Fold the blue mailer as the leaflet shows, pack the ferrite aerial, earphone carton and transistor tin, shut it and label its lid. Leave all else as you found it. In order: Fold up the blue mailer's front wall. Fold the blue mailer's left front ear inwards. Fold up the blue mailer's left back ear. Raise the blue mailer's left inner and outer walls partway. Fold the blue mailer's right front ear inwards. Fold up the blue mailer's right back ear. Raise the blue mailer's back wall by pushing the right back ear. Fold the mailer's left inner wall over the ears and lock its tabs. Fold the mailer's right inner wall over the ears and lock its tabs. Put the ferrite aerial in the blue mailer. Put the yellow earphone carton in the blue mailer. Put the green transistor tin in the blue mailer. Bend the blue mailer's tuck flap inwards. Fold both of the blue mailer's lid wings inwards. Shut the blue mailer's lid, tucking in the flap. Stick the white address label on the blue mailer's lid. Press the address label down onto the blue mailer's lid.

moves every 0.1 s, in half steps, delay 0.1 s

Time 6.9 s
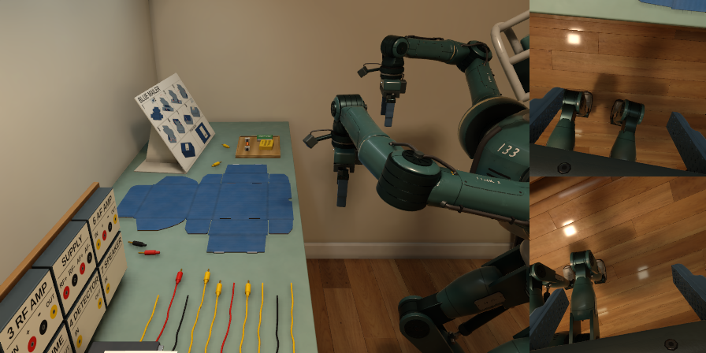C525 R593597558500600499516501599110e664553583 L546618478499600500516500599110e559574405

hold
B501499500
B503495502
B506490504
B510485505
B513481506
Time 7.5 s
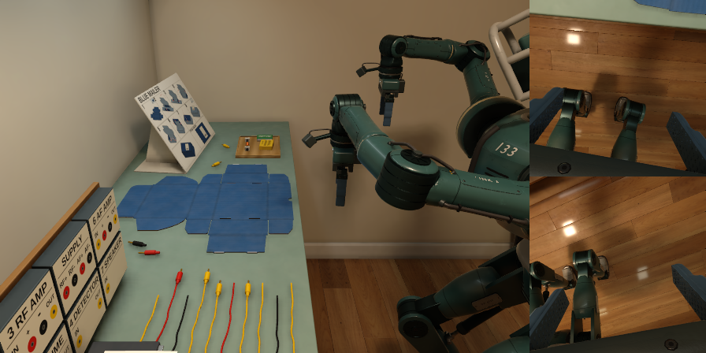C525 R591597561500600499515501599110e661553587 L545618480499600500515500599110e557574408

B516476508
B518472510
B521469511
B523467512
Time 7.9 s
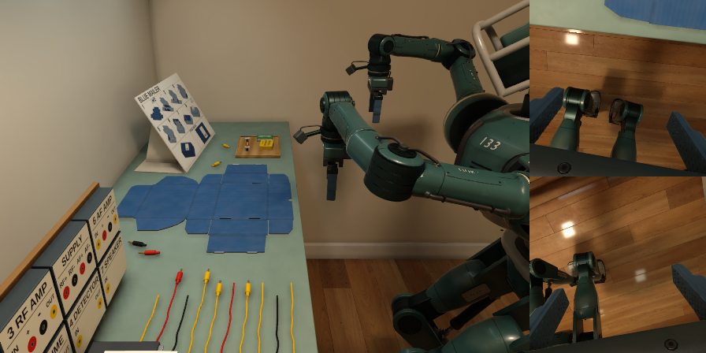C525 R584597570500600499513501599110e652553599 L539618488499600500513500599110e553574417

B524465512
B525463513
B525462513
B525461514
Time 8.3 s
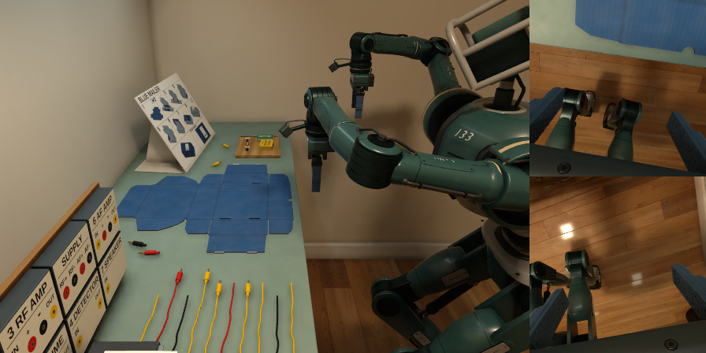C525 R572597584500600499509501600110e639553616 L530618500499600500509500600110e547574430

B525462514
B525463513
B524465512
B522467511
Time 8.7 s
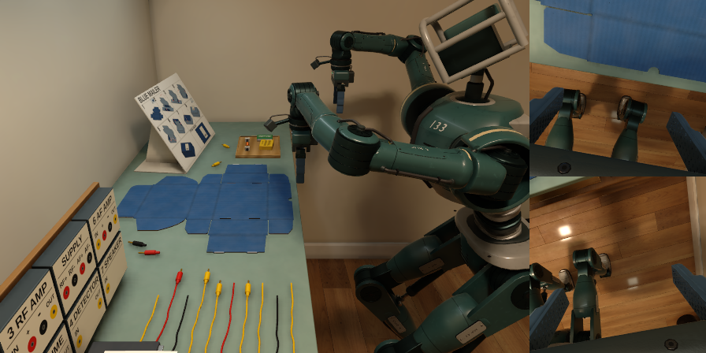C525 R560597597500600499505501600110e628553628 L522618511499600500506500600110e542574440

B520470511
B517474509
B515477508
B512482506
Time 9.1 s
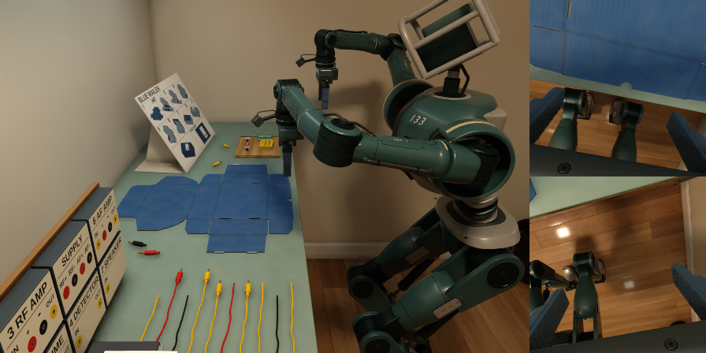C525 R549597609500600499502501600110e614553644 L513618522499600500502500600110e535574453

B509486505
B506491503
hold
hold
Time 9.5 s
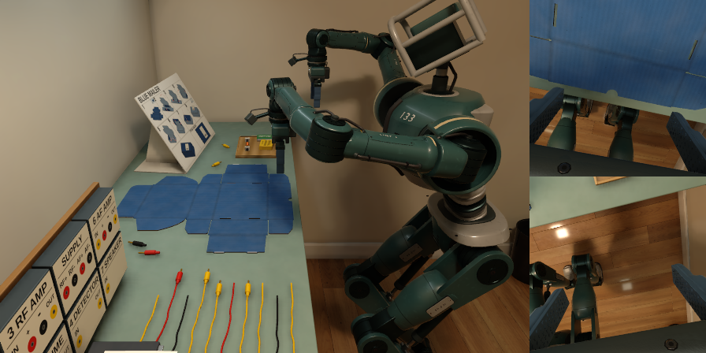C525 R544597613500600499501501600110e611553648 L510618526499600500501500600110e533574456

hold
R490506488483494517500 L505504491502478501493
R480510480469490533500 L509508486502458501486
R480510478466488534500 L512508485501456503500
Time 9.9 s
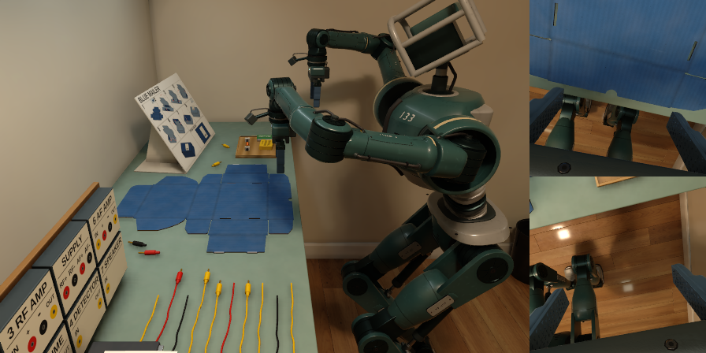C525 R544598612496600495499505600110e611557649 L510619525499600501496499600110e533574455

R482508480473490528500 L509506488501464503500
R482508480476490525500e450664516 L507506488502468501493
R479510477476492525500e434672499 L507506486500464500500
R474516471471492528500e453646483 L511508483502454501494
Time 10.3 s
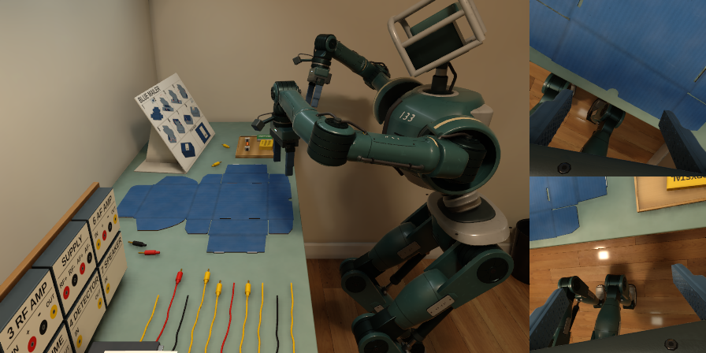C525 R539599607473592471487527595110e604597656 L512620522497600502465498594089e534574450

R468516460473490526500e479594482 L513508481502448501500
R463518455480492520497e492550486 L514508480501446503493
R457518450487494512500 L511508481501448503500
R455518449 L511508483502452501500
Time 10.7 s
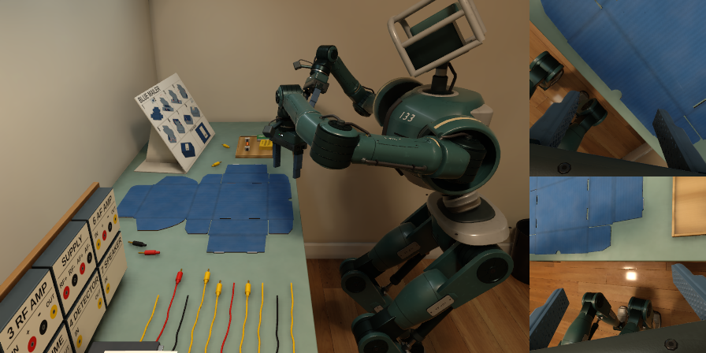C525 R532603599460579454476540589107e600609653 L515622518496600501433496574076e535573445

R456518452500500500500e471466504 L510508484502456501493
R460516458504504495500e436498487 L509506486502464501500
R463514461505504491500e412522472 L506504489501470503500
R467512462508502490500e416516469 L506504489501472503500
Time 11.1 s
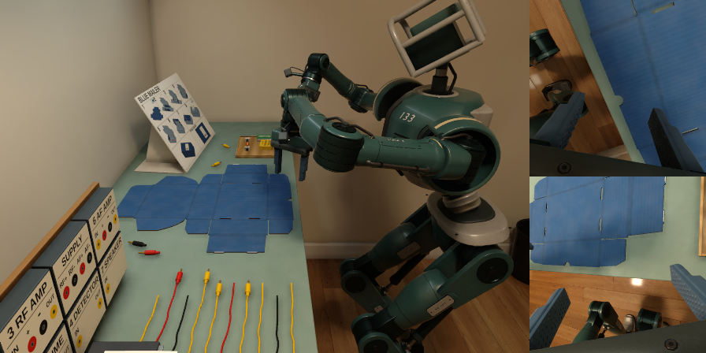C525 R524606590461580454477540589107e594606653 L517623515495600502416495554069e536574442

R461518456510502489495e408510460 L509506488502468501493
R447522442514504484500e387506441 L512508485502458501500
R437526428520506480493e380486432 L513510481502450501493
R433526422523508479500e391458432 L511510481502448501500
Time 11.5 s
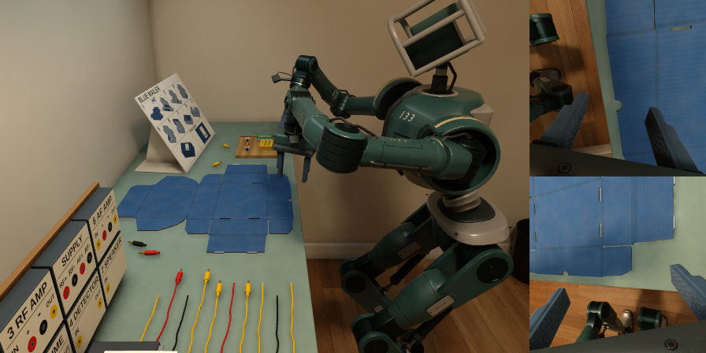C525 R514611578470588462483534592107e567608641 L519625512493600501404493527058e537573438

R433526422523508479500e404442431 L510506484502456501500
R434526425521506478500e411444418 L505504491
R434528425519506477490e420442411 L501502498500494500500
R432528424519508477500e427446398 L500500500
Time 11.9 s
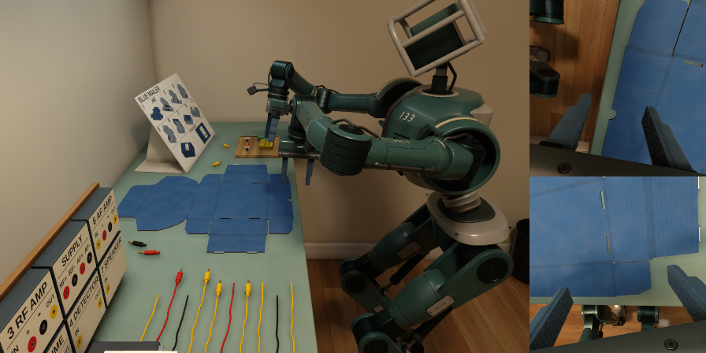C525 R500616562484596479492520598096e547596624 L520626510492600501400492502054e538573436

R432528424519508477500e435450388
R432528424519506477500e444452373 Le501496498
R438526430518506479495e456462364
R451522443514504484500
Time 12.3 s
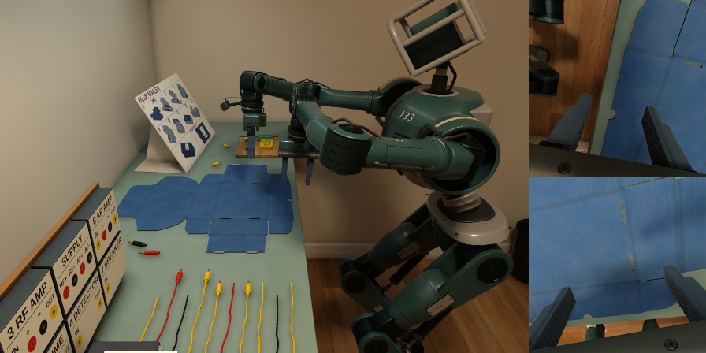C525 R485622546500600494499506600091e535585598 L520626510492600500400492502054e538572436

R460518453509504486500
R464516459509504488500
R475512469505502491500
R488508485
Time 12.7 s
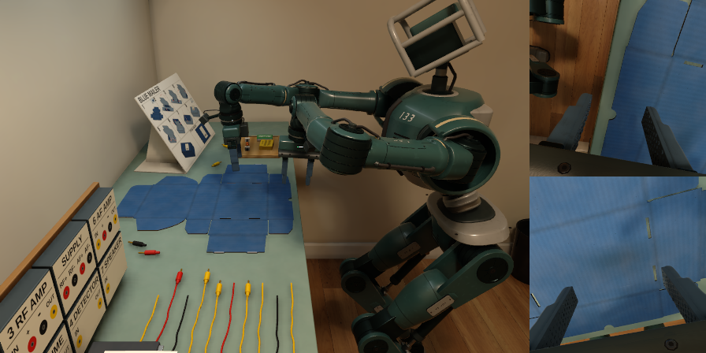C525 R477626537510599503502497600090e533583574 L520626510492600500400492502054e538572437

hold
hold
hold
hold
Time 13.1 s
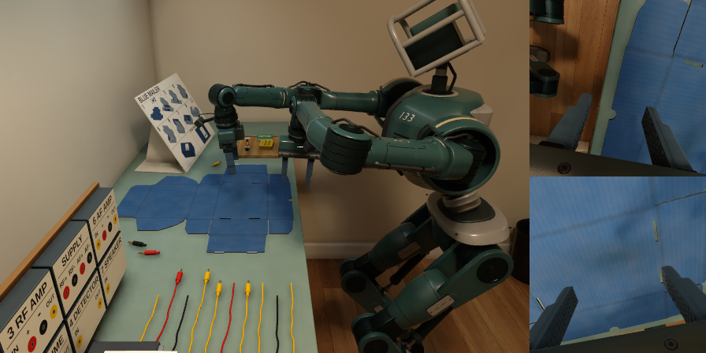C525 R476626536511599503502497600090e533583573 L520626510492600500400492502054e538572436

R500534500 L509522499500500513500
R501568498500502500500 L515544499500500528500
R501582498 L520554499500500534500
R500572500 L518554498501500532500
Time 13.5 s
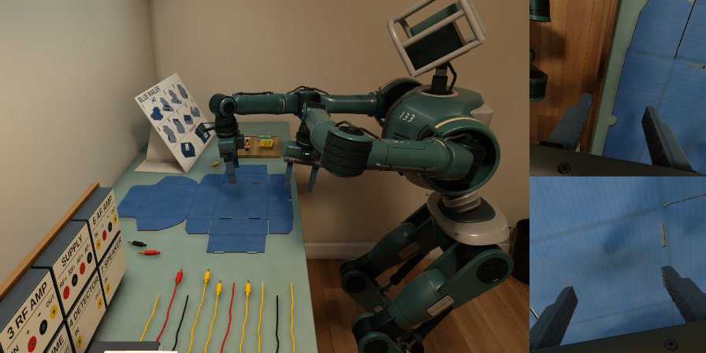C525 R476637536511599503503497600090e533589575 L523633510477597500403477502054e538574435

R500560500 L520554499501500532500
R500552500 L519550501502500530500
R500542500 L513530500501502520500
R500534500
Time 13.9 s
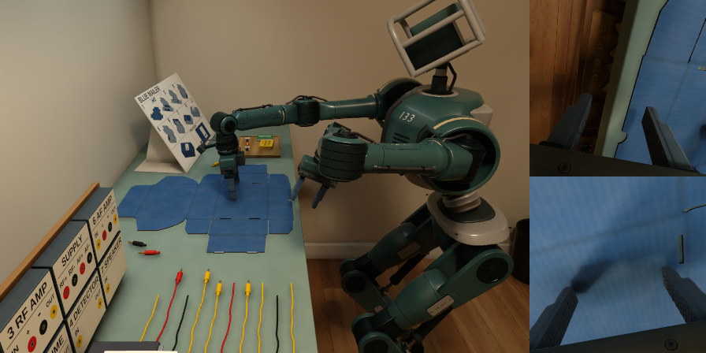C525 R477648536511599503503497600090e533594576 L527643510459591501409459502054e537576437

R500522500
R504522501 L498502499
R519520501504500495500e500506513
R536520500505500491500e501510522
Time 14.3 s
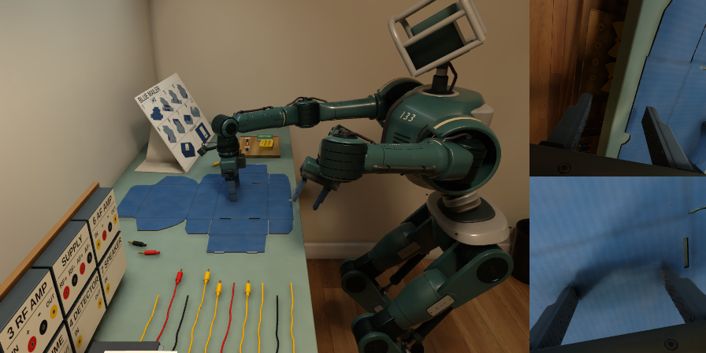C525 R477649536510599500503499600090e533595578 L527643509458591502409458503054e537577437

R549520501505500487500e502516524
R552520502506498485500e502516522
R552520502506496485500
R551520502507496486500
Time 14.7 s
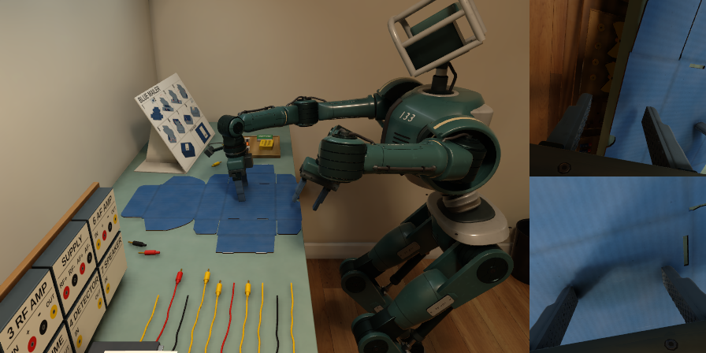C525 R485648535516599499504500600090e533597585 L527643509458591502409458503054e537577437

R535520502
R521520501
hold
hold
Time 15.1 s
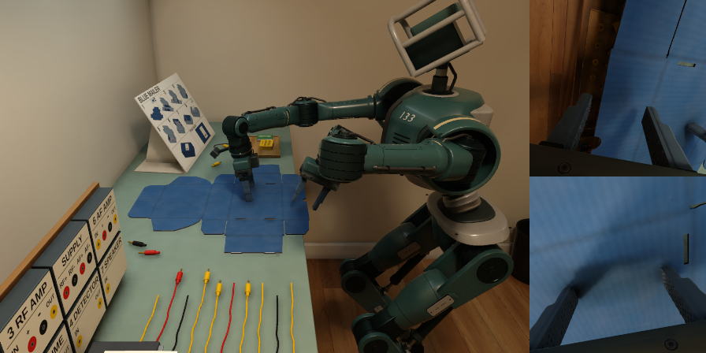C525 R489648535518598500504500600090e534598586 L527643509458591502409458503054e537577437

hold
hold
hold
L497502501
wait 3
R506522502507498494500 L490524498
R502522501 L482546496
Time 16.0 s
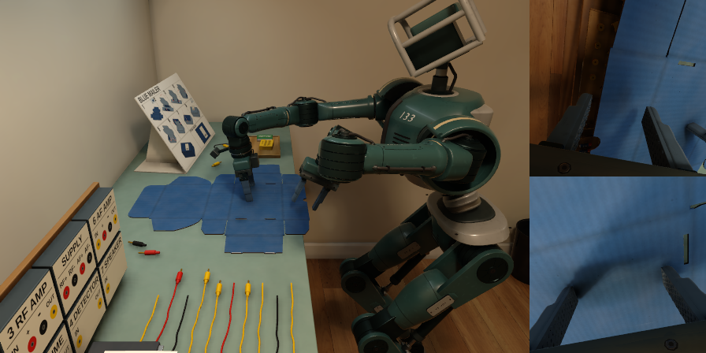C525 R489648535518598499504500600090e534598586 L526645510458591502409458503054e537578437

L478540496
L479516499
L485494499
L494484500
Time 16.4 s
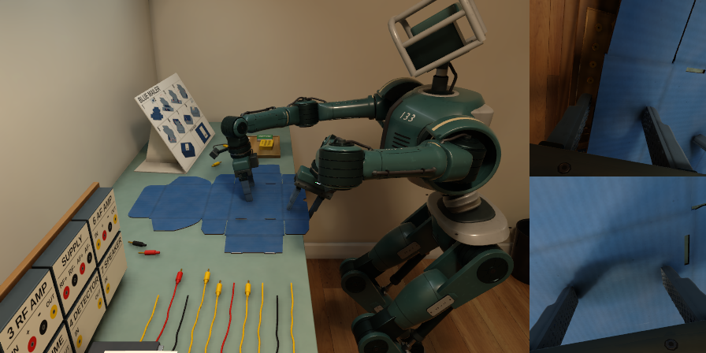C525 R489648535520598499503500600089e533598585 L522649509458591501409458503054e537581437

L496470500
L491458501
L481448499e508464495
L468444501
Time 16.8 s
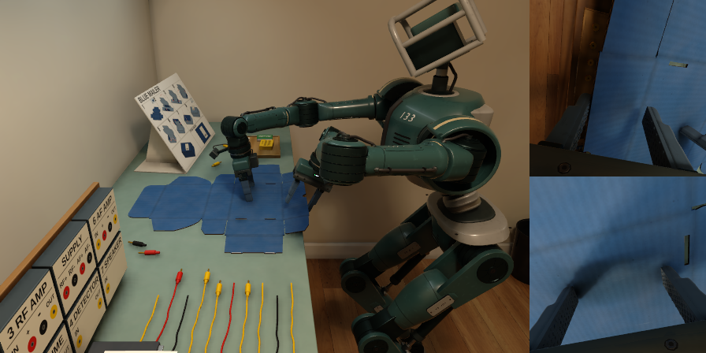C525 R489648535520598499503500600089e533598585 L521641509458591501409458503056e538576436

L451444501
L439452503500500504489
L434470501500498513500
L437486502501500520483
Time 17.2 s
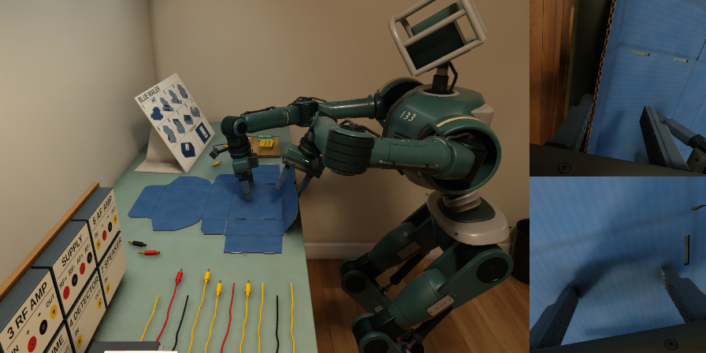C525 R489648535519598499503500600089e533598585 L512631509455590501411455503046e539572435

L442504502501500526500
L446518501502500529487
L452532502500500528500
L460538500501500526500
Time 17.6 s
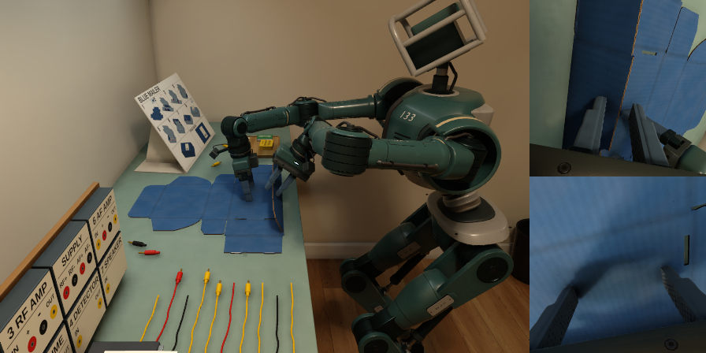C525 R489648535519598499503500600089e533598585 L501634510440580502420440503025e538574436

L468544501502500518500
L476542502501500509500
L480540501
L485532499
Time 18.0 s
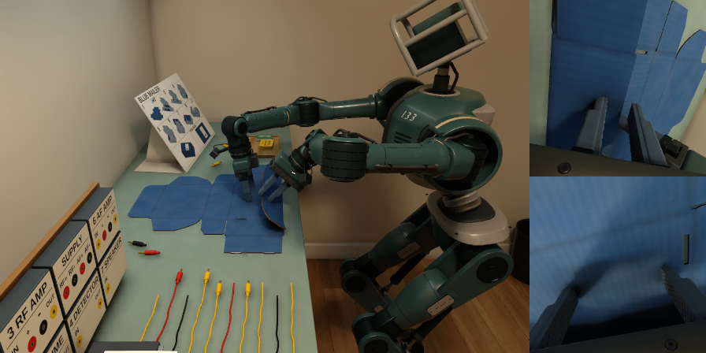C525 R489648535519598500504500600089e533598585 L498637510433574502426432502023e537578437

L504508500501500492500
L525482496500500483500e508472495
L547464489498500476500e514462484
L557454483500500472500
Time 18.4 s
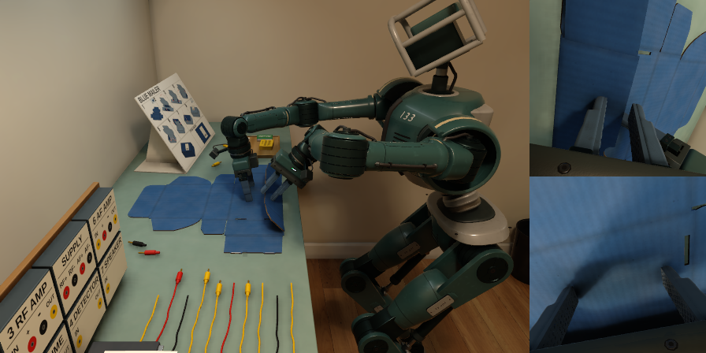C525 R489648535519598499503500600090e533598585 L503633509440580501420440503025e538573436

L562456470499502468500
L564466460497506467490
L563486451491520471500
L559504445486534474488
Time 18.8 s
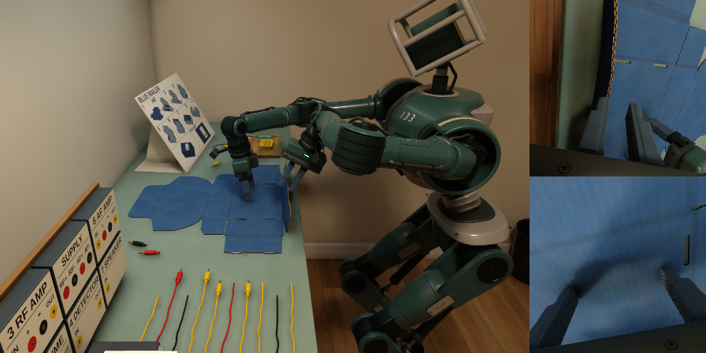C525 R489648535519598499503500600089e533598585 L516626502458591502410458509015e544569426

L555520444483544477500
L550528446482548479493
L538540450483550483500
L519548454483548487500e523520466
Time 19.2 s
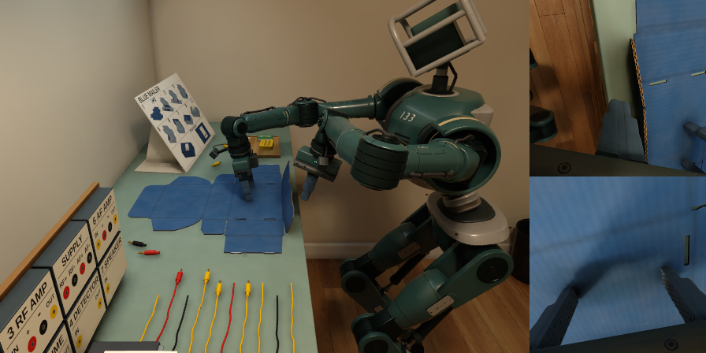C525 R489648535519598499503500600089e533598585 L527631490473596502414475544000e551573415

L500558460485544494500e518522475
L487560465488538498500
L487542478494524500500
hold
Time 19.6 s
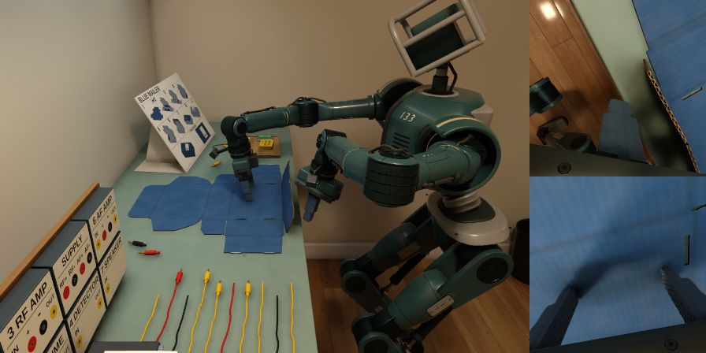C525 R489648535519598499503500600089e533598585 L526642483475597501428481567000e554578411

hold
hold
L498502499
L494502500498502499500
L471504498496514499500
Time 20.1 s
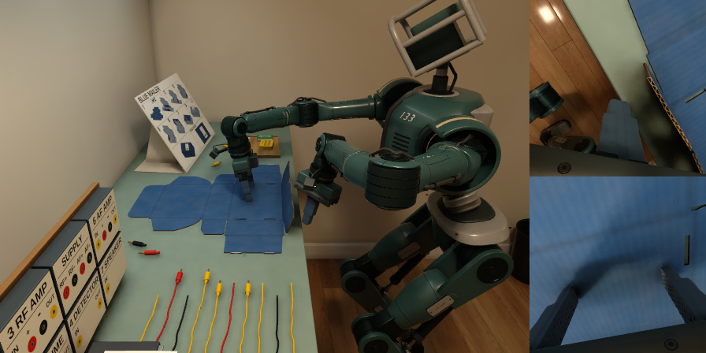C525 R489648535519598499503500600089e533598585 L526642483475597500429481568000e554578411

L446506497494528500500
L435506497493536502500
L435506502490536503500
L442506506490536503500
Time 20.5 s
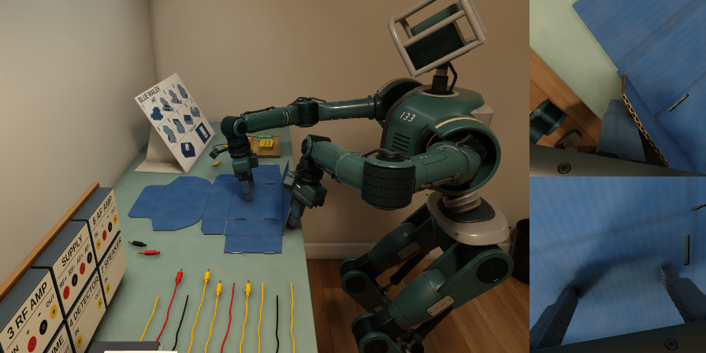C525 R489648535519598499503500600089e533598585 L514643483474597501446485583000e552578413

L449504511491536501500
L454504519494536500500
L461504526494536498500
L467504531498538495500e479496528
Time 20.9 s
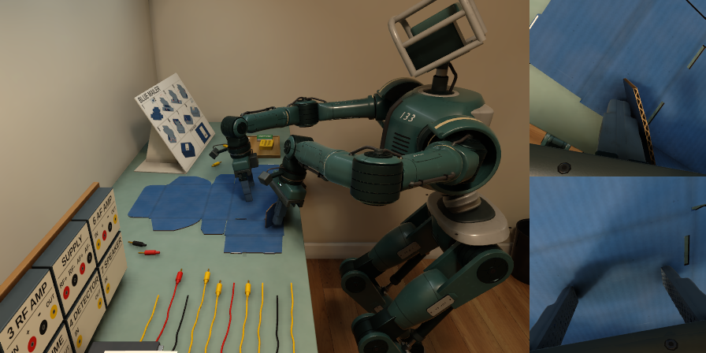C525 R489648535519598499503500600089e533598585 L506643486474597502466489594000e549579416

L474504535500536494500
L480504542505536493500
L489504547507536494500
L500506553511530493500
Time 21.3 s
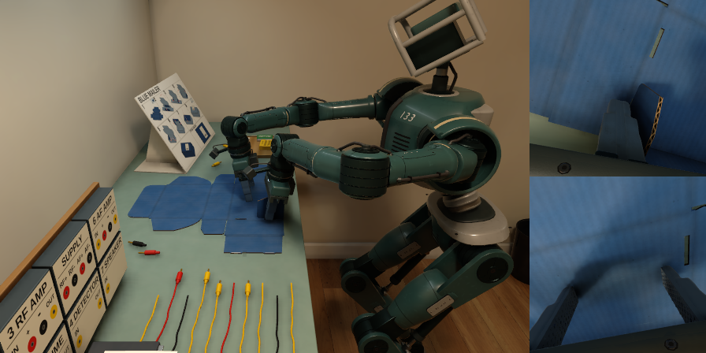C525 R489648535519598499503500600089e533598585 L501644494480598509492490599000e544579422

L510506555514524492500
L522510551514514490500
L529508543514506490500
L532508533514502490500
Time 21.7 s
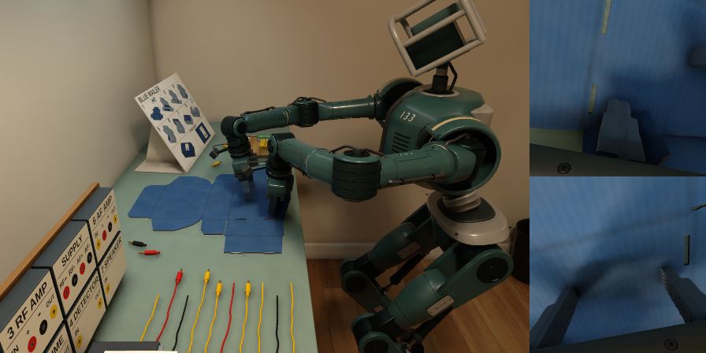C525 R489648535519598499503500600089e533598585 L505645505488597521506480598000e541583426

L530506522512500492500
L517506511
L506506500
L479502477492500497500
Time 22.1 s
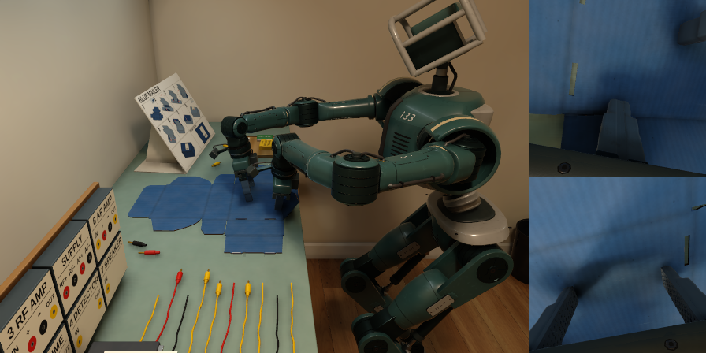C525 R489648535520598499503500600089e533598585 L508645508491596526505474596000e542584426

L452494450484500498500
L445486431481498499500e507474494
L451486418480498501510e512478485
L454490423487498501509e509490486
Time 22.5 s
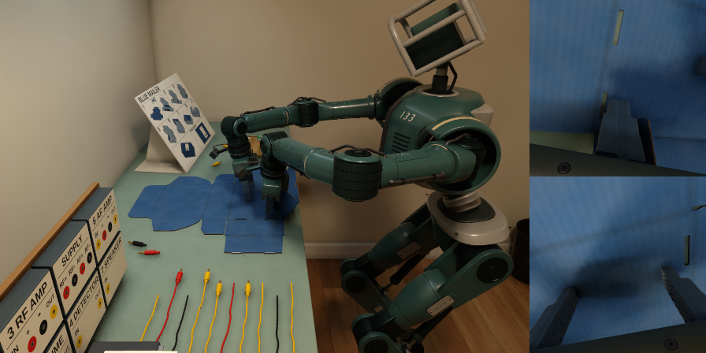C525 R489648535519598499503500600089e533598585 L499643495491599514504486599000e543580425

L450496439492500499522
L441502463495500496500
L432504481496500494523
L426506492496500492500
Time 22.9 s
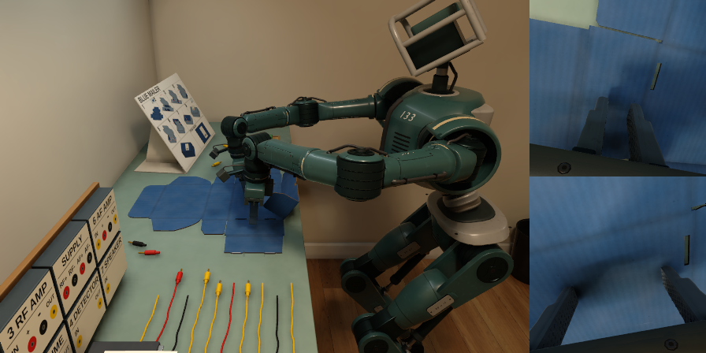C525 R489648535519598499503500600089e533597585 L489642487492599510504490599026e543581424

L427506495498500493519
L428508493498500493500
L431508492498500493511
L446518495
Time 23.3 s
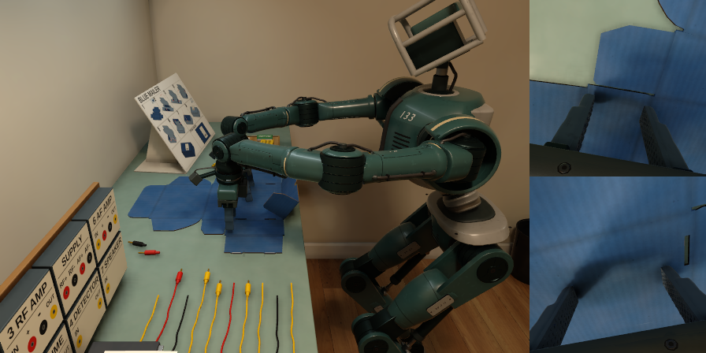C525 R489648535519598499503500600089e533597585 L474643485498600509504492600053e537583436

L465526498499498497500
L482536498
L492540499
L496530500
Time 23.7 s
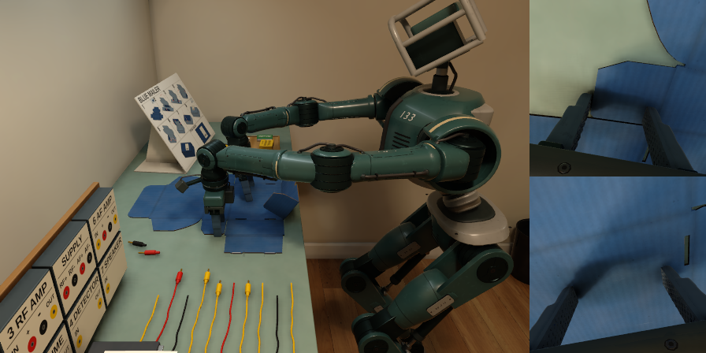C525 R489648535519598499503500600090e533598585 L468647485500600508503492600055e533587445

hold
hold
L495516507
L496504511
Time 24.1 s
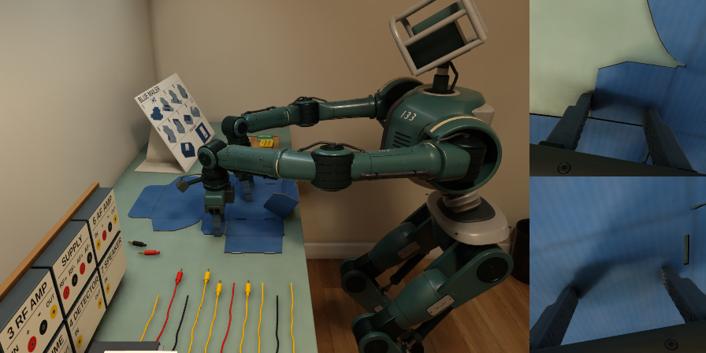C525 R489648535519598499503500600089e533598585 L468647485500600505502495600056e533587446

L495502513
L496500511
L497498509
L497492509
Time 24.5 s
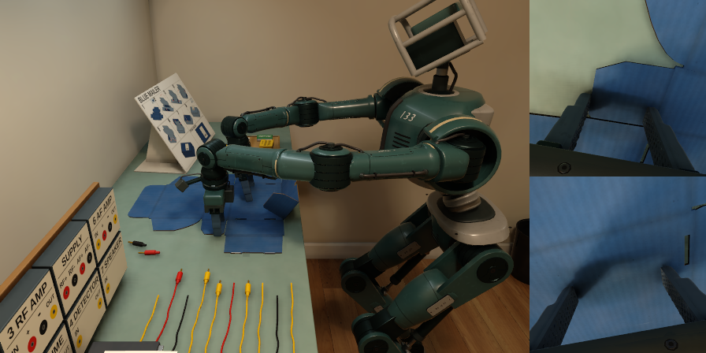C525 R489648535519598500503500600089e533598585 L468647485500600506502494600057e533587447

L498482510
L498474512
L499472515
L498470518504502501500
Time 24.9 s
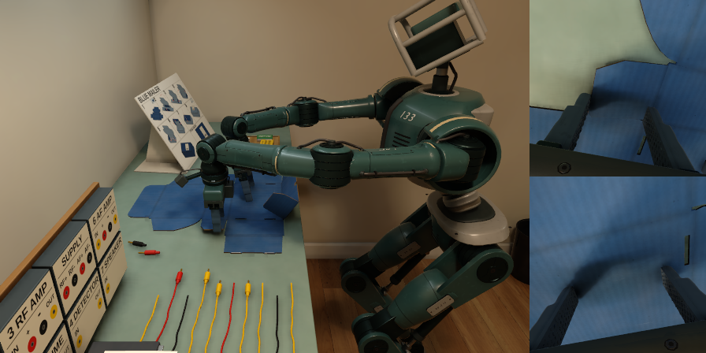C525 R489648535519598500503500600089e533597585 L468642486500600507502493600057e533585447

L498468523509502503500
L499468527516502504500
L498468533523502508500
L499472538526502512497
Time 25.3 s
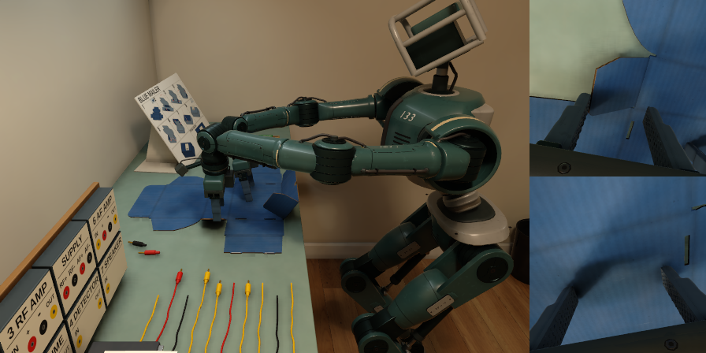C525 R489648535519598500503500600089e533597585 L468635489497599514503486599057e534582444

L498478546527502512500
L498486552527504512489
L493502559526504510500
L490522562523502506487e496520505
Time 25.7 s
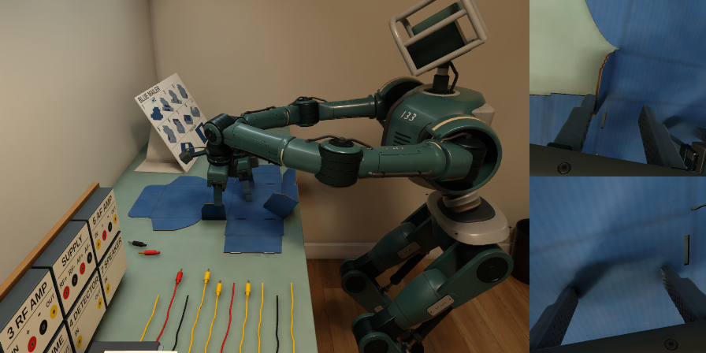C525 R489648535519598500503500600090e533597585 L468628498489595530507470595045e535582440

L484546560518502504500e491524520
L481564551512502502495
L487558540
L493542530501500503496
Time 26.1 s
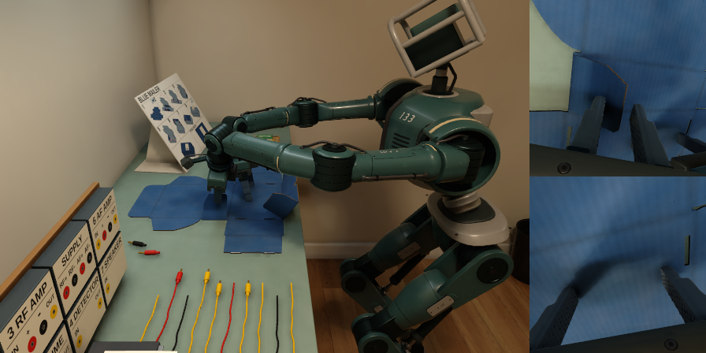C525 R489648535519598499503500600089e533598585 L466637509489592538508462592028e533587445

L495544519497498501500
L497542514496498500500
L500528506
L499506497
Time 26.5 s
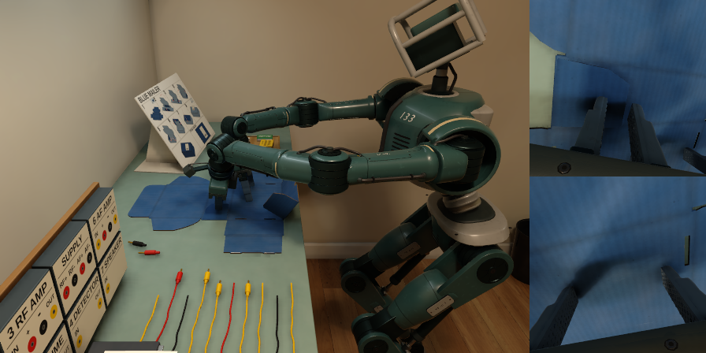C525 R489648535519598499503500600089e533598585 L466643512488592536508465593024e533589448

L498474482494500498500
L499440463490498498500
L497422445491498501500
L496430435496500500506
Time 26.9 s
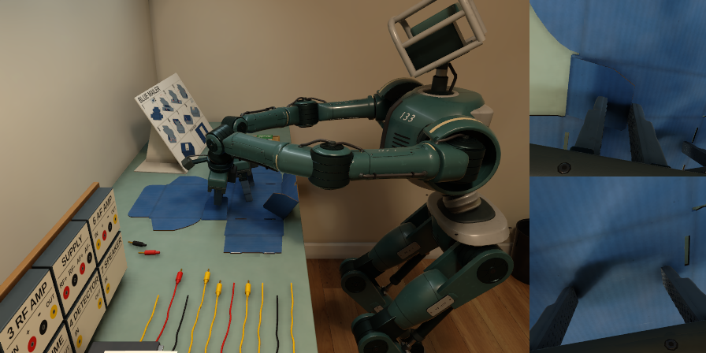C525 R489648535519598499503500600089e533598585 L466633505487594531507469595024e534583445

L504444431496500499500
L515460431495500496515
L526482424489500494500
L535502417486498493514
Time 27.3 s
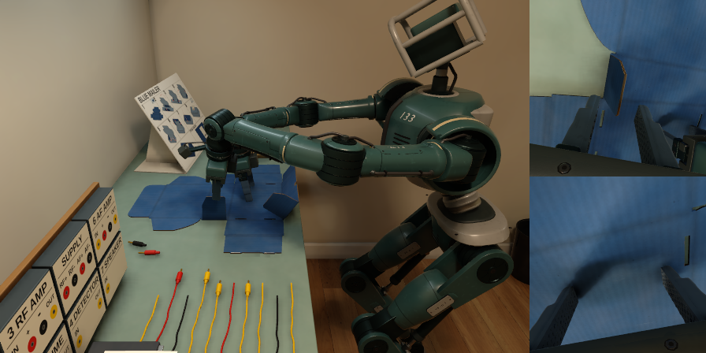C525 R489648535519598499503500600089e533598585 L468624492488595529507472596042e536579438

L542518415484498492500
L547528419484498490503
L549538431486500491500
L553548438486500491500e531504452
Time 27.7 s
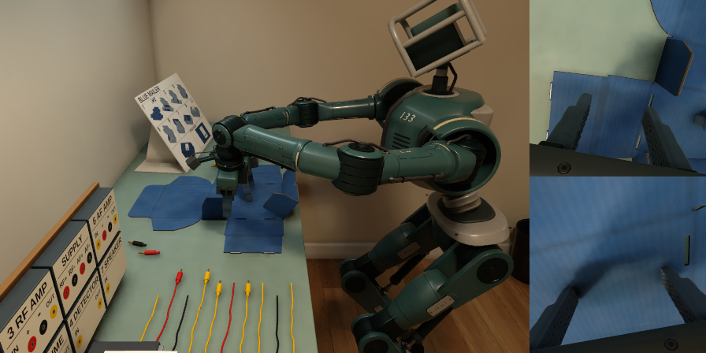C525 R489648535519598499503500600089e533598585 L479629474494598517504484599055e544579423

L555556444488500491500
L554556452490500492500
L544556463492500493500
L528552476493500495500
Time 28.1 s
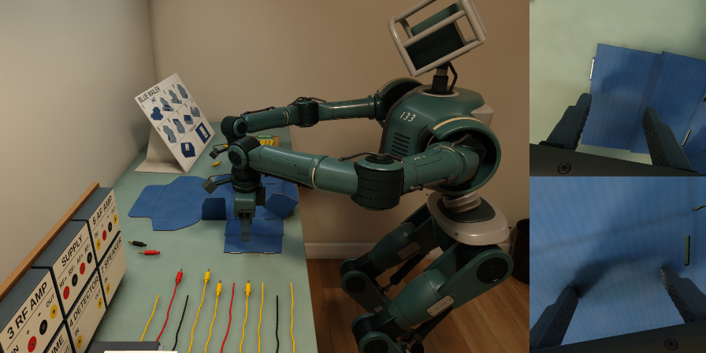C525 R489648535519598499503500600089e533598585 L489639464498600510503490599055e549581416

L513548488
L503540497
L500526500
hold
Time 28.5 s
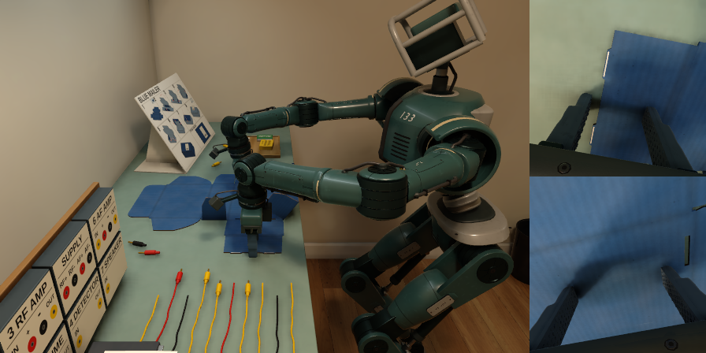C525 R489648535519598499503500600089e533598585 L492647462500600507503493600055e551584413

hold
L494506515
L494504528498500499500
L495504526
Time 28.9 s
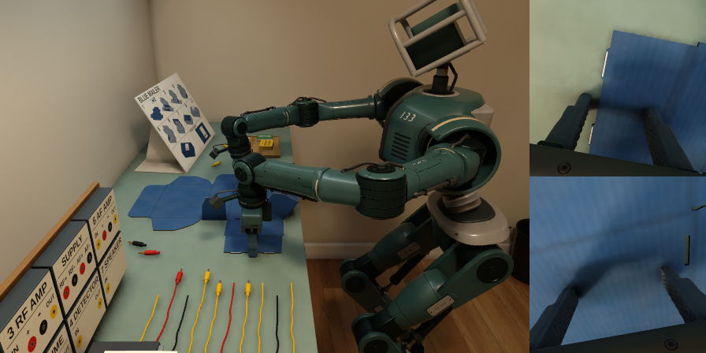C525 R489648535519598500503500600089e533598585 L492647463500600506503494600055e550584414

L495502513498502499500
L497498509498502499500
L497496509496502500500
L497492509493502502500
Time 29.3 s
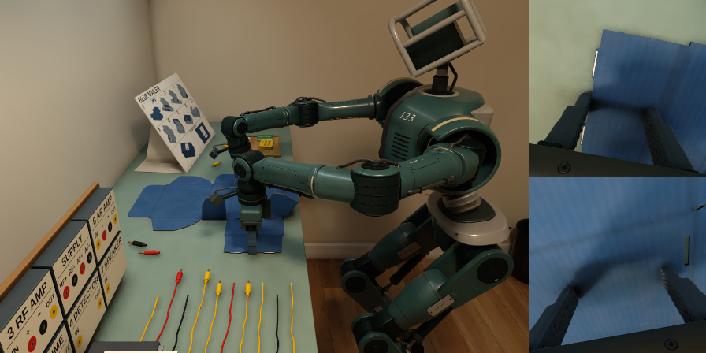C525 R489648535519598500503500600089e533598585 L492647465500600502503498600056e548583416

L497488509489502500500
L496482511
L497478514504500500500
L496470518517500500500
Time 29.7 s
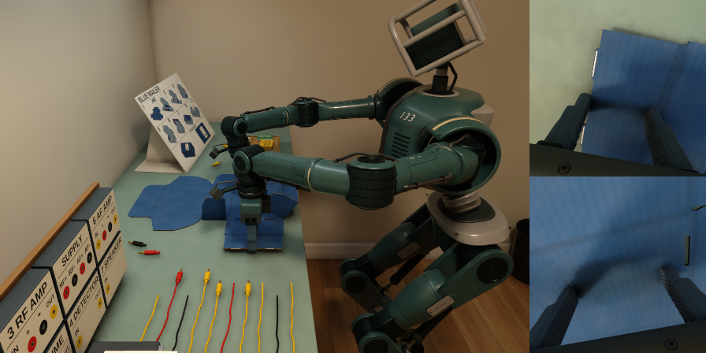C525 R489648535519598500503500600089e533598585 L492644465500600497503503600057e547581418

L497466520528502500500
L497464526536502500500
L498466529540502500500
L498468533543502499500e516506480
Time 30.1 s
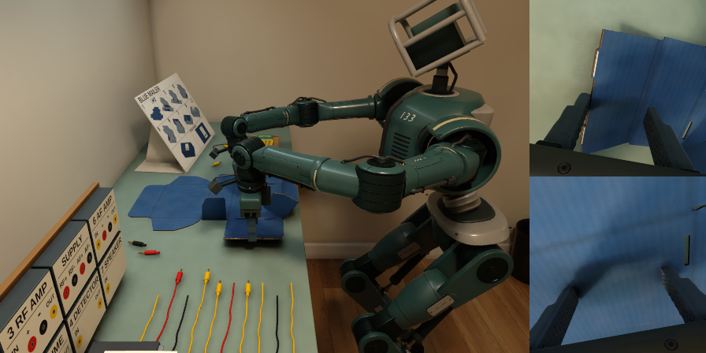C525 R489648535519598500503500600089e533598585 L492636468500598517503483598057e551582414

L498472535543502499500
L498476540539502499500
L499486538530502498500
L498492512520502499500
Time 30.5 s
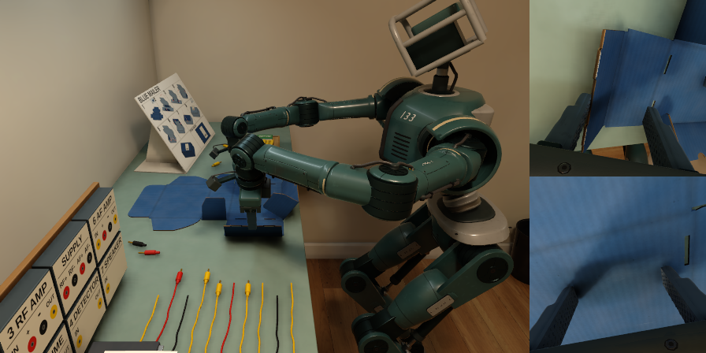C525 R489648535519598500503500600089e533598585 L492629473501592540503460592056e553583410

L497502480
L494522457
L495542449
L496566454
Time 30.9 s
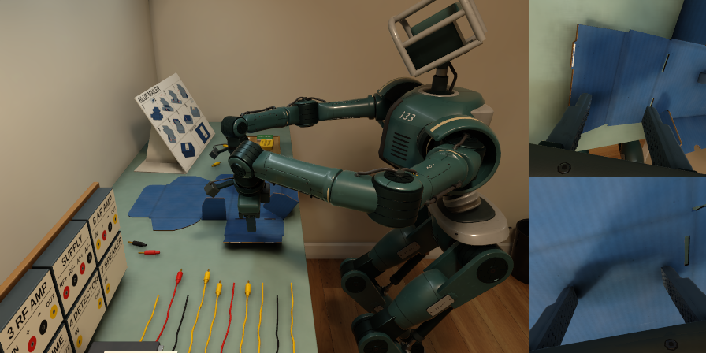C525 R489648535519598499503500600089e533598585 L491633466501590543503457590055e556586407

L498570471
L499548515504500500500
L498518557506500500500
L500502577e475496521
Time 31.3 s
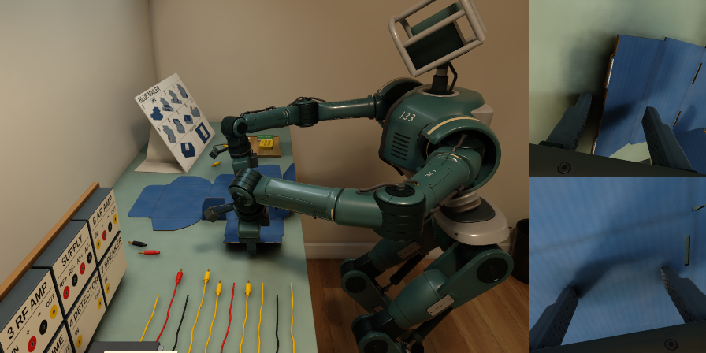C525 R489648535519598499503500600089e533598585 L491643465502589546503454589055e557590406

L500500575504500500500e475492523
L502500569511500500500
L500496551515500499500
L502484541518500498500
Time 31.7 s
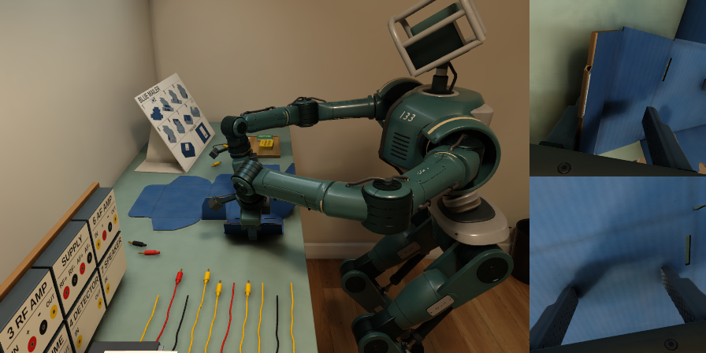C525 R489648535519598500503500600089e533598585 L492642481501586551503449586055e552590411

L498474540515500499505
L499464544
L500458551498502499504
L501458560492502499500
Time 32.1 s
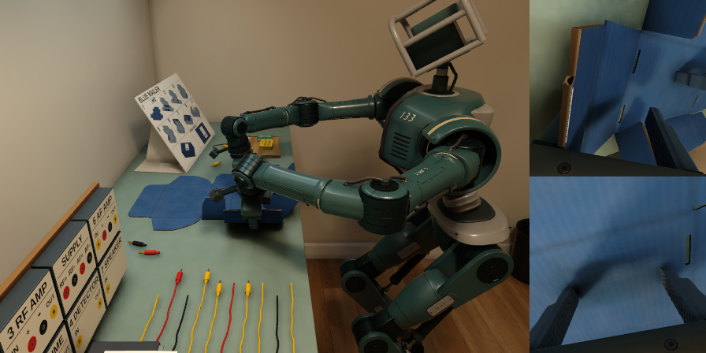C525 R489648535519598500503499600088e533598585 L492636487501583556502444583066e551590412

L503466567489502500500
L502480569487502500500
L504492559485502499505
L502502507487502500500
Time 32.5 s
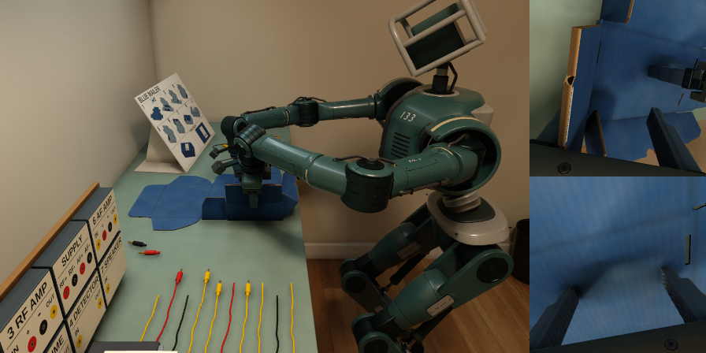C525 R489648535519598500503500600089e533598585 L492627500501589546503454589071e544583422

L499504446490500498509
L496490411489500500500e528482464
L494470412485500501505
L495448432478500501500
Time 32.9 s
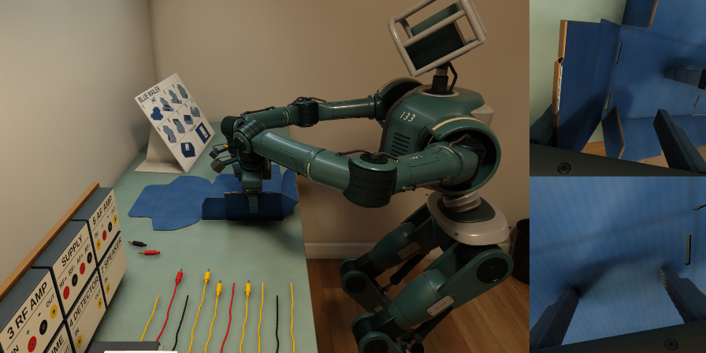C525 R489648535519598500503500600089e533598585 L492626489501592539504461592084e546581419

R504518501506500500494 L495432456477500500500
R506494507504500512500 L497424490475500499500
R510466514504500525484 L498430518475500499495
R517442528502500530500 L501454554477500500500
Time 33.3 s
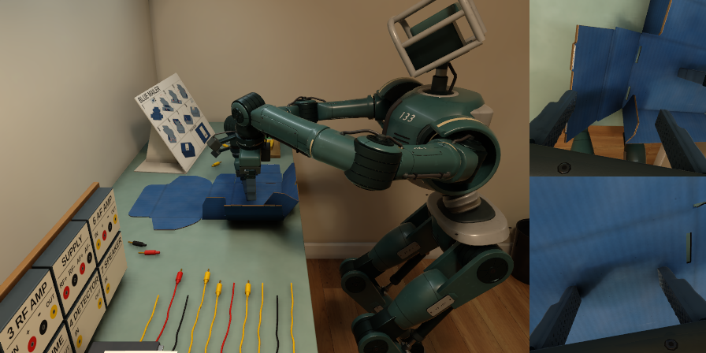C525 R489646536511599500503499600074e534597591 L492610483501598521503479598081e546570423

R525436535499500527485 L503484578480500501495
R533444548499500519500 L502512588482500502500
R541452558501500513481 L499530585485500501504e469490578
R548454560501500509500 L493552570487500500500e473506567
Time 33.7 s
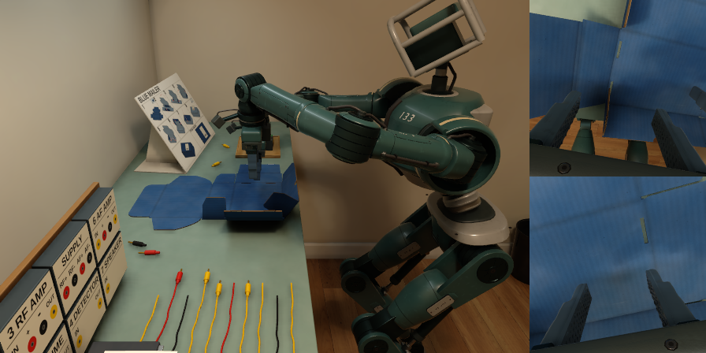C525 R495635544496600500503500600056e537594604 L492609497500600509503491600076e541566435

R554460561501500509481e534472574 L488572555491500501508e475520557
R564468553501500509500e539474574 L486588544491500501500
R573478544500500511483e540486566 L484590539491500501504
R585490536500500511500e542494560 L484588537493500502500
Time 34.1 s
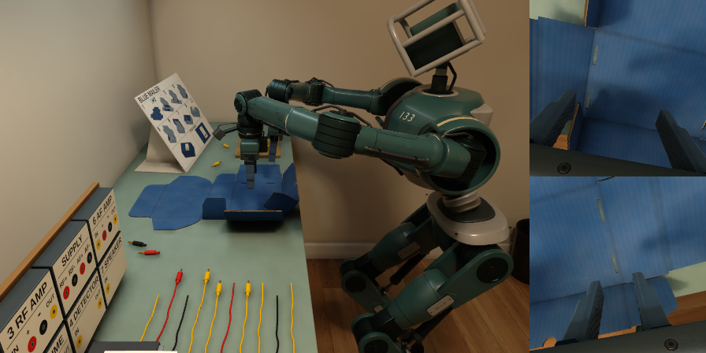C525 R509626557486599500503500600024e546589623 L489627510500600500503500600089e534571451

R591500529500500511486 L486586531493500502500
R591508525500500511500 L492578521
R580516521501500509496 L497568509
R550538514502500507500 L499556502
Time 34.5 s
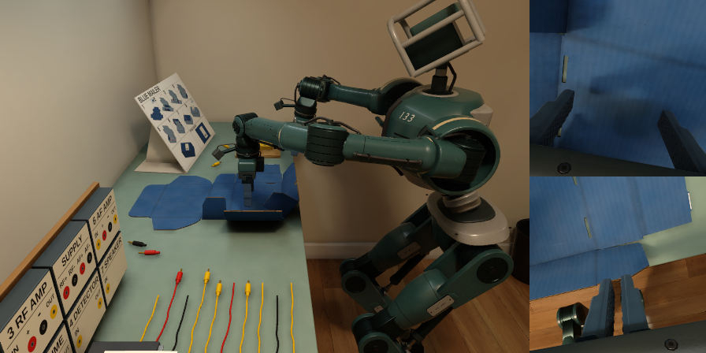C525 R528627562478598501504500600005e555589633 L487644514500600497503503600089e532579457

R517558511501500503495 L498544499
R497574508500500500500 L498526499
R487574506500500500500
R488550504
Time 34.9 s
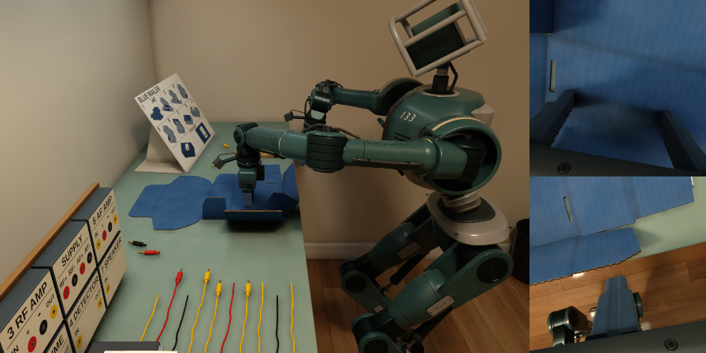C525 R530640564476597501503500600000e558596636 L487647515499600499504501600088e532581457

hold
R497502501
R497500501500500500500
R493502502
R468504505499500502500
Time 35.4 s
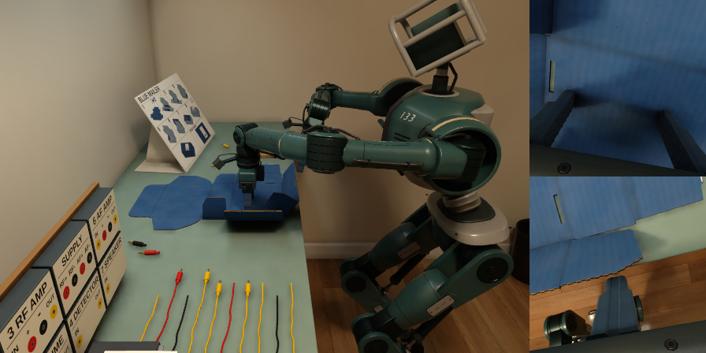C525 R529642564476597501504500600000e559597636 L487647515499600500504500600088e532581456

R441506510
R424506508499500502500
R420508504e483498483
R427504490498500499500e474494473
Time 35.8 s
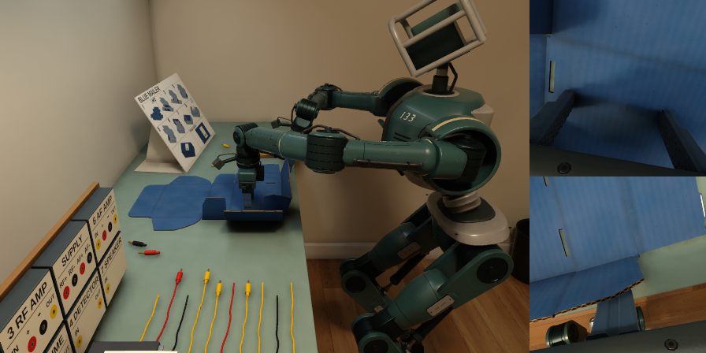C525 R517643566474597501504500600000e558598636 L487647515499600500503500600088e532581456

R433502473495500496500
R446504455490498492500
R459504442484496490500
R480506433481496489500
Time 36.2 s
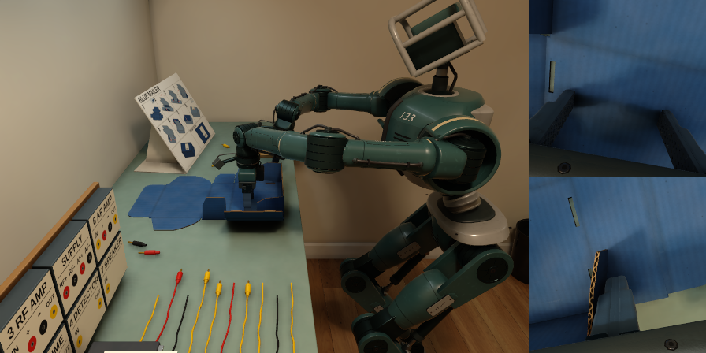C525 R504644557479598494502507600000e550598627 L487647515499600500503500600088e532581456

R498510431478496490500
R515510437478496490500
R527510450483496489500
R531510462486498491500
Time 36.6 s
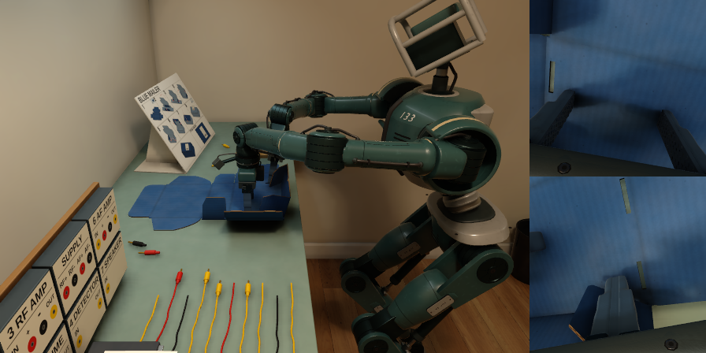C525 R506645545487597480501521598000e547602622 L487647515499600500503500600088e532581456

R529508474488500493500
R517506487493500495500
R504502500
R479498522508500496500
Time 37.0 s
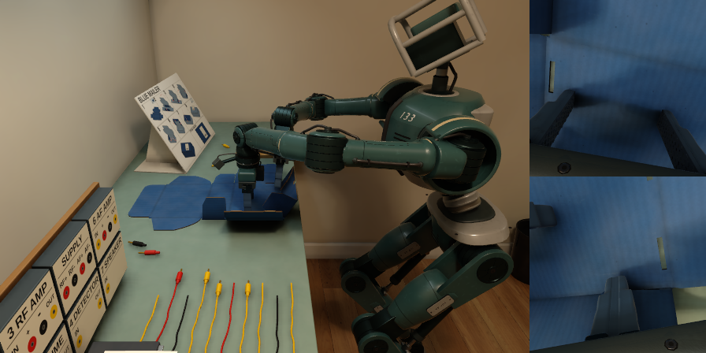C525 R510646541490596474502526597000e547604622 L487647515499600500503500600088e532581456

R455490547515500499500
R455482564518502502500e501470509
R473484573521502506500e509470521
R501486573522504515500e523476536
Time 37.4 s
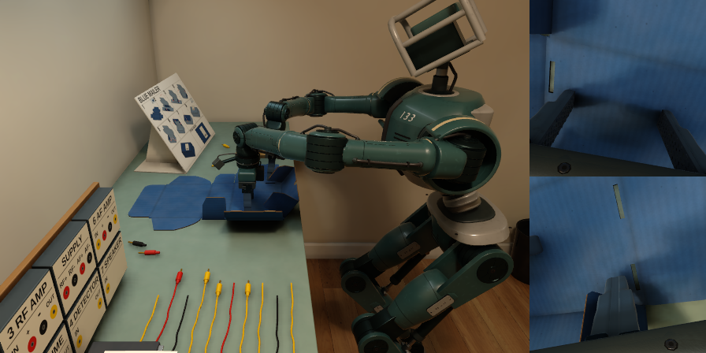C525 R503643553488598487502514599000e548599624 L487647515499600500503500600088e532581456

R528488564520504520500e534482547
R558490540513502516500
R580492519508500507500
R597494504
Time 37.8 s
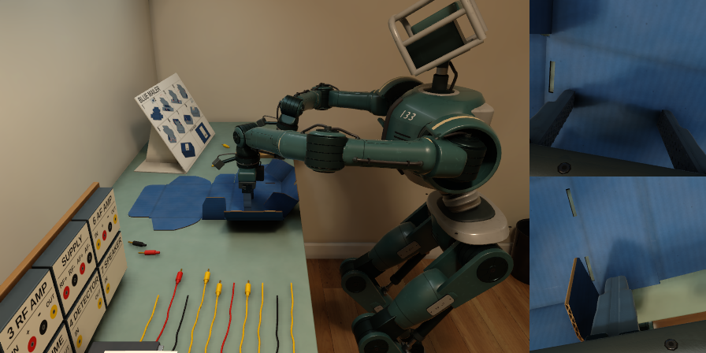C525 R514640562477597497502503600000e555596633 L487647515499600500503500600088e532581456

R598496494500502500500
R584498475
R558498458
R518500440e454496451
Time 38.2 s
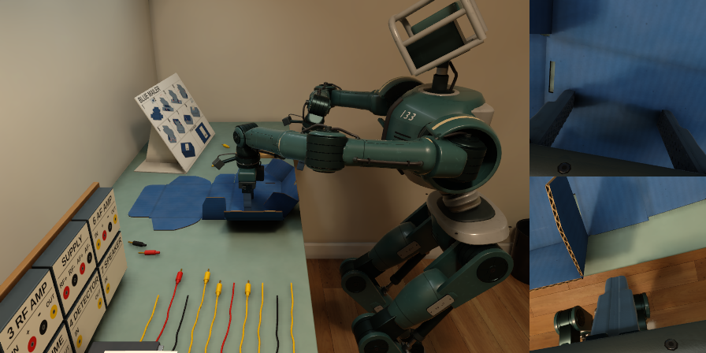C525 R532639558477597497503504600000e555596633 L487647515499600500503500600088e532581456

R480500437
R451500460
R434500488
R426502505
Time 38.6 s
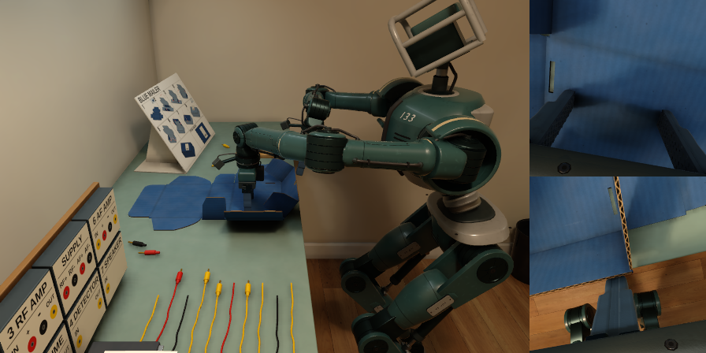C525 R524639549477597498503503600000e547596624 L487647515499600500503500600088e532581456

R432502511
R465502543
R491504576
R479504573
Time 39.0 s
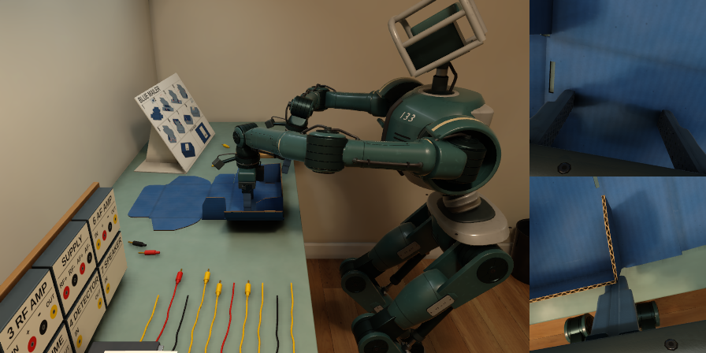C525 R516639558477597497503504600000e552596630 L487647515499600500503500600088e532581456

R445506550501500498510
R422508527500498494500e495494496
R415508516497498490522
R414508509498500489500
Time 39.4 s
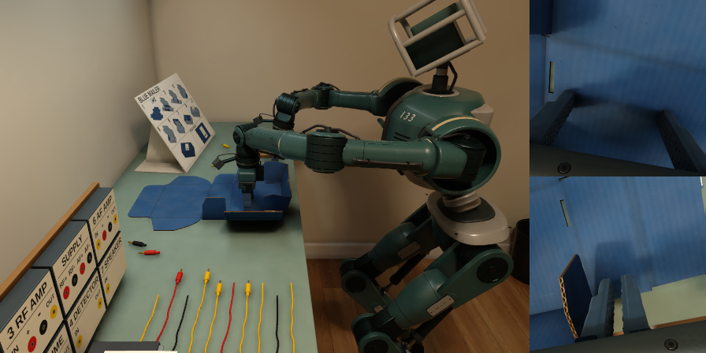C525 R502640565481598496503504600018e552595630 L487647515499600500503500600088e532581456

R414510507497500486518
R417510506497500486500
R417510506497500486518
R418510504497500486500
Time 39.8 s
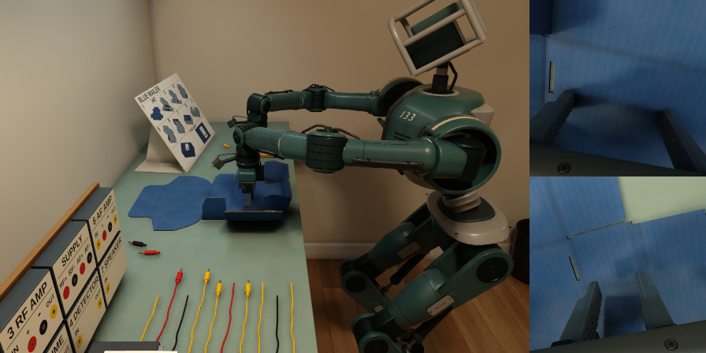C525 R485642567491599494503506600045e545596620 L487647515499600500503500600088e532581456

R422512503497500486510
R439518503498500489500
R457524501498500493500
R477532500499500497500
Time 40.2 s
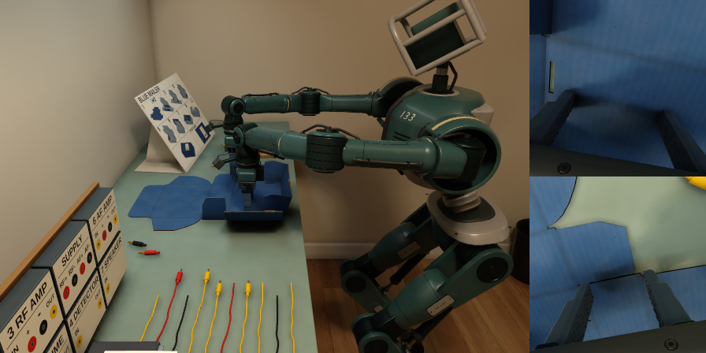C525 R473645568499600493504508600055e539595609 L487647515499600500503500600088e532581456

R490536498
R496526499
hold
R498510499
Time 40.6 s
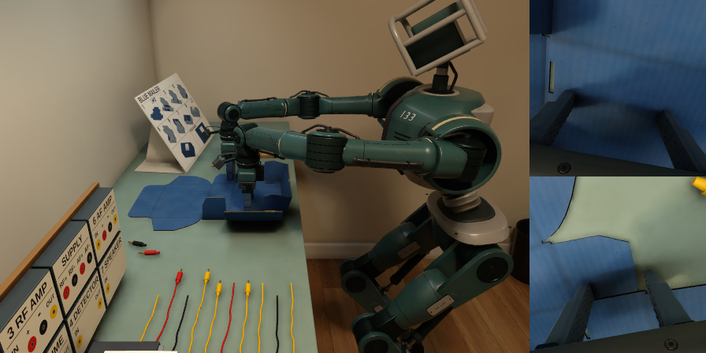C525 R471649568499600492504508600055e538597606 L487647515499600500503500600088e532581456

hold
R497508497
R493506489498498499500
R489504479
R489504479
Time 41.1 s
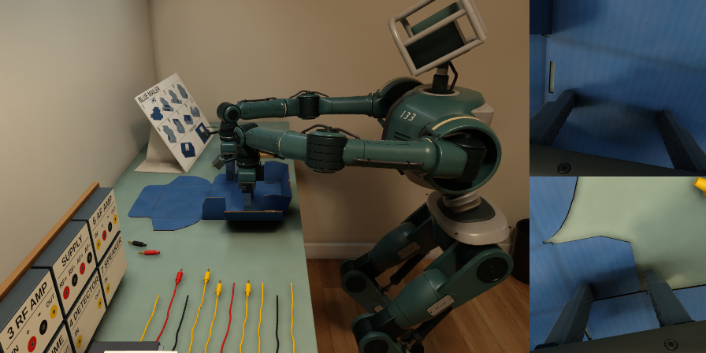C525 R471649567500600493503507600056e538597605 L487647515499600500503500600088e532581456

R493502489
R496498492497498501500
R496494492
R497484490
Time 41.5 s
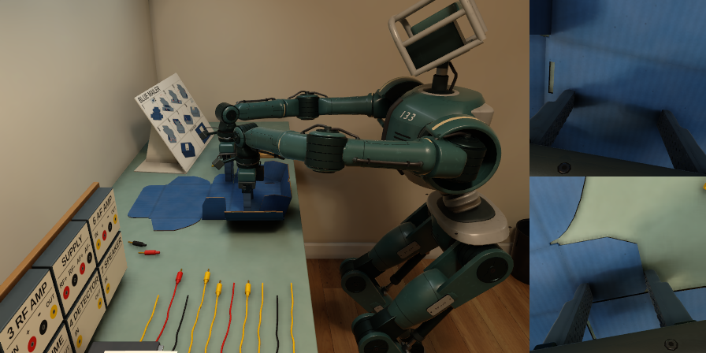C525 R470649566500600493503507600056e537597603 L487647515499600500503500600088e532581456

R498476489
R497470486
R498468482e496476494
R498468478490500503500
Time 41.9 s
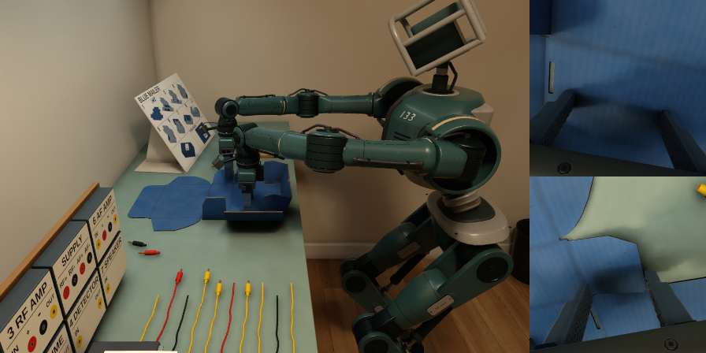C525 R470644565500600493503507600056e537595602 L487647515499600500503500600088e532581456

R497468473483498505500
R497470467478498509500
R497472461476498513500
R498478454476498514500
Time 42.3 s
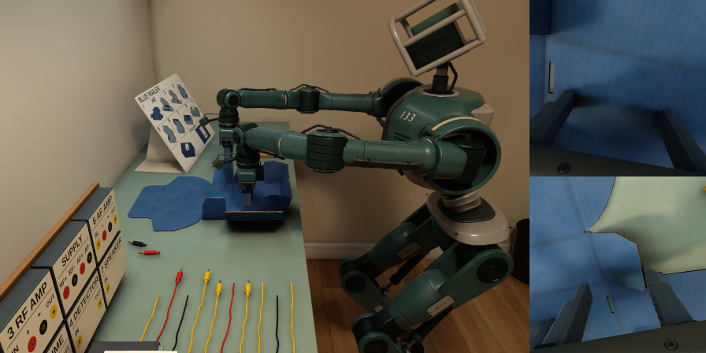C525 R470635560494598482502518598057e538592606 L487647515499600500503500600088e532581456

R494488447474496514488
R490504441475496510500
R487522438476496506479
R480548437482498504500
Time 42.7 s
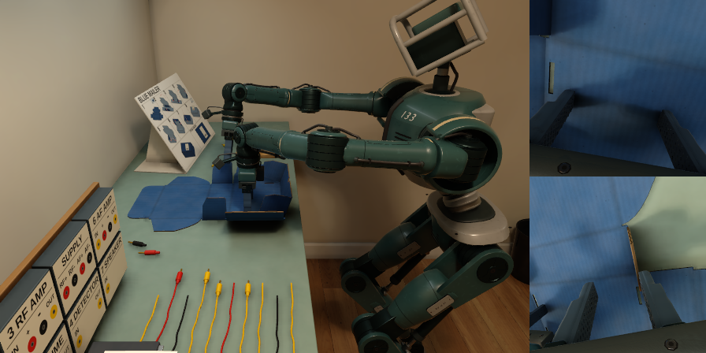C525 R469629550487594467498533594034e538593607 L487647514498600500503500600089e532581457

R476568449488500504494
R482566461
R492542469499500502496
R494544481
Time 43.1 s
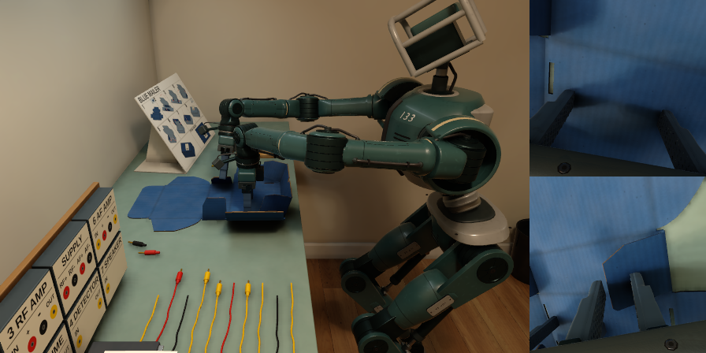C525 R466641541486592463497537593024e537600601 L487647515499600500503500600088e532581456

R497542486504500500500
R496528494
R497506501
R498476516504502500500
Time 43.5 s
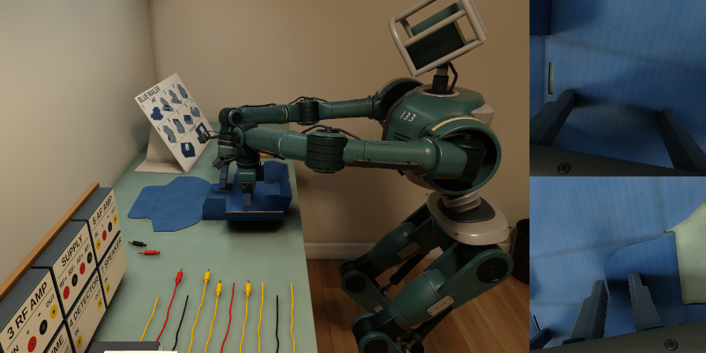C525 R466646540486593465497535594024e536601599 L487647515499600500503500600088e532581456

R500442536509502499500e501456520
R499422555508500501500e504452529
R501428562504498501506e508464535
R500442553504490501500e504468523
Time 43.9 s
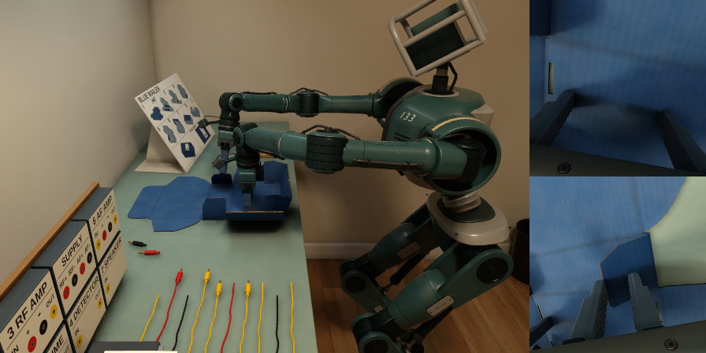C525 R466632550485594470497530595028e537594605 L487647515499600500503500600088e532581456

R501454537508480503513
R501476520513466505500
R500494511519456507515
R499502504523450508500
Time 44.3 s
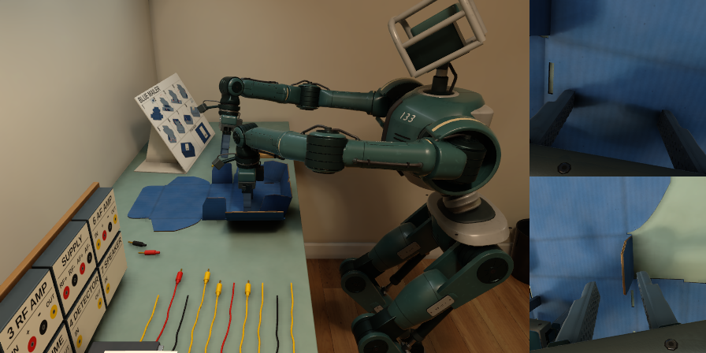C525 R467626555488596475475521594049e537589605 L487647515499600500503500600088e532581456

R499502502520450509515
R501504503520450509500
R500504504520450509514
R500504504521448508500
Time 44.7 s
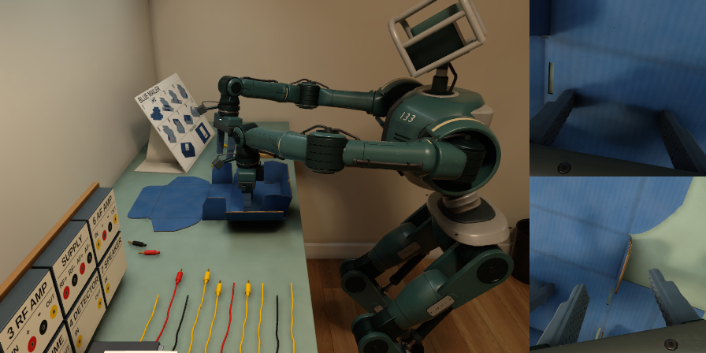C525 R467626556488598485441505581073e536587602 L487647515499600500503500600088e532581456

R499504504521448508514
R499508502519448505500
R497512501516448502512e498494489
R497514501513448499500e498492489
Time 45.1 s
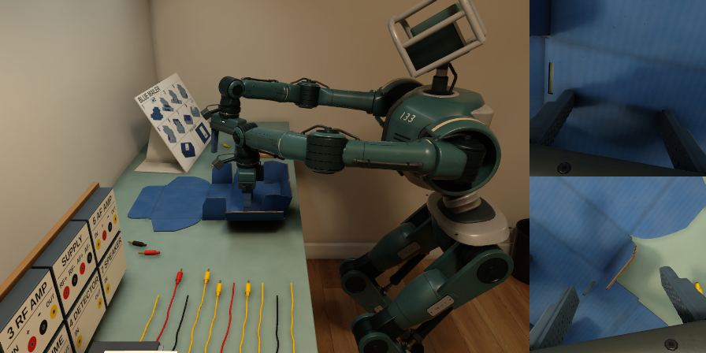C525 R468627556487599494416492553095e536586600 L487647515499600500503500600088e532581456

R496516500511446498510
R496516499511446498500
R496522499512448496505
R498530499510458495500
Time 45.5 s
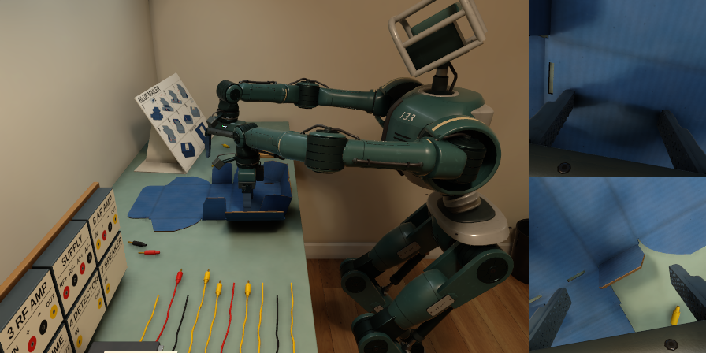C525 R467630556490600498402491516109e535586597 L487647515499600500503500600088e532581456

R500542500506472496500
R502556501502486494500
R502560501500494494500
R500542500
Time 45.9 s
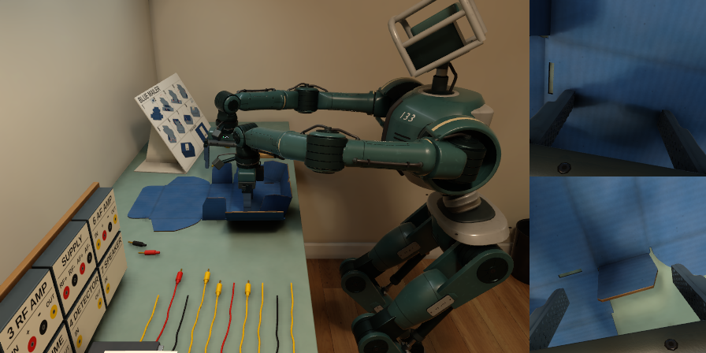C525 R468640556494600500400494502109e535591595 L487647515499600500503500600088e532581456

hold
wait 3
R497502501
R495504502
hold
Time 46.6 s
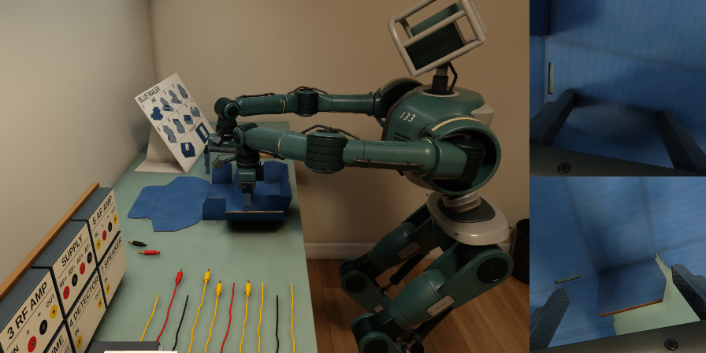C525 R468642556494600500400494502109e535591596 L487647515499600500503500600088e532581456

hold
hold
R509496493500500494500
R523490489500498487500
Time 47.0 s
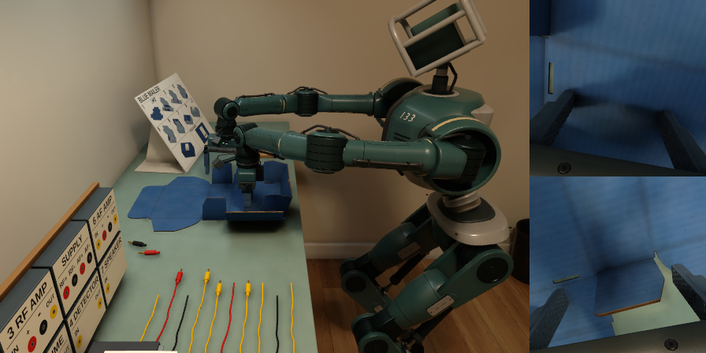C525 R469642556496600500400496502109e534591595 L487647515499600500503500600088e532581456

R531476492500498487500
R533466497500498487500
R539464499499500485500e501480509
R543466499500500483500e502480511 Le498506510
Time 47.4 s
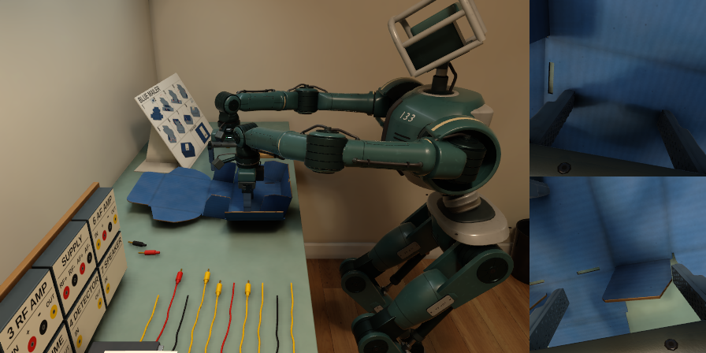C525 R474636555503600500400503501110e534589595 L487647515499600500504500600088e532581456

R547472500500500483500
R551478500500500483500
R556486499501500481500e507490522
R558496500501500481500e508486524
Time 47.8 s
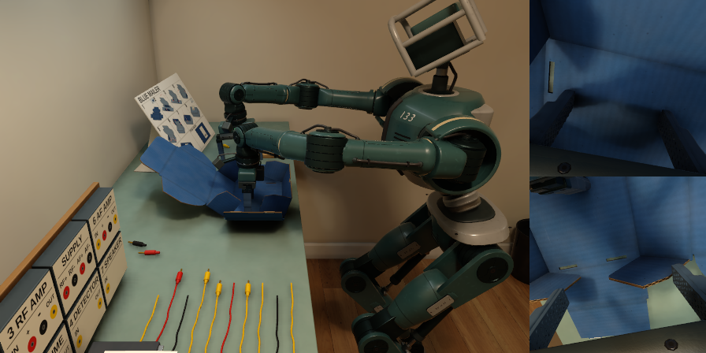C525 R484628554513599500401513502110e536585600 L487647515499600500504500600088e532581457

R558508500499500485500e510488531
R552518502500500489497e511494534
R535528502500498500500e511500534
R516532502501500509496
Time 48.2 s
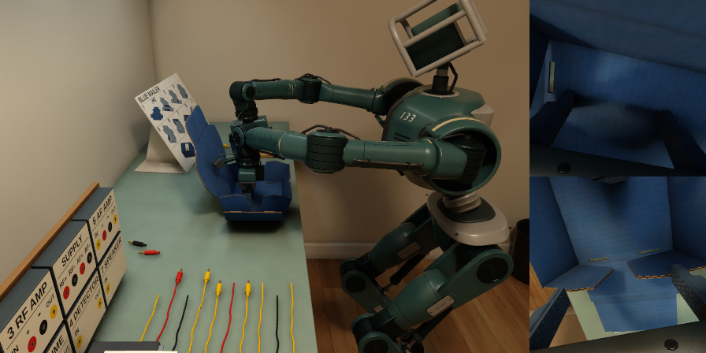C525 R494628554515599500401515501107e538582607 L487647515499600500504500600088e532581457

R504536501501500515500
R499536502501500513489
R497534503500500506500
R495532502499500502487
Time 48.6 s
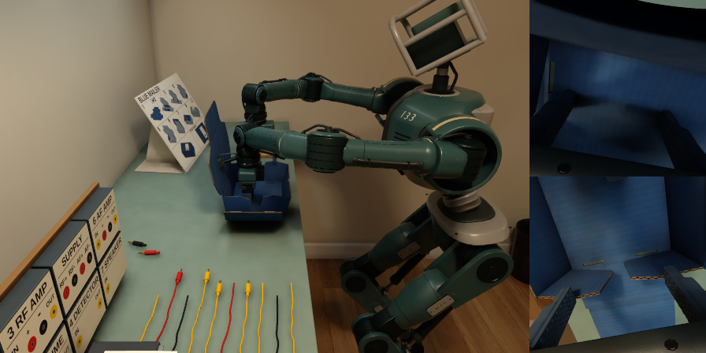C525 R494630554504600500400504502091e540583611 L487647515499600500504500600088e532581457

R493534502501500503500
R491532501500500504489
R493532502
R493528502500500500500
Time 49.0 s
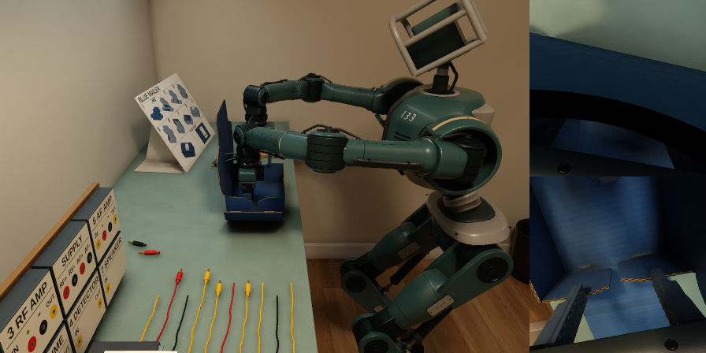C525 R493632554499600500400499502068e540584612 L487647515499600500504500600089e532581457

R495528502
R495528502500500496513
R497524503500500496500
R497522503
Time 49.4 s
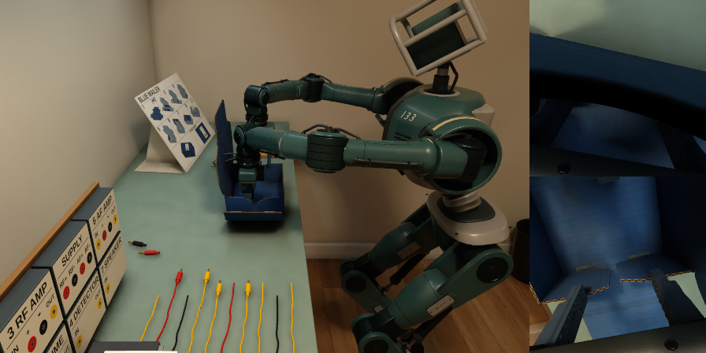C525 R493631554498600500400498502076e541583612 L487647515499600500504500600089e532581457

R499524502
R499526502
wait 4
R499526502500500494497
R499528502500500494494
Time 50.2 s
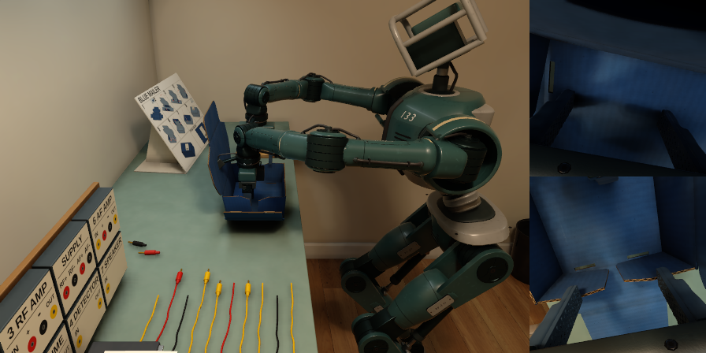C525 R493631554498600500400498502080e540583612 L487647515499600500504500600089e532581457

R501528503
hold
hold
R501526503
hold
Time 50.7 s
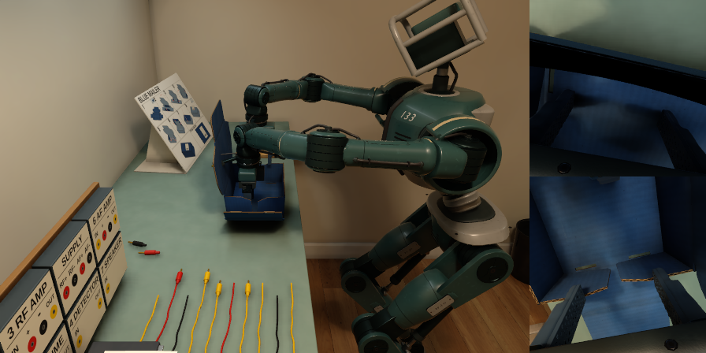C525 R493631554498600500400498502073e540584612 L487647515499600500504500600089e532581457

R499526502500500494497
hold
R499524502
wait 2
L504480495497500497492
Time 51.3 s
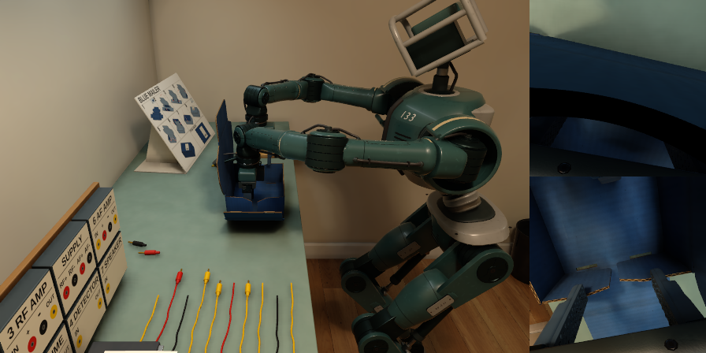C525 R493632554499600500400499502068e540584612 L487647515499600500504500600089e532581457

L509440493501500498484
L509408488506500500500
L509408482509500499490
L507422464511500498500
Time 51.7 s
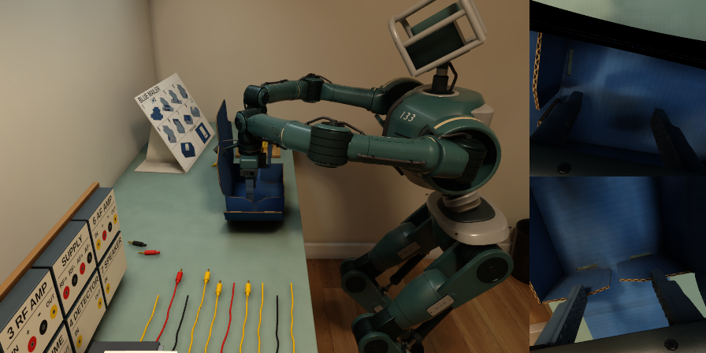C525 R493632554499600500400499502068e540584612 L489634513499600503504497600069e533576453

L507440445511500498493
L505454423513500499500
L505464412515500499493e538490409
L504474403515500499500
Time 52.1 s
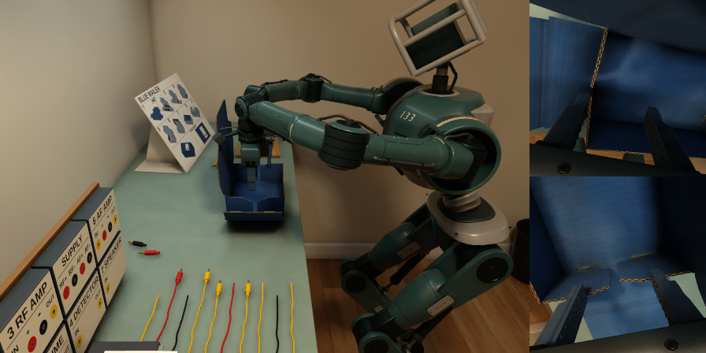C525 R493632554499600500400499502068e540584612 L491621500500599512504488599054e537571439

L504480403511500498497
L500490402507500498500
L498498401
L494508400498500499500
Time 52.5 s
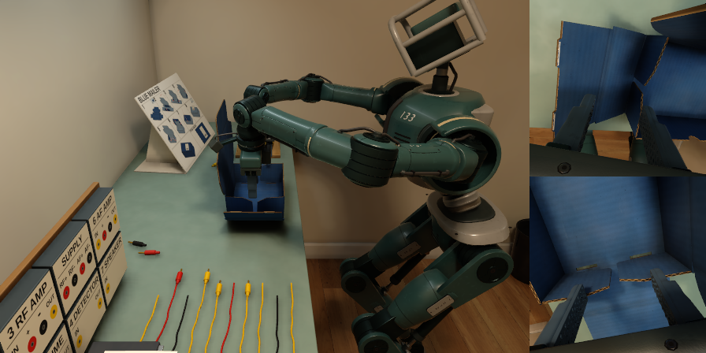C525 R493632554499600500400499502068e540584612 L492617480500598520504480598048e546572422

L494512400496500499495
L492514399496500499500
L494518406496500499493e531506467
L495546445
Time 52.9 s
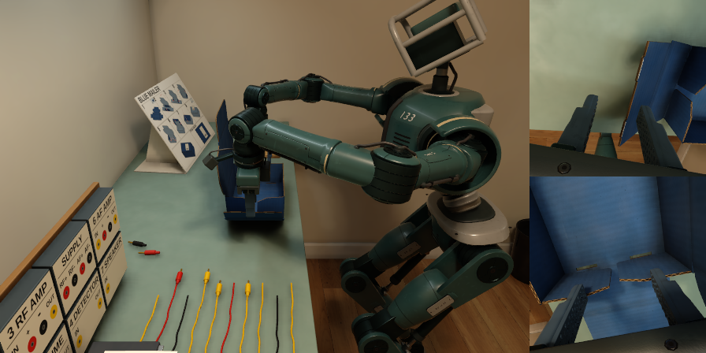C525 R493632554499600500400499502068e540584612 L491620456500598518504482598035e555575410

L496572488
L499572521
L498548540
L499520561
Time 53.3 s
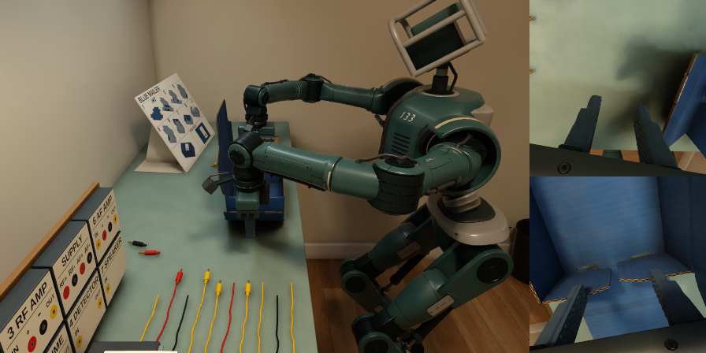C525 R493632554499600500400499502068e540584612 L491631457501598518504482598035e555579409

L501500577504500501505
L502486588523500500500
L503480591544500497509
L502480588550500497500e496518500
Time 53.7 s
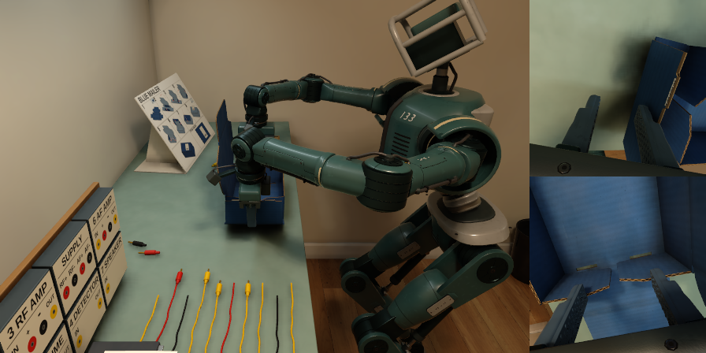C525 R493632554499600500400499502068e540584612 L492629474500595532504468595047e551581413

L503486580539500497512
L501494573523502500500
L502504565508502501510
L500510558494500504500
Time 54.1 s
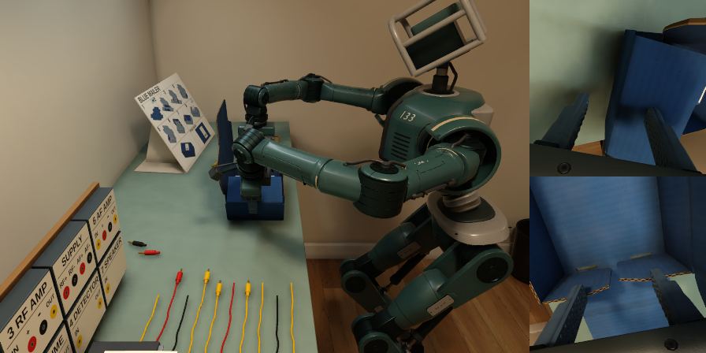C525 R493632554499600500400499502068e540584612 L492627489500587549504451587066e549583415

L500512551486500510493
L498514546479500516500
L497514542473498520487
L496520533466496524500
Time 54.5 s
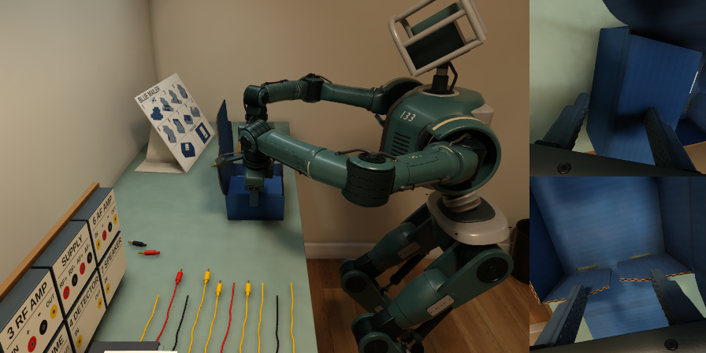C525 R493632554499600500400499502068e540584612 L492628498492591540507461592055e546581420

L497522525461494526495
L496526511462492529500e484458543
L496528500466490530492
L496534494472490530500
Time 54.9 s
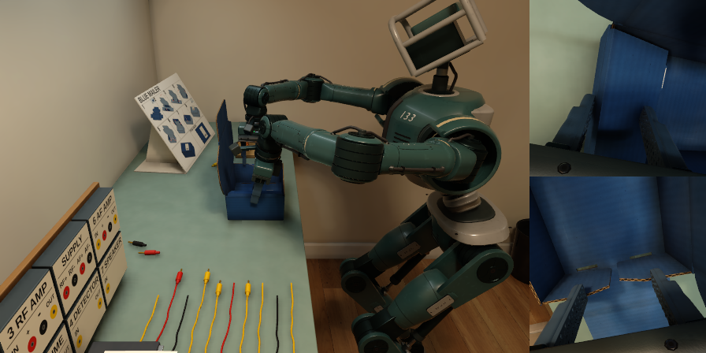C525 R493632554499600500400499502068e540584612 L492633501469595511506491599043e542571430

L496536494483494528490
L496534492491498524500
L498532495498500518494
L498536495500500511500
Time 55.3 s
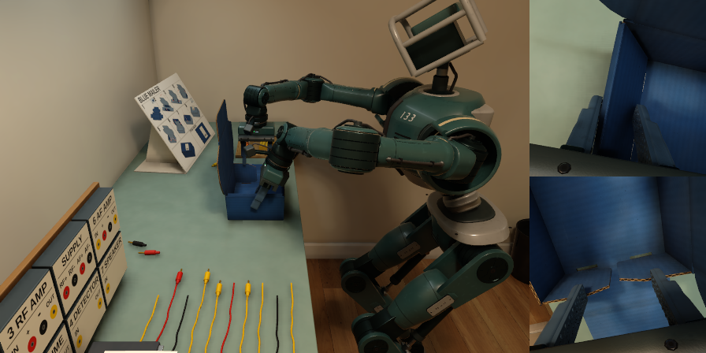C525 R493632554499600500400499502068e540584612 L491638500451587501504501600030e541571431

L497538497500500504490
L496528494500500500489
L498520493501502498490
L496514492501502496490
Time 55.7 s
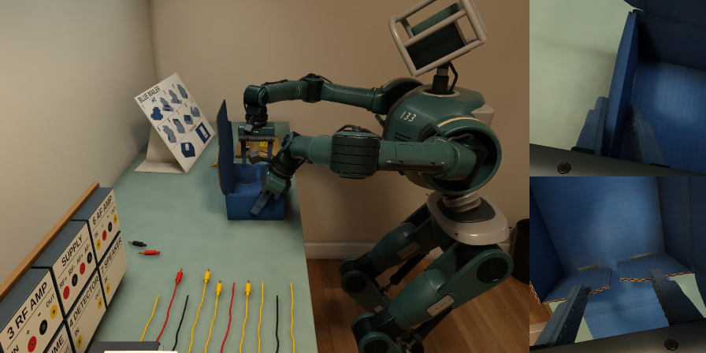C525 R493632554499600500400499502068e540584612 L491641498448586501503500600019e541573430

L496510492501500496490
L496506492500500496491
L496502492499500497492
L498498495501500498493
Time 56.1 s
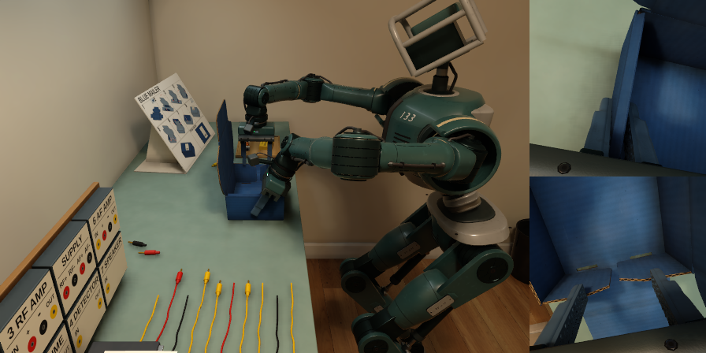C525 R493632554499600500400499502068e540584612 L491642498449586502504500600012e541573429

L498496495500500500494
L497496497498500499494
L497496497498500499495
hold
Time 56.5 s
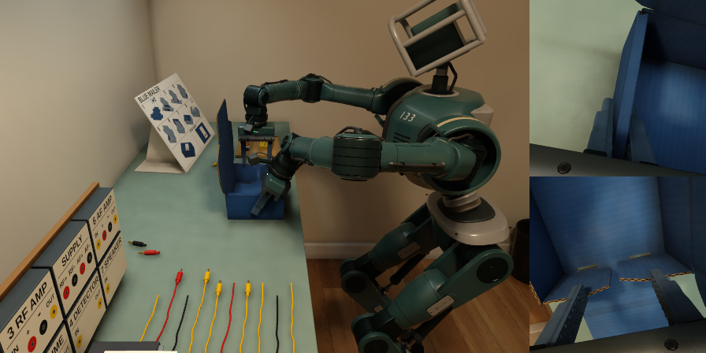C525 R493632554499600500400499502068e541584612 L491641497449586502504500600010e542573429

hold
hold
hold
hold
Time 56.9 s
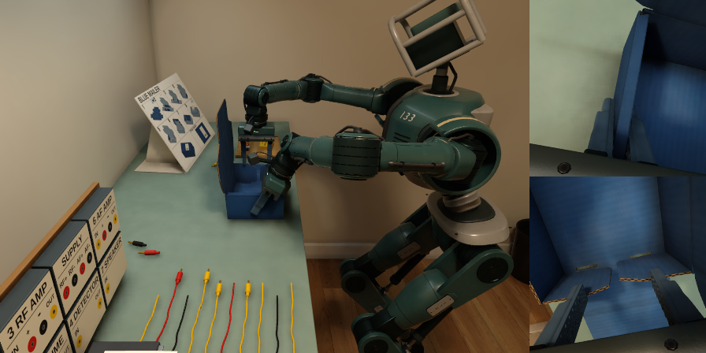C525 R493632554499600500400499502068e540584612 L491641497449586501503501600009e541573429

hold
hold
hold
hold
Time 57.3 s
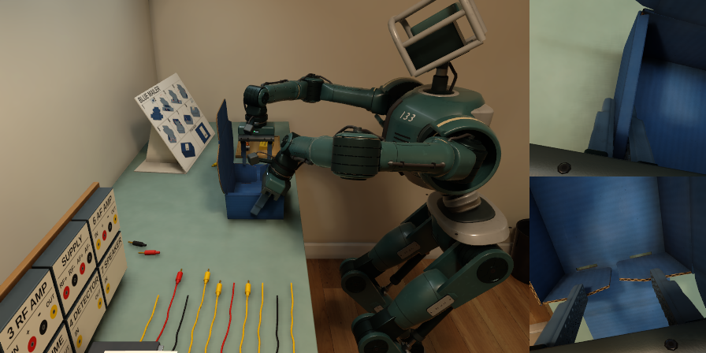C525 R493632554499600500400499502068e540584612 L491641497449586501503501600009e541573429

hold
L498508499503502499510
L497518501503502499505
L497522501
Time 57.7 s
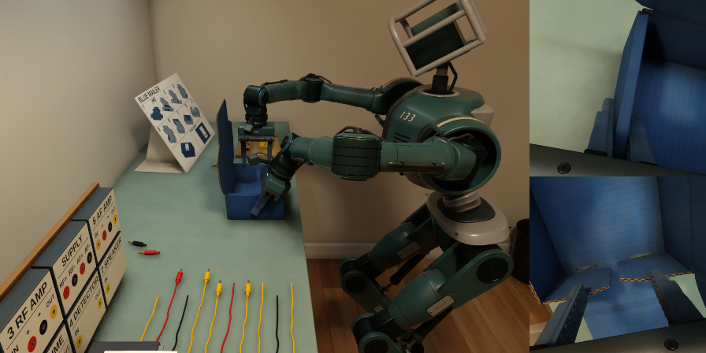C525 R493632554499600500400499502068e540584612 L491643497449586502504500600018e541574429

L498518499501500498500
L499510497501500498496
L497504497
L496502499498500499497
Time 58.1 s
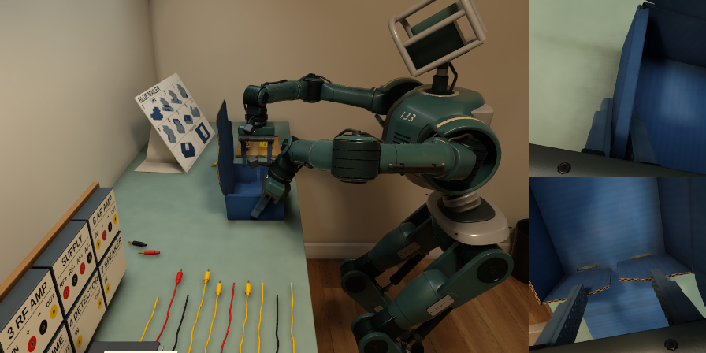C525 R493632554499600500400499502068e540584612 L491643497450586502504500600012e541574429

hold
L498502499500500500497
L498504499
L497510501
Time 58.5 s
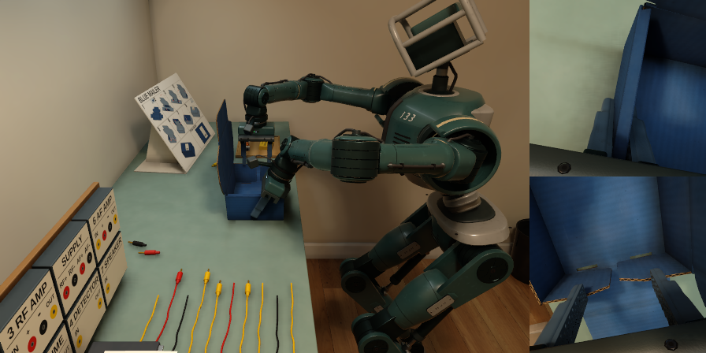C525 R493632554499600500400499502068e540584612 L491643497450587502503500600009e541574429

L497518501
L497526501
L497532501
L497536501
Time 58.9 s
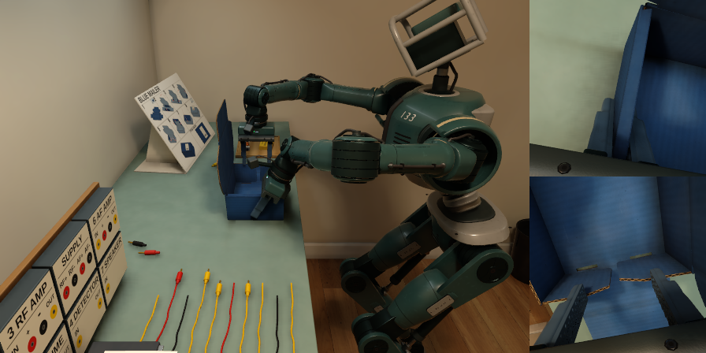C525 R493632554499600500400499502068e540584612 L491644497449586501503500600009e541575429

L497538501
L497538501
L497538501
R499524502
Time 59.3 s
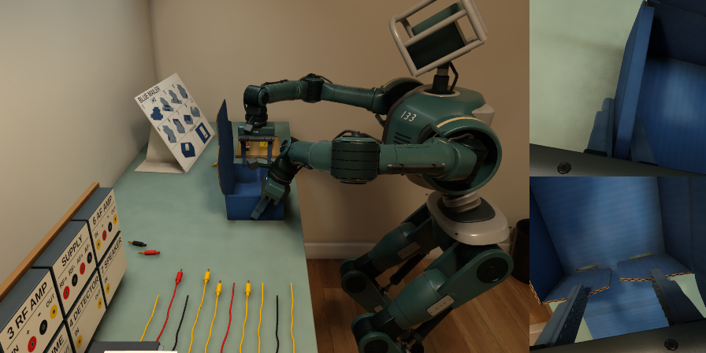C525 R493632554499600500400499502068e540584612 L491645497450587501503500600010e541575429

hold
hold
R497524501501500496503
R501510503501500498504
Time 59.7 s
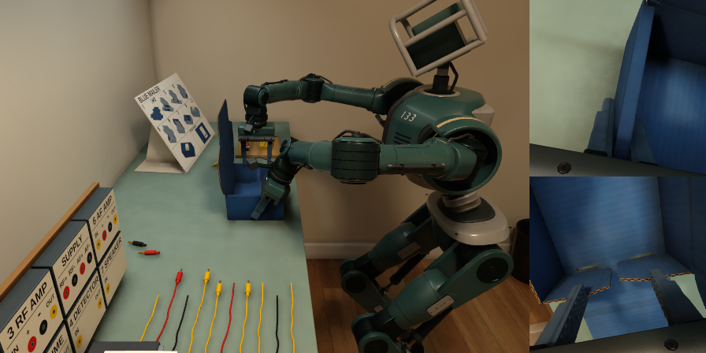C525 R493632554500600500400500502067e540584612 L491645497451587501503500600009e541575429

R507486505501502498500
R517472513500510500513 L497534501501502503504
R523468525499522504500
R526482539498532506511e526486546 L496530500499502502495
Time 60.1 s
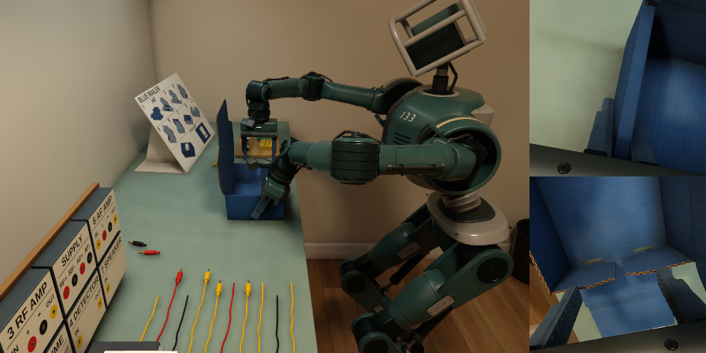C525 R497627556499600500400499509083e542582616 L491645497451587502504499600013e541575429

R524494545498538506500e531488550 L496522499499500504486
R518502545498544506497 L496518499
R508510541497550501500 L496518500
R502514541496554499492
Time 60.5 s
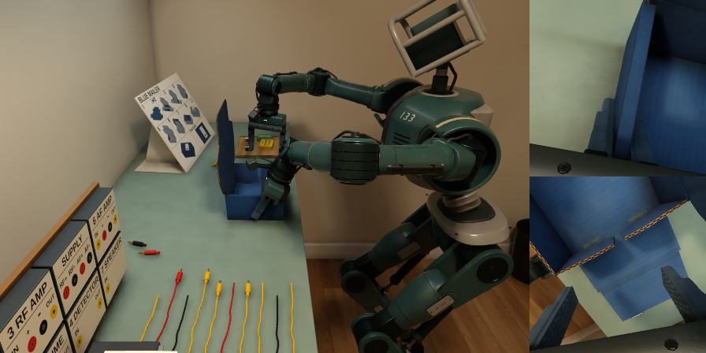C525 R501626565495600500407495535088e547581624 L491645497452588502504500600009e541575429

R499516538494554498500
R497518537492556497493
R495518537492556497500
R492522538494556498494
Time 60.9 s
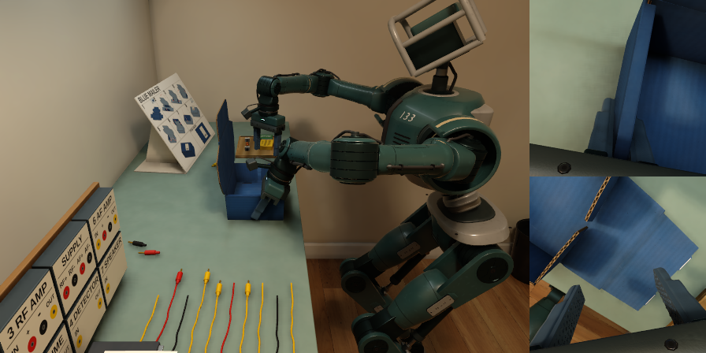C525 R501629574496600497431500573075e553584631 L491645497452588502504500600009e541575429

R491526537494556498500
R489532536495556496495e515506516
R485536535496556494500
R484540537496556494494
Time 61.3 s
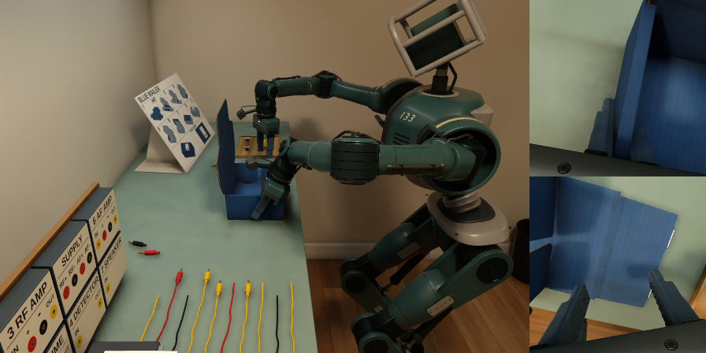C525 R499635581498600494466504594063e556586634 L491645497452588502504500600009e541575429

R482544536496554494500
R484546531496548494500
R488544521498536495500
R491544514499522497500
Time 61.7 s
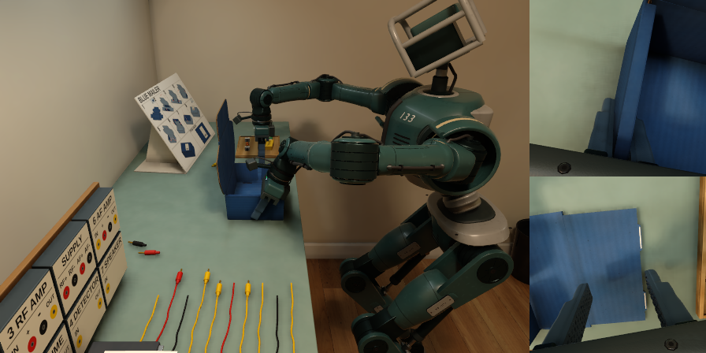C525 R496644588500600492500508600057e557590636 L491645497452588502504500600009e541575429

R494542504
R497532501500502500497
R499518497
hold
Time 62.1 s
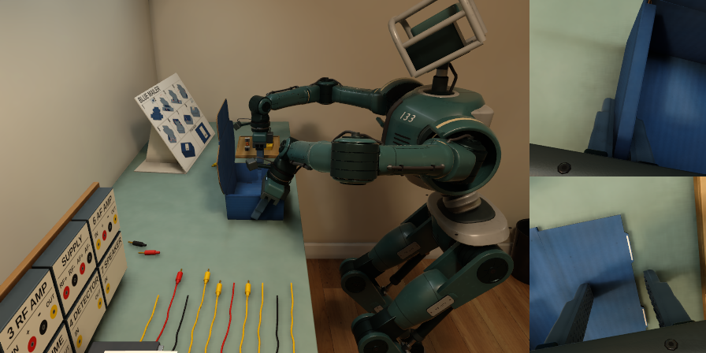C525 R496649589499600493505507600055e557592636 L491645497452588502504500600009e541575429

hold
hold
hold
R506510485498500499500
R510506474500502500500
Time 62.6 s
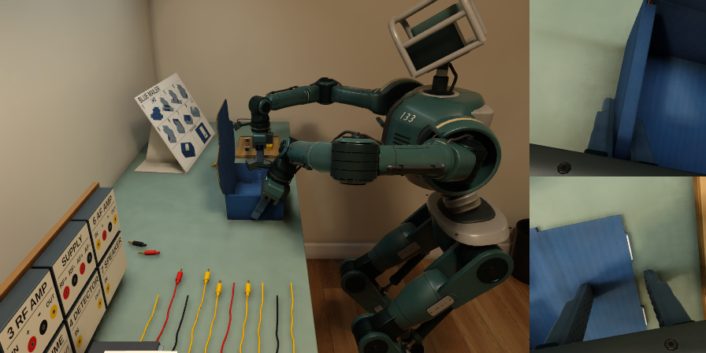C525 R496649589499600494505506600055e557592635 L491645497452588502504500600009e541575429

R510506474
R506506485501500498500
R502502488503498499500
R502500488505498498500
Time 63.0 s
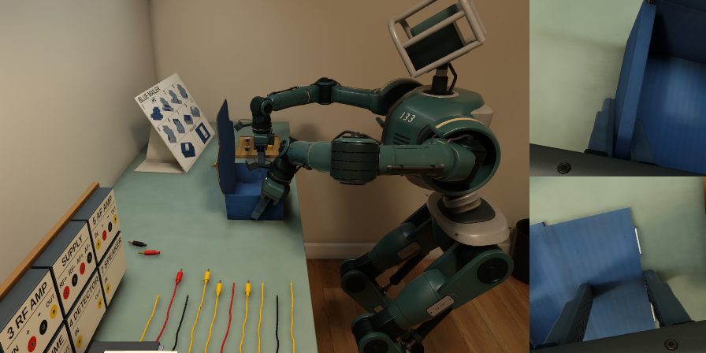C525 R497649586499600496506504600055e556591635 L491645497452588502504500600009e541575429

R502496488510498497500
R500492489511500498500
R500484487
R501478485496498499500
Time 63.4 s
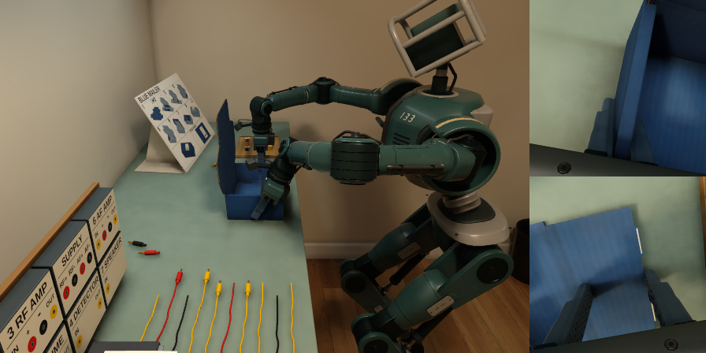C525 R497648586500600503506497600056e554590632 L491645497452588502505500600009e541575429

R501470481485498501500e506490507
R499466478474498501500e517492517
R499464474465498502500e522494521
R500468470460498500500e520506520
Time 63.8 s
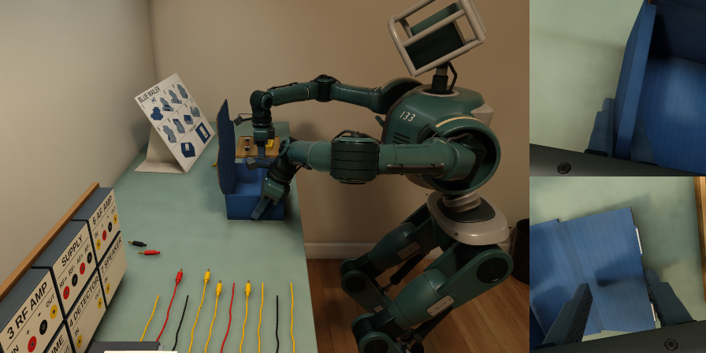C525 R497642585499600496506504600057e556588634 L491645497452588502505500600009e541575429

R500468466457498501500e521512518
R499472461457498501508e521512518
R499480457461498501500
R500488460468498501500
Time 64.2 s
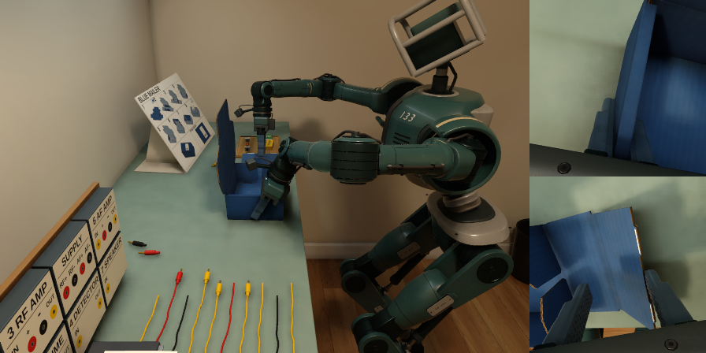C525 R497633581497594467506533594058e561589639 L491645497452588502505500600009e541575429

R501494485478498501500
R503504516
R503524539 L496516499
R502544548
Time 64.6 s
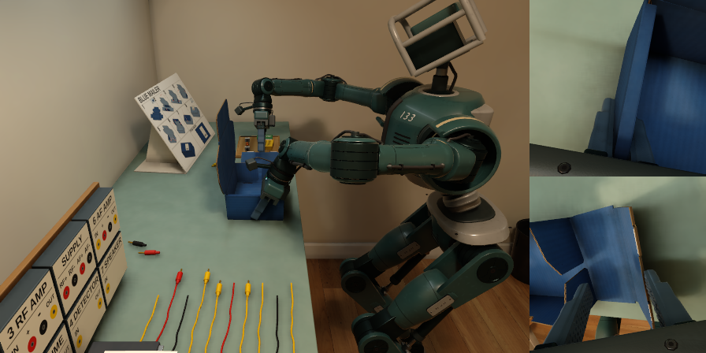C525 R497632581497590457505543590055e564591641 L491645497452588502504500600009e541575429

R500564545
R500570530
R497548484496500499500
R495518443494500500500
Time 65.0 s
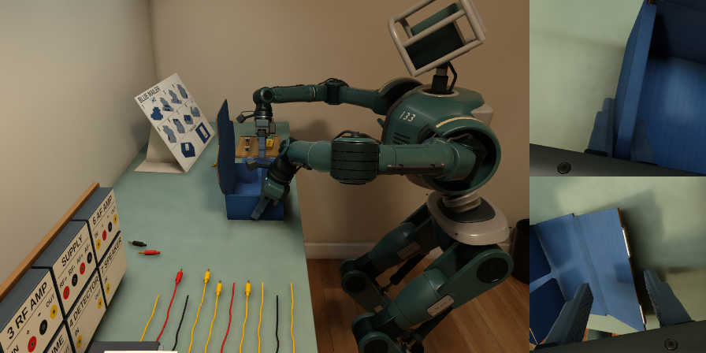C525 R498644588497590456505544590056e567596643 L491645497452588502504500600009e541575429

R494502423
R493502425496500500500e473500480
R495500432489500500500
R497496445485500501500
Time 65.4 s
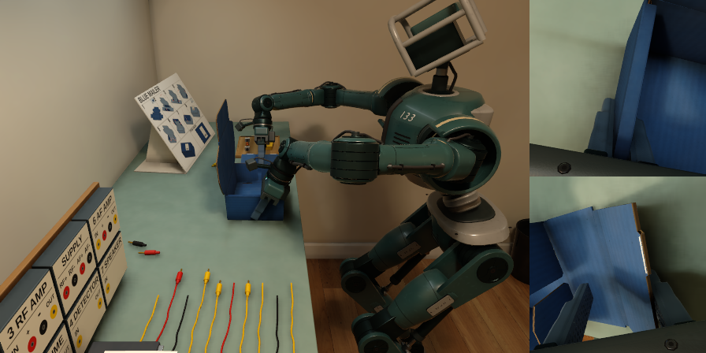C525 R497644574497588453505547588056e562597639 L491645497452588502504500600009e541575429

R497486456483500500500
R497472461485498501505
R497462456
R496458447500500500504
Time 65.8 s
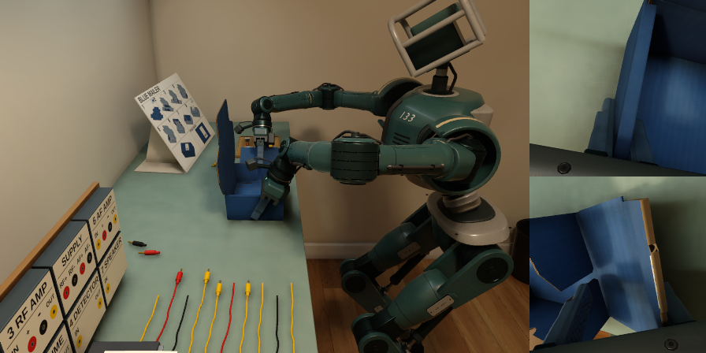C525 R496642567497583445505555583060e561598638 L491645497452588502504500600009e541575429

R496458435506500500500
R497468428511500500500
R497482427513500500500e455472454
R498494437513500499505
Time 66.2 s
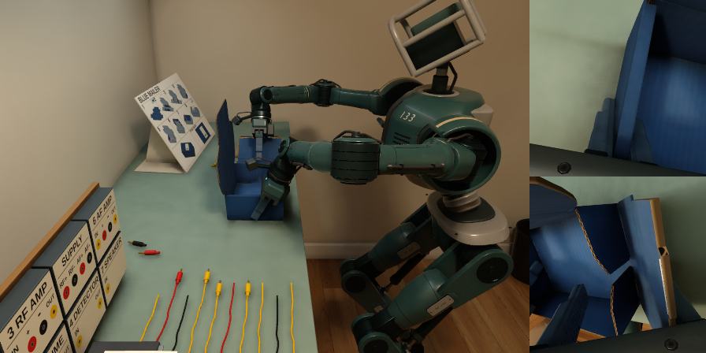C525 R495630555497587451505550587065e552591630 L491645497452588502504500600009e541575429

R500506489511500500500
R502510548509500499508
R504498582511500500500
R504478589513502500500
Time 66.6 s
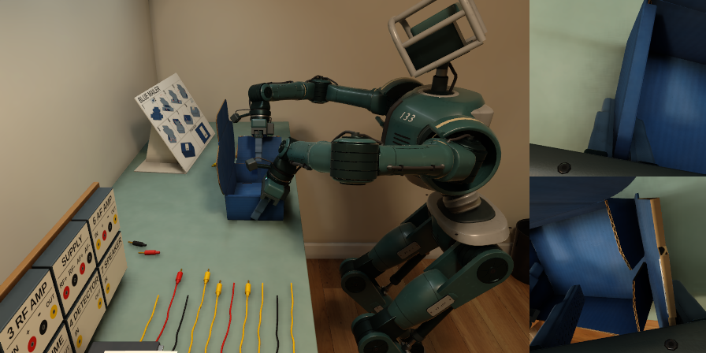C525 R496630557498591459505541591079e552589631 L491645497452588502504500600009e541575429

R504468589513500500500
R503470591511500500491
R503478591e535486532
R502484586501500498500e539492533
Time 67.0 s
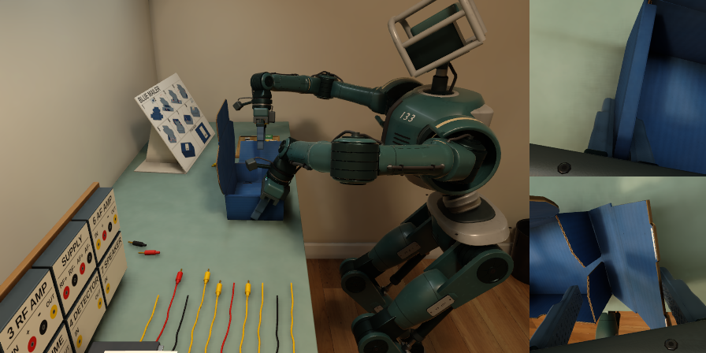C525 R497624575497594466505534594073e559586637 L491645497452588502504500600009e541575429

R503492556e523494519
hold
R497502501500500500500
hold
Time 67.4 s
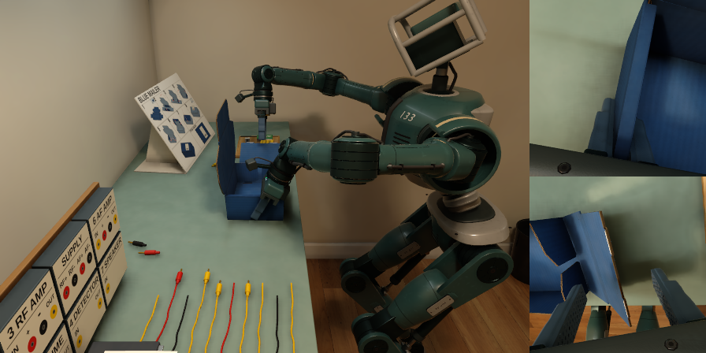C525 R498622585498594466505534594070e562585640 L491645497452588502504500600009e541575429

hold
hold
R502500524509502499487
R507500551520502499474
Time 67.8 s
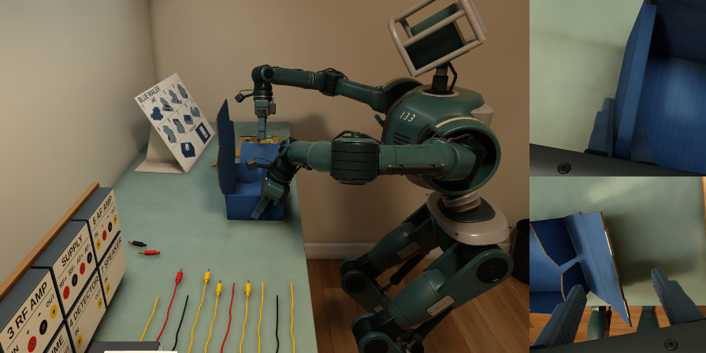C525 R497622585498594466505534594070e563585640 L491645497452588502504500600009e541575429

R507500567524502498500
R507508562522502498476
R501540537515502499500
R498570506
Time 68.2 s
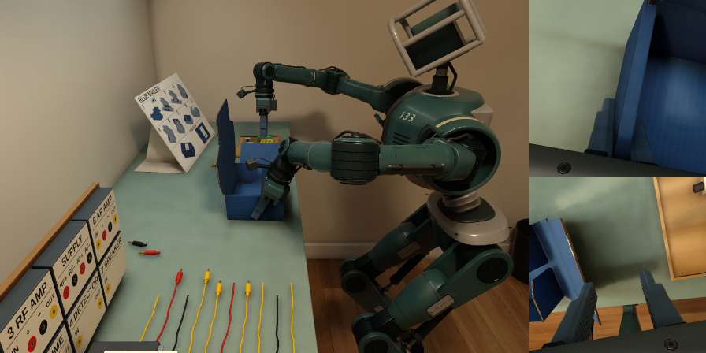C525 R499623597498598480507520598042e565584642 L491645497452588502504500600009e541575429

R497570480
R495546462
R494518440
R492500423496500499504e467494473
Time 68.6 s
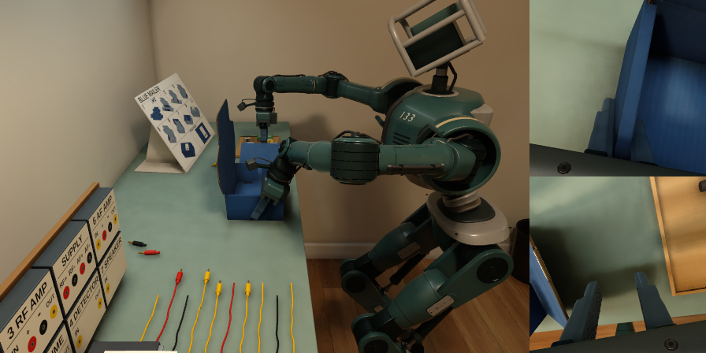C525 R499635593498599483507517598036e563588640 L491645497452588502504500600009e541575429

R491482414476500502500e477494481
R492476412456500503510
R494478417452498504500
R493480421461498503512
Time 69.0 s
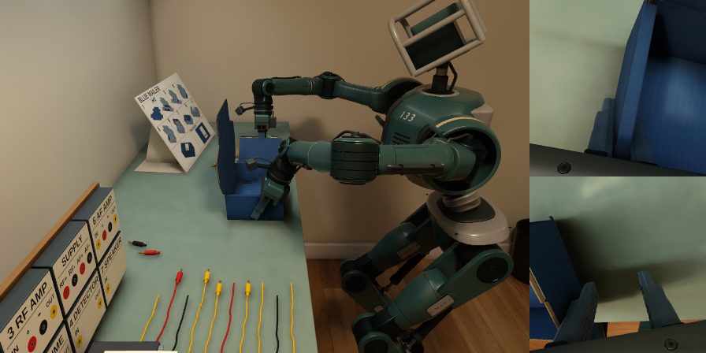C525 R497631575497593464507537593048e560589638 L491645497452588502504500600009e541575429

R494490430478500502500
R494500440492500504510
R494506447506500507500
R492508448514500509494
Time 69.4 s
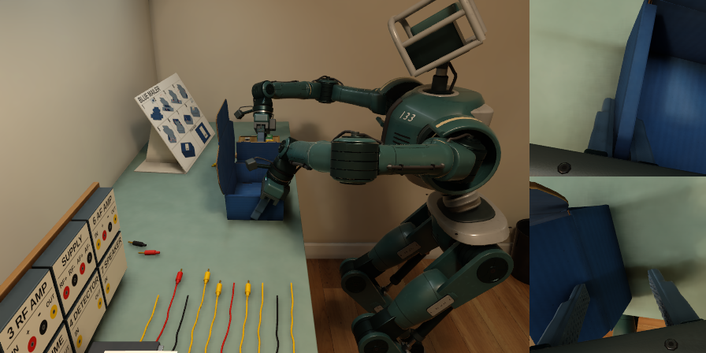C525 R496630562495587452505548587065e556591634 L491645497452588502504500600009e541575429

R493510449520502514500
R493514455528504517495
R493518468537506520500e467468458
R493522478542508524496e469464457
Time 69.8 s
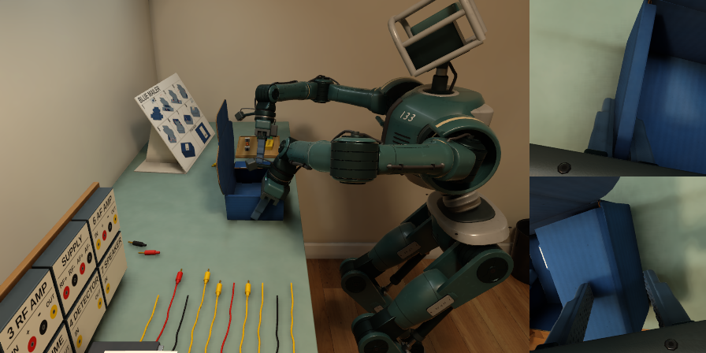C525 R495631552485593467503534594053e549587627 L491645497452588502504500600009e541575429

R495526492542508526500
R495530502537510526491
R495530509530510528500
R496530511522508527491
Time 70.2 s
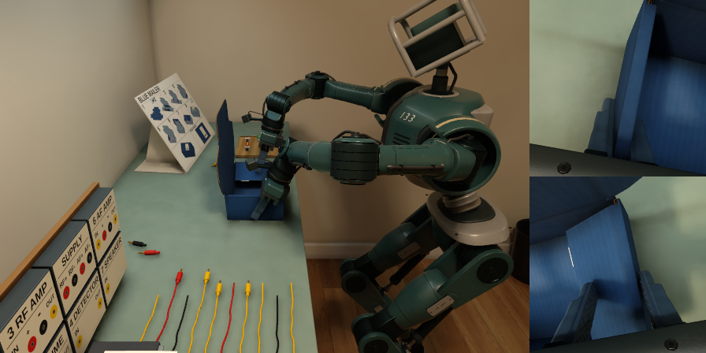C525 R495636550466594495505507600041e545582620 L491645497452588502504500600009e541575429

R498530512513504524500
R498532510506502519495
R497536509502500511500
R497538508500500504490
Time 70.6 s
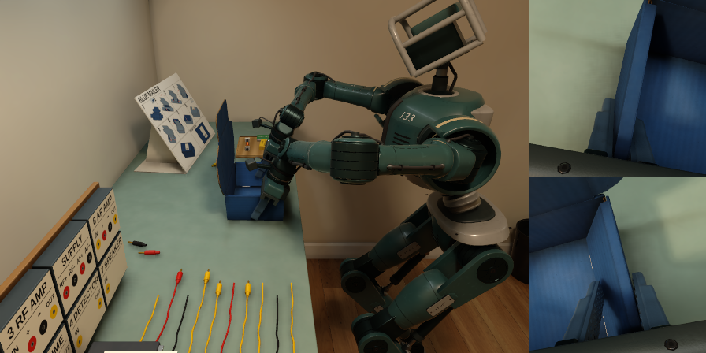C525 R495640552452588503507500600031e545584621 L491645497452588502504500600009e541575429

R497526509499500502489
R500520513503502499490
R500520517505504498490
R499518521506504496490
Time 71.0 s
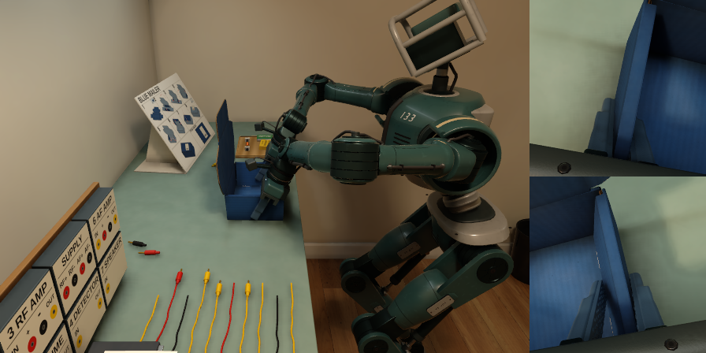C525 R495643552449586501506502600026e546586623 L491645497452588502504500600009e541575429

R499514521506504496490
R499512521
R499510519
R498508516508504496490
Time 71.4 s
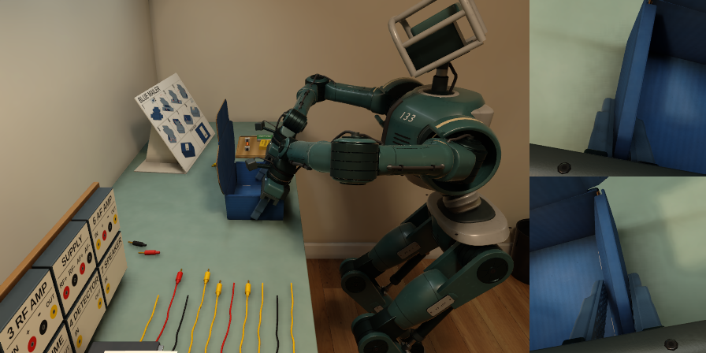C525 R495643553449586500505504600023e547586624 L491645498452588502504500600009e541575429

hold
R497506514508504496490
R497506514508504496490
R498506512508504496490
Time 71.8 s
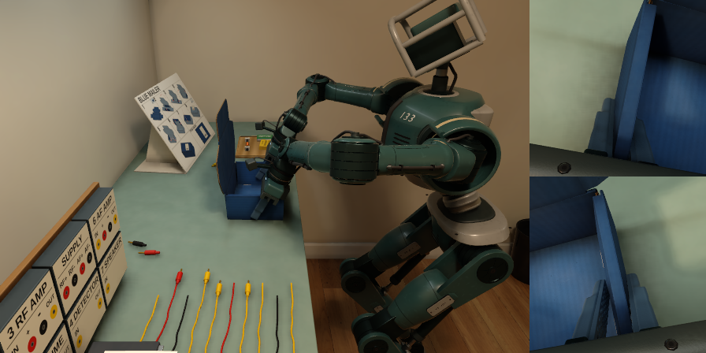C525 R495642554449586500505503600019e547586624 L491645498452588502504500600009e541575429

R498506512508504496491
R497506509508504496491
R497506509506504496492
R497508508506502496493
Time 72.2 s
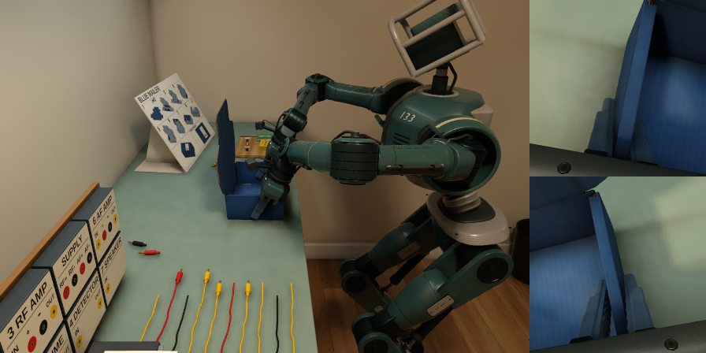C525 R495642554449586501506502600015e547586624 L491645498452588502504500600009e541575429

R497508508505502498493
R497508508505504498494
R498508506505504498494
R499508504503504497495
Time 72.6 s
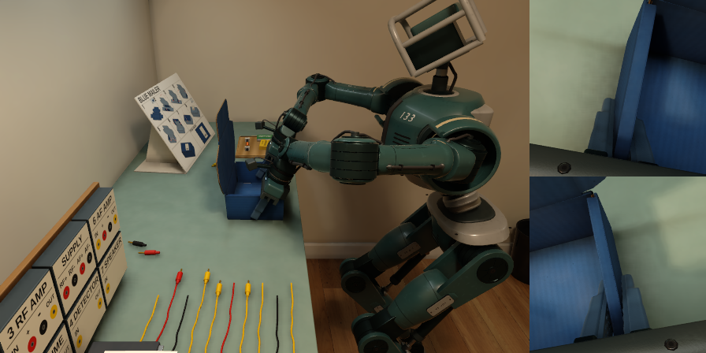C525 R495642555449586501506502600010e547586624 L491645498452588502504500600009e541575429

R497508503503504497495
R497510503503504497504 L496516499500500506506
R497518501
R498526499e493504491
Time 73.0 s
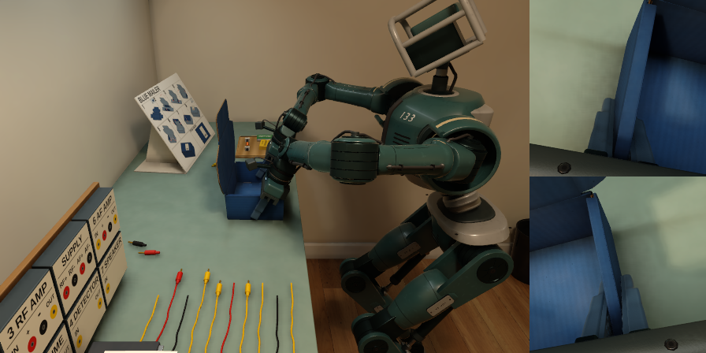C525 R495643555449586502506501600013e547586624 L491645498452588502504500600009e541575429

R499522497e493502489
R499516497501500498496
R500510500501500498500
R498504499
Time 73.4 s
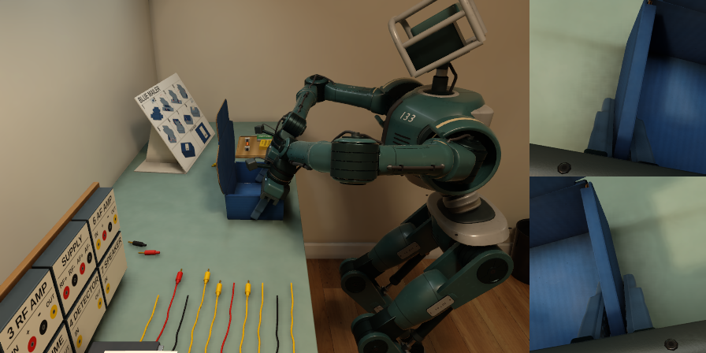C525 R495646555450587503507500600012e547586623 L491645498452588502504500600009e541575429

R498502499502500501497
R499500497
R499500497502500501497
R497502497
R497510497
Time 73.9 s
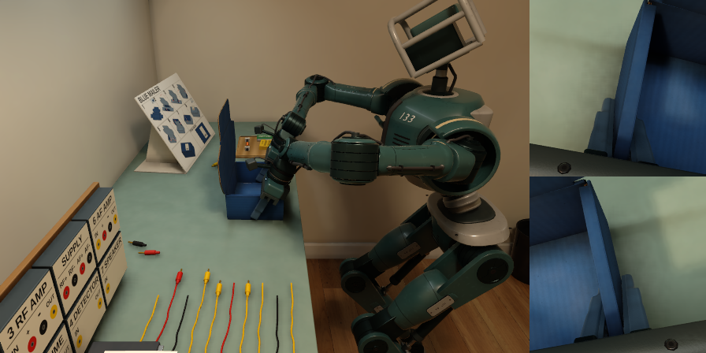C525 R495646555450587503506500600010e547586623 L491645498452588502504500600009e541575429

R499516497
R499524497502502501500
R499530497
R498536499
R498538499 L496516499500500504510
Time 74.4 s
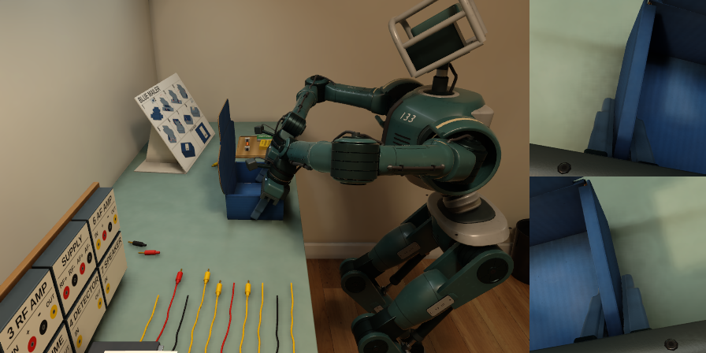C525 R495646555450587502506501600010e547587623 L491645498452588502504500600009e541575429

R498540499 L496516499500500504505
hold
L497516497499500504500
R496540499
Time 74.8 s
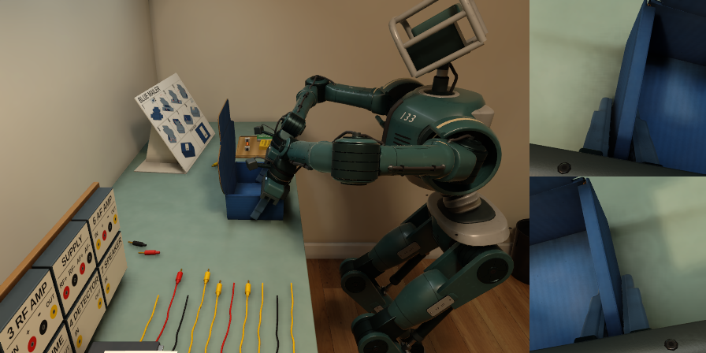C525 R495646555451587502506501600010e547587623 L491645498451587503504499600014e541575429

hold
hold
hold
hold
R496538499503502503504
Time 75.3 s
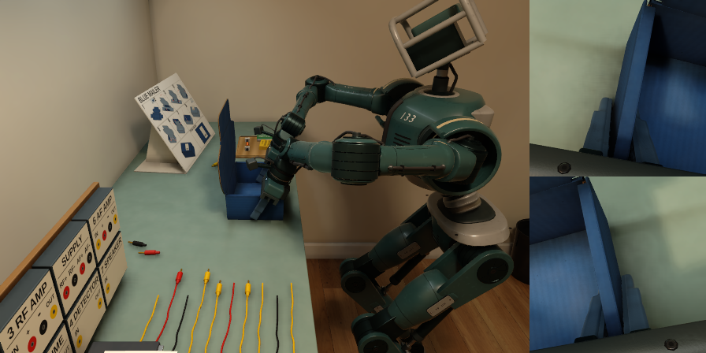C525 R495646555451587502506501600010e547587623 L491645497451587502504499600014e541576429

hold
R496528499503502503512 L498512499499500502507
R496508499 L498502499e499492502
R496482500504500506506 L499484497499500504514e503484499
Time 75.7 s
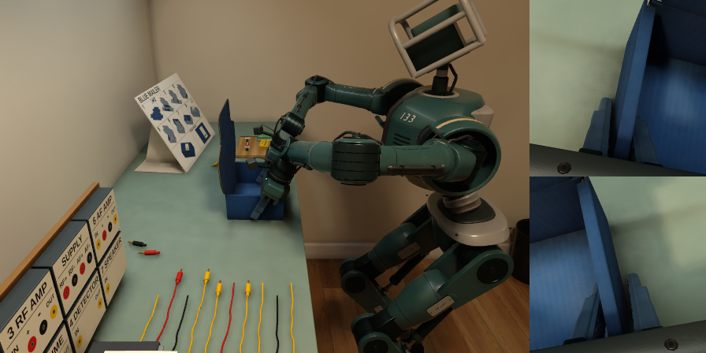C525 R495647555453588502506501600023e547587623 L491645497451587502504500600021e541575429

R497456501 L501464498499502504500e508474495
R509428505501500503500 L509442499
R523412508501500498500 L520424497500502500500
R523420525501492492500 L526418486500502496503
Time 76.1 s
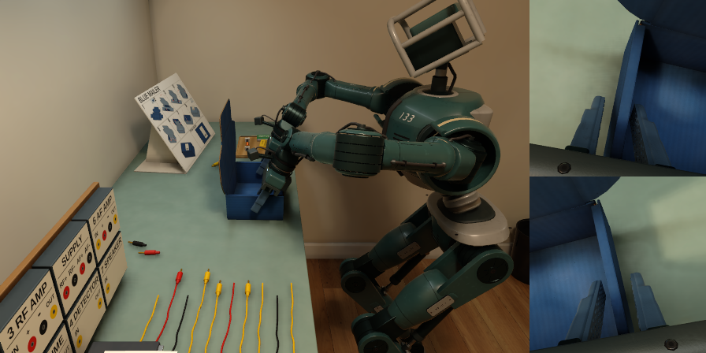C525 R496636555452587502506500600029e547583624 L492636497450587502505500600029e543571428

R512446554506478485500 L524420470499500491500
R496470580508466484503e551490557 L520426458500500496506
R486488595510456484500e556498557 L517430447500500504500
R482494600511450487500 L518434440500500511506
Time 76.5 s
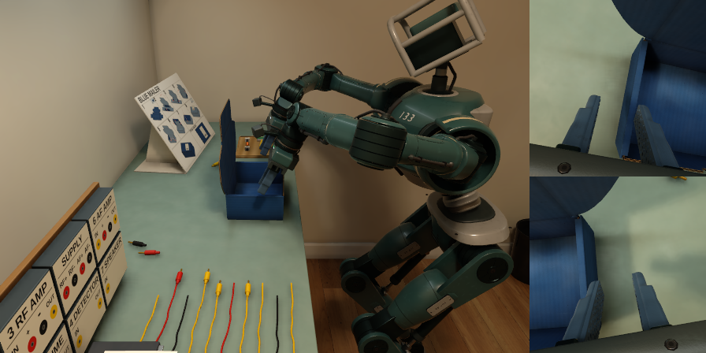C525 R497625570461592497483496598032e558578635 L498617489452588503506500600038e552562419

R480498599511448487500 L518434439500500511500
R480498599513448488500 L516434438500500511506
R482498602513446488500 L516434438500500513500
R482498602511446487500 L514450452500500511500
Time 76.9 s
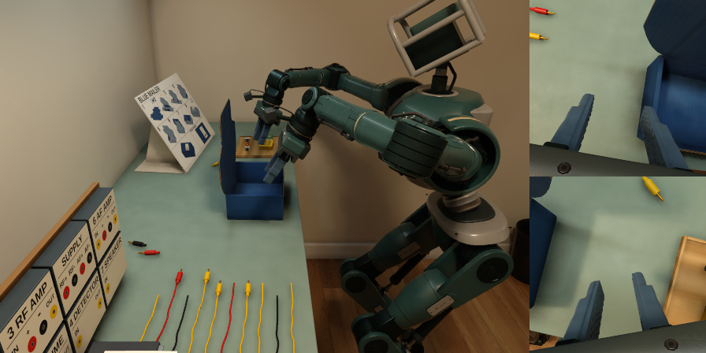C525 R493624591471595492448491585032e567580643 L502603476444583503506500600050e564562407

R480498601511446487500 L506476477
R480496599513448488500e502494501 L500496494
R480496599513448488500
R480494599512448490500
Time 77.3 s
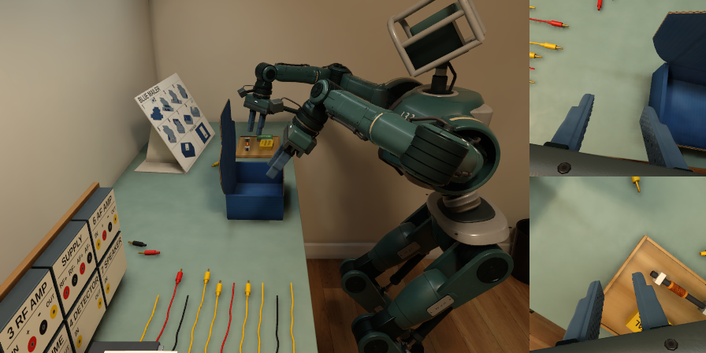C525 R489623613482598491420491559032e568580644 L503600473443582504506500600050e567563405

R480498599510446489500
R480498599512446490500
R480496599512448490500
R481494597512450490500
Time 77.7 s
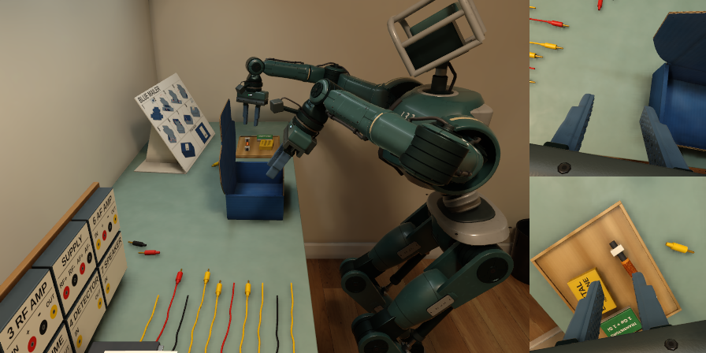C525 R485623634493600494403495524032e563580640 L503600473443582503506500600050e567562405

R481496593512452490500
R484498577510458491500
R490498543507476494500
hold
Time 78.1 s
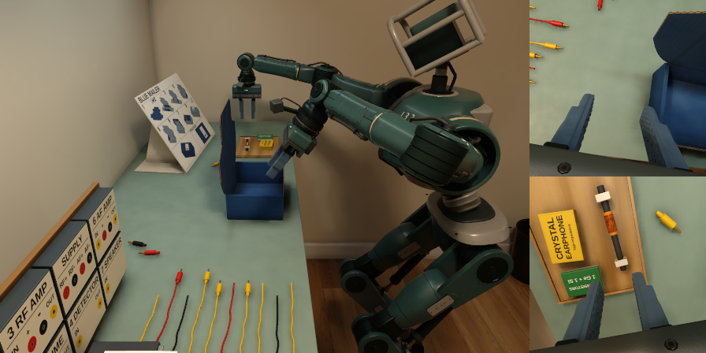C525 R482622650500600499400500497032e554578631 L502600473443582503506500600050e567562405

hold
hold
hold
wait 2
R502500501
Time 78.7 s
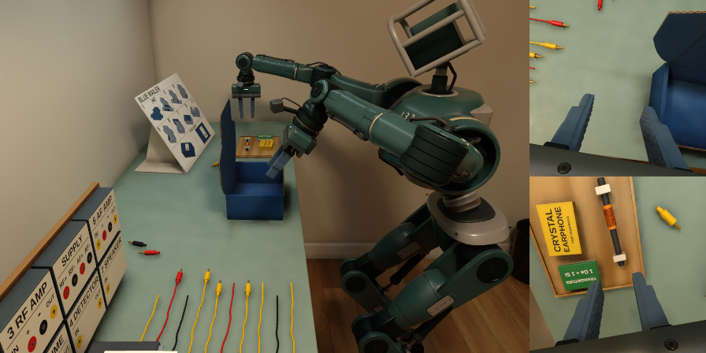C525 R482622650500600500400500496032e553578630 L502600473443582504506500600050e567562405

hold
hold
hold
R498532478e512508513
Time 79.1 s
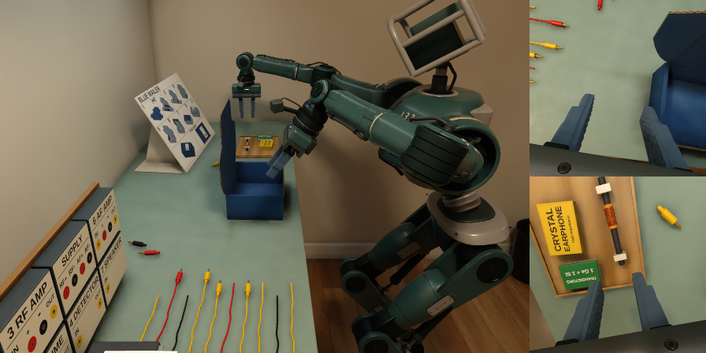C525 R482622650500600500400500496032e554578631 L503600473443582504506500600050e567563405

R497566456502502501500
R497584450500504500500
R498578454
R497564467500502500500
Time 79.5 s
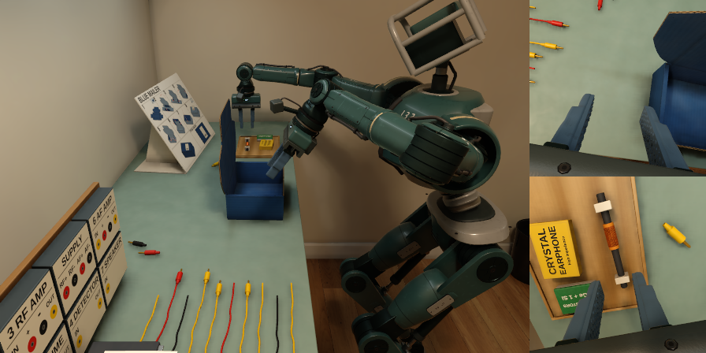C525 R482635642500600500400500498032e556584635 L502600473443582503506500600050e567562405

R499550480500502500497
R499540491
R499534497
R498520499
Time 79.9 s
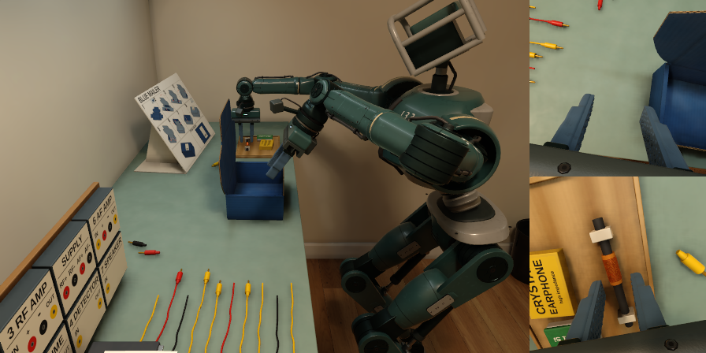C525 R482645638500600500400500499029e556588635 L503600473443582504506500600050e567562405

hold
hold
R500500500500500500493
hold
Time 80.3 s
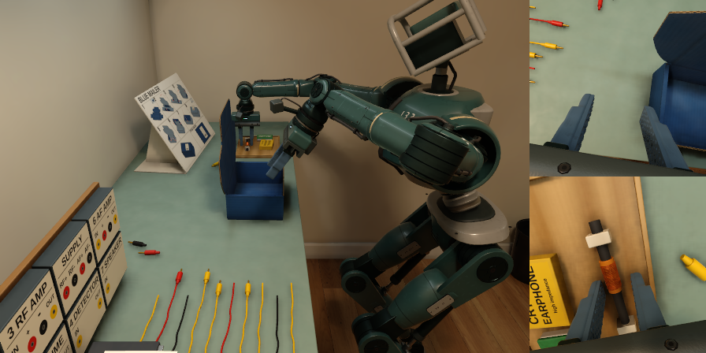C525 R481647638500600500400500499029e556588635 L503600473443582504506500600050e567562405

R500500500500500500492
hold
R500500500500500500493
hold
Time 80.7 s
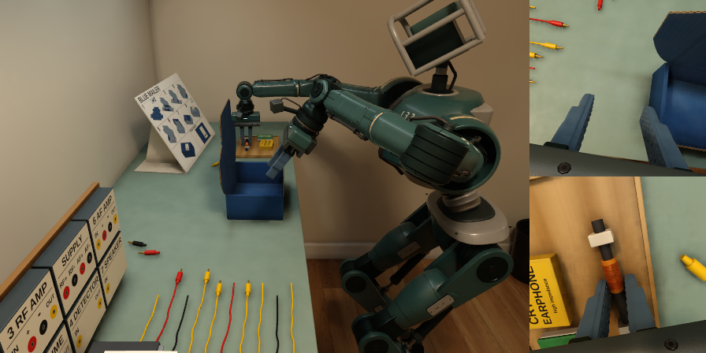C525 R481647638500600500400500499014e556588635 L503600473443582504506500600050e567562405

hold
R500500500500500500495
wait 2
R501468496
R505438487e511468504
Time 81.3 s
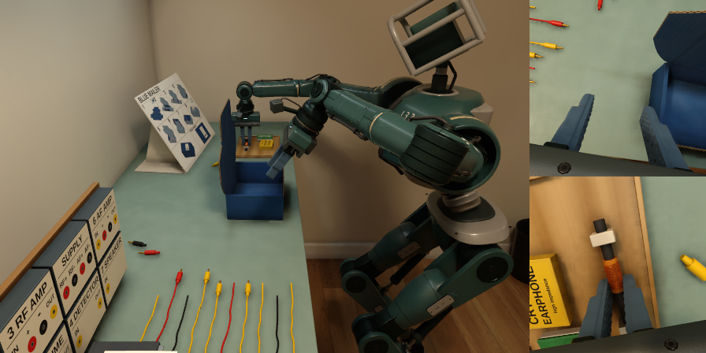C525 R481645638500600500400500499013e556588635 L502600473443582503506500600050e567562405

R511426464
R520436441
R523444425500502500500
R525450422
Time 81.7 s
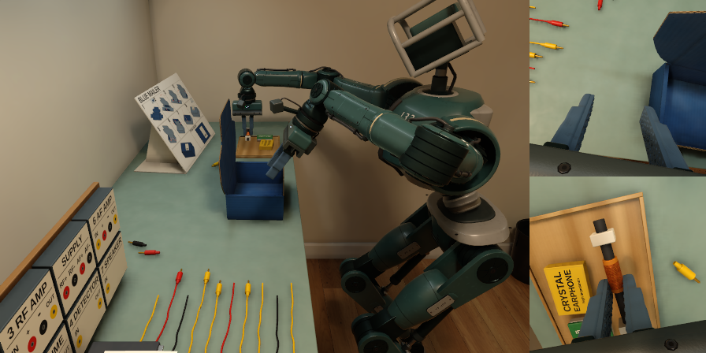C525 R485631627500600500400500500013e559581637 L502600473443582504506500600050e567563405

R523460415500502500500
R522472410e496484494
R522486406500502500500e493486491
R523490404500502500500e490490488
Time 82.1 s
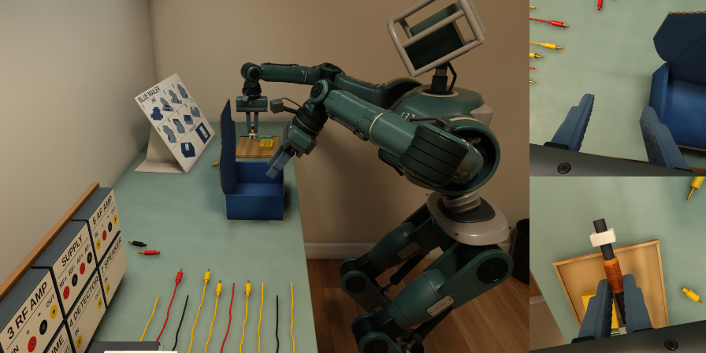C525 R489625608500600500400500501013e559578636 L502600473443582503506500600050e567562405

R523494404e482490480
R523494404500502500500
R523494402
R521494401
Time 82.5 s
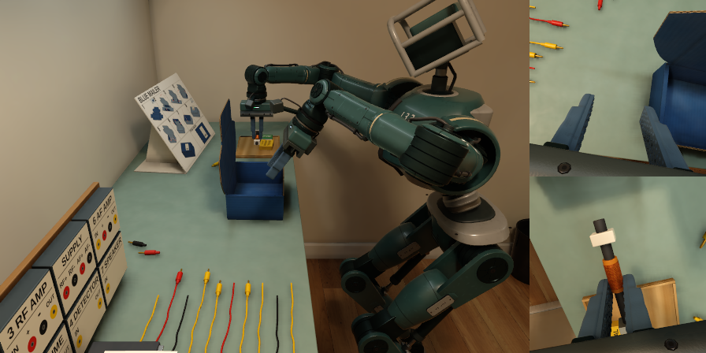C525 R494623587500600500400500502013e555576631 L503600473443582503506500600050e567563405

R521496401500502500500
R521496401
R520498401e469484452
R517500402498502499500
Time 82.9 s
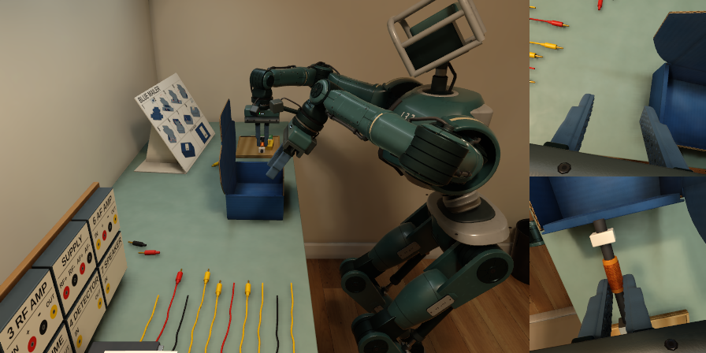C525 R499623566500600500400500503013e548575623 L502600473443582503506500600050e567563405

R515500401500502500500
R515500401
R513500400500502500500
R513504402
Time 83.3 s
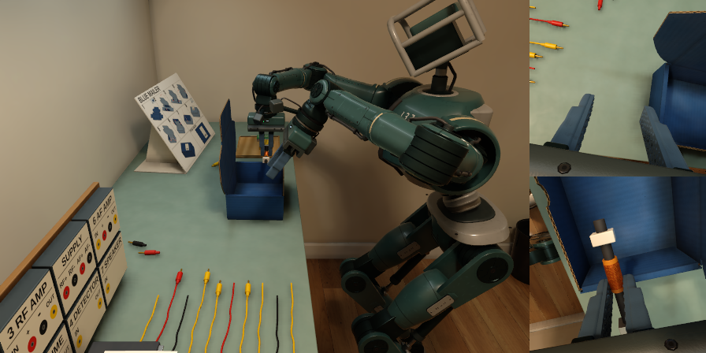C525 R502623546500600501400500505013e541573609 L503600473443582503506500600050e567563405

R510514408e476498432
R506530419499502502500e480504437
R497556439e484520451
R492578459
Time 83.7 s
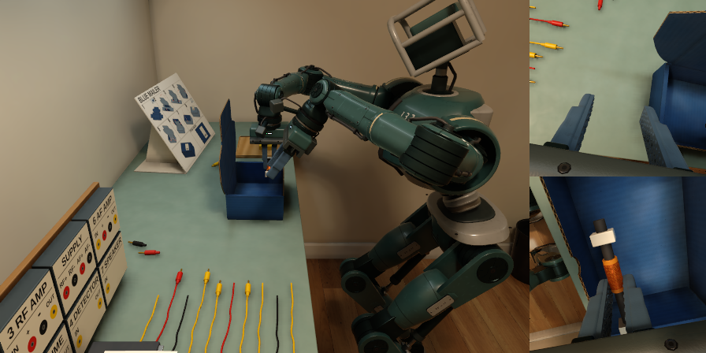C525 R503629528500600501400500506013e536575596 L503600473443582503506500600050e567563405

R489586479
R492582493
R496564500
R497544501
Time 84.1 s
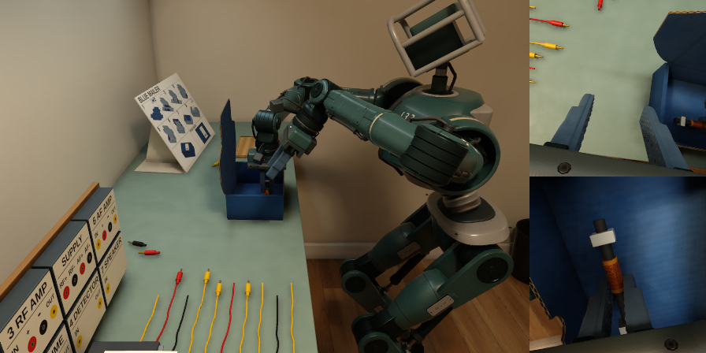C525 R502646526500600500400500506013e534584593 L502600473443582503506500600050e567563405

R498520499
R500506500
hold
hold
R500502500500500500510
hold
R500502500500500500513
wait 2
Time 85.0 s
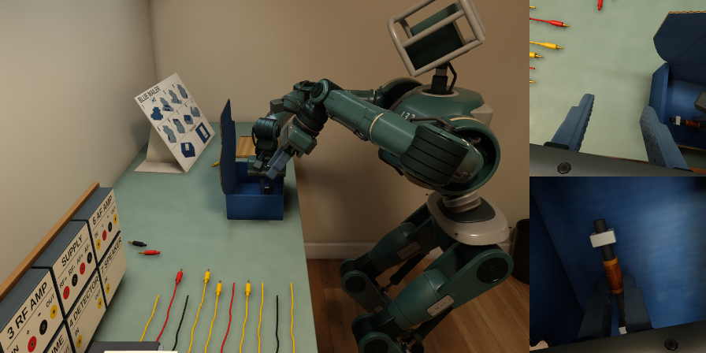C525 R502648526500600500400500506013e534585593 L503600473443582504506500600050e567563405

hold
hold
hold
R502482501
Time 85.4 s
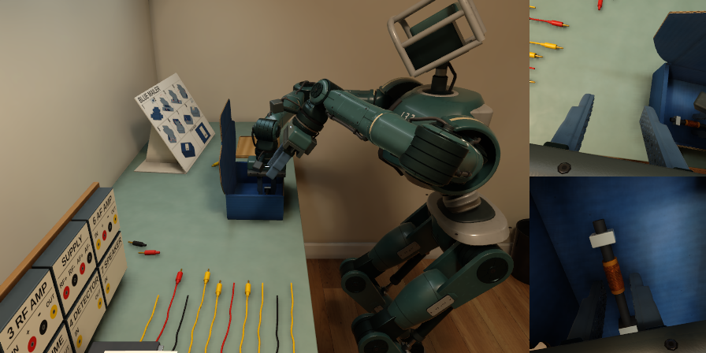C525 R502648526500600500400500506026e534585593 L503600473443582504506500600050e567563405

R504448501e503468503
R506418507e505456508
R508408514e510450514
R505418532498500499503
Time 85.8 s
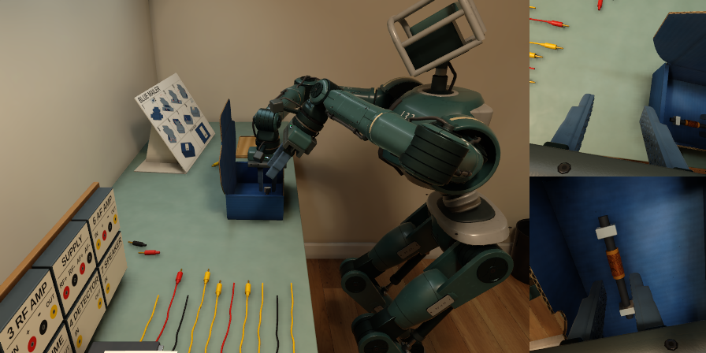C525 R502636527499600500400499506026e535577595 L503600473443582504506500600050e567562405

R500438558
R494462581496500499505
R489476594494500500500
R488482602494502500504
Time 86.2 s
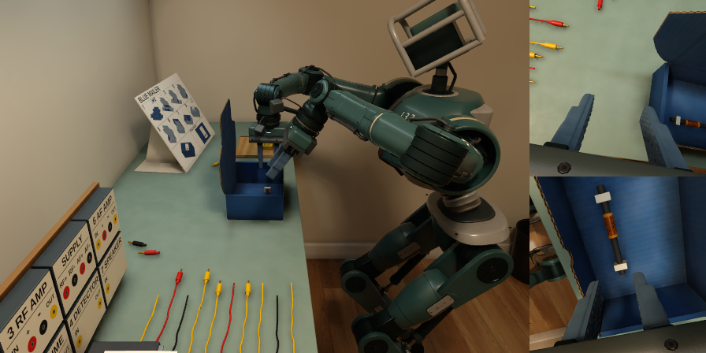C525 R502625540500600498400500506034e540575608 L502600473443582504506500600050e567563405

R489486605e539498578
R492490604496502499504
R494492602494500500500
R496496603494500500504
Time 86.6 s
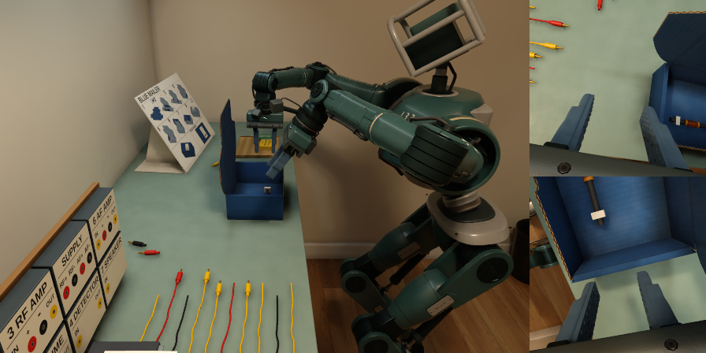C525 R500622561499600494400500507042e549576624 L503600473443582504506500600050e567563405

R499498606496502500500
R502500605496502499504e551508557
R504500606496502499500e550506550
R502500603496502500504e551510547
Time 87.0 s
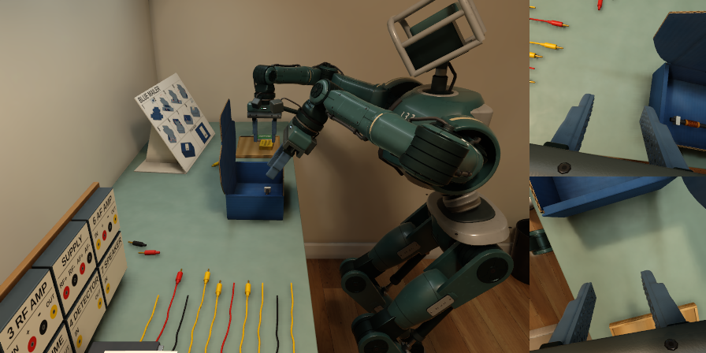C525 R500622581499600490400500508050e557578634 L502600473443582504506500600050e567563405

R504502604496502500500e549512541
R504502604494500500504e546512536
R504500606494500500500e542510530
R504502606496502500504e540508525
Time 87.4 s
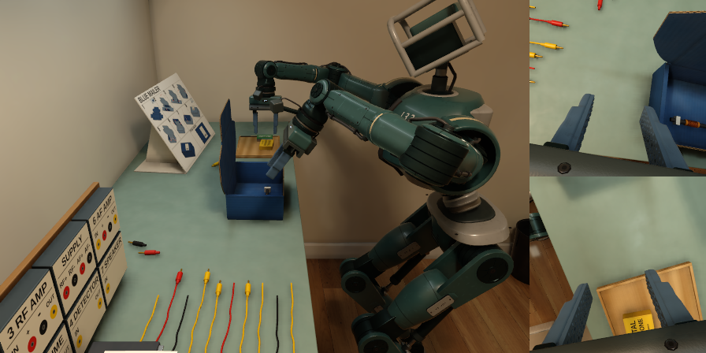C525 R500622606499599486400500509058e570581645 L503600473443582504506500600050e567563405

R502500603496502500500 Le501492503
R502500603496502500504
R502500603496500500500
R504504604496502500504
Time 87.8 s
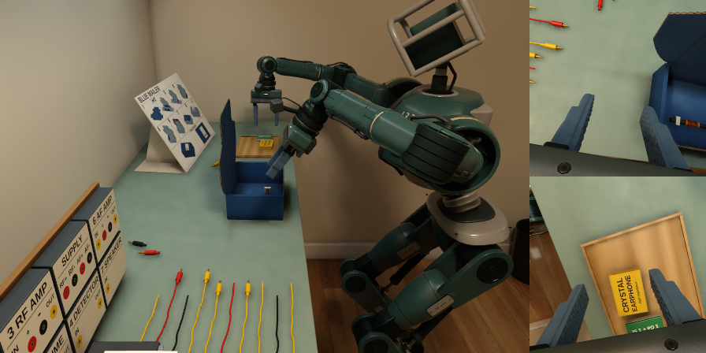C525 R501622628498598482401500510066e576581648 L503600473442582504506500600050e568562405

R504502604494502500500
R504500582
R500500540
L500500500
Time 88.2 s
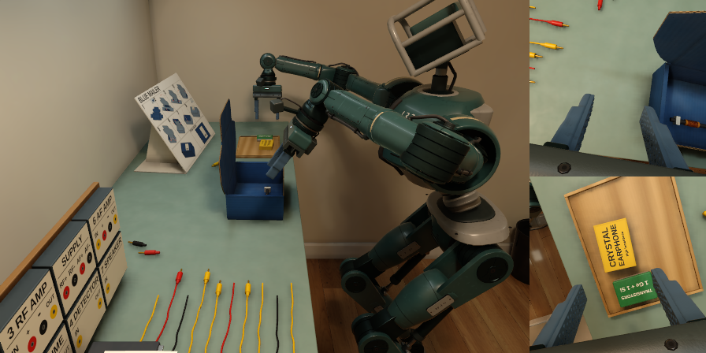C525 R502622647498598479401500511070e576582648 L503600473443582503506500600050e568562405

R499500497
hold
R498518489
R495548466
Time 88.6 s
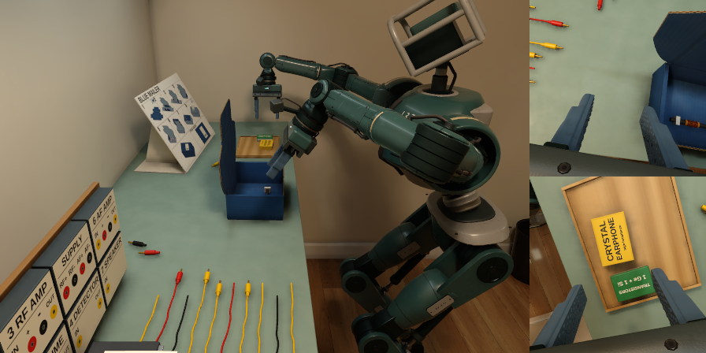C525 R502622647498598480401500511070e576583648 L503600473443582504506500600050e567562405

R495572451500500500497
R493576449
R496568458
R497556473
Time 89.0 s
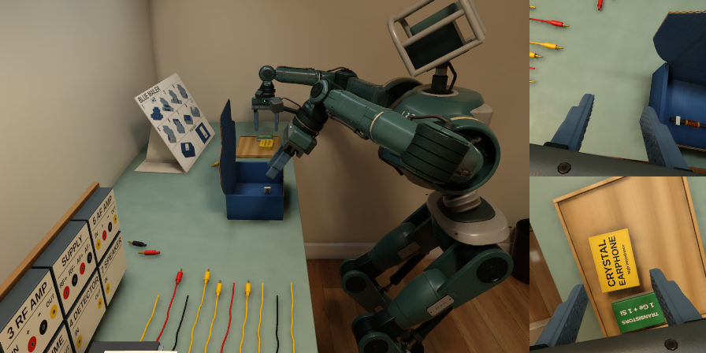C525 R501636637498598480401500511067e577587649 L503600473443582504506500600050e568562405

R499544487
R498538495
R498526499
R500514500
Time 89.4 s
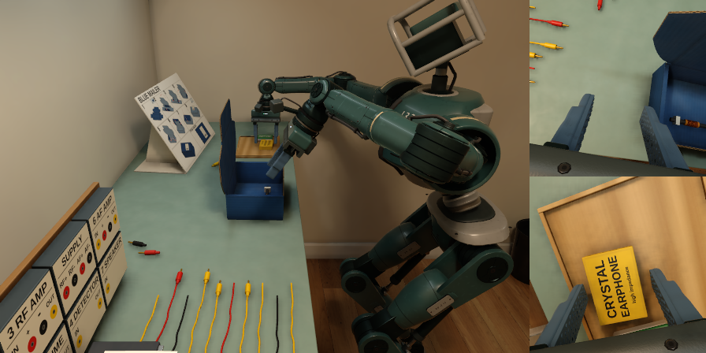C525 R500645634498598479401500511067e577589649 L503600473443582504506500600050e567562405

R500502500
hold
R500498500500500500496
R500500500
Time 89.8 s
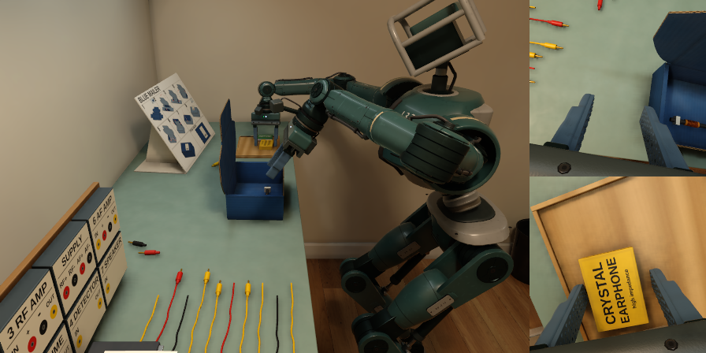C525 R500646634498598479401500511066e577590649 L503600473443582504506500600050e568562405

R500500500500500500496
hold
R500500500500500500495
hold
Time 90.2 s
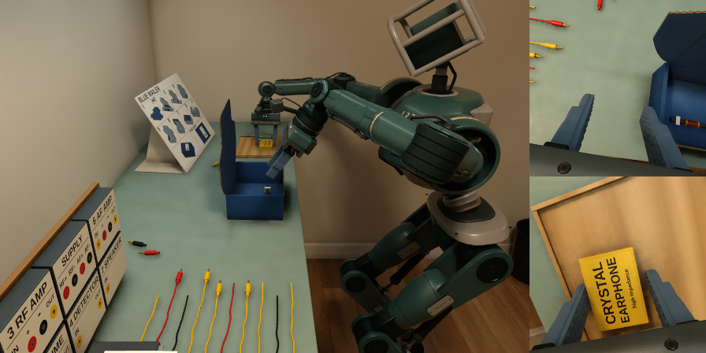C525 R500646634498598479401500511055e577590649 L503600473443582504506500600050e568562405

hold
hold
R500500500500500500496
hold
R500500500500500500496
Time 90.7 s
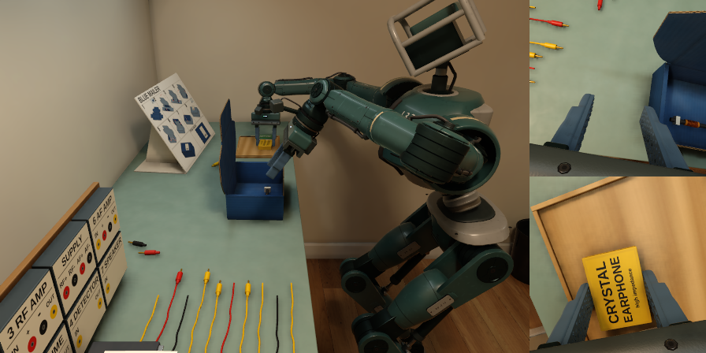C525 R500646634498598479401500511051e577590649 L503600473443582504506500600050e568562405

hold
hold
R500500500500500500506
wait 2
R500468494500504500500e502484501 Le499500502
R500438483500508500500
R500424460500518500500
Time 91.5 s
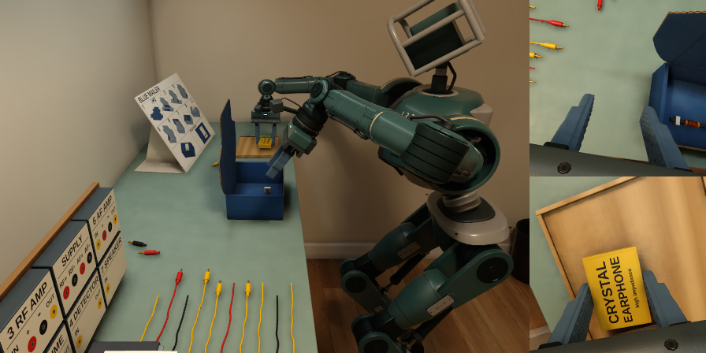C525 R500640633497598480401500514051e577587649 L503600473443582503506500600050e567562405

R500434436500530500500
R497442420500536500500
R498452412500538500500
R498464408500538500500
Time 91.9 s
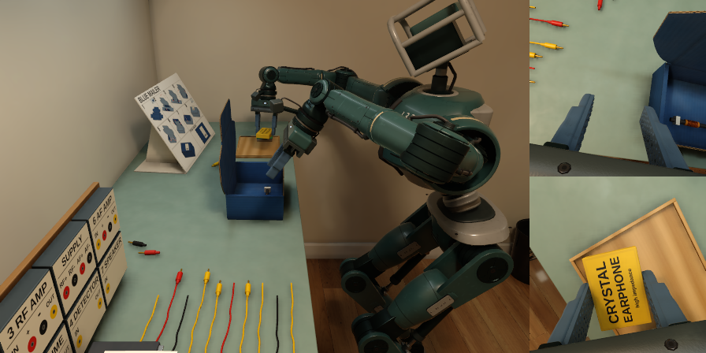C525 R500628617492598481407500537051e576584648 L503600473443582503506500600050e568562405

R497476405500538500500e476480485
R496486401500538500500
R498490397499538502500
R498494397499538502500
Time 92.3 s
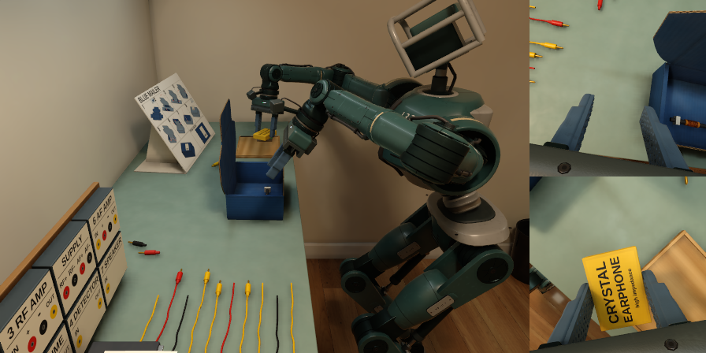C525 R499624596487598484420499560051e570581644 L503600473443582503506500600050e568562405

R497494399500538500500
R496494396500538500500
R493494397499538502500e446478450
R491496398499538502500e446476444
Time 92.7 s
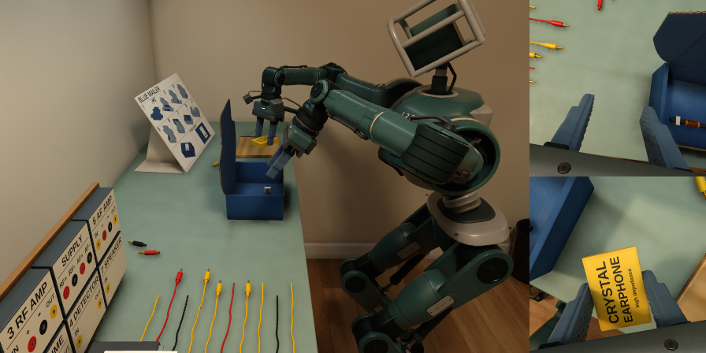C525 R499623577484598488437499577051e562579638 L502600473443582503506500600050e568562405

R488496400499538502500e443478434
R484498398497538501500e444480426
R480498399497538501500
R479500401499538502500
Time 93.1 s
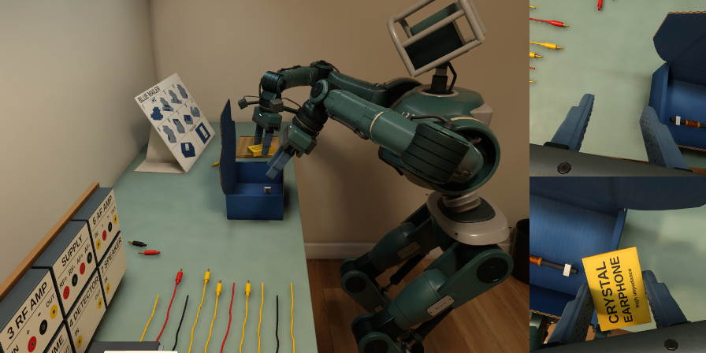C525 R495622553481598492463500593051e547573621 L503600473443582503506500600050e568562405

R478502398499538502500
R478502398499538502500
R477502400500538500500
R480508405499534502500e475490395
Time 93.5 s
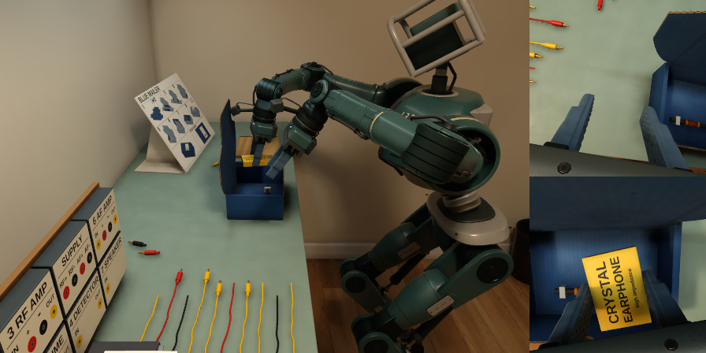C525 R491623532480598499490499599051e538572599 L503600473443582503506500600050e568562405

R481520412499530502500
R481544429499520502500
R484572450
R487586472497502501500
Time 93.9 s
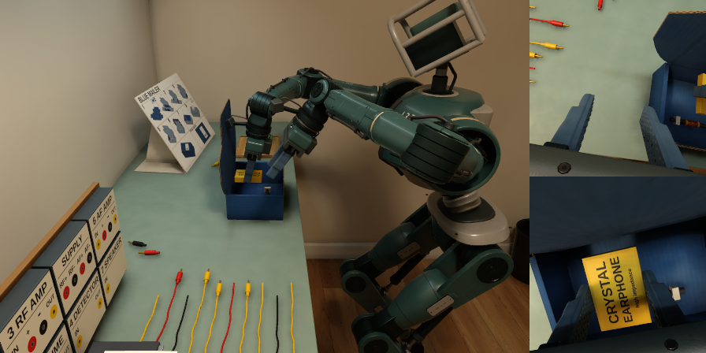C525 R487630518479598502505499600051e535573584 L503600473443582503506500600050e568562405

R490586488
R492570497
R498550499
R500524500e499506497
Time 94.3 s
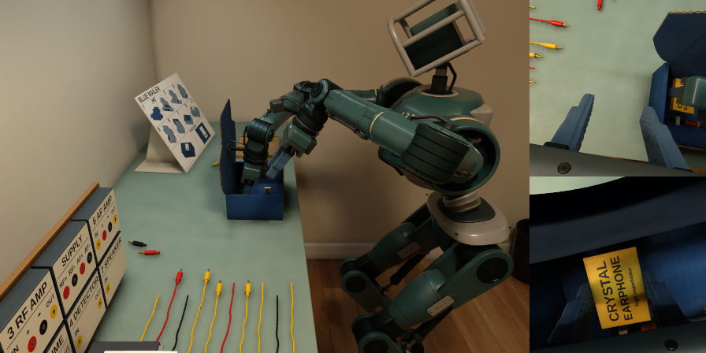C525 R486647515479598501506500600051e533584580 L502600473443582504506500600050e568562405

hold
hold
hold
R502504501503500499510
hold
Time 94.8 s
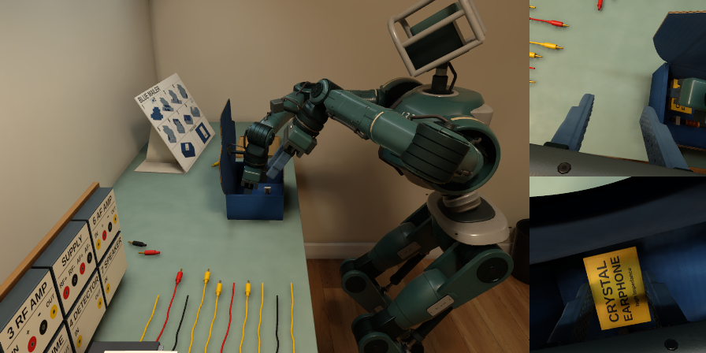C525 R486647515479598501506501600051e533583580 L503600473443582504506500600050e568562405

R500504500500500500509
hold
R499492502
R502464501
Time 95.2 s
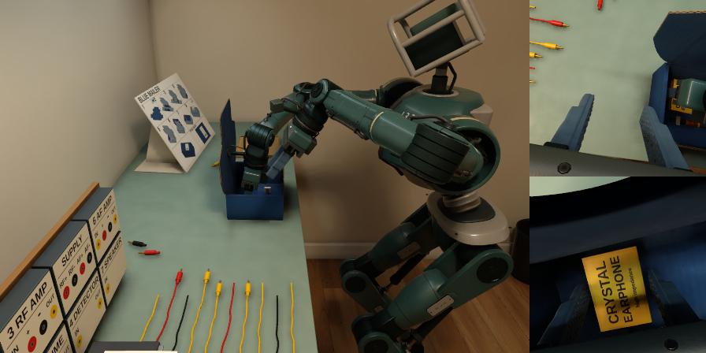C525 R486648515479598501506500600063e533583580 L503600473443582504506500600050e568562405

R504432501
R508412507
R512412519500496500500
R518430543501488498500e511460551
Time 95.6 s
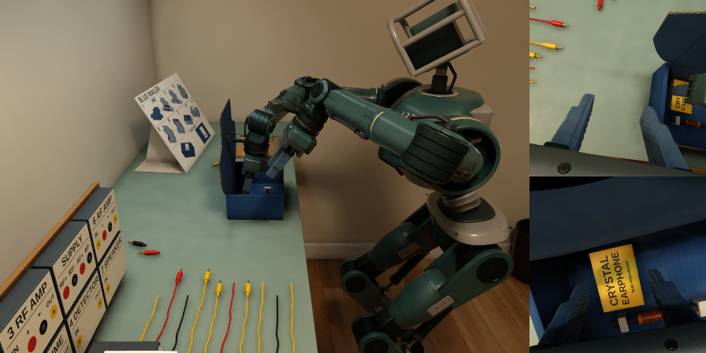C525 R486636516479598501506500600063e534578581 L503600473443582504506500600050e568562405

R523454566501480498503e515470576
R524474586501474498500e520486597
R524484596501470498504e526496603
R525488601501470498500e532502604
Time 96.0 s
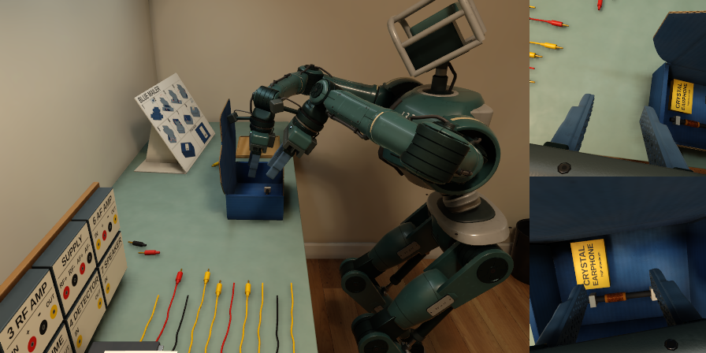C525 R491625531479598498490500599067e538572602 L503600473443582504506500600050e568562405

R525490599500470500500e540502600
R523492600501468498500
R520492601501468498503
R516494600501468498500
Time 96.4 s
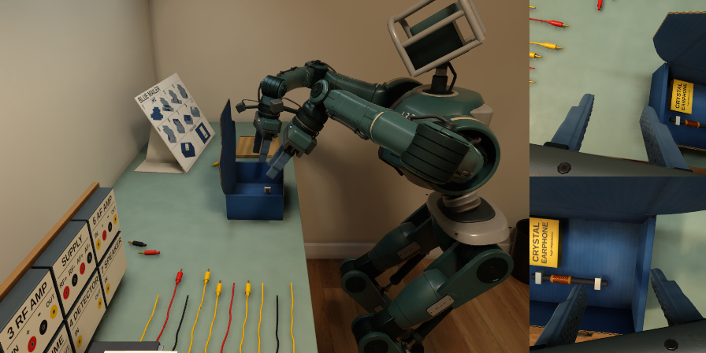C525 R496622552480598493468500595070e548573622 L503600473443582504506500600050e568562405

R514496601501468498500
R509498602501468498500
R504500604501468498503e557512559
R501500603501468498500
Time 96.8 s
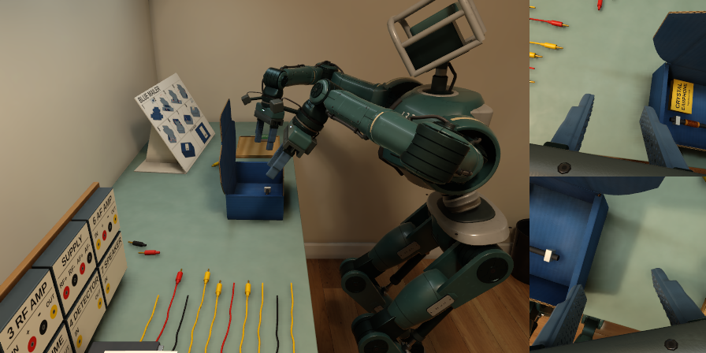C525 R499621571482598489449500586070e557577634 L503600473443582504506500600050e568562405

R501500603500468500500
R501502603500468500500
R499500602500468500503
R500500604501468498500
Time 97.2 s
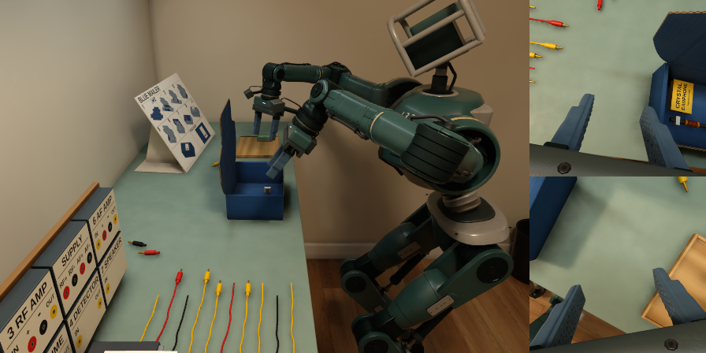C525 R499621592484598485431500572073e568580643 L503600473443582504506500600050e568562405

R500500604501468498500
R501502603502468501500e526504516
R499502600500466500500e524500511
R499500602500466500500e511502506
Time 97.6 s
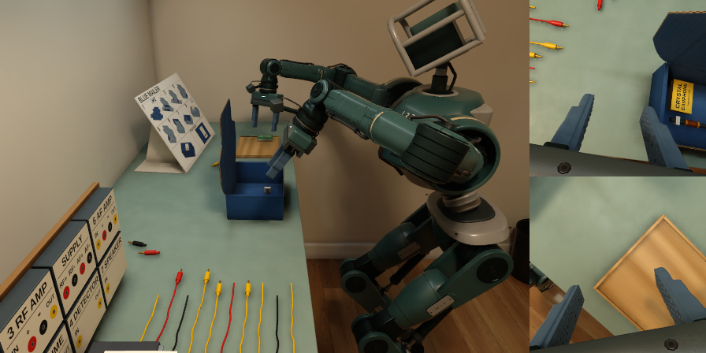C525 R499622617489598482415500552076e576582648 L503600473443582504506500600050e568562405

R499500602500468500504e508500503
R501500603500468500500e498498499
R501500603502468501500e491500495
R499500600502468501500e478496490
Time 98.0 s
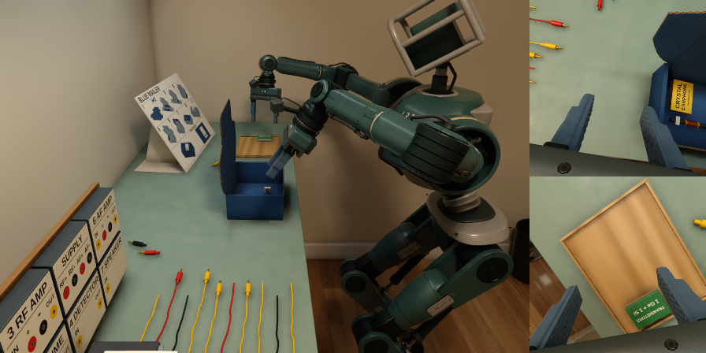C525 R499622639494598479405500531080e576582648 L503600473443582504506500600050e568562405

R498500599500468500503
R497500590500470500500
R497502582502474501500
R498500563502480501500
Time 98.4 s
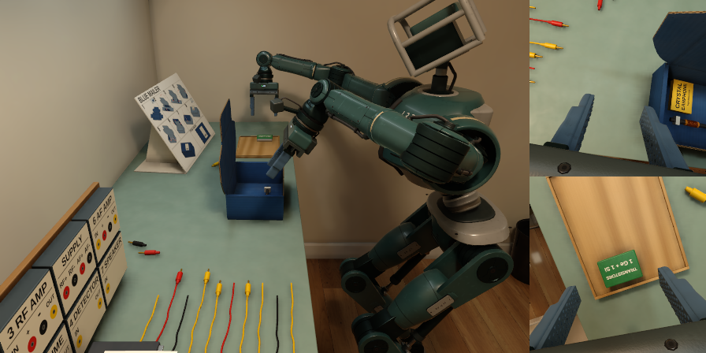C525 R499622659498598478400500509083e567580643 L503600473443582504506500600050e568562405

R500500534502488501500
hold
hold
hold
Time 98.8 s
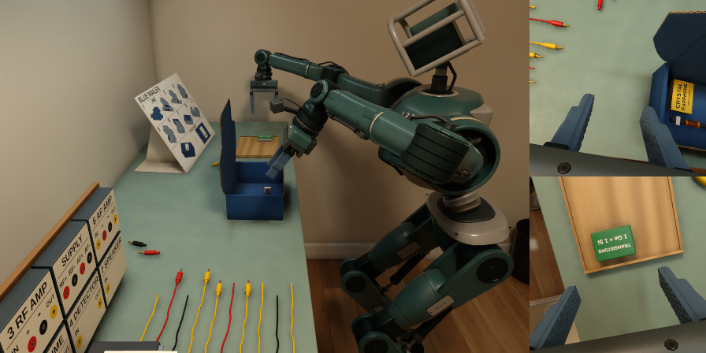C525 R499622666499598479400500502083e564580640 L503600473443582504506500600050e568562405

R498534482500500500497
R499568463500500500496
R501582458
R500574460
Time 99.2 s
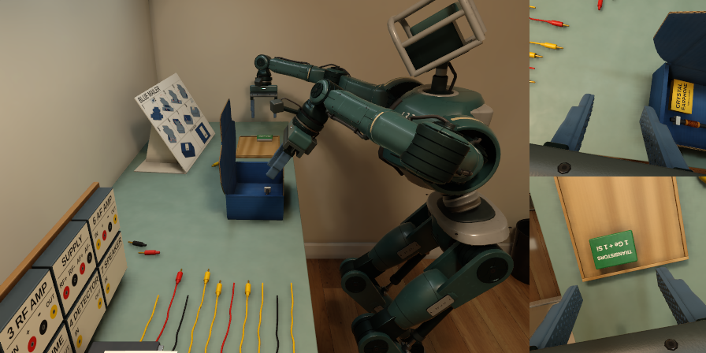C525 R499631661500598479400500502079e569585645 L503600473443582504506500600050e568562405

R500562470e516516510
R499550485500500500500
R500538496
R499532497
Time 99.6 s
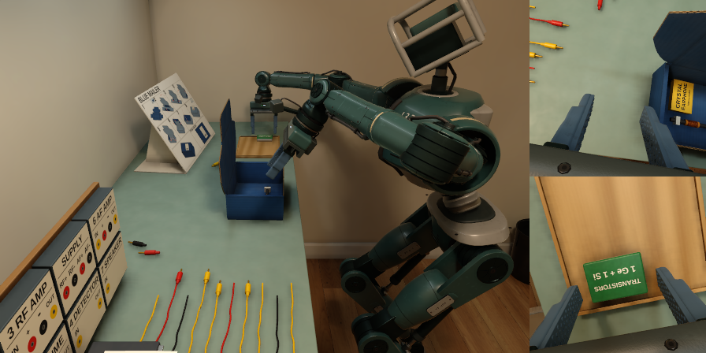C525 R499642656499598479400500502079e571588646 L503600473443582504506500600050e568562405

R500518500
R500506500
hold
R500500500500500500493
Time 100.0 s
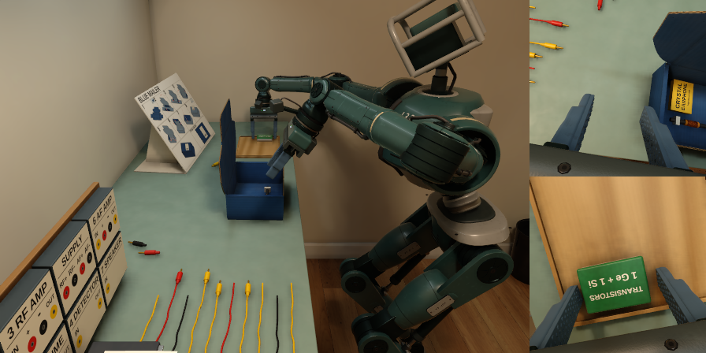C525 R499646655499598479400500502079e571590646 L503600473443582504506500600050e568562405

hold
R500500500500500500493
R500500500500500500495
R500500500500500500493
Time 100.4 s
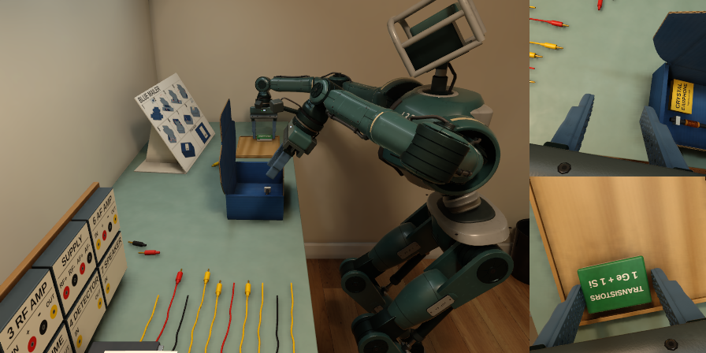C525 R499646655499598479400500502069e571590646 L503600473443582504506500600050e568562405

hold
R500500500500500500493
hold
hold
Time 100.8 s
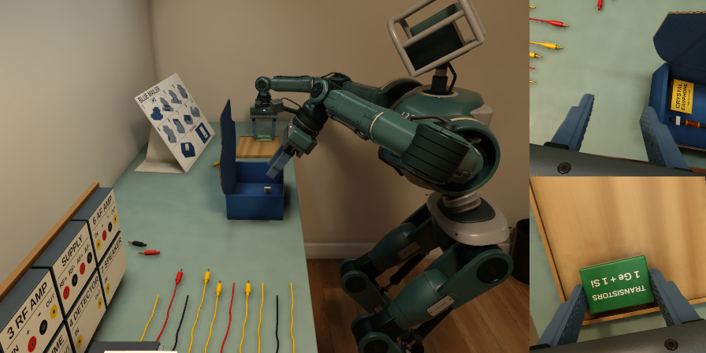C525 R499646655499598479400500502064e571590646 L503600473443582504506500600050e568562405

hold
R500470494500504500500
R502440484500508500500
R502426460500520500500
R502434437500532500500
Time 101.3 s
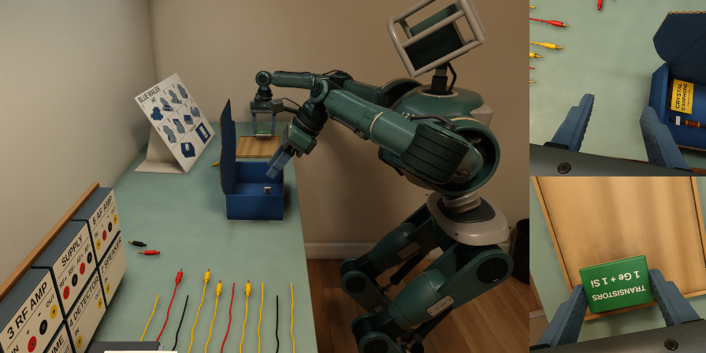C525 R499637651498598479400500509064e574587647 L503600473443582504506500600050e568562405

R501442422500538500500
R501452415500540500500
R500464408500540500500
R501478404500540500500e502488501
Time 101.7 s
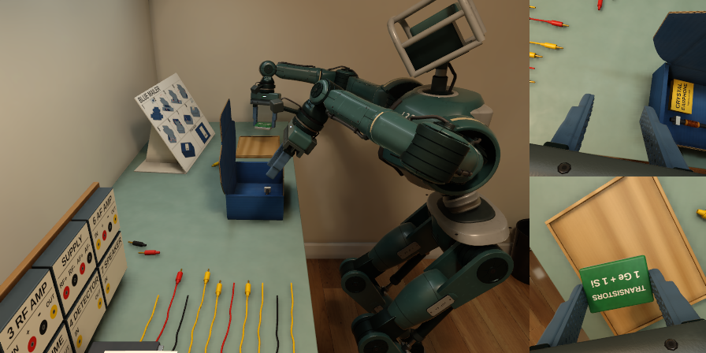C525 R499626634492598481407499537064e577585649 L503600473443582504506500600050e568562405

R500488402498540499500e497486497
R499494399498540499500
R499496397500542500500
R499494399500540500500
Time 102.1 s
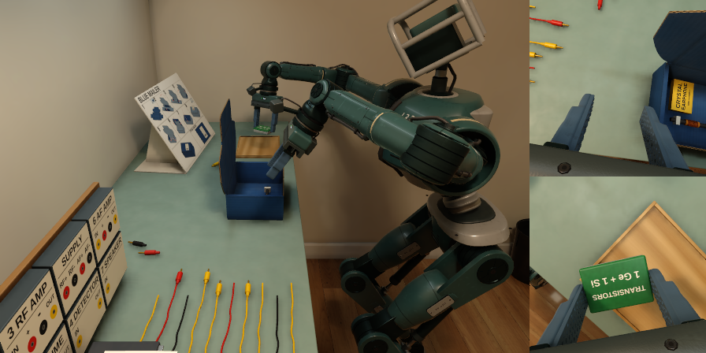C525 R499624612487598484421499562064e575582648 L503600473443582504506500600050e568562405

R499494399500540500500
R498496397500540500500
R498496397499542502500
R499494399499542502500e452478463
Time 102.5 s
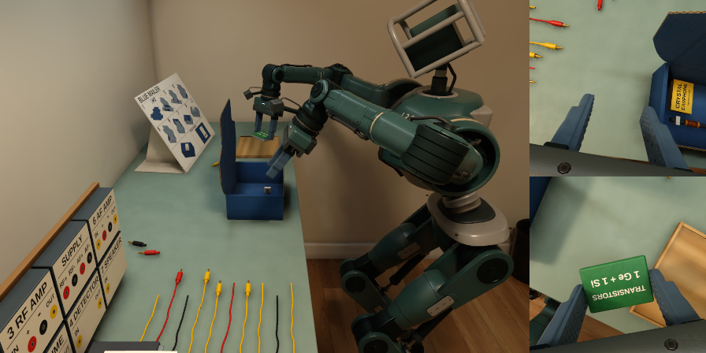C525 R499623591483598489442499582064e567580643 L503600473443582503506500600050e568562405

R496494401499540502500
R494496400497540501500
R490500400498540499500
R482498399500542500500
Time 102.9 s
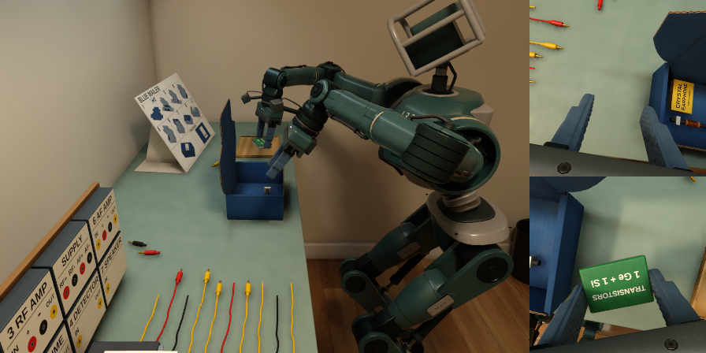C525 R497623570481598493468500595064e555576632 L503600473443582503506500600050e568562405

R474500403499540502500e441480418
R469502405499540502500e445480412
R469508410499538502500
R469520416499532502500
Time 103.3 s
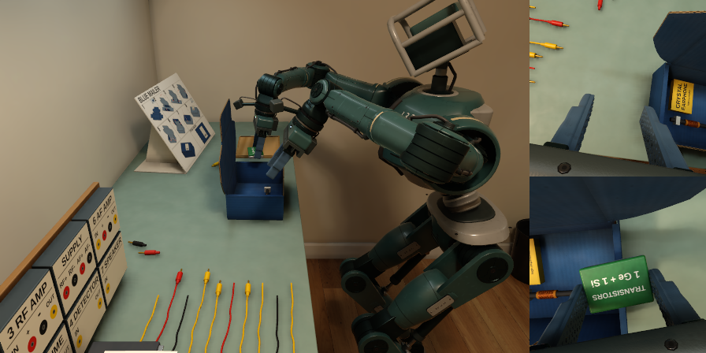C525 R491623550480598500496500600064e543573613 L503600473443582503506500600050e568562405

R476548433499520502500
R481572453499510502500
R486588474
R490586488e490538486
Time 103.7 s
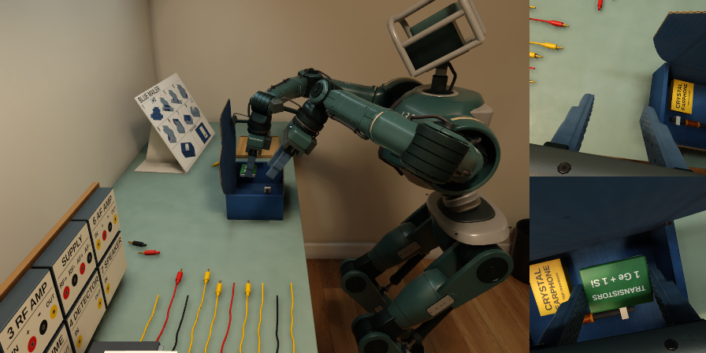C525 R487637539479598502506500600064e537579602 L503600473443582503506500600050e568562405

R494570498e494530493
R498546499e498520499
R500524500e498512499
Re500504500
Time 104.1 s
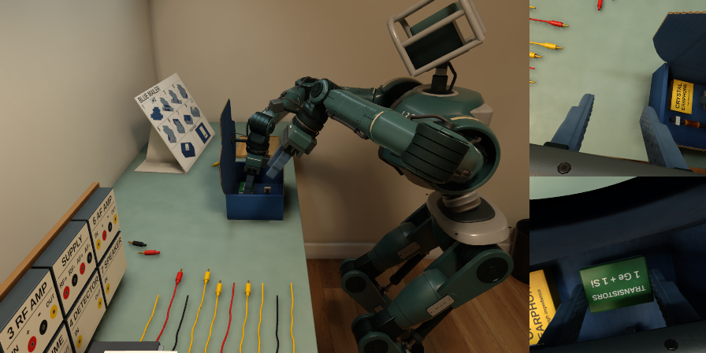C525 R487648538479598501506500600064e536584602 L503600473443582504506500600050e568562405

hold
hold
R500502500500500500510
hold
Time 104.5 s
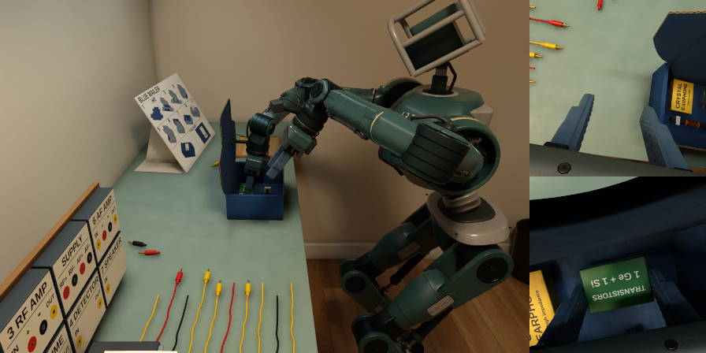C525 R487648538479598501506500600064e536584602 L503600473443582504506500600050e568562405

R500502500501500498511
hold
R502494501 L499496504502496501500
R502466501 L493480519515482501500
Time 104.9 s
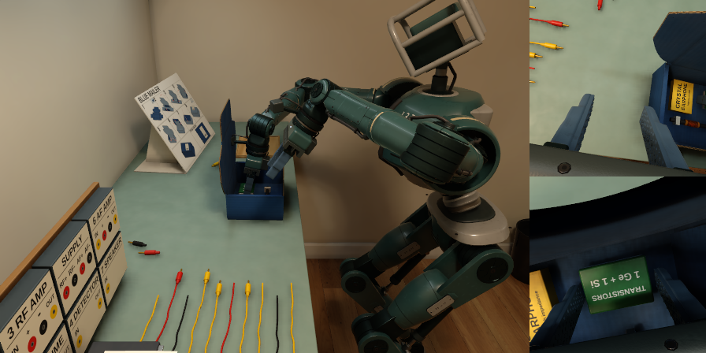C525 R487648538480598501506500600076e536584602 L502600473442582503505499600050e567562405

R503434503 L485460535527468501503
R506416507 L482450544533460504500
R511416510500500500491 L481448546535458504500
R512434515498498499500e511466517 L481450546535460504500
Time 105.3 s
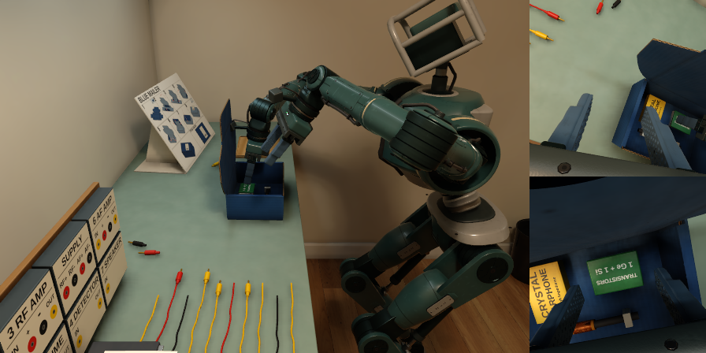C525 R488632540479598501506500600071e538577603 L499590481440580506479478595053e563557411

R510456519496498499483e514472524 L479454546535460502500
R511478523494500498500e513488528 L474458548535458502500
R511492523494500498482 L471464551535458504503
R510500525493498495500 L467468554535458504500
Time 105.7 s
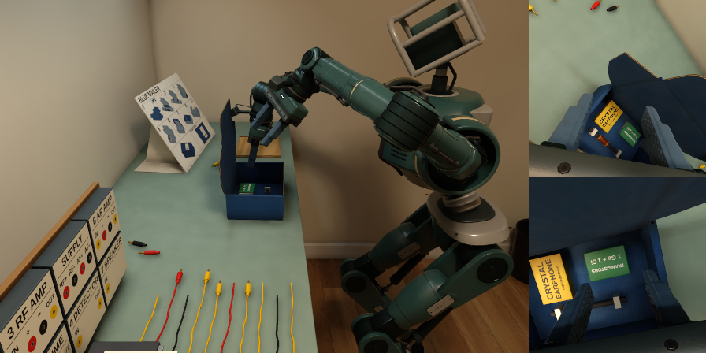C525 R490626544480598498505503600045e541574609 L494581491436577507454455576053e558551420

R510500525493498495481 L465472553535460504504
R509500527492500497500 L463476555535460504500
R510498525492500497482 L463478555535458502500e476480559
R510498525493498495500 L462478556535458502500
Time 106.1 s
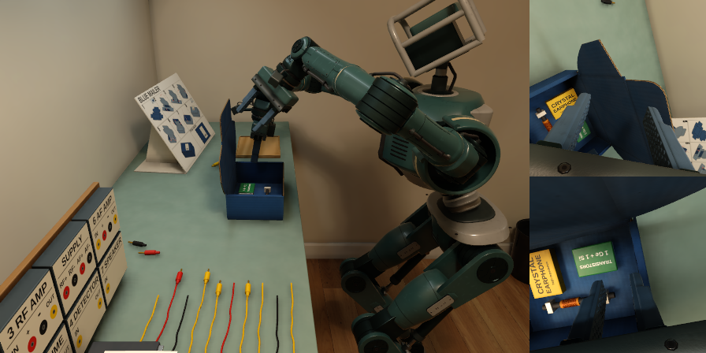C525 R492626549483598492505509600018e544576616 L486576503433574506436438546057e552548432

R510500525495498496482 L463476555535460504503
R509500527494498498500 L463478555535460504500
R508500524492500497500 L466478551533462504500
R507500515 L479486535520476503500
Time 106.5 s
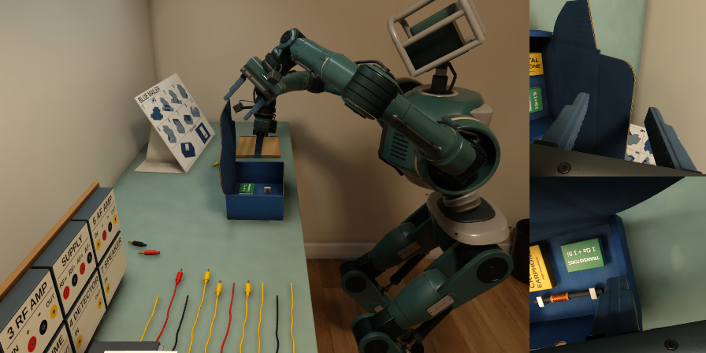C525 R494626554484598488504512599000e546577620 L479572513430572505429430513060e549546442

L491496512508490503500
hold
hold
R499512502 L485518501500502500497
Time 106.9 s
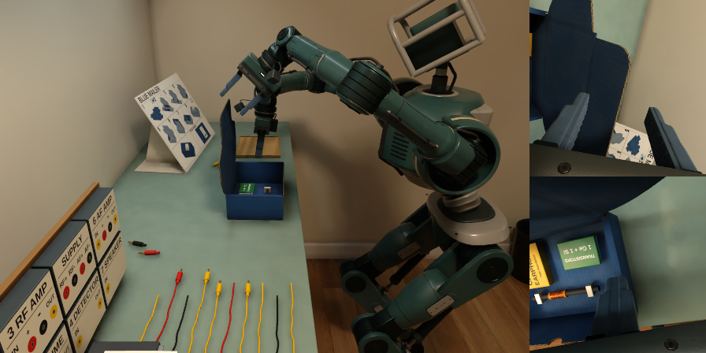C525 R495626555485598487504514599000e547578623 L477571516429570504430429503060e547545447

R499524502 L470534502
R497532501 L461544503
R500528500500498500500 L467540503500500500485
R500518500 L485530501
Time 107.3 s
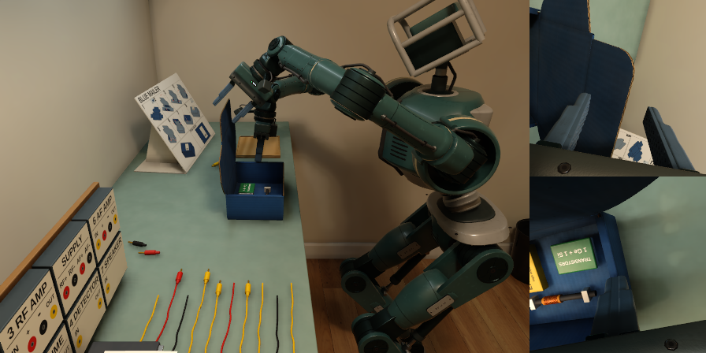C525 R494630555485598487504514599000e547580623 L471578516429571504430429504049e544549449

R502514501 L500524500500500500479
L509520499
L515520499500500500480
L520522499
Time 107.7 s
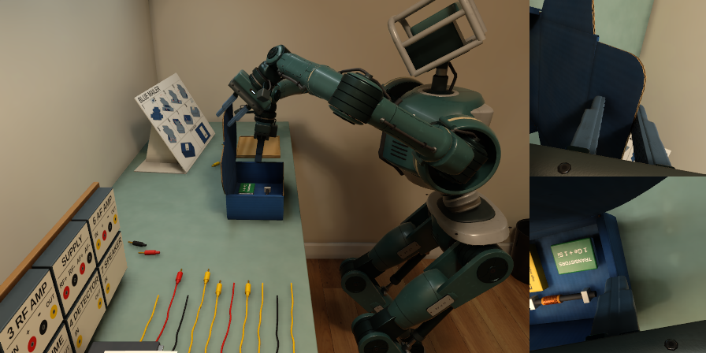C525 R494630556484598486503514599000e547580623 L472581516428570505430428503023e544550447

L522532498497500497490
L520542497498500495491
L518548498499500497491
L496538499500500513494
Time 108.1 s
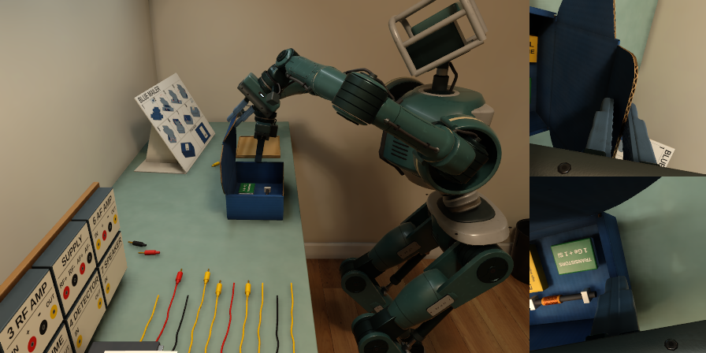C525 R494630555484598486503514599000e547580623 L478586516428570504430428503008e544551444

L479522499500500528500
L468516499500500536500e497506497
L466518500501500537500e496508500
L464520500501500537500
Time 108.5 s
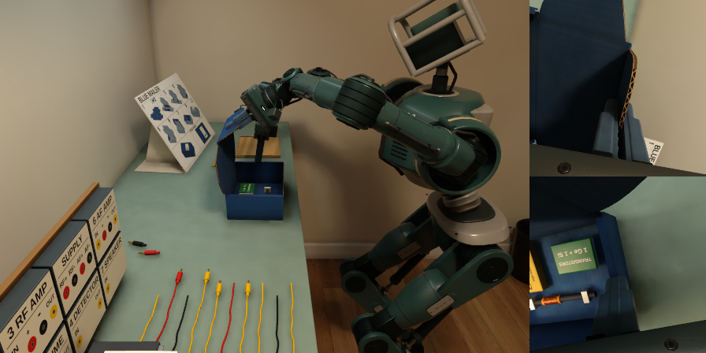C525 R494630556484598486504514599000e547580623 L473588516414551505449414503003e544552443

L466522500501500537500
L466524500501500539500
L466526500501500539500
L464528500501500537500
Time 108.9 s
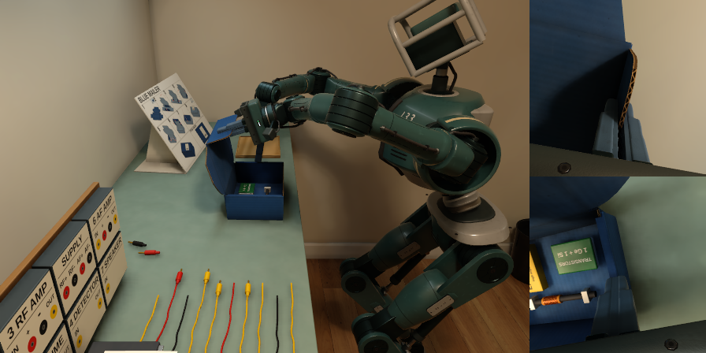C525 R494630556484598486504514599000e547580623 L467591516404528506472404502003e541556444

L472526500502500530500
L504510500501500509500e499502504
L542490496500500483500
L563482496497500469500
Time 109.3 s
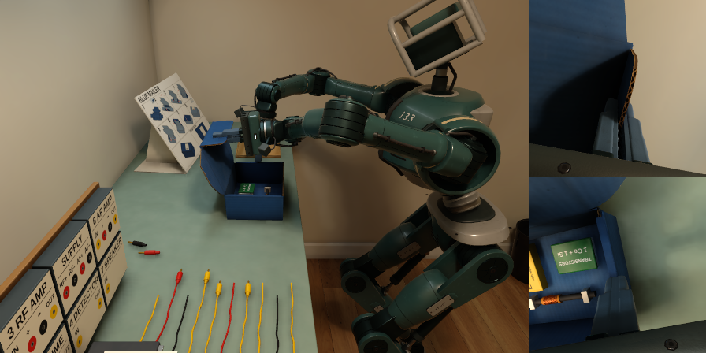C525 R494630555485598486503514599000e547580623 L466593516401513506487401500003e538562446

L566486494497498467500
L569492493497498467500
R502508501503500499510 L566496494497500469511
R502478505501496503507 L547492494498500478500
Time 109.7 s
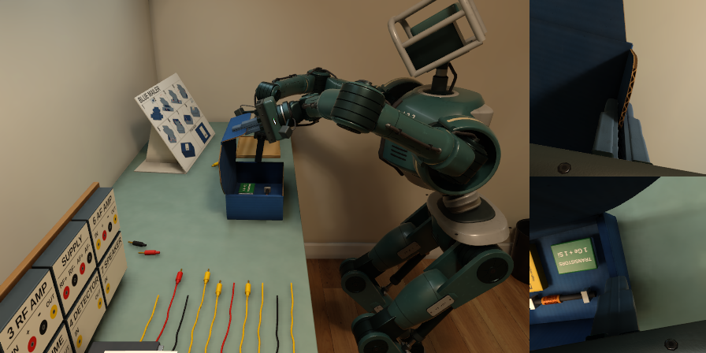C525 R494630556484598487504514599000e547580623 L482589516407537506463407502003e545552441

R502442511500492511516e516468514 L527484495500500489522
R502422524500482528500 L532466499500500496500
R502428535500474540519 L548458496498502495510
R498438540500468547500 L551464489489508494500e532468478
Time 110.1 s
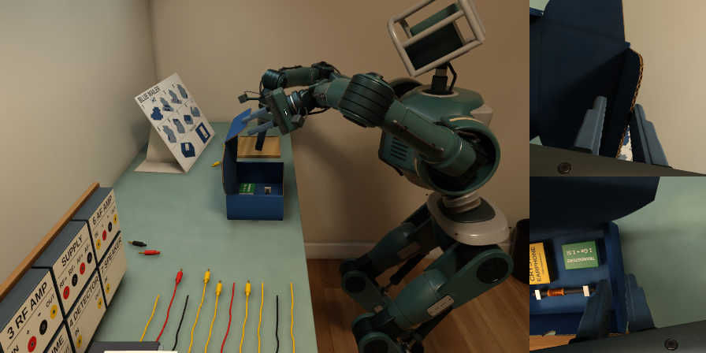C525 R495617560469594484489513599025e554575630 L489584515410542506458409503031e548548439

R491438537500468547518 L542478479480516497503
R477442532502468548500 L523494468471526502500
R464444527502468548518 L508508462464536506500
R454448521500468547500 L500514460459538506500
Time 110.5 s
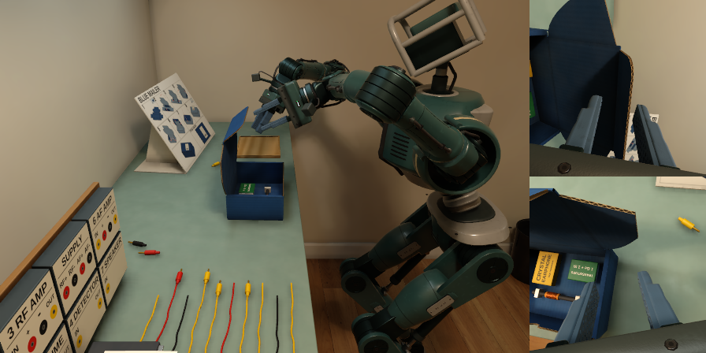C525 R491604567444578474464504593051e565577641 L495581509411543513461412528034e555546429

R453452517499470542500 L502516460459538506505
R470470512500480528500 L502514460459540506500
L501514458459540508500e544518439
L498514459459538508500
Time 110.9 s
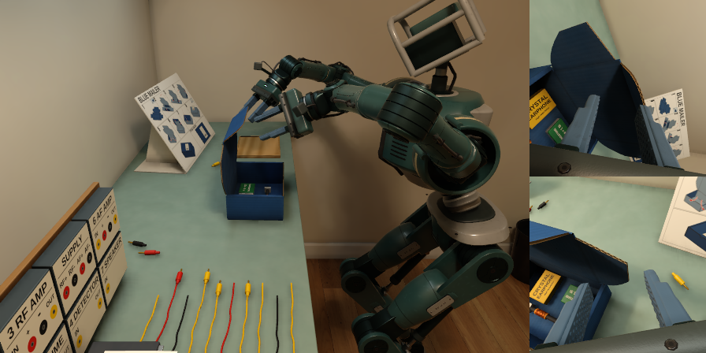C525 R484598570433565465450495587055e569580644 L495585500414544525479424561039e563550416

R500502500 L496516464459538506505
L488518468459538506500
L481516470459540508503
L478516473459540508500
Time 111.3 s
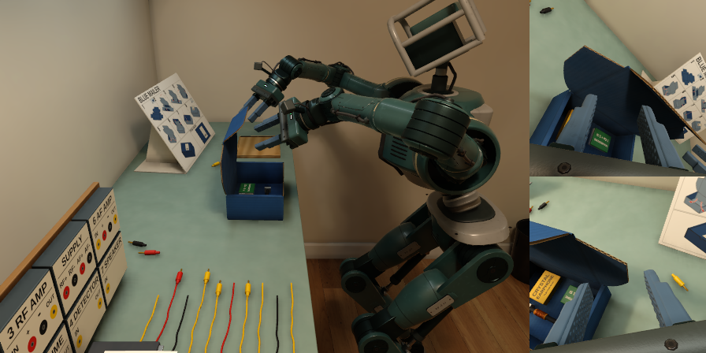C525 R484598570433565465450495587055e569580644 L493588493420548535503445584047e570554408

L473516475459538506500
L470518478459538508500e506494502
L467518479457540508505e500492506
L466518481457540508500e489508502
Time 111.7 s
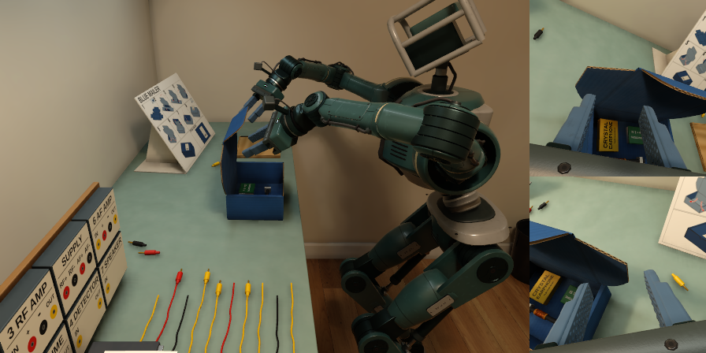C525 R484598570433565465451495587055e569580644 L488591489426554540527469591051e571554406

L466518481459540508500e480518501
L467520479459540508500
L471518481461538507500
L483510489475524504500
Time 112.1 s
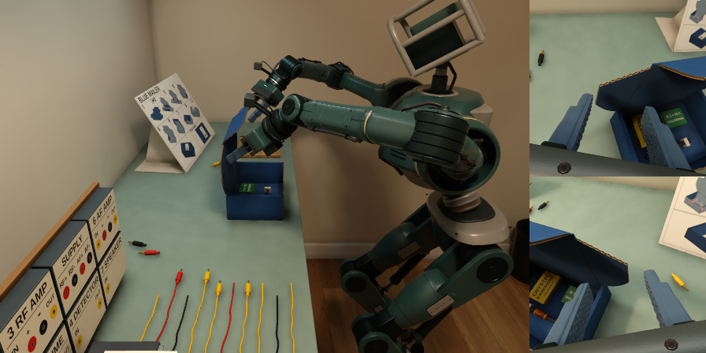C525 R484598570433565465451495587055e569580644 L480595485436564543556500583052e567557408

L492504497490510503503
L500500500
hold
hold
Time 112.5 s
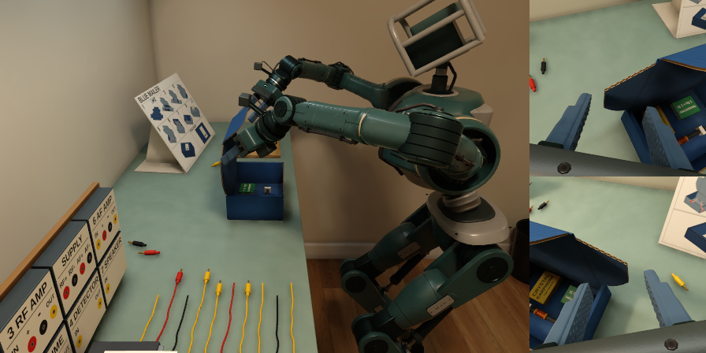C525 R484598570433565465451495587055e569580644 L480596484437565543559504581055e566557408

hold
R483518489 L483518511
R466534481 L468536522
R458544476 L460546528
R463538478500500500488 L467540526498500499488
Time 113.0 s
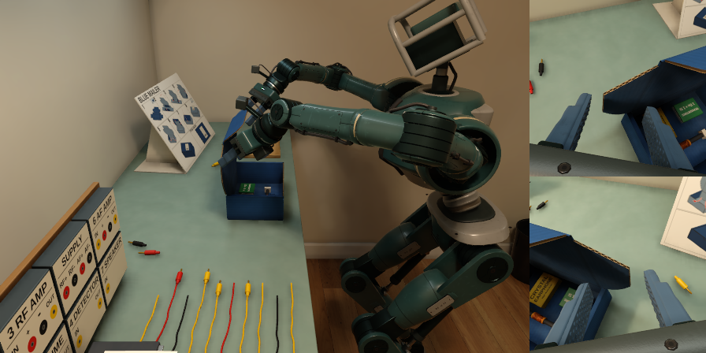C525 R480602567433566465450495587055e564581641 L475601487437565542559505581055e561558412

R479524482 L482524519
R496512488499500502477 L497512514500498500481
R510502491 L511502506
R518502492500500500484e507492505 L521502506500500500486
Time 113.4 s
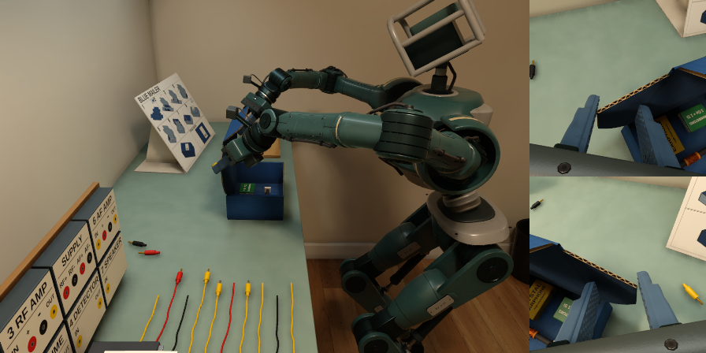C525 R476607565432565466451495587035e562582640 L472605490437566541558505581034e558558414

R522504487 L523502508
R523506483500498500486 L525504513500504500487e509490499
R523506483 L522504515
R521506482501500498482 L524506517500500500491
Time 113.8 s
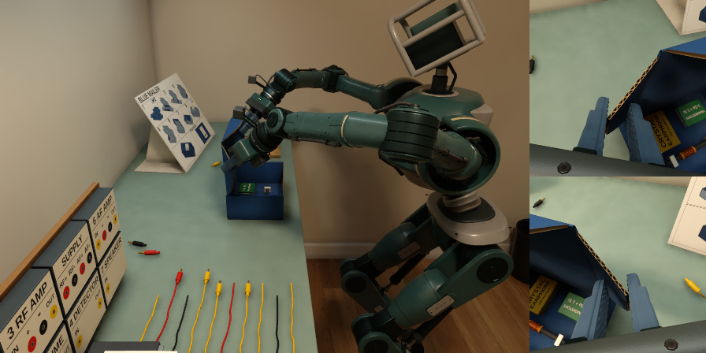C525 R481607563432565465451495587016e564581641 L477605491437565542559505581015e560557413

R518506479 L522506521500500500486
R518508481500502500500 L521508518500496500500
R514508486501516503500 L518510515499484502500
R513508488500530506500 L515510512500470504500
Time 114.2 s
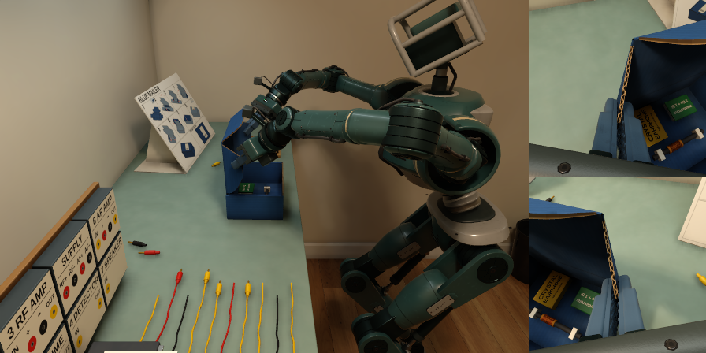C525 R485607559431564465452496588004e563582640 L481605495435564542557504582003e561555414

R511508487499538508500 L513510511502464507500
R509506488499538508500 L511510510502464507500
R507506488497538508500 L510508512502464507500
R508506490497538508500 L508508512504462506500
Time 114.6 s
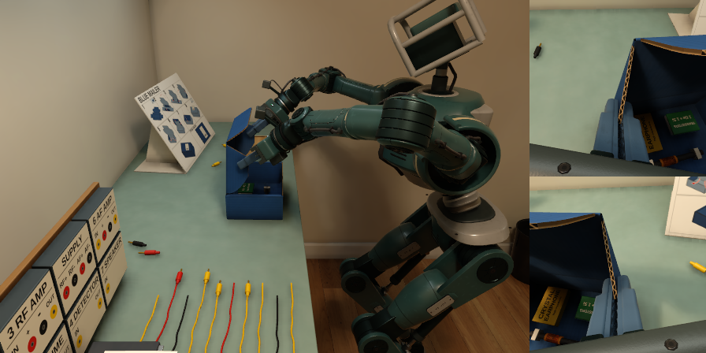C525 R487608556421559483477497597003e556582634 L484606497423559526534504594002e557553420

R508506490497536509500 L508508512506462507500
R508506490497536509500e460492451 L507508511506464507500
R506504489495538509500 L507508511508462507500
R506504489492538510500 L507508509508464507500
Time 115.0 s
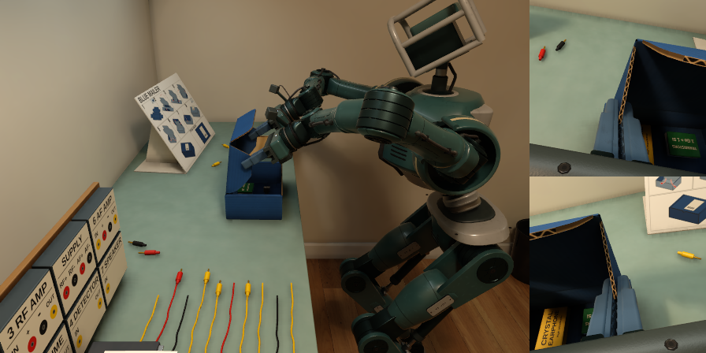C525 R489609553416554503503500600003e548581624 L486607500416553507508500600002e550552430

R507508492493532514500 L511512506508468512500
R512512496495524519500 L514516503508476518500
R518516498498512529500 L518520498507486526500
R521520501500504534500 L521524495505492534500
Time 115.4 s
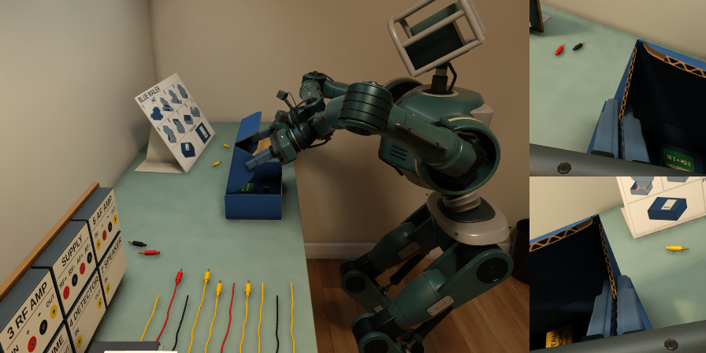C525 R491611552412544518523506597003e543584617 L488609502410543493490495599002e544554439

R523524502503502537500 L522528493504496536500
R521526501503502539500e489526483 L521530495503496537500
R519528501503502539500e489526479 L521532495503496537500e468536552
R516526502502502535500 L519530494505498534500e477516573
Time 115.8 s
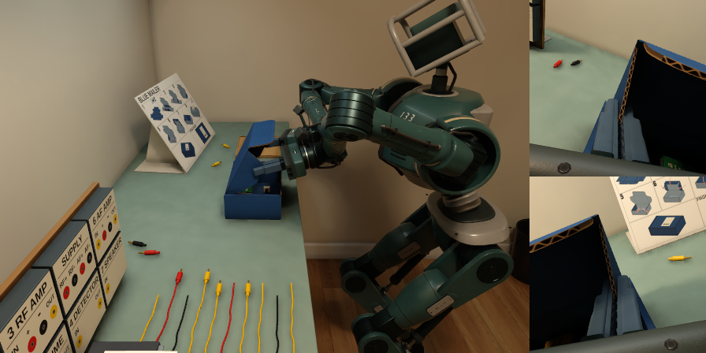C525 R496616551403517518520511597003e541590613 L493614501402517493491490599002e538561448

R512518502501502522500 L512520496503498520500e489498558
Le499496527
hold
R499500502500500500500
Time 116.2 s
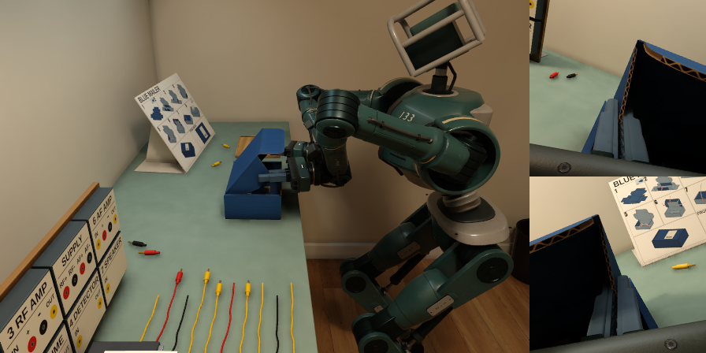C525 R498619551402504519519513597003e540593611 L495617501400504493492488599002e537561456

R499500502
hold
L502502494503498499500
R500502500500502504500 L502506494501498503500e498500510
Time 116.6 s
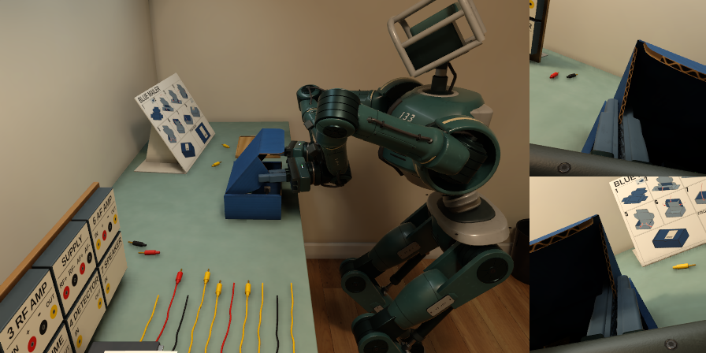C525 R498619551402504518519513597003e540593612 L495617501400504493492488599002e537560456

R501504503500502506510 L502508494500500506500e498496523
R500504506500502504507 L501506492494502504500e504486525
R499502508499502502515 L500504489485504501500e510474525
R500500513 L499502487479506499500e514466524
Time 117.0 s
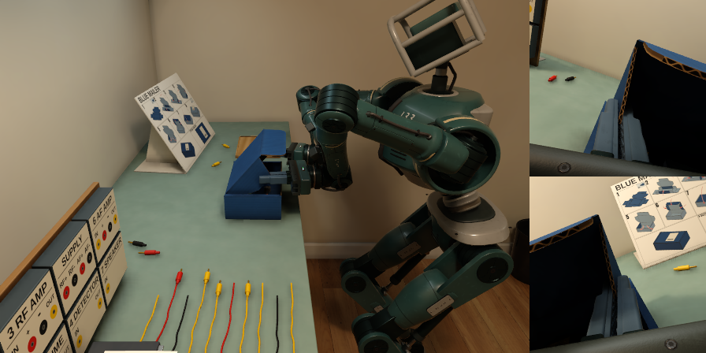C525 R498620551402501518518513597003e540593611 L495618501400500496496493600002e538557461

R504500512500502496500 L499502485479506499500e515468523
R528500510496502475500 L499502487487500500500e509482516
R553500507494502453500 L499502491
R561494508495500443500
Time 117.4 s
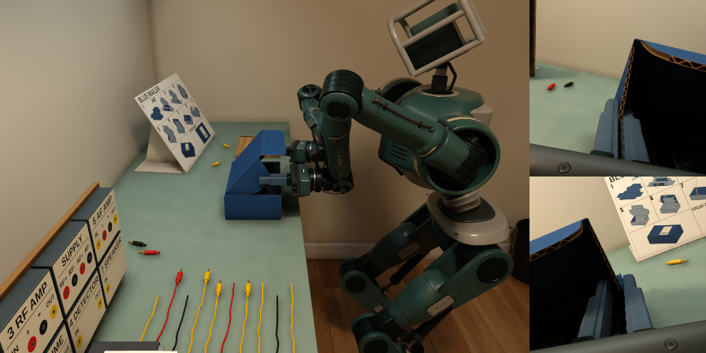C525 R504620553403517518521512597018e541592615 L495618499400500499499502600002e540553465

R551490517501498441504e517478534
R536480530509494441500e529446549 Le499502502
R523468541514490444503e544414561
R513458541517486447500e551418559
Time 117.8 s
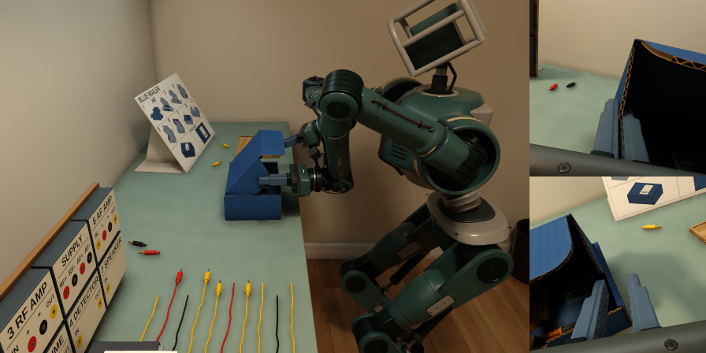C525 R512616559417554517519499598024e548582624 L495618499400500499499502600002e540553465

R505448532521480450504e545438544
R499442521524472453500
R494438511527468457505
R491440501528464459500
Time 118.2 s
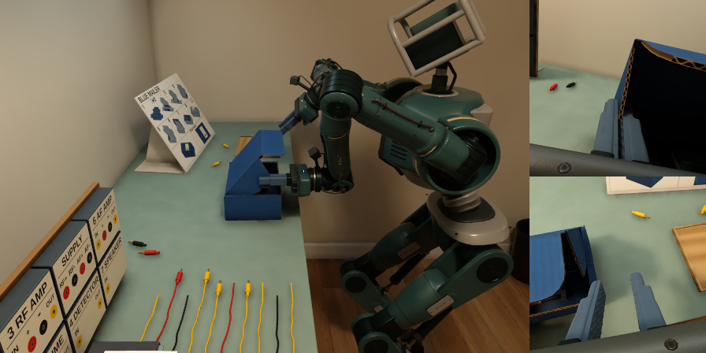C525 R512605564434574514501482598032e554573630 L495618499400500499499502600002e540553465

R492446488527462461507e503444480
R493458466521456465500e495448468
R495470445516452469507e480466456
R497484428512450473500e468484448
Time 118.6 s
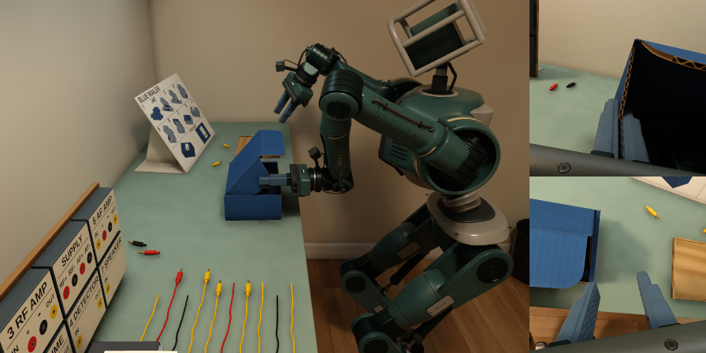C525 R510594557453588509461470587048e553562624 L495618499400500499499502600002e540553465

R496490420510448474508e465488438
R492492416510446474500
R490494417510446474508
R485502420508446473500
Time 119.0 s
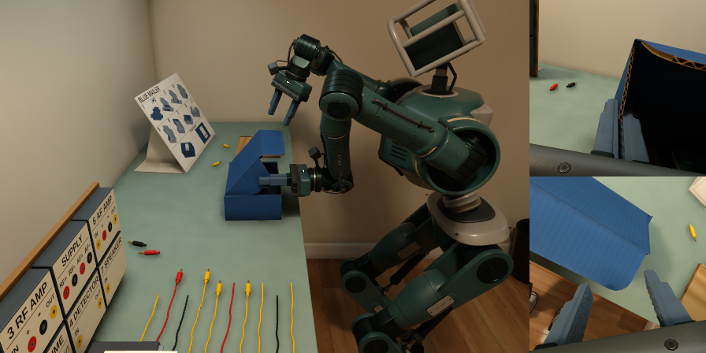C525 R509592540469595500426476563064e546560609 L495618499400500499499502600002e540553465

R477510423508448473507
R469516427510448474500
R467522428510448474507e477504406
R464524431507448475500e484504405
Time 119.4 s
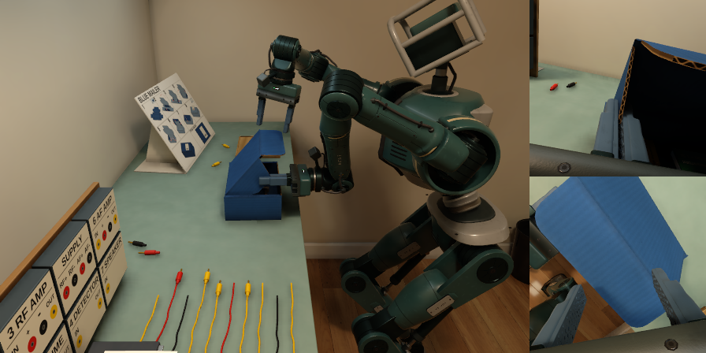C525 R504594526486599498407488534075e540562596 L495618499400500499499502600002e540553465

R465526438505454476500
R478532460503470480500
R494536483502486484500 L500502500498500499510
R501538498500496487500 L500500500498500499507
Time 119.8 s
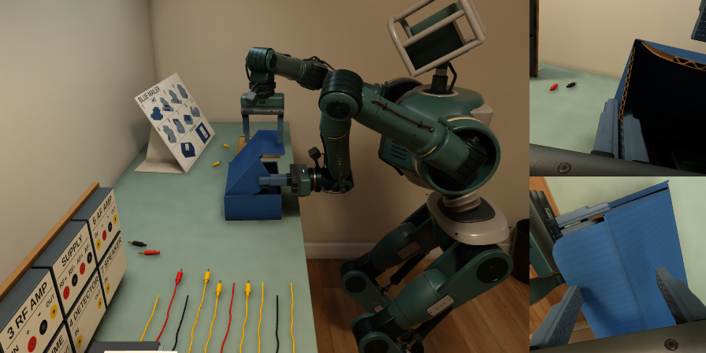C525 R499601516505600500400505506078e537565576 L495618499400500499499503600006e540553465

R502538501499500487500 L500500500500500500511
R502524501
R500510500
hold
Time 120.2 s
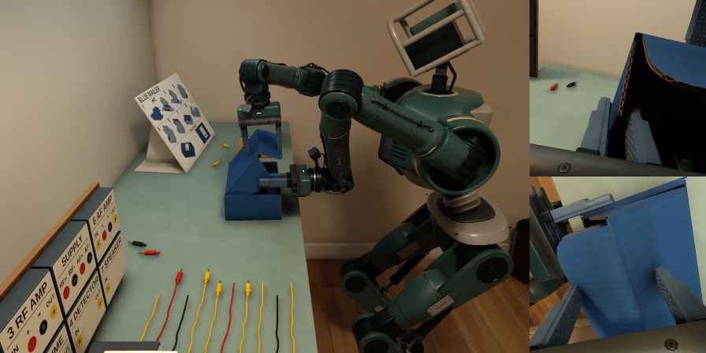C525 R499606516511599499401511506078e536569576 L495618499400500499499503600017e540553465

L504500500500498496500
L526502499500496477500
L549502495499494457500
L556498487499492446500
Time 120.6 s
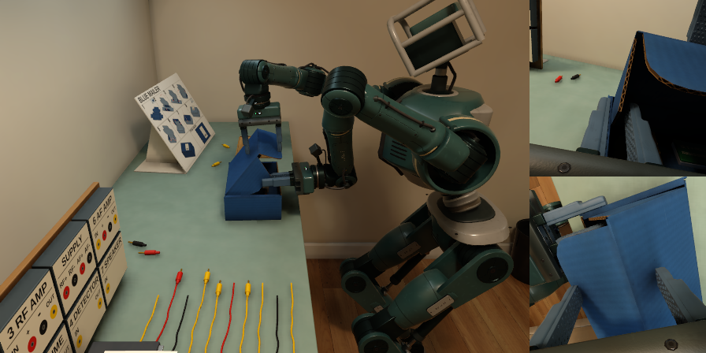C525 R499606516511599499401511506078e536569576 L501618498401516496497503600017e543548460

L548498475498492442500
L528492453498494442500e571452381
L510490438500498442500e574484350
L487492438509502446500e563528342
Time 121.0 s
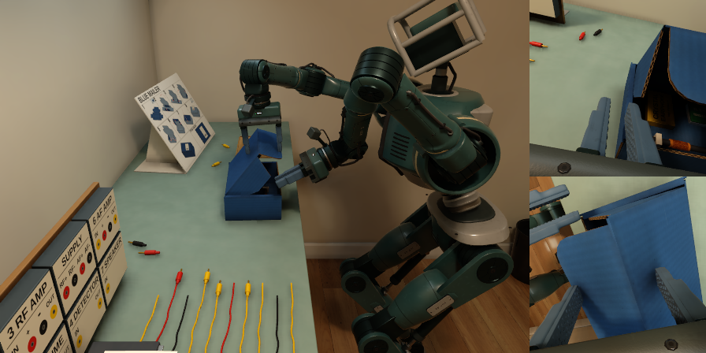C525 R499606516510599499401511506078e536569576 L507617490416554492495506600017e557539437

R500502500500500500497 L466498449520502452497e546562359
R504510500 L444506462532502459500e524586387
R506518500 L429514474539502463500e512580421
R506524500502500501500 L422520480544500467500
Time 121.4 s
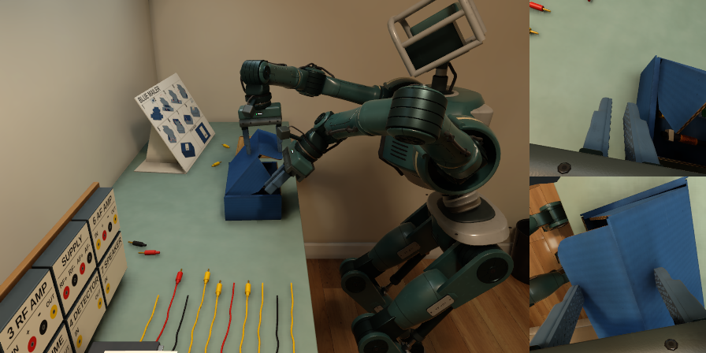C525 R500607516510599499401510506075e536569576 L499617482435576505496490599014e562550416

R506526500501500503497 L421520488546500468495
R508526501 L420520496548500467500
R509526499500500506497 L422522503548500467500
R506526500500500517500 L424526510548500467500
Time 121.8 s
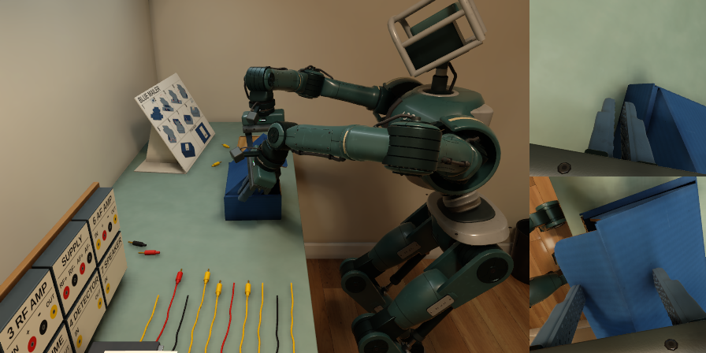C525 R502612515507600500400507506070e535572579 L480622480457583536488456589009e558565411

R504524500500500523500e500498528 L427528518548500469500
R502518501500500517500e501494520 L438532530548500469500
R500508500 L448536543548498469491
L459540553548498469500
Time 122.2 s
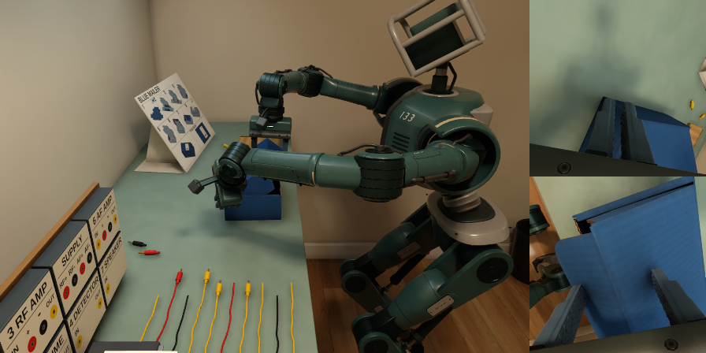C525 R503615515496600500400496506070e535571583 L467628486476574563475433569008e547581419

L470540557545498470500
L484526539528500481500
L493508514511500493500
hold
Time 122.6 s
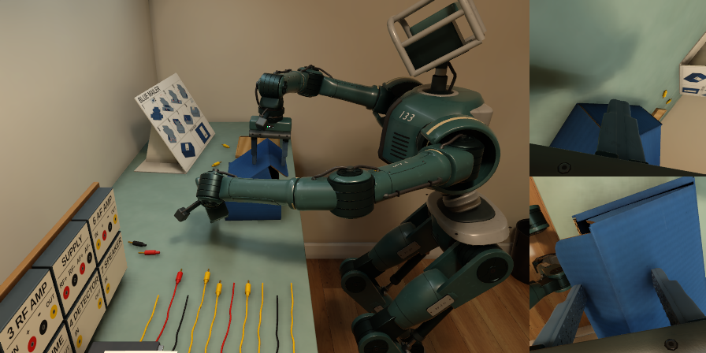C525 R503615515496600500400496506070e535571583 L463634494486562577464424554000e541591427

hold
hold
hold
L499514521500496500500
L498526540500490500500
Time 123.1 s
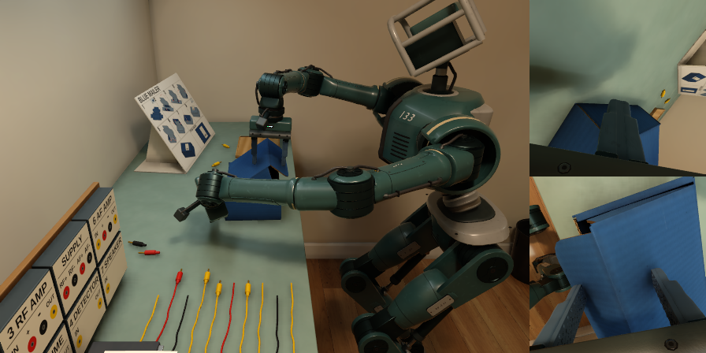C525 R503615515496600500400496506070e535571583 L462634494485562577464424554000e541591427

L499532549500490500500
R498502499501498503494 L504526540500492500500
R494508500501494515500 L514516524500494500500
R489514500502490529490 L521506508
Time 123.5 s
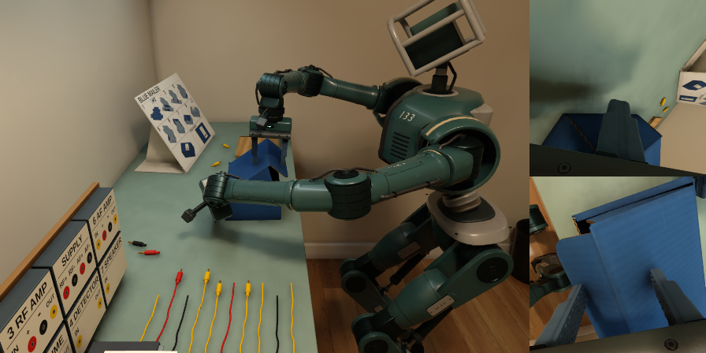C525 R502616515492600500400492504064e535571584 L464640503480562576460424551000e540593428

R487518501501490537500 L515500499
R487518500501492539492
R489516500500496540500
R491516501500500540497
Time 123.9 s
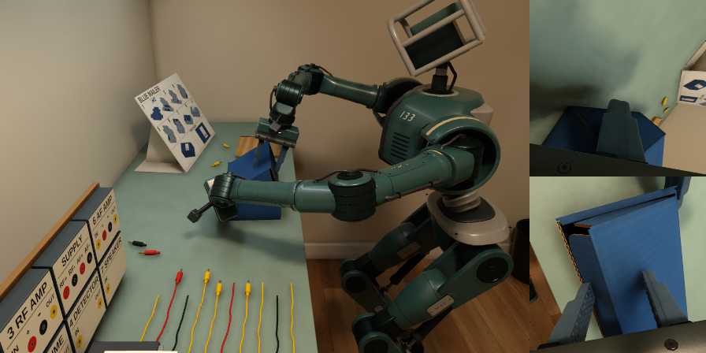C525 R501619515466594500406466499052e536570589 L465640503479561576460424551000e541593426

R493522502499500538500
R497528501498500533503
R504526501500500517500e501500503 L503500503
R507518498501500498505 Le500492500
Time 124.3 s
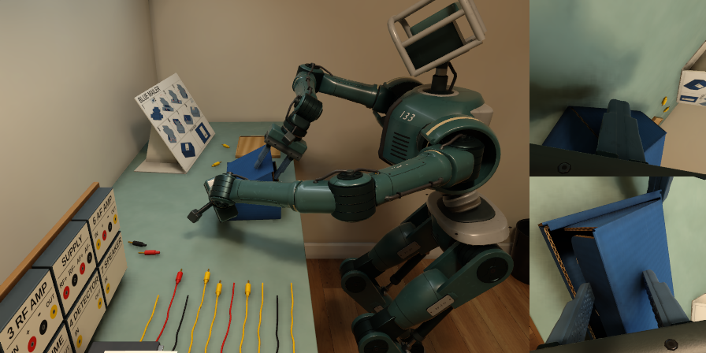C525 R501623515447585499415447499054e536570591 L465640503479561576460424551000e541593426

R509512499501502479500
R511508500500502466500
R511508500500500460500
R511506500500500460500
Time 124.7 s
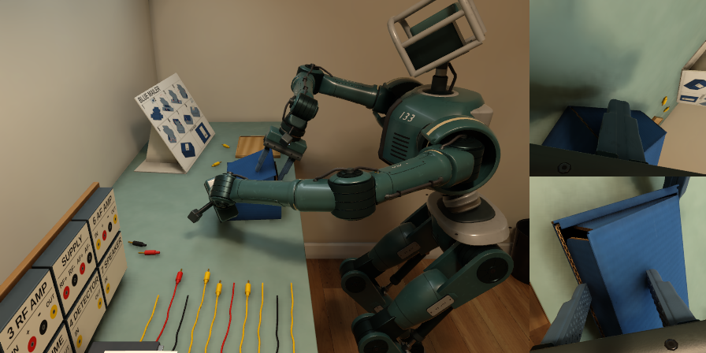C525 R503624516464593500407464499058e536572590 L466640503480561576460424551000e541592426

R509506499500500460500
R509508499501500458500 L497498497
R509512499501500458500 L491492484
R507516498500500460500 L485484465
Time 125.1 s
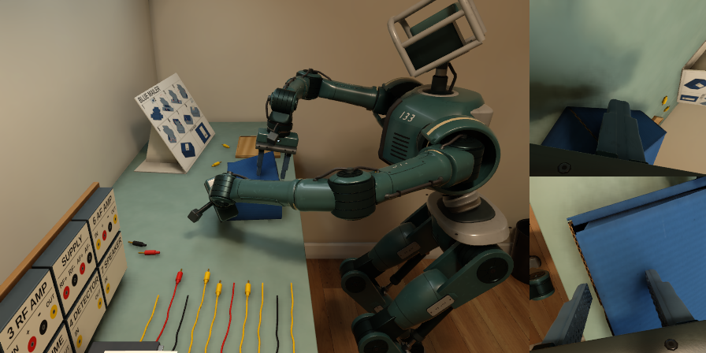C525 R504625516492600500400492499058e534575586 L465639502480562576460424551000e541592426

R504520500499500468503 L488470440500498500500
R504524500499498478500 L497460422498496499510
R503524499500500489500 L508452414497488501506
R503524499 L518452415497482503508
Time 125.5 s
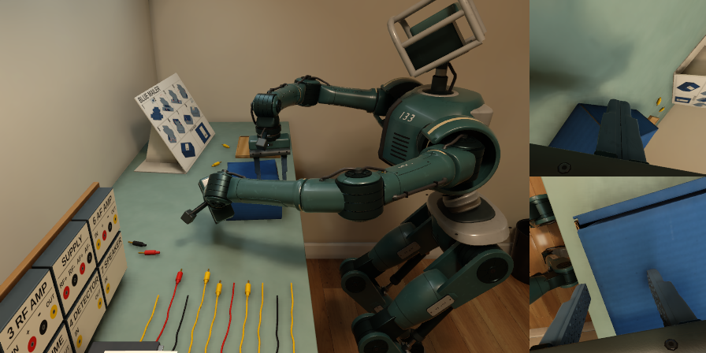C525 R505629516508600500400508499061e534580583 L464632487476562575458424550007e546588419

R503518499501500498500 L525450415496478505500e562462431
L527450416496476505506e566458437
L527452416496474505500
L525458415494474504500
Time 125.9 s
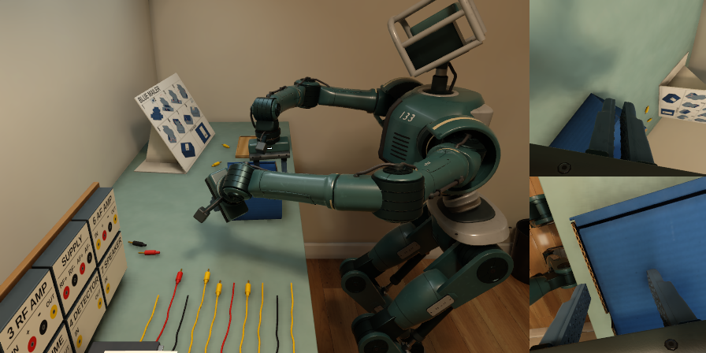C525 R505631516508600500400508499061e533580583 L470621470461563568453424544008e560580405

L519464413494476504500
L515472412497476503505
L510482408497474503500
L506488404496474505503
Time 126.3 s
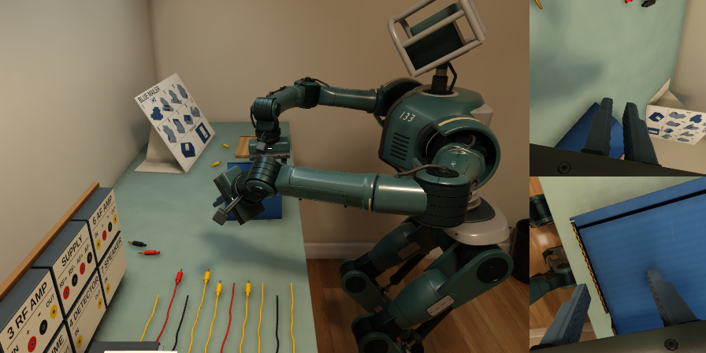C525 R505631516507600500400507499061e533580583 L474615451448563557448423537013e573579396

L502496401496474505500
L501502398494474504500
L499504399494474504500e540502485
L497504399496474505505
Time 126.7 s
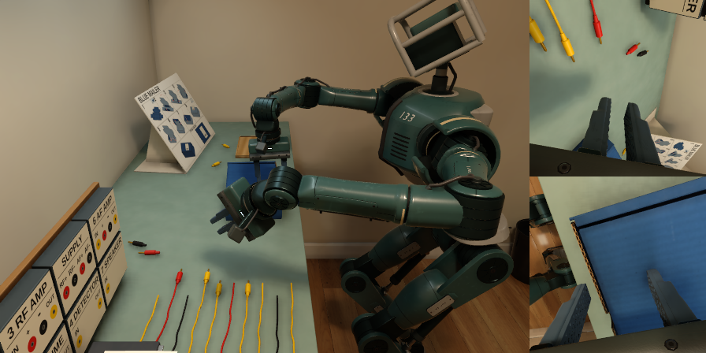C525 R505631516507600500400507499061e533580583 L474615430436563544444422529016e582581392

L497504399496474505500
L499504399496476505500
L498502401496474505500
L499504399496474505505
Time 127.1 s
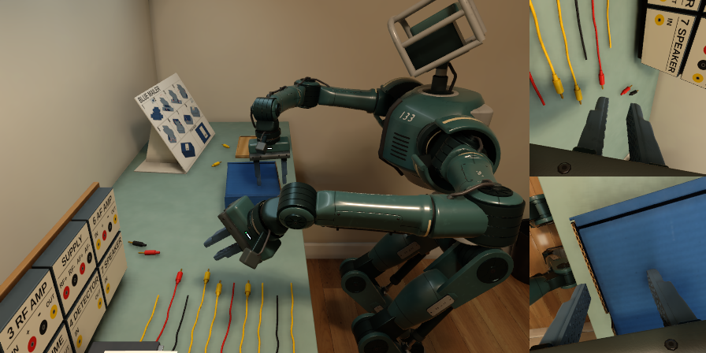C525 R505631516507600500400507499061e533580583 L474615409427561530442421521021e589583390

L499504399494474504500
L499506397494474504503
L498504401496474505500
L499504399496474505500
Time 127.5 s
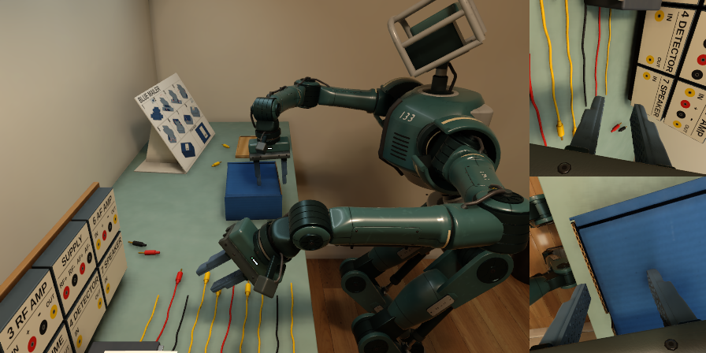C525 R505631516507600500400507499061e533580583 L474616388421559514442419512029e591585389

L499504399496474505500
L499504399496474505505
L498504401496474505500e492494504
L498504408494476504500e486492503
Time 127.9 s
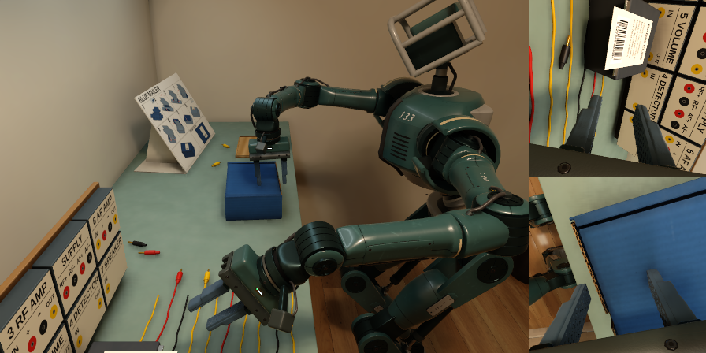C525 R505631516507600500400507499061e533580583 L474617367418557497443418504034e591585389

L499502440497484503500
L500502477
hold
hold
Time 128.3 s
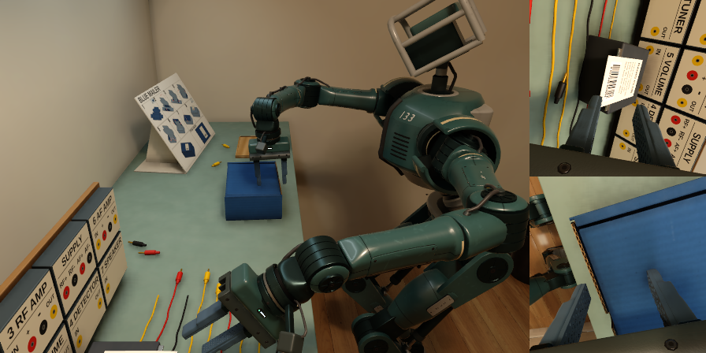C525 R505631516507600500400507499061e533580583 L474617359417555491444417501034e589585389

R495474519501500498497 L485530501500500513500
R487446542500500500489e506470530 L472554500501502526500
R471444566499500502500e510468548 L467554496500500523500
R460462581500498506493e512476555 L468532495499500515500
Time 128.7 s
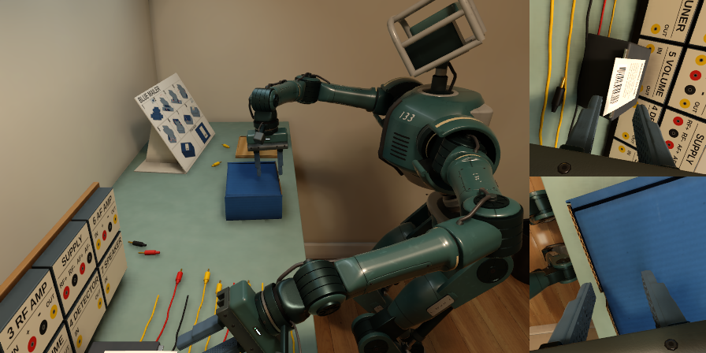C525 R502623523506600500400506499050e535576589 L469625359411545491455411501034e587588390

R452474589500500506500 L465518498500500506500
R450476588499500508493 L467512498501500503489
R450476588499500508500 L477504498
R450476590501500509492 L492502499500500500481
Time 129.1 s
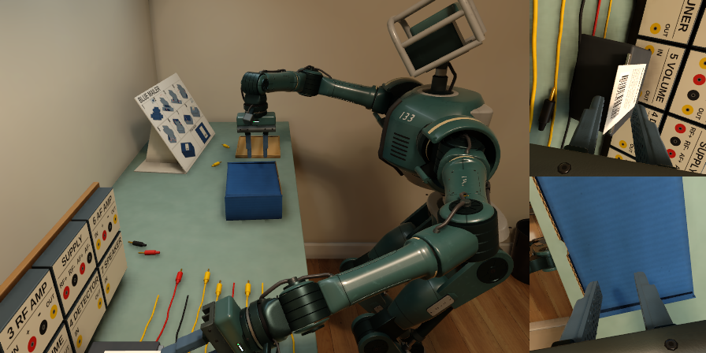C525 R492618542500600500400500499036e537574600 L463627358410542491458409501023e580591392

R450476588501500509500
R454478583501500509500
R470486553
R489494519
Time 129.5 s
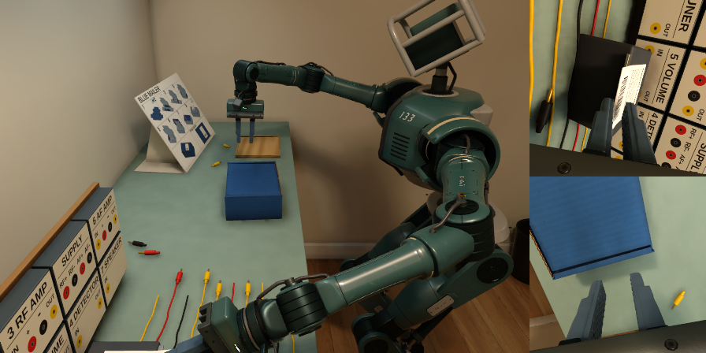C525 R483613558495600500400495499028e540573608 L463627358410542491458409501011e580591392

hold
L500500500500500500489
hold
hold
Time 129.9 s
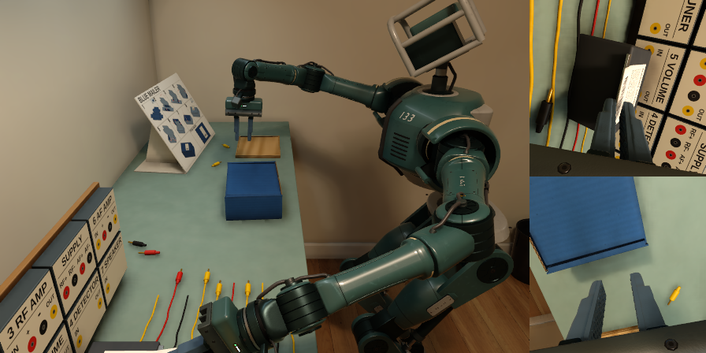C525 R482613558495600500400495499028e540573607 L463627358410542491458409501002e580591392

hold
hold
hold
L504484501
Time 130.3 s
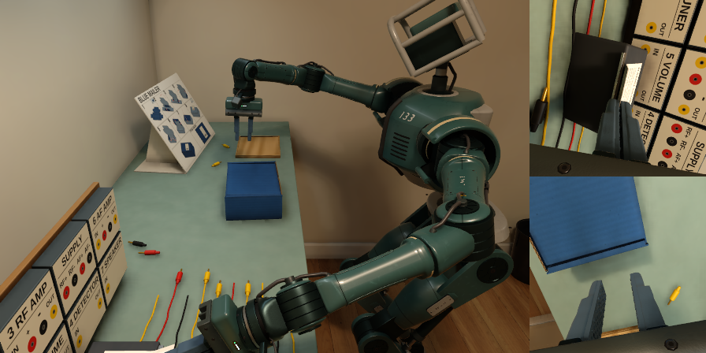C525 R482613558495600500400495499028e540573607 L463626358409540491459409501000e580591392

L502458507
L503432520
L502428535
L503438550
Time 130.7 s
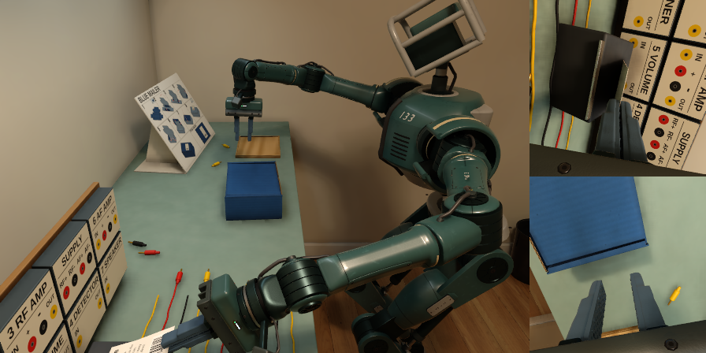C525 R483613558495600500400495499028e540573607 L463615362410542491458409501000e583585391

L507452562499498497500
L514470578
L518484590500498500500
L522496597
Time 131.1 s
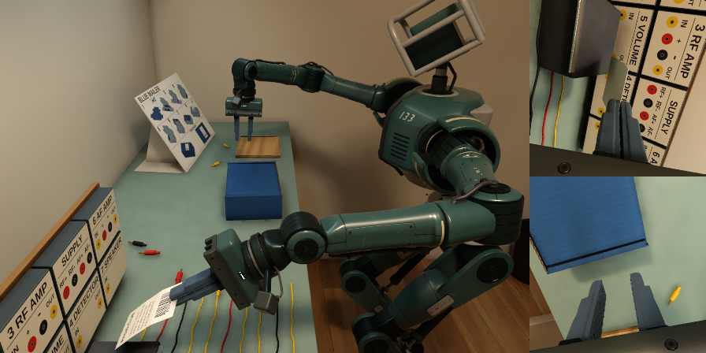C525 R482613558495600500400495499028e540573607 L465608376410543491457410501000e587582390

L523498600500498500500
L523496600500496500500
L523498600
L523498600
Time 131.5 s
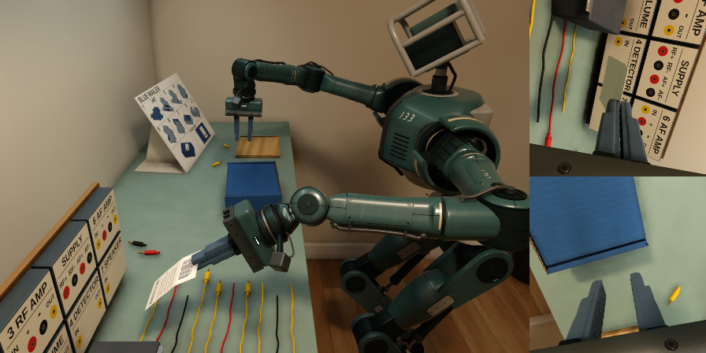C525 R482613558495600500400495499028e540573607 L471607400410542489457410500000e592584389

L523498600502498501500
L523498600
L522498602500498500500
L523498600
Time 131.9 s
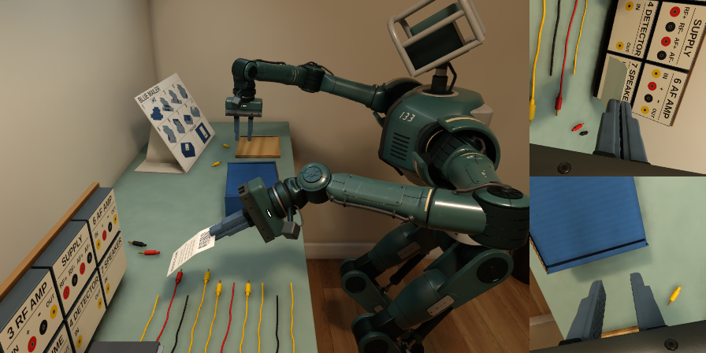C525 R482613558495600500400495499028e540573607 L476607420410542487458409499000e589582390

L522500602500498500500
L521500599e450474520
L521500599e443466528
L519498599500498500500
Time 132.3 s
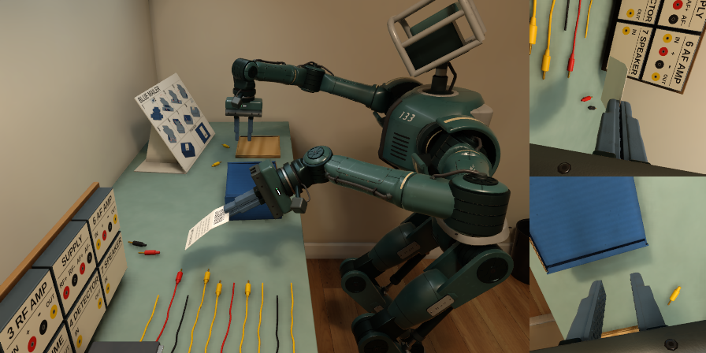C525 R482613558495600500400495499028e540573607 L480606442410542486458409499000e579577394

L518500596
L517504598
L516504595
L514504595e428470563
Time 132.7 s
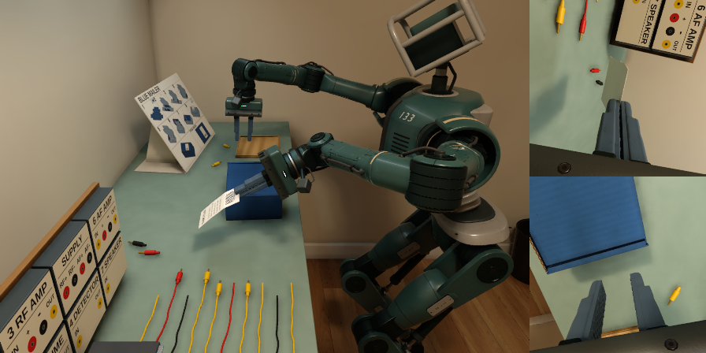C525 R482613558495600500400495499028e540573607 L484606462410542486458409498000e564572403

L513506592e431464571
L511504591e436466576
L511506591e439478580
Re501494503 L511506591e444484584
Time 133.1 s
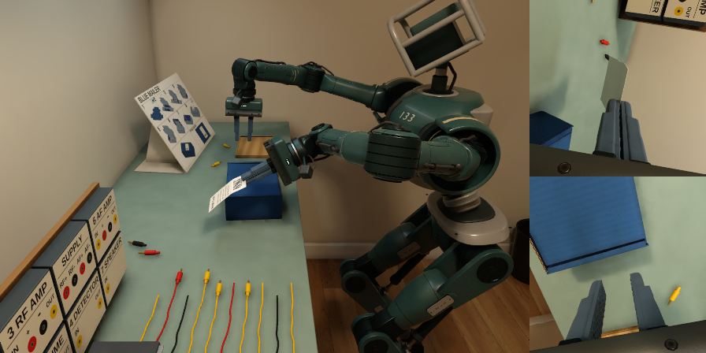C525 R482613558495600500400495499028e540573607 L486608481410542485458409498000e551565419

L511506591
L511506591
L511508591
L511506591
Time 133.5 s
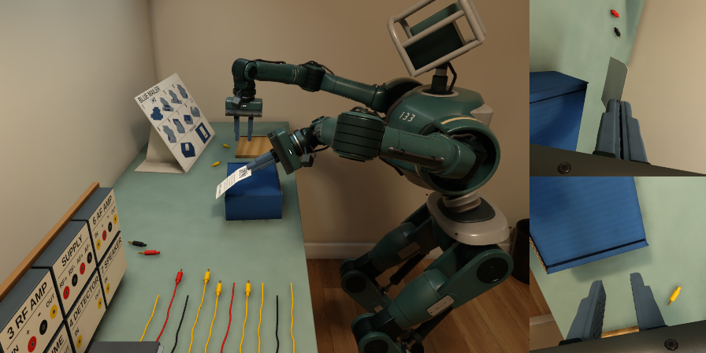C525 R482613558495600500400495499028e540572607 L489609500410542485458409499000e540564437

L511506591
L511506591
L511506591
L512506590
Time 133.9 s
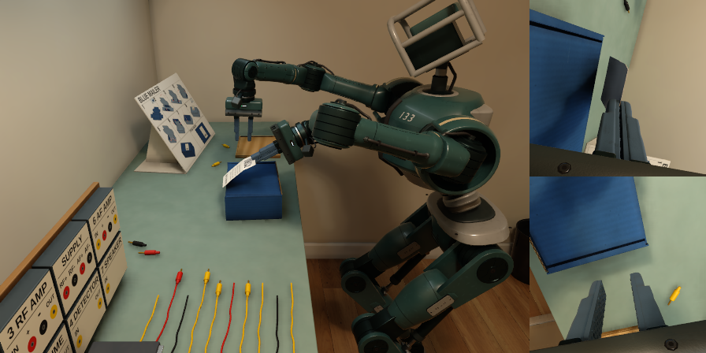C525 R482613558495600500400495499028e540572607 L491610517410542485458409498000e536565452

L509504584
L508504554
L503502520
hold
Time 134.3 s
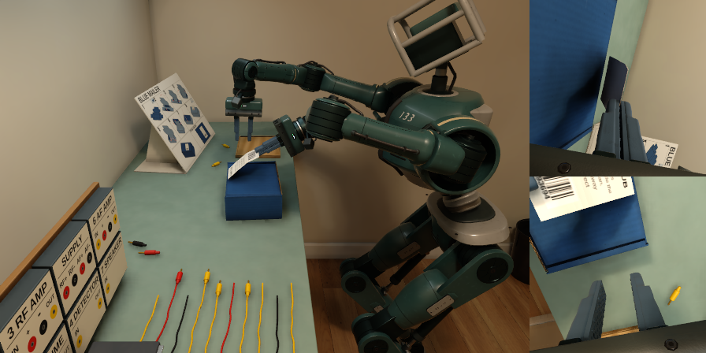C525 R482613558495600500400495499028e540572607 L493611531410542485458409499000e534567468

hold
L511500506e503492510
L520500509e506482517
L518508509e506482517
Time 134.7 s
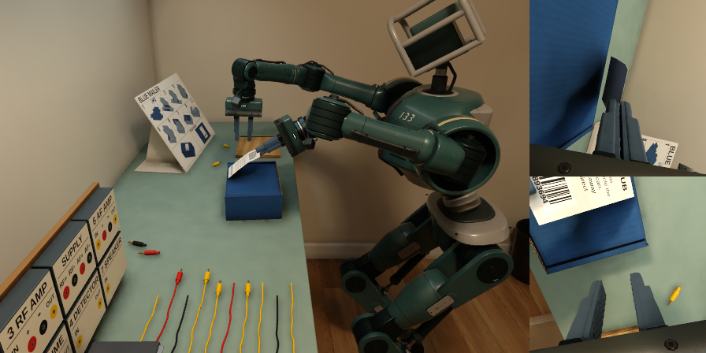C525 R482613558495600500400495499028e540572607 L495611532410542486458409499000e535566470

L510520502e505490515
L511534500
R500502496 L517542500
R500516466499498497500 L518544502e499508519
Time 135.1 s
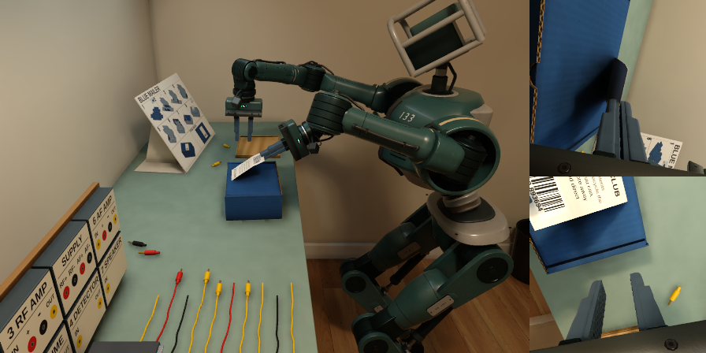C525 R482613558495600500400495499028e540573607 L497617533410542486458409499000e535566473

R499532434500498494500 L515538501e504494523
R500540415501496492500 L511534500e503498520
R500538415500496494500 L509530499
R500538423500496496500 L506520500
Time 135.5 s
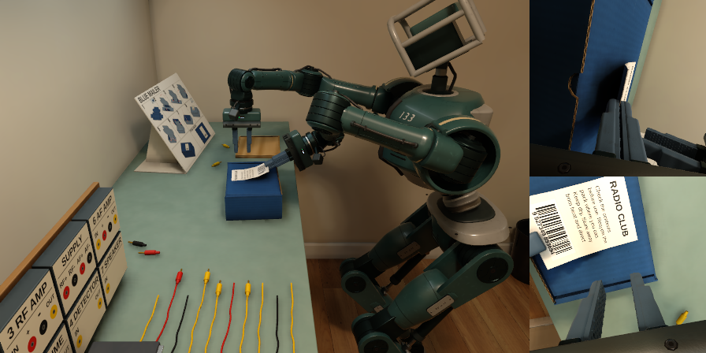C525 R482620543500600500400500496028e536575595 L500625533410542486458409499000e535566477

R501538434500498496500
R500536453
R500534470501498498500
R501532485
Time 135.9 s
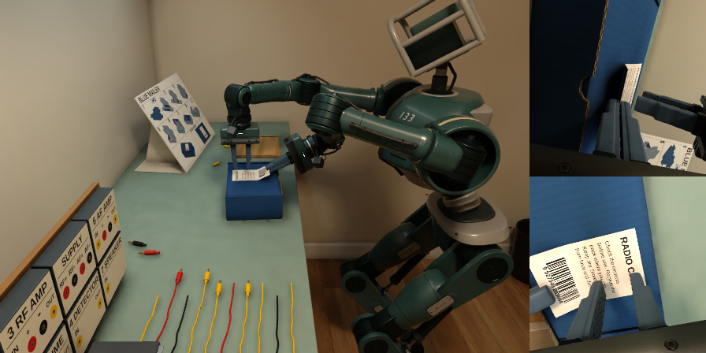C525 R482628532502600500400502495028e534580585 L500625533410542486458409499000e535567477

R501530492 L500500500500500500510
R500518496 L500498500500500500508
R501512498 L499496502500500500512
L501496503
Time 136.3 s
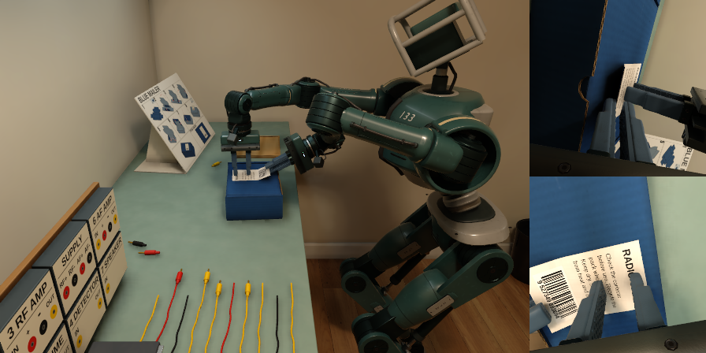C525 R483631531502600500400502495027e533581585 L500625533410542486458409499006e535567477

L504494501
L518488502
L536480500500500500504e509478510
L541472487e515460501
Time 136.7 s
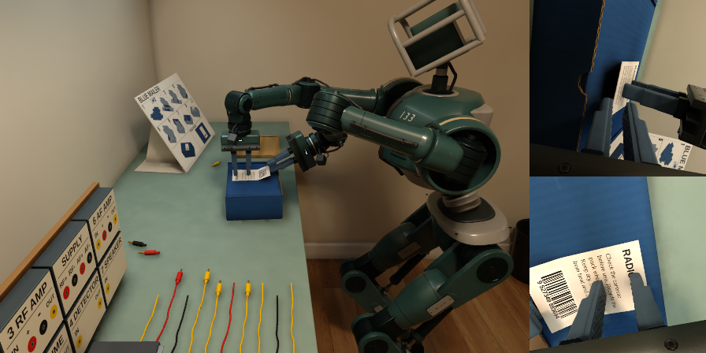C525 R483631531501600500400502495027e533581585 L503623533410542486458409499016e536566477

L532470465500500500507e521442484
L513470436e518444451
R501510498501500498510 L497474416500498500506e513458424
R507496498e500490504 L481478406e511472406
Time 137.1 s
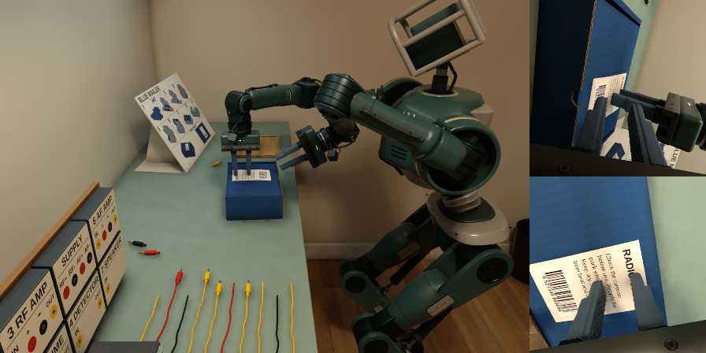C525 R483631531502600500400502495033e533581585 L508616522410542486458409498030e540554469

R517484500501500498513 L471482404500500500507e516478399
R529484502 L469484405
R537496503 L471484406498500499506
R526516503 L470486408
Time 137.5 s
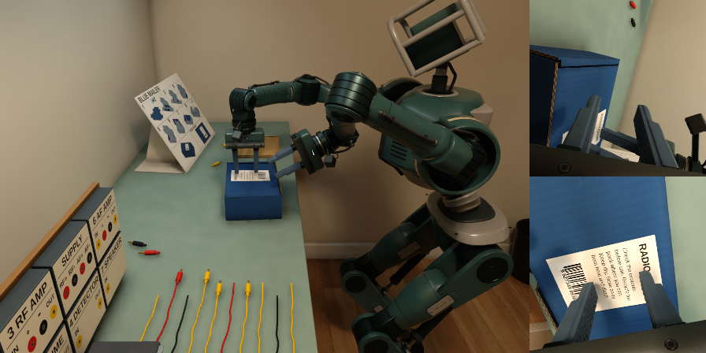C525 R488629531502600500400502495046e534579589 L502613502410542486458409499043e544550447

R513526500 L469486405500498500507
R504520500 L469486405
R503510499501500498492 L471486411e555504409
R509498499 L482492444
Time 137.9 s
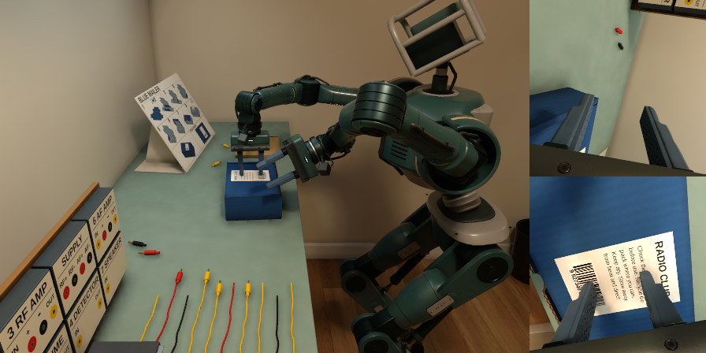C525 R490631531501600500400501495046e534580591 L497610485410542486458409498050e550551430

R521484501500500496487 L492496480
R531484503
R535496504500500500500
R525516501e504500518
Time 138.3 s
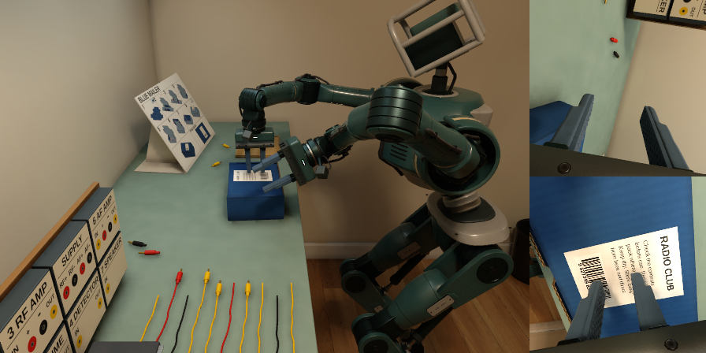C525 R495629531502600500400502495029e535580594 L495609480410542486458409498050e555551423

R513526500
R504520500
hold
hold
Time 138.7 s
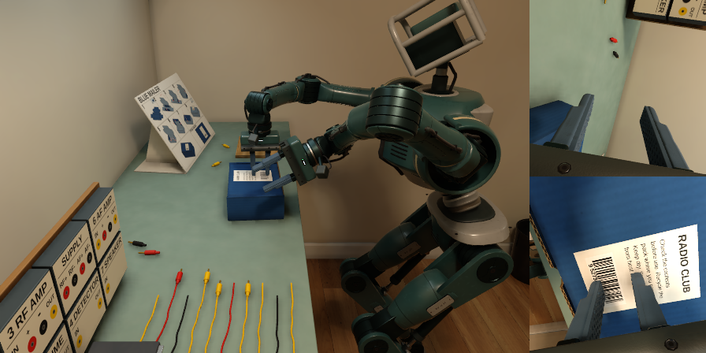C525 R497631532501600500400501496030e535580596 L495609480410542485458409498050e555551423

hold
R502480505500500504506
R502450511500500511515
R502434535500500511500
R503444556500498506514
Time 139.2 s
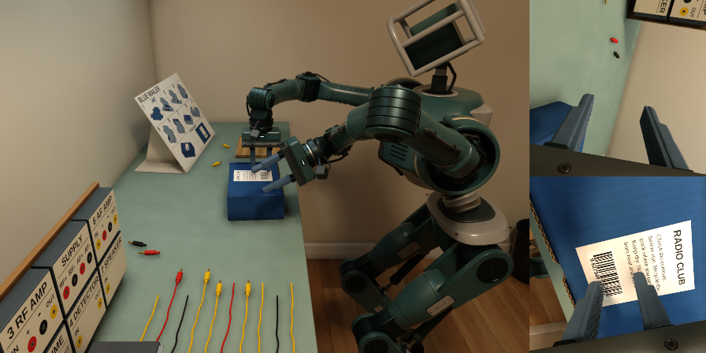C525 R497624533496600500400496496043e537576599 L495609480410542485458409498050e555551423

R502454571
R502458575498500499509e524482556
R504458576e527482555
R503458578501500498509e529484553
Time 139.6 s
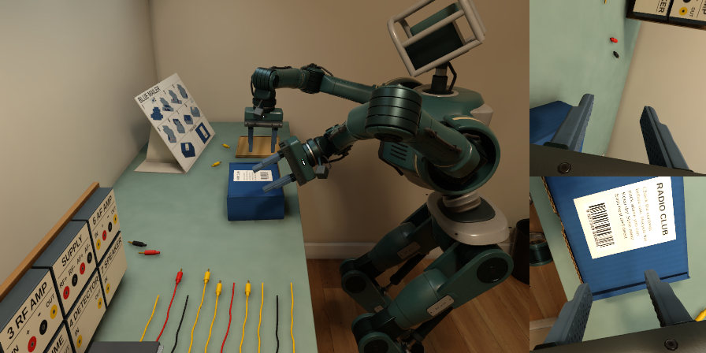C525 R497615548494600499400494495062e542573612 L495609480410542485458409498050e555551423

R503460578e529488549
R503462572e527490542
R502476546e518494526
hold
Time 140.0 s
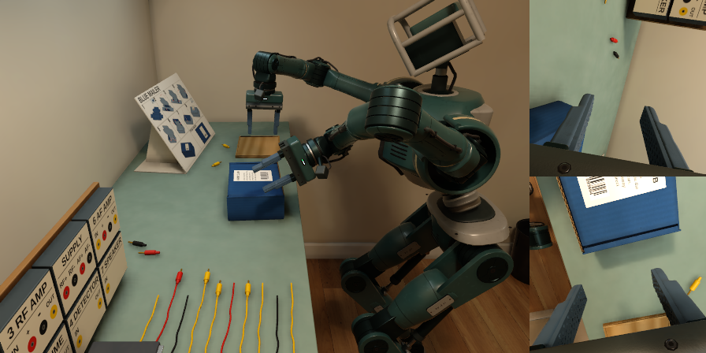C525 R498607563495600499400495495070e547570620 L495609480410542485458409498050e555551423

hold
R500502500
hold
hold
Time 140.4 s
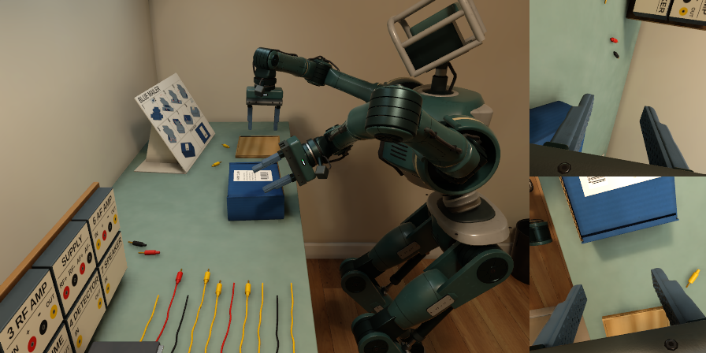C525 R498606564495600500400495495070e547570620 L495609480410542485458409498050e555551423

hold
hold
hold
hold
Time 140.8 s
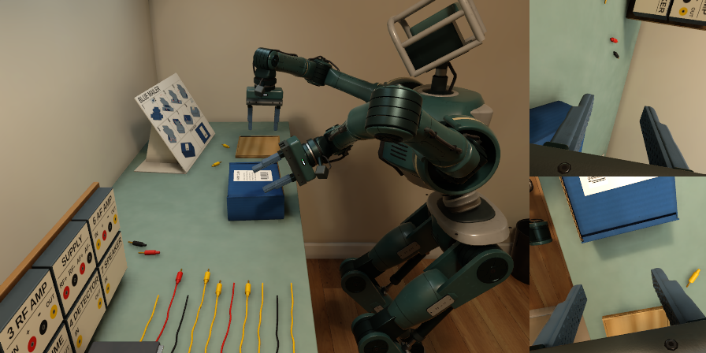C525 R498606564495600500400495495070e547570620 L495609480410542485458409498050e555551423

hold
hold
hold
hold
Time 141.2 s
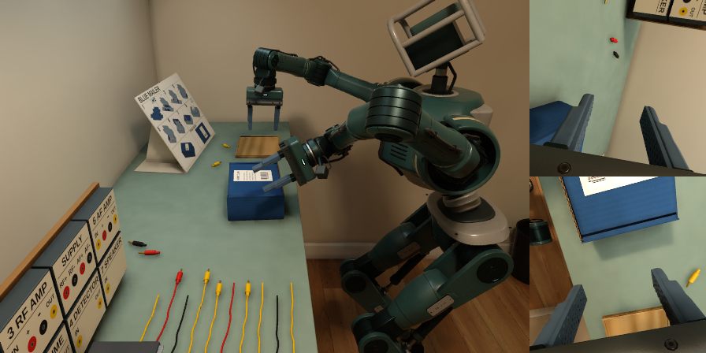C525 R498606564495600500400495495070e547570620 L495609480410542485458409498050e555551423

done
